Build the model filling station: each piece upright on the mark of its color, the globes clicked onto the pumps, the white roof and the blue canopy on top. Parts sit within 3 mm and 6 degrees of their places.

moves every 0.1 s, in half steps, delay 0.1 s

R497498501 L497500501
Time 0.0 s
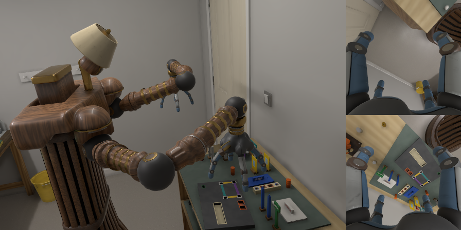C522 R543667495500600500496500600195t500390679i609500679m500609679r391500679e467610424 L488666719500600500504500400196t500610679i610500679m500390679r390500679e501598617

R497492501 L497494501
R497480501e507484505 L497480501e500486500
R497464501e507468505 L497464503e502470501
R497450503e507458505 L497454503e502460501
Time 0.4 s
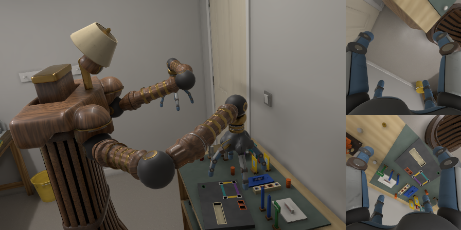C522 R543664495500600500496500600195t500390679i609500679m500609679r391500679e467609424 L488663719500600500504500400196t500610679i610500679m500390679r390500679e501596617

R497446503e507456505 L497450503e500458500
R497454501e507460505 L499456502e500462500
R497462501e507466505 L499462502e502466501
R499468502e507468503 L497468501e503468499
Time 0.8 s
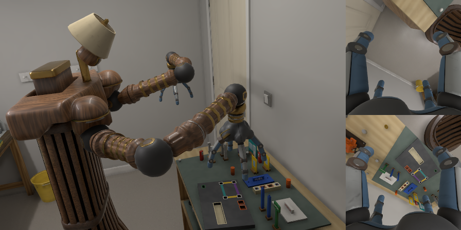C522 R543653495500600500496500600195t500390679i609500679m500609679r391500679e467599424 L488652719500600500504500400196t500610679i610500679m500390679r390500679e501586617

R499478502e507474503 L497480501e503476499
hold
hold
hold
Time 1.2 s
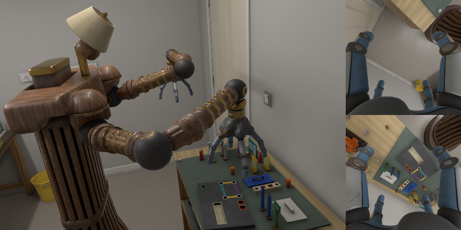C522 R543650495500600500496500600195t500390679i609500679m500609679r391500679e467593424 L488649719500600500504500400196t500610679i610500679m500390679r390500679e501580617

hold
hold
Rt500505500i495500500m500495500r505500500 L486500496
Rt500511500i489500500m500489500r511500500 L477502488
Rt500511500i489500500m500489500r511500500 L461504474500498500500
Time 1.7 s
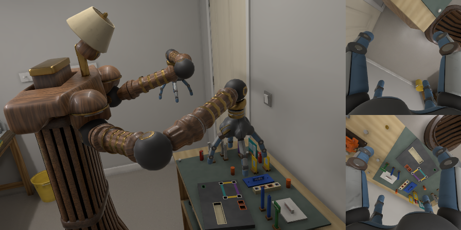C522 R543650495500600500496500600195t500391679i608500679m500608679r392500679e467593424 L487649719500600500504500400196t500610679i610500679m500390679r390500679e501580616

Rt500509500i489500500m500489500r511500500 L446510463
Rt500506500i489500500m500489500r511500500 L434524451500498500500e494506464
Rt500505500i489500500m500489500r511500500 L427536446e494510464
Rt500506500i489500500m500489500r511500500 L429548447499496502500e497520466
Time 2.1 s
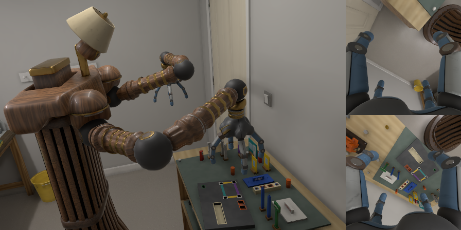C522 R543650495500600500496500600170t500404679i594500679m500594679r406500679e467593424 L476652711500600500506500400196t500610679i610500679m500390679r390500679e500581610

Rt500507500i489500500m500489500r511500500 L434558451e499526471
Rt500508500i489500500m500489500r511500500 L440568456499498502500e502532475
Rt500508500i489500500m500489500r511500500 L445576461499498502500e504538486
Rt500508500i489500500m500489500r511500500 L452582466
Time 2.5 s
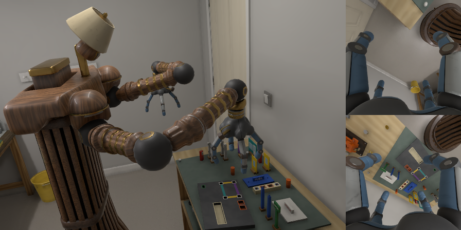C522 R543650495500600500496500600148t500413679i580500679m500580679r420500679e467594424 L462665699500600501507501400196t500610679i610500679m500390679r390500679e500585604

R497498503t500509500i489500500m500489500r511500500 L456586470500496500500
Rt500509500i488500500m500488500r512500500 L463590475
Rt500509500i488500500m500488500r512500500 L474572484497498501500
Rt500509500i488500500m500488500r512500500 L489534495e504518502
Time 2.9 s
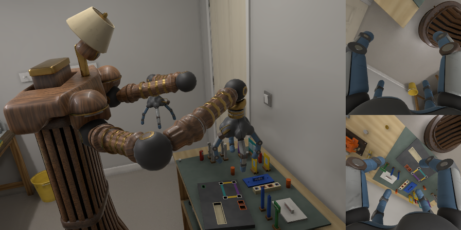C522 R543650495500600500496500600125t500423679i567500679m500567679r433500679e467594424 L452684692500600501510501400196t500610679i610500679m500390679r390500679e502596604

Rt500511500i487500500m500487500r513500500 L497508501
Rt500512500i487500500m500487500r513500500
Rt500512500i487500500m500487500r513500500
Rt500513500i487500500m500487500r513500500
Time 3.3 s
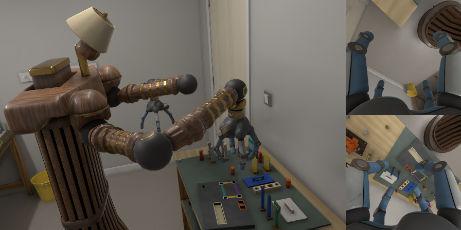C522 R543650495500600500496500600097t500436679i553500679m500553679r447500679e467594424 L451689691499600499510500400196t500610679i610500679m500390679r390500679e503599605

Rt500513500i487500500m500487500r513500500
R496496505t500513499i487500499m500487499r513500499 L496498505
Rt500513499i487500499m500487499r513500499
R496496505t500513500i488500500m500488500r512500500
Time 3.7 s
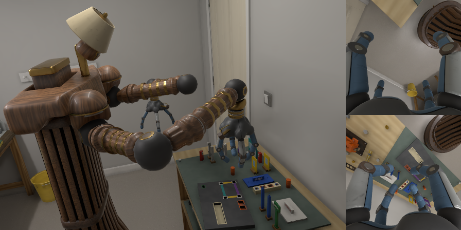C522 R543650495500600500496500600066t500452679i538500679m500538679r462500679e467593424 L451689692499600500510500400196t500610679i610500679m500390679r390500679e503599605

Rt500512500i495500500m500495500r505500500
Rt500511500i495500500m500495500r505500500
Rt500504500i497500499m500497499r503500499
Rt500506497i485500494m500485494r515500494
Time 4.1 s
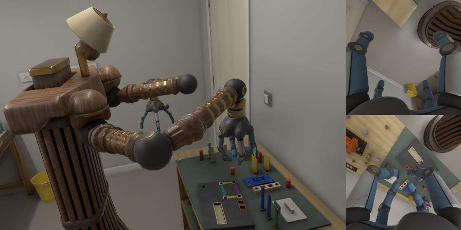C522 R543649496500600500496500600041t500467679i528500679m500528679r472500679e467593424 L451689692500600499510500401196t500610679i610500679m500390679r390500679e503599605

Rt500502500i499500500m500499500r501500500
Rt500504501i501500501m500501501r499500501
hold
R497498503t500502499i498500499m500498499r502500499 L496500505
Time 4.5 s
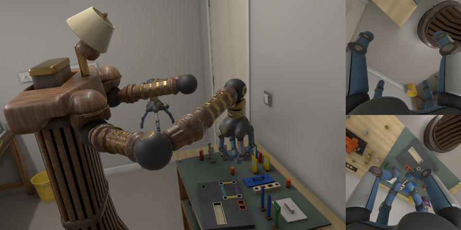C522 R543649496500600500496500600031t500472678i522500678m500522678r478500678e467593424 L451689692499600499510500400196t500610679i610500679m500390679r390500679e503599605

R497504512t500502499i501500500m500501500r499500500 L492502514500496500500
R498510525t500501500 L485504524500492500500
R500522546 L473508543500484500500
R498532565e539514530 L458510562500478500500
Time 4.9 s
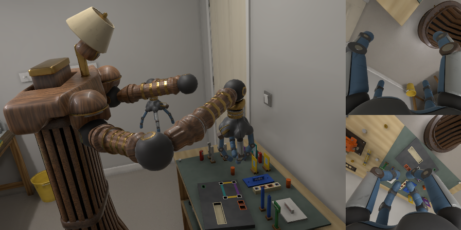C522 R543651498500600500496500600030t500474678i524500678m500524678r476500678e469594425 L450689694499600500513500401196t500610679i610500679m500390679r390500679e504599609

R495542581e545514537 L445514576500472500500
R492546593e551522544 L432514580501468498500
R489546596e553524549 L423514576501468498500
R487546595e553522554 L418512569500468500500
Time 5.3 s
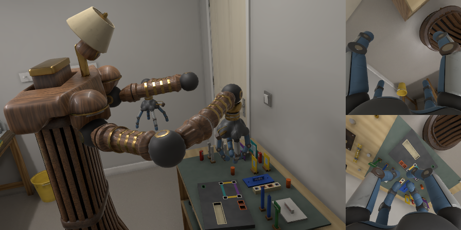C522 R543660514500600500496500600031t500474679i525500678m500525678r475500678e478597433 L439692710500600499533499406196t500610679i610500679m500390679r390500679e507603635

R483544593 L412512562502468501500
R479542593 L406512555502468501500e472516619
R476540594 L404512545502468501500e463512615
R474538594 L401512537502470501500e457518608
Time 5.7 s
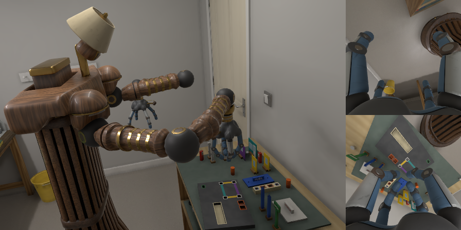C522 R540670536500600500496500600031t500474679i525500678m500525678r475500678e489602445 L420695724500600499556499417196t500610679i610500679m500390679r390500679e502606666

R470536594 L398512529500470500500e452522605
R466534592 L395512522500470500500e447516601
R462530592 L395512511502470501500e439516594
R459526589 L396510503502470501500e439520585
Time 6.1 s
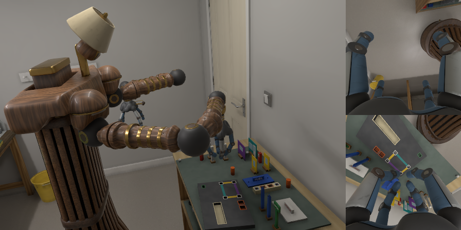C522 R534679557500600499496501600031t500474679i525500678m500525678r475500678e499606459 L397698731501600499574499432196t500610679i610500679m500390679r390500679e490610692

R461520579 L405508493501474503500e443518571
R465512565 L420506489501478503500
R474508545 L444504489500484500500
R484504526 L466502492500490500500
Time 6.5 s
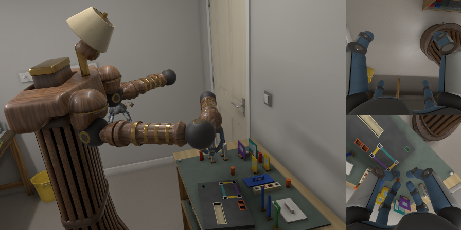C522 R526684576500600499496501600031t500474679i525500678m500525678r475500678e505609473 L377700731500600499586499449196t500610679i610500679m500390679r390500679e476613711

R492500509 L485500495
L495498496
hold
hold
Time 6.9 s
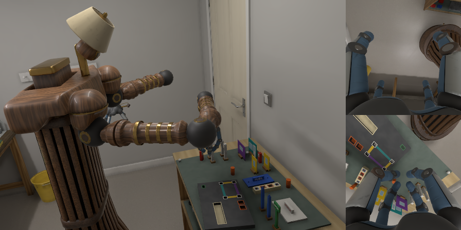C522 R524685579500600500496500600031t500474679i525500678m500525678r475500678e507610477 L373701731501600499588499453196t500610679i610500679m500390679r390500679e472614714

hold
hold
R498498495
L498498495
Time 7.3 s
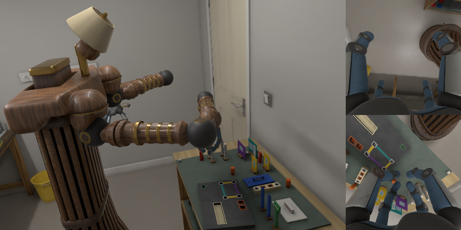C522 R524684580500600500496500600031t500474679i525500678m500525678r475500678e507610477 L372701731500600499588499453196t500610679i610500679m500390679r390500679e472614714

hold
hold
hold
B501502501
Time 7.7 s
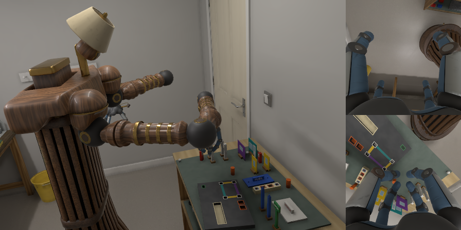C522 R524684579500600500496500600031t500474679i525500678m500525678r475500678e506610476 L372701730500600499588499453196t500610679i610500679m500390679r390500679e472614714

B503510504
B506521508
B510532512
B513541515
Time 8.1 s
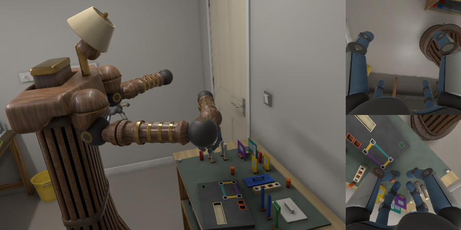C522 R525684584500600501494499600031t500474679i525500678m500525678r475500678e509610482 L371700733500600500589500454196t500610679i610500679m500390679r390500679e472614720

R499500506 B514547518
B515551519
B515551519
B514548518
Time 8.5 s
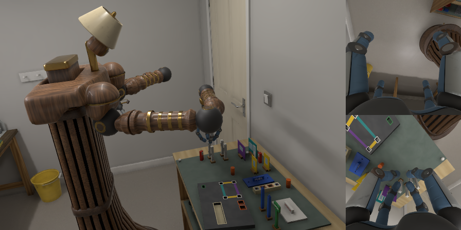C522 R529685614500600500489500599031t500474679i525500678m500525678r475500678e518610510 L368701755500600499591499459196t500610679i610500679m500390679r390500679e469614745

B512543517
B511535514
B508526510
B505515506
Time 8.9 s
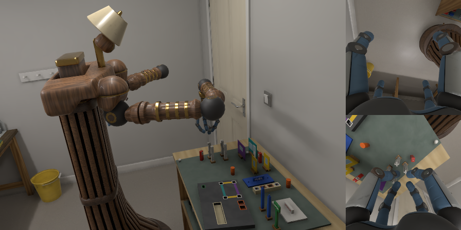C522 R531684641500600499484500599031t500474679i525500678m500525678r475500678e526610536 L363701774501600499593499463196t500610679i610500679m500390679r390500679e464614769

hold
hold
hold
hold
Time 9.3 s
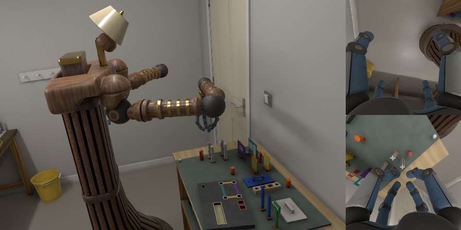C522 R532684646500600500483500599031t500474679i525500678m500525678r475500678e527610541 L362701777501600499593499464196t500610679i610500679m500390679r390500679e463614774

hold
hold
hold
hold
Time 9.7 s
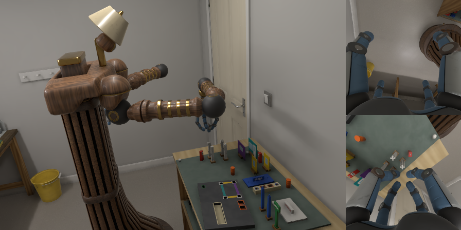C522 R532685647500600500483500599031t500474679i525500678m500525678r475500678e528610542 L362701777500600499593499464196t500610679i610500679m500390679r390500679e463614774

hold
hold
R499508497t500504500i497500501m500497501r503500501
R502522496t500507497i492500496m500492496r508500496
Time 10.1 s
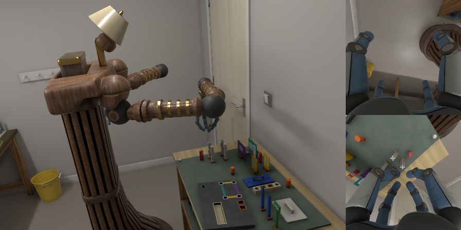C522 R532684646500600500483500599031t500474679i525500678m500525678r475500678e527610542 L362701777500600499593499464196t500610679i610500679m500390679r390500679e463614774

R502540496t500502500i499500500m500499500r501500500
R502556495t500505497i492500496m500492496r508500496
R500558496t500512494i483500491m500483491r517500491e500532504
R497552497t500501500i500500501m500500501r500500501e500522504
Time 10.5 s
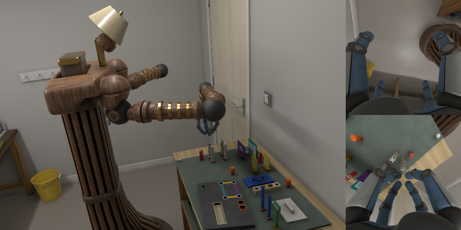C522 R532693646500600500483500599022t500479678i520500677m500520677r480500677e527616542 L362701777500600499593499464196t500610679i610500679m500390679r390500679e463614774

R497536497t500504498i494500497m500494497r506500497e499522502
R497524497t500492505i510500506m500510506r490500506e499518502
R499512497m500507504
Rt500494503
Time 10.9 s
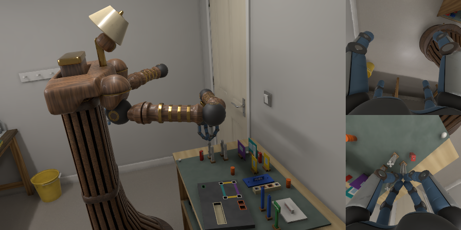C522 R532702646500600500483500599010t500484676i514500675m500514675r486500675e527620542 L362701777500600499593499464196t500610679i610500679m500390679r390500679e463614774

hold
hold
R499504497
R498514499
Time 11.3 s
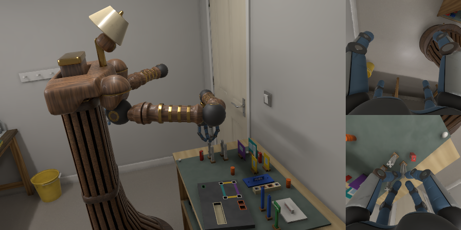C522 R532703646500600500483500599023t500478679i521500679m500521679r479500679e527620542 L362701777500600499593499464196t500610679i610500679m500390679r390500679e463614774

R498526499
R498532499
R498528499
R498518499
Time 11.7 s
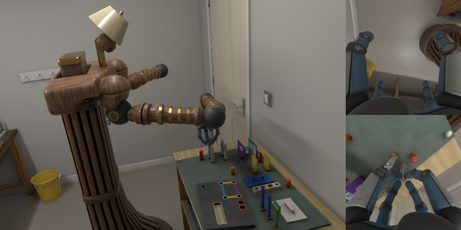C522 R532709646500600500483500599023t500478679i521500679m500521679r479500679e527624543 L362701777500600499593499464196t500610679i610500679m500390679r390500679e463614774

hold
R499500497
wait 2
Rt500502500i497500500m500497500r503500500
Rt500505500i495500500m500495500r505500500
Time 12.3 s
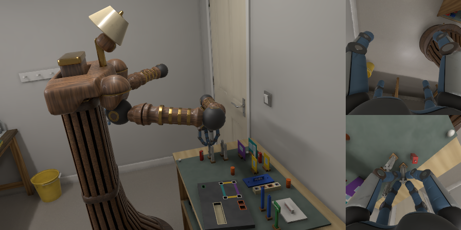C522 R533711646500600500483500599023t500478679i521500679m500521679r479500679e527625543 L362701777500600499593499464196t500610679i610500679m500390679r390500679e463614774

Ri495500500m500495500r505500500
Rt500505500i494500500m500495500r506500500
Rt500502499i496500498m500496498r504500498
Rt500507496i488500493m500488493r512500493
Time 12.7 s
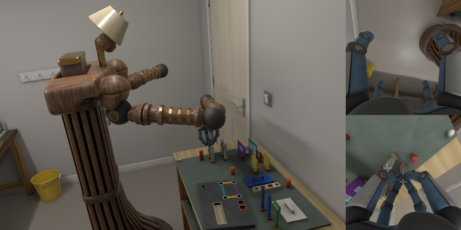C522 R533711646500600500483500599014t500483679i517500680m500517679r483500680e527625543 L362701777500600499593499464196t500610679i610500679m500390679r390500679e463614774

Rt500512493i481500488m500481488r519500488
Rt500514492i479500487m500480487r521500487
Rt500513492m500481488
R499490497
R499478497e502484501
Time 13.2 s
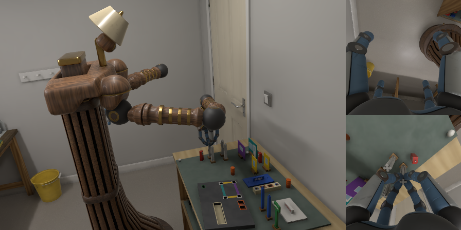C522 R533711646500600500483500599010t500485678i515500678m500514678r485500678e527625543 L362701777500600499593499464196t500610679i610500679m500390679r390500679e463614774

R497466497
R497454497
R498434495
R500418491e502456496
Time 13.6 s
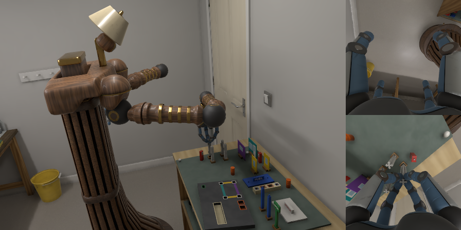C522 R532704646500600500483500599010t500485677i515500678m500514678r485500678e527621542 L362701777500600499593499464196t500610679i610500679m500390679r390500679e463614774

R498408484500502500500e499448487
R499406473500504500500e495450476 Le506498496
R500416454500506500500e490454463
R502432435500506500500e484468443
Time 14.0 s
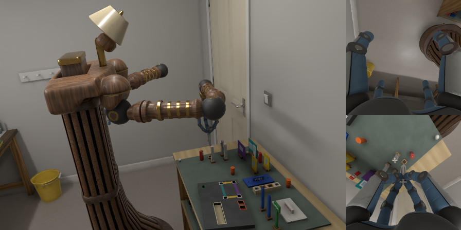C522 R533684643501600500485500599010t500485677i515500678m500514678r485500678e527610538 L362701777500600499593499464196t500610679i610500679m500390679r390500679e463614774

R506462417500506500500e476484424
R505496404499506502500e471500417
R506520402499506502500e466512413
R504532406499504502500e465520421
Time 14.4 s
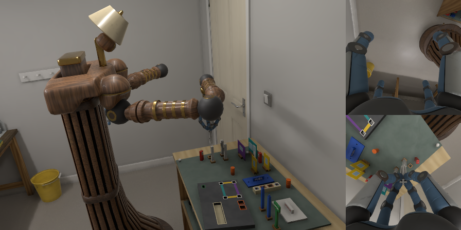C522 R534676626501600501489500599010t500485677i515500678m500514678r485500678e521605521 L362701777501600499593499464196t500610679i610500679m500390679r390500679e463614774

R503538408499504502500e461520424
R503538408500506500500
R504538406500506500500
R504536406498506499500
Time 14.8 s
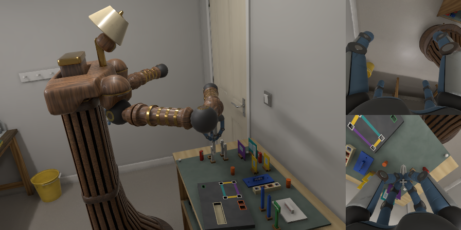C522 R535684605500600501493499600010t500485677i515500678m500514678r485500678e511610503 L362701777501600499593499464196t500610679i610500679m500390679r390500679e463614774

R504538406498506499500e448514434
R505540408500506500500e446512439
R504538410500504500500
R504540417498504499500
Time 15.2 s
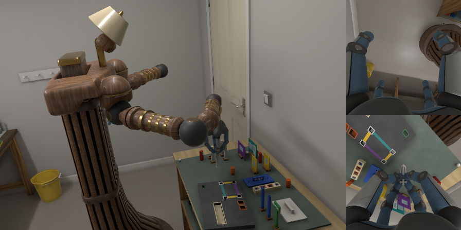C522 R536693585500600501498499600010t500485677i515500678m500514678r485500678e498614487 L362701777501600499593499464196t500610679i610500679m500390679r390500679e463614774

R501540433498504499500
R501536452
R500530474
R500520491
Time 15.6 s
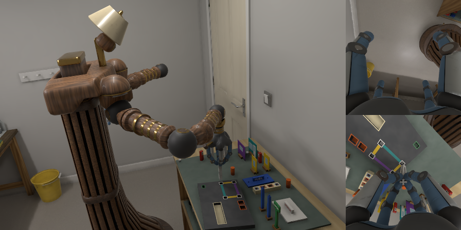C522 R536702570500600501500499600010t500485677i515500678m500514678r485500678e488619477 L362701777501600499593499464196t500610679i610500679m500390679r390500679e464614774

R498510499
hold
hold
R498498499
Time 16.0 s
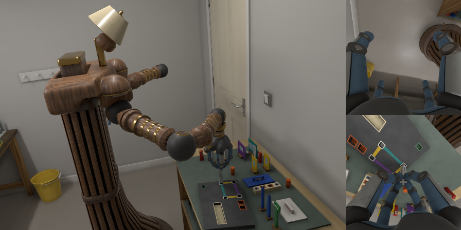C522 R537705569500600500500500600010t500485677i515500678m500514678r485500678e488621477 L362701777500600499593499464196t500610679i610500679m500390679r390500679e464614774

hold
hold
hold
R500500500m500482489
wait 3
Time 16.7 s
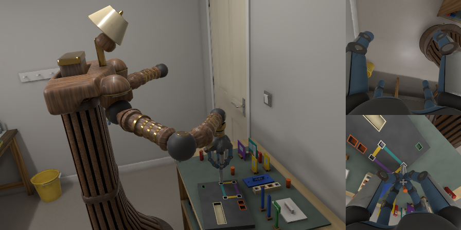C522 R537705569500600500500500600010t500485677i515500678m500514678r485500678e488621477 L362701777500600499593499464196t500610679i610500679m500390679r390500679e464614774

R496500498
R495502498
R495502498
R496502498
R498502499
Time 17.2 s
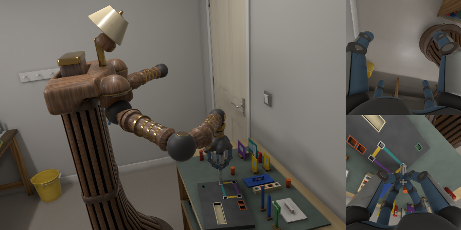C522 R536705569500600500500500600010t500485677i515500678m500514678r485500678e488621477 L362701777500600499593499464196t500610679i610500679m500390679r390500679e464614774

R498504499
R498506499
R498506499
R498508499e505502504
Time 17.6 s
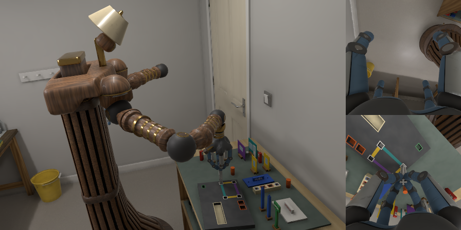C522 R536707569500600500500500600010t500485677i515500678m500514678r485500678e488622477 L362701777500600499593499464196t500610679i610500679m500390679r390500679e464614774

R498508499e505502504
R499508497e503504503
R499510497e503504503
R496508498
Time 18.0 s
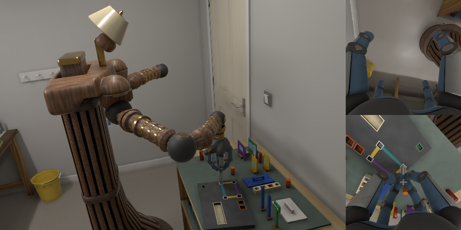C522 R536709569500600500500500600010t500485677i515500678m500514678r485500678e488623477 L362701777500600499593499464196t500610679i610500679m500390679r390500679e464614774

hold
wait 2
R499498497t500506496i489500494m500491495r510500494
R499496497t500500501i499500500m500499500r501500500
R498496499t500499500i501500500m500501500r499500500
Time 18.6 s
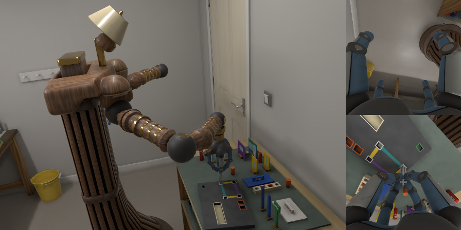C522 R536710569500600500500500600010t500485677i515500678m500515678r485500678e488623477 L362701777500600499593499464196t500610679i610500679m500390679r390500679e464614774

Rt500499500i502500500m500502500r499500500
R498496499t500498499i502500499m500502499r498500499
R498494499t500498499i502500499m500502499r498500499
R498486499t500491500i510500500m500509500r489500500
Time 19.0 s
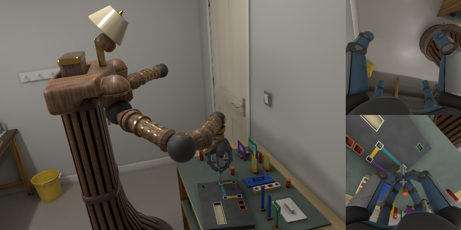C522 R536709569500600500500500600015t500483678i517500678m500517678r483500678e488623477 L362701777500600499593499464196t500610679i610500679m500390679r390500679e464614774

R498478499t500490501i511500501m500511501r489500501
R500468500
R505462504t500496501m500506501
R521470527500502500500r498500500
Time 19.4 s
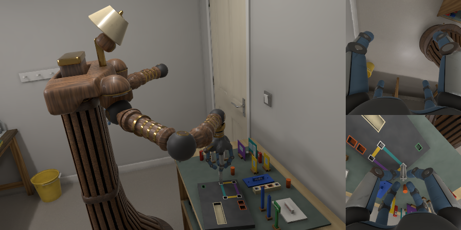C522 R536704569501600500500500600034t500473678i527500679m500526678r473500679e488620477 L362701777500600499593499464196t500610679i610500679m500390679r390500679e464614774

R539486550500506500500t500499500
R555510568499508502500e569510567
R562530573500508500500e569520576
R559544570500508500500e561528575
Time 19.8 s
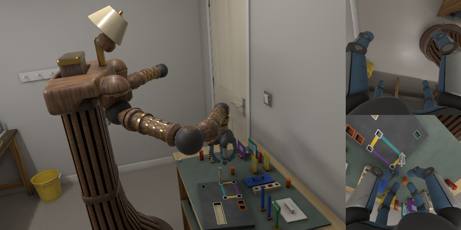C522 R545702579500600500504500600038t500471679i529500679m500529679r471500679e498620486 L362701777500600499593499464196t500610679i610500679m500390679r390500679e464614773

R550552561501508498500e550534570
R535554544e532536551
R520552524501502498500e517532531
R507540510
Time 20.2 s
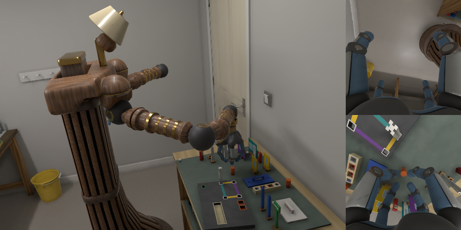C522 R557713592499600500509500600038t500471679i529500679m500529679r471500679e509626501 L363701777500600499593499464196t500610679i610500679m500390679r390500679e464614774

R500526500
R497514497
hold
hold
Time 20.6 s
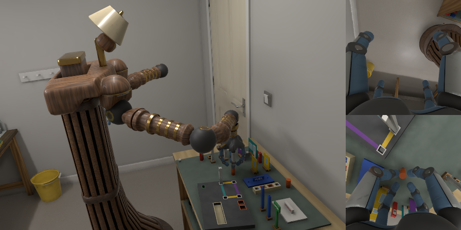C522 R558719594499600500509500600038t500471679i529500679m500529679r471500679e510630503 L362701777501600499593499464196t500610679i610500679m500390679r390500679e463614774

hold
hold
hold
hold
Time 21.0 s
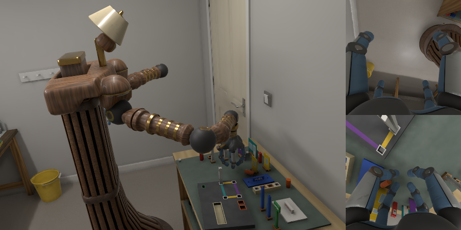C522 R558719594500600500509500600038t500471679i529500679m500529679r471500679e510630503 L362701777500600499593499464196t500610679i610500679m500390679r390500679e463614774

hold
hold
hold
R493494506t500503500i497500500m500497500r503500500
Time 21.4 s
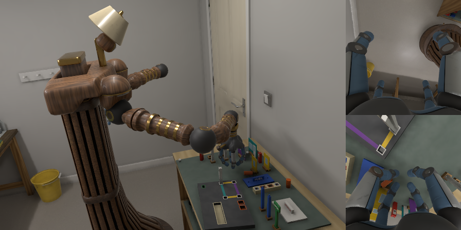C522 R558719594500600500509500600038t500471679i529500679m500529679r471500679e510630503 L362701777500600499593499464196t500610679i610500679m500390679r390500679e463614774

R486486516t500502499i496500498m500496498r503500498
R477474533500494500500t500507497i489500495m500490495r510500495
R468464549500490500500t500501500i499500500m500499500r501500500
R459454563500486500500t500505498i493500497m500494498r507500498e527474538
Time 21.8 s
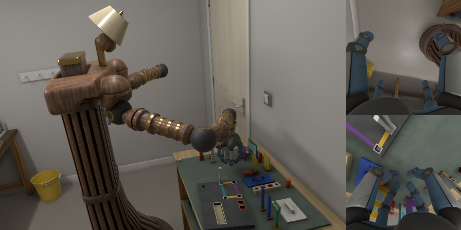C522 R555716598500600500507500600031t500474678i524500677m500525677r475500677e511629505 L362701777500600499593499464196t500610679i610500679m500390679r390500679e463614774

R454448571500484500500t500508496i488500494m500489495r512500495
R453446573500482500500t500498501i502500501m500503501r497500501
R452448575502482501500t500501500i498500499m500498499r502500499
R452454575502482501500t500494504i510500505m500509505r491500505e528478556
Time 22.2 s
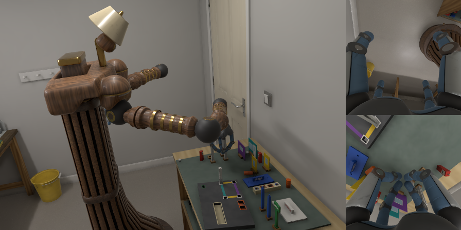C522 R546705614500600500496500600017t500481675i515500673m500517674r484500674e517624514 L362701777500600499593499464196t500610679i610500679m500390679r390500679e463614774

R454464571500484500500t500501500i500500501m500499500r501500500e527480562
R462486557500490500500t500505498i492500497m500492497r508500497e521496553
R472510540502494501500t500498501i504500502m500503502r497500502e513512541
R486522518e506518522
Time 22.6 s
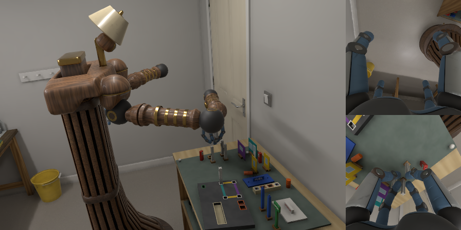C522 R536698629500600500484501599022t500478677i519500676m500520676r480500676e523620526 L362701777500600499593499464196t500610679i610500679m500390679r390500679e464614774

R495522502
hold
R497502497
hold
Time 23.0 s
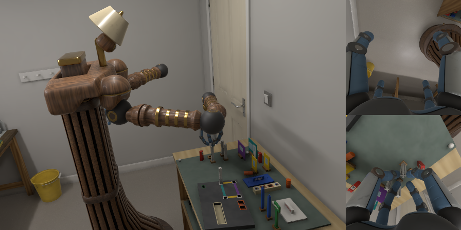C522 R535703632500600500483500599030t500475679i525500679m500525679r476500679e523623528 L363701777500600499593499464196t500610679i610500679m500390679r390500679e464614774

hold
R499506497
R499514497
R499526497
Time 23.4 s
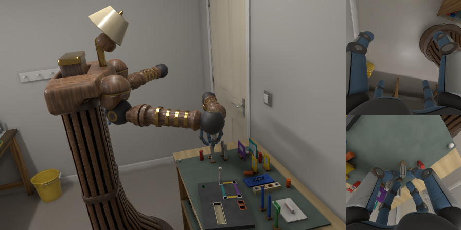C522 R535703632500600500483500599031t500475679i525500679m500525679r475500679e523624528 L362701777501600499593499464196t500610679i610500679m500390679r390500679e463614774

R499532497
R498528499500500500500
R498518499
R499508497
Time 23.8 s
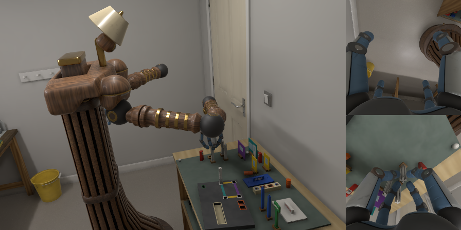C522 R535710632500600500483500599031t500475679i525500679m500525679r475500679e523627529 L362701777500600499593499464196t500610679i610500679m500390679r390500679e463614774

hold
hold
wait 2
Rt500502500i498500500m500497500r503500500
Rt500508500i492500500m500492500r508500500
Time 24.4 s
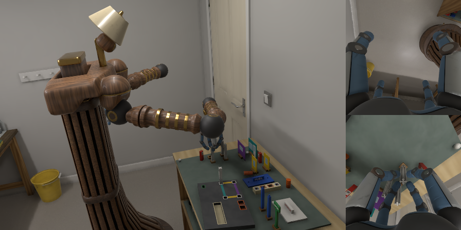C522 R535711632500600500483500599031t500475679i525500679m500525679r475500679e523628529 L362701777500600499593499464196t500610679i610500679m500390679r390500679e463614774

Rt500505500i496500500m500496500r503500500
Rt500505498i492500497m500493497r507500497
Rt500502500i498500500m500497500r503500500
Rt500504500i496500500m500496500r504500500
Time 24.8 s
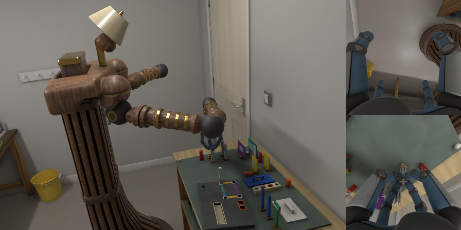C522 R535711632500600500483500599018t500481678i518500678m500518678r482500678e523628529 L362701777500600499593499464196t500610679i610500679m500390679r390500679e463614774

hold
Rt500504500i496500500m500496500r503500500
Rt500504498i493500496m500492496r508500496
Rt500509494i485500491m500484491r516500491
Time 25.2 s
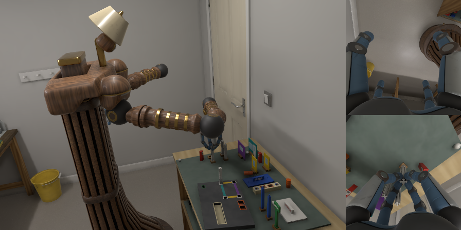C522 R535711632500600500483500599013t500484679i517500679m500516679r484500679e523628529 L362701777500600499593499464196t500610679i610500679m500390679r390500679e463614774

R496498498t500513491i480500487m500479486r521500486
R496488498
R500478496m500481488e503482503
R504470486r519500488
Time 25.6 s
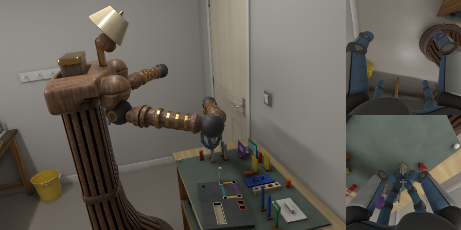C522 R534709632500600500483500599010t500485678i515499678m500514678r486500678e523628529 L362701777500600499593499464196t500610679i610500679m500390679r390500679e463614774

R507468470500502500500
R514472443500504500500
R522478420500506500500
R528484405500508500500e469486427
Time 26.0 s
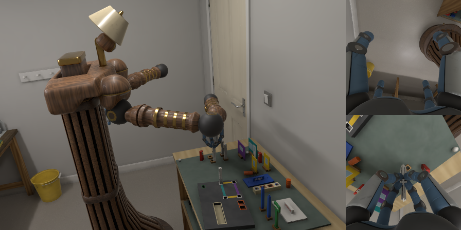C522 R537703623500600500485500599010t500485677i515499678m500514678r486499678e521623522 L362701777501600499593499464196t500610679i610500679m500390679r390500679e463614774

R529488399500508500500e462488422
R529492399500508500500e459492425
R528494401500508500500e457490429
R531492400500508500500e456490435
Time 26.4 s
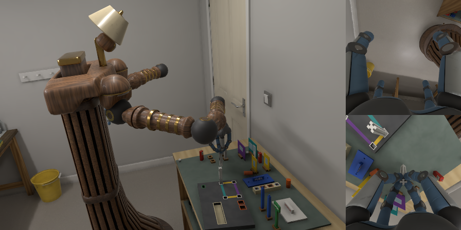C522 R544701602500600501492499600010t500485677i515499678m500514678r486499678e512621504 L362701777501600499593499464196t500610679i610500679m500390679r390500679e463614774

R531492400500508500500e455492439
R529496399500510500500e453496442
R526500405500508500500e459496454
R522506420498506499500
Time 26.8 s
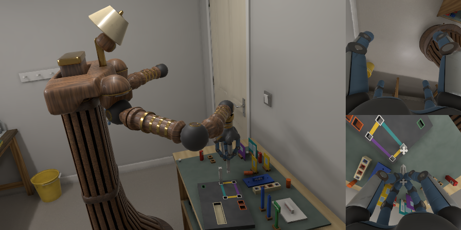C522 R550700580500600501498499600010t500485677i515499678m500514678r486499678e501619490 L362701777501600499593499464196t500610679i610500679m500390679r390500679e463614774

R518512438498504499500
R508518466
R501520487
R498512499
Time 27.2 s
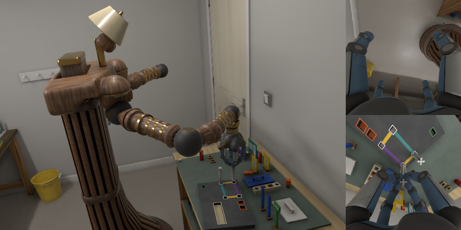C522 R554703569500600501501499600010t500485677i515499678m500514678r486499678e494620483 L362701777500600499593499464196t500610679i610500679m500390679r390500679e464614774

hold
hold
hold
hold
R498502499
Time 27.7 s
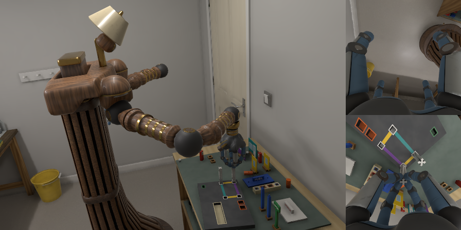C522 R554704569500600500501500600010t500485677i515499678m500514678r486499678e494621483 L362701777500600499593499464196t500610679i610500679m500390679r390500679e464614774

R500506500
hold
R498502499
R498502499
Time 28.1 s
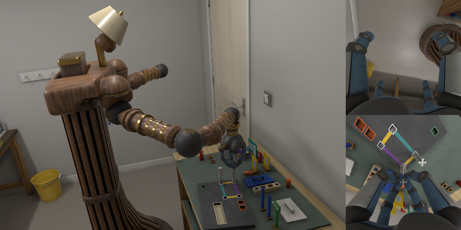C522 R554705569500600500501500600010t500485677i515499678m500514678r486499678e495622483 L362701777500600499593499464196t500610679i610500679m500390679r390500679e464614774

R498504499
R498506499
R496508498
R496508498
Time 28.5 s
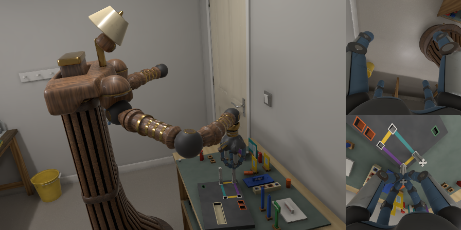C522 R554707569500600500501500600010t500485677i515499678m500514678r486499678e495623483 L362701777500600499593499464196t500610679i610500679m500390679r390500679e464614774

R499508497
R499510497
R498508499
R498504499
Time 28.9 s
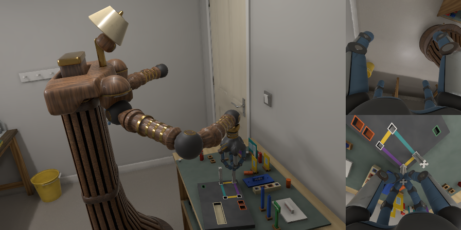C522 R554709569500600501501499600010t500485677i515499678m500514678r486499678e494624483 L362701777500600499593499464196t500610679i610500679m500390679r390500679e464614774

hold
hold
hold
Rt500506497i491500495m499490495r510500495
R498496499t500499500i499500500m500499500r501500500
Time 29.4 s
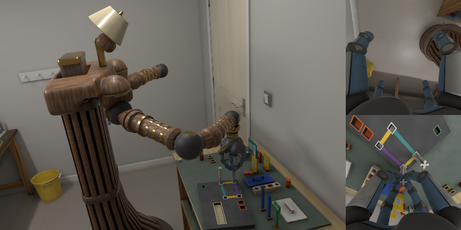C522 R554710569500600500501500600010t500485678i515499678m500514678r486499678e494625484 L362701777500600499593499464196t500610679i610500679m500390679r390500679e464614774

Ri501500500m500501500r499500500
Rt500499500i501500500m500501500r499500500
R498496499t500499499i502500499m500502499r498500499
R498494499t500498499i502500499m500502499r498500499e502494501
R499488497t500494500i506500500m500507500r493500500e504486502
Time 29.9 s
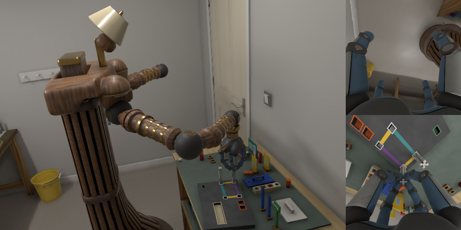C522 R554709569500600500501500600015t500482678i517499678m500517678r483499678e494624484 L362701777500600499593499464196t500610679i610500679m500390679r390500679e464614774

R499480497
R498470499t500496501i505501501r495501501
R503466503500502500500
R521468516500508500500
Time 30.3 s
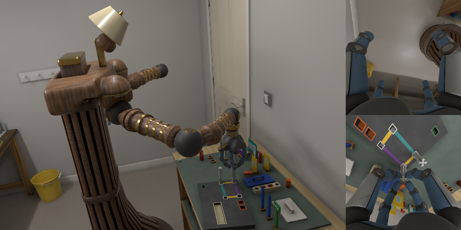C522 R554705569500600500501500600026t500477678i523499678m500523678r477499678e495621483 L362701777500600499593499464196t500610679i610500679m500390679r390500679e464614774

R538474528500516500500
R551482538500526500500
R558488543500532500500e548498556
R559490545500534500500e547494558
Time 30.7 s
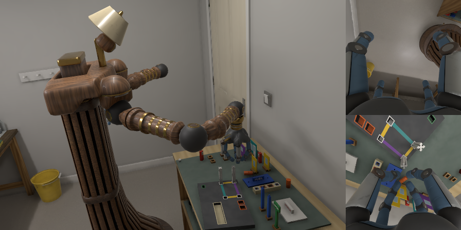C522 R562699574500600500513500599028t500476678i524500678m500523678r477500678e501620490 L362701777500600499593499464196t500610679i610500679m500390679r390500679e464614774

R557492545500534500500e544498559
R558494543501534498500e543506562
R560496542499534497500e540502563
R558506543499532497500e538508567
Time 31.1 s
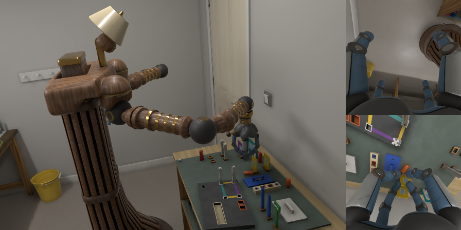C522 R576698585499600500538500592028t500476678i524500678m500523678r477500678e511619503 L363701777500600499593499464196t500610679i610500679m500390679r390500679e463614774

R554514541501530498500e535514565
R540524528501520498500e524516550
R524536515501508498500e515524535
R511532505501502498500e505522518
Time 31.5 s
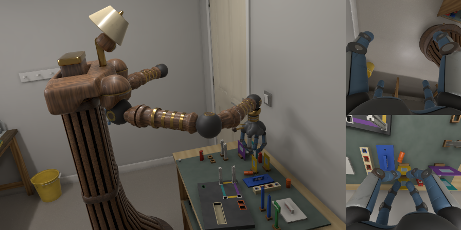C522 R588701593499600500557501582028t500476678i524500678m500523678r477500678e518621516 L362701777500600499593499464196t500610679i610500679m500390679r390500679e463614774

R501522498e504512511
R496510498e502506505
hold
hold
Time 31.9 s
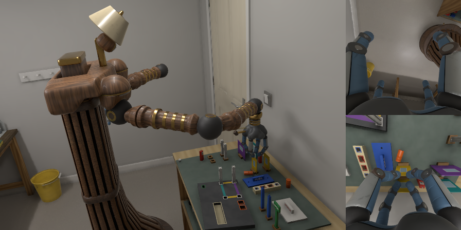C522 R589706594499600500558500581028t500476678i524500678m500523678r477500678e519624518 L362701777500600499593499464196t500610679i610500679m500390679r390500679e463614774

hold
R499506497
R499514497
R496524498
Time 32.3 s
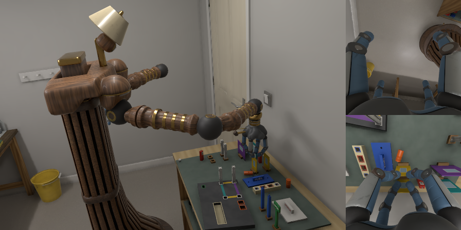C522 R589707594500600500558500581028t500476678i524500678m500523678r477500678e519624518 L362701777500600499593499464196t500610679i610500679m500390679r390500679e463614774

R496530498
R499526497
R499516497
R498508499
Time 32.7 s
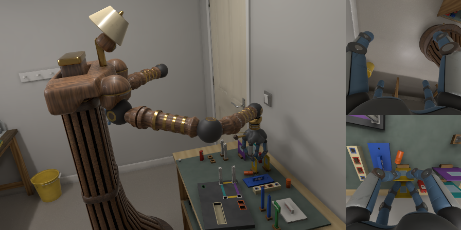C522 R589713594500600500558500582028t500476678i524500678m500523678r477500678e519628518 L362701777500600499593499464196t500610679i610500679m500390679r390500679e463614774

hold
hold
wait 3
R498498495
hold
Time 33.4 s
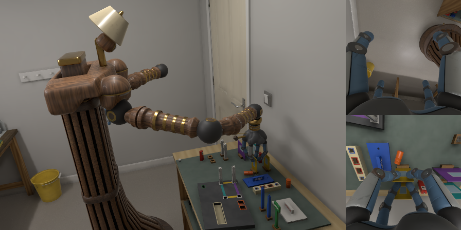C522 R589714595500600500558500582028t500476678i524500678m500523678r477500678e519628518 L362701777500600499593499464196t500610679i610500679m500390679r390500679e463614774

hold
hold
Rt500505500i495500500m500495500r505500500
Rt500510500i490500500m500490500r510500500
Rt500505500i496500500m500497500r503500500
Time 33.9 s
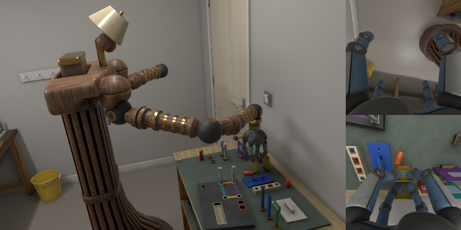C522 R589714594500600500558500581024t500479679i522500679m500522679r478500679e519628518 L362701777500600499593499464196t500610679i610500679m500390679r390500679e463614774

Rt500504498i493500497m500493497r507500497
Rt500501500i498500500m500498500r502500500
Rt500503501i497500501m500497501r503500501
Rm500498501r502500501
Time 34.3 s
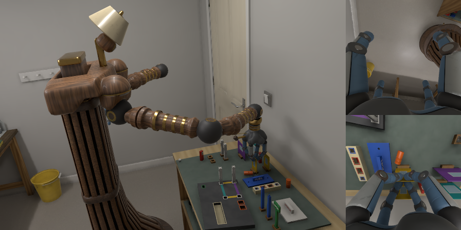C522 R589714594500600500558500581012t500484678i516500678m500516678r485500678e519628518 L362701777500600499593499464196t500610679i610500679m500390679r390500679e463614774

Rt500501500i498500499m500498499r502500499
Rt500506495i490500493m500490493r510500493
Rt500511492i483500489m500483489r517500489
R499494497t500512491i482500488m501482488r518499488
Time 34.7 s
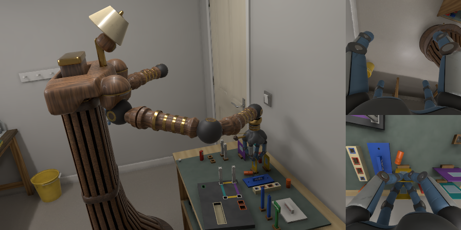C522 R589714594500600500558500581007t500487678i513500677m500513677r487501677e519628518 L362701777500600499593499464196t500610679i610500679m500390679r390500679e463614774

R499484497t500511493i484501490
R495472496500498500500m501484490
R490464493r516499490e502478496
R482460490500492500500
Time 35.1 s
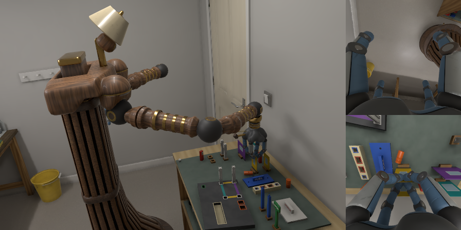C522 R589710594500600500557500582005t500488676i512499676m500512676r488501676e519627518 L362701777500600499593499464196t500610679i610500679m500390679r390500679e463614774

R473460482502480501500
R467464477501472503500
R467466477501468503500
R468470479501466503500e487484475
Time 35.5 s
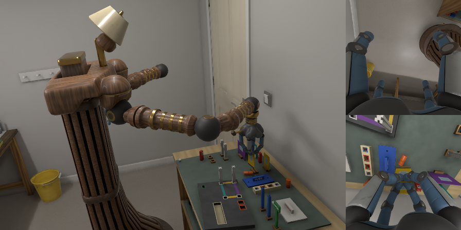C522 R583702590499600500543500590005t500488676i512499676m500512676r488501676e516622512 L362701777500600499593499464196t500610679i610500679m500390679r390500679e463614774

R468472479501464503500e488484477
R468472479501464503500e488484477
R468472477503466503500i485502491r516498491e489486480
R466474478502466505500
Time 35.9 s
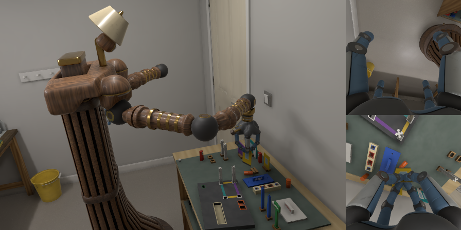C522 R576696586498600501517499599005t500488676i512499676m500512676r488501676e513618505 L362701777500600499593499464196t500610679i610500679m500390679r390500679e463614774

R467474477501466503500
R466476478501464503500
R466472478501464503500
R466474478501466503500i485503491r516497490e485484478
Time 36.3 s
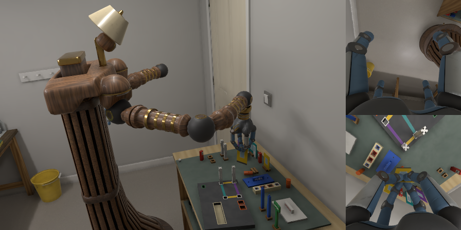C522 R569690582496600501489498599005t500488676i512499676m500512676r488500677e508615499 L362701777500600499593499464196t500610679i610500679m500390679r390500679e463614774

R467474477501466503500e488482482
R466472478500466504500
R466474478501466503500
R466478478503466503500
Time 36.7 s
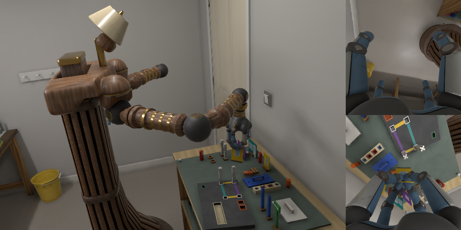C522 R561684577494600500464498593005t500488677i512499676m500512676r488500677e504612493 L362701777500600499593499464196t500610679i610500679m500390679r390500679e463614774

R465476476503466503500
R464478478501464503500e484490482
R464480478501466503500e485486485
R462490477501472503500
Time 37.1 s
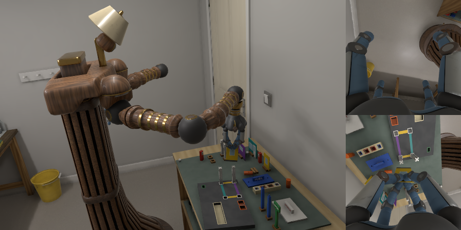C522 R554679573492600500440495580005t500488676i512499676m500512676r488500677e499610488 L362701777500600499593499464196t500610679i610500679m500390679r390500679e463614774

R463504475501480503500
R471514481499488502500
R487520490
R496516498
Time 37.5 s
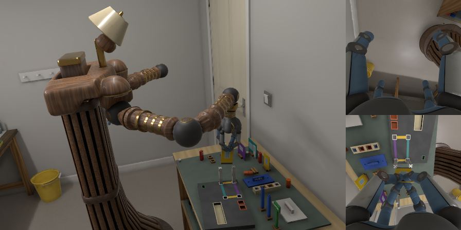C522 R547681569491600499430495571005t500488677i512499676m500512676r488500677e495611483 L362701777501600499593499464196t500610679i610500679m500390679r390500679e464614774

Rt500511493i486504491r516496489
R498500499
hold
hold
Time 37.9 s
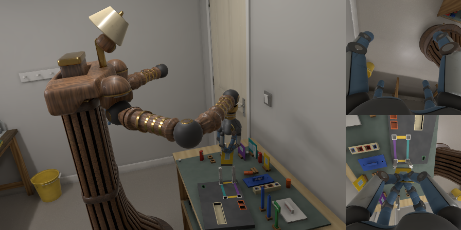C522 R547682569491600499430494571005t500488676i512499676m500512676r488500676e495612483 L363701777500600499593499464196t500610679i610500679m500390679r390500679e464614774

R498500499
R500500500500498500500
R500502500
R500504500
hold
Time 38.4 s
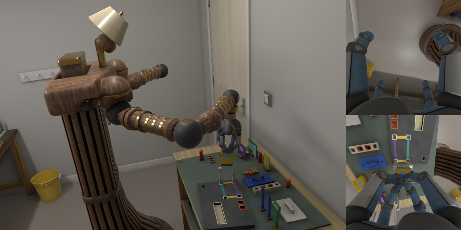C522 R547683569491600499429494570005t500488676i512499676m500512676r488500676e495612483 L362701777500600499593499464196t500610679i610500679m500390679r390500679e464614774

hold
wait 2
Ri486504492m502485491r516495490
R498502499
R498504499
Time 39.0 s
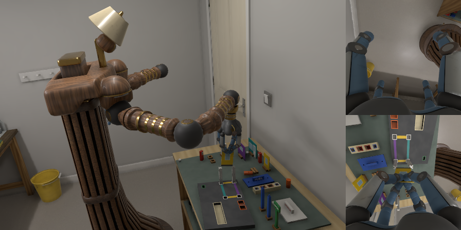C522 R547683569491600499429494570005t500488676i512499676m500512676r488500676e495613483 L362701777500600499593499464196t500610679i610500679m500390679r390500679e464614774

R498506499
R499506497
R499504497
hold
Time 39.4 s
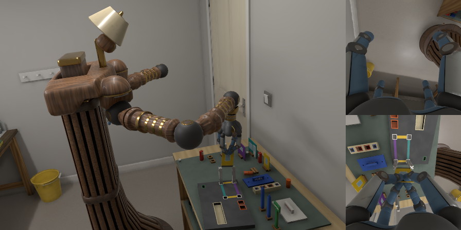C522 R548685569491600499429495570005t500488676i512499676m500512676r488500676e495613483 L362701777500600499593499464196t500610679i610500679m500390679r390500679e464614774

R498502499
R498504499
R498506499e506498507
R499506497
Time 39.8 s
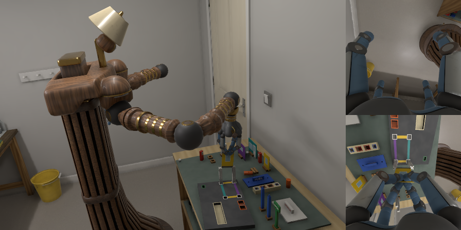C522 R548686569491600499429494570005t500488676i512499676m500512676r488500676e495614483 L362701777500600499593499464196t500610679i610500679m500390679r390500679e464614774

R499504497
R498502499
hold
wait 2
R486504496500500489500
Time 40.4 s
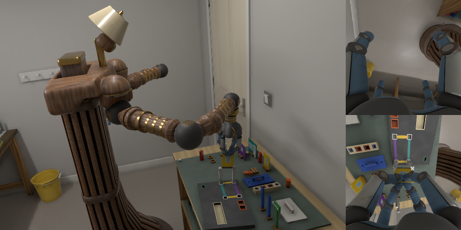C522 R548687569491600499429494570005t500488676i512499676m500512676r488500676e495614484 L362701777500600499593499464196t500610679i610500679m500390679r390500679e464614774

R477510497503500479500
R480512496502500486500
R491516496
R498530499
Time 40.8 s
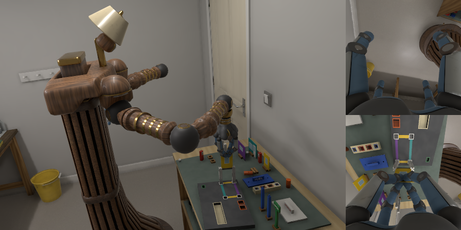C522 R545689569500600499429501570005t500488676i512499676m500512676r488500676e491615480 L362701777501600499593499464196t500610679i610500679m500390679r390500679e464614774

R502544501500500500500
R500552500e503522503
R497554497
R496552498t499512493i486505492m503485491r516494490
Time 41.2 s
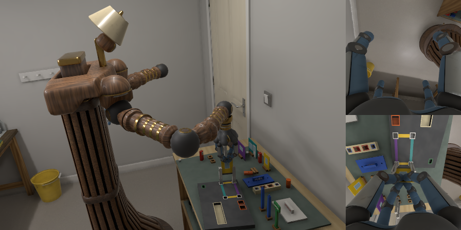C522 R545698569500600499429501570005t500488676i512499676m500512676r488500676e491620480 L363701777500600499593499464196t500610679i610500679m500390679r390500679e464614774

R496546498
R498534499
R498520499
R498508499
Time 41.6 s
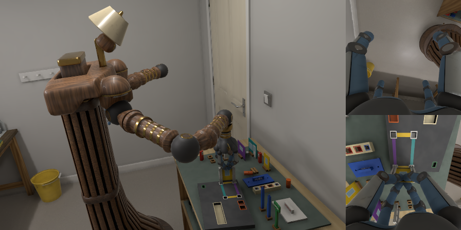C522 R545708569500600499429501570005t500488677i512500677m500512676r488500676e491626481 L362701777501600499593499464196t500610679i610500679m500390679r390500679e464614774

hold
hold
Rt500509494i490504494m502488493r512496493
Rt500503498i496501498m501496498r504498498
R498496499t500499500i501500500m500501500r499500500
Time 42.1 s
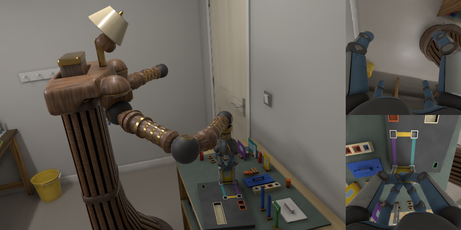C522 R545709569500600499429501570005t500488677i512500677m500512676r488500676e491627481 L362701777500600499593499464196t500610679i610500679m500390679r390500679e464614774

Rt500499500i501500500m500501500r499500500
Rt500498500i502501500m500502500r498500500
R499496497t500498500i502501500m501502500
R499486497t500494500i507501500m501506500r494499500
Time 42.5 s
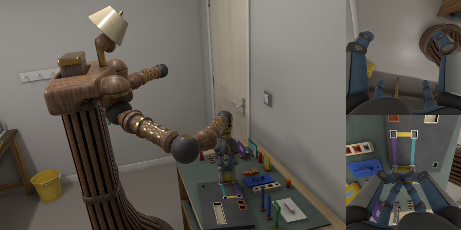C522 R545709569500600499429501570009t500485677i513499677m499514677r486501677e491626481 L362701777500600499593499464196t500610679i610500679m500390679r390500679e464614774

R498476499t500487501i516501501m501514501r486499501
R501468498i513500501
R508462497i509500502m500510502r490500502
R534462491500498500500t500497501i504500501e512474507
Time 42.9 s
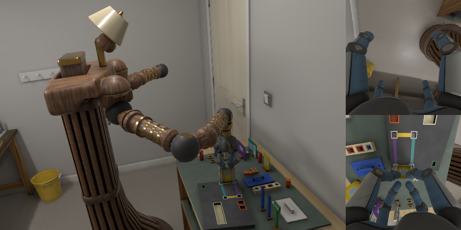C522 R545704569501600499429501570031t500474678i525500677m500524677r476500677e491624480 L362701777500600499593499464196t500610679i610500679m500390679r390500679e464614774

R564470484500496500500e522476519
R584484482500494500500e531488529
R596496481500494500500e535500535
R601502479501494498500e536502538
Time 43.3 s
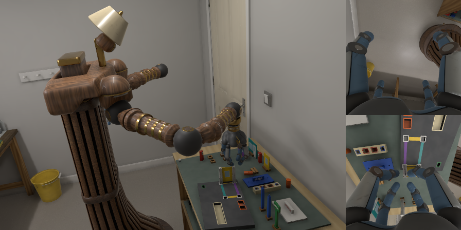C522 R558698566500600499427501568038t500471679i529500678m500529679r472500679e495620484 L362701777500600499593499464196t500610679i610500679m500390679r390500679e464614774

R599508478501494498500e537502540
R599510478499494497500
R599508478499494497500
R598508480499494497500
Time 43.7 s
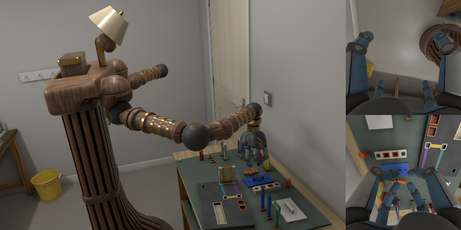C522 R581700561499600500424500565038t500471679i529500678m500529679r472500679e503620492 L362701777500600499593499464196t500610679i610500679m500390679r390500679e464614774

R598510480499494497500e541508561
R598516480500494496500e546506570
R597522479500494496500e543510576
R585534480499494497500e544520585
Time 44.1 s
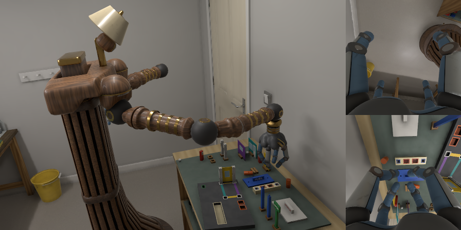C522 R603702557499600500421499561038t500471679i529500678m500529679r472500679e513622506 L362701777500600499593499464196t500610679i610500679m500390679r390500679e463614774

R574542485499494497500e540526589
R551550488e529528574
R526552492
R509542495
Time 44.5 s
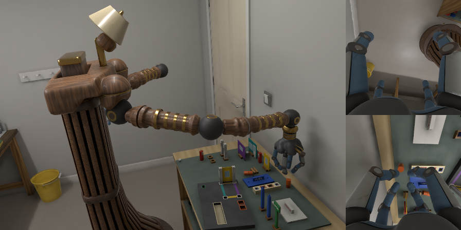C522 R620712553498600501418498558038t500471679i529500678m500529679r472500679e521627523 L363701777500600499593499464196t500610679i610500679m500390679r390500679e463614774

R501530498
R499516497
hold
hold
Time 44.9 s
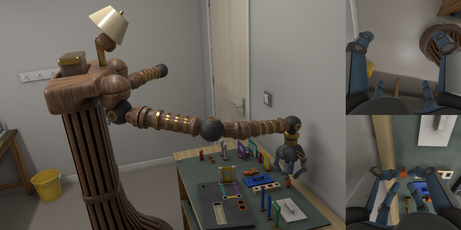C522 R621719553500600500418500558038t500471679i529500678m500529679r472500679e521631526 L362701777501600499593499464196t500610679i610500679m500390679r390500679e463614774

hold
R496504498
R496512498
R496524498
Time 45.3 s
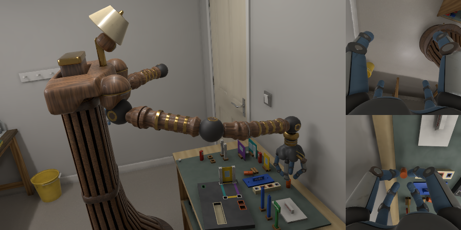C522 R621719553500600500418500558038t500471679i529500678m500529679r472500679e521631526 L362701777500600499593499464196t500610679i610500679m500390679r390500679e463614774

R496530498
R498526499
R498516499
R496506498
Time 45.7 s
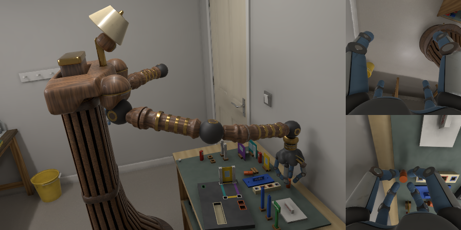C522 R621725553500600500418500558038t500471679i529500678m500529679r472500679e521634528 L362701777500600499593499464196t500610679i610500679m500390679r390500679e463614774

R496500498
hold
hold
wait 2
R497498501
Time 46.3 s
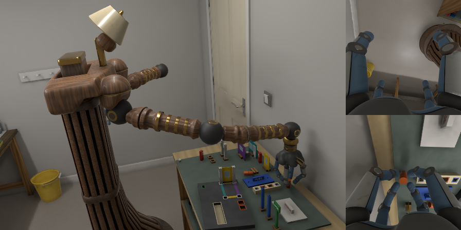C522 R621726553500600500419500558038t500471679i529500678m500529679r472500679e521635528 L362701777500600499593499464196t500610679i610500679m500390679r390500679e463614774

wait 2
R496498498
hold
Rt500503500i498500500m500498500r503500500
Rt500508500i493500500m500492500r508500500
Rt500511500i489500500m500489500r510500500
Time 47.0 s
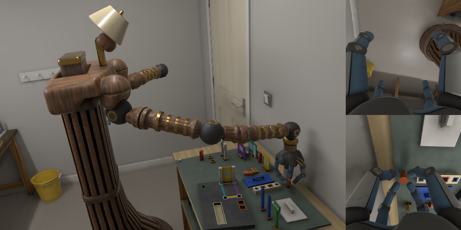C522 R621726553500600500419500558037t500472679i529500678m500529679r472500679e521635528 L362701777500600499593499464196t500610679i610500679m500390679r390500679e463614774

Rt500503498i495500498m500494497r506500497
Rt500501500i499500500m500498500r502500500
Rt500501500i499500500m500498500r501500500
Rt500508497i490500496m500490496r509500496
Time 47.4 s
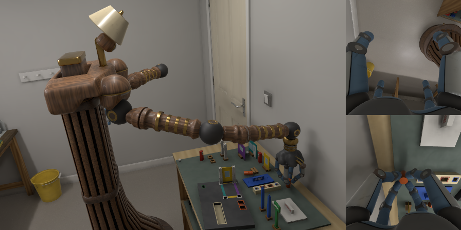C522 R621726553500600500419500558023t500479678i522500678m500521678r480500678e521635528 L362701777500600499593499464196t500610679i610500679m500390679r390500679e463614774

Rt500513494i482500491m500482491r518500491
Rt500515492i479500488m500478487r521500488
R496488498
R495474498
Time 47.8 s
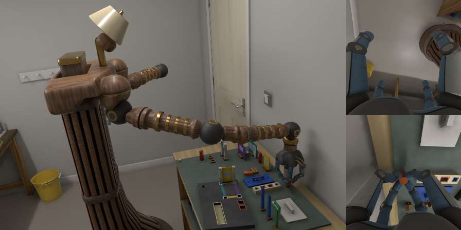C522 R621726553500600500419500558018t500481678i520500678m500519678r482500678e521635528 L362701777500600499593499464196t500610679i610500679m500390679r390500679e463614774

R487450494500502500500e496472479
R474434489500504500500r519500489e489460456
R451430478500510500500
R427440468502514501500
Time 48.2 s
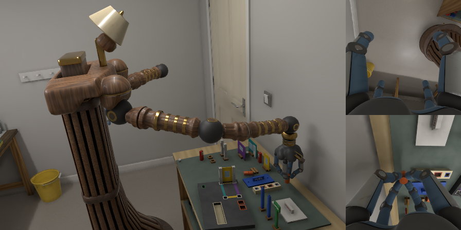C522 R619717552501600499419501559018t500482678i519500678m500519678r482500678e519629520 L363701777500600499593499464196t500610679i610500679m500390679r390500679e463614774

R410458461502518501500
R402474459501518503500e443488410
R400488459501518503500e442492418
R400494459501518503500e436500422
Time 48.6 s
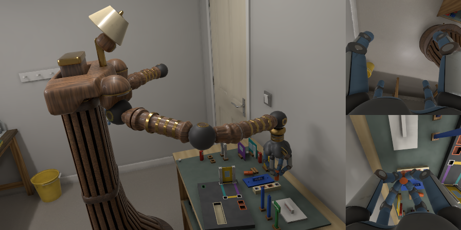C522 R600707545501600499427502569018t500482678i519500678m500519678r482500678e507624498 L362701777501600499593499464196t500610679i610500679m500390679r390500679e463614774

R399498460503518503500e434504427
R399498460503518503500e431500433
R398500458501518503500e431504439
R400506459501518503500e425504441
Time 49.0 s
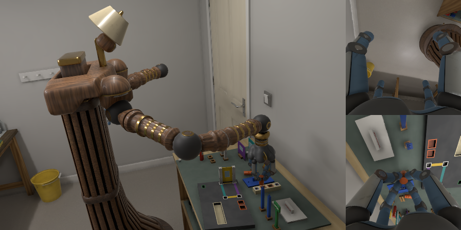C522 R579706537501600500438501578018t500482678i519500678m500519678r482500678e491623480 L362701777500600499593499464196t500610679i610500679m500390679r390500679e463614774

R403518462501516503500
R410532465501516503500
R437546475501512503500
R465552485
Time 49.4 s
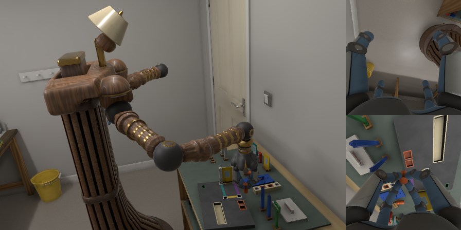C522 R558710529501600500448501586018t500482678i519500678m500519678r482500678e473626468 L362701777501600499593499464196t500610679i610500679m500390679r390500679e464614774

R484544493499502502500
R494528499e503510503
R497512501
hold
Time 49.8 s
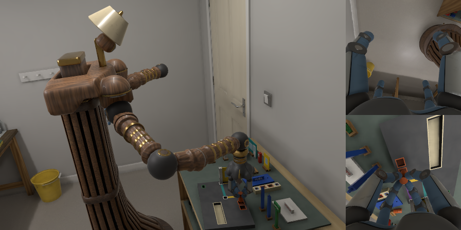C522 R553720527500600500451500587018t500482678i519500678m500519678r482500678e469631467 L363701777500600499593499464196t500610679i610500679m500390679r390500679e464614773

hold
hold
hold
R499500497
R499502497
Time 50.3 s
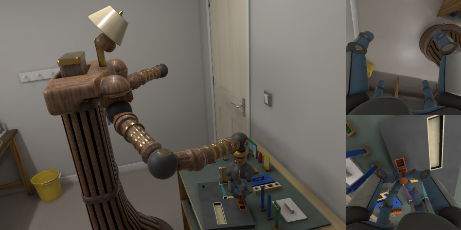C522 R553720527500600500451500587018t500482678i519500678m500519678r482500678e469631467 L362701777500600499593499464196t500610679i610500679m500390679r390500679e464614774

R498502499
R498502499
R498502499
R498504499
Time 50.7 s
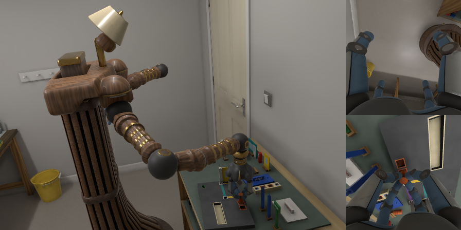C522 R553721526500600500450500587018t500482678i519500678m500519678r482500678e469631467 L362701777500600499593499464196t500610679i610500679m500390679r390500679e464614774

R497506501
R497508501
R498510499
R498510499
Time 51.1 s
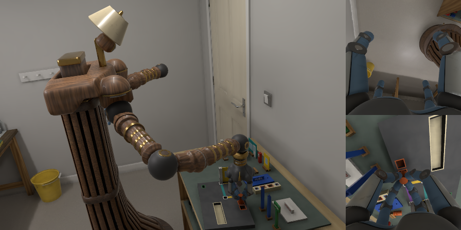C522 R553722527500600500451500587018t500482678i519500678m500519678r482500678e469632467 L362701777500600499593499464196t500610679i610500679m500390679r390500679e464614774

R497508501
R498508499
hold
R498500499
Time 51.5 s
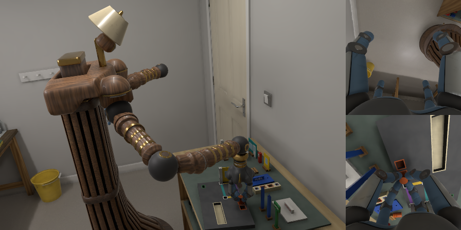C522 R553725527500600500450500587018t500482678i519500678m500519678r482500678e470634467 L362701777500600499593499464196t500610679i610500679m500390679r390500679e464614774

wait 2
Rt500507496i490500495m500489494r509500495
R498496499t500499500i499500500m500499500r501500500
Ri501500500m500501500r499500500
R498496499t500499500i502500500m500502500r499500500
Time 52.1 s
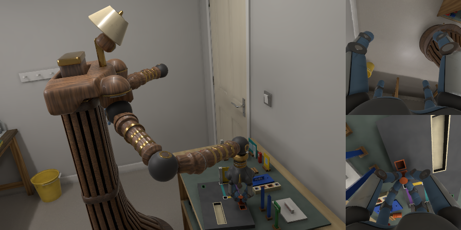C522 R553725527500600500450500587020t500480678i520500678m500520679r481500678e469634467 L362701777500600499593499464196t500610679i610500679m500390679r390500679e464614774

R498496499t500499499i502500499m500502499r498500499
R498494499t500498499i502500499m500502499r498500499
R497488501t500496500i503500500m500504500r496500500
R497480501
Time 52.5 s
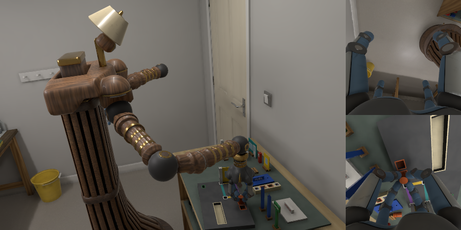C522 R553724526500600500451500587024t500478678i523500677m500522678r479500677e469634467 L362701777500600499593499464196t500610679i610500679m500390679r390500679e464614774

R498478499t500497501r497500501
R498480499i502500501r497500501
R497486501t500498501m500501501
hold
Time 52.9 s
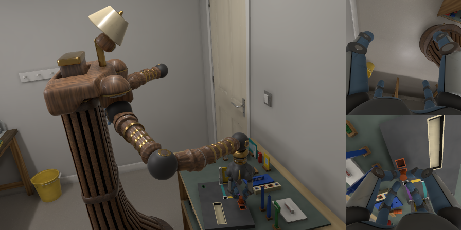C522 R553720526500600500450500587031t500475679i525500678m500525678r475500678e469632467 L362701777500600499593499464196t500610679i610500679m500390679r390500679e464614774

Rt500499500
hold
R498498499t500504499i498500500m500497499r502500500
R498488499t500502499i498500499m500496498r502500499
R499472502t500507497i491500496m500490495r509500496
R499450508t500500501i499500500m500499500r501500500e509468500
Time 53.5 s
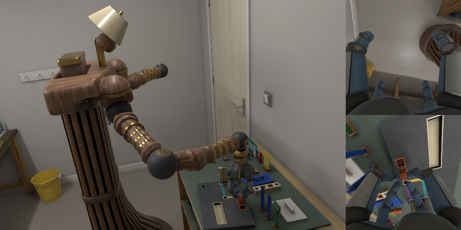C522 R553718527500600500450500587028t500476678i525500679m500524679r475500679e469631466 L362701777500600499593499464196t500610679i610500679m500390679r390500679e464614774

R497432521500502500500t500504498i493500497m500494497r507500497
R496424544500506500500t500508496i488500494m500489494r512500494
R497428566500508500500t500499500i502500501m500502501r498500501
R497446586500508500500t500502499i498500499m500498499r502500499e553474530
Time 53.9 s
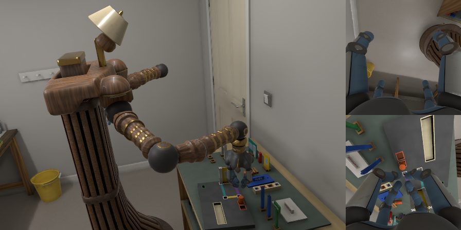C522 R553705532501600500453501588016t500481676i517500675m500517675r483500675e472624467 L362701777500600499593499464196t500610679i610500679m500390679r390500679e464614774

R499468598499508502500t500495504i508500505m500508506r492500505e562484538
R498484604501508503500t500500501i500500501m500501500r500500501e567498547
R497494606502508501500t500505498i491500496m500492496r508500496e565504550
R496498605500508500500t500501500i501500500m500500501r499500500e566506555
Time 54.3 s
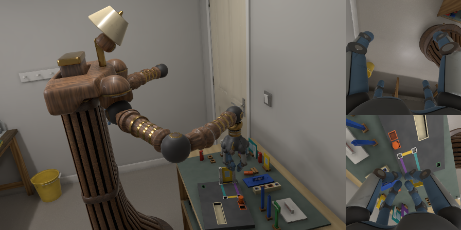C522 R553697553500600499458501591020t500480678i519500677m500519677r481500677e484620475 L362701777500600499593499464196t500610679i610500679m500390679r390500679e464614773

R496498605500508500500t500497502i504500503m500505504r496500503e567510562
R497498606502508501500m500508505e565508566
R497500606503508499500e562506568
R497498606501508498500
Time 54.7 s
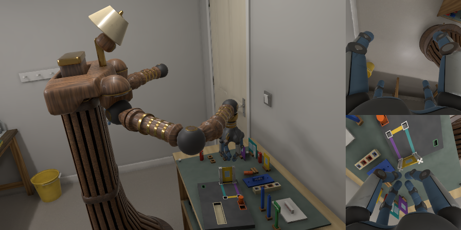C522 R553697576500600499464501593022t500479679i520500678m500520679r480500678e499621488 L362701777500600499593499464196t500610679i610500679m500390679r390500679e464614774

R497498606500508500500i501500500r499500500
R496498605502508501500e555508583
R496498603503508499500e549506583
R496498603501508498500e546506585
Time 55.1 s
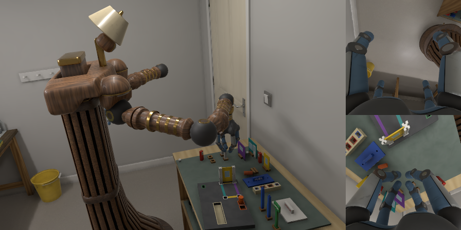C522 R553697601499600499470501596024t500478679i521500679m500522679r479500679e512622505 L362701777500600499593499464196t500610679i610500679m500390679r390500679e464614774

R496498603501508498500e543504591
R496498603503508499500e538506593
R498498604503508499500e533502593
R497502601501508498500
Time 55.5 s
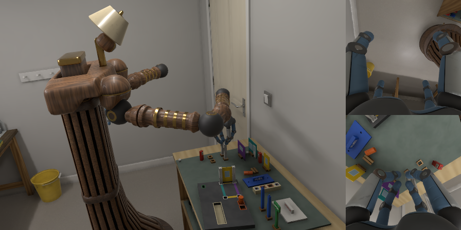C522 R553696624500600499477501597024t500478679i522500679m500522679r478500679e522623525 L362701777500600499593499464196t500610679i610500679m500390679r390500679e463614774

R498506595501508498500
R497512577503506499500
R496520555e508512556
R497522527
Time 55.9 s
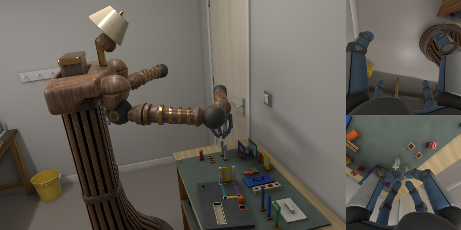C522 R553698646500600499482501598024t500478679i522500679m500522679r478500679e527625545 L362701777500600499593499464196t500610679i610500679m500390679r390500679e463614774

R500520504
R499512497
hold
R497498497500500500500
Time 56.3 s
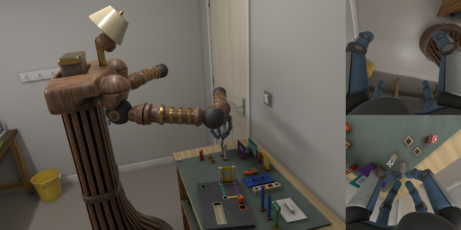C522 R553703649500600500483500598024t500478679i522500679m500522679r478500679e528626548 L362701777500600499593499464196t500610679i610500679m500390679r390500679e463614774

hold
R498500499
R499506497
R499514497
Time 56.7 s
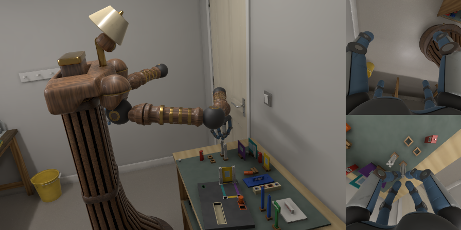C522 R553703650500600500483500598024t500478679i522500679m500522679r478500679e528627548 L362701777500600499593499464196t500610679i610500679m500390679r390500679e463614774

R499524497
R497532497
R498528495
R499516497
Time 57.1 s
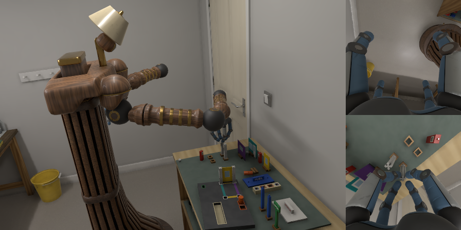C522 R553708649500600500482500598024t500478679i522500679m500522679r478500679e527630548 L362701777500600499593499464196t500610679i610500679m500390679r390500679e463614774

R499506497
hold
hold
hold
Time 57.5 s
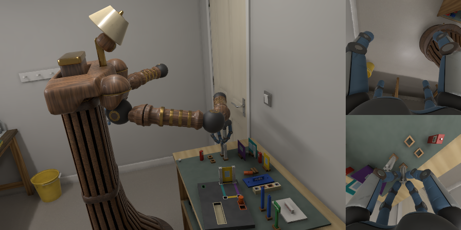C522 R553711649500600500483500598024t500478679i522500679m500522679r478500679e527631548 L362701777500600499593499464196t500610679i610500679m500390679r390500679e463614774

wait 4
R499500497t500506500i495500500m500494500r505500500
hold
Rt500506500i494500500r505500500
Rt500502499i498500499m500497499r502500499
Rt500506497i492500496m500491496r508500496
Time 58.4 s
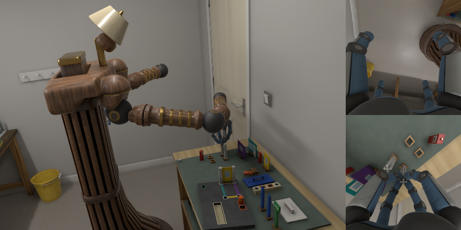C522 R553711649500600500483500598014t500483679i517500679m500517680r482500679e527631548 L362701777500600499593499464196t500610679i610500679m500390679r390500679e463614774

Rt500511494i485500491m500483490r516500491
Rt500515491i479500487m500477486r521500487
hold
R499492497m500479487r519500488
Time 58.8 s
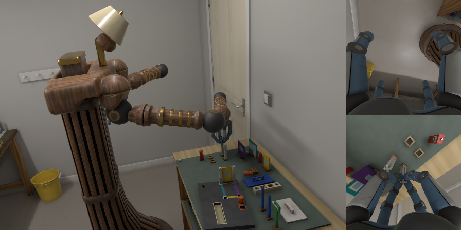C522 R553711649500600500483500598010t500485678i515500678m500515678r485500678e527631548 L362701777500600499593499464196t500610679i610500679m500390679r390500679e463614774

R497482497e503486503
R497470497
R499458497
R497440497
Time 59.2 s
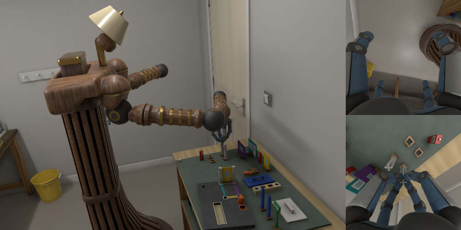C522 R553707649500600500483500598010t500486678i515500678m500515678r485500678e527629548 L362701777500600499593499464196t500610679i610500679m500390679r390500679e463614774

R496420494e504460500
R496406489500502500500e504448495
R497400481e502448490
R495408467500504500500e498454475
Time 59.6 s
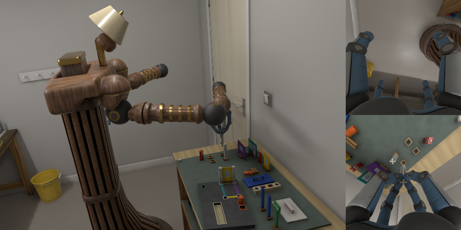C522 R553691648501600500483500599010t500486678i515500678m500515678r485500678e528620546 L362701777500600499593499464196t500610679i610500679m500390679r390500679e463614774

R492424444499504502500e493464456
R487450420499504502500e486480437
R485478404e479494419
R484498397499504502500e472506409
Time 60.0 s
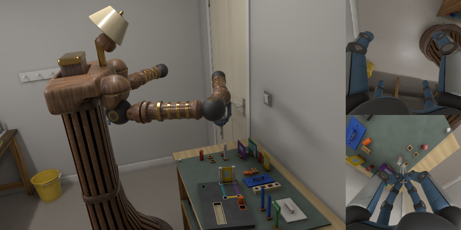C522 R551674637501600500486500599010t500486678i515500678m500515678r485500678e526612535 L362701777501600499593499464196t500610679i610500679m500390679r390500679e463614774

R485502395499504502500e467508411
R485502395499504502500e462504411
R484500397499504502500e458502412
R484500397499504502500e454504416
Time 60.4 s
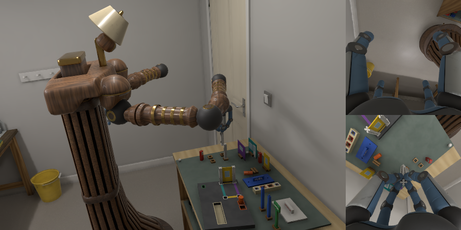C522 R548674614500600500489500599010t500486678i515500678m500515678r485500678e518612514 L362701777501600499593499464196t500610679i610500679m500390679r390500679e463614774

R485500395497504501500e450504419
R485498395498504499500e446506424
R484498397500504500500e439506421
R484500397499504502500e435504424
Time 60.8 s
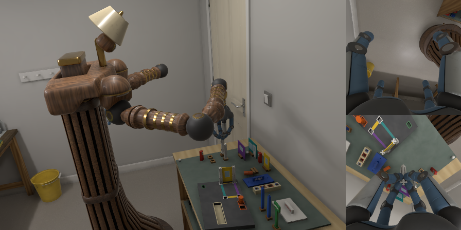C522 R544674591501600500492500600010t500486678i515500678m500515678r485500678e506614495 L362701777501600499593499464196t500610679i610500679m500390679r390500679e463614774

R485500395499504502500e434504432
R484500397e430504435
R484500397498504499500e427504437
R484500397e426504444
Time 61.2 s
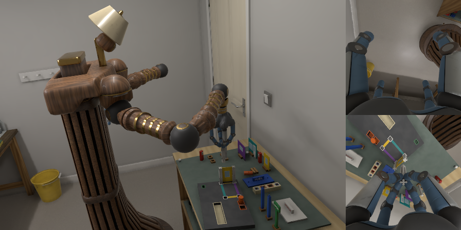C522 R541674569500600500494500600010t500486678i515500678m500515678r485500678e489615478 L362701777501600499593499464196t500610679i610500679m500390679r390500679e463614774

R483498399499504502500e428506451
R484516408499504502500e433514460
R487552425497504501500i481500489m500478486r518499489e444530469
R492580448498504499500e462544483
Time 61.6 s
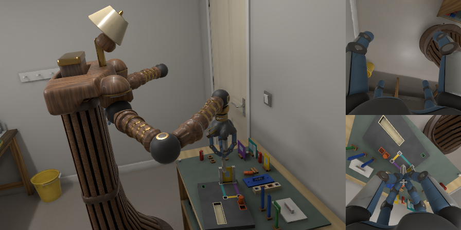C522 R537676547500600500498500600010t500486678i515500678m500515678r485500678e472617466 L362700777501600499593499464196t500610679i610500679m500390679r390500679e464614774

R495592472e474550491
R497586486498502499500e487546499
R498574495e493540501
R497552497
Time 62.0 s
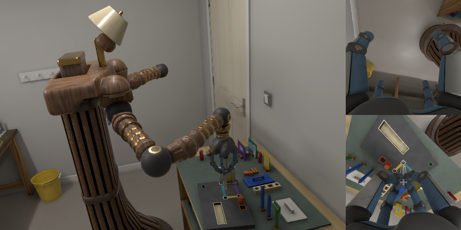C522 R536695539500600500500500600010t500486678i515500678m500515678r485500678e464627463 L362701777500600499593499464196t500610679i610500679m500390679r390500679e464614773

R496532498
R496518500
R497506501
hold
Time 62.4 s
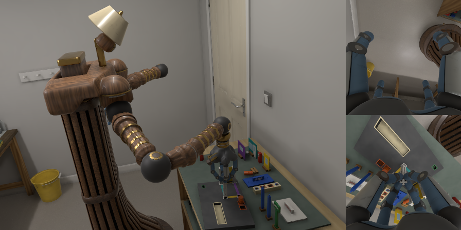C522 R536704538500600499500501600010t500486678i515500678m500515678r485500678e463632464 L362701777500600499593499464196t500610679i610500679m500390679r390500679e464614774

hold
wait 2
R498502499
R497506501
R497506501
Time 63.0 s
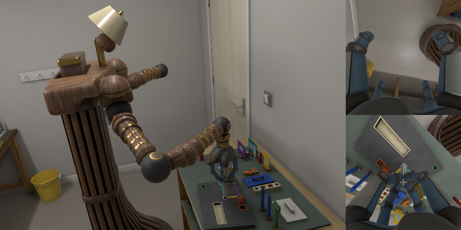C522 R536704538500600499500501600010t500486678i515500678m500515678r485500678e463632464 L362701777500600499593499464196t500610679i610500679m500390679r390500679e464614773

R498504499
R498502499
R498502499
R498506499
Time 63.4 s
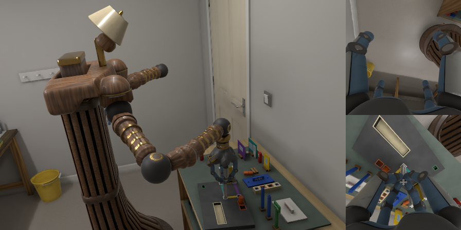C522 R536706539500600499500501600010t500486678i515500678m500515678r485500678e463633464 L362701777500600499593499464196t500610679i610500679m500390679r390500679e464614773

R498508499
R498508499
R496512498
R498498499
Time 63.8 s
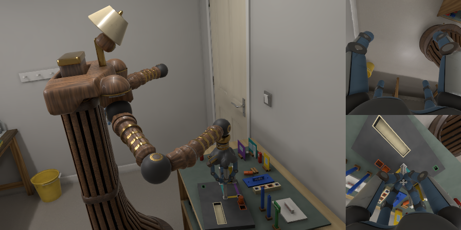C522 R536706539500600499500501600010t500486678i515500678m500515678r485500677e463634464 L362701777501600499593499464196t500610679i610500679m500390679r390500679e464614773

R498498499
hold
Ri482500489r517500490
hold
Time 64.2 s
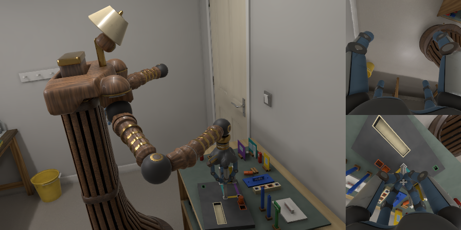C522 R536706539500600499500501600010t500485678i515500678m500515678r485500677e464634464 L363701777500600499593499464196t500610679i610500679m500390679r390500679e464614773

hold
R498496499
R498492499
R497490501
R497490501
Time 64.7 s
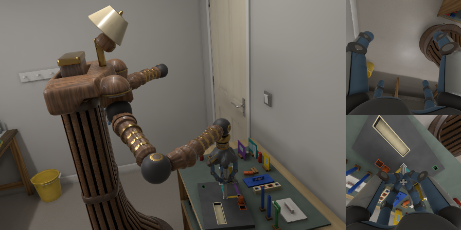C522 R536706539500600499500501600010t500485678i515500678m500515678r485500678e463633464 L362701777500600499593499464196t500610679i610500679m500390679r390500679e464614773

hold
hold
hold
R498500499
R496502498
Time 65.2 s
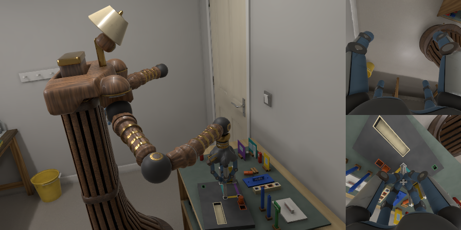C522 R536705539500600499500501600010t500485678i515500678m500515678r485500678e464633464 L362701777500600499593499464196t500610679i610500679m500390679r390500679e464614774

R496504498
hold
R498502499
R498504499
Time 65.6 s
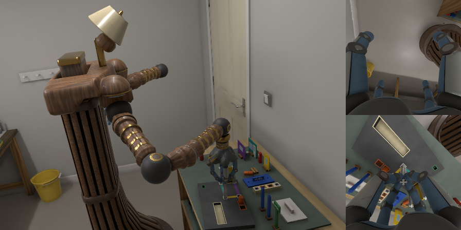C522 R536705539500600499500501600010t500485678i515500678m500515678r485500678e463633464 L362701777500600499593499464196t500610679i610500679m500390679r390500679e464614774

R498506499
R498508499
R498508499
R498508499
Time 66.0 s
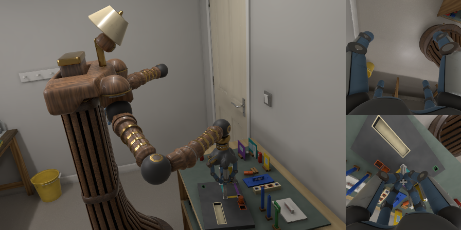C522 R536707539500600499500501600010t500485678i515500678m500515678r485500678e463634464 L362701777500600499593499464196t500610679i610500679m500390679r390500679e464614773

R498508499
R498510499
hold
R498502499
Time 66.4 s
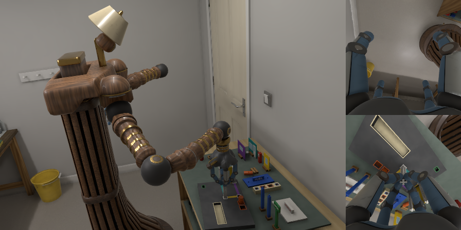C522 R536709539500600499500501600010t500485678i515500678m500515678r485500678e463636464 L362701777500600499593499464196t500610679i610500679m500390679r390500679e464614773

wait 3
Rt500507496i491500495m500489494r509500496
R497496501t500499500i499500500m500499500r501500500
Ri501500500m500501500r499500500
R498496499t500499500i501500500m500501500r499500500
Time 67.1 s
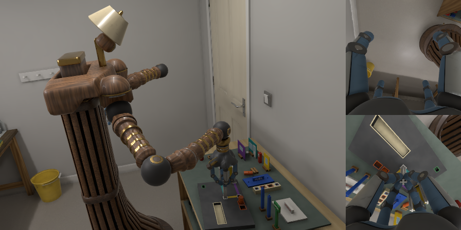C522 R536709539500600499500501600011t500484678i515500678m500515679r484500678e463636464 L362701777500600499593499464196t500610679i610500679m500390679r390500679e464614773

Rt500499499i502500499m500502499r498500499
R498494499t500498499i502500499m500502499r498500499
R498486499t500492500i508500500m500509500r492500500
R498476499m500508501
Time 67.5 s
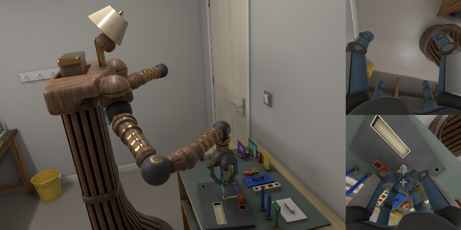C522 R536709539500600499500501600016t500482678i518500678m500517678r482500678e463635464 L362701777500600499593499464196t500610679i610500679m500390679r390500679e464614773

R499466502m500506501
R500460509r497500501
R504460535500498500500e537476514
R510462563500496500500e561478529
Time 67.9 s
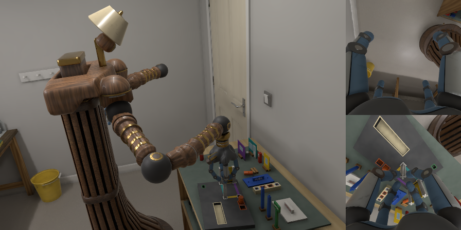C522 R536702540500600499500501600030t500475678i525500678m500525679r475500678e464632464 L362701777500600499593499464196t500610679i610500679m500390679r390500679e464614773

R516474588500496500500e579488543
R519486602500496500500
R517494606500494500500
R518496604500494500500
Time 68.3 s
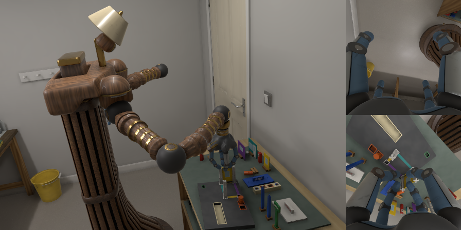C522 R540696558500600499497501600030t500475678i525500678m500525679r475500679e480629473 L362701777500600499593499464196t500610679i610500679m500390679r390500679e464614773

R518498604502494501500e582500573
R517500606503494499500
R518500604501494498500
R518500604503494499500
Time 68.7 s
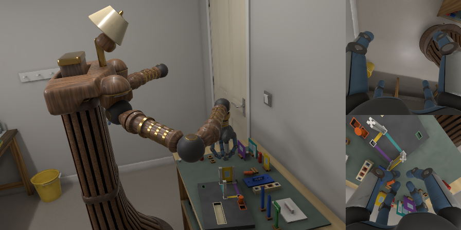C522 R545696581500600499492501600030t500475678i525500678m500525679r475500679e498630488 L362701777500600499593499464196t500610679i610500679m500390679r390500679e464614774

R518500604503494499500e563498586
R517500601501494498500
R517500601501494498500
R519500602503494499500
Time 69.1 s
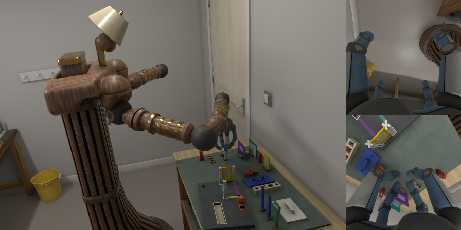C522 R549696605500600499488501599030t500475678i525500678m500525679r475500679e513629508 L362701777500600499593499464196t500610679i610500679m500390679r390500679e464614774

R519502602503494499500e542500595
R517506597503494499500e535500594
R512512577e525502577
R509520554
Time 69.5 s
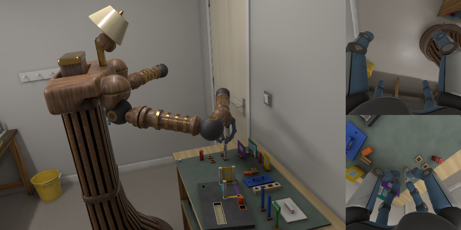C522 R554697628499600499483501599030t500475678i525500678m500525679r475500679e523630529 L362701777500600499593499464196t500610679i610500679m500390679r390500679e463614774

R504522526
R500520504
R500512496
hold
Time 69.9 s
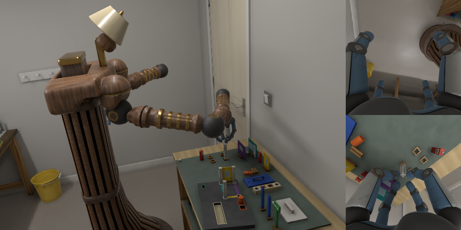C522 R555702636500600500483500599030t500475678i525500678m500525679r475500679e524632536 L362701777500600499593499464196t500610679i610500679m500390679r390500679e463614774

hold
hold
R496506498
R497514497
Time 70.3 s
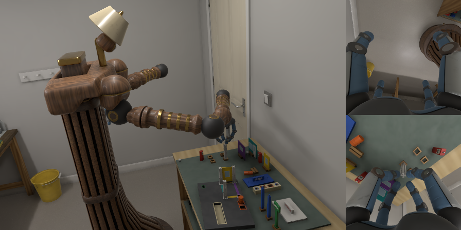C522 R556703636500600500483500599030t500475678i525500678m500525679r475500679e524632536 L362701777500600499593499464196t500610679i610500679m500390679r390500679e463614774

R499526497
R499532497
R497528497500498500500
R499518497
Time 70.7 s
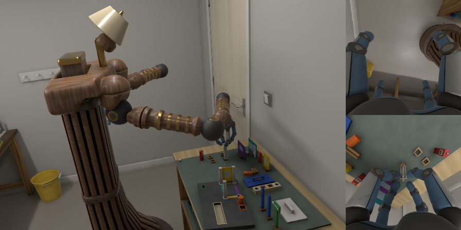C522 R555708636500600500483500599030t500475678i525500678m500525679r475500679e524636536 L362701777500600499593499464196t500610679i610500679m500390679r390500679e463614774

hold
hold
hold
Rt500505500i495500500m500494500r505500500
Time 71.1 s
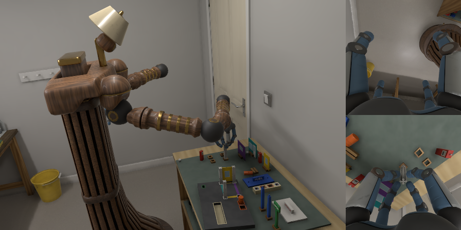C522 R556711636500600500482500598030t500475678i525500678m500525679r475500679e523637536 L362701777500600499593499464196t500610679i610500679m500390679r390500679e463614774

Rt500510500i490500500m500489500r511500500
Rt500502499i497500499m500496498r504500498
Rt500507497i489500495m500488494r512500494
Rt500503500i497500500m500496500r503500500
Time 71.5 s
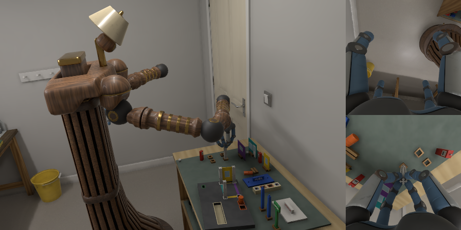C522 R556711636500600500482500598017t500481678i519500678m500517678r482500678e523637536 L362701777500600499593499464196t500610679i610500679m500390679r390500679e463614774

Rt500502501i498500502m500499502r501500502
Rt500500499i499501499m500499499r501500499
Rt500505496i490500493m500489492r510500493
Rt500511492i482500487m500482486r518500487
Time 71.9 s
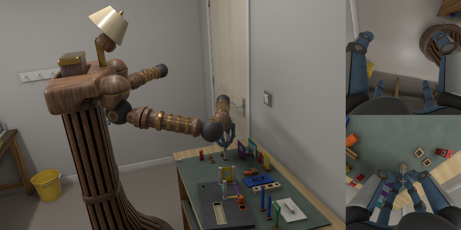C522 R556710636500600500482500598014t500482678i517500678m500516678r484500678e523637536 L362701777500600499593499464196t500610679i610500679m500390679r390500679e463614774

Rm500483489
R497492497i484501490m500485490r516501490
R497482497
R499468497t500509495e505482504
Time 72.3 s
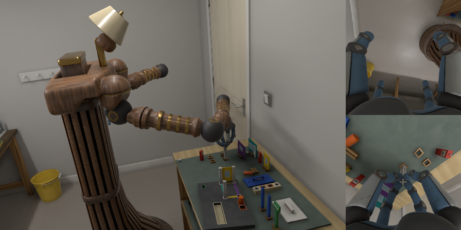C522 R555710636500600500482500598010t500484676i515499676m500514676r485499676e523637536 L362701777500600499593499464196t500610679i610500679m500390679r390500679e463614774

R499454497e505474502
R499436493e505468498
R497418481500502500500e505456489
R498408464500504500500
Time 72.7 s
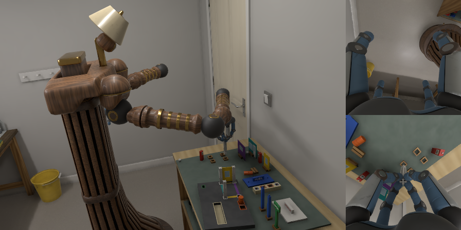C522 R555698635500600500482500598010t500484676i515499676m500514676r485500676e524631535 L362701777500600499593499464196t500610679i610500679m500390679r390500679e463614774

R498412445500504500500
R498428425500504500500
R497448407499504502500e475478428
R497470396499506502500e467486420
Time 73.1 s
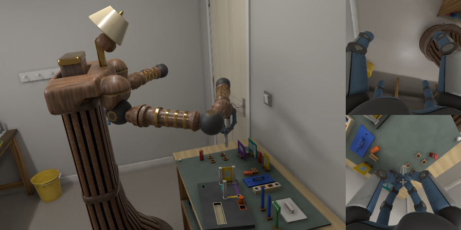C522 R555681621501600500486500599010t500484676i515499676m500514676r485500676e522622525 L362701777501600499593499464196t500610679i610500679m500390679r390500679e463614774

R499484393499506502500e462492418
R497492392499504502500e455500417
R497494392499504502500e453504423
R498494390500504500500e451502428
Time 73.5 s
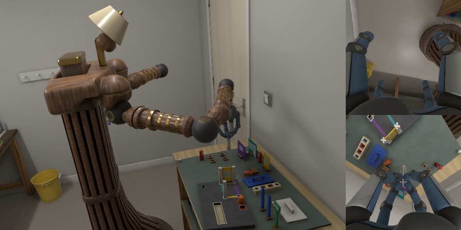C522 R555677598500600500489500599010t500484676i515499676m500514676r485500676e513620506 L362701777501600499593499464196t500610679i610500679m500390679r390500679e463614774

R498496390500504500500e446500428
R498494390499506502500e445498432
R497494392499506502500e444502438
R497496392498504499500e442500442
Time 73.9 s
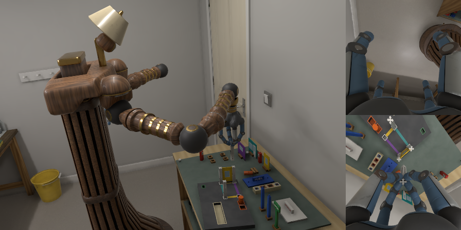C522 R554676574500600501493499600010t500484676i515499676m500514676r485500676e500621488 L362701777501600499593499464196t500610679i610500679m500390679r390500679e463614774

R497502392498504499500e441500446
R497518396499506502500e439512449
R497538403499506502500e442522457
R498562420498504499500
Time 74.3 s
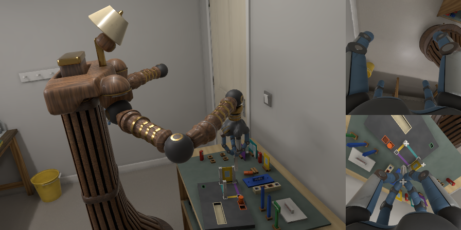C522 R554679550500600501497499600010t500484676i515499676m500514676r485500676e485622475 L362701777501600499593499464196t500610679i610500679m500390679r390500679e463614774

R499582443498504499500
R498586464
R498576484e487536499
R498556495
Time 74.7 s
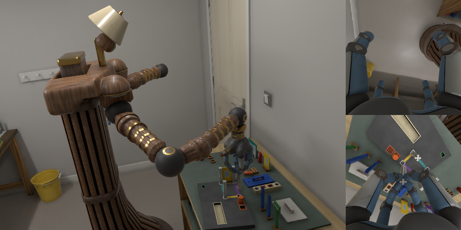C522 R554697539499600501499499600010t500484676i515499676m500514676r485500676e476632470 L362701777500600499593499464196t500610679i610500679m500390679r390500679e464614774

R498536499
R497520501
hold
R498500499
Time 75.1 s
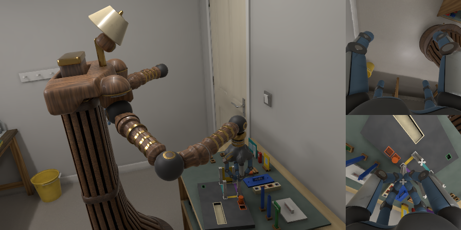C522 R554704539499600500499500600010t500484676i515499676m500514676r485500676e475636471 L362701777500600499593499464196t500610679i610500679m500390679r390500679e464614774

hold
R498498499
R498500499
R497504497
R498504495
R499502497m499485491r516502490
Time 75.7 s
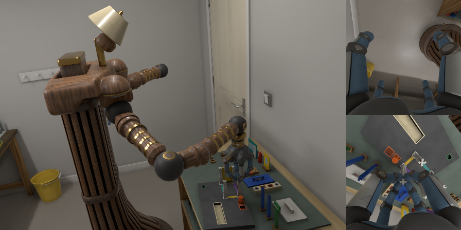C522 R554705538500600500499500600010t500484676i515499676m500514676r485500676e474637471 L362701777500600499593499464196t500610679i610500679m500390679r390500679e464614774

R498502499
R498504499
R498506499
R497508501
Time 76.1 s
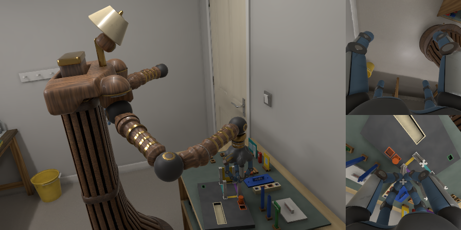C522 R554706538500600500499500600010t500484676i515499676m500514676r485500676e474637471 L362701777500600499593499464196t500610679i610500679m500390679r390500679e464614774

R497510501
R498498499
hold
hold
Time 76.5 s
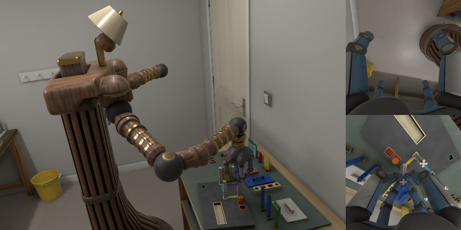C522 R554706538500600500499500600010t500484676i515500676m500514676r485500676e474638471 L362701777501600499593499464196t500610679i610500679m500390679r390500679e464614774

hold
hold
hold
R497496501
R497494501
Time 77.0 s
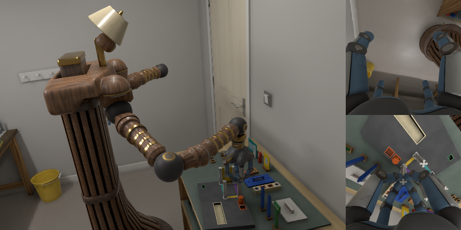C522 R554706538500600500499500600010t500484676i515500676m500514676r485500676e474638471 L362701777500600499593499464196t500610679i610500679m500390679r390500679e464614774

R498490499
R498490499
hold
hold
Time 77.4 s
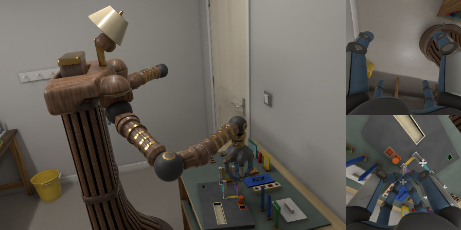C522 R554705538500600500499500600010t500484676i515500676m500514676r485500676e474637471 L362701777500600499593499464196t500610679i610500679m500390679r390500679e464614774

R498498499
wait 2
R498502499500502500500
R497504501
R497504501500502500500
hold
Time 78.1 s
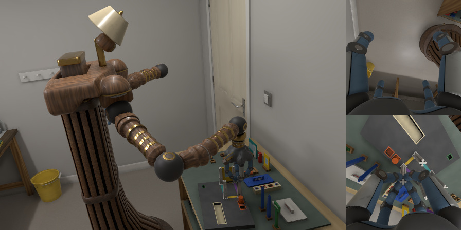C522 R554705538500600500500500600010t500484676i515500676m500514676r485500676e474637471 L362701777500600499593499464196t500610679i610500679m500390679r390500679e464614774

R498502499
R498504499
R498508499
R498508499
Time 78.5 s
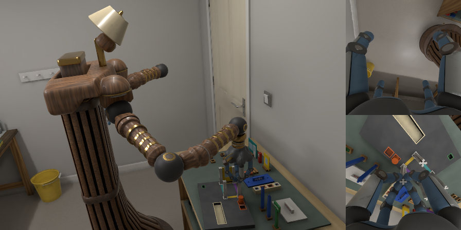C522 R554706538500600500501500600010t500484676i515500676m500514676r485500676e474638471 L362701777500600499593499464196t500610679i610500679m500390679r390500679e464614774

R498508499
R496508498
R496508498
R498508499t500508495i485502490r517502489
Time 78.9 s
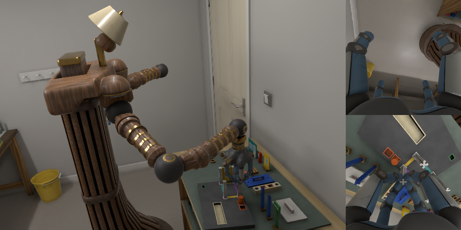C522 R554709538499600500501500600010t500484676i515500676m500514676r485500676e474639471 L362701777500600499593499464196t500610679i610500679m500390679r390500679e464614774

hold
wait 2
Rt500504498i492501496m500492496r509501495
Rt500500501i499500500m500499500r501500500
R498496499t500499500i501500500m500501500r499500500
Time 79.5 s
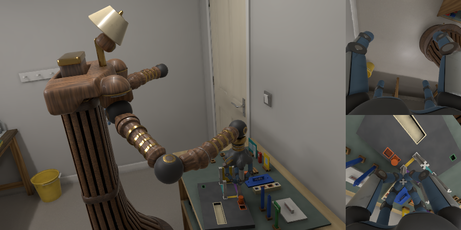C522 R554710538500600500501500600011t500484676i515500676m500514676r485500676e474640471 L362701777500600499593499464196t500610679i610500679m500390679r390500679e464614774

Rt500499500i501500500m500502500r498500500
Rt500498499i502500499m500502499r498500499
R498494499t500497499i502500499m500502499r498500499
R498486499t500493501i507500501m500508501r493500501
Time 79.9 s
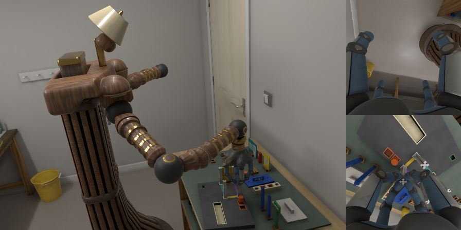C522 R554709538500600500501500600015t500482677i517500676m500516676r483500676e474640471 L362701777500600499593499464196t500610679i610500679m500390679r390500679e464614774

R497478501i508500502m500509502r492500502
R497468501t500495502m500508502r492500502
R502462505t500497502i504500502m500505502r495500502
R519460521500506500500e531476514
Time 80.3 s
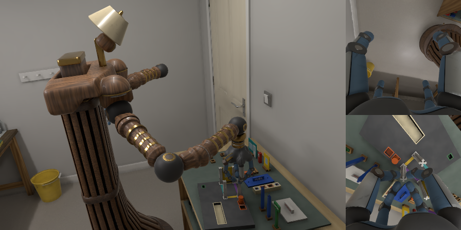C522 R554705538500600500501500600030t500475678i525500678m500524678r476500677e474638471 L362701777500600499593499464196t500610679i610500679m500390679r390500679e464614774

R535464539500512500500i502500501e551478529
R551476559500516500500t500499500e571486548
R563488571500520500500m500501500e578492560
R566496575500524500500
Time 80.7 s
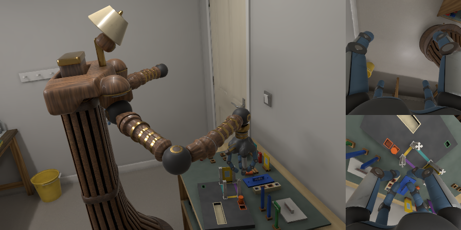C522 R561698547500600500509500600034t500473679i527500679m500527679r473500679e484633477 L362701777500600499593499464196t500610679i610500679m500390679r390500679e464614773

R566500575501524498500
R565504576501524498500
R563504576499524497500e566498579
R564504574499524497500e562494582
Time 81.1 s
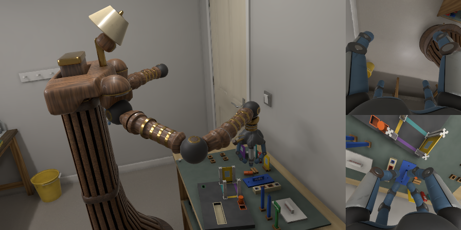C522 R577698564499600500527500596035t500473679i527500679m500527679r473500679e501633492 L363701777500600499593499464196t500610679i610500679m500390679r390500679e464614774

R566504575501524498500e557494584
R566504575502524496500
R566504573500524496500
R565508572499522497500
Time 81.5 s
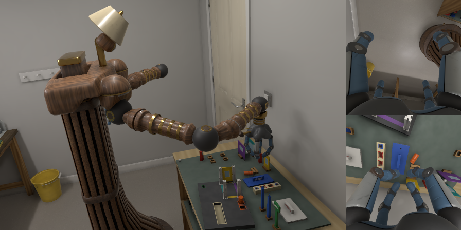C522 R592699581499600500544501590035t500473679i527500679m500527679r473500679e514632511 L362701777500600499593499464196t500610679i610500679m500390679r390500679e463614774

R560512568501520498500
R547518551502514496500
R531522533500508496500e518504558
R516524514e508504532
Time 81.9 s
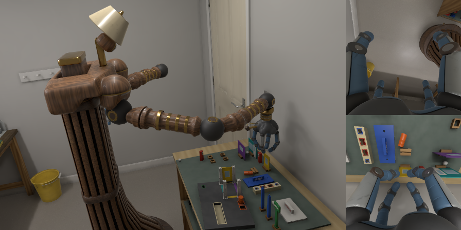C522 R605702596499600500557501582035t500473679i527500679m500527679r473500679e523632531 L363701777500600499593499464196t500610679i610500679m500390679r390500679e463614774

R504522502
hold
R497502497
hold
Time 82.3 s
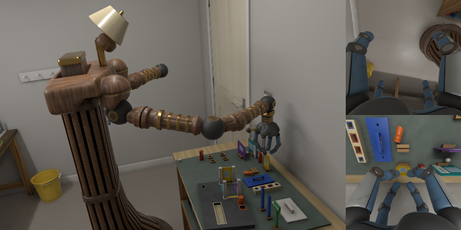C522 R607706598500600500558500581035t500473679i527500679m500527679r473500679e524633535 L362701777500600499593499464196t500610679i610500679m500390679r390500679e463614774

hold
R499506497
R499514497
R499524497
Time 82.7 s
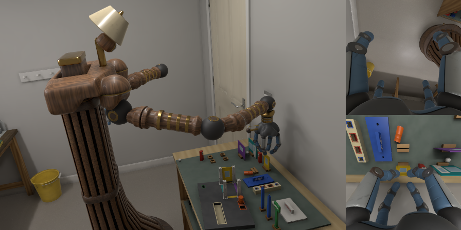C522 R608707598500600500558500582035t500473679i527500679m500527679r473500679e524634535 L362701777500600499593499464196t500610679i610500679m500390679r390500679e463614774

R499530497
R497526497
R497516497
R499506497
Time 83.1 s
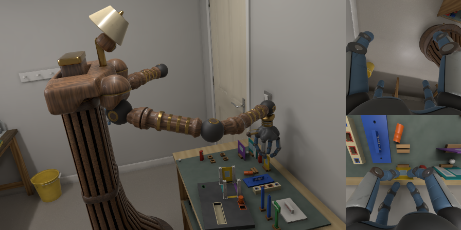C522 R608713598500600500558500582035t500473679i527500679m500527679r473500679e523637536 L362701777500600499593499464196t500610679i610500679m500390679r390500679e463614774

hold
hold
hold
Rt500506500i494500500m500495500r505500500
Rt500511500i489500500m500489500r511500500
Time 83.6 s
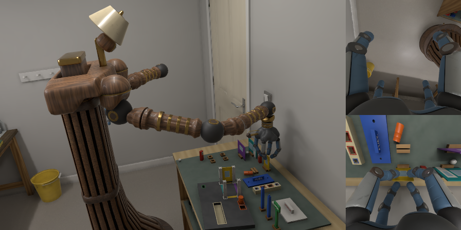C522 R608714598500600500558500582035t500473679i527500679m500527679r473500679e523637536 L362701777500600499593499464196t500610679i610500679m500390679r390500679e463614774

Rt500512500i488500500m500488500r512500500
Rt500506500i494500500m500493500r506500500
Rt500505497i492500496m500493496r507500496
Rt500502500i497500500m500497500r503500500
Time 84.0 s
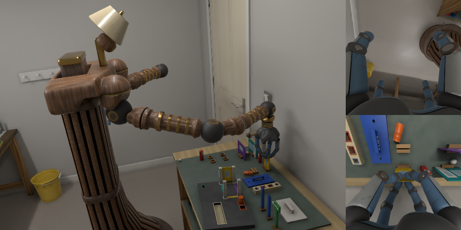C522 R608714598500600500558500582013t500484679i517500679m500517679r483500679e523637536 L362701777500600499593499464196t500610679i610500679m500390679r390500679e463614774

Rt500503499i496500498m500496498r504500498
Rt500507497i490501495m500490495r511500495
R496500498t500513492i482501488m500482488r519500488
Rt500513492i481501488m500481488r520500488
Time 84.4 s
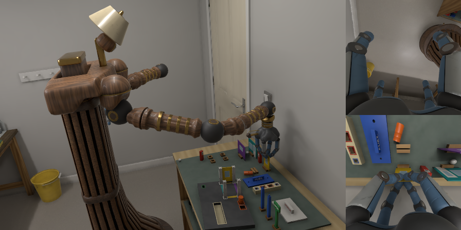C522 R608714598500600500558500582006t500487678i513499677m500513677r487500677e523637536 L362701777500600499593499464196t500610679i610500679m500390679r390500679e463614774

R497494497r518499488
R499482497
R495472496m501483490
R491466492i483501490r517498489e501480492
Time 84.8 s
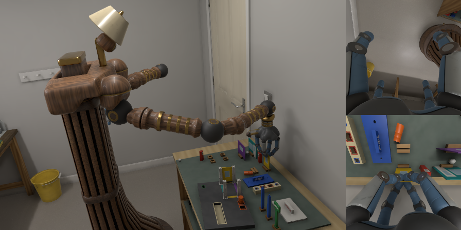C522 R608711598500600500558500582004t500488677i512499677m500512676r488501677e523637535 L362701777500600499593499464196t500610679i610500679m500390679r390500679e463614774

R479462478502492501500
R465462465501480503500
R456466455501472503500
R452470451501468503500
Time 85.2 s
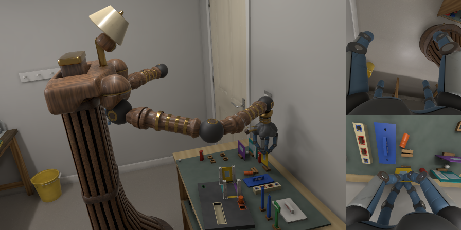C522 R602704593500600500549500587004t500488677i512499677m500512677r488501677e522633528 L362701777500600499593499464196t500610679i610500679m500390679r390500679e463614774

R450472450503464503500
R450472450503464503500e474490440
R448474449501464503500e473486442
R448476449500464504500e472492449
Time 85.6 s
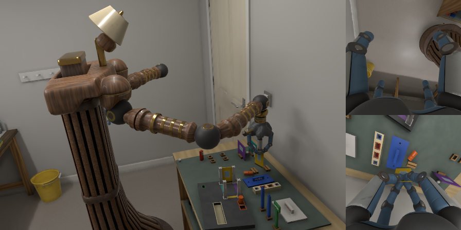C522 R591698582499600501525499597004t500488677i512499677m500512677r488501677e515632513 L362701777501600499593499464196t500610679i610500679m500390679r390500679e463614774

R451476448502464505500e471492450
R451476448502464505500e468490449
R449474447501464503500
R448474449501466503500i484502490m502484490r517497489
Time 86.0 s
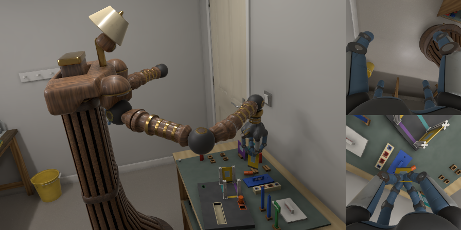C522 R580692571497600502497498600004t500488677i512499677m500512677r488501677e508630500 L362701777500600499593499464196t500610679i610500679m500390679r390500679e463614774

R450476450502466505500
R450476450502464505500
R449476452501464503500e464486458
R450474450501464503500e465482461
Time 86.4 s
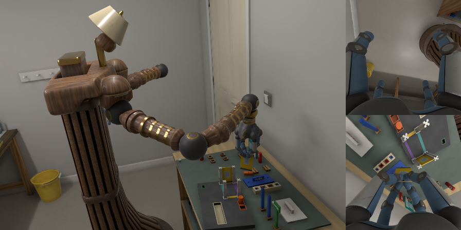C522 R569687560495600502470497595004t500488677i512499677m500512676r488500677e499628488 L362701777500600499593499464196t500610679i610500679m500390679r390500679e463614774

R450474450501466503500e464482462
R450476450501466503500e459462458
R450478450501464503500e459454460
R448480449500466504500e459466465
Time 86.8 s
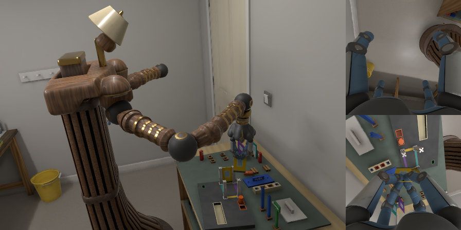C522 R558682549493600501445496584004t500488677i512499677m500512676r488500677e489622478 L362701777500600499593499464196t500610679i610500679m500390679r390500679e463614774

R450486454502472505500
R457494459501480503500r517496489
R468504469500488500500
R485514485
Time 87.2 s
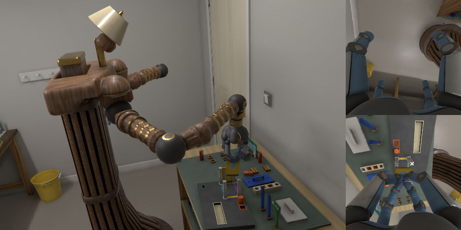C522 R548680540492600500430495571004t500488677i512499677m500512676r488500677e478619470 L362701777501600499593499464196t500610679i610500679m500390679r390500679e464614774

R495514496
R500508500499500502500
hold
hold
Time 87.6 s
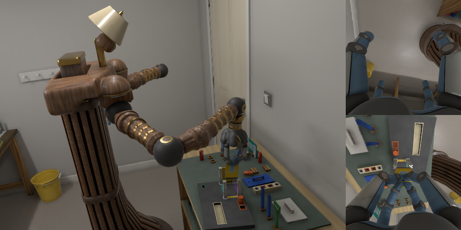C522 R547682539491600500429494570004t500488677i512499677m500512676r488500677e476620469 L363701777500600499593499464196t500610679i610500679m500390679r390500679e464614773

hold
hold
R498498499500502500500
R499500497t500512492i484503490r517495489
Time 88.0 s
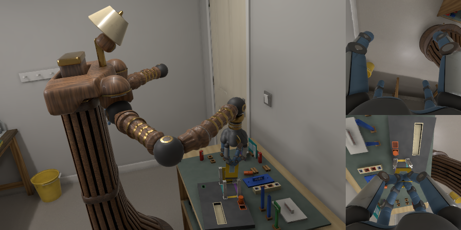C522 R547682539491600500430494571004t500488677i512499677m500512676r488500677e476620469 L362701777500600499593499464196t500610679i610500679m500390679r390500679e464614774

hold
R498502499
hold
hold
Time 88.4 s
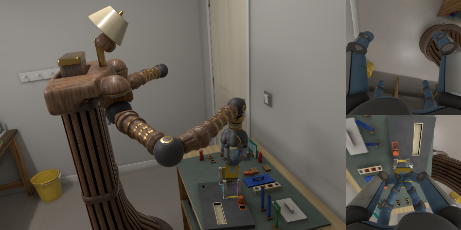C522 R547683539491600500430494571004t500488677i512499677m500512676r488500677e476621469 L362701777500600499593499464196t500610679i610500679m500390679r390500679e464614774

hold
R496500498
hold
R498502499
R500504500
R500504500
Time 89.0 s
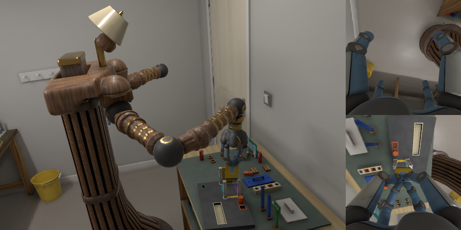C522 R547683538491600500430494571004t500488677i512499677m500512676r488500677e476621469 L362701777500600499593499464196t500610679i610500679m500390679r390500679e464614774

R498504499
R498502499m503484490r517494488
R498502499
R500502500
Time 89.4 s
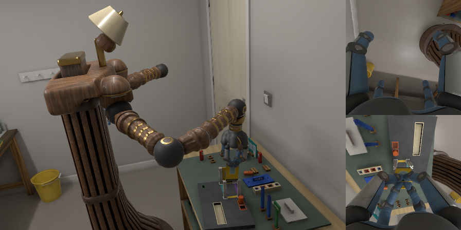C522 R547684539491600500430494571004t500488677i512499677m500512676r488500677e476622469 L362701777500600499593499464196t500610679i610500679m500390679r390500679e464614774

R498502499
R497504501
R497508501
R498506499
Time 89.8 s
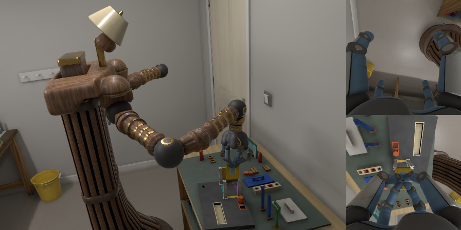C522 R547685539491600500430494571004t500488677i512499677m500512676r488500676e476622469 L362701777500600499593499464196t500610679i610500679m500390679r390500679e464614774

Re502496501
hold
hold
hold
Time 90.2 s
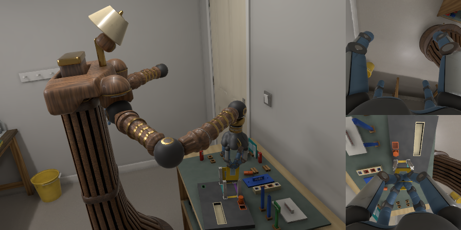C522 R547686538491600500430494571004t500488677i512499677m500512676r488500676e476622469 L362701777500600499593499464196t500610679i610500679m500390679r390500679e464614774

R488504501500500491500
R480510500500500485500
R483512499501500487500
R492516499
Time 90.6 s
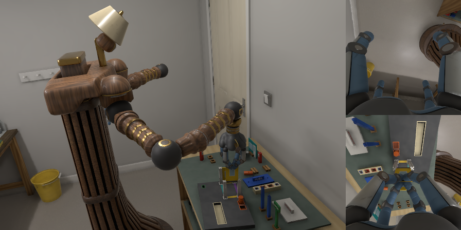C522 R546688539497600499430498571004t500488677i512499677m500512676r488500676e472623467 L363701777500600499593499464196t500610679i610500679m500390679r390500679e464614774

R498530499
R500544500
R500552500t499513492m504485490r517493489e502524505
R498554499e502522505
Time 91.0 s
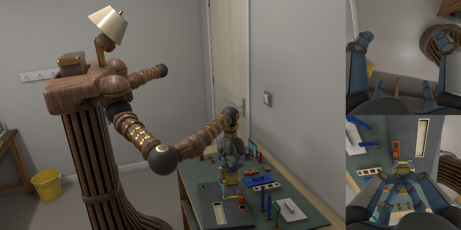C522 R545694539499600500430499571004t500488677i512499677m500512676r488500676e471628467 L362701777500600499593499464196t500610679i610500679m500390679r390500679e464614773

R496552498
R496548498
R498534499498500499500
R498518499
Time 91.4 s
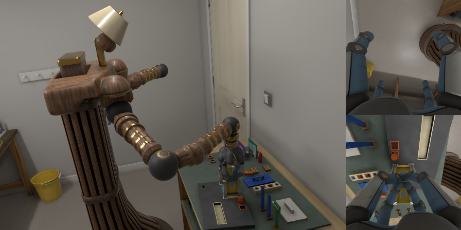C522 R545706539499600500430499571004t500488677i512499677m500511676r488500676e470634467 L362701777500600499593499464196t500610679i610500679m500390679r390500679e464614774

R497508501
hold
hold
hold
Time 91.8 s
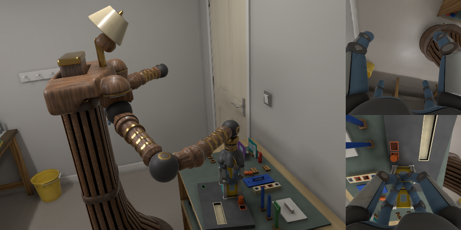C522 R545709539499600499430500571004t500488677i512499677m500511676r488500676e470635468 L362701777500600499593499464196t500610679i610500679m500390679r390500679e464614774

Rt500507496i492502495m502492496r509496495
R498496499t500501500i499500500m500499500r501500500
Rt500499500i501500500m500501500r499500500
R498496499t500498500i501500500m500501500r499500500
Rt500498499i502501499m501502499r498499499
R498494499t500498499i503501499m501503499r498499499
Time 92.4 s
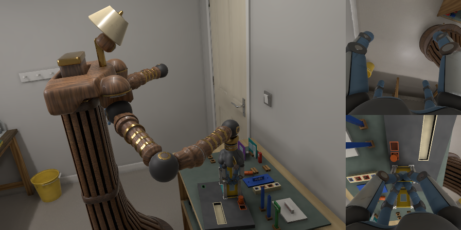C522 R545709539499600499430500571008t500486678i513498677m499513677r486501677e470635468 L362701777500600499593499464196t500610679i610500679m500390679r390500679e464614774

R498486499t500490500i511501500m501511500r489499500
R498476499t500488501i514501501m501513501r487499501
R501466503t500491501i511501502m500510502r490500502
R506458511501498503500t500496501i505501502m500505502
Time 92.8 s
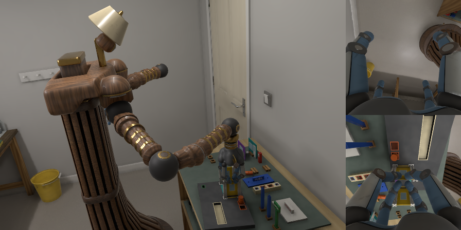C522 R545706539499600499430500571025t500477677i521499677m500521676r478500677e470634467 L362701777500600499593499464196t500610679i610500679m500390679r390500679e464614774

R522462534505490509500
R541472555507482514500t500500501e576484546
R552488571509478519500e592492564
R558498578513474521500e597500577
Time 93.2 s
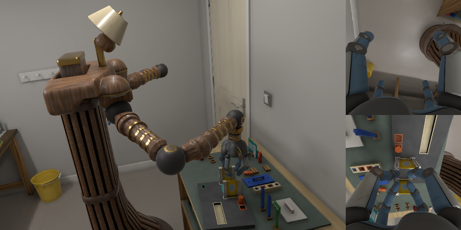C522 R550698546493600502425493566034t500473679i527500679m500526678r473500678e480630473 L362701777501600499593499464196t500610679i610500679m500390679r390500679e464614773

R559504580513472521500
R557506579513472521500
R555508579513472521500
R556512577511474520500
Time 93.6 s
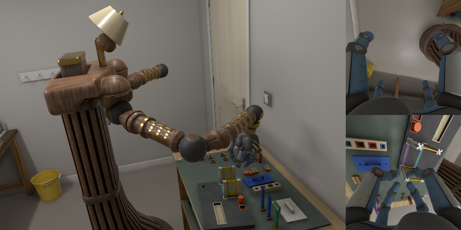C522 R563699564474596508416474547033t500473679i527500679m500526678r473500678e501631491 L363701777500600499593499464196t500610679i610500679m500390679r390500679e464614774

R553520573511474520500e577506623
R548528569512474518500e567504626
R541540557509478515500
R535552546507482514500
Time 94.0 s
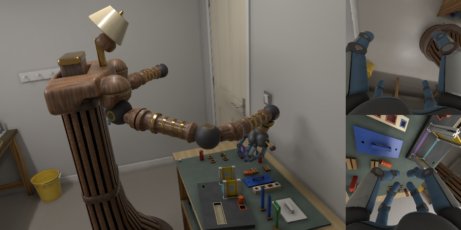C522 R575703580457589510414455526033t500473679i526500679m500526678r473500678e517633517 L363701777500600499593499464196t500610679i610500679m500390679r390500679e463614774

R527560534507484510500
R514562519503490503500
R504556506500496500500
R501540498
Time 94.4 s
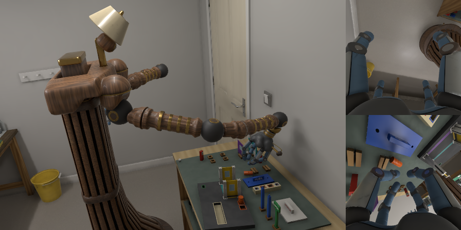C522 R581715589447584509417446514033t500473679i526500679m500526678r473500678e524639539 L363701777500600499593499464196t500610679i610500679m500390679r390500679e463614774

R500524496
hold
hold
hold
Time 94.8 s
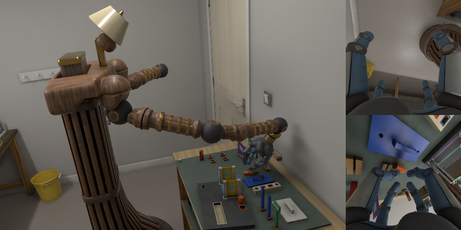C522 R581722589447585508416447513033t500473679i526500679m500526678r473500678e524642543 L362701777501600499593499464196t500610679i610500679m500390679r390500679e463614774

Rt500511500i501500500m500507499r499500500
Rt500518494
Rt500526483m500507499
Rt500528479m500510501
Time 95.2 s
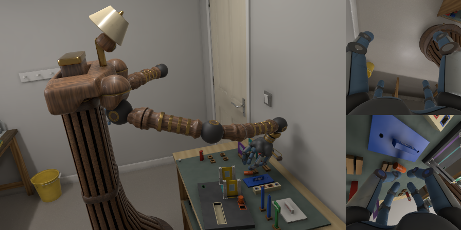C522 R581722589448585508416447513028t500483678i527500679m500530677r473500678e524641542 L362701777500600499593499464196t500610679i610500679m500390679r390500679e463614774

Rt500525478m500511501
Rt500519483m500511501
Rt500516483
Rt500515479
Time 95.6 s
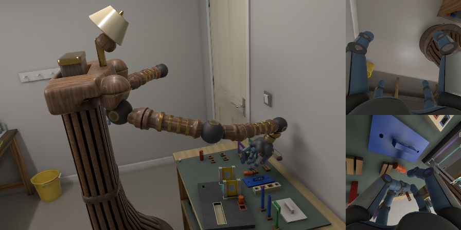C522 R581722589448585508416447513007t500515653i527500679m500542678r473500678e524641542 L362701777500600499593499464196t500610679i610500679m500390679r390500679e463614774

Rt500515477
Rt500510485
Rt500505490
Rt500501494
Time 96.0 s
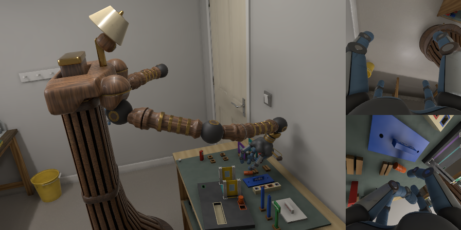C522 R581722589448585508416447513000t500533628i527500679m500545678r473500678e524641542 L362701777500600499593499464196t500610679i610500679m500390679r390500679e463614774

Rm500493501
Rt500500496
Rt500500498m500485495
Rt500500499m500484494
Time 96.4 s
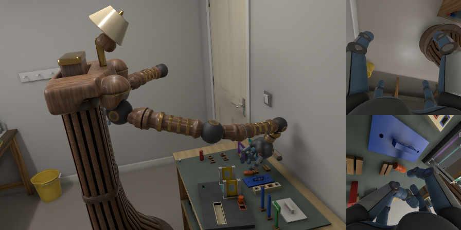C522 R581722589448585508416447513000t500534622i527500679m500541679r473500678e524641542 L362701777500600499593499464196t500610679i610500679m500390679r390500679e463614774

Rt500500501m500485493
Rm500487495
Rm500488495
Rm500489495
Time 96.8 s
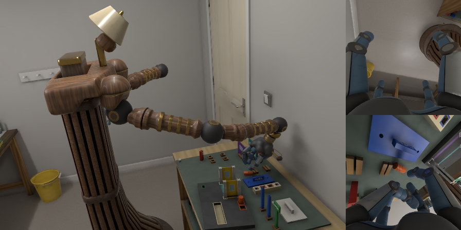C522 R581722589448585508416447513000t500534621i527500679m500524672r473500678e524641542 L362701777500600499593499464196t500610679i610500679m500390679r390500679e463614774

Rm500489495
Rm500490495
Rm500490496
Rt500500499m500490495
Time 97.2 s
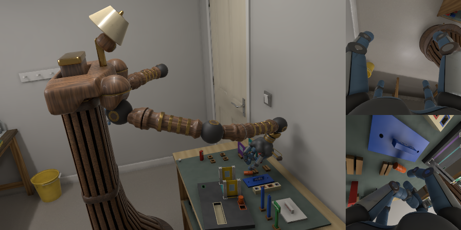C522 R581722589448585508416447513000t500534622i527500679m500511667r473500678e524641542 L362701777500600499593499464196t500610679i610500679m500390679r390500679e463614774

Rm500490495
Rt500496511m500493499
Rt500494515m500490494
Rt500495515m500490493
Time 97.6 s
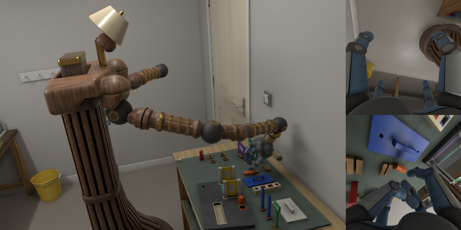C522 R581722589448585508416447513000t500533621i527500679m500503664r473500678e524641542 L362701777500600499593499464196t500610679i610500679m500390679r390500679e463614774

Rt500496514m500488491
Rt500496514
hold
Rt500496510
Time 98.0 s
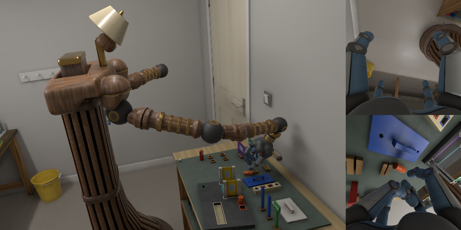C522 R581722589448585508416447513000t500531624i527500679m500502664r473500678e524641542 L362701777500600499593499464196t500610679i610500679m500390679r390500679e463614774

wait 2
Rm500489492
Rt500498511
Rt500498512
Rt500498513m500489492
Rt500497514m500492497
Rt500497515m500489492
hold
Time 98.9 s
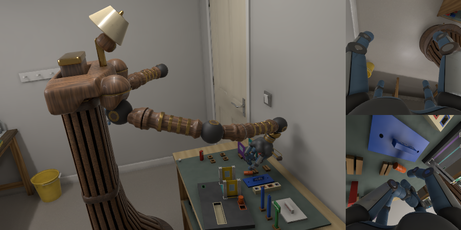C522 R581722589448585508416447513000t500531624i527500679m500503665r473500678e524641542 L362701777500600499593499464196t500610679i610500679m500390679r390500679e463614774

Rt500497510
Rm500488491
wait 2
Rt500498511
Rt500498512m500489491
Rt500498513m500489492
Rt500497514
Rt500497515m500489492
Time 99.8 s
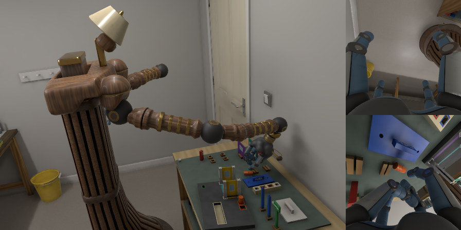C522 R581722589448585508416447513000t500531623i527500679m500501663r473500678e524641542 L362701777500600499593499464196t500610679i610500679m500390679r390500679e463614774

Rm500489492
Rt500495514m500494499
Rt500485528m500514509
Rt500486526
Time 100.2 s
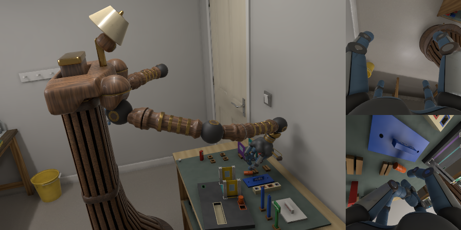C522 R581722589448585508416447513000t500531625i527500679m500504667r473500678e524641542 L362701777500600499593499464196t500610679i610500679m500390679r390500679e463614774

Rt500490511m500512505
Rt500490506m500512504
Rt500489506m500512504
Rt500487511m500512504
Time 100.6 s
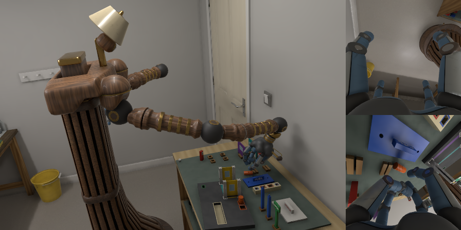C522 R581722589448585508416447513000t500516644i527500679m500520675r473500678e524641542 L362701777500600499593499464196t500610679i610500679m500390679r390500679e463614774

Rt500486511m500512503
Rt500485510
Rt500484511
Rt500485508m500502501
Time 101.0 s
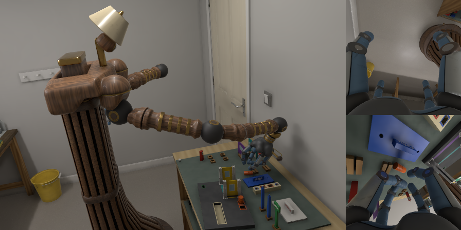C522 R581722589448585508416447513016t500498659i527500679m500533678r473500678e524641542 L362701777500600499593499464196t500610679i610500679m500390679r390500679e463614774

Rt500489503
Rt500489502
Rt500489502m500493500
Rt500488502m500492500
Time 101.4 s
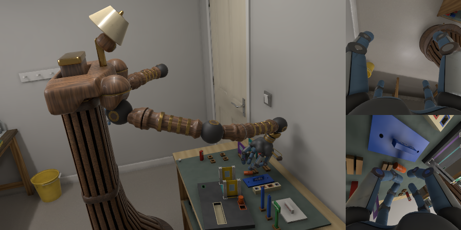C522 R581722589448585508416447513031t500484666i527500679m500534679r473500678e524641542 L362701777500600499593499464196t500610679i610500679m500390679r390500679e463614774

Rt500476511m500485493
Rt500480511m500485492
Rt500485509m500485492
Rt500493504m500486491
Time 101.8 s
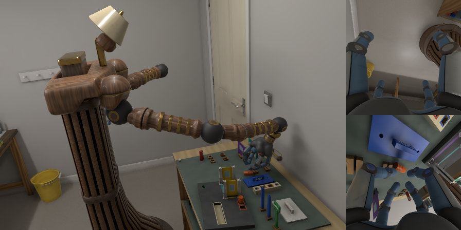C522 R581722589448585508416447513040t500460676i527500679m500519673r473500678e524641542 L362701777500600499593499464196t500610679i610500679m500390679r390500679e463614774

Rm500486491
Rm500487490
Rm500487489
Rm500488489
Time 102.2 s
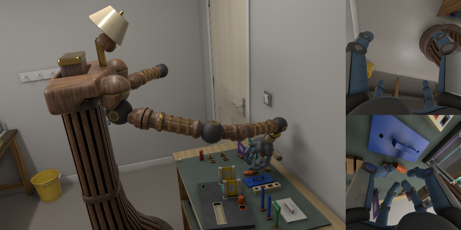C522 R581722589448585508416447513028t500455679i527500679m500503662r473500678e524641542 L362701777500600499593499464196t500610679i610500679m500390679r390500679e463614774

Rm500489489
Rm500489488
Rm500490488
Rt500512500m500491487
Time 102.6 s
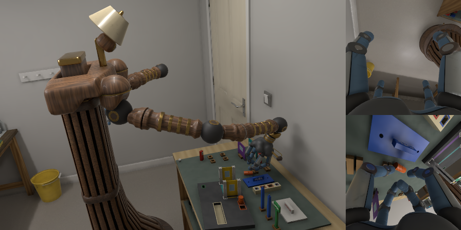C522 R581722589448585508416447513014t500455679i527500679m500489649r473500678e524641542 L362701777500600499593499464196t500610679i610500679m500390679r390500679e463614774

Rt500510502m500491487
Rt500513500m500492487
Rt500516497m500493486
Rt500518495m500493486
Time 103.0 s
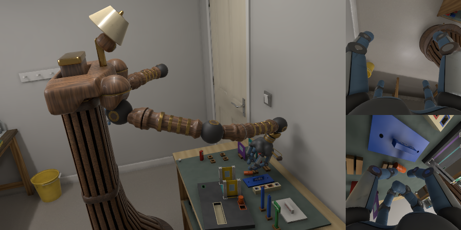C522 R581722589448585508416447513000t500468680i527500679m500479633r473500678e524641542 L362701777500600499593499464196t500610679i610500679m500390679r390500679e463614774

Rt500518494m500495488
Rt500518493m500497490
Rt500518492m500499493
Rt500517491m500501494
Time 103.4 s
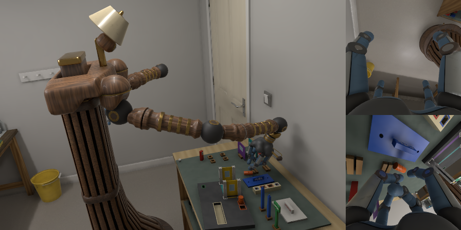C522 R581722589448585508416447513000t500491672i527500679m500473619r473500678e524641542 L362701777500600499593499464196t500610679i610500679m500390679r390500679e463614774

Rt500517490m500501495
Rt500516489m500501497
Rt500514490
hold
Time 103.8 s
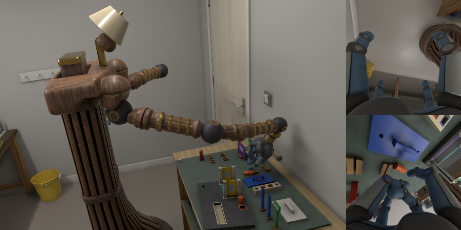C522 R581722589448585508416447513000t500510661i527500679m500475613r473500678e524641542 L362701777500600499593499464196t500610679i610500679m500390679r390500679e463614774

R496500498t500507494
R496508498t500506493
R497516497t500505494
R499524497t500504494
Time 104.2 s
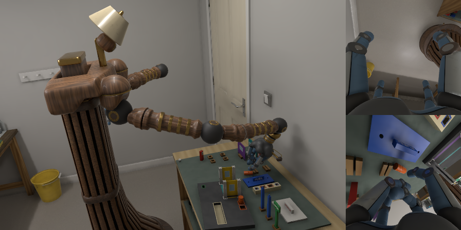C522 R581723589448585508416447513000t500515657i527500679m500477613r473500678e524642542 L362701777500600499593499464196t500610679i610500679m500390679r390500679e463614774

R499530497t500504494
R496532498500502500500t500504494e502508525
R496530498t500504495
R497524497
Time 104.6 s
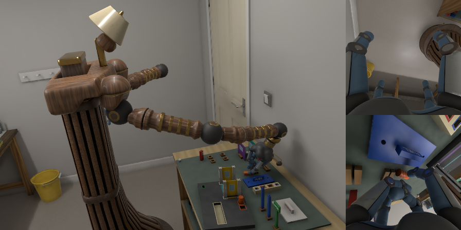C522 R581730589447585508417447514000t500517652i527500679m500476612r473500678e524644546 L362701777500600499593499464196t500610679i610500679m500390679r390500679e463614774

R496520498
R497510497t500503497
Rt500503498
Rt500503498
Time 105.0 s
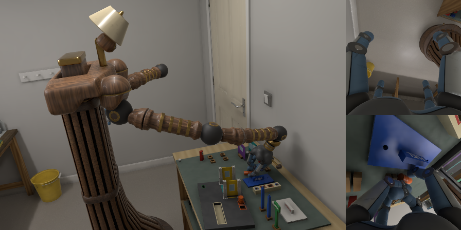C522 R581734589447585509417447514000t500517652i527500679m500476612r473500678e523646548 L362701777500600499593499464196t500610679i610500679m500390679r390500679e463614774

Rt500503499
R498498499
Rt500504495
Ri493500500r507500500
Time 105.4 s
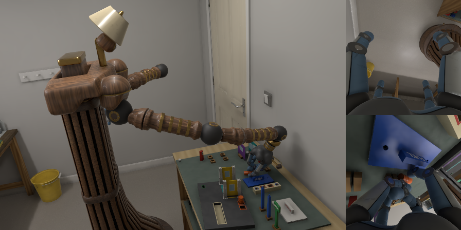C522 R582734589448585509416447514000t500516655i527500679m500477612r473500678e523646548 L362701777500600499593499464196t500610679i610500679m500390679r390500679e463614774

Rt500504494
Ri493500500r507500500
Ri493500500r507500500
Ri493500500r507500500
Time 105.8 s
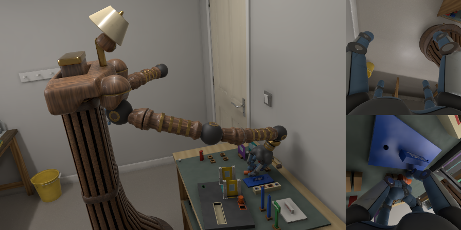C522 R582734589448585509416447514000t500517651i521500679m500476612r479500679e523646548 L362701777500600499593499464196t500610679i610500679m500390679r390500679e463614774

Ri493500499r507500499
Rt500503498i493499499r507500499
Ri493499499r507500499
Rt500503498
Rt500503499i493499499r507500499
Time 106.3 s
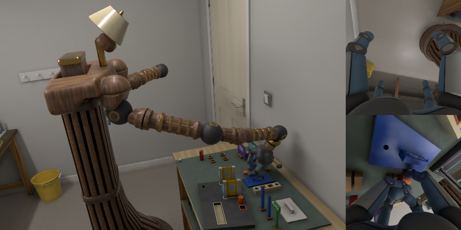C522 R582733589448585509416447514000t500517653i519500682m500476612r481500681e524646548 L362701777500600499593499464196t500610679i610500679m500390679r390500679e463614774

Rt500503498r507500499
hold
hold
R493494497
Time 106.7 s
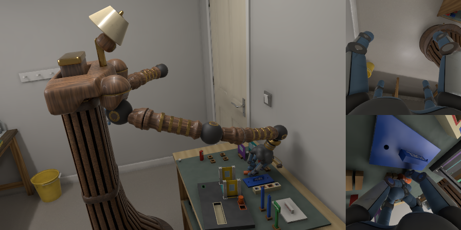C522 R582733589448585509416447514000t500516654i519500683m500477612r481500683e524646548 L362701777500600499593499464196t500610679i610500679m500390679r390500679e463614774

R492484499
R490474502502498495500
R489466506503496488500
R485472509504494480500
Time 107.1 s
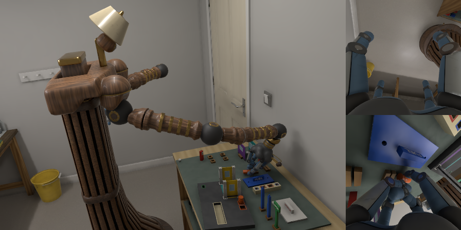C522 R581730590449586509415448513000t500517654i520499684m500477612r481500684e523645543 L363701777500600499593499464196t500610679i610500679m500390679r390500679e463614774

R484482512507490475500
R483488510507488470500e478494429
R485490509508488466500e475494428
R486490507510488467500e472500433
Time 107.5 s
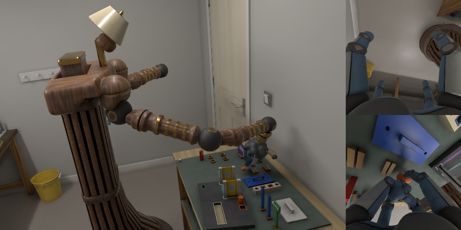C522 R579726592466594508406465506000t500517654i520499684m500476612r481500684e519643526 L362701777500600499593499464196t500610679i610500679m500390679r390500679e463614774

R486492507510488467500e472502440
R486494507508488466500e469508445
R487494505508488466500e470510450
R487496505507488468500
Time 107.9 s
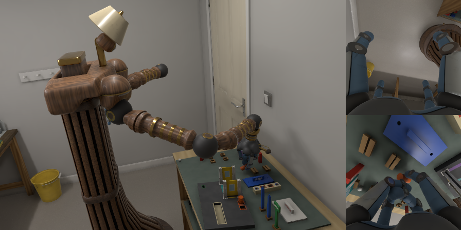C522 R577724595490599511401491495000t500516654i520499684m500477612r481500684e512643511 L362701777500600499593499464196t500610679i610500679m500390679r390500679e463614774

R486496507507488468500
R486496507508488466500
R486496507508488466500
R486496507508488466500
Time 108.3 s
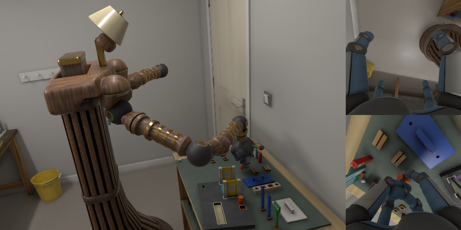C522 R575723597514598516402517486000t500516654i520499684m500477612r481500684e504646501 L362701777500600499593499464196t500610679i610500679m500390679r390500679e463614774

R486498507508486466500
R486498507508486466500
R486498507508488466500
R487498505508488466500
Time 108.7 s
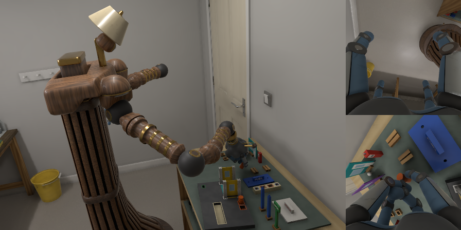C522 R573723599537590524412542478000t500517654i520499684m500476612r481500684e494651492 L362701777501600499593499464196t500610679i610500679m500390679r390500679e463614774

R486500507508488466500
R488500508508488466500
R488500508508488466500
R486500507508488466500
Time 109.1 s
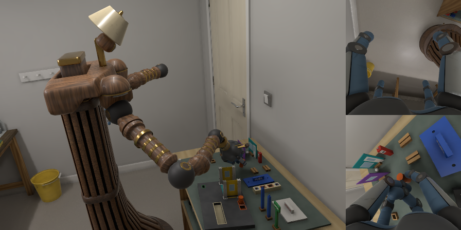C522 R572722601556576533428564473000t500516654i520499684m500476612r481500684e483660486 L362701777501600499593499464196t500610679i610500679m500390679r390500679e464614774

R484500511508488466500
R483504514507488470500
R480508515504490476500
R486514511504494486500
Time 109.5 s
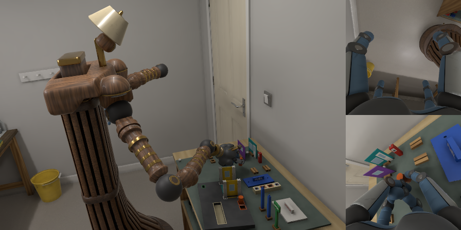C522 R569722604569559542448581471000t500516654i520499684m500477612r481500684e469671484 L362701777501600499593499464196t500610679i610500679m500390679r390500679e464614774

R493518506502498495500
R498514499
Re493510506
hold
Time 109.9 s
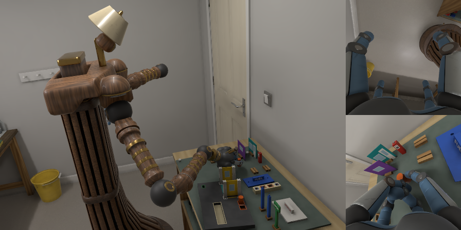C522 R567725606571554545455584470000t500517654i520499684m500476612r481500684e464677485 L362701777500600499593499464196t500610679i610500679m500390679r390500679e464614773

R496498498
hold
hold
R499502497
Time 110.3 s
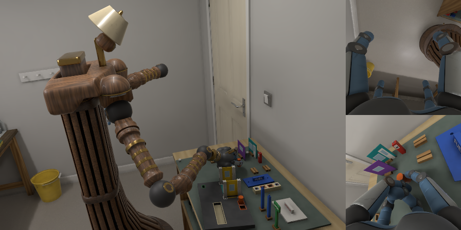C522 R567725606571554545455584470000t500517654i520499684m500476612r481500684e463678486 L362701777500600499593499464196t500610679i610500679m500390679r390500679e464614774

R499506497
R498508499
R498510499
R499510497
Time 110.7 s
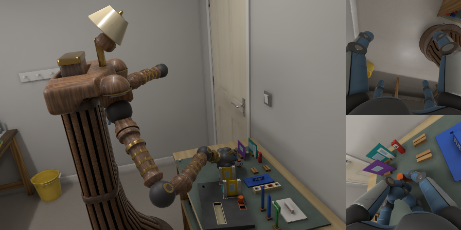C522 R567726606571554545455584470000t500516654i520499684m500477612r481500684e463678486 L362701777500600499593499464196t500610679i610500679m500390679r390500679e464614774

R499510497
R498508499
R498504499
hold
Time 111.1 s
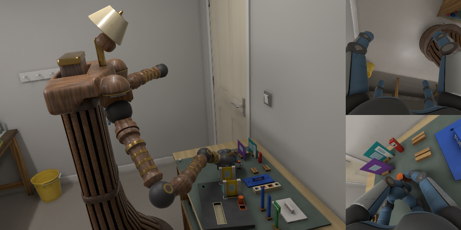C522 R567729606571554545455584470000t500516654i520499684m500477612r481500684e463679486 L362701777500600499593499464196t500610679i610500679m500390679r390500679e464614774

hold
Rt500504495i507500500r493500500
Rt500504496r493500501
Rt500503497i507501501r493500501
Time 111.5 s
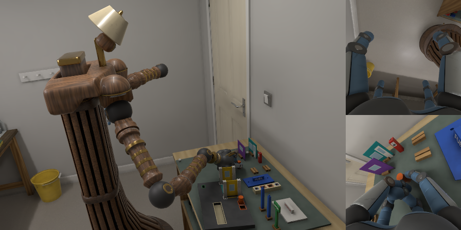C522 R567729606571554545455584470000t500517653i520499683m500476612r480500684e463680487 L362701777500600499593499464196t500610679i610500679m500390679r390500679e464614774

Ri507501500r493500500
Rt500503498i507501500r493500500
Rt500503499i507500500r493500500
Rt500503498i507500500r493500500
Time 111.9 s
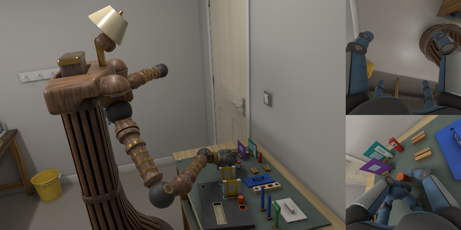C522 R567729606571554545455584470000t500517654i528500683m500476612r472500684e463680487 L362701777500600499593499464196t500610679i610500679m500390679r390500679e464614774

Rt500504494i507500499r493500499
Rt500504494i507500499r493500499
Rt500504494i505500499r494500499
Rt500504495i501500498r498500498
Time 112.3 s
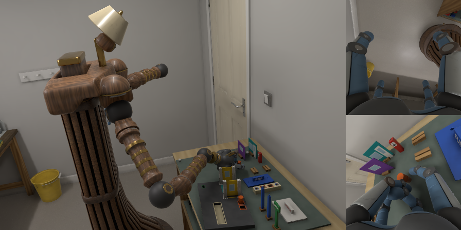C522 R567729606571554545455584470000t500517653i536500683m500477612r464500683e463680487 L362701777500600499593499464196t500610679i610500679m500390679r390500679e464614774

Ri498500498r501500498
Ri497500497r503500497
R492494494t500503497i497500498r503500497
R483488488r502500498
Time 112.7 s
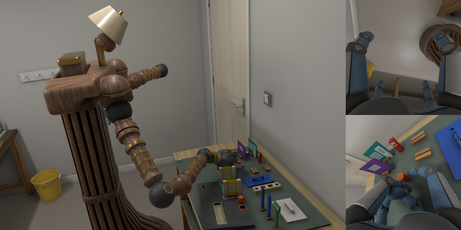C522 R567729606571554545455584470000t500518651i536500680m500476612r464500680e463680487 L362701777500600499593499464196t500610679i610500679m500390679r390500679e464614774

R473480482t500503498
R467474477t500503498
R465474476t500503499
R467474477t500503499e473488477
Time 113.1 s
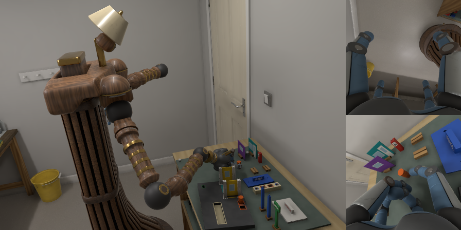C522 R561724602571554545455584470000t500517653i535500679m500476612r465500679e459677482 L362701777501600499593499464196t500610679i610500679m500390679r390500679e464614774

R473478482t500503499e479490482
R480486487t500503499
R490492493t500502499
R496496498t500503498
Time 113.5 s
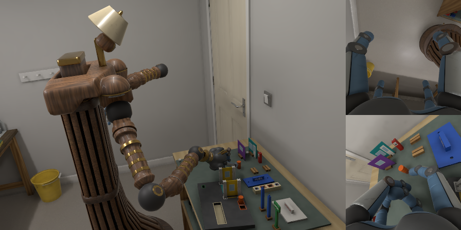C522 R556721599571554545455584471000t500516656i535500679m500476612r465500679e453674478 L362701777500600499593499464196t500610679i610500679m500390679r390500679e464614773

Rt500504495
Rt500505494
Rt500485511i488500500m500511535r512500500
R499490497t500454526i494500500m500548565r506500500
R501480498499500502500t500458522m500550563
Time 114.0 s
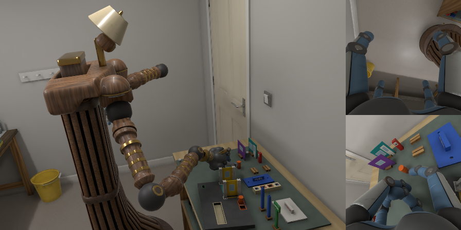C522 R556720599571554545455584470000t500514657i533500679m500476615r467500679e453674478 L362701777500600499593499464196t500610679i610500679m500390679r390500679e464614773

R507476503497502507500t500477508m500547545
R516478509494504515500t500492501m500524513
R519482512490506524500t500498499e588456519
R517488512485508529500e597448527
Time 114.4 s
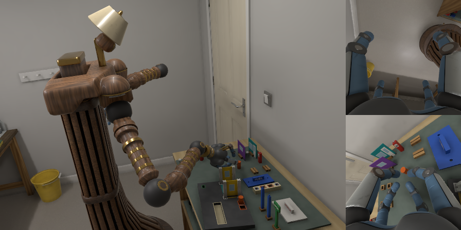C522 R558716600569559542449581469031t500474678i528500679m500525677r471500679e462668478 L362701777500600499593499464196t500610679i610500679m500390679r390500679e464614773

R515492511485508530500m500502501
R514492508485508530500t500498501
R512492507486510531500
R512494507486510533500t500499501
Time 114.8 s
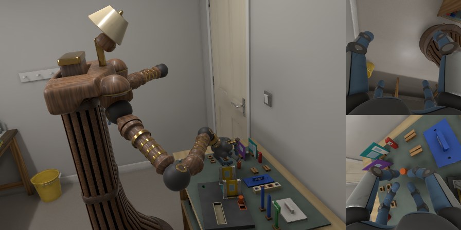C522 R561715602555578531431563465037t500472678i529500679m500529679r471500679e482656484 L363701777500600499593499464196t500610679i610500679m500390679r390500679e464614773

R514496508484508532500
R514496508485508530500
R514496508485508530500
R515494506484508532500
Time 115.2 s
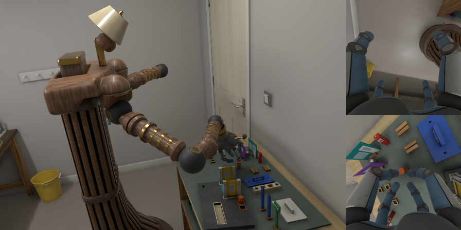C522 R564715604536592518415540465038t500471679i529500679m500529679r471500679e499645494 L362701777500600499593499464196t500610679i610500679m500390679r390500679e464614774

R515496506484508532500
R516498509486508531500
R518496510488508527500
R518496510489506521500
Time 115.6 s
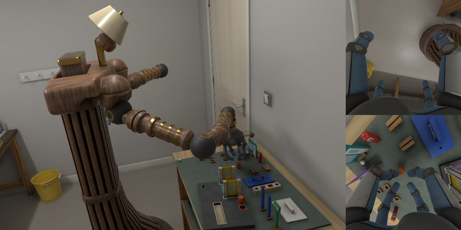C522 R567715605513599506407514467038t500471679i529500679m500529679r471500679e511639508 L362701777500600499593499464196t500610679i610500679m500390679r390500679e463614774

R516498509492504514500
R512500507497502507500
R507498503
R501498498500500500500
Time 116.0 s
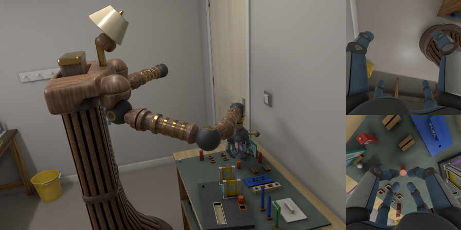C522 R570715608500600500405500470038t500471679i529500679m500529679r471500679e517636518 L362701777500600499593499464196t500610679i610500679m500390679r390500679e463614774

hold
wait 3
R499500497
R500500496
hold
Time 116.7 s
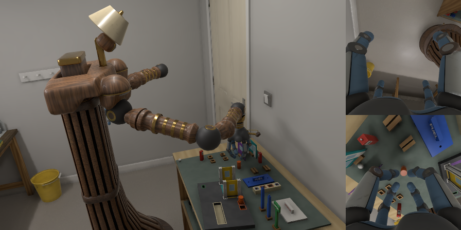C522 R570715608500600500405500470038t500471679i529500679m500529679r471500679e517636518 L362701777500600499593499464196t500610679i610500679m500390679r390500679e463614774

hold
hold
R496500498500504500500
R496500498500508500500
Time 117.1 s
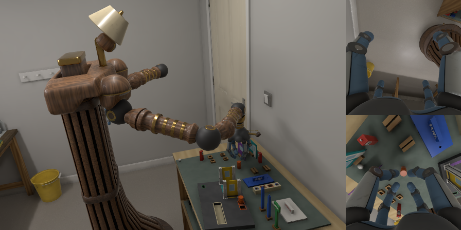C522 R571715608500600500405500470038t500471679i529500679m500529679r471500679e517637518 L362701777500600499593499464196t500610679i610500679m500390679r390500679e463614774

R496502498500512500500
R497504497500516500500
R497504497500522500500
R497506497500526500500
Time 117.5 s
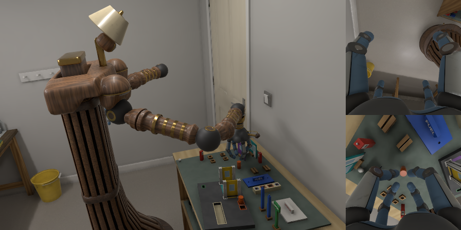C522 R570716608500600500402500481038t500471679i529500679m500529679r471500679e517638518 L362701777500600499593499464196t500610679i610500679m500390679r390500679e463614774

R499510497500522500500
R499514497500516500500
R498516499
R498516499
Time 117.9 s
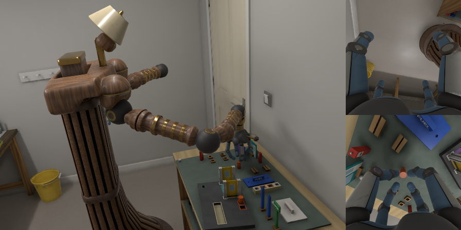C522 R570718607500600500400500496038t500471679i529500679m500529679r471500679e516640518 L362701777500600499593499464196t500610679i610500679m500390679r390500679e463614774

hold
R497502497501500498500
hold
hold
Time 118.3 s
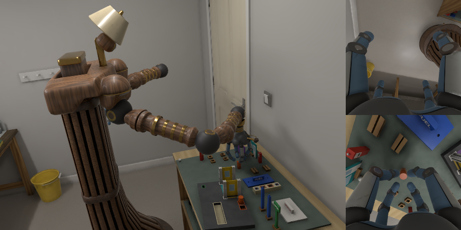C522 R570720607500600500400500496038t500471679i529500679m500529679r471500679e516642518 L362701777500600499593499464196t500610679i610500679m500390679r390500679e463614774

R498504499
R498512499
R499524497e501508507
R499530497e501508507
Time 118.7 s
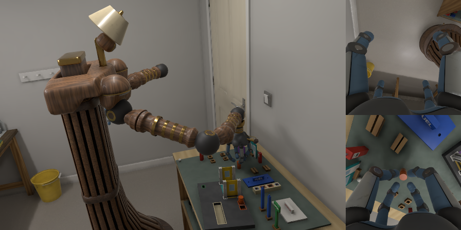C522 R570722608500600500400500496038t500471679i529500679m500529679r471500679e515643519 L362701777500600499593499464196t500610679i610500679m500390679r390500679e463614774

R499524497
R497514497
R496506498
hold
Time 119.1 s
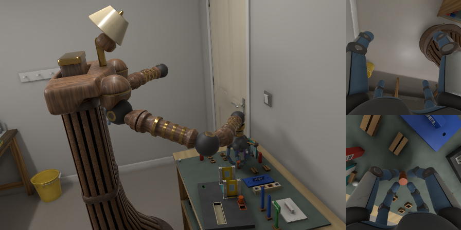C522 R570727607500600500400500496038t500471679i529500679m500529679r471500679e515644519 L362701777500600499593499464196t500610679i610500679m500390679r390500679e463614774

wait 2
R499500497t500505500i494500500m500495500r505500500
Rt500511500i489500500m500489500r511500500
Rt500502499i495500498m500496498r504500498
Rt500507497i488500494m500488495r512500495
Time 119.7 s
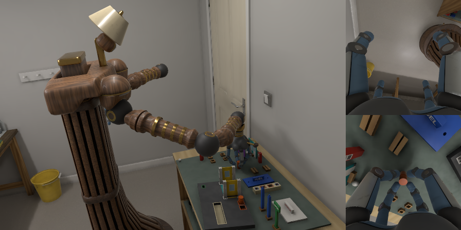C522 R570728607500600500400500496030t500476679i525500680m500525679r475500679e515645519 L362701777500600499593499464196t500610679i610500679m500390679r390500679e463614774

Rt500503500i497500500m500497500r503500500
Rt500504499i495500499m500495499r505500499
Rt500507497i487500494m500489495r512500494
Rt500513492i479500486m500480487r521500487
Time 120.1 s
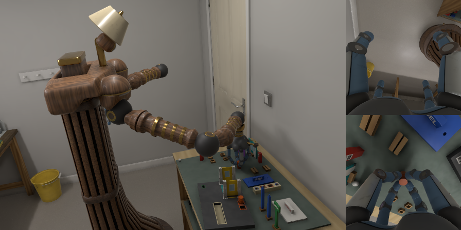C522 R570728607500600500400500496021t500480679i520500679m500520679r479500679e515645519 L362701777500600499593499464196t500610679i610500679m500390679r390500679e463614774

R499492497i479500487
R499482497i480501488m500482489
R497464497r519501489
R496442494500502500500
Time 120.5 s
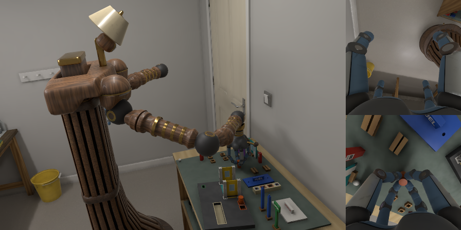C522 R570726607500600500400500496018t500481677i518500677m500518677r481500677e515644519 L362701777500600499593499464196t500610679i610500679m500390679r390500679e463614774

R497422488500508500500
R496410479500514500500e502458481
R492408464500516500500e496454470
R489414445499520502500e487462459
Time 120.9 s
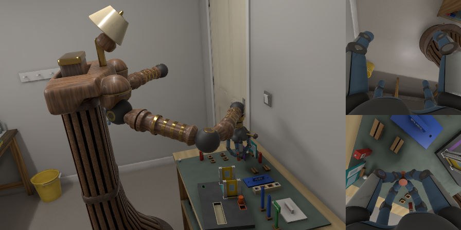C522 R570710605501600500400501502018t500481677i518500677m500518677r481500677e515637515 L362701777500600499593499464196t500610679i610500679m500390679r390500679e463614774

R486430426499522502500e476470446
R484452412501522503500e466478437
R482472402499522502500e457492433
R481486400499522502500e451500433
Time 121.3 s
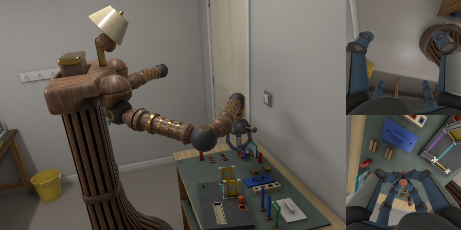C522 R567695590501600500402501518018t500481677i518500677m500518677r481500677e509629502 L362701777501600499593499464196t500610679i610500679m500390679r390500679e463614774

R481494398500522500500e446500433
R481498398500522500500e443502436
R481498398499522502500e441502439
R481496398499522502500e444498447
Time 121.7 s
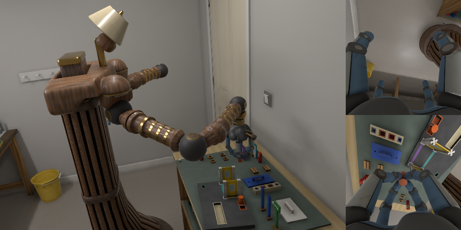C522 R563693568501600500406501534018t500481677i518500677m500518677r481500677e496629486 L362701777501600499593499464196t500610679i610500679m500390679r390500679e463614774

R479496399499522502500
R479498399499522502500
R481502398500522500500
R482510401498522499500e441504461
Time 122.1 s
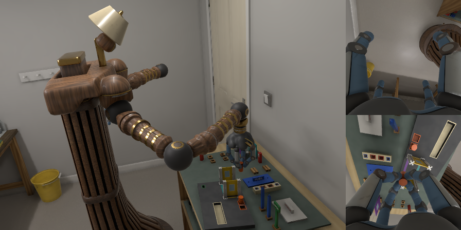C522 R558692546500600500413500550018t500481677i518500677m500518677r481500677e482630474 L362701777501600499593499464196t500610679i610500679m500390679r390500679e463614774

R482526407497522501500e445508467
R482546416499522502500e449522476
R486568433500520500500e456538485
R490584452498516499500e469544495
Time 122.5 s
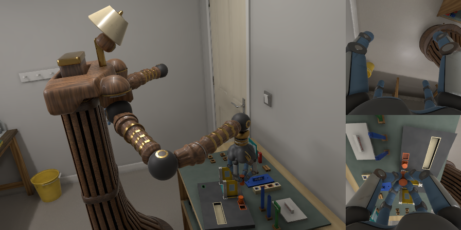C522 R554699525500600500423500564018t500481677i518500677m500518677r481500677e468633466 L362701777501600499593499464196t500610679i610500679m500390679r390500679e464614774

R494582473498512499500e482538501
R497570488e491534505
R497550497498502499500
R496534498
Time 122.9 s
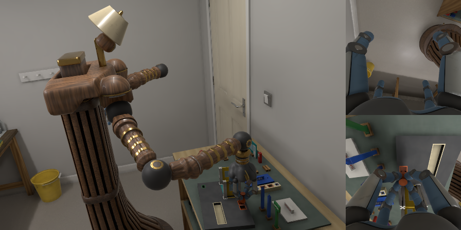C522 R553716517500600500429500571018t500481677i518500677m500518677r481500677e463642466 L362701777500600499593499464196t500610679i610500679m500390679r390500679e464614774

R498516499
R497506501
hold
hold
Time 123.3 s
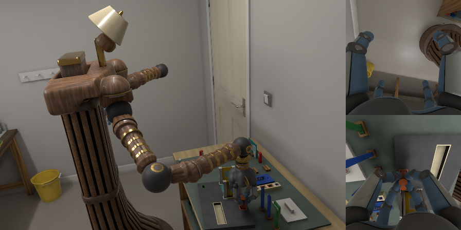C522 R553721517500600499430500571018t500481677i518500677m500518677r481500677e462645467 L362701777500600499593499464196t500610679i610500679m500390679r390500679e464614774

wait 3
R497496501
hold
hold
Rt500511494i480502488m499483490r520501488
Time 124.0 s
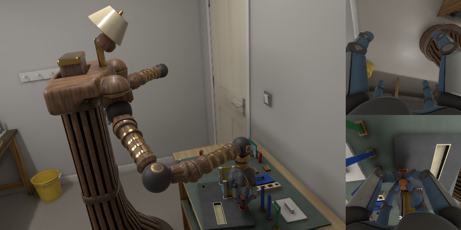C522 R553721518500600499429500571018t500481677i518500677m500518677r481500677e462645467 L362701777500600499593499464196t500610679i610500679m500390679r390500679e464614774

hold
hold
R497504501
R497508501
hold
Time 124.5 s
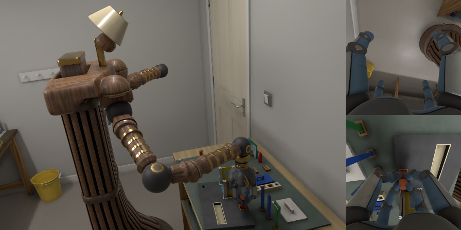C522 R553722518500600499429500571018t500481677i518500677m500518677r481500677e462645467 L362701777500600499593499464196t500610679i610500679m500390679r390500679e464614774

R498502499
R498502499
R498504499
R498506499
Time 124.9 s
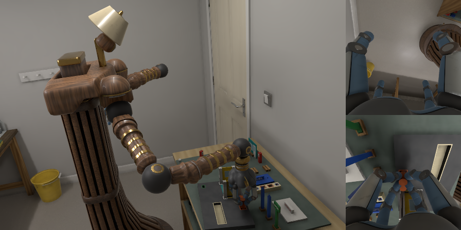C522 R553723518500600499429500571018t500481677i518500677m500518677r481500677e462646467 L362701777500600499593499464196t500610679i610500679m500390679r390500679e464614774

R498508499
R498508499
R497508501
R497508501
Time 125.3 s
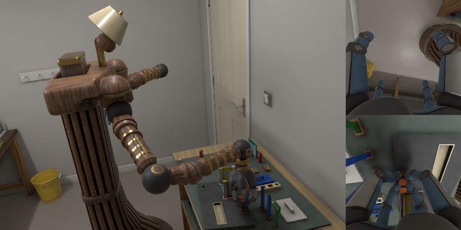C522 R553725518500600499430500571018t500481677i518500677m500518677r481500677e462647467 L362701777500600499593499464196t500610679i610500679m500390679r390500679e464614774

R498508499
hold
hold
hold
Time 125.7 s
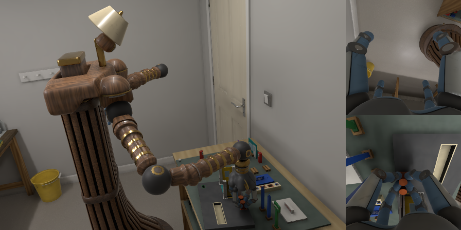C522 R553727518500600499429500571018t500481677i518500677m500518677r481500677e462648467 L362701777500600499593499464196t500610679i610500679m500390679r390500679e464614774

Rt500505497i490501494m500491495r510501494
R498496499t500499500i499500500m500499500r501500500
Ri501500500m500501500r499500500
Rt500499500i501500500m500501500r499500500
R498496499t500498499i502500499m500502499r498500499
R498494499t500497499i502500499m500502499r498500499
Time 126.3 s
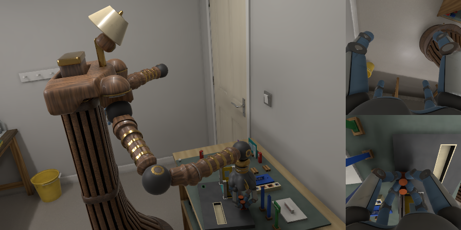C522 R553726518500600499429500571022t500479678i520500678m500520678r479500678e462648467 L362701777500600499593499464196t500610679i610500679m500390679r390500679e464614774

R497488501t500491500i511500500m500510500r490500500
R497478501t500485501i516500501m500516501r485500501
R500468500t500482502i520500502m500520502r481500502
R500458500t500485501i517500501m500517501r483500501
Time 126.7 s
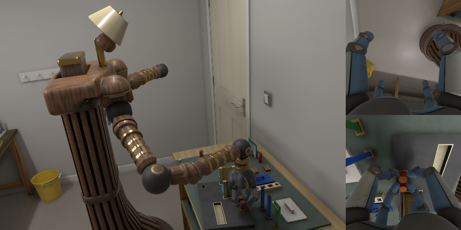C522 R553723518500600499429501571045t500467678i531500678m500531677r468500678e462646467 L362701777500600499593499464196t500610679i610500679m500390679r390500679e464614774

R501442503t500491501m500511501
R504428506500498500500e515460496
R512416512500496500500t500498500e528454501
R523414521500496500500e540454509
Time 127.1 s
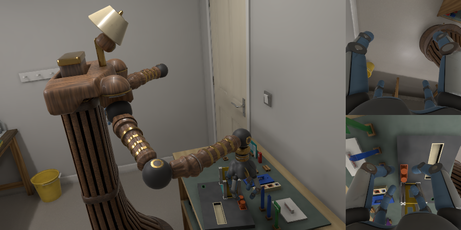C522 R554709519500600499429501570070t500455679i545500678m500545678r455500678e463640466 L362701777500600499593499464196t500610679i610500679m500390679r390500679e464614774

R542434538502494501500e561464525
R558460552502492501500e575472537
R568492560500494500500
R569516561500494500500
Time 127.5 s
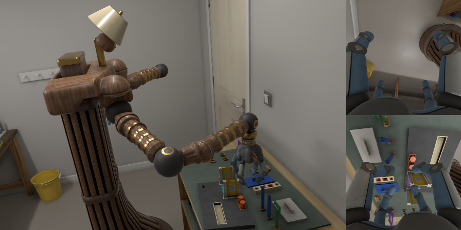C522 R565697528500600500426500567071t500454679i545500678m500545678r454500679e475632470 L362701777500600499593499464196t500610679i610500679m500390679r390500679e464614773

R568532560501494498500
R567538557501494498500
R563546556499492497500
R560552552499492497500e556514562
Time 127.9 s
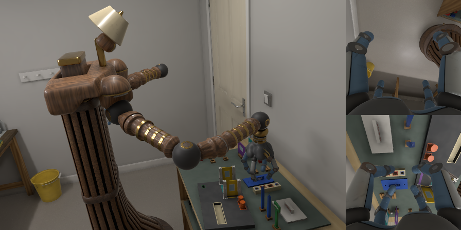C522 R581704541499600500422499563071t500454679i545500678m500545678r454500679e491634483 L363701777500600499593499464196t500610679i610500679m500390679r390500679e464614774

R552560545
R541566535501496498500
R523562521
R509552508
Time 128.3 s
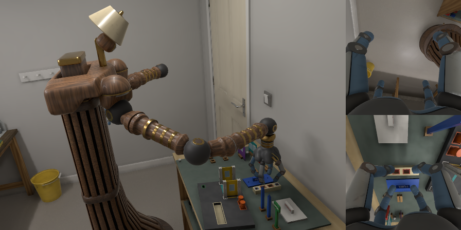C522 R592718551498600500420499560071t500454679i545500678m500545678r454500679e502639496 L363701777500600499593499464196t500610679i610500679m500390679r390500679e463614774

R502538501
R498526499
R499512497
hold
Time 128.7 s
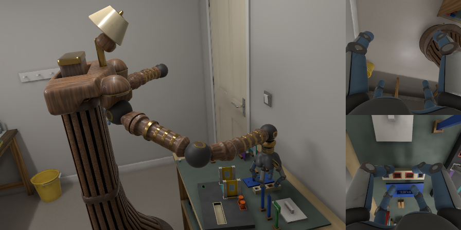C522 R593726551499600500420499560071t500454679i545500678m500545678r454500679e503644499 L362701777501600499593499464196t500610679i610500679m500390679r390500679e463614774

hold
hold
R496510498
R496522498499498497500
R496526498e503510508
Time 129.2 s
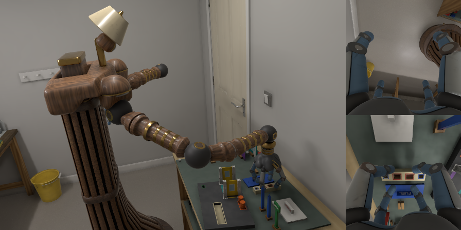C522 R593728551500600500420500560071t500454679i545500678m500545678r454500679e503645499 L362701777500600499593499464196t500610679i610500679m500390679r390500679e463614774

R498522499e503506508
R499512497e504502506
hold
hold
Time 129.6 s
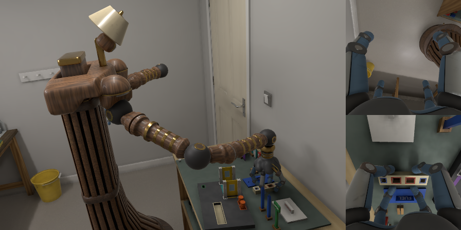C522 R593732551501600500419501559071t500454679i545500678m500545678r454500679e502646499 L362701777500600499593499464196t500610679i610500679m500390679r390500679e463614774

hold
Rt500502500i498500500m500498500r502500500
Rt500508500i493500500m500492500r508500500
Rt500506500i496500500m500496500r504500500
Rt500504498i494500498m500494498r506500498
Rt500501500i499500500m500499500r501500500
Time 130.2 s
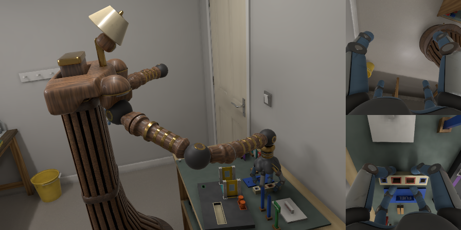C522 R593732551501600500419501559060t500460679i541500679m500540679r459500679e502646499 L362701777500600499593499464196t500610679i610500679m500390679r390500679e463614774

Rt500504501i497500501m500497501r503500501
Rt500502501
Rt500504500i496500500m500496500r504500500
Rt500503499i496500499m500496499r504500499
Rt500509497i489500495m500488495r512500495
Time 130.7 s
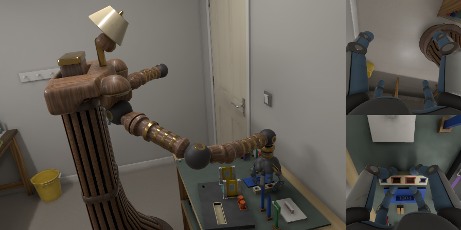C522 R593732551501600500419501559054t500464679i537500679m500537679r463500679e502646499 L362701777500600499593499464196t500610679i610500679m500390679r390500679e463614774

Rt500514494i482500491m500481491r519500491
Rt500515493i480501490m500480490r521499490
R498496499i482502492m502482492
R498488499i484503494m503484493r518496492
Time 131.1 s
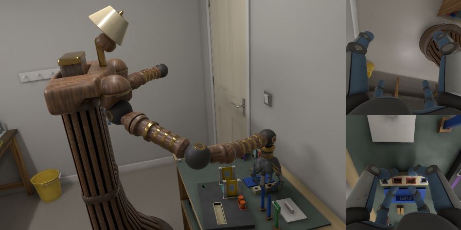C522 R593732551501600500419501559045t500468677i532498676m498532677r466502677e502646499 L362701777500600499593499464196t500610679i610500679m500390679r390500679e463614774

R498474499i485504494
R495450498500504500500r518495492
R492430494500510500500
R486418492500520500500
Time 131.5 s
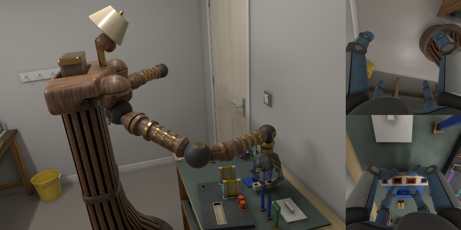C522 R592724551501600500421501561045t500468677i532498677m498532677r466502677e502644498 L363701777500600499593499464196t500610679i610500679m500390679r390500679e463614774

R479414489502530501500i485505493m504484493r518494492e493464477
R470422483502534501500e488466473
R466432478499536502500
R457446474501538503500i485506493m505484493r518493492
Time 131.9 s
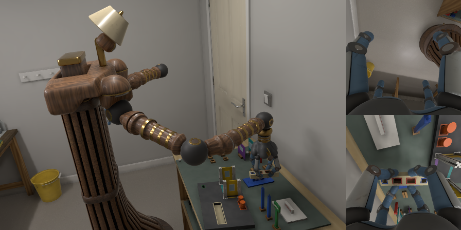C522 R587706548502600500437501577045t500468677i532498677m498532677r466502677e499636491 L362701777500600499593499464196t500610679i610500679m500390679r390500679e463614774

R449454471501538503500
R443466466499536502500
R439474465500536500500r518492492e457498459
R434484462502536501500e452502459
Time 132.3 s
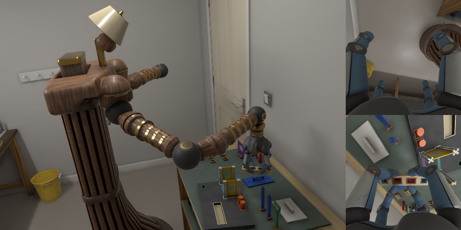C522 R576697542501600499461501592045t500468677i532498677m498532677r466502677e491634483 L362701777500600499593499464196t500610679i610500679m500390679r390500679e463614774

R434490462501536503500e451508463
R434494462501536503500e448510464
R434496462501536503500i485507493m506484493r518491491
R434494462501536503500
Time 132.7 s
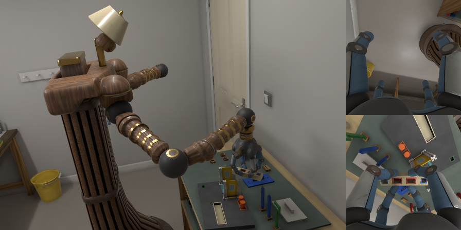C522 R561695534501600500488501599045t500468677i532498677m498532677r466502677e479636473 L362701777500600499593499464196t500610679i610500679m500390679r390500679e463614774

R434494462501536503500e444506469
R434494462499536502500m507484493r518490491e444478464
R433494464499536502500e443472466
R433500464501536503500e439492471
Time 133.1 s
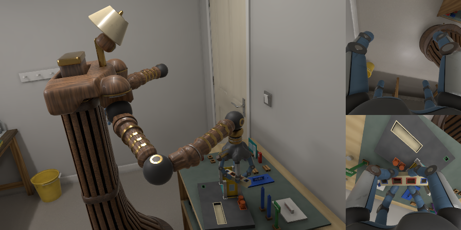C522 R547694525501600499517501599045t500468677i532499677m498532677r466501677e465635465 L362701777500600499593499464196t500610679i610500679m500390679r390500679e464614774

R435510463502536501500e434508476
R441522465502538501500i485508493m508484493r518489491e436524483
R444532469499538502500e443532490
R452548475499536502500e448536495
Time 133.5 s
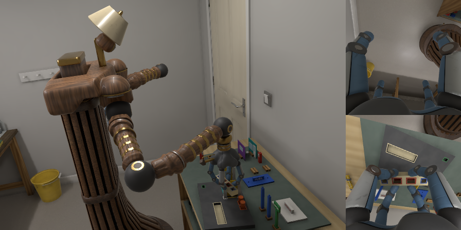C522 R533697518501600500544500590045t500468677i532499677m498532677r466501677e449637459 L362701777501600499593499464196t500610679i610500679m500390679r390500679e464614773

R461560479500534500500e454538500
R470574485499532502500
R477584488499528502500i485509493m509484493r518488491
R487578494500518500500
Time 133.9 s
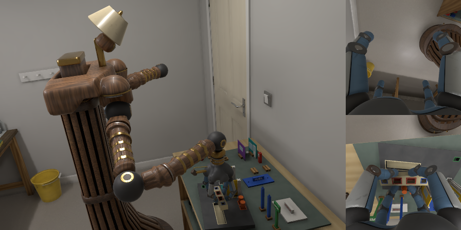C522 R525712514500600500566501575045t500468677i532499677m498532677r466501677e438646459 L362701777500600499593499464196t500610679i610500679m500390679r390500679e464614773

R493564497500508500500
R496544498
R497526501
R497510501
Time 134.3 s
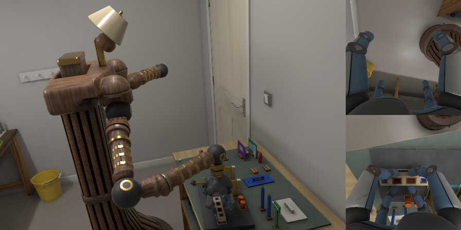C522 R524725513499600500570501571045t500468677i532499677m498532677r466501677e434655462 L362701777500600499593499464196t500610679i610500679m500390679r390500679e464614773

R498502499
R498498499
Rt499513494i485510493m510484493
hold
R499500497500502500500
R497500497
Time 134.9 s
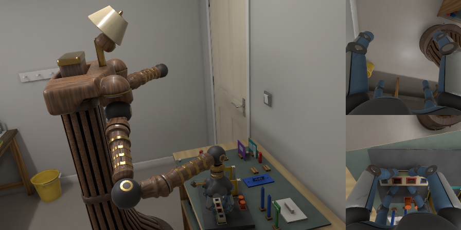C522 R524726513499600500570501571045t500468677i532499677m498533677r466501677e434655462 L362701777500600499593499464196t500610679i610500679m500390679r390500679e464614773

R497500497500502500500
R497500497t499513494i485510493m511484492
R498502499
R498504499
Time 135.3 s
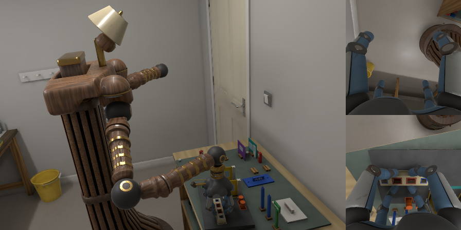C522 R524727512499600500571501570045t500468677i532499677m498533677r466501677e433656462 L362701777500600499593499464196t500610679i610500679m500390679r390500679e464614773

R498506499
R498506499
R498506499
R498506499t499513494i485511493m512484493
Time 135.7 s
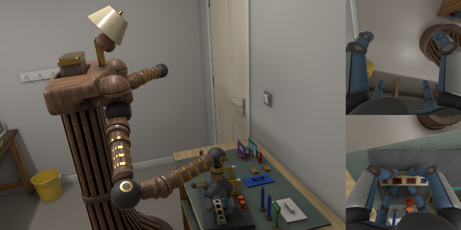C522 R524728512499600500571501570045t500468677i532499677m498533677r466501677e433656462 L362701777500600499593499464196t500610679i610500679m500390679r390500679e464614773

R498506499
R498506499
hold
hold
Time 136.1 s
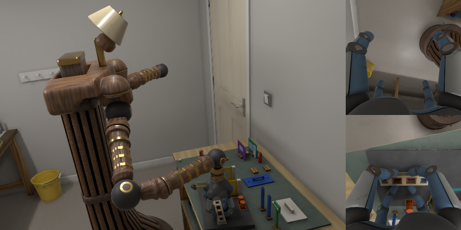C522 R524729512499600500571501570045t500468677i533499677m499533677r466501677e433657463 L362701777500600499593499464196t500610679i610500679m500390679r390500679e464614773

R497502501500502500500t499507497i492504497m504492497r509496497
R497500501t500499500i499500500m500499500r501500500
R498500499500500500500i501500500m500501500r499500500
R498500499t500498500i502501500m501502500r498499500
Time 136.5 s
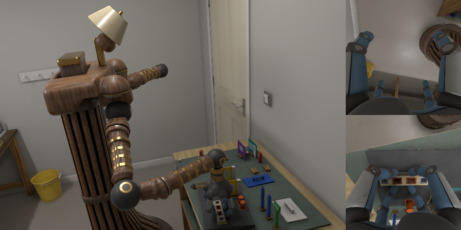C522 R524729512500600500572500569047t500467678i533498677m498533677r465502678e433657463 L362701777500600499593499464196t500610679i610500679m500390679r390500679e464614773

R498498499t500498500i502501500m501502500r498499500
Rt500497500i503501500m501503500r497499500
R498494499t500492500i509502500m502509500r492498500
R497490501t500491501i510502501m502511501r490498501e504490495
R497486501t500493501i507501501m502508501r494499501
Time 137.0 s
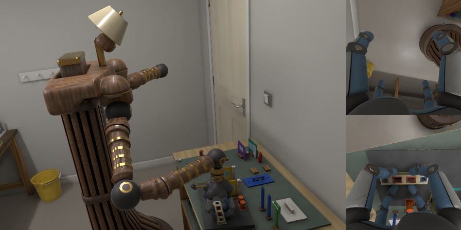C522 R524729512499600500572501570055t500462678i537499677m498537677r462501677e433657463 L362701777500600499593499464196t500610679i610500679m500390679r390500679e464614773

R500480500i503500501m501503501
R509470495
R520460489500498500500
R539454480500496500500
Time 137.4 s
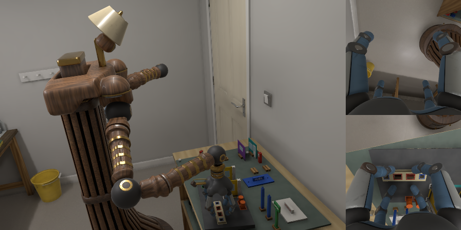C522 R525724512500600500572500570069t500456679i544500678m500544678r455500678e434654461 L362701777500600499593499464196t500610679i610500679m500390679r390500679e464614773

R559452471500494500500
R569452467500494500500
R574450465501492498500e558456501
R575452463501492498500
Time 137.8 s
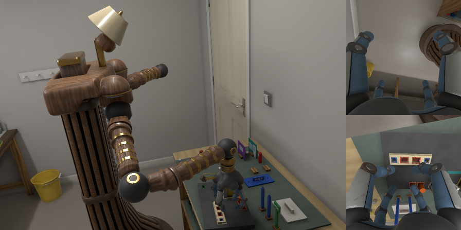C522 R537714506499600500569501572069t500456679i544500678m500544679r456500678e444648461 L362701777500600499593499464196t500610679i610500679m500390679r390500679e464614773

R575452463501492498500
R574452465499492497500
R575452463499492497500
R577454464498492499500
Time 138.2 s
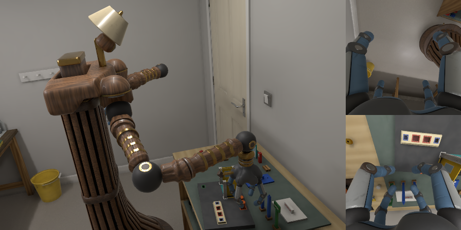C522 R554704498500600501564500577069t500456679i544500678m500544679r456500678e456639462 L362701777500600499593499464196t500610679i610500679m500390679r390500679e464614773

R577456464498494499500e565458522
R577464464499494497500e561462525
R572474464499494497500e558470527
R553496473499496497500
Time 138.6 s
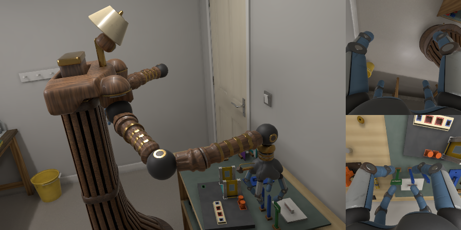C522 R572695489499600501560500580069t500456679i544500678m500544679r456500678e470630467 L363701777500600499593499464196t500610679i610500679m500390679r390500679e464614773

R533516484
R515524491
R502520496
R496510500
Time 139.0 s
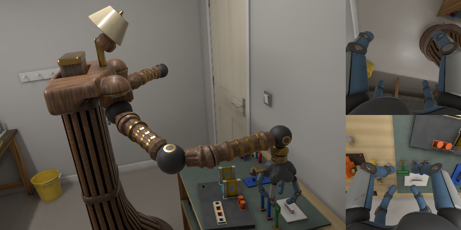C522 R581697485500600501558499581069t500456679i544500678m500544679r456500678e477630471 L363701777500600499593499464196t500610679i610500679m500390679r390500679e464614774

R497502501
hold
hold
R497506501t500502500i498500500m500498500r502500500
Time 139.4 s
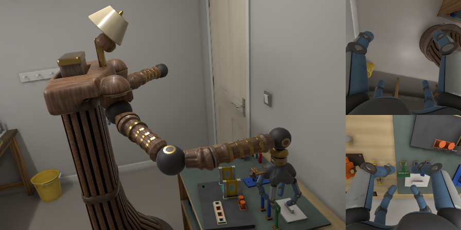C522 R581698485500600501558499581069t500456679i544500678m500544679r456500678e477631471 L362701777500600499593499464196t500610679i610500679m500390679r390500679e464614774

R497514501t500508500i493500500m500492500r507500500
R497524501t500511500i489500500m500489500r511500500
R499532502498498499500t500511500i489500500m500489500r511500500
R499530502t500510500i489500500m500489500r511500500
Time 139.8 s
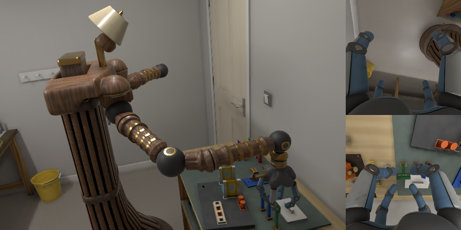C522 R581703485500600500558500581053t500464679i537500679m500537679r463500679e477633471 L362701777500600499593499464196t500610679i610500679m500390679r390500679e464614774

R499518502t500502499i497500499m500496499r503500499
R497506501t500507497i490500496m500489496r510500496
Rt500502500i497500500m500497500r503500500
Rt500504499i494500498m500494498r506500498
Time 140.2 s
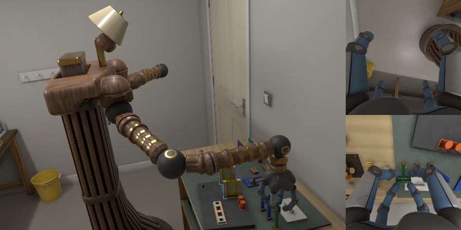C522 R581707485500600500558500582035t500472677i528500677m500527677r472500677e477635472 L363701777500600499593499464196t500610679i610500679m500390679r390500679e464614774

Rt500507497i490500495m500490495r510500495
Rt500501501i499500501m500499501r501500501
Rt500505502i497500503m500496503r503500503
Rt500506503i497500504m500497504r503500504
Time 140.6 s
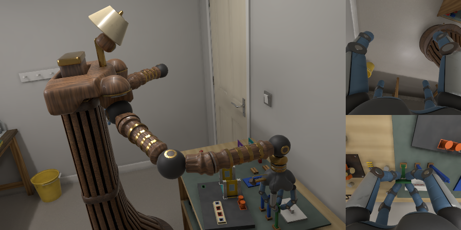C522 R581706485500600500558500582025t500476677i522500676m500521676r478500676e477635472 L362701777500600499593499464196t500610679i610500679m500390679r390500679e464614774

Rt500504501i497500501m500498501r503500501
Rt500505498i493500497m500493497r507500497
Rt500502500i499500500m500498500r501500500
Rt500502499i498500499m500498499r502500499
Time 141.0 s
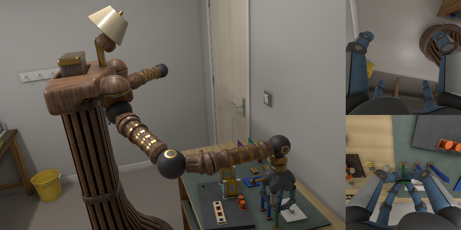C522 R581706485500600500558500582016t500482678i518500677m500518678r481500677e477635472 L362701777500600499593499464196t500610679i610500679m500390679r390500679e464614774

Rt500506497i491500496m500491496r509500496
Rt500512493i482500490m500483489r517499490
Rt500513493i481501489m500481488r519499489
Ri484502490r516498490
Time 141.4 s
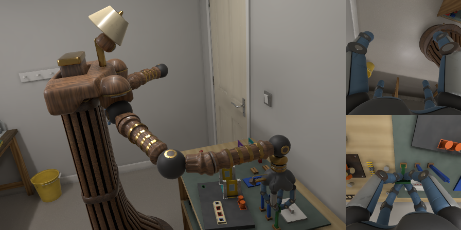C522 R581706485500600500558500582010t500485677i515498676m499515676r485501676e477635472 L362701777500600499593499464196t500610679i610500679m500390679r390500679e464614774

R497488501i486503491m502484491
R497476501
R497462501i486504492m503484491r515496491e509476500
R497450501e510466498
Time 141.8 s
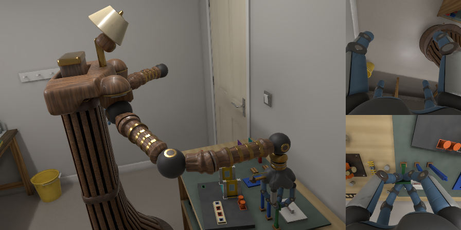C522 R581703485500600500558500582009t500486677i514498676m498514676r485502676e477634472 L363701777500600499593499464196t500610679i610500679m500390679r390500679e464614774

R497430503500502500500
R492412508
R485402513
R479402519499502502500i486505491r515495490e498452495
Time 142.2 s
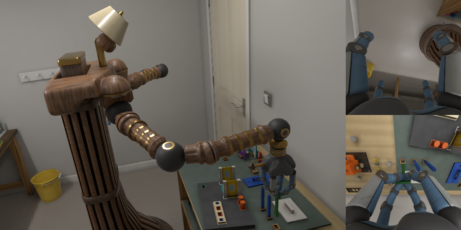C522 R580687486501600499558500581009t500485677i514498676m499514676r485502676e477626470 L363701777500600499593499464196t500610679i610500679m500390679r390500679e464614774

R469408532501504503500e494454493
R458420545502504501500e487466490
R448442560500504500500i486506491m504484490r515494491e480460487 Le506502496
R436466570e474456484 Le506500496
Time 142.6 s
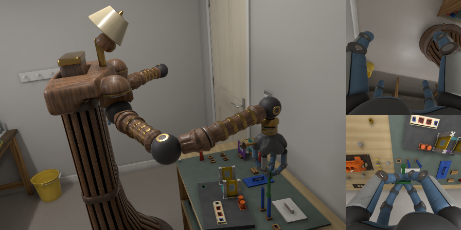C522 R573668495501600499560500580009t500485677i514498676m498514676r485502676e474617468 L362701777500600499593499464196t500610679i610500679m500390679r390500679e464614774

R430490574501504503500e476482485
R429508578504504502500e480506487
R431514579504504502500t499511493i487507491m505485490r515494491e484510491
R431514577502504501500
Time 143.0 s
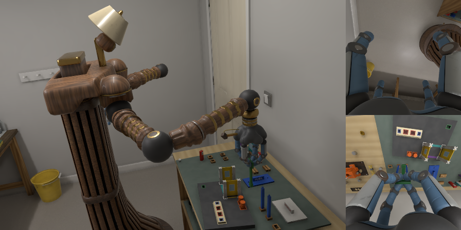C522 R558667512501600499563500578009t500485677i514498676m499514676r485501676e467612464 L362701777500600499593499464196t500610679i610500679m500390679r390500679e464614774

R431512577502504501500
R429514578
R429514578501504503500e504512502
R429514578t499510494i487508492r515492491e507508503
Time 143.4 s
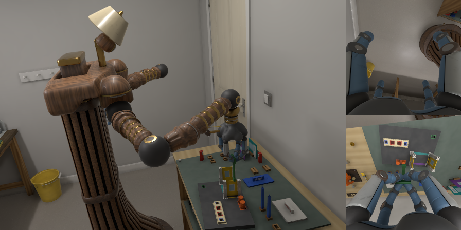C522 R543670529501600499565500576009t500486677i514499675m499514676r485502676e464615462 L362701777500600499593499464196t500610679i610500679m500390679r390500679e464614773

R431514579504504502500e512508507
R431516579504504502500e518510510
R429520578e523514512
R430522576501504503500e529514515
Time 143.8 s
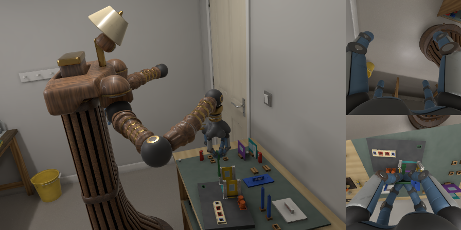C522 R528673546501600499567500574009t500486677i514499675m499514676r485501676e466616463 L362701777500600499593499464196t500610679i610500679m500390679r390500679e464614773

R436534572e533520519
R441554566502504501500t499511493i487509492m506485491r515492491e531534520
R453570552e524548519
R465578535502502501500e512552512
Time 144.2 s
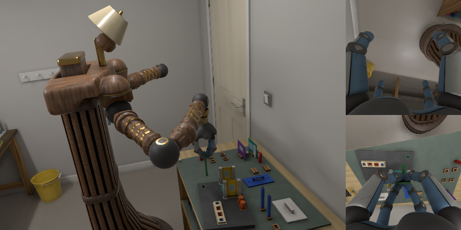C522 R515683561501600499570500572009t500486677i514499675m499514676r485501676e472621467 L362701777500600499593499464196t500610679i610500679m500390679r390500679e464614773

R479576519e504550511
R490562509e499538506
R495544502t499511494i487510493m507484491r515491491
R496526500
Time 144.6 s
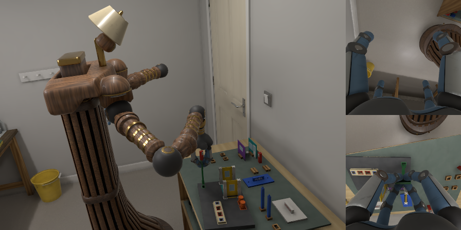C522 R512698565500600499570501571009t500486676i514499675m499514676r485501676e474631469 L362701777500600499593499464196t500610679i610500679m500390679r390500679e464614773

R496512498
hold
Rt499511493i487510491m507484490r515490491
R498498499
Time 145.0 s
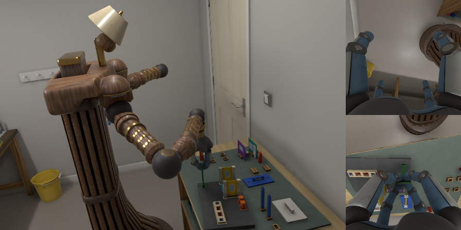C522 R512701565500600499570500571009t500486677i514499676m499515676r485501676e473633469 L362701777500600499593499464196t500610679i610500679m500390679r390500679e464614773

hold
R498500499500504500500
R497500501500506500500
R497502501
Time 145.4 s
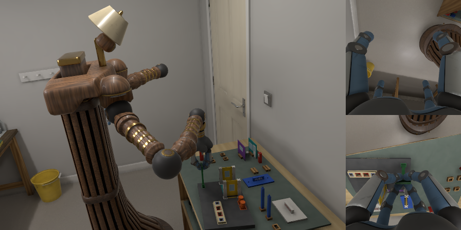C522 R512701566500600499571500570009t500486677i514499676m499514676r485501676e473633469 L362701777500600499593499464196t500610679i610500679m500390679r390500679e464614773

Rt499511493i487511492m508484490r515489490
R498502499t499511493
R499504497t499511493
R497508497t499511493r515489491
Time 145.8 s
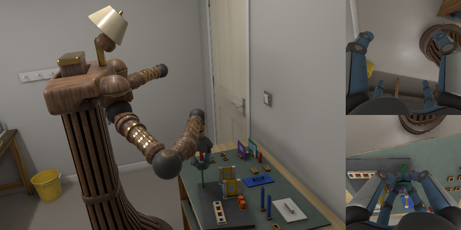C522 R512702566500600499572500570009t500486677i514499676m499514676r485501676e473634469 L362701777500600499593499464196t500610679i610500679m500390679r390500679e464614773

R496508498t499511493m509484490
R498508499t499511493i487512492
R498510499t499511493
R498510499t499511494
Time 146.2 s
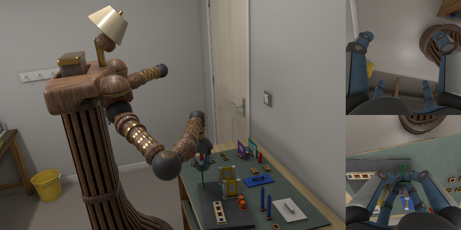C522 R511704566500600499572500570009t500485676i514499676m499514676r485501676e473635469 L362701777500600499593499464196t500610679i610500679m500390679r390500679e464614773

R498508499t498511494
Rt498511494
Rt498511493r515488491
Rt498511493
Rt498511493
Rt499509495i490504494m507488492r511496493
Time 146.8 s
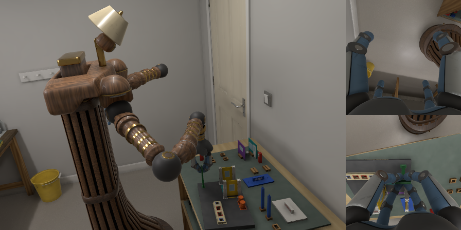C522 R511705566500600499572500570010t500485677i514499676m499514676r485501676e473636469 L362701777500600499593499464196t500610679i610500679m500390679r390500679e464614773

Rt500503498i496503498m503496498r504497498
R498498499t500499500i501500500m500501500r499500500
R498496499t500498500m500501500r499499500
Rt500498500i502501500m500502500r498499500
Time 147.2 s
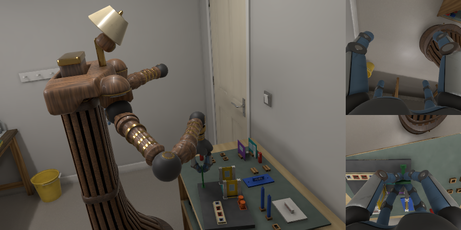C522 R511705566500600499572500570012t500484677i515498676m498516677r484502676e473636470 L362701777500600499593499464196t500610679i610500679m500390679r390500679e464614773

Rt500498500i503501500m501502500r498499500
R498496499t500493500i507502500m501507500r493499500
R498486499t500489501i512502501m502511501r489498501
R498478499i510501502m501510502r490498502
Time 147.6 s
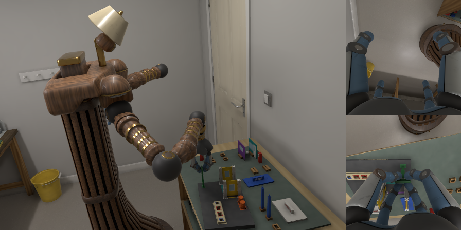C522 R511704566500600499572500570021t500479677i520499676m499520676r480501676e473636470 L362701777500600499593499464196t500610679i610500679m500390679r390500679e464614773

R498470499t500495501r494499502
R498464504t500499501i502500502
R500464524i501500501
R503472549500498500500r500500501
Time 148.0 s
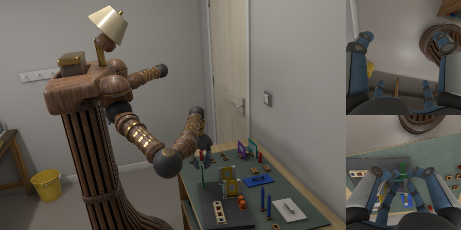C522 R511697567500600499572500569036t500472678i528500678m500528678r472500678e474633470 L362701777500600499593499464196t500610679i610500679m500390679r390500679e464614773

R506486577500496500500e582494558
R507502595500494500500e592500573
R505512598500494500500
R505516598500494500500
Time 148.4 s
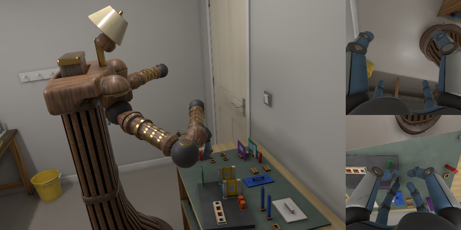C522 R513696585500600499569501572036t500472679i528500679m500528678r472500679e490631481 L363701777500600499593499464196t500610679i610500679m500390679r390500679e464614773

R504518596503494499500
R504518596503494499500
R504520596503494499500e558514591
R506520596503492499500e553510593
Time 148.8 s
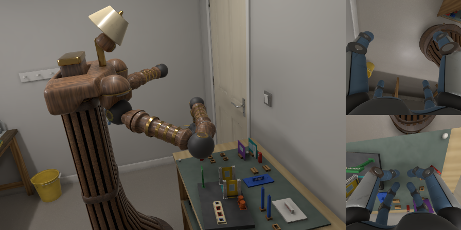C522 R515700607500600499566501575036t500472679i528500679m500528678r472500679e507636501 L362701777500600499593499464196t500610679i610500679m500390679r390500679e464614774

R507520595503494499500e545514592
R507522593503494499500e539514596
R506524590503494499500
R504526585503494499500
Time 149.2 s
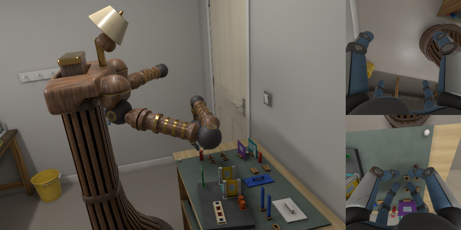C522 R517705629500600499562501578036t500472679i528500679m500528678r472500679e519638522 L362701777500600499593499464196t500610679i610500679m500390679r390500679e464614774

R502526564
R503528543
R501526518
R499520502
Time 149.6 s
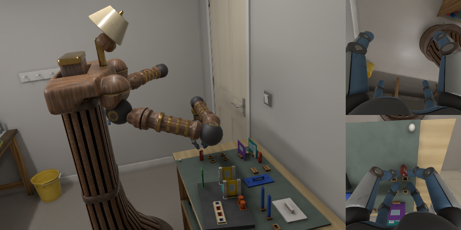C522 R518711642500600499561501579036t500472679i528500679m500528678r472500679e522642538 L362701777500600499593499464196t500610679i610500679m500390679r390500679e464614774

R499510497
hold
hold
hold
hold
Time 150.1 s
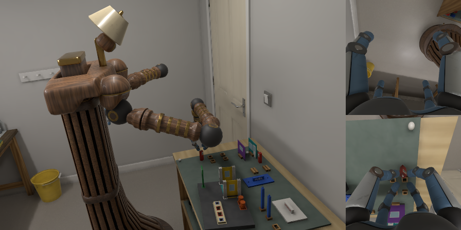C522 R518714642500600500561500579036t500472679i528500679m500528678r472500679e522644538 L362701777500600499593499464196t500610679i610500679m500390679r390500679e463614774

R498500495
hold
hold
R499498497
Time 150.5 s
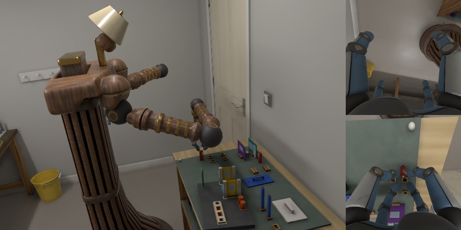C522 R518714642500600500561500579036t500472679i528500679m500528678r472500679e522644538 L362701777500600499593499464196t500610679i610500679m500390679r390500679e464614774

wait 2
R499506497e502496505
R499514497
R499524497
R499532497
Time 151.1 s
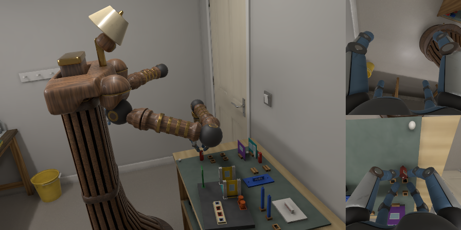C522 R518716642500600500561500579036t500472679i528500679m500528678r472500679e522644538 L362701777500600499593499464196t500610679i610500679m500390679r390500679e464614774

R499528497500502500500
R499518497
hold
hold
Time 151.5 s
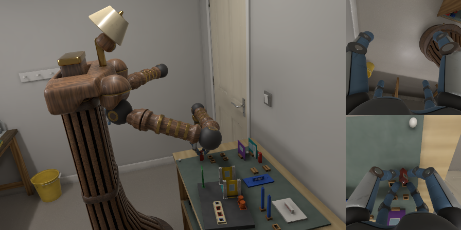C522 R518722642500600500561500579036t500472679i528500679m500528678r472500679e521647538 L362701777500600499593499464196t500610679i610500679m500390679r390500679e464614774

hold
Rt500505500i495500500m500495501r506500500
Rt500511500i489500500m500490501r512500500
Rt500512500i488500500m500488500r513500500
Rt500504500i496500500m500496499r503500499
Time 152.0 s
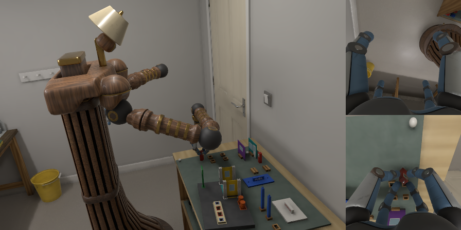C522 R518721642500600500561500579029t500477679i525500679m500525680r476500680e521647538 L362701777500600499593499464196t500610679i610500679m500390679r390500679e464614774

Rt500504497i493500496m500491495r508500495
Rt500510494i487500492m500484491r514500492
Rt500515491i480500488m500477487r521500488
Ri482500489m500479488r518500489
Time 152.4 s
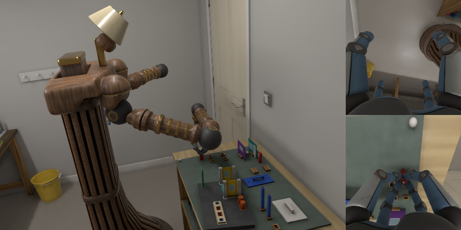C522 R518721642500600500561500579018t500482678i516500677m500519678r485500677e521647538 L362701777500600499593499464196t500610679i610500679m500390679r390500679e464614774

R499494497
R499482497i483500490
R498462495
R499440488500498500500e509466495
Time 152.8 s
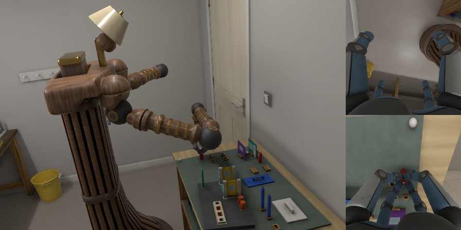C522 R518720642500600500561500579016t500482678i516500677m500518678r486500677e521647537 L362701777500600499593499464196t500610679i610500679m500390679r390500679e464614774

R499426473500494500500e507456479
R502420451500490500500e501452459
R501430428500486500500
R503448409499484502500
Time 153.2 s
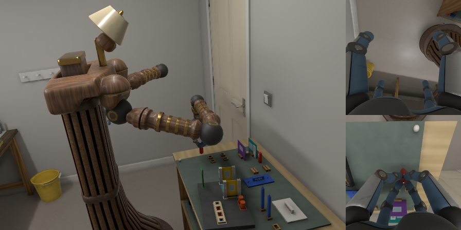C522 R519705636501600500558500581016t500482678i516500677m500518678r486500677e522638532 L362701777500600499593499464196t500610679i610500679m500390679r390500679e464614774

R505468399499484502500
R505484393499486502500e457480403
R505494393498486499500
R503496392498484499500
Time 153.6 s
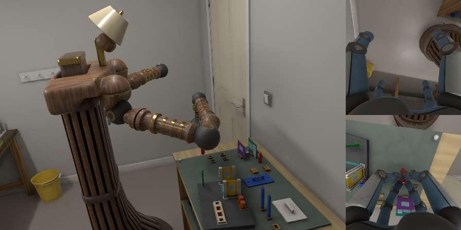C522 R520697615500600501548499588016t500482678i516500677m500518678r486500677e514633511 L362701777501600499593499464196t500610679i610500679m500390679r390500679e463614774

R503496392499484502500
R505496393499486502500e432484411
R505496393498486499500
R505496393498486499500
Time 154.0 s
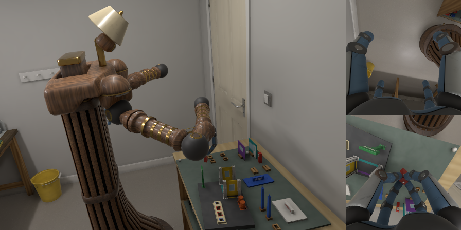C522 R521696591500600501537499593016t500482678i516500677m500518678r486500677e499630489 L362701777501600499593499464196t500610679i610500679m500390679r390500679e463614774

R503496392499486502500
R503496394499486502500
R504494395498486499500e417480440
R504494395498484499500e418476447
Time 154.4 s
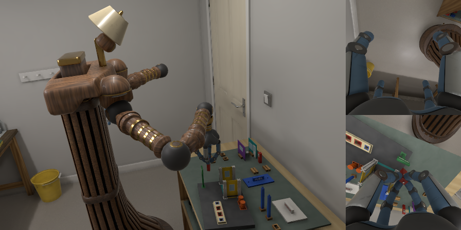C522 R522695568500600501526499596016t500482678i516500677m500518678r486500677e479628472 L362701777501600499593499464196t500610679i610500679m500390679r390500679e464614774

R504496395498484499500e418482453
R505496393498486499500t500514492i483499490m500480489r518499489e419486460
R505500393498486499500e419488465
R504508397500486500500e423492471
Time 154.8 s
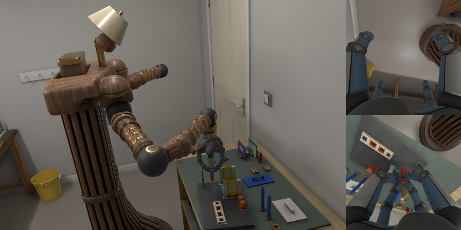C522 R523694544500600500515500599016t500482678i516500677m500518678r486500677e459624461 L362701777501600499593499464196t500610679i610500679m500390679r390500679e464614774

R503526403500486500500
R503546414498486499500
R502558435498490499500
R501562463498494499500
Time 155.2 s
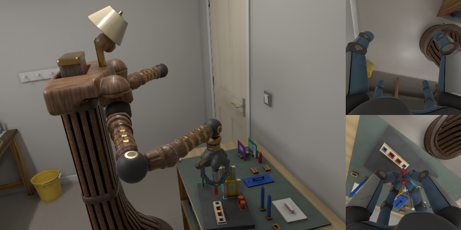C522 R524700523500600501503499600016t500482678i516499677m500518678r486500677e443625456 L362701777501600499593499464196t500610679i610500679m500390679r390500679e464614773

R499554487
R499536497
R497518501
R497506501
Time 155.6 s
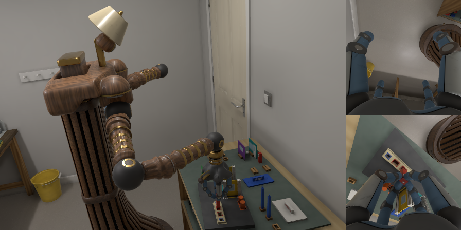C522 R524712518500600501501499600016t500482678i516499677m500518678r486500677e440632456 L363701777500600499593499464196t500610679i610500679m500390679r390500679e464614773

hold
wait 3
R497498501
hold
R499498502
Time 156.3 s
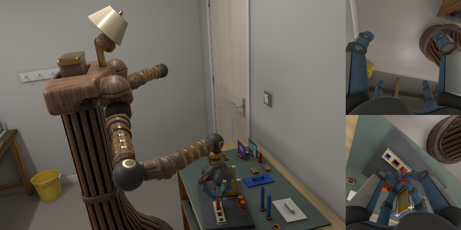C522 R524713518500600500501500600016t500482678i516499677m500518678r486500677e440632456 L362701777500600499593499464196t500610679i610500679m500390679r390500679e464614773

hold
R497500501
hold
R498500499
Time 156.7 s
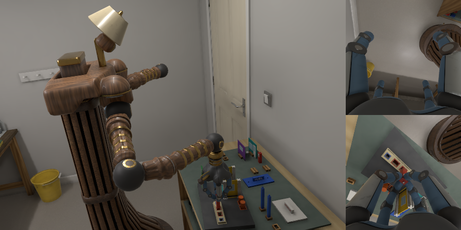C522 R524713518500600500501500600016t500482678i516499677m500518678r486500677e440632456 L362701777500600499593499464196t500610679i610500679m500390679r390500679e464614773

R499502497
R501502498i484499490m500481489r518498488e504494500
R500502500
R498502499
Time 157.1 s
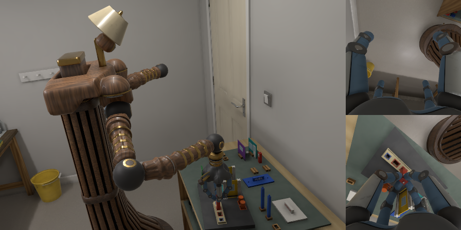C522 R524714518500600500501500600016t500482678i516499677m500518678r486500677e441632456 L362701777500600499593499464196t500610679i610500679m500390679r390500679e464614773

R498502499
R498504499
R498508499
R498508499
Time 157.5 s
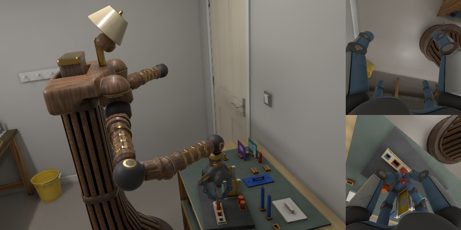C522 R524715518500600500501500600016t500482678i516499677m500518678r486499677e441632456 L362701777500600499593499464196t500610679i610500679m500390679r390500679e464614773

R497508501
R497510501
R498510499
R498506499
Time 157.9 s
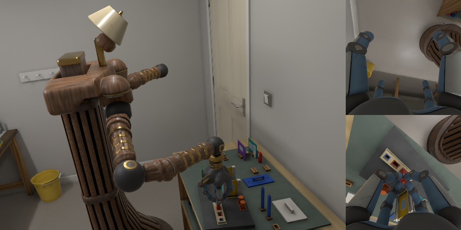C522 R524717518500600500501500600016t500482678i516499677m500518678r486499677e441634457 L362701777500600499593499464196t500610679i610500679m500390679r390500679e464614773

hold
hold
Rt500511494i488499493m500486493r514498492
R498496499t500504498i496500498m500495498r505499498
Rt500499500i501500500m500501500r499500500
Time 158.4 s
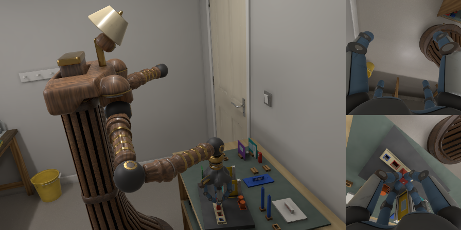C522 R524718518500600500501500600016t500482678i516499677m500518678r486499677e441634457 L362701777500600499593499464196t500610679i610500679m500390679r390500679e464614773

Rt500499500i501500500m500501500
R498496499t500498499i502500499m500502499r498500499
R498494499t500498499i502500499m500502499r498500499
R497486501t500494500i506500500m500506500r493500500
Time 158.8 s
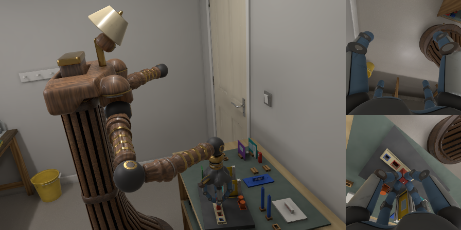C522 R524717518500600500501500600021t500480678i518499677m500520679r484500677e441634457 L362701777500600499593499464196t500610679i610500679m500390679r390500679e464614773

R497478501t500494500i507500501m500506500r491500501
R498468499t500495501i507500502m500505501r492500502
R501460503
R508450517500502500500
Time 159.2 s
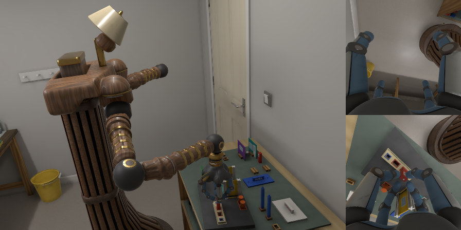C522 R524713518500600500501500600032t500474678i524499677m500526678r476500677e440632456 L362701777500600499593499464196t500610679i610500679m500390679r390500679e464614773

R518442534500504500500r498500501
R533450558500508500500e570474515
R544464578500512500500
R549478587500512500500
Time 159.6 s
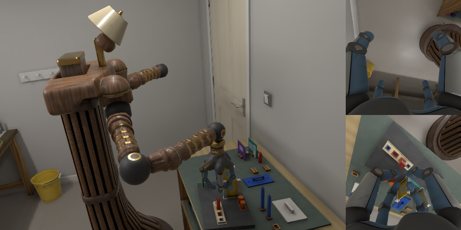C522 R529702525501600500505500600034t500473679i526499678m500526679r474500679e449626458 L362701777500600499593499464196t500610679i610500679m500390679r390500679e464614773

R551490588502512501500
R551494588500512500500
R549496587500512500500e596500555
R549498587501512498500
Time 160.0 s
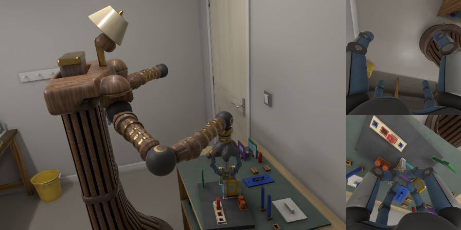C522 R541699545500600500514500599034t500473679i526499678m500526679r473499679e471627467 L363701777500600499593499464196t500610679i610500679m500390679r390500679e464614773

R549498587501512498500
R550498590501512498500
R551498588501512498500
R549498587501512498500e573502573
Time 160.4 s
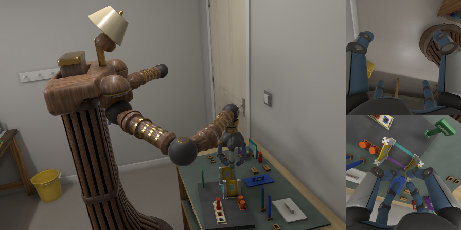C522 R553698564500600500524500597034t500473679i526499678m500526679r473500679e491628481 L362701777500600499593499464196t500610679i610500679m500390679r390500679e464614774

R549496587501514498500e569496576
R550496585501514498500e565500581
R550496585501512498500e560502583
R549496587501512498500e556496586
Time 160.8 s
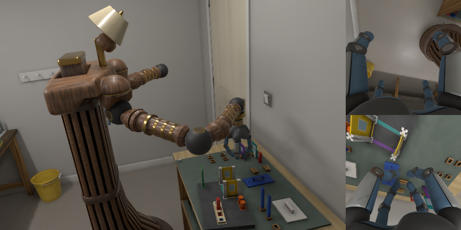C522 R565698584499600499534501594034t500473679i526499678m500526679r473500679e507628498 L362701777500600499593499464196t500610679i610500679m500390679r390500679e464614774

R551498588501512498500
R552498586501512498500
R550498585501512498500
R550496585502512496500e538496597
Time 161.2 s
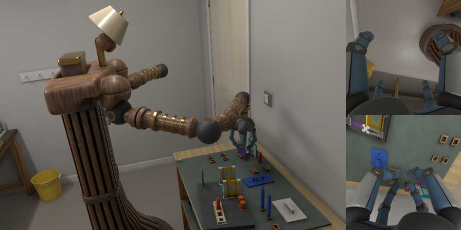C522 R577698604499600499543501591034t500473679i526499678m500526679r473500679e519627518 L362701777500600499593499464196t500610679i610500679m500390679r390500679e463614774

R550498585502512496500e533494600
R551498583501512498500e527496603
R551502583501512498500e524496611
R549508583502512496500e518498613
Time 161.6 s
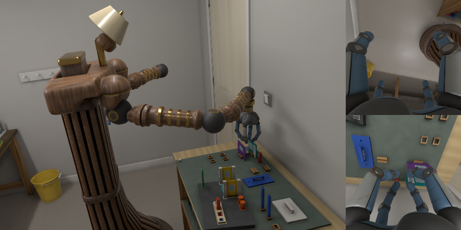C522 R589698624499600499551501586034t500473679i526499678m500526679r473500679e526626540 L362701777500600499593499464196t500610679i610500679m500390679r390500679e463614774

R545516576502512496500e509504609
R535526555e503512589
R521534531e500516561
R509532510502502496500
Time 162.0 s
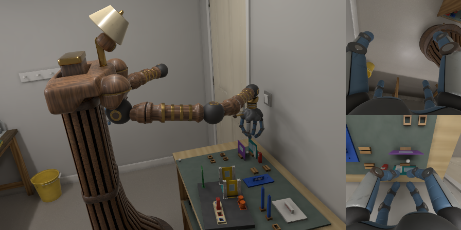C522 R599701640499600500557501582034t500473679i526499678m500526679r473500679e529626563 L362701777500600499593499464196t500610679i610500679m500390679r390500679e463614774

R501524498
R498512495501500498500
hold
hold
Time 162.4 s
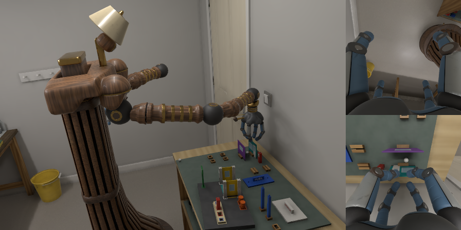C522 R600707642500600500558500581034t500473679i526499678m500526679r473500679e529629565 L362701777500600499593499464196t500610679i610500679m500390679r390500679e463614774

R498504499
R499514497
R500524496
R498530495
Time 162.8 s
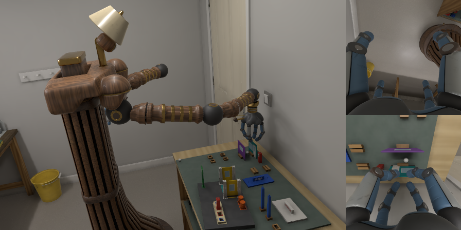C522 R600709642500600500558500581034t500473679i526499678m500526679r473500679e528630566 L362701777500600499593499464196t500610679i610500679m500390679r390500679e463614774

R497526497
R499516497
R499506497
hold
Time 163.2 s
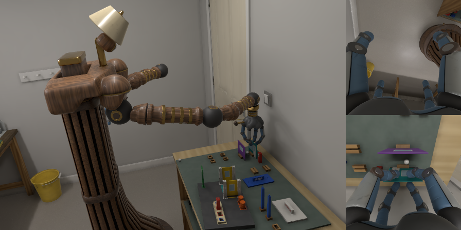C522 R600714642500600500558500581034t500473679i526499678m500526679r473500679e528633567 L362701777500600499593499464196t500610679i610500679m500390679r390500679e463614774

hold
R497498497
hold
Rt500506500i496501501m500494500r506500500
Rt500511500i490501501m500489500r511500500
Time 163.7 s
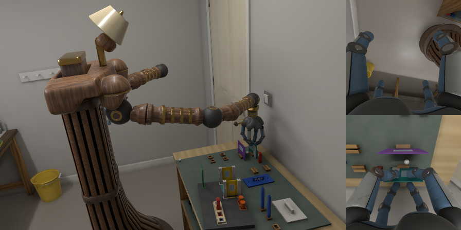C522 R600715642500600500558500581034t500473679i526499678m500526679r473500679e528633567 L362701777500600499593499464196t500610679i610500679m500390679r390500679e463614774

Rt500512500i488500500m500487500r513500500
Rt500502499i496500498m500497498r503500498
Rt500507497i489500495m500489495r511500495
Rt500502500i498500500m500498500r502500500
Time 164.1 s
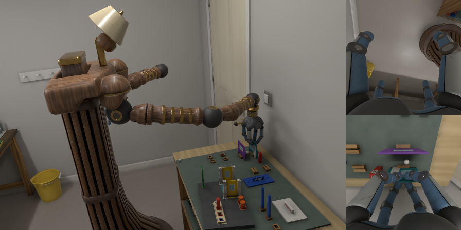C522 R600715642500600500558500581014t500483678i517500678m500516678r484500678e528633567 L362701777500600499593499464196t500610679i610500679m500390679r390500679e463614774

Rt500507498i491500497m500491497r509500497
Rt500510495i485500492m500485492r515500492
Rt500514491i480500486m501479486r521500486
Ri482501488r519500487
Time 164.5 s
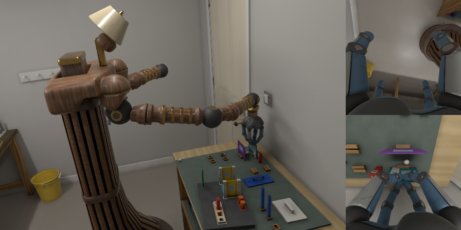C522 R600715642500600500558500581005t500487678i512499677m499512677r488500677e528633567 L362701777500600499593499464196t500610679i610500679m500390679r390500679e463614774

R496492498t500512493i483502489m501482488
R496482498t500511493
R497470497r518499489
R497458497e506474507
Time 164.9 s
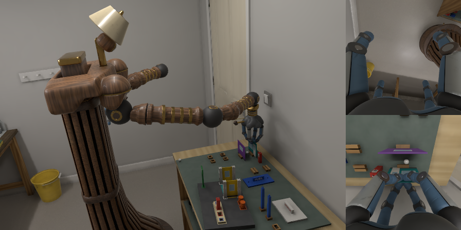C522 R600712642500600500558500581004t500488677i511499676m499511677r488500677e528633566 L362701777500600499593499464196t500610679i610500679m500390679r390500679e463614774

R495442491
R489422484
R477416468500502500500
R465418450502504501500e500468435
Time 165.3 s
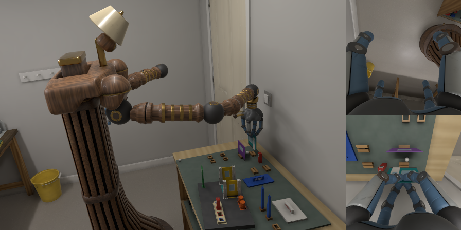C522 R599698640501600500558500581004t500488677i511499676m499511677r488500677e529626562 L362701777500600499593499464196t500610679i610500679m500390679r390500679e463614774

R455434432502504501500i484503490r518498488e494472414
R447450422501506503500e489484410
R441468415501506503500e484496408
R439478414501504503500e476500404
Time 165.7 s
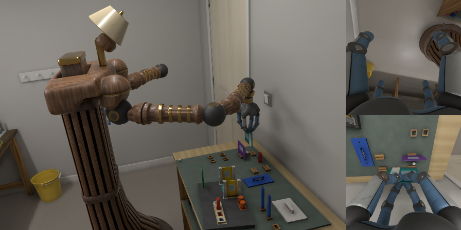C522 R588686625501600501561499579004t500487677i511499676m499511677r488500677e527620542 L362701777501600499593499464196t500610679i610500679m500390679r390500679e463614774

R438484412503504503500e470504404
R436486411503504503500e465506406
R437486409500504504500
R437488409500506504500i484504490m501482488
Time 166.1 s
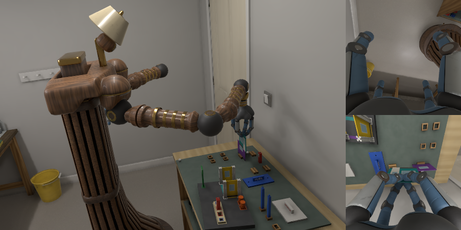C522 R575682607501600502564497577004t500487677i511499676m499511677r488500677e520620519 L362701777501600499593499464196t500610679i610500679m500390679r390500679e463614774

R438488412501506503500
R438486412501504503500e448500418
R438486412501504503500e442498418
R438486412501504503500e437502420
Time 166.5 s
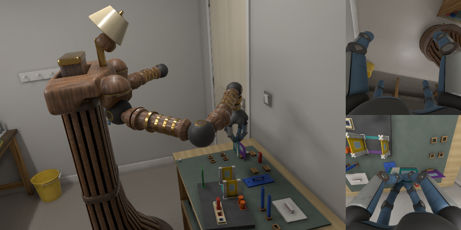C522 R561679588501600503567497574004t500488677i512499676m499511677r488500677e508621499 L362701777501600499593499464196t500610679i610500679m500390679r390500679e463614774

R438488412501506503500e435504428
R438488412e429504428
R436492411501504503500e425504432
R438498412501506503500i484505490r518497488
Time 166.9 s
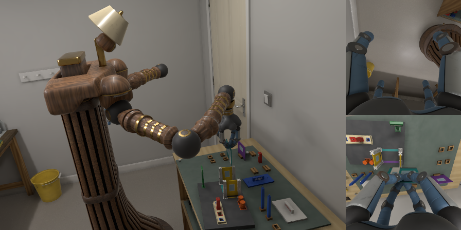C522 R547676569501600504569496572004t500488677i512499676m499511677r488500677e492622481 L362701777501600499593499464196t500610679i610500679m500390679r390500679e463614774

R446510424
R459524443501502503500
R476530465
R489528484
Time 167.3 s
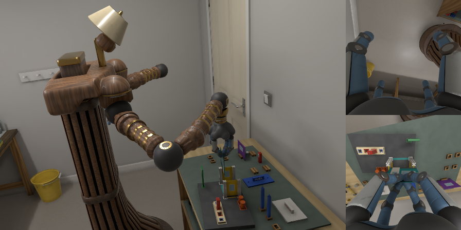C522 R537679554501600505571496570004t500488677i511499676m499511677r488500677e475625469 L362701777501600499593499464196t500610679i610500679m500390679r390500679e464614774

R495520496
hold
R498500499
hold
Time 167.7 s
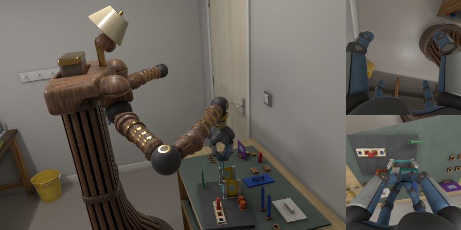C522 R536683553500600505571497570004t500488677i511499676m499511677r488500677e473628468 L363701777500600499593499464196t500610679i610500679m500390679r390500679e464614773

Ri484506490m502481488
hold
R498498499500498500500
R498500499
hold
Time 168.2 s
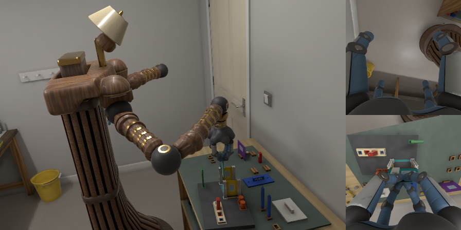C522 R536683553500600505571497571004t500488677i512499676m499511677r488500677e473628468 L362701777500600499593499464196t500610679i610500679m500390679r390500679e464614774

R498502499
hold
hold
R496498498
hold
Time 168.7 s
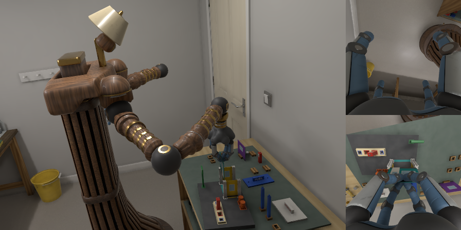C522 R536684553500600505571497571004t500488677i512499676m499511677r488500677e473629468 L362701777500600499593499464196t500610679i610500679m500390679r390500679e464614774

Ri485507490r519496488
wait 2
R498500499
R498502499
R498504499
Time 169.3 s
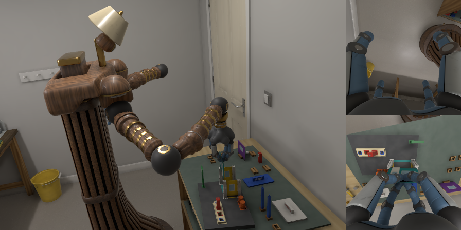C522 R536684553500600505571497571004t500488677i512500676m499511677r488500677e473629468 L362701777500600499593499464196t500610679i610500679m500390679r390500679e464614774

R499504497
R497504497
hold
R496502498
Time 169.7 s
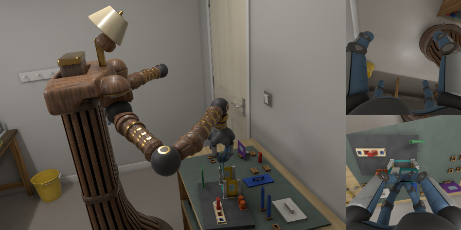C522 R536685552500600505571497571004t500488677i512500676m499511677r488500677e472629468 L362701777500600499593499464196t500610679i610500679m500390679r390500679e464614774

R498502499
R498504499
R498506499e502496501
R498506499
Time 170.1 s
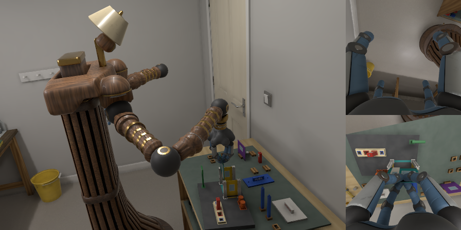C522 R536686552500600505571497571004t500488677i512500676m499511677r488500677e472630468 L362701777500600499593499464196t500610679i610500679m500390679r390500679e464614774

R498502499
hold
hold
R498504505494500499500i485508490m503481487r519495487
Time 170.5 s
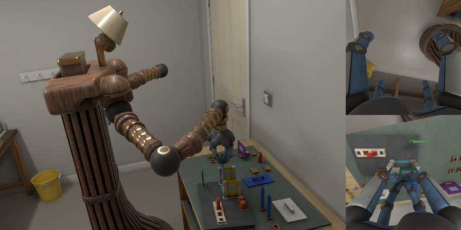C522 R536687552500600505571497571004t500488677i512500676m499511677r488500677e472629468 L362701777500600499593499464196t500610679i610500679m500390679r390500679e464614774

R498510510489500500500
R499514508492500499500
R498518504
R498530499
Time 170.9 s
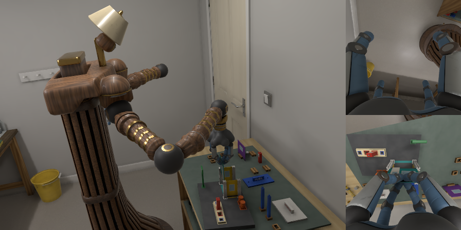C522 R536689554500600500571500571004t500488677i512500676m499511677r488500677e476629470 L362701777500600499593499464196t500610679i610500679m500390679r390500679e464614774

R497542497
R496552498500498500500
R498556499
R500552500e498522504
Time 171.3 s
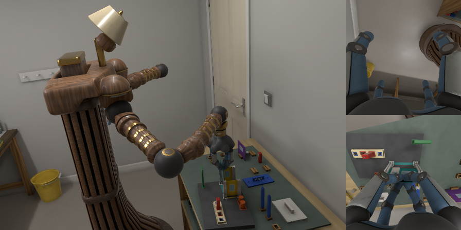C522 R536698554500600499570501571004t500488677i512500676m499511677r488500677e475634470 L362701777501600499593499464196t500610679i610500679m500390679r390500679e464614774

R498546499
R498534499
R498520499
R496508498
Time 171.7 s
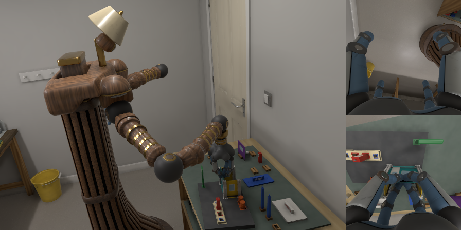C522 R536709554500600499570501571004t500488677i512500676m499511677r488500677e474639471 L362701777500600499593499464196t500610679i610500679m500390679r390500679e464614774

hold
R498498499
hold
Rt499508495i489504493m503485490r514496491
Rt500503498i496502498m501495497r505499497
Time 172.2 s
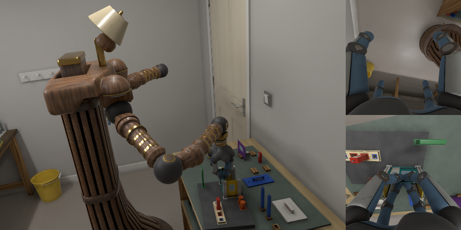C522 R536710554500600499570501571004t500488677i512500676m499511677r488500677e473640471 L362701777500600499593499464196t500610679i610500679m500390679r390500679e464614774

R498496499t500499500i501500500m500501500r499500500
Rt500499500m500501500r499500500
R498496499t500498500i502501500m500502500r499500500
Rt500498500i502501500m501502500r498499500
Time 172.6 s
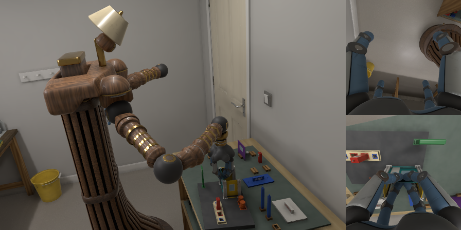C522 R536710554500600499570501571008t500486678i513499677m499513677r486500677e473639471 L362701777500600499593499464196t500610679i610500679m500390679r390500679e464614774

R498494499t500494500i507501500m501507500r494499500
R498486499t500491501i510501501m501510501r491499501
R498478499t500493501i508501502m501508501r492500501
R499468502
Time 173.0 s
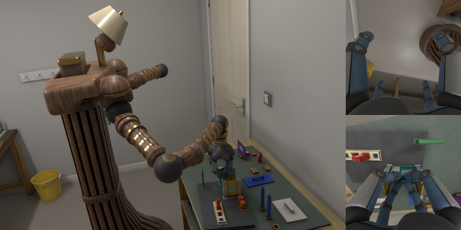C522 R536707554500600499570500571023t500478678i520500677m500520677r480500678e474639471 L362701777500600499593499464196t500610679i610500679m500390679r390500679e464614774

R503460508m500502501r498500501
R515460531
R527468558500498500500e564480539
R540480579500496500500e580486557
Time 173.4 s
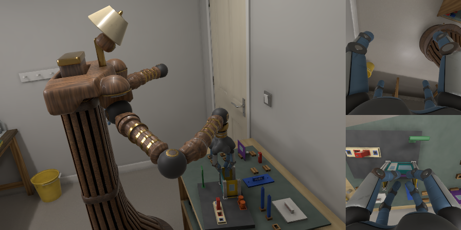C522 R539699559500600499570500572028t500476679i523500679m500524679r477500679e478635472 L362701777501600499593499464196t500610679i610500679m500390679r390500679e464614774

R546490590500494500500e585494570
R547498593500494500500e580498572
R545502592501494498500e574500576
R543502591501494498500e570500581
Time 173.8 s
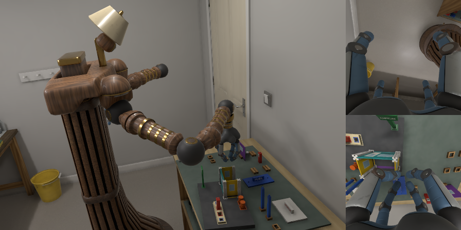C522 R550698579499600499567501574028t500476679i523500679m500524679r477500679e496633487 L363701777500600499593499464196t500610679i610500679m500390679r390500679e464614773

R546502590501496498500e564500583
R548504591501496498500e559500585
R548504591501494498500e555500589
R546504590501494498500e548498589
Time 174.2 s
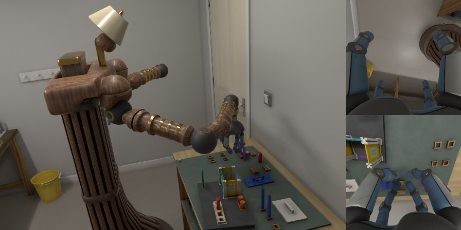C522 R560699599499600499564502577028t500476679i523500679m500524679r477500679e511632505 L362701777500600499593499464196t500610679i610500679m500390679r390500679e464614774

R546504590503494497500e545496592
R548504591503494497500
R547504588501496498500
R545506587501496498500
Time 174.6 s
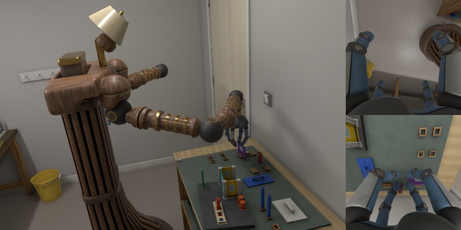C522 R571700620499600499560501580028t500476679i523500679m500524679r477500679e521632526 L362701777500600499593499464196t500610679i610500679m500390679r390500679e463614774

R545510583502494496500
R537516566e516498579
R524522545
R513524521
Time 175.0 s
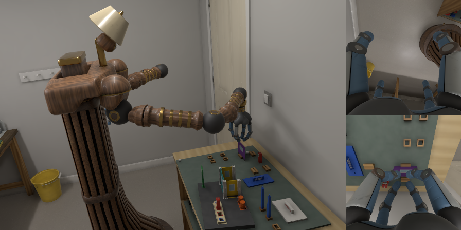C522 R580703637499600499558501581028t500476679i523500679m500524679r477500679e527631546 L363701777500600499593499464196t500610679i610500679m500390679r390500679e463614774

R504522502
hold
R498502495
hold
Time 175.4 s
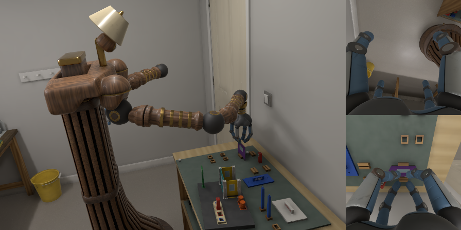C522 R582707639500600500558500581028t500476679i523500679m500524679r477500679e527633550 L362701777500600499593499464196t500610679i610500679m500390679r390500679e463614774

hold
hold
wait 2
R498498495
hold
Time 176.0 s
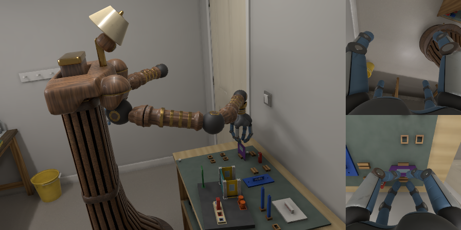C522 R582707639500600500558500581028t500476679i523500679m500524679r477500679e527633550 L362701777500600499593499464196t500610679i610500679m500390679r390500679e463614774

hold
hold
R499506497
R499514497
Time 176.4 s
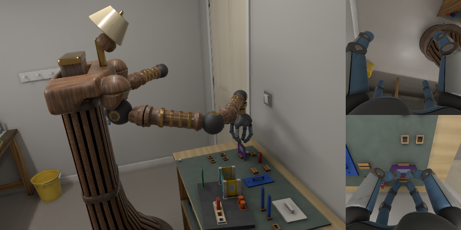C522 R582707639500600500558500581028t500476679i523500679m500524679r477500679e527633549 L362701777500600499593499464196t500610679i610500679m500390679r390500679e463614774

R497524497
R497530497
R499526497
R498516499
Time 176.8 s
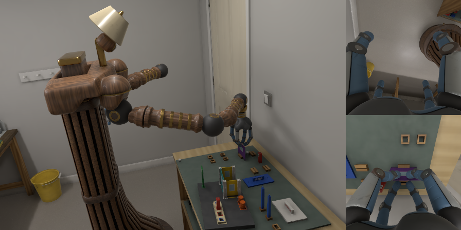C522 R582713638500600500558500581028t500476679i523500679m500524679r477500679e526637550 L362701777500600499593499464196t500610679i610500679m500390679r390500679e463614774

R499508497
hold
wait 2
Rt500505500i495500500m500495500r505500500
Rt500511500i489500500m500489500r511500500
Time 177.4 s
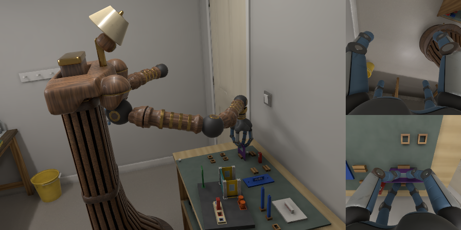C522 R582715638500600500558500581028t500476679i523500679m500524679r477500679e526638550 L362701777500600499593499464196t500610679i610500679m500390679r390500679e463614774

Rt500502499i496500498m500496498r504500498
Rt500507496i488500494m500488494r512500494
Rt500503500i497500500m500497500r504500500
Rt500503499i497500499m500497499r503500499
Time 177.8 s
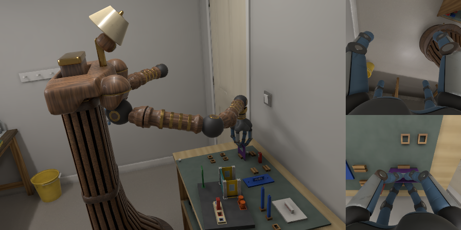C522 R582715638500600500558500581013t500483677i515500677m500516677r485500677e526638550 L362701777500600499593499464196t500610679i610500679m500390679r390500679e463614774

Rt500506497i490500495m500491495r509500495
Rt500511493i482500488m501482488r518499488
R496494498t500511493i482501488r518500488
R496482498t500510494i484502489e504486506
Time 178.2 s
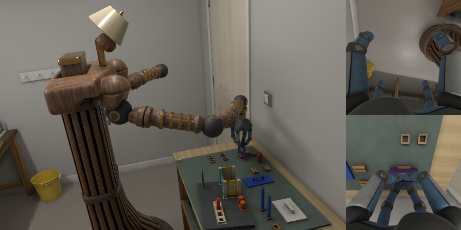C522 R582715638500600500558500581006t500487676i512499676m499512676r488500676e526638550 L362701777500600499593499464196t500610679i610500679m500390679r390500679e463614774

R498472495i484502490
R495464487r516499490
R489460471
R482456446502502501500
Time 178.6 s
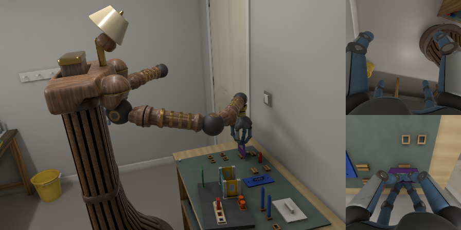C522 R581710637500600500558500581005t500487676i512499676m500512676r488500676e526635548 L362701777500600499593499464196t500610679i610500679m500390679r390500679e463614774

R476458424502504501500e488486427
R473460412502506501500e483484418
R471462407501506503500e476490415
R469462406501506503500e473490418
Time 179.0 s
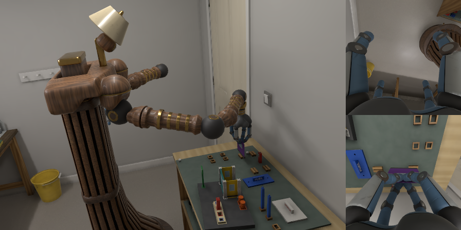C522 R577701623501600501560499580005t500487676i512499676m500512676r488500676e523632532 L362701777501600499593499464196t500610679i610500679m500390679r390500679e463614774

R469462406501506503500i485503491e468490418
R469464406501506503500e464490419
R469466406501504503500e460492421
R471464407502504501500e457492424
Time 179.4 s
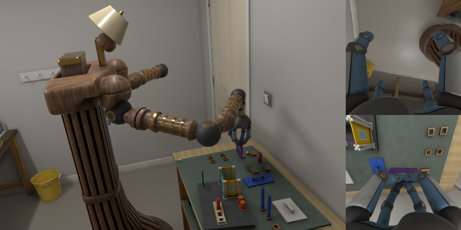C522 R570693603500600502564498577005t500487676i512499676m500512676r488500676e515629512 L362701777501600499593499464196t500610679i610500679m500390679r390500679e463614774

R471464407502506501500e455488428
R470464404501506503500e451486428
R470464404499506502500t500509495i484504490r516498490
R469466406499506502500
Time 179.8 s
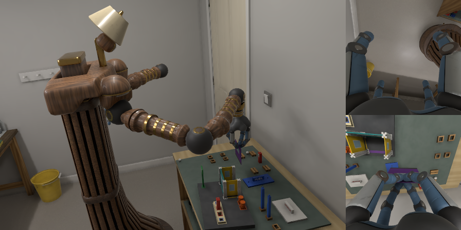C522 R564685582501600504567497574005t500487676i512499676m500512676r488500676e504627494 L362701777501600499593499464196t500610679i610500679m500390679r390500679e463614774

R469470406501506503500
R469476406501506503500e439494440
R473490416e444494449
R480510437500502500500
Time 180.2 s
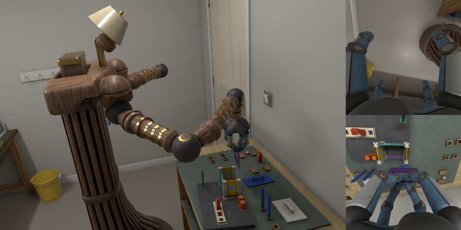C522 R557679562500600504570497571005t500487676i512500676m499512676r488500676e490625480 L362701777501600499593499464196t500610679i610500679m500390679r390500679e463614774

R488522462
R496524485
R497516497
R498506499
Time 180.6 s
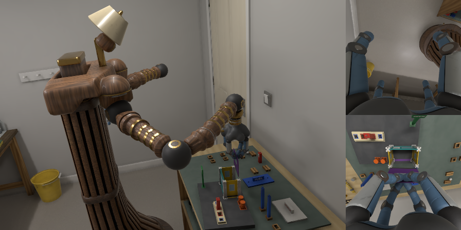C522 R554682552501600505571496570005t500487676i512500676m499512676r488500676e483628474 L362701777500600499593499464196t500610679i610500679m500390679r390500679e464614774

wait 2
Ri485505490
hold
R497500501
hold
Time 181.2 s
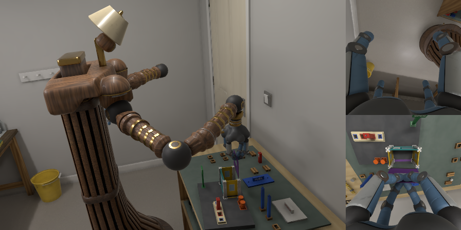C522 R554683552500600504571497570005t500487676i512500676m499512676r488500676e482628474 L362701777500600499593499464196t500610679i610500679m500390679r390500679e464614774

hold
hold
R497498501500498500500
R497498501500494500500
R497500501
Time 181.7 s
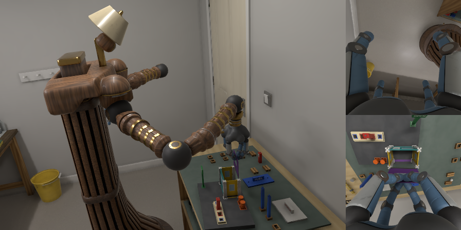C522 R554683552500600504570497571005t500487676i512500676m499512676r488500676e483629474 L362701777500600499593499464196t500610679i610500679m500390679r390500679e464614774

R498504499
hold
hold
hold
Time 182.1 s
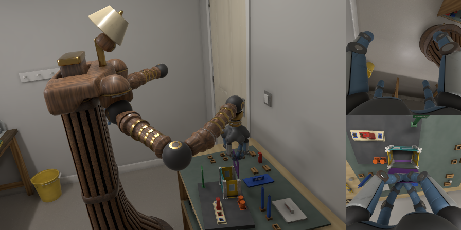C522 R554684553500600504569497572005t500487676i512500676m499512676r488500676e483629475 L362701777500600499593499464196t500610679i610500679m500390679r390500679e464614774

Ri485506490m502484490r517498489
hold
R496500498
R496504498
R499504497
R499504497
R497504497
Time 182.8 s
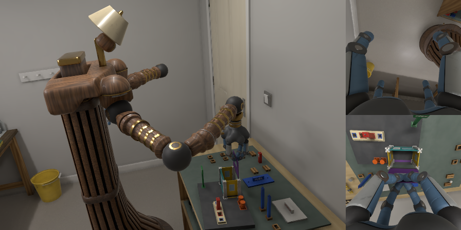C522 R554685552500600504569497572005t500487676i512500676m499512676r488500676e482629474 L362701777500600499593499464196t500610679i610500679m500390679r390500679e464614774

hold
R496500498
R498504499
R498506499
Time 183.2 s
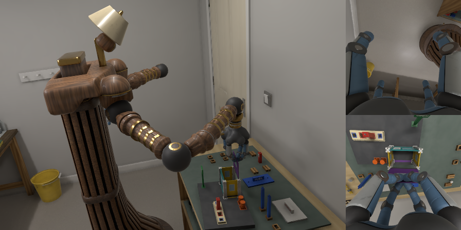C522 R554686552500600504569497572005t500487676i512500676m499512676r488500676e482630474 L362701777500600499593499464196t500610679i610500679m500390679r390500679e464614774

R498506499
hold
hold
hold
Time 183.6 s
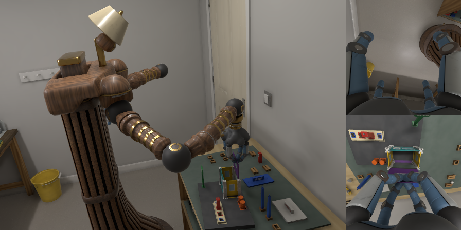C522 R554687552500600504569497572005t500487676i512500676m499512676r488500676e482631474 L362701777500600499593499464196t500610679i610500679m500390679r390500679e464614774

R498504505493500501500i485507490r517497489
R500510511488500501500
R500514509491500500500
R498518504e508498506
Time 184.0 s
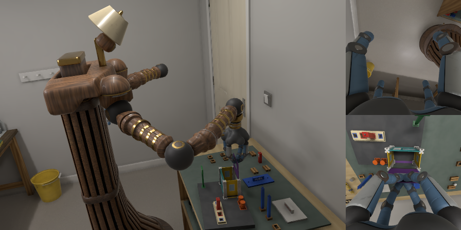C522 R554689553499600499569501572005t500487676i512500676m499512676r488500676e485630476 L362701777500600499593499464196t500610679i610500679m500390679r390500679e464614774

R496530500
R496542498
R497550497
R498554499
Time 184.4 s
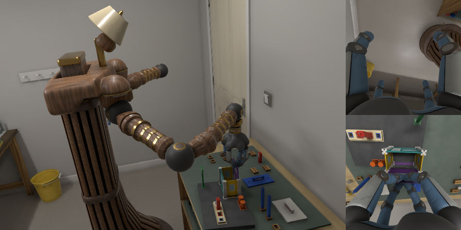C522 R554697554499600498569502572005t500487676i512500676m499512676r488500676e485632477 L362701777501600499593499464196t500610679i610500679m500390679r390500679e464614774

R498554499
R498548499e499522506
R498534499e500512504
R498520499
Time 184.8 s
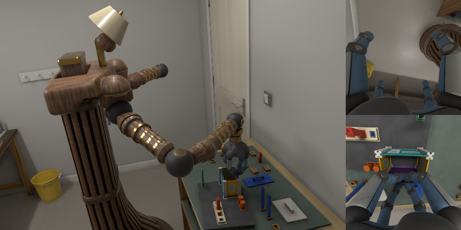C522 R554708554499600498569502572005t500487676i512500676m499512676r488500676e484639478 L362701777500600499593499464196t500610679i610500679m500390679r390500679e464614774

R496508498
hold
hold
hold
R498496499t500504497i492504495m502492495r509499495
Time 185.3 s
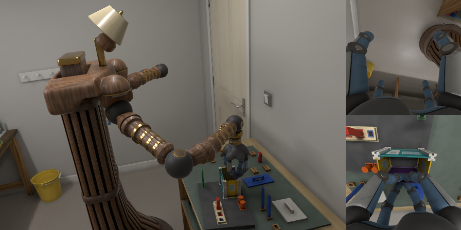C522 R554710554499600498569502572005t500487676i512500676m499512676r488500676e483640478 L362701777500600499593499464196t500610679i610500679m500390679r390500679e464614774

Rt500500501i499500500m500499500r501500500
R498496499t500499500i501500500m500501500r499500500
Rt500498500i502500500m500501500r498500500
R498496499t500498499i502501499m500502499r498499499
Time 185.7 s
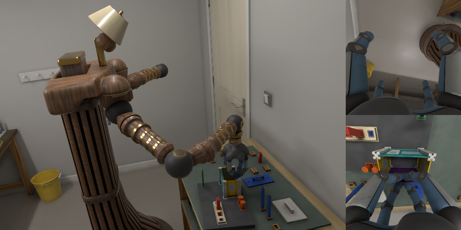C522 R554710554499600498569502572008t500486677i513499677m499514676r487501677e483640478 L362701777500600499593499464196t500610679i610500679m500390679r390500679e464614774

R498494499t500497499i503501499m501503499r498499499
R498486499t500489501i512501501m501511501r489499501
R498478499t500483502i518501502m501518502r482500502
R500468500t500480503i521500503m500521503r478500503
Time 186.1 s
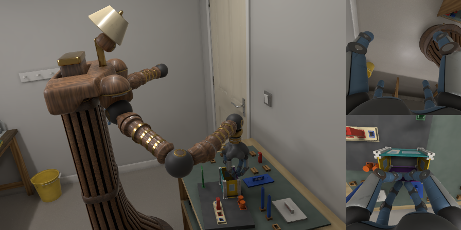C522 R554708554499600498569502572021t500479677i520500676m500520676r481500676e484639478 L362701777500600499593499464196t500610679i610500679m500390679r390500679e464614774

R504462506t500481501i521500502m500522502r478500502
R518464528500492500500t500486500i516500501m500516501r484500501
R537470549500484500500t500491500r490500500
R552484566500476500500r495500500e570478559
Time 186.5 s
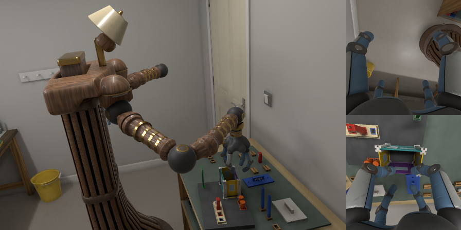C522 R557700558499600498566502575067t500457678i542500678m500543678r457500679e487636479 L362701777501600499593499464196t500610679i610500679m500390679r390500679e464614774

R558498578500470500500
R561506581500468500500
R561508579503468499500i501500500
R560510578503468499500e559496580
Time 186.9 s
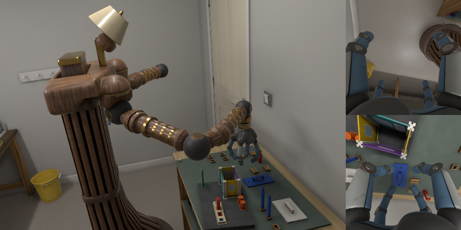C522 R571700575498600498547502588072t500454679i545500678m500545678r454500679e503632494 L363701777500600499593499464196t500610679i610500679m500390679r390500679e464614774

R560512578502468496500e555494583
R561512579502468496500e553494589
R561514579501468498500
R560514578501468498500
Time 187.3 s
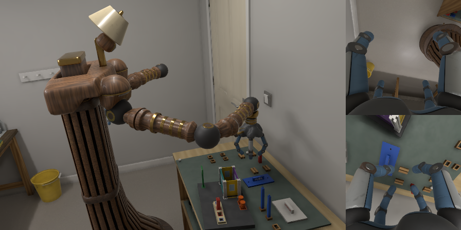C522 R585703593498600499524501597072t500454679i546500679m500545678r454500679e515631512 L362701777500600499593499464196t500610679i610500679m500390679r390500679e463614774

R560514578502468496500
R559516576502468496500
R555520570502470496500e528498602
R544524554502480496500
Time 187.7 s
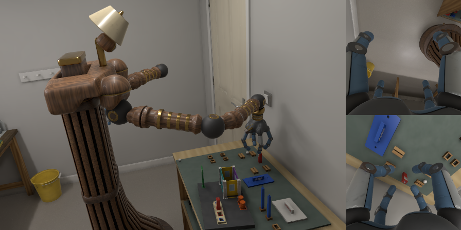C522 R598707611498600499499501600072t500454679i546500679m500545678r454500679e524631534 L362701777500600499593499464196t500610679i610500679m500390679r390500679e463614774

R530526537502490496500
R515526515
R504522500
R499512497
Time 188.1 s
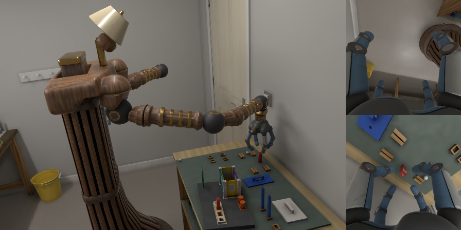C522 R605712618499600500492500600072t500454679i546500678m500545678r454500679e527632548 L362701777500600499593499464196t500610679i610500679m500390679r390500679e463614774

R497504497
hold
hold
Rt500490500i496500501m500506500r504500501
Rm500507501
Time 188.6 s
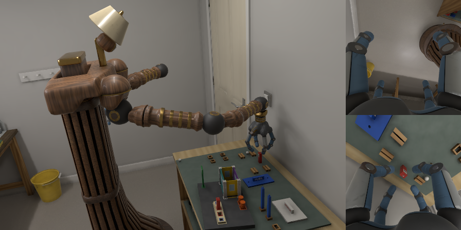C522 R605714618500600500492500600072t500454679i546500678m500545678r454500679e527633548 L362701777500600499593499464196t500610679i610500679m500390679r390500679e463614774

Rt500489501m500507501
Rt500489500i496500501m500507501r504500501
Rt500489500i496500501m500507500r504500501
Ri496500501m500506500r504500501
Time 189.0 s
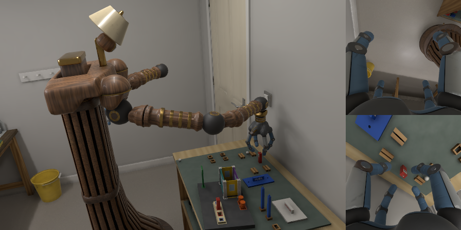C522 R605714618500600500492500600092t500441679i542500680m500553679r458500680e527633548 L362701777500600499593499464196t500610679i610500679m500390679r390500679e463614774

Ri496500501m500506500r504500501
Ri495500500m500507500r505500500
Rt500499500i494500500m500507500r506500499
Ri494500499m500506500r507500499
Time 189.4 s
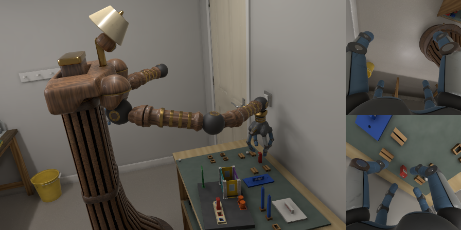C522 R605714618500600500492500600107t500433679i537500681m500560679r463500681e527633548 L362701777500600499593499464196t500610679i610500679m500390679r390500679e463614774

Ri493500499m500505500r507500499
Ri494500498r506500498
Rr504500499
R498504499
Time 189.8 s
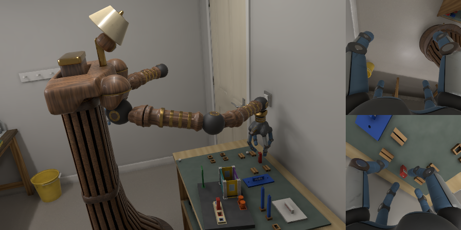C522 R605714618500600500492500600114t500433679i530500680m500566679r470500680e527633548 L362701777500600499593499464196t500610679i610500679m500390679r390500679e463614774

R496514498
R497526497i499500500
R497532497
R499526497
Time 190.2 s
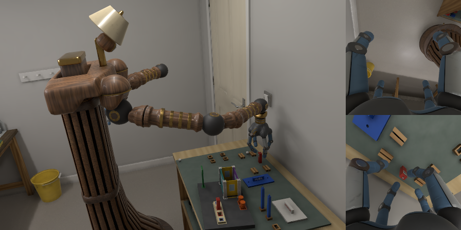C522 R604717618500600500492500600115t500433679i528500679m500567679r472500679e526635549 L362701777500600499593499464196t500610679i610500679m500390679r390500679e463614774

R499516497
R497508497
hold
hold
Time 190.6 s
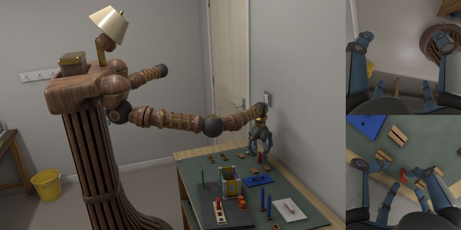C522 R604722618500600500492500600115t500433679i527500679m500567679r472500679e526638549 L362701777500600499593499464196t500610679i610500679m500390679r390500679e463614774

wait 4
R499496497
hold
hold
hold
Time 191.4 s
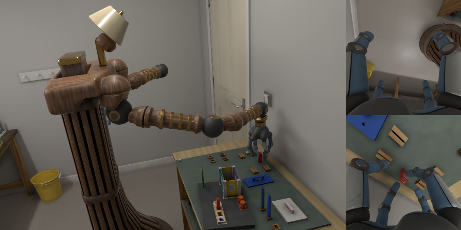C522 R605721618500600500492500600115t500433679i527500679m500567679r472500679e526638549 L362701777500600499593499464196t500610679i610500679m500390679r390500679e463614774

Ri493500500r507500500
hold
Ri493500500r507500500
Ri493500500r507500500
Ri493500500r507500500
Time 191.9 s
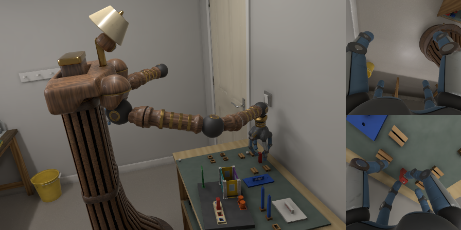C522 R605721618500600500492500600115t500433679i521500679m500567679r479500679e526638549 L362701777500600499593499464196t500610679i610500679m500390679r390500679e463614774

Ri493500499r507500499
Ri493500499r507500499
Ri493500499r507500499
Rr507500499
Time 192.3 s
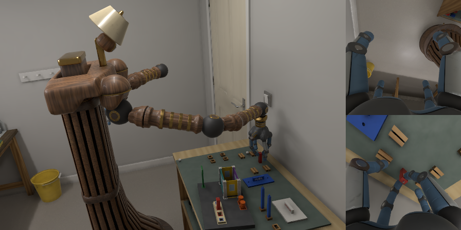C522 R605721618500600500492500600115t500433679i516500680m500567679r484500680e526638549 L362701777500600499593499464196t500610679i610500679m500390679r390500679e463614774

Ri493499499r507500499
Rr509500498
Ri491499497r512500495
R497502497i487499494r516500492
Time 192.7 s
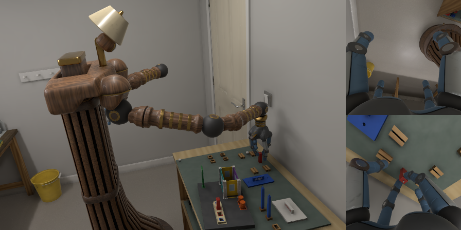C522 R605721618500600500492500600115t500433679i516500682m500567679r485500683e526637549 L362701777501600499593499464196t500610679i610500679m500390679r390500679e463614774

R497492497e502492505
R495478496e504486502
R494452493e503476493
R489428486e504468482
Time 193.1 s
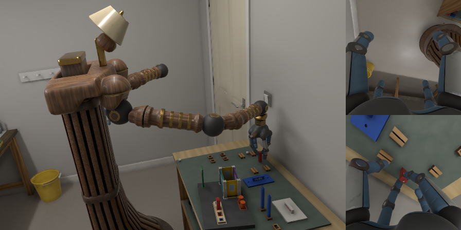C522 R604718617500600500493500600115t500433679i516499683m500567679r486500682e526636548 L363701777500600499593499464196t500610679i610500679m500390679r390500679e463614774

R478414471500502500500e500462461
R466416452e493464440
R455430434e485474424
R446448424501502503500e477482413
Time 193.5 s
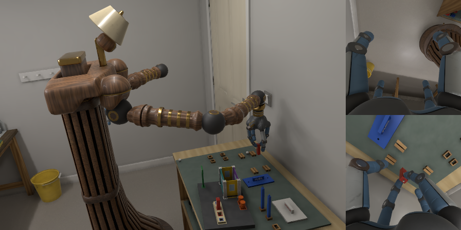C522 R599700610501600500493500600115t500433679i516499683m500567679r486500682e525628537 L362701777501600499593499464196t500610679i610500679m500390679r390500679e463614774

R440466417
R439476414
R438480412
R436484411501502503500e453500414
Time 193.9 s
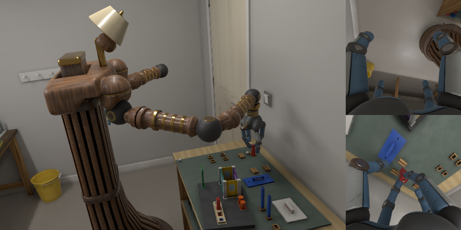C522 R586692592501600500494500600115t500433679i516499683m500567679r486500682e518625516 L362701777501600499593499464196t500610679i610500679m500390679r390500679e463614774

R436486411e449496417
R436484411e447496422
R436484411499502502500e441500424
R436484411e438496427
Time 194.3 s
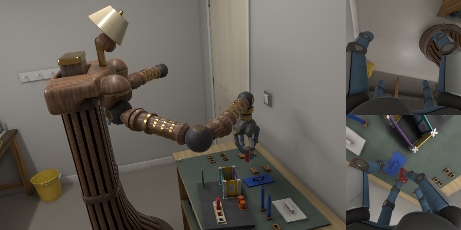C522 R572689573501600500495500600115t500433679i516499683m500567679r486500682e505625496 L362701777501600499593499464196t500610679i610500679m500390679r390500679e463614774

R436486411
R438484412500502504500
R438484412
R436484411499502502500e423492440
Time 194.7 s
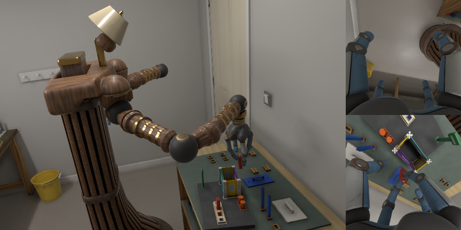C522 R558685554500600500497500600115t500433679i516499683m500567679r486500682e489624479 L362701777501600499593499464196t500610679i610500679m500390679r390500679e463614774

R437484414e420488443
R437484414
R437484414499502502500
R437486414
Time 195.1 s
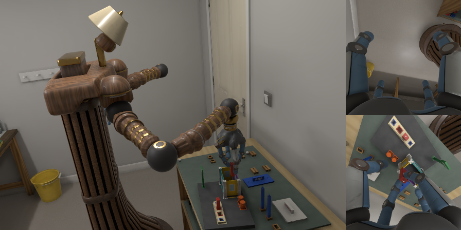C522 R544682535501600500498500600115t500433679i516499683m500567679r486500682e470623466 L362701777501600499593499464196t500610679i610500679m500390679r390500679e464614774

R437496414e409498463
R438512416499502502500e409506469
R445538426e415520476
R455564439e428538486
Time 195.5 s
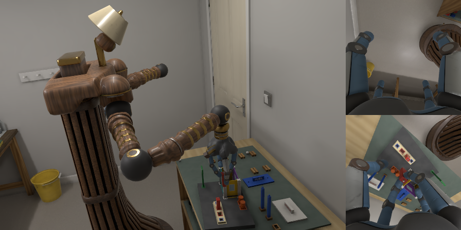C522 R530683517501600500499500600115t500433679i516499683m500567679r486500682e448624457 L362701777501600499593499464196t500610679i610500679m500390679r390500679e464614774

R468584458499502502500e448546495
R481592474e465546500
R489582486e481544505
R493566495e491532505
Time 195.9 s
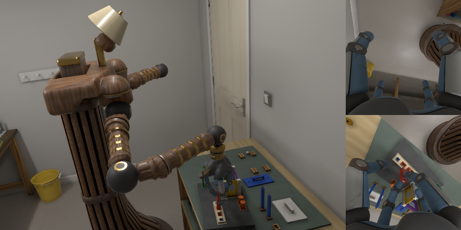C522 R524702508499600500500500600115t500433679i516499683m500567679r486500682e435633456 L362701777500600499593499464196t500610679i610500679m500390679r390500679e464614773

R495546498e496524505
R496528500e498518504
R497512501e501510503
Re502502501
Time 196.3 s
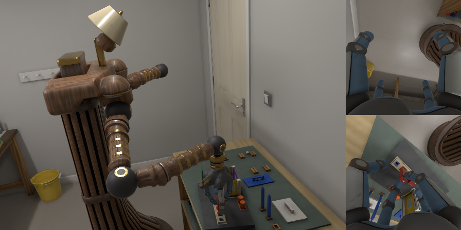C522 R524712508499600500500500600115t500433679i516499683m500567679r486500682e433639457 L362701777500600499593499464196t500610679i610500679m500390679r390500679e464614773

hold
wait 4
R499498502
hold
hold
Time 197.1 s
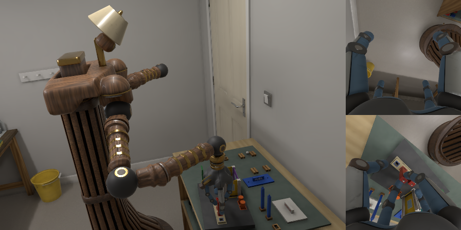C522 R524712508500600500500500600115t500433679i516499683m500567679r486500682e434640457 L362701777500600499593499464196t500610679i610500679m500390679r390500679e464614773

hold
R497500501500502500500
R497502501500504500500
R497504501500504500500
hold
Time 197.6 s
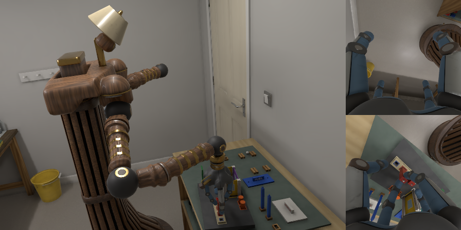C522 R524712508499600500502500600115t500433679i516499683m500567679r486500682e434640457 L362701777500600499593499464196t500610679i610500679m500390679r390500679e464614773

R497502501500502500500
R497504501
R498506499
R498506499
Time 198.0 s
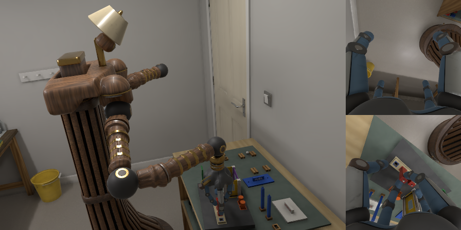C522 R524713508499600500503500600115t500433679i516499683m500567679r486500682e434641457 L362701777500600499593499464196t500610679i610500679m500390679r390500679e464614773

R497508501
R497510501
R498508499
R498508499
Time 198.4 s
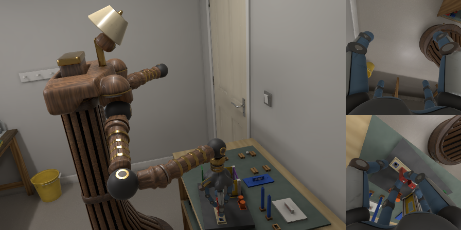C522 R524715508499600500503500600115t500433679i516499683m500567679r486500682e434642457 L362701777500600499593499464196t500610679i610500679m500390679r390500679e464614773

R498506499
hold
hold
Ri490500495r511500494
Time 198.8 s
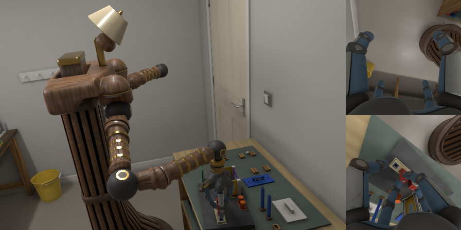C522 R524717508499600500503500600115t500433679i516499683m500567679r486500682e433643457 L362701777500600499593499464196t500610679i610500679m500390679r390500679e464614773

Ri497500498r504500498
R499500502i501500500r499500500
Rt500498500i501500500m500502500r499500500
Rt500497500i502500500m500503500r498500500
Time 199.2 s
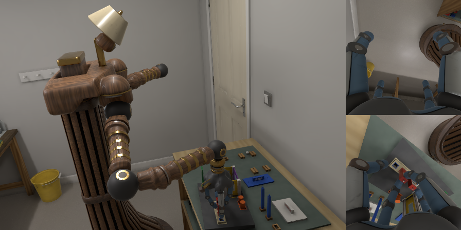C522 R524717508499600500503500600115t500433679i518499683m500567679r485500682e433643458 L362701777500600499593499464196t500610679i610500679m500390679r390500679e464614773

Rt500496500i502500500m500504500r498500500
Rt500494500i506500499m500506500r494500499
Rt500490500i513500498m500510500r486500498
Rt500486500i522501497m500515500r477500498
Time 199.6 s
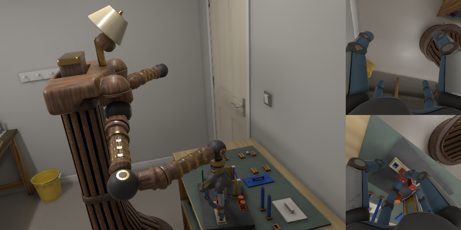C522 R524717508499600500503500600125t500427679i521499682m500572679r481500682e434643458 L362701777500600499593499464196t500610679i610500679m500390679r390500679e464614773

Ri524501498m500512500r474500498
Rt500495500i523501499m500506500r476500499
Rt500501500i521500499m500499499r479500499
R498498499t500503500i519500500m500497500r481500500
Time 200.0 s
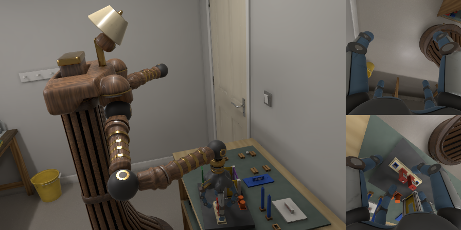C522 R524717508499600500503500600149t500416679i546500680m500584679r454500679e434643458 L362701777500600499593499464196t500610679i610500679m500390679r390500679e464614773

R498492499t500504500i518500500m500496500r482500500
R498486499t500504500i512500500m500496500
R497476501t500505500m500495500
R497470501t500505500m500495500
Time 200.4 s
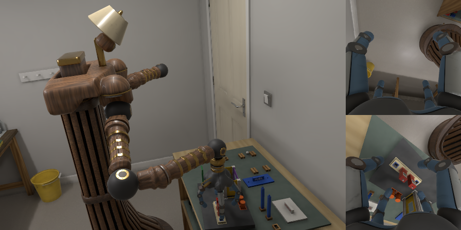C522 R524715508499600500503500600140t500420679i565500679m500580679r435500679e434642457 L362701777500600499593499464196t500610679i610500679m500390679r390500679e464614773

R498474499t500505500m500495500
R498482499t500504500m500495500
Rt500504500m500495500
Rt500504500m500495500
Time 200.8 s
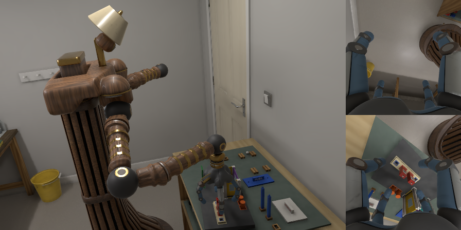C522 R524710508499600500503500600129t500426679i567500679m500574679r434500679e434640457 L362701777500600499593499464196t500610679i610500679m500390679r390500679e464614773

Rt500505500m500495500
Rt500505500m500495500
R498498499t500502500i497500500m500498500r503500500
R507494499t500506500i491500500m500494500r509500500
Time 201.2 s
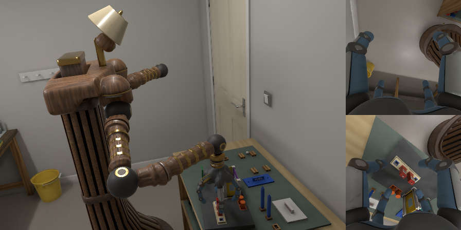C522 R524710508499600500503500600118t500431679i567500679m500569679r434500679e434639457 L362701777500600499593499464196t500610679i610500679m500390679r390500679e464614773

R519490497500498500500t500511500i488500500m500489500r512500500
R537484496500496500500t500512500i488500500m500488500r512500500e538484503
R557476494500494500500t500512500i487500500m500488500r513500500e554480506
R574468491500492500500t500512500i487500500m500487500r513500500e568474510
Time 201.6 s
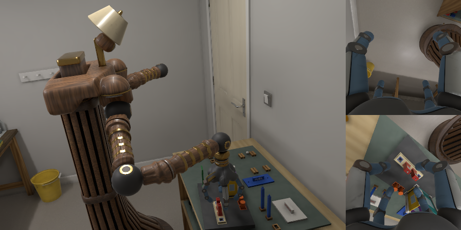C522 R530707507499600500501500600097t500442679i555500679m500558679r446500679e438638457 L362701777500600499593499464196t500610679i610500679m500390679r390500679e464614773

R585464491501490498500t500513500i487500500m500487500r513500500e572472514
R590462489499490497500t500513500i486500500m500487500r513500500
R590464489499490497500t500513500i486500500m500487500r513500500
R590464489499490497500t500513499i486500499m500487499r513500499
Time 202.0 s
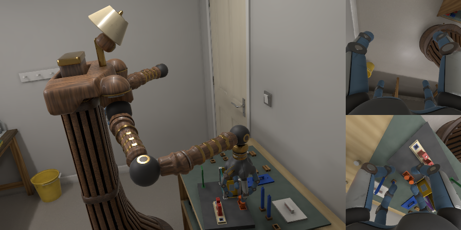C522 R550700505499600500494500600066t500458679i539500680m500544679r461500680e454632460 L363701777500600499593499464196t500610679i610500679m500390679r390500679e464614773

R588466488501490498500t500513499i486500499m500487499r514500499e574474530
R588472488499490497500t500512500i493500500m500487500r506500500e573472532
R583484490499492497500t500504500i494500500m500489500r505500500e570478535
R564504493499494497500t500504500m500495500r503500500e554500532
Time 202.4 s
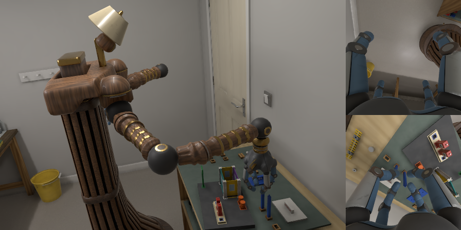C522 R570694502499600500486499599036t500473679i526500679m500529679r473500679e470626466 L362701777500600499593499464196t500610679i610500679m500390679r390500679e464614774

R540518493t500502499i495500498m500497498r504500498e532510523
R515526496t500510496i487500493m500489493r513500493e519512512
R501522498t500501500i498500499m500498499r502500499
R496512500t500506497i490500495m500490496r510500496
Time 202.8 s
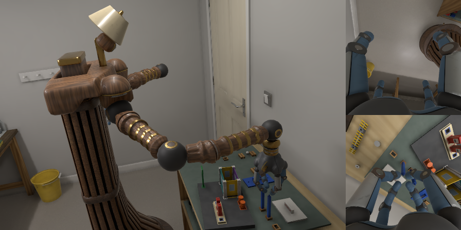C522 R578698501499600500484500599021t500479677i518500676m500520675r481500676e478627471 L363701777500600499593499464196t500610679i610500679m500390679r390500679e464614774

Rt500509495i485500492m500485492r515500492
Rt500498502i506500503m500504503r495500503
Rt500498502i504500502m500503502r497500502
R498500499t500492504i513500506m500510506r488501506
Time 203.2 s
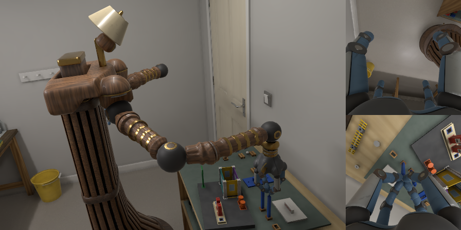C522 R578699501500600500484500599014t500482676i513500674m500515675r486499674e478628471 L362701777500600499593499464196t500610679i610500679m500390679r390500679e464614774

R498506499t500496502i507500503
R498516499
R499530502t500499501
R499540502
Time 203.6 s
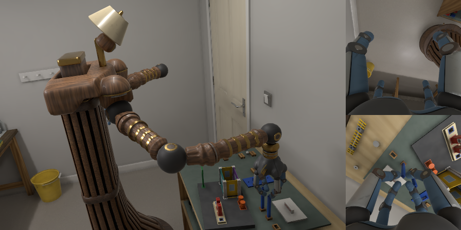C522 R578701501500600500484500599026t500476679i523500678m500522678r478500678e478629471 L362701777500600499593499464196t500610679i610500679m500390679r390500679e464614774

R497534501
R498522499
R498508499
hold
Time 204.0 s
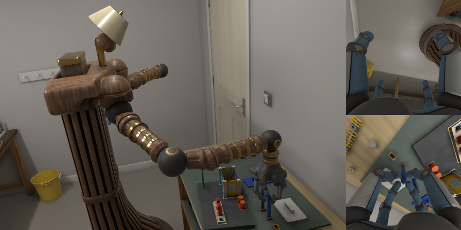C522 R578708501500600500484500599026t500477679i523500679m500523679r477500678e478633472 L363701777500600499593499464196t500610679i610500679m500390679r390500679e464614774

hold
Rt500506499i495500500m500495500r505500500
Rt500511499i490500500m500490500r510500500
Rt500503499i496500499m500496499r503500499
Rt500507496i489500494m500489494r510500494
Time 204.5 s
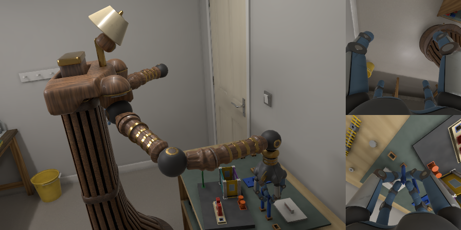C522 R578708501500600500484500599018t500482678i520500679m500519679r480500679e478633472 L362701777500600499593499464196t500610679i610500679m500390679r390500679e464614774

Rt500502501i497500500m500497500r503500500
Rt500502502r501500502
Rt500499500i498500499m500498499r501500499
Rt500505494i489500492m500489492r511500492
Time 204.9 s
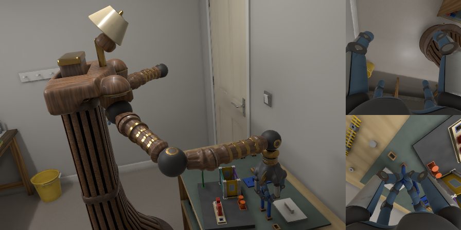C522 R578708501500600500484500599010t500485679i515500679m500514679r485500678e478633472 L362701777500600499593499464196t500610679i610500679m500390679r390500679e464614774

Rt500511491i482500487m500482487r518500487
Ri484501489m500484489r516500489
R497494501
R497484501r515501491
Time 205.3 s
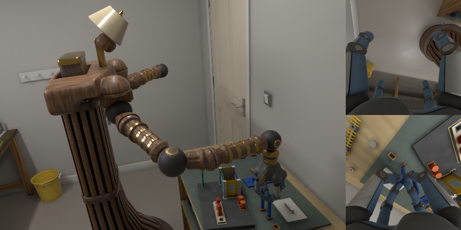C522 R578708501500600500484500599007t500486676i513499676m500512676r487500676e478633472 L362701777500600499593499464196t500610679i610500679m500390679r390500679e464614774

R492472499
R479464497500502500500e490478489
R457464499500504500500
R430470496500506500500
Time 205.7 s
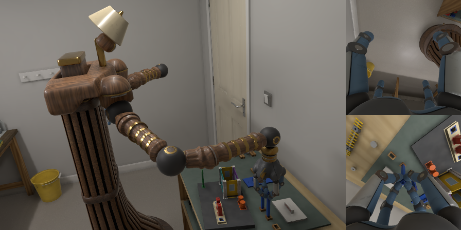C522 R577703501500600500485500599007t500486676i513500676m499512676r487500676e476631470 L363701777500600499593499464196t500610679i610500679m500390679r390500679e464614774

R408476495502506501500
R398480495502508501500e423498462
R396484494501510503500e419496465
R395486496501510503500e420498469
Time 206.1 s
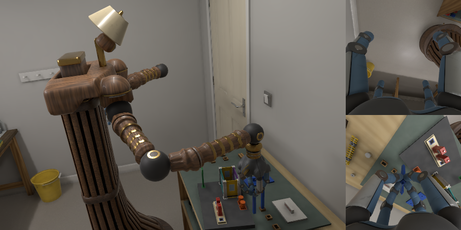C522 R558698500501600500490500599007t500486676i513500676m499512676r487500676e460630462 L362701777501600499593499464196t500610679i610500679m500390679r390500679e464614774

R395488496501508503500
R396492494501508503500
R407498494501508503500
R423506497e435506489
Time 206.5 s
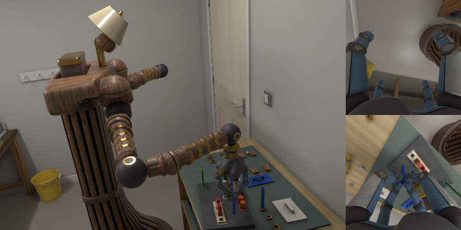C522 R536695499501600499497501600007t500486676i513500676m499512676r487500676e440630456 L362701777500600499593499464196t500610679i610500679m500390679r390500679e464614773

R448514499501502503500e455506493
R476520500e483510499
R494516499e496510500
Re503500499
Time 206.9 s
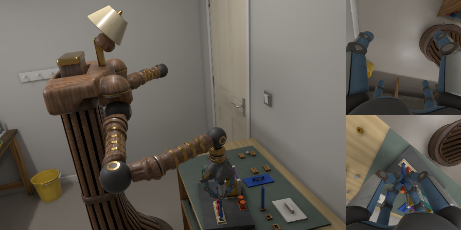C522 R524698499500600500499500600007t500486676i513500676m499512676r487500676e430632455 L362701777501600499593499464196t500610679i610500679m500390679r390500679e464614773

R498500499
hold
hold
R498502499
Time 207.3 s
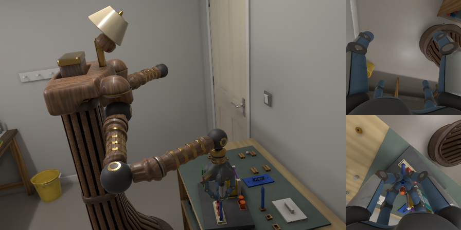C522 R524699499500600500499500600007t500486676i513500676m499512676r487500676e430632455 L363701777500600499593499464196t500610679i610500679m500390679r390500679e464614773

R498506499
R497506501
R497504501
R498502499
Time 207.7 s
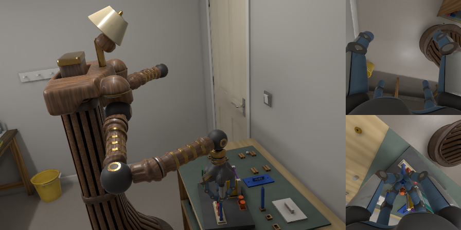C522 R524700499499600500499500600007t500486676i513500676m499512676r487500676e430633455 L362701777500600499593499464196t500610679i610500679m500390679r390500679e464614773

R498504499
R497506501
R497506501
R498508499
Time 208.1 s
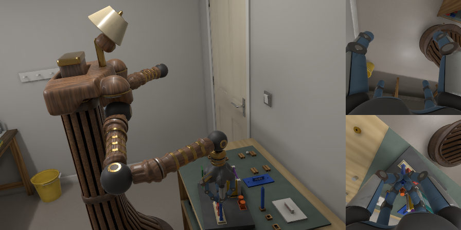C522 R524702499500600500499500600007t500486676i513500676m499512676r487500676e430634455 L362701777500600499593499464196t500610679i610500679m500390679r390500679e464614773

R498508499
R497508501i485500490m501486491
R497508501
R497506501
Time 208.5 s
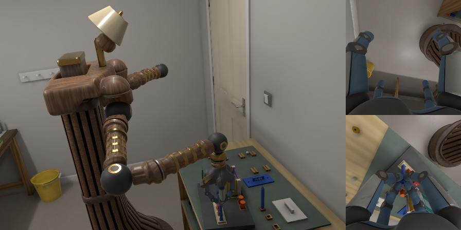C522 R524704499500600500499500600007t500486676i513500676m500512676r487500676e430635455 L362701777500600499593499464196t500610679i610500679m500390679r390500679e464614773

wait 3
Rt500505498i492500496m500493496r508500496
Rt500500499i499500500m500499500r501500500
R498496499t500499500i501500500m500501500r499500500
Rt500498500i501500500m500501500r498500500
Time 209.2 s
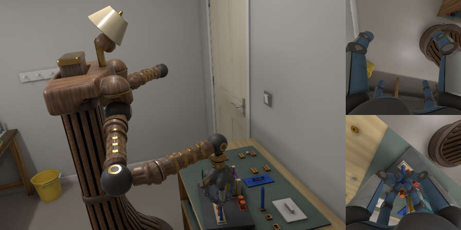C522 R524705499500600500499500600008t500485677i513499676m500513676r486500676e430635455 L362701777500600499593499464196t500610679i610500679m500390679r390500679e464614773

Ri502500499m500502499r498500499
R497494501t500498499i503500499m500503499r497500499
R497486501t500494501i508500501m500508501r493500501
R498478499t500493501i508500502m500509502r493500502
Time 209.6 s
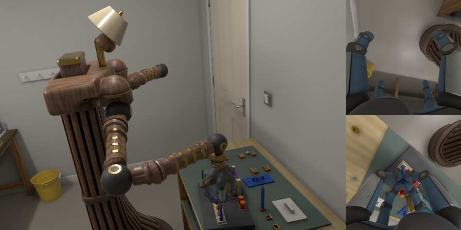C522 R524704499500600500499500600012t500483676i516499676m500515676r484500676e430635455 L362701777500600499593499464196t500610679i610500679m500390679r390500679e464614773

R498468499t500494502i507501502m500508502r493500502
R501462503i504501502m500505502r496500502
R513458506t500498501
R530458511500498500500i502500501
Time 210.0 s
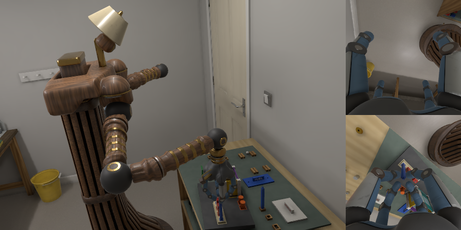C522 R524698499500600500499500600028t500476678i524500678m500524678r476500678e430632455 L362701777500600499593499464196t500610679i610500679m500390679r390500679e464614773

R557468520500496500500r499500500e568478510
R581480529500492500500m500501500r499500500e590482518
R593492532500492500500e601486524
R597500534500492500500e600494531
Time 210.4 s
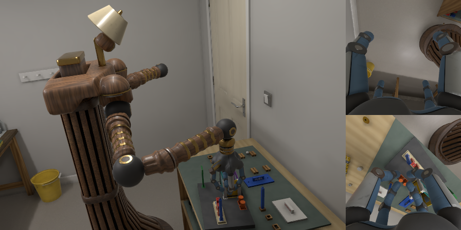C522 R537691503499600500496500600031t500475679i525500679m500525679r475500678e444627456 L362700777500600499593499464196t500610679i610500679m500390679r390500679e464614773

R597500534499492497500e596496535
R595504533499492497500e593498541
R590508533499492497500e588498543
R587512531499492497500e582502547
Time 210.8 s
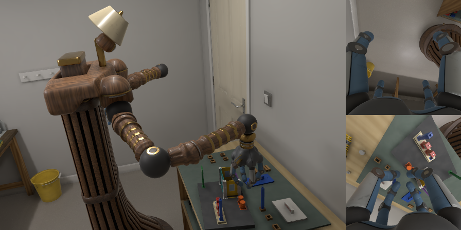C522 R559692510499600500490500599031t500475679i525500679m500526679r474500679e466626464 L363701777500600499593499464196t500610679i610500679m500390679r390500679e464614773

R570518524500494496500e565508541
R549522517e544510530
R523524508e521512516
R504520500
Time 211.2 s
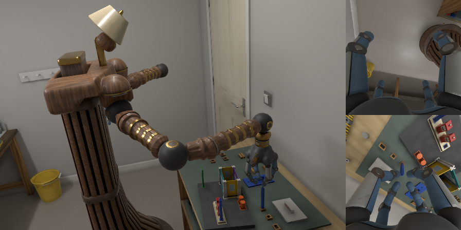C522 R575696516499600500486500599031t500475679i525500679m500526679r474500679e480627472 L363701777500600499593499464196t500610679i610500679m500390679r390500679e464614774

R497512497
R496504498
R497498501500500500500
hold
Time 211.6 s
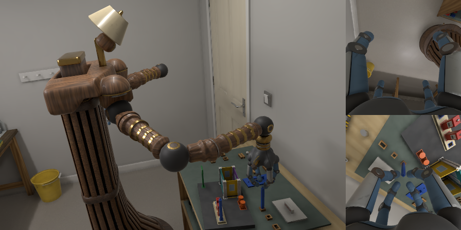C522 R576699516500600500486500599031t500475679i525500679m500526679r474500679e480629473 L362701777501600499593499464196t500610679i610500679m500390679r390500679e463614774

R498500499
R498508499
R498516499
R498530499
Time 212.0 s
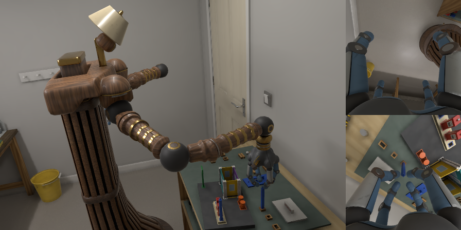C522 R576699516500600500486500599031t500475679i525500679m500526679r474500679e480629473 L362701777500600499593499464196t500610679i610500679m500390679r390500679e464614774

R497540501
R499534502
R500520500
R497510501
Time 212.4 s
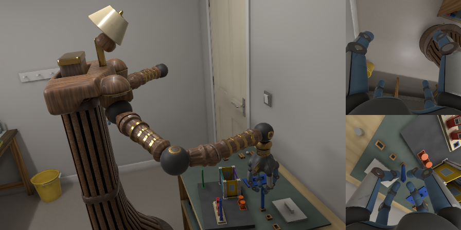C522 R576707516500600500486500599031t500475679i525500679m500526679r474500679e480633474 L362701777500600499593499464196t500610679i610500679m500390679r390500679e464614774

hold
hold
hold
Rt500505500i494500500m500495500r505500500
Rt500511500i489500500m500489500r511500500
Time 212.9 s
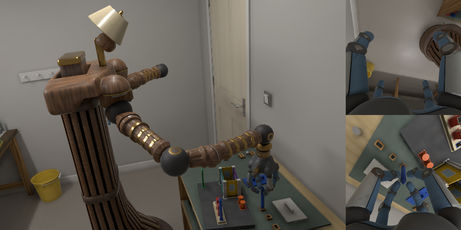C522 R576708516500600500486500599031t500475679i525500679m500526679r474500679e480634474 L362701777500600499593499464196t500610679i610500679m500390679r390500679e464614774

Rt500511500i488500500m500488500r512500500
Rt500502500i497500499m500497499r502500499
Rt500506497i489500495m500490495r510500495
Rt500503500i497500500m500496500r504500500
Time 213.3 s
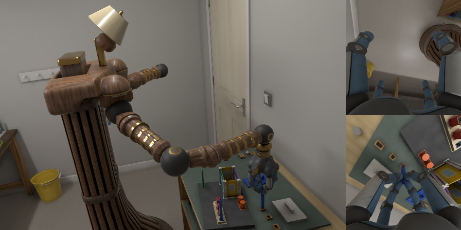C522 R576708516500600500486500599012t500485679i515500679m500516679r484500679e480634474 L362701777500600499593499464196t500610679i610500679m500390679r390500679e464614774

Rt500506498i492500497m500492497r508500497
Rt500510495i485500491m500486492r515500492
Rt500514491i478500485m500479486r521500486
Ri479500486m500480487
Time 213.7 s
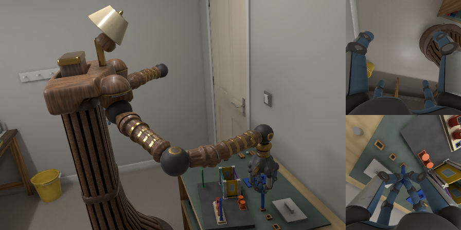C522 R576708516500600500486500599007t500486679i513500678m500513678r486500678e480634474 L362701777500600499593499464196t500610679i610500679m500390679r390500679e464614774

R498494499i480500487
R498484499m500481488
R496472500
R496460500e505476498
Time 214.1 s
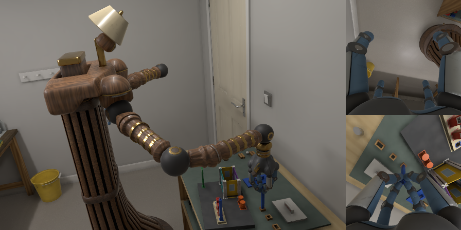C522 R576707516500600500486500599006t500487678i512500678m500513677r487500678e480634474 L362701777500600499593499464196t500610679i610500679m500390679r390500679e464614774

R486448503e501470494
R472434505500502500500e489468486
R448438510500506500500e473472477
R425454513500508500500
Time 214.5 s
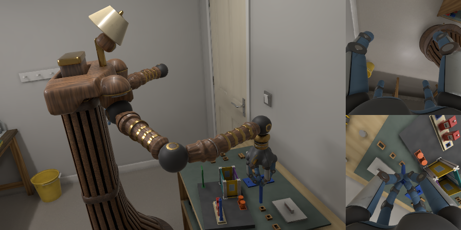C522 R573696517500600500486500599006t500487678i512500678m500513678r487500678e478628471 L363701777500600499593499464196t500610679i610500679m500390679r390500679e464614774

R410474517502508501500
R402492518501508503500
R402506518501508503500e442510473
R402512518501508503500e441510474
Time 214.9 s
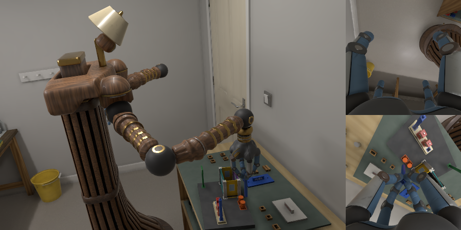C522 R555690521501600499492501600006t500487678i512500678m500513678r487500678e466627464 L362701777501600499593499464196t500610679i610500679m500390679r390500679e464614774

R402516518501508503500e445518480
R404520519501506503500e446522483
R417522516501506503500e448522484
R436524511e459522489
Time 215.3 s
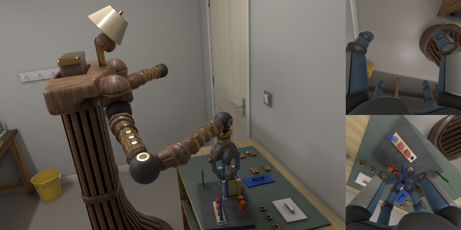C522 R534693525501600499498501600006t500487678i512500678m500513678r487500678e453630459 L362701777500600499593499464196t500610679i610500679m500390679r390500679e464614774

R457526508e477518497
R481524505
R496516500
R498508499
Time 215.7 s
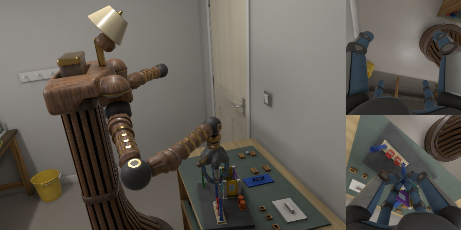C522 R524698527500600500500500600006t500487678i512500678m500513677r487500678e446634458 L362701777500600499593499464196t500610679i610500679m500390679r390500679e464614773

hold
R497498501
hold
hold
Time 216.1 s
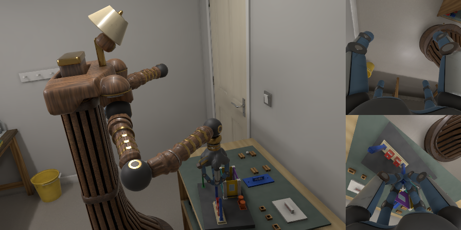C522 R524699527500600500500500600006t500487678i512500678m500513678r487500678e446635458 L362701777500600499593499464196t500610679i610500679m500390679r390500679e464614773

R500502500
hold
R498502499
R498502499
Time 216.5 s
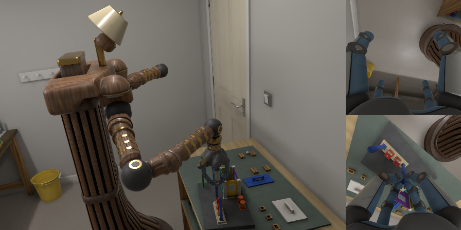C522 R524700527500600500500500600006t500487678i512500678m500513677r487500678e446635458 L362701777500600499593499464196t500610679i610500679m500390679r390500679e464614773

R498504499
R498506499
R498508499
R498508499
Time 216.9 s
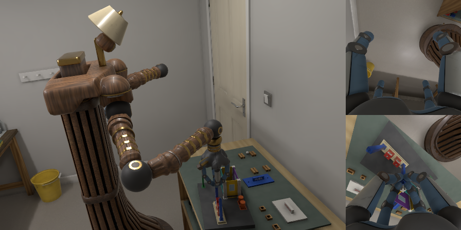C522 R524701527500600500500500600006t500487678i512500678m500513678r487500678e446635458 L362701777500600499593499464196t500610679i610500679m500390679r390500679e464614773

R498508499
R498510499
R498510499
R497506501
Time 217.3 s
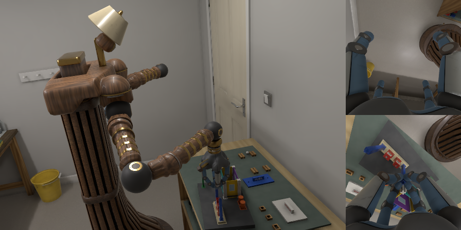C522 R524704527500600500500500600006t500487678i512500678m500513677r487500678e446637459 L362701777500600499593499464196t500610679i610500679m500390679r390500679e464614773

hold
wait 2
R498498499t500506496i490500494m500490494r510500494
R498496499t500499500i499500500m500499500r501500500
Ri501500500m500501500r499500500
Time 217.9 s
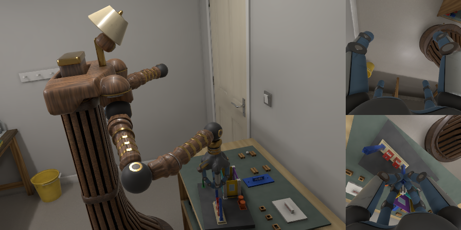C522 R524704527500600500500500600007t500487678i513500678m500513678r487500678e446637459 L362701777500600499593499464196t500610679i610500679m500390679r390500679e464614773

Rt500499500i501500500m500502500r499500500
R498496499t500499499i502500499m500502499r498500499
R498494499t500498499i502500499m500503499r498500499
R498486499t500491500i510500500m500509500r490500500
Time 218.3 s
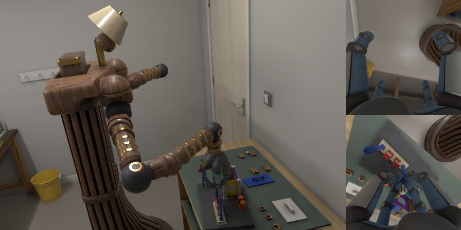C522 R524704527500600500500500600011t500484678i515500678m500515678r484500678e446637459 L362701777500600499593499464196t500610679i610500679m500390679r390500679e464614773

R498478499t500489501i512500501m500511501r489500501
R497468501
R499462502m500506501
R506458516500504500500
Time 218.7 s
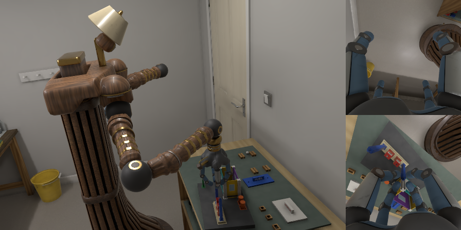C522 R524699527500600500500500600031t500474679i525500678m500524678r475500678e446635458 L362701777500600499593499464196t500610679i610500679m500390679r390500679e464614773

R516462533500510500500e549478513
R532476557500520500500e575486524
R544492578500530500500e596502540
R550504590500534500500e601512549
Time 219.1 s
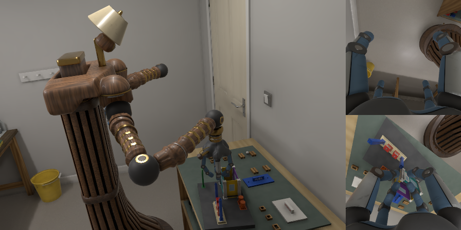C522 R529692534500600500508500600035t500473679i527500679m500527678r473500679e456631461 L362701777500600499593499464196t500610679i610500679m500390679r390500679e464614773

R549512591500534500500e597514553
R548516591501536498500e594516561
R548516589501536498500e587518564
R550516590501536498500e582518567
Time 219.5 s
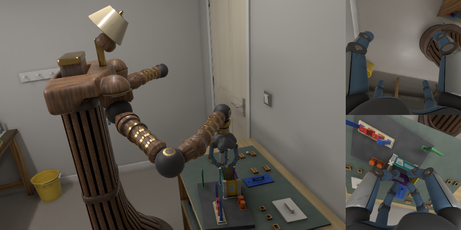C522 R540694555499600499535501594035t500473679i527500679m500527678r473500679e478633472 L363701777500600499593499464196t500610679i610500679m500390679r390500679e464614773

R550516590501536498500e580514572
R550516590501534498500
R548514589501534498500
R548516589501536498500
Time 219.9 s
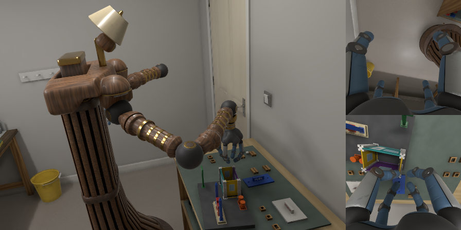C522 R552698575499600499559501581035t500473679i527500679m500527678r473500679e496637488 L362701777500600499593499464196t500610679i610500679m500390679r390500679e464614774

R548516589502536496500
R551516588502536496500e553508582
R549516587501534498500e551506588
R549516587501534498500e546506590
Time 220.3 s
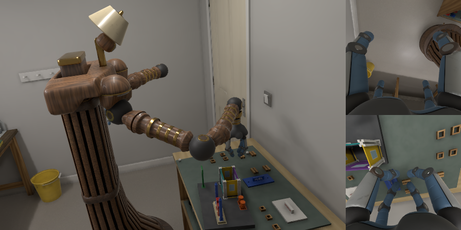C522 R564702595499600499579501561035t500473679i527500679m500527678r473500679e510640507 L362701777500600499593499464196t500610679i610500679m500390679r390500679e464614774

R551516588502536496500e541508592
R551514588502536496500e535508594
R549514587502536496500e534500598
R552516586502536496500
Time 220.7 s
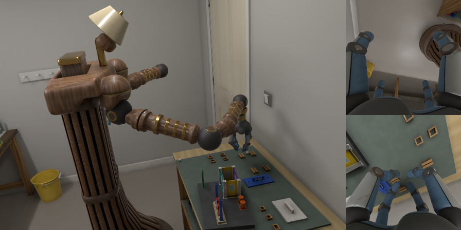C522 R576706615499600499593501537035t500473679i527500679m500527678r473500679e520641528 L362701777500600499593499464196t500610679i610500679m500390679r390500679e463614774

R552518586502534496500
R549526583501534498500
R544532574502532496500
R533538554502520496500
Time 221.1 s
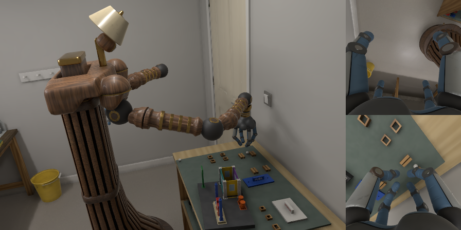C522 R587711635498600499599502511035t500473679i527500679m500527678r473500679e525641552 L362701777500600499593499464196t500610679i610500679m500390679r390500679e463614774

R521540533502510496500e501506557
R510534513
R503524499
R499512493
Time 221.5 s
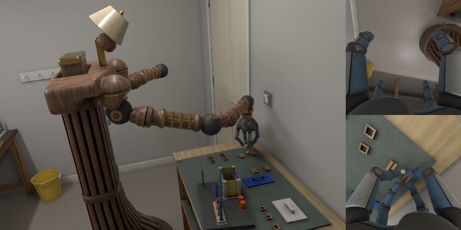C522 R593719645499600500600501500035t500473679i527500679m500527678r473500679e526643564 L362701777500600499593499464196t500610679i610500679m500390679r390500679e463614774

hold
R499498497
hold
hold
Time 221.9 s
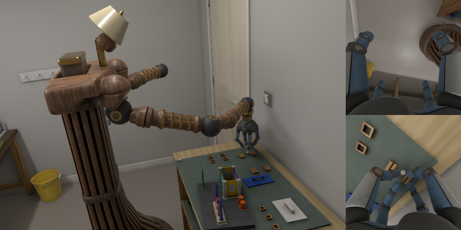C522 R593721644500600500600500500035t500473679i527500679m500527678r473500679e525644564 L362701777500600499593499464196t500610679i610500679m500390679r390500679e463614774

hold
R500498496
R499498493
hold
hold
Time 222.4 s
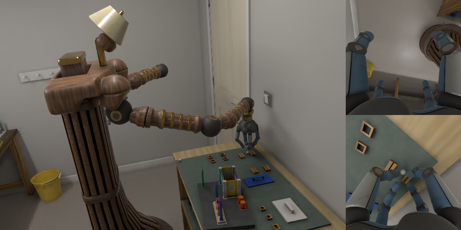C522 R593721644500600500600500500035t500473679i527500679m500527678r473500679e525644563 L362701777500600499593499464196t500610679i610500679m500390679r390500679e463614774

R498498499
hold
Rt500487499m500493500
Rm500485492
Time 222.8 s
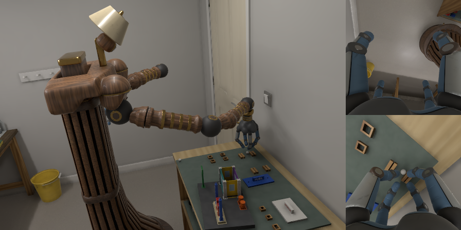C522 R593721644500600500600500500035t500473679i527500679m500527678r473500679e525644563 L362701777500600499593499464196t500610679i610500679m500390679r390500679e463614774

Rt500486500m500485492
Rt500491501m500485492
Rt500495501m500486491
Rm500486490
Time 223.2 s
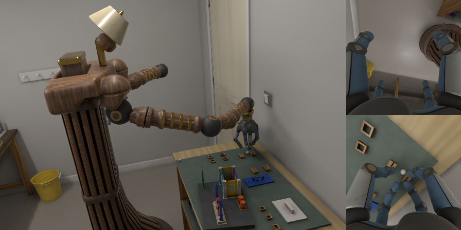C522 R593721644500600500600500500035t500458678i527500679m500512671r473500679e525644563 L362701777500600499593499464196t500610679i610500679m500390679r390500679e463614774

Rm500487490
Rm500488489
Rm500488489
Rm500489488
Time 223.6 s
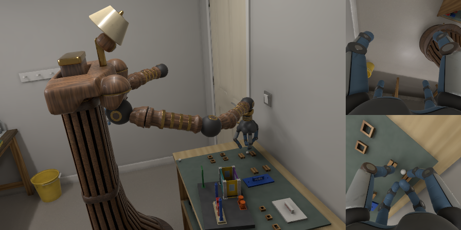C522 R593721644500600500600500500021t500456679i527500679m500496660r473500679e525644563 L362701777500600499593499464196t500610679i610500679m500390679r390500679e463614774

Rm500489488
Rm500490487
Rm500491487
Rt500508503m500491486
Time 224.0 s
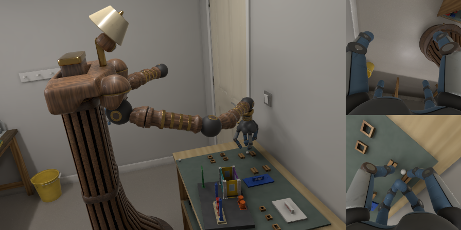C522 R593721644500600500600500500008t500456679i527500679m500483645r473500679e525644563 L362701777500600499593499464196t500610679i610500679m500390679r390500679e463614774

Rt500512501m500492487
Rt500515499m500495489
Rt500519495m500497491
Rt500519495m500499494
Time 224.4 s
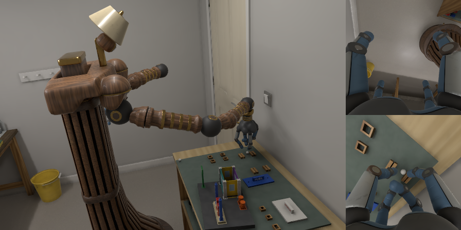C522 R593721644500600500600500500000t500466680i527500679m500473630r473500679e525644563 L362701777500600499593499464196t500610679i610500679m500390679r390500679e463614774

Rt500518494m500500494
Rt500518493m500500495
Rt500518491m500501495
Rt500518490m500501495
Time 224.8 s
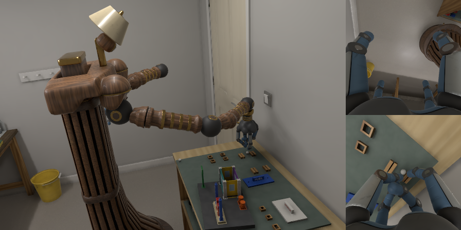C522 R593721644500600500600500500000t500489673i527500679m500473622r473500679e525644563 L362701777500600499593499464196t500610679i610500679m500390679r390500679e463614774

Rt500517489m500501495
Rt500516489m500501495
Rt500513490m500500496
Rt500510492
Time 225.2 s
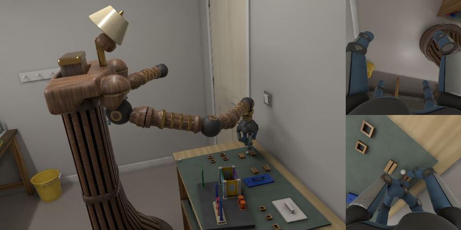C522 R593721644500600500600500500000t500509662i527500679m500475616r473500679e525644563 L362701777500600499593499464196t500610679i610500679m500390679r390500679e463614774

R499504497
R497514497t500506492
R496528498t500505493
R498540499
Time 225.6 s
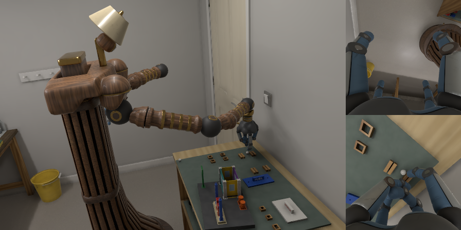C522 R593723644500600500600500500000t500514657i527500679m500477614r473500679e525645564 L362701777500600499593499464196t500610679i610500679m500390679r390500679e463614774

R499542497t500505493
R497534497
R496518498
R496506498
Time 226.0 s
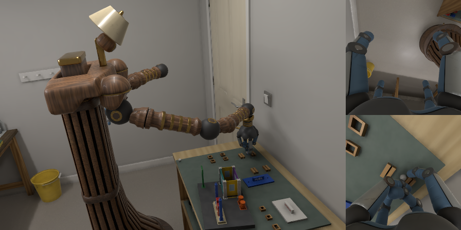C522 R593732644500600500600500500000t500517652i527500679m500476613r473500679e524649566 L362701777500600499593499464196t500610679i610500679m500390679r390500679e463614774

Rt500504497
hold
Rt500503498
Rt500503498i493500500r507500500
Rt500503498
Ri493500500r507500500
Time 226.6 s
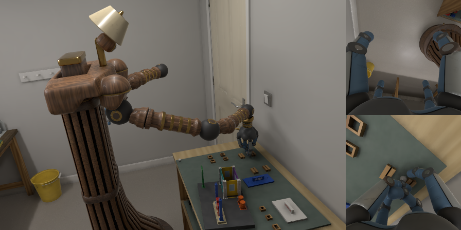C522 R593733644500600500600500500000t500516654i526500679m500476613r474500679e523650566 L362701777500600499593499464196t500610679i610500679m500390679r390500679e463614774

Rt500505494i493500500r507500500
Ri493500499r507500499
Ri493500500r507500500
Rt500504495i493500499r507501499
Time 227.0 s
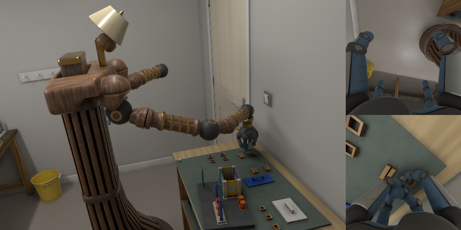C522 R593733644500600500600500500000t500517653i518500679m500477613r482500679e523650566 L362701777500600499593499464196t500610679i610500679m500390679r390500679e463614774

Ri493500499r507501499
Ri493500499r507501499
Rt500504497r507501499
Ri492500498
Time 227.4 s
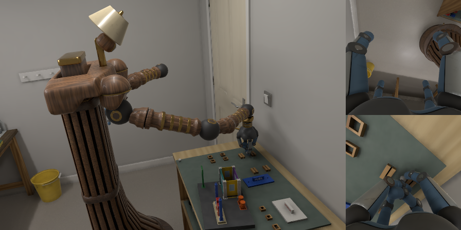C522 R593732644500600500600500500000t500517651i517500682m500476613r483500681e524649566 L362701777501600499593499464196t500610679i610500679m500390679r390500679e463614774

Rt500503498i490500497r510502497
hold
R499498497
R498488495
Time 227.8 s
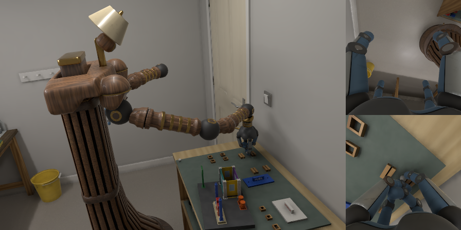C522 R593731644500600500600500500000t500517653i516500683m500476613r483500683e524649566 L362701777501600499593499464196t500610679i610500679m500390679r390500679e463614774

R499478478e505486485
R500470450
R500476426
R500492421
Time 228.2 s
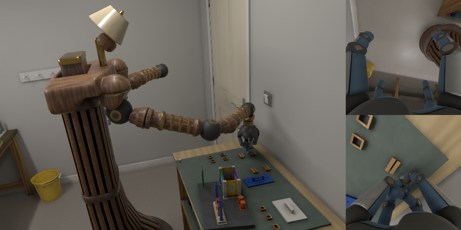C522 R593727637500600500600500500000t500516653i517500684m500476613r484502683e524647560 L363701777500600499593499464196t500610679i610500679m500390679r390500679e463614774

R501508437
R499520467e497506488
R498518490
R498508499
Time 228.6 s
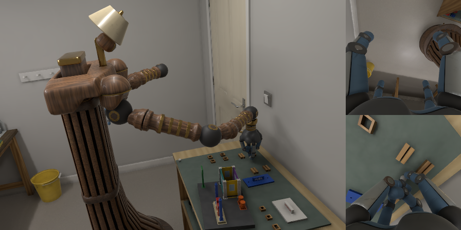C522 R593730626500600500600500500000t500517653i517500684m500476613r484502683e522649549 L362701777500600499593499464196t500610679i610500679m500390679r390500679e463614774

hold
hold
hold
hold
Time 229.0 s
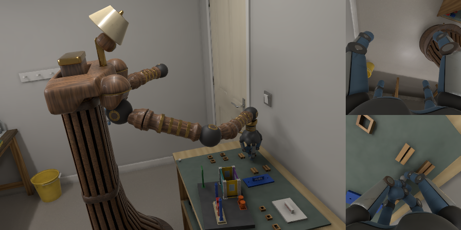C522 R593730626500600500600500500000t500517653i517500684m500476613r484502683e522650549 L362701777500600499593499464196t500610679i610500679m500390679r390500679e463614774

R498502499
R498504499
R498506499
hold
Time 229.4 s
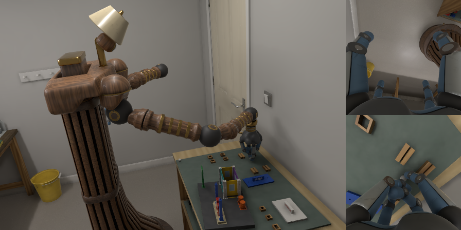C522 R593731626500600500600500500000t500516653i517500684m500476613r484502683e522650549 L362701777500600499593499464196t500610679i610500679m500390679r390500679e463614774

hold
Rt500505494i507500501r493500501
Rr493499501
Rt500504495i507500501r493498501
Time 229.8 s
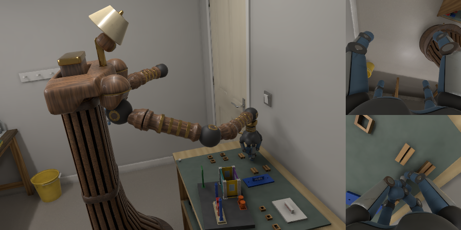C522 R593731626500600500600500500000t500517652i518500683m500476613r482502683e522650550 L362701777500600499593499464196t500610679i610500679m500390679r390500679e463614774

Ri507500501r493498501
Rt500504497i507500500r493499500
Ri507500500r493500500
Rt500503498i507500500r493500500
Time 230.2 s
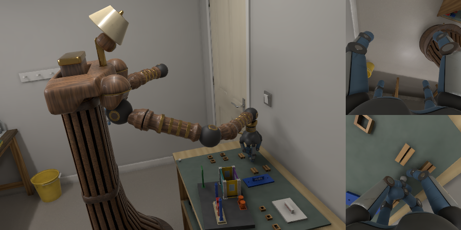C522 R593732626500600500600500500000t500517651i527500684m500476613r473500684e522650550 L362701777500600499593499464196t500610679i610500679m500390679r390500679e463614774

Rt500503498i507500500r493500500
Rt500503498i507500500r493500500
Rt500503499i507500500r493500500
Ri505500499r495500499
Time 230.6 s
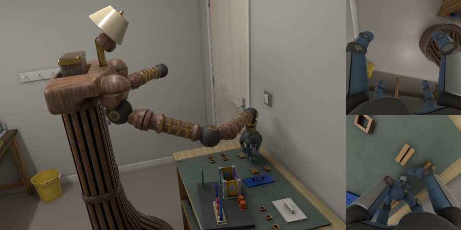C522 R593732626500600500600500500000t500516654i534500684m500476613r466500684e522650550 L362701777500600499593499464196t500610679i610500679m500390679r390500679e463614774

Rt500503499i502500499r498500499
Rt500503499i499500498r501500498
R499492497i497500497r503500497
R497482497t500505494r503500497
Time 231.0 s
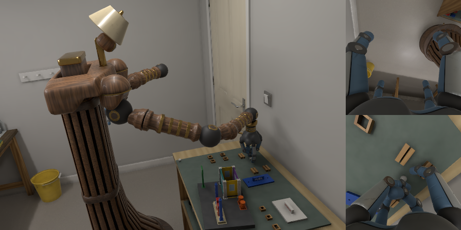C522 R593731626500600500600500500000t500515657i536500682m500476613r463500682e522650550 L362701777500600499593499464196t500610679i610500679m500390679r390500679e463614774

R497470497i497500497r504500497
R499460497i498500498
R499456497
R498456499
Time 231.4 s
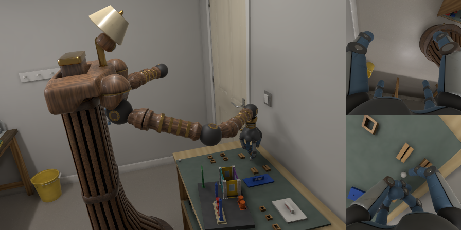C522 R593725626500600500600500500000t500517654i533500679m500476613r468500679e523648548 L362701777500600499593499464196t500610679i610500679m500390679r390500679e463614774

R498466499t500503498e507480503
R497478497
Rt500503499
R499494497
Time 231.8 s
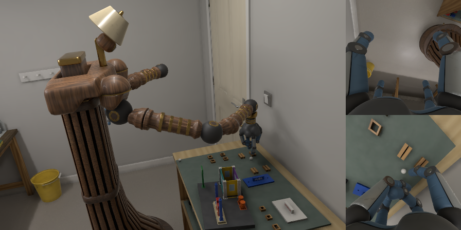C522 R593718626500600500600500500000t500516656i532500679m500476613r468500679e524644547 L362701777500600499593499464196t500610679i610500679m500390679r390500679e463614774

Rt500505494
hold
Rt500485512i490500500m500510534r510500500
R499490497t500454527i495500500m500549565r505500500
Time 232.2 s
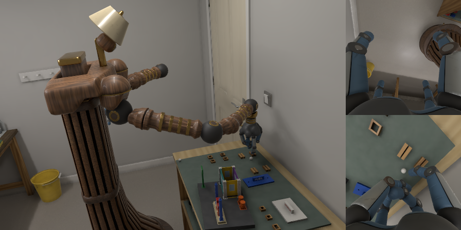C522 R593718626500600500600500500000t500516654i532500679m500476613r468500679e524644547 L362701777500600499593499464196t500610679i610500679m500390679r390500679e463614774

R499486497t500464521
R499496497t500479508
R498512499t500492501m500523513
R498520499t500496500m500508504
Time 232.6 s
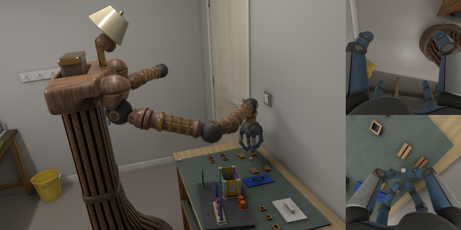C522 R593717626500600500600500500025t500477678i527500679m500522676r473500679e524644547 L362701777501600499593499464196t500610679i610500679m500390679r390500679e463614774

R499518497
R499510497
Rt500499501
hold
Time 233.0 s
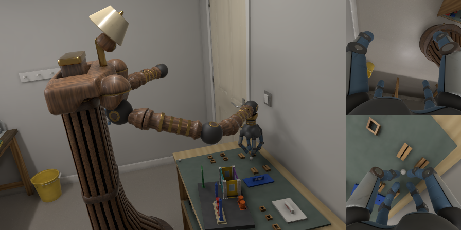C522 R593721626500600500600500500034t500473679i527500679m500527679r473500679e524646548 L362701777500600499593499464196t500610679i610500679m500390679r390500679e463614774

hold
R499502497500498500500
R499504497500494500500
R498506499500486500500
R496506498500482500500
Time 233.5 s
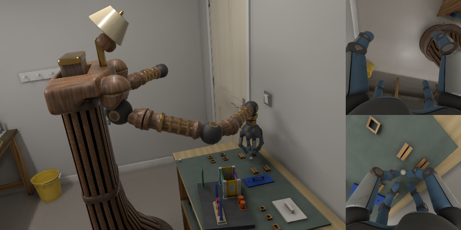C522 R593722626500600500600500504034t500473679i527500679m500527679r473500679e524646548 L362701777500600499593499464196t500610679i610500679m500390679r390500679e463614774

R496510498500482500500
R499512497500484500500
R499516497e500500509
R499516497501498498500
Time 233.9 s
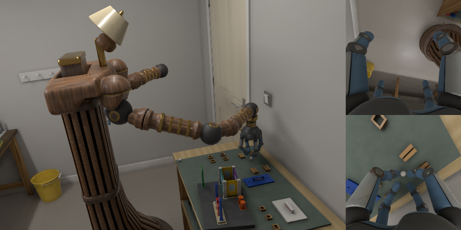C522 R593724626500600500599501516034t500473679i527500679m500527679r473500679e523647549 L362701777500600499593499464196t500610679i610500679m500390679r390500679e463614774

R499508497
R496502498
hold
hold
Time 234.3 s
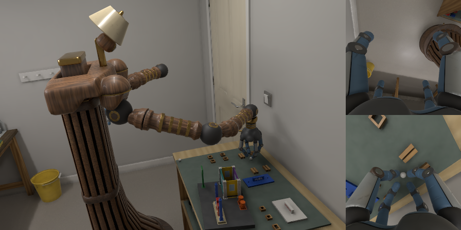C522 R593726626500600500599500517034t500473679i527500679m500527679r473500679e523647549 L362701777500600499593499464196t500610679i610500679m500390679r390500679e463614774

R499504497
R499512497
R499522497
R499526497
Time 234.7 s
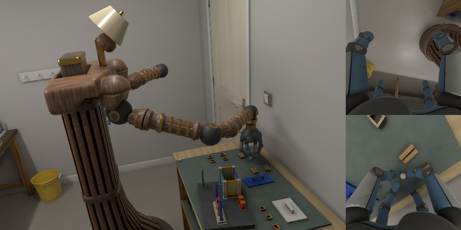C522 R593728626500600500599500517034t500473679i527500679m500527679r473500679e523648549 L362701777500600499593499464196t500610679i610500679m500390679r390500679e463614774

R497522497
R497514497
R497506497
hold
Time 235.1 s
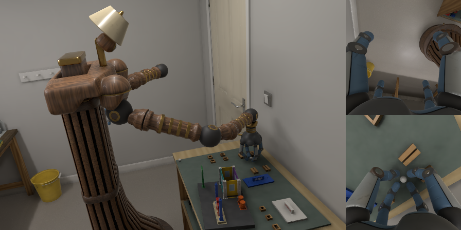C522 R593733626500600500599500517034t500473679i527500679m500527679r473500679e522650550 L362701777500600499593499464196t500610679i610500679m500390679r390500679e463614774

hold
Rt500503500i497500500m500497500r503500500
Rt500509500i492500500m500492500r509500500
Rt500505499i496500499m500497499r503500499
Rt500506497i492500496m500492496r508500496
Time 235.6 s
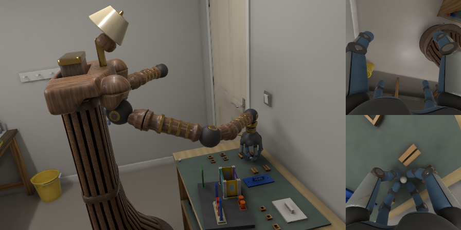C522 R593733626500600500599500517029t500476679i525500679m500525679r475500679e522651550 L362701777500600499593499464196t500610679i610500679m500390679r390500679e463614774

Rt500503500i498500500m500497500r503500500
Rt500503501i498500501r503500501
Ri499500502m500499502
Rt500502500i496500500m500496500r503500500
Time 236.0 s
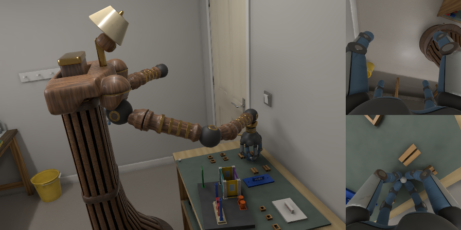C522 R593733626500600500599500517018t500482679i520500678m500520678r481500679e522650550 L362701777500600499593499464196t500610679i610500679m500390679r390500679e463614774

Rt500504498i495500497m500494497r505500497
R499500497t500509495i488500493m500486492r513500493
R499498497t500514491i481500488m500480487r520500487
R498488499t500514492m500480488
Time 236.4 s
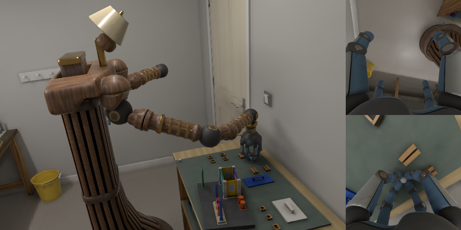C522 R593733626500600500599500517015t500483679i518500678m500518678r483500678e522651550 L362701777500600499593499464196t500610679i610500679m500390679r390500679e463614774

R497472497t500514492i482501489
R491450490500498500500r518500489e507476490
R486434481500496500500e507468475
R476424461500492500500e501470452
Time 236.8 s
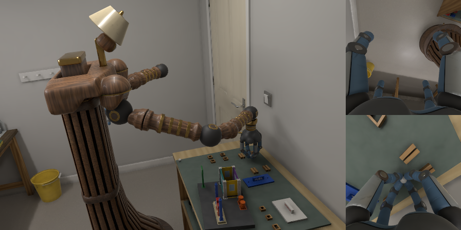C522 R593727625500600500598500517013t500484678i517499677m500517678r484500677e523648548 L362701777500600499593499464196t500610679i610500679m500390679r390500679e463614774

R463426440499490502500e493476431
R456436426501488503500e485480419
R450452419501486503500
R446462413499486502500
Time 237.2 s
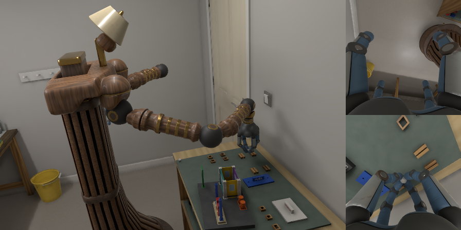C522 R586712614501600500597499524013t500484678i517499677m500517678r484500677e521642531 L362701777501600499593499464196t500610679i610500679m500390679r390500679e463614774

R444470412499488502500
R444472412499488502500e461492415
R443472410499486502500
R443472410498486504500
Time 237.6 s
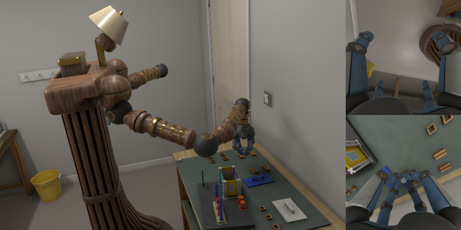C522 R574705596502600500594499534013t500484678i517499677m500517678r484500677e512641511 L362701777501600499593499464196t500610679i610500679m500390679r390500679e463614774

R443472410500488504500m499480488r518499490
R445472411501488503500e445490426
R445472411499486502500e441486426
R443472410499486502500e438486432
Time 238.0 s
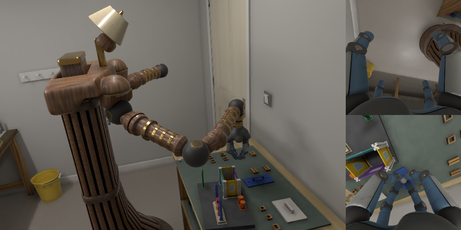C522 R561698576501600500590499543013t500484678i517499677m500517678r484500677e499640492 L362701777501600499593499464196t500610679i610500679m500390679r390500679e463614774

R443472410499486502500e433490434
R445472411499486502500e433464434
R445472411499488502500e429440432
R445472411499488502500e424452439
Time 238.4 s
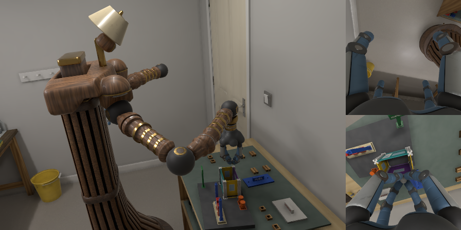C522 R549692557501600500585499553013t500484678i517499677m500517678r484500678e483635476 L362701777501600499593499464196t500610679i610500679m500390679r390500679e463614774

R444472412499486502500e420478448
R443474412501486503500e412486451
R443482410501488503500i483502490
R446504413499488502500
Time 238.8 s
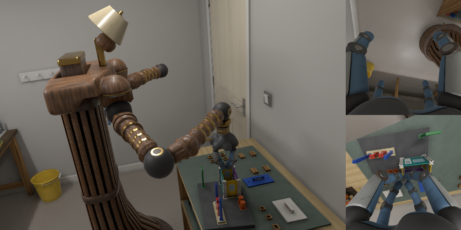C522 R537686538501600500579499561013t500484678i517499677m500517678r484500678e464628463 L362701777501600499593499464196t500610679i610500679m500390679r390500679e464614774

R449530421497488501500
R459560439499488502500
R473580458499490502500e449536493
R486578477e472532499
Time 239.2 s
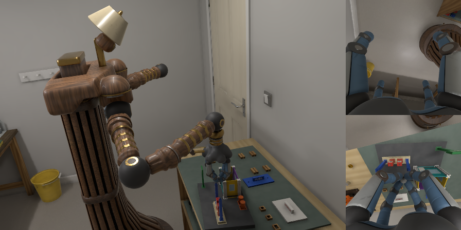C522 R526693521501600500573499569013t500484678i517500677m500517678r484500678e444632457 L362701777501600499593499464196t500610679i610500679m500390679r390500679e464614773

R493564490498498499500e488528503
R496544498
R497526501
R497512501
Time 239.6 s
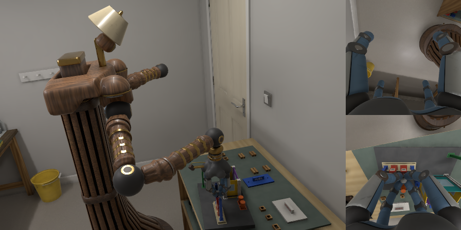C522 R524707518500600500571500571013t500484678i517500677m500517678r484500678e439639457 L363701777500600499593499464196t500610679i610500679m500390679r390500679e464614773

hold
hold
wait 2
R499500502
hold
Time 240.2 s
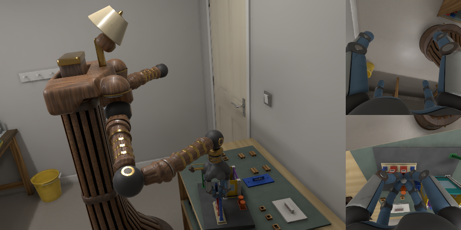C522 R524709518500600500571500571013t500484678i517500677m500517678r484500678e439640458 L362701777500600499593499464196t500610679i610500679m500390679r390500679e464614773

hold
R497498501
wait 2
R498500499
R498504499m498480487
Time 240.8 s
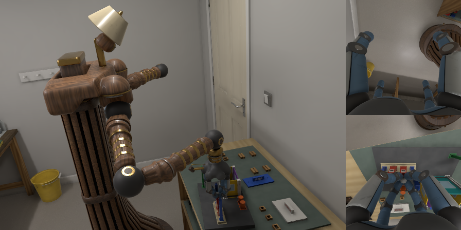C522 R524709518500600500571500571013t500484678i517500677m500517678r484500678e439640458 L362701777500600499593499464196t500610679i610500679m500390679r390500679e464614773

Ri484501490
R497502501
R497502501
R498504499
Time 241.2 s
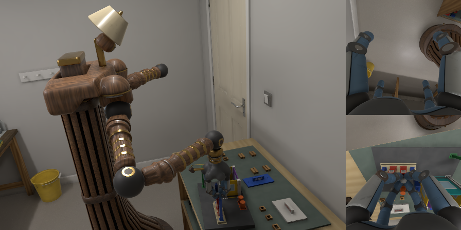C522 R524710518500600500571500571013t500484678i517500677m500517678r484500678e439640458 L362701777500600499593499464196t500610679i610500679m500390679r390500679e464614773

R498506499
R498506499
R497506501t500514491i485501491r518499489
R497506501
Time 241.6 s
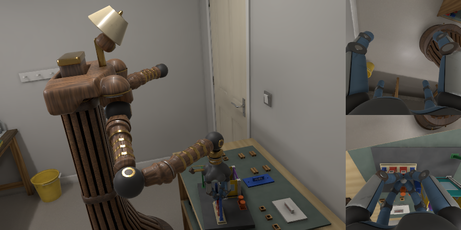C522 R524712518500600500571500571013t500484678i517500677m500517678r484500678e439641458 L362701777500600499593499464196t500610679i610500679m500390679r390500679e464614773

R498506499
R498508499
hold
hold
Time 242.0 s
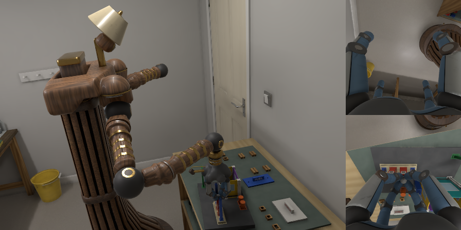C522 R524712518501600500571500571013t500484677i517500677m500517677r484500677e439642458 L362701777501600499593499464196t500610679i610500679m500390679r390500679e464614773

R497508501t500517490i480501489m499476485r522499487
R497510501t500525483i469501479m499465474r533499476
R498514499t500526482i468501477m499464472r534499474
R498512499i468501477m499463472
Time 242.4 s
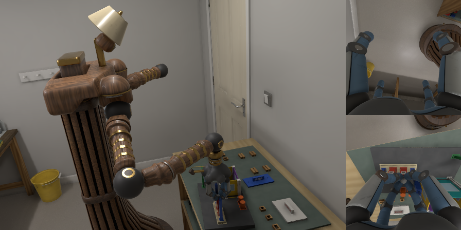C522 R524713518501600499571500571012t500485677i516500677m500517677r484500677e439642458 L362701777500600499593499464196t500610679i610500679m500390679r390500679e464614773

R497514501
hold
R498514499t500525483i466500474m500464473r535500473
R498516499
hold
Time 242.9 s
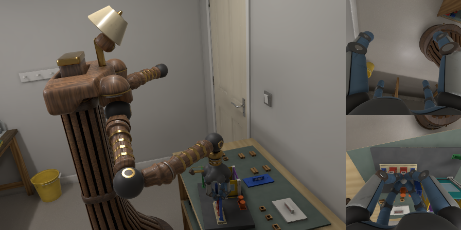C522 R524713518501600499571500571012t500485677i516500676m500517677r485500677e439642458 L362701777501600499593499464196t500610679i610500679m500390679r390500679e464614773

hold
hold
hold
R498498499t500513493i481500489m500480489r519500489
Rt500499500i499500500m500499500r501500500
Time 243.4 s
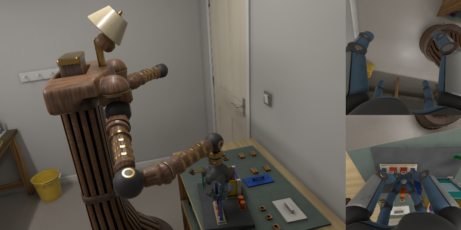C522 R524713518501600499571500570012t500485677i516500676m500517677r485500677e439642458 L362701777501600499593499464196t500610679i610500679m500390679r390500679e464614773

R497498501i501500500m500501500r499500500
Rt500499499i501500499m500501499r499500499
R497498501t500499499i501500499m500501499r499500499
R498496499t500498499i502500499m500502499r498500499
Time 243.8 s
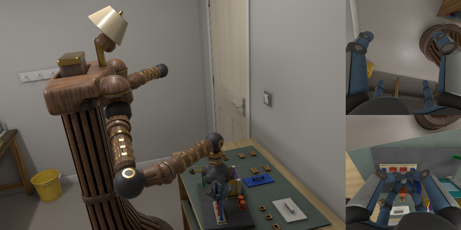C522 R524712518500600500571500571017t500482677i519499677m500519678r482500677e439642458 L362701777500600499593499464196t500610679i610500679m500390679r390500679e464614773

R498494499t500492501i508501501m500507501r492500501
R498492499t500492501i508501501m500508501r491500501
R498486499t500493502i506501502m500506502r493500502
R497476501m500503501
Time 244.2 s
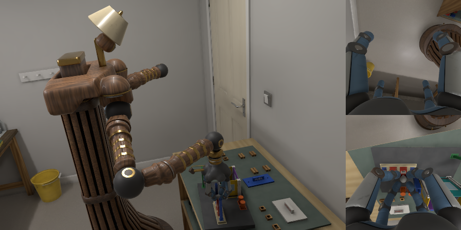C522 R524711518500600500571500571031t500475678i525500677m500526678r475500678e439641458 L362701777500600499593499464196t500610679i610500679m500390679r390500679e464614773

R497466501i501500501
R497454501
R495436507
R495420517500498500500e521456496
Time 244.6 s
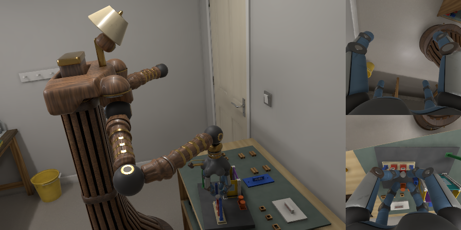C522 R524702519501600500571500570035t500473679i527500678m500527679r473500679e439638457 L362701777500600499593499464196t500610679i610500679m500390679r390500679e464614773

R487418536e528452497
R480426557500498500500
R472454579500496500500
R466482592501496503500
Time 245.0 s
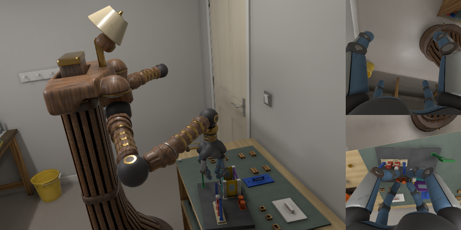C522 R521686528501600499570500572035t500473679i527500678m500527679r473500679e444629457 L362701777500600499593499464196t500610679i610500679m500390679r390500679e464614773

R465504596501496503500e563506521
R466518597502496501500e567510527
R465524596502496501500
R465522596502496501500
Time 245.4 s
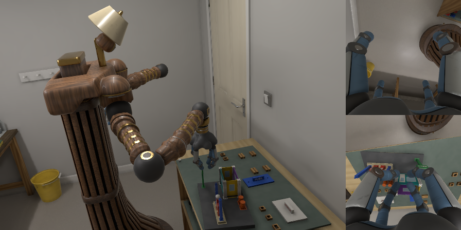C522 R514687550501600499568500574035t500473679i527500678m500527679r473500679e458629461 L362701777500600499593499464196t500610679i610500679m500390679r390500679e464614773

R465522596502496501500
R465524594502496501500
R465524594502496501500
R465522594502496501500e584522567
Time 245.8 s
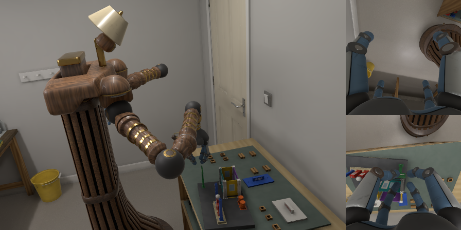C522 R507693571500600499565501576035t500473679i527500678m500527679r473500679e476635471 L362701777500600499593499464196t500610679i610500679m500390679r390500679e464614773

R465522594502496501500e583520574
R465522594502496501500e582516582
R465522594502496501500e585486585
R465524594503496499500e581486590
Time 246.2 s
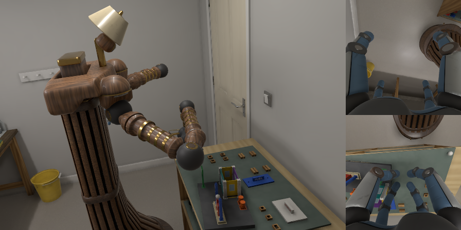C522 R499698593500600499563501577035t500473679i527500678m500527679r473500679e495639488 L362701777500600499593499464196t500610679i610500679m500390679r390500679e464614773

R465524594503496499500e570510598
R465522594502496501500
R466522592502496501500
R464524591502496501500
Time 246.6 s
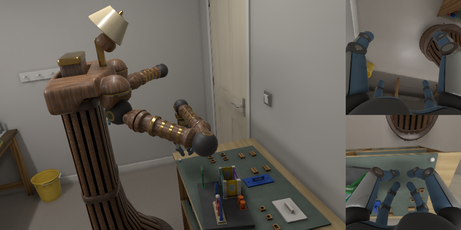C522 R492703615500600499561501579035t500473679i527500678m500527679r473500679e512639511 L362701777500600499593499464196t500610679i610500679m500390679r390500679e464614774

R465528590503496499500
R468534589503496499500e525530603
R470546579e515530590
R475556568502498501500
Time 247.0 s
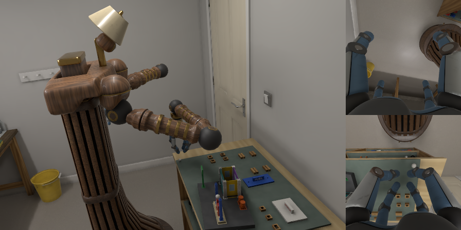C522 R485711635500600499559501581035t500473679i527500678m500527679r473500679e521646535 L362701777500600499593499464196t500610679i610500679m500390679r390500679e464614774

R483558543
R491552520504498500500
R497540503
R499526497
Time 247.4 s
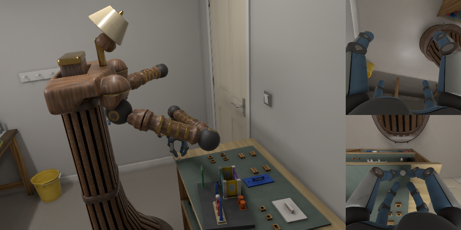C522 R482723644499600500558501582035t500473679i527500679m500527679r473500679e520654547 L362701777500600499593499464196t500610679i610500679m500390679r390500679e464614774

R499512497
hold
hold
hold
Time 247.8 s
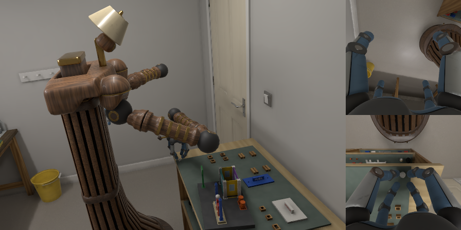C522 R482726644499600500558500582035t500473679i527500679m500527679r473500679e519656546 L362701777500600499593499464196t500610679i610500679m500390679r390500679e464614774

hold
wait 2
R498500495
hold
hold
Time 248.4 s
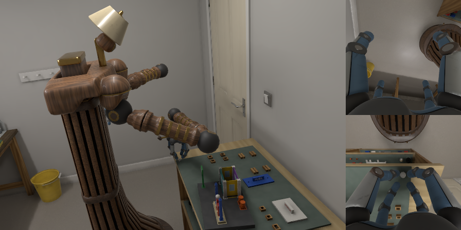C522 R482726644499600501558500582035t500473679i527500679m500527679r473500679e519656546 L362701777500600499593499464196t500610679i610500679m500390679r390500679e464614774

hold
R501504498
R501512498498500499500
R499524497e500504504
R501530498
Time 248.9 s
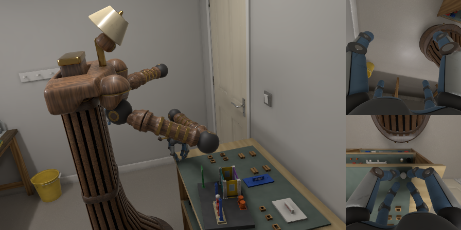C522 R483728643500600500558500582035t500473679i527500679m500527679r473500679e519656546 L362701777500600499593499464196t500610679i610500679m500390679r390500679e464614774

R501526498
R499516497
R499506497
hold
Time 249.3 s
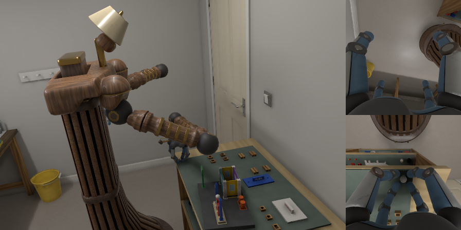C522 R483733643500600500558501582035t500473679i527500679m500527679r473500679e518658546 L362701777500600499593499464196t500610679i610500679m500390679r390500679e464614774

hold
Rt500503500i498500500m500497500r502500500
Rt500509500i492500500m500492500r508500500
Rt500505500i497500500m500497500r503500500
Rt500505498i493500497m500492497r508500497
Rt500502500i498500500m500497500r502500500
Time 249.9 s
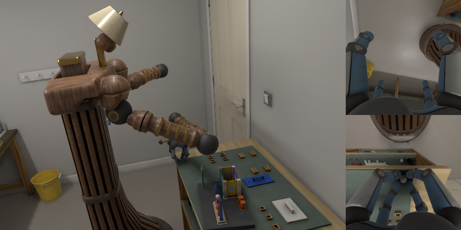C522 R483733643500600500558500582024t500479679i523500679m500522679r478500679e518658546 L362701777500600499593499464196t500610679i610500679m500390679r390500679e464614774

Rt500504500i497500500m500496500r504500500
Ri498500502
Rt500503500i496500500m500497500r504500500
Rt500502499i499500499m500498499r502500499
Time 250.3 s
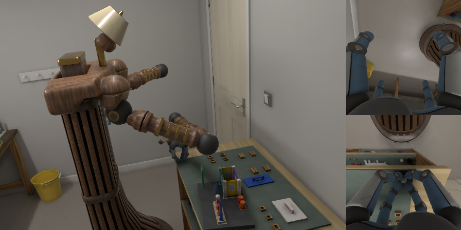C522 R483733643500600500558500582017t500482679i520500679m500519679r482500678e518658546 L362701777500600499593499464196t500610679i610500679m500390679r390500679e464614774

Rt500507496i491500494m500489494r509500495
Rt500512493i484500490m500482489r516500490
Rt500514491i480500488m500479487r519500488
R499498497t500509495i488500494m500486493r512500494
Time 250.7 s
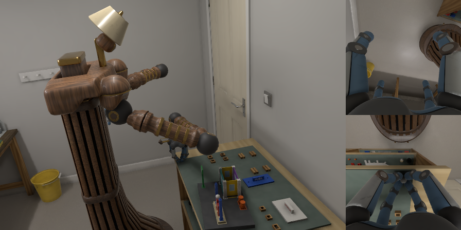C522 R483733643500600500558500582014t500484678i518500677m500517678r484500677e518658546 L362701777500600499593499464196t500610679i610500679m500390679r390500679e464614774

R499488497m500486493r511500494
R499474497
R500450496m500486492
R500428491e514464502
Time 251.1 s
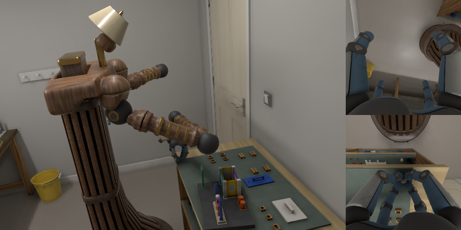C522 R483729643500600500558500582014t500484678i518500677m500517678r484500677e519657546 L362701777500600499593499464196t500610679i610500679m500390679r390500679e464614774

R504410482500502500500t500510494i487500493m500485491r512500493e515456491
R507404468500504500500t500512494i485500492m500483490r514500492e511452479
R513410451500504500500t500513492i483500490m500481488r516500490e506454457
R518420434t500514492i482500490m500480488r517500490e499452438
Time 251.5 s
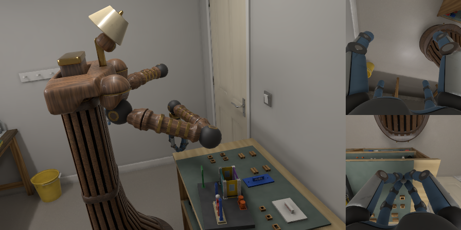C522 R484709638500600500559500581013t500484678i517500677m500517678r484500677e522648543 L362701777500600499593499464196t500610679i610500679m500390679r390500679e464614774

R524440415498502499500
R529462404498504499500m501480488
R529478399499504502500
R530488395499504502500
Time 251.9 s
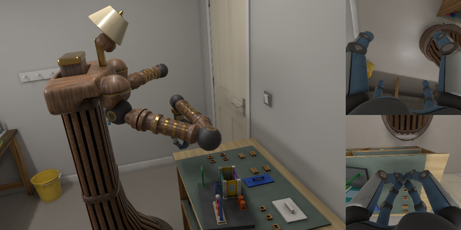C522 R490698620501600500561499579013t500484678i517500677m500517678r484500677e518640523 L362701777501600499593499464196t500610679i610500679m500390679r390500679e464614774

R534492397498504499500e438482381
R536492398498504499500e432478392
R535492400497504501500e427478398
R531492398e419480401
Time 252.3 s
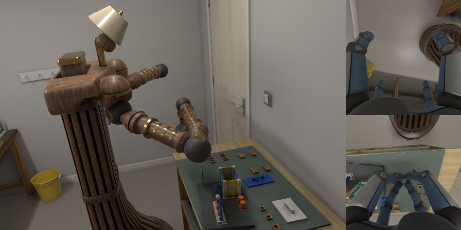C522 R498696597500600500563500577013t500484678i517500677m500517678r484500677e503637496 L362701777501600499593499464196t500610679i610500679m500390679r390500679e464614774

R529492395498504499500e410482406
R524494395e405482413
R524492395498504499500e406480426
R528492396498504499500e408480436
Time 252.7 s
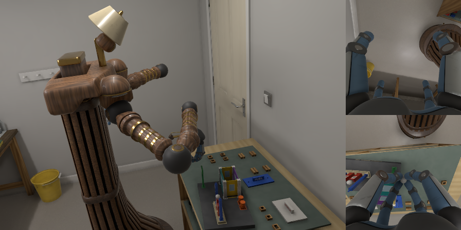C522 R504694574500600500565500576013t500484678i517500677m500517678r484500677e483633475 L362701777501600499593499464196t500610679i610500679m500390679r390500679e464614774

R530492397498504499500e410482445
R531492398498504499500e415482454
R531492398e422482464
R529492399500504500500e426484470
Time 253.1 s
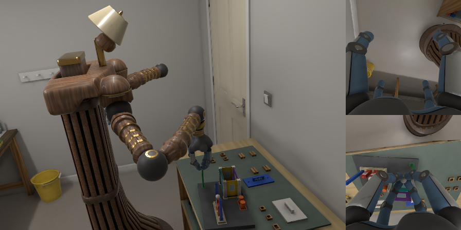C522 R511693551500600500567500574013t500484678i517500677m500517678r484500677e461629462 L362701777501600499593499464196t500610679i610500679m500390679r390500679e464614773

R529492399
R530492397498504499500
R531498398
R530510402498504499500e456496490
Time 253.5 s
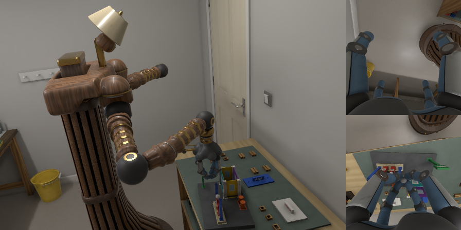C522 R518691528499600500569500572013t500484678i517500677m500517678r484500677e444626456 L362701777501600499593499464196t500610679i610500679m500390679r390500679e464614773

R526532411e464504493
R523552423498504499500
R515562450
R506560476
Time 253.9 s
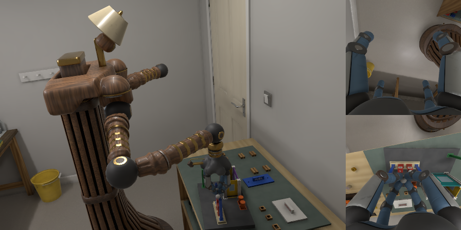C522 R523700510499600501571500571013t500484678i517500677m500517678r484500677e435628455 L362701777500600499593499464196t500610679i610500679m500390679r390500679e464614773

R501546492
R498528499
R497512501t500512493i486499492m501483490r513500493
Rt500510494i489499494m501486492r510500495
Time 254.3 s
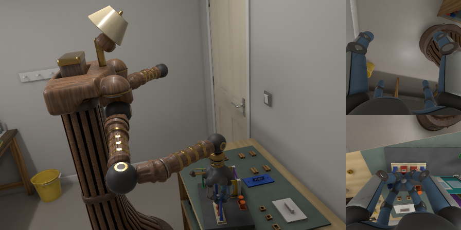C522 R524709508499600500571500571013t500484678i517500677m500517678r484500677e434634455 L363701777500600499593499464196t500610679i610500679m500390679r390500679e464614773

hold
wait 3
R497498501
R497498503
hold
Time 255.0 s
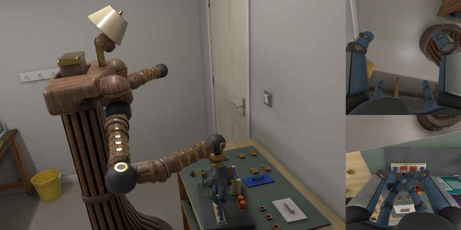C522 R524709508500600500571501571014t500484678i517500678m500517678r484500677e434634456 L362701777500600499593499464196t500610679i610500679m500390679r390500679e464614773

hold
hold
R500502500
R500504500
R500506500
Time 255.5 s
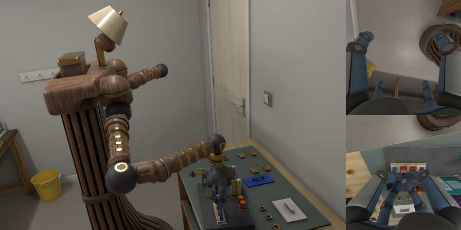C522 R524709508500600500571501571014t500484678i517500678m500517678r484500677e434635456 L362701777500600499593499464196t500610679i610500679m500390679r390500679e464614773

hold
R497502501
R497504501
R498504499
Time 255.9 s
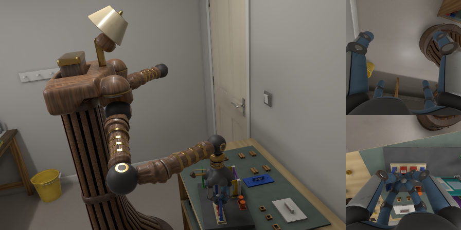C522 R524711508499600500571501571014t500484678i517500678m500517678r484500677e434635456 L362701777500600499593499464196t500610679i610500679m500390679r390500679e464614773

R498504499
R498506499
R500506500
R499506502
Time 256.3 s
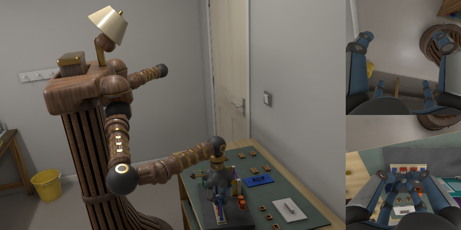C522 R524712508500600500571501571014t500484678i517500678m500517678r484500677e434636456 L362701777500600499593499464196t500610679i610500679m500390679r390500679e464614773

R497508501t500512493i487499493m502484490r512500493
R497508501t500513492i485499491m502481489r514500492
Rt500515491i483499490m501479487r516500491
hold
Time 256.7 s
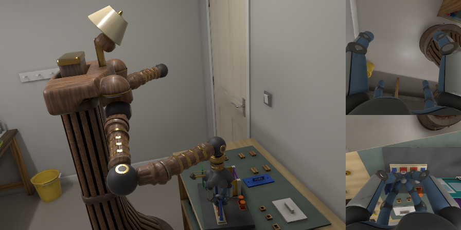C522 R524713508500600500571501570013t500484678i517500677m500517678r484500677e434637456 L362701777501600499593499464196t500610679i610500679m500390679r390500679e464614773

hold
R498502499t500507496i491500495m501489494r508500496
R497496501t500499500i499500500m500499500r501500500e503492499
Ri501500500m500501500r499500500
R497498501t500499500i501500500m500502500r498500500
R497496501t500499499i502500499m500502499r498500499
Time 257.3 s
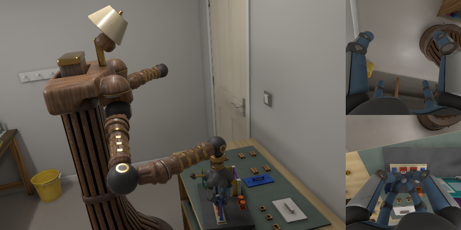C522 R524712508500600500571501570016t500482678i519500678m500518678r483500678e435635456 L363701777500600499593499464196t500610679i610500679m500390679r390500679e464614773

R498494499t500498499i502500499m500502499r497500499
R498486499t500490500i510500500m500509500r491500500
R498478499t500490501i510500501m500509501r490500501
R498466499t500492501i508500501m500508501r491500502
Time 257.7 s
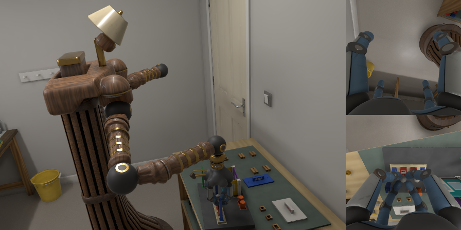C522 R524711508500600500571501571023t500479678i522500677m500521677r480500677e435635456 L362701777500600499593499464196t500610679i610500679m500390679r390500679e464614773

R500454500i503500501
R506438501i501500501m500502501
R522430501500498500500e529460499
R549450502500496500500t500499500e552466505
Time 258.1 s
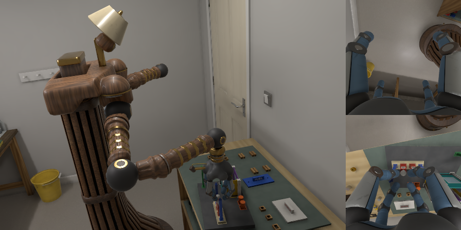C522 R525701508500600500571500570038t500471679i530500678m500529678r471500678e436630455 L362701777500600499593499464196t500610679i610500679m500390679r390500679e464614773

R577480503500496500500e574484515
R592510503500496500500e585504524
R597526503501494498500e582508527
R595532502499494497500
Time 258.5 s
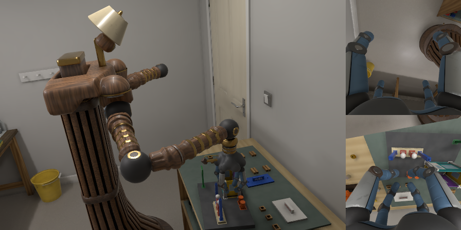C522 R541695509499600500569501573040t500470678i530500679m500529679r471500678e450626458 L362701777500600499593499464196t500610679i610500679m500390679r390500679e464614773

R593532501499496497500
R592532503499496497500
R594534504499496497500e577510543
R595534502499496497500
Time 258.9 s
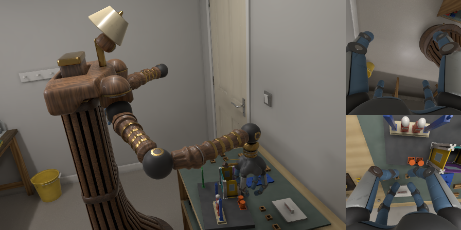C522 R562703509499600500566500575040t500470679i530500679m500529679r471500678e468629465 L362701777500600499593499464196t500610679i610500679m500390679r390500679e464614773

R595532502499494497500
R595532502499494497500
R593534501497496497500e577510564
R591534503497496497500e574506570
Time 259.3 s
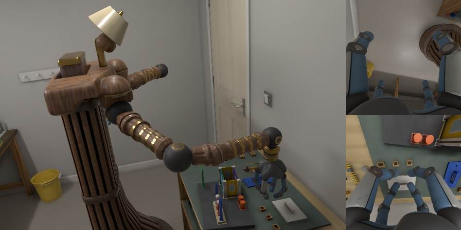C522 R584710510499600501563500578040t500470679i530500679m500529679r471500678e485632477 L363701777500600499593499464196t500610679i610500679m500390679r390500679e464614774

R584534502499496497500e570512574
R563538501e553514563
R539538500498498495500
R519532497
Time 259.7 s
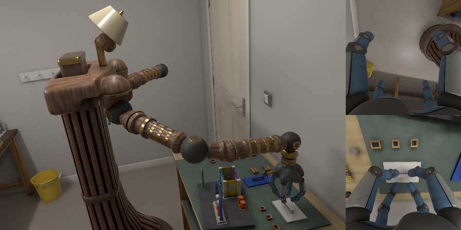C522 R602718510498600501561500580040t500470679i530500679m500529679r471500678e501634492 L363701777500600499593499464196t500610679i610500679m500390679r390500679e463614774

R503524497
R497512497
R496504498
hold
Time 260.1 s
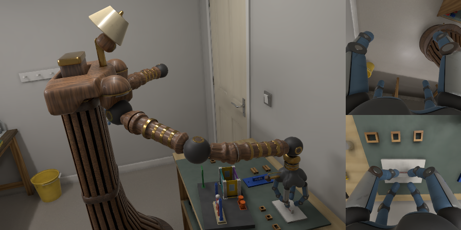C522 R605723510500600500560500580040t500470679i530500679m500529679r471500678e502636494 L362701777501600499593499464196t500610679i610500679m500390679r390500679e463614774

hold
R498504499
R498512499
R497522501
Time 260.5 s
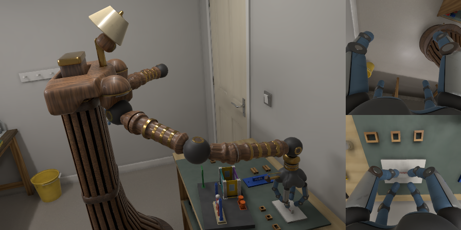C522 R605724510501600500560500580040t500470679i530500679m500529679r471500678e502637494 L362701777500600499593499464196t500610679i610500679m500390679r390500679e463614774

R497528501
R497526501
R498516499
hold
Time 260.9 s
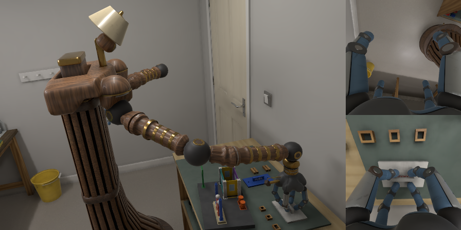C522 R605730510500600500560500580040t500470679i530500679m500529679r471500678e502640496 L362701777500600499593499464196t500610679i610500679m500390679r390500679e463614774

hold
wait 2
Rt500502500i497500500m500497500r502500500
Rt500508500i492500500m500491500r508500500
Rt500507500i494500499m500495499r505500500
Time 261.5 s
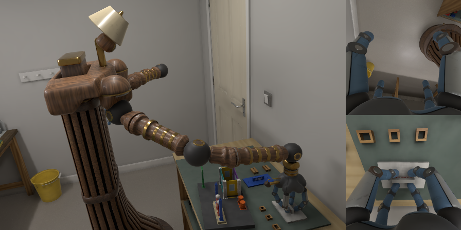C522 R605731510501600500560500580039t500470679i529500679m500529679r471500679e502640496 L362701777500600499593499464196t500610679i610500679m500390679r390500679e463614774

Rt500504498i493500497m500493497r507500497
Rt500501500i498500500m500497500r502500500
Rt500503501i497500501m500497501r504500501
Rt500502501r502500501
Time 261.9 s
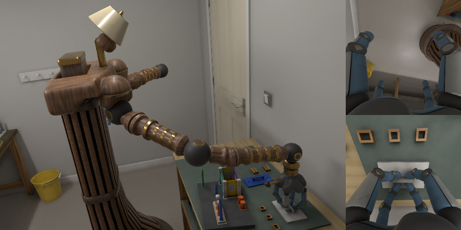C522 R605731510501600500560500580025t500477678i522500678m500522678r478500678e502640496 L362701777500600499593499464196t500610679i610500679m500390679r390500679e463614774

Rt500504500i496500500m500497500r503500500
Rt500504497i493500496m500492496r506500496
Rt500509495i486500492m500484491r514500492
Rt500513492i480500487m500478486r521500487
R497488501i482502489m501481488r518499489
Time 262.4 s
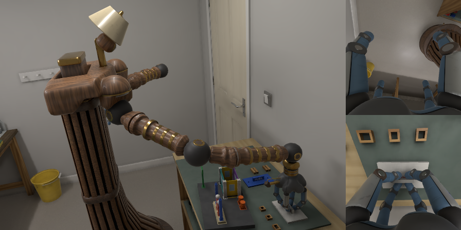C522 R605731510501600500560500580018t500480678i519499678m499518678r481501677e502640496 L362701777500600499593499464196t500610679i610500679m500390679r390500679e463614774

R496476500m502483490r516497491
R492454503i485505491m503485491r514495492
R485434509499502502500m504485491e496464485
R470424519r514494492e485462474
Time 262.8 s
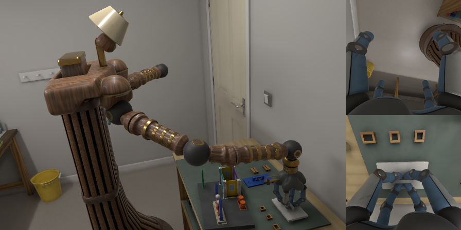C522 R604726511501600500560500580014t500482677i517497676m498516676r484502676e501638494 L363701777500600499593499464196t500610679i610500679m500390679r390500679e463614774

R453422532502504501500e475466463
R440430542502506501500
R432442546i485506491m505485491r514493492
R426452550502504501500
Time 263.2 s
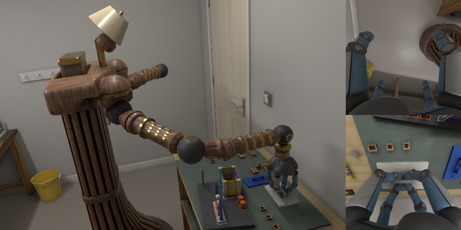C522 R595710517501600499563500578015t500482677i517497676m498516676r484502676e495630485 L362701777500600499593499464196t500610679i610500679m500390679r390500679e463614774

R424460554502506501500e473490473
R421464555501506503500i485507491m506485491r514492492e474486475
R421464557501506503500e477486479
R419464556
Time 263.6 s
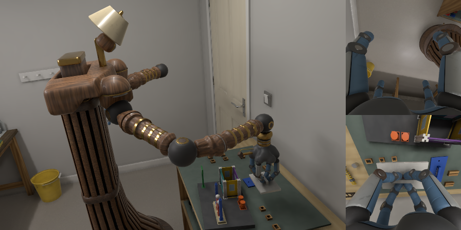C522 R579700529501600499566500576015t500482677i517498676m498516676r484502676e487627478 L362701777500600499593499464196t500610679i610500679m500390679r390500679e463614774

R421466557501504503500r514491492
R421468555501506503500
R421472557503506503500i485508491m507485491r514490492e489496491
R421486557504504502500e492498494
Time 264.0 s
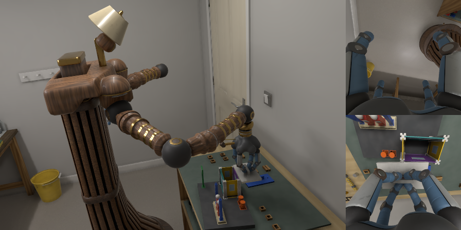C522 R562693542501600499568500573015t500481677i517498676m498516676r484502676e482626474 L362701777500600499593499464196t500610679i610500679m500390679r390500679e464614774

R425502552501504503500
R445524537t500512493i485509491m508485492r514489492
R469540521
R487540510
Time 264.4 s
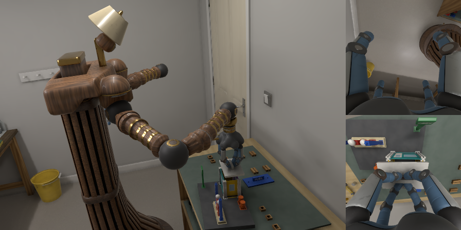C522 R547693553501600499571500571015t500481677i517498676m498516676r484501676e480627472 L362701777500600499593499464196t500610679i610500679m500390679r390500679e464614774

R496526500
R496512498i484509491m509485491r514488492
hold
hold
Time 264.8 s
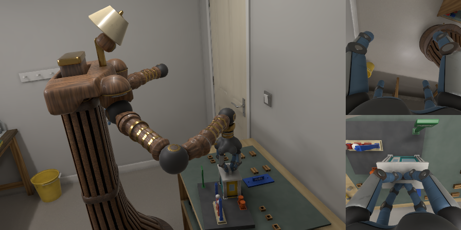C522 R545700554500600500571500571015t500481677i517498676m498516677r484501676e479631473 L363701777500600499593499464196t500610679i610500679m500390679r390500679e464614774

hold
R499498502500502500500i484510490
R500498504500504500500
hold
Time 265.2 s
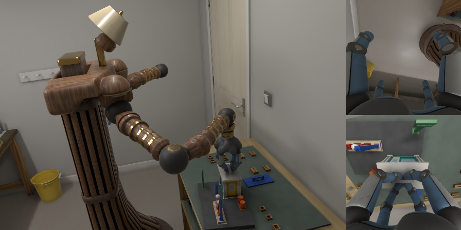C522 R545700554500600500571500570015t500481677i517498677m498516677r484501676e480631473 L362701777500600499593499464196t500610679i610500679m500390679r390500679e464614774

R498500499i484511490m510485490
hold
R498500499
hold
hold
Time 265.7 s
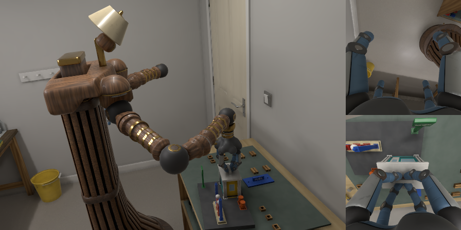C522 R545700554500600500572500570015t500481677i517498677m498516677r484501676e480631473 L362701777500600499593499464196t500610679i610500679m500390679r390500679e464614774

Rt499512493m511485491
hold
R498500499
R498502499
R498504499t499513493i484512490m512485491
R498506499
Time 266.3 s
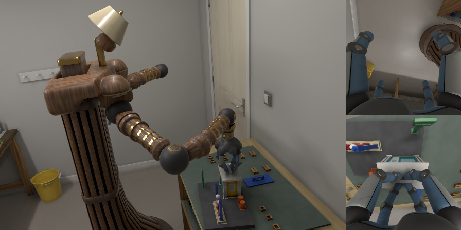C522 R545701554500600500572500570015t500482677i517498677m499516677r484501676e480632473 L362701777500600499593499464196t500610679i610500679m500390679r390500679e464614774

R498508499
R498508499
R496508498
Rt499511493m512483490
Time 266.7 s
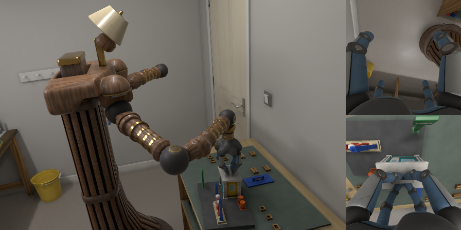C522 R545702554500600499572501570015t500482677i517499677m499517677r484502676e480633473 L362701777500600499593499464196t500610679i610500679m500390679r390500679e464614774

R498498499
hold
hold
hold
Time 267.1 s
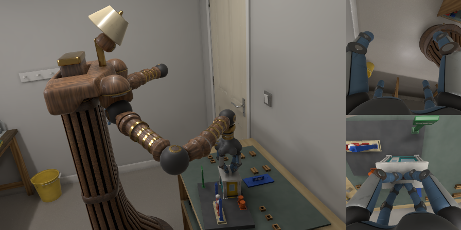C522 R545702554500600499572501570015t500482676i517499677m499516677r484502676e480633473 L363701777500600499593499464196t500610679i610500679m500390679r390500679e464614774

hold
hold
R498494499
R498488499
R496486498
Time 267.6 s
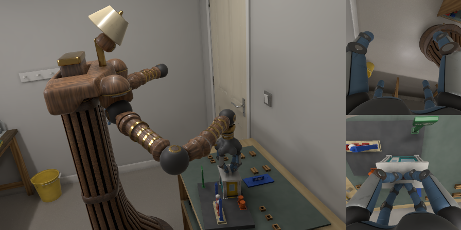C522 R545701554500600499572501570015t500482677i517499677m499516677r484502676e480632473 L362701777500600499593499464196t500610679i610500679m500390679r390500679e464614774

R496486498
hold
hold
hold
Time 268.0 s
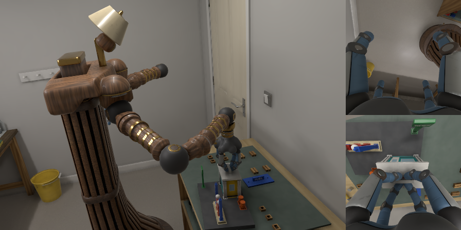C522 R545699554500600500572500570015t500482677i517499677m499516677r484502676e480631473 L362701777500600499593499464196t500610679i610500679m500390679r390500679e464614774

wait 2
R499500497
R499504497
hold
R498502499t499512493i484512490m512483489
R498502499
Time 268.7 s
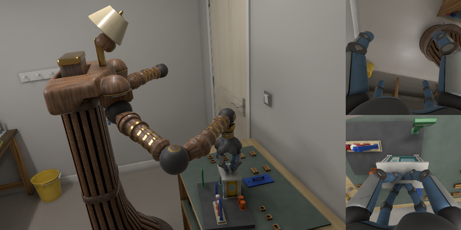C522 R545700554500600500572500570015t500482677i517499677m499516677r484502676e480632473 L362701777500600499593499464196t500610679i610500679m500390679r390500679e464614774

R498504499
R498506499
R498506499
R498506499
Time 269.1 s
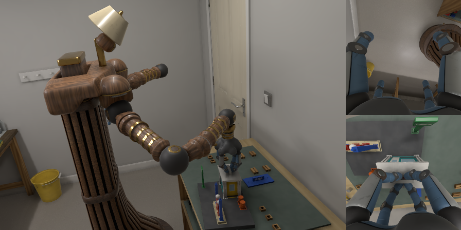C522 R545701554500600500572500570015t500482677i517499677m499516677r484502676e480633473 L362701777500600499593499464196t500610679i610500679m500390679r390500679e464614774

R498506499
R498504499
hold
hold
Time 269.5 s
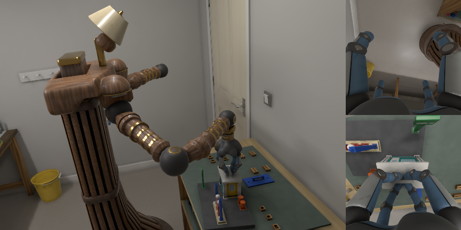C522 R545703554500600500572500570015t500482677i517499677m499516677r484502676e480634473 L362701777500600499593499464196t500610679i610500679m500390679r390500679e464614774

Rt499506497i492504496m504491495r507496496
R498498499t500501500i499500500m500499500r501500500
R498496499t500499500i501500500m500501500r499500500
Rt500498500i502501500m501502500r498499500
R498496499t500498499i502501499m501502499r498499499
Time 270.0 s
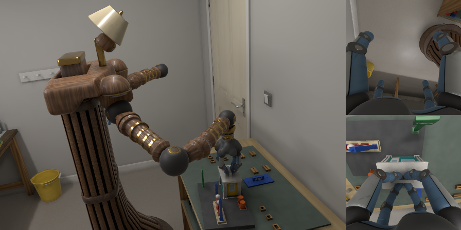C522 R545703554500600500572500570017t500481677i518497677m498517678r483503677e480634473 L362701777500600499593499464196t500610679i610500679m500390679r390500679e464614774

Rt500497500i503501500m501503500r497499500
R498494499t500492501i509502501m502511501r490498501
R498490499t500491501i510502501m502511501r490498501
R498484499t500494501i507501501m501508501r492498501
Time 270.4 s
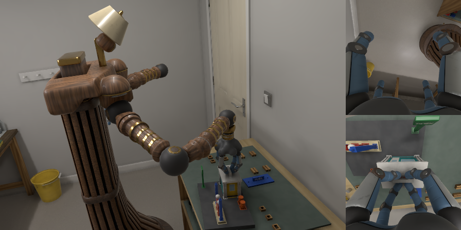C522 R545702554500600500572500570025t500476677i522498677m499521677r479502677e480633473 L362701777500600499593499464196t500610679i610500679m500390679r390500679e464614774

R498478499i504501501r496499502
R502470501m500501501
R511466505
R537474516500496500500e536478522
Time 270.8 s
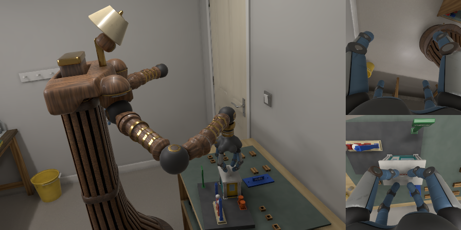C522 R546697554500600500572500570039t500470678i529500678m500529678r471500679e480631473 L362701777500600499593499464196t500610679i610500679m500390679r390500679e464614774

R562488527500492500500e555482539
R579504534500492500500e564492552
R584518537500490500500
R585528535501490498500
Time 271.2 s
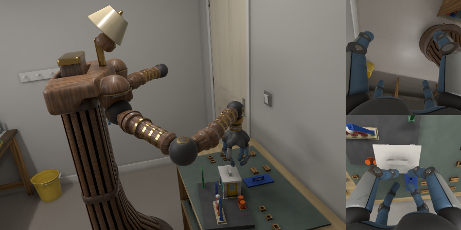C522 R558695560499600500569501573040t500470678i529500678m500530679r471500679e491628481 L362701777500600499593499464196t500610679i610500679m500390679r390500679e464614774

R583534534501490498500
R577544534499488497500e553512564
R571556531500488496500e545516561
R558568523500492496500
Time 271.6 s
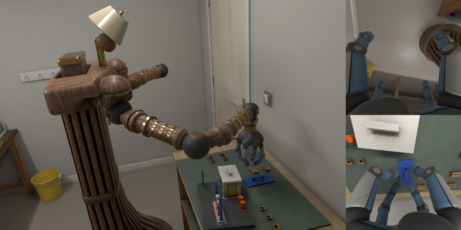C522 R577703568498600500562501578040t500470678i529500678m500530679r471500679e504630495 L362701777500600499593499464196t500610679i610500679m500390679r390500679e463614774

R541576516502494496500
R525570509
R508556501499498497500
R500538500e503516512
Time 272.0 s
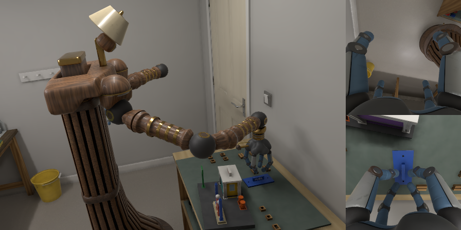C522 R588718572499600500558500581040t500470678i529500678m500530679r471500679e509638504 L363701777500600499593499464196t500610679i610500679m500390679r390500679e463614774

R498524499e501510507
R499512497e500506504
R497504497
hold
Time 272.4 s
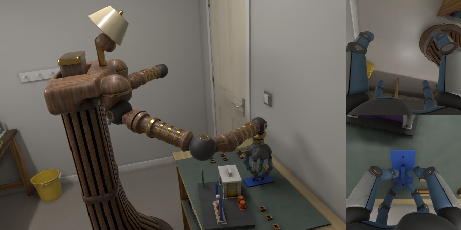C522 R588724572500600500558500582040t500470678i529500678m500530679r471500679e509640505 L362701777501600499593499464196t500610679i610500679m500390679r390500679e463614774

hold
hold
hold
R498504499
R498512499
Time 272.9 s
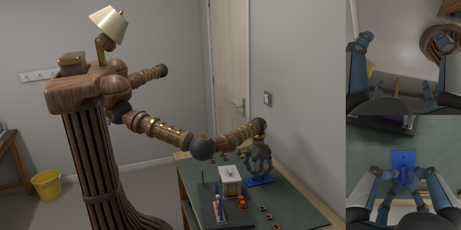C522 R588724572500600500558500582040t500470678i529500678m500530679r471500679e509640505 L362701777500600499593499464196t500610679i610500679m500390679r390500679e463614774

R498522499
R498528499
R498524499
R499514497
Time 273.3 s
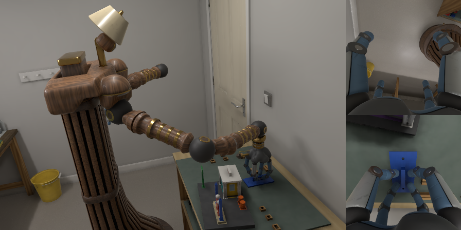C522 R588730572500600500558500582040t500470678i529500678m500530679r471500679e508643506 L362701777500600499593499464196t500610679i610500679m500390679r390500679e463614774

R499506497
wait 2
Rt500502501i498500501m500497500r503500500
Rt500507501i493500501m500491500r509500500
Ri494500500m500495499r505500499
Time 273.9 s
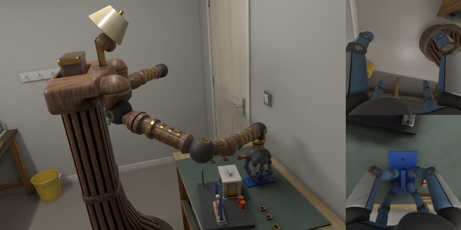C522 R588731572500600500558500582039t500471679i529500679m500529679r471500679e508644506 L362701777500600499593499464196t500610679i610500679m500390679r390500679e463614774

Rt500505498i492500497m500492497r508500497
Rt500503500i497500500m500497500r503500500
Rt500505500i496500500m500497501r504500501
Rt500504501m500503501r498500501
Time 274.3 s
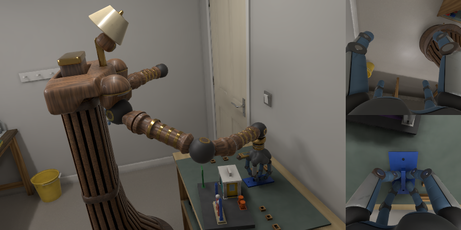C522 R588731572500600500558500582024t500478678i522500678m500521678r478500678e508644506 L362701777500600499593499464196t500610679i610500679m500390679r390500679e463614774

Rt500502498i496500498m500496498r504500498
Rt500506495i489500493m500487493r512500493
Rt500511492i482499489m500481489r519500489
Rt500512493i482499489m500482490r518500489
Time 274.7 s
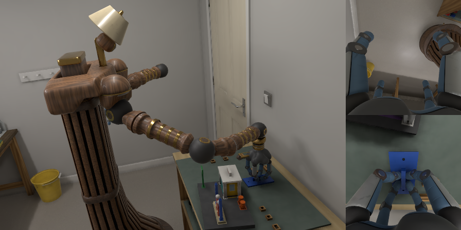C522 R588731572500600500558500582019t500481677i519501677m501519677r481499677e508644506 L362701777500600499593499464196t500610679i610500679m500390679r390500679e463614774

R498488499i484498491m498485491r516502491
R496474498t500511494i485497491
R497452497500498500500i485496491r515504491e503474493
R495434496500494500500i485495491m497486492e508462492
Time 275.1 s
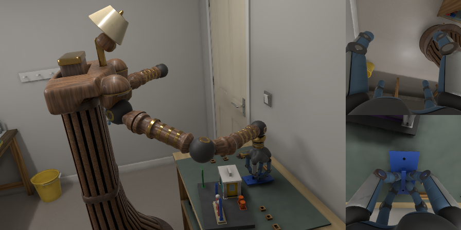C522 R588728572500600500558500582015t500482677i517502676m502517676r483498676e508643506 L362701777500600499593499464196t500610679i610500679m500390679r390500679e463614774

R492416492502484501500e504456486
R488406488502476501500e498452480
R481406483500470500500i485494491m496486492e498450480
R475414478500466500500e492454474
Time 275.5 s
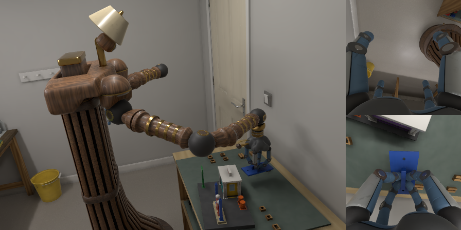C522 R586709570501600500546500589015t500482677i517502676m502517676r483498676e508633501 L362701777500600499593499464196t500610679i610500679m500390679r390500679e463614774

R466424468499466502500e480462465
R459432460499466502500i485493491r515505491e474466460
R449448452501464503500e463472451
R442462444501464503500i485492491
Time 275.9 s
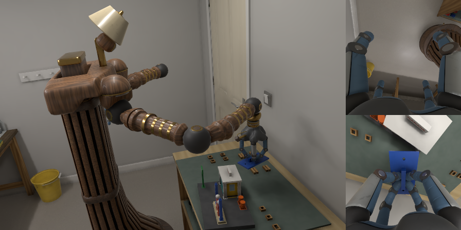C522 R578693563501600500520500598015t500482677i517502676m502517676r483498676e503624492 L362701777500600499593499464196t500610679i610500679m500390679r390500679e463614774

R435480439499466502500
R433490438500466500500
R433496438500464500500i485491491m495486492r515506491e440494448
R433496438499464502500
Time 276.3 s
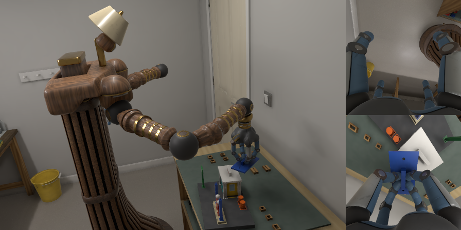C522 R564689550501600500493500600015t500482677i517501676m502517676r483498676e490622479 L362701777501600499593499464196t500610679i610500679m500390679r390500679e463614774

R435496439499466502500
R435496439501466503500
R433496438501466503500i485490491m494486492r515507491e429496458
R433496438499466502500e424490458
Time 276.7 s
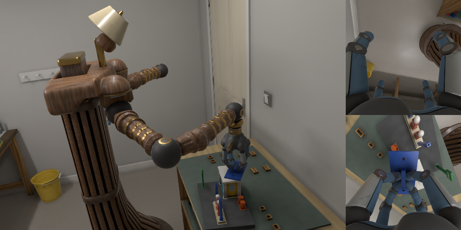C522 R549688537501600500466500594015t500482677i517501676m502517676r483498676e474621468 L362701777501600499593499464196t500610679i610500679m500390679r390500679e464614774

R433496438500464500500e424494465
R433498438499464502500i485489491e422500468
R435500439499466502500e422500473
R438504442500468500500e420496474
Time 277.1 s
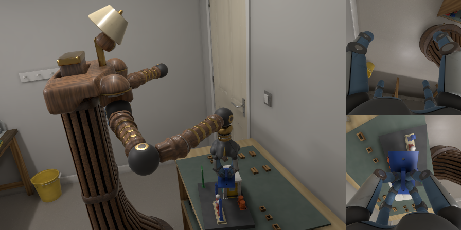C522 R535688523501600500442500581015t500482677i517501676m502517676r483498676e455620459 L362700777500600499593499464196t500610679i610500679m500390679r390500679e464614774

R447510451500476500500
R458514462499486502500
R476518481
R492520494t501511493i485488491m493486492r515508491
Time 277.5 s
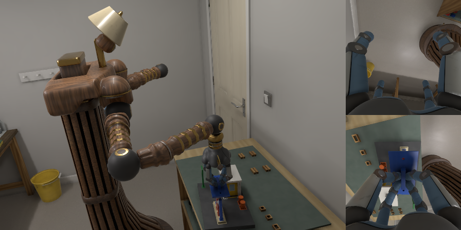C522 R524691513501600500430500571015t500482677i517501676m502517676r483498676e439620454 L362701777501600499593499464196t500610679i610500679m500390679r390500679e464614773

R498512499
hold
Rt501512493m492487492
Rt501512493
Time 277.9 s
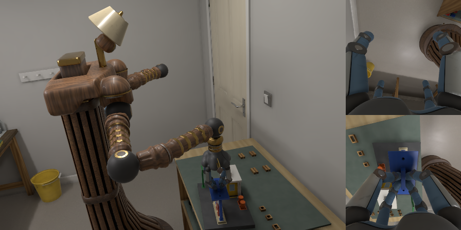C522 R524693513500600500430500571016t500481677i517500676m502517676r483498676e437622454 L363701777500600499593499464196t500610679i610500679m500390679r390500679e464614773

Rt501512493
R499500502t501512493
R500502504t501512493
R498504504t501512493m491487492
R497504501t501512493
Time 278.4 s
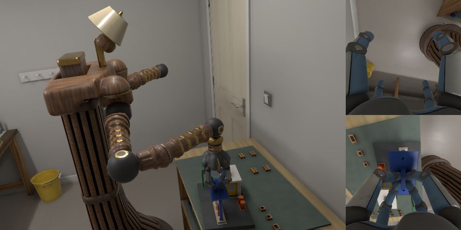C522 R524693514500600500430500571016t500482677i517500676m502517676r483498676e438622454 L362701777500600499593499464196t500610679i610500679m500390679r390500679e464614773

R498504499t501512493r515509491
R498506499t501512494
R498506499t502512494
R498504499t502512493
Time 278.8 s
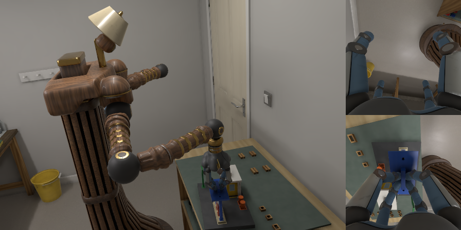C522 R524695514500600500430500571016t500482677i517500676m501517676r483498676e438623455 L362701777500600499593499464196t500610679i610500679m500390679r390500679e464614773

R498504499t502512493
R497506501t502512493
Rt502512493m490487492
Rt502512493
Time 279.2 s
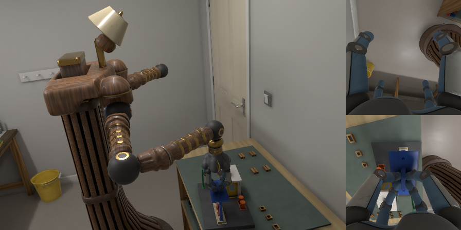C522 R524696514500600500430500571015t500482677i517500676m502517676r483498676e438624455 L362701777500600499593499464196t500610679i610500679m500390679r390500679e464614773

Rt502512493
Rt502512493
Rt501509495i489496494m493490495r511507494
R498498499t500503498i496497498m497496498r504502498
R498496499t500499500i501500500m500501500r499500500
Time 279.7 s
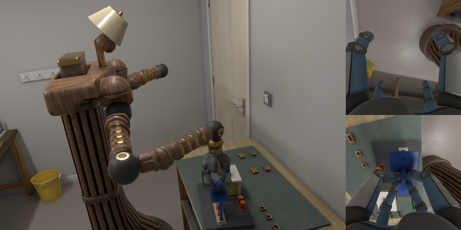C522 R524697514500600500430500571016t500482677i517501676m501517676r483498676e438624455 L362701777500600499593499464196t500610679i610500679m500390679r390500679e464614773

Rt500498500i501499500r499500500
Rt500498500i502499500m500502500r498501500
R497496501t500498500i502499500m499502500r498501500
R497494501t500494500i507498500m499507500r493502500
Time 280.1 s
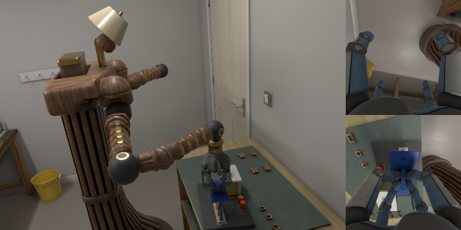C522 R524696514500600500430500571020t500479677i520502677m502519676r481497677e438624455 L362701777500600499593499464196t500610679i610500679m500390679r390500679e464614773

R498494499t500486501i515498501m498516501r484502501
R498492499t500483501i518499502m499519502r481502502
R498486499m499515502
R498480499
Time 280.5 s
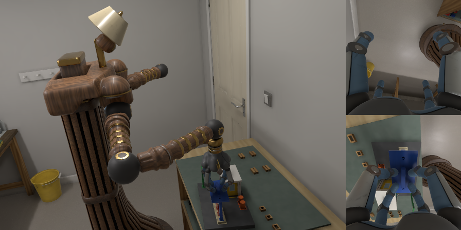C522 R524695514500600500430500571051t500464678i534500678m501534678r466500678e438624455 L362701777500600499593499464196t500610679i610500679m500390679r390500679e464614773

R497470501
R493460501e501472498
R484448506i501500500
R470438513
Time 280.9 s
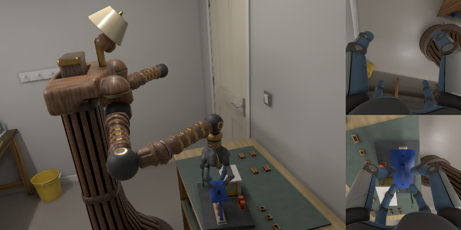C522 R523687514500600500430500571059t500460678i539500679m500539678r461500679e438620454 L363701777500600499593499464196t500610679i610500679m500390679r390500679e464614773

R457432518
R451430522
R452438520e482462496
R460452517e485466500
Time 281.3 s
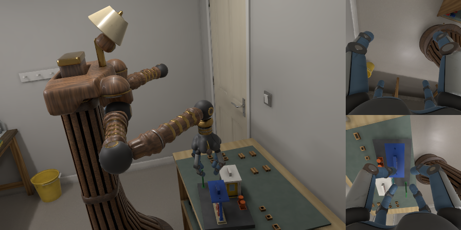C522 R514673518501600499430501571059t500460678i540500679m500539678r461500679e433612453 L362701777500600499593499464196t500610679i610500679m500390679r390500679e464614773

R470468513
R481482509
hold
R496498498
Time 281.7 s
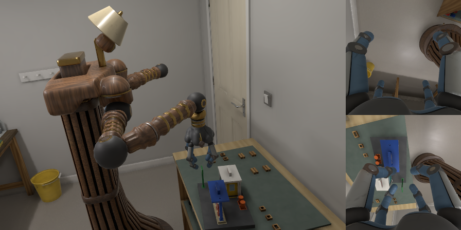C522 R509666521501600500430501571059t500460678i540500679m500539678r461500679e430607453 L362701777500600499593499464196t500610679i610500679m500390679r390500679e464614773

hold
hold
hold
hold
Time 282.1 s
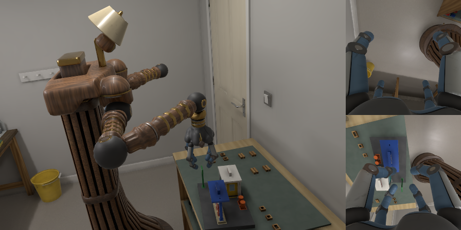C522 R509666521500600500430500571059t500460678i540500679m500539678r461500679e430607453 L362701777500600499593499464196t500610679i610500679m500390679r390500679e464614773

hold
hold
hold
hold
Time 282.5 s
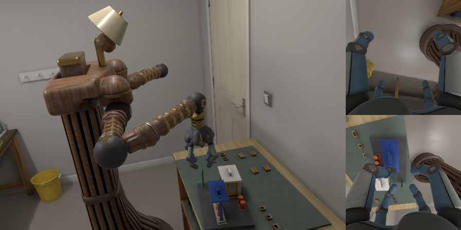C522 R509666521500600500430500571059t500460678i540500679m500539678r461500679e430607453 L362701777500600499593499464196t500610679i610500679m500390679r390500679e464614773

hold
hold
hold
hold
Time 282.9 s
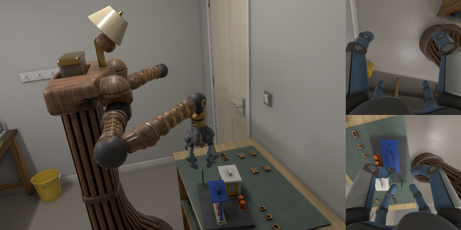C522 R509666521500600500430500571059t500460678i540500679m500539678r461500679e430607453 L362701777500600499593499464196t500610679i610500679m500390679r390500679e464614773

done
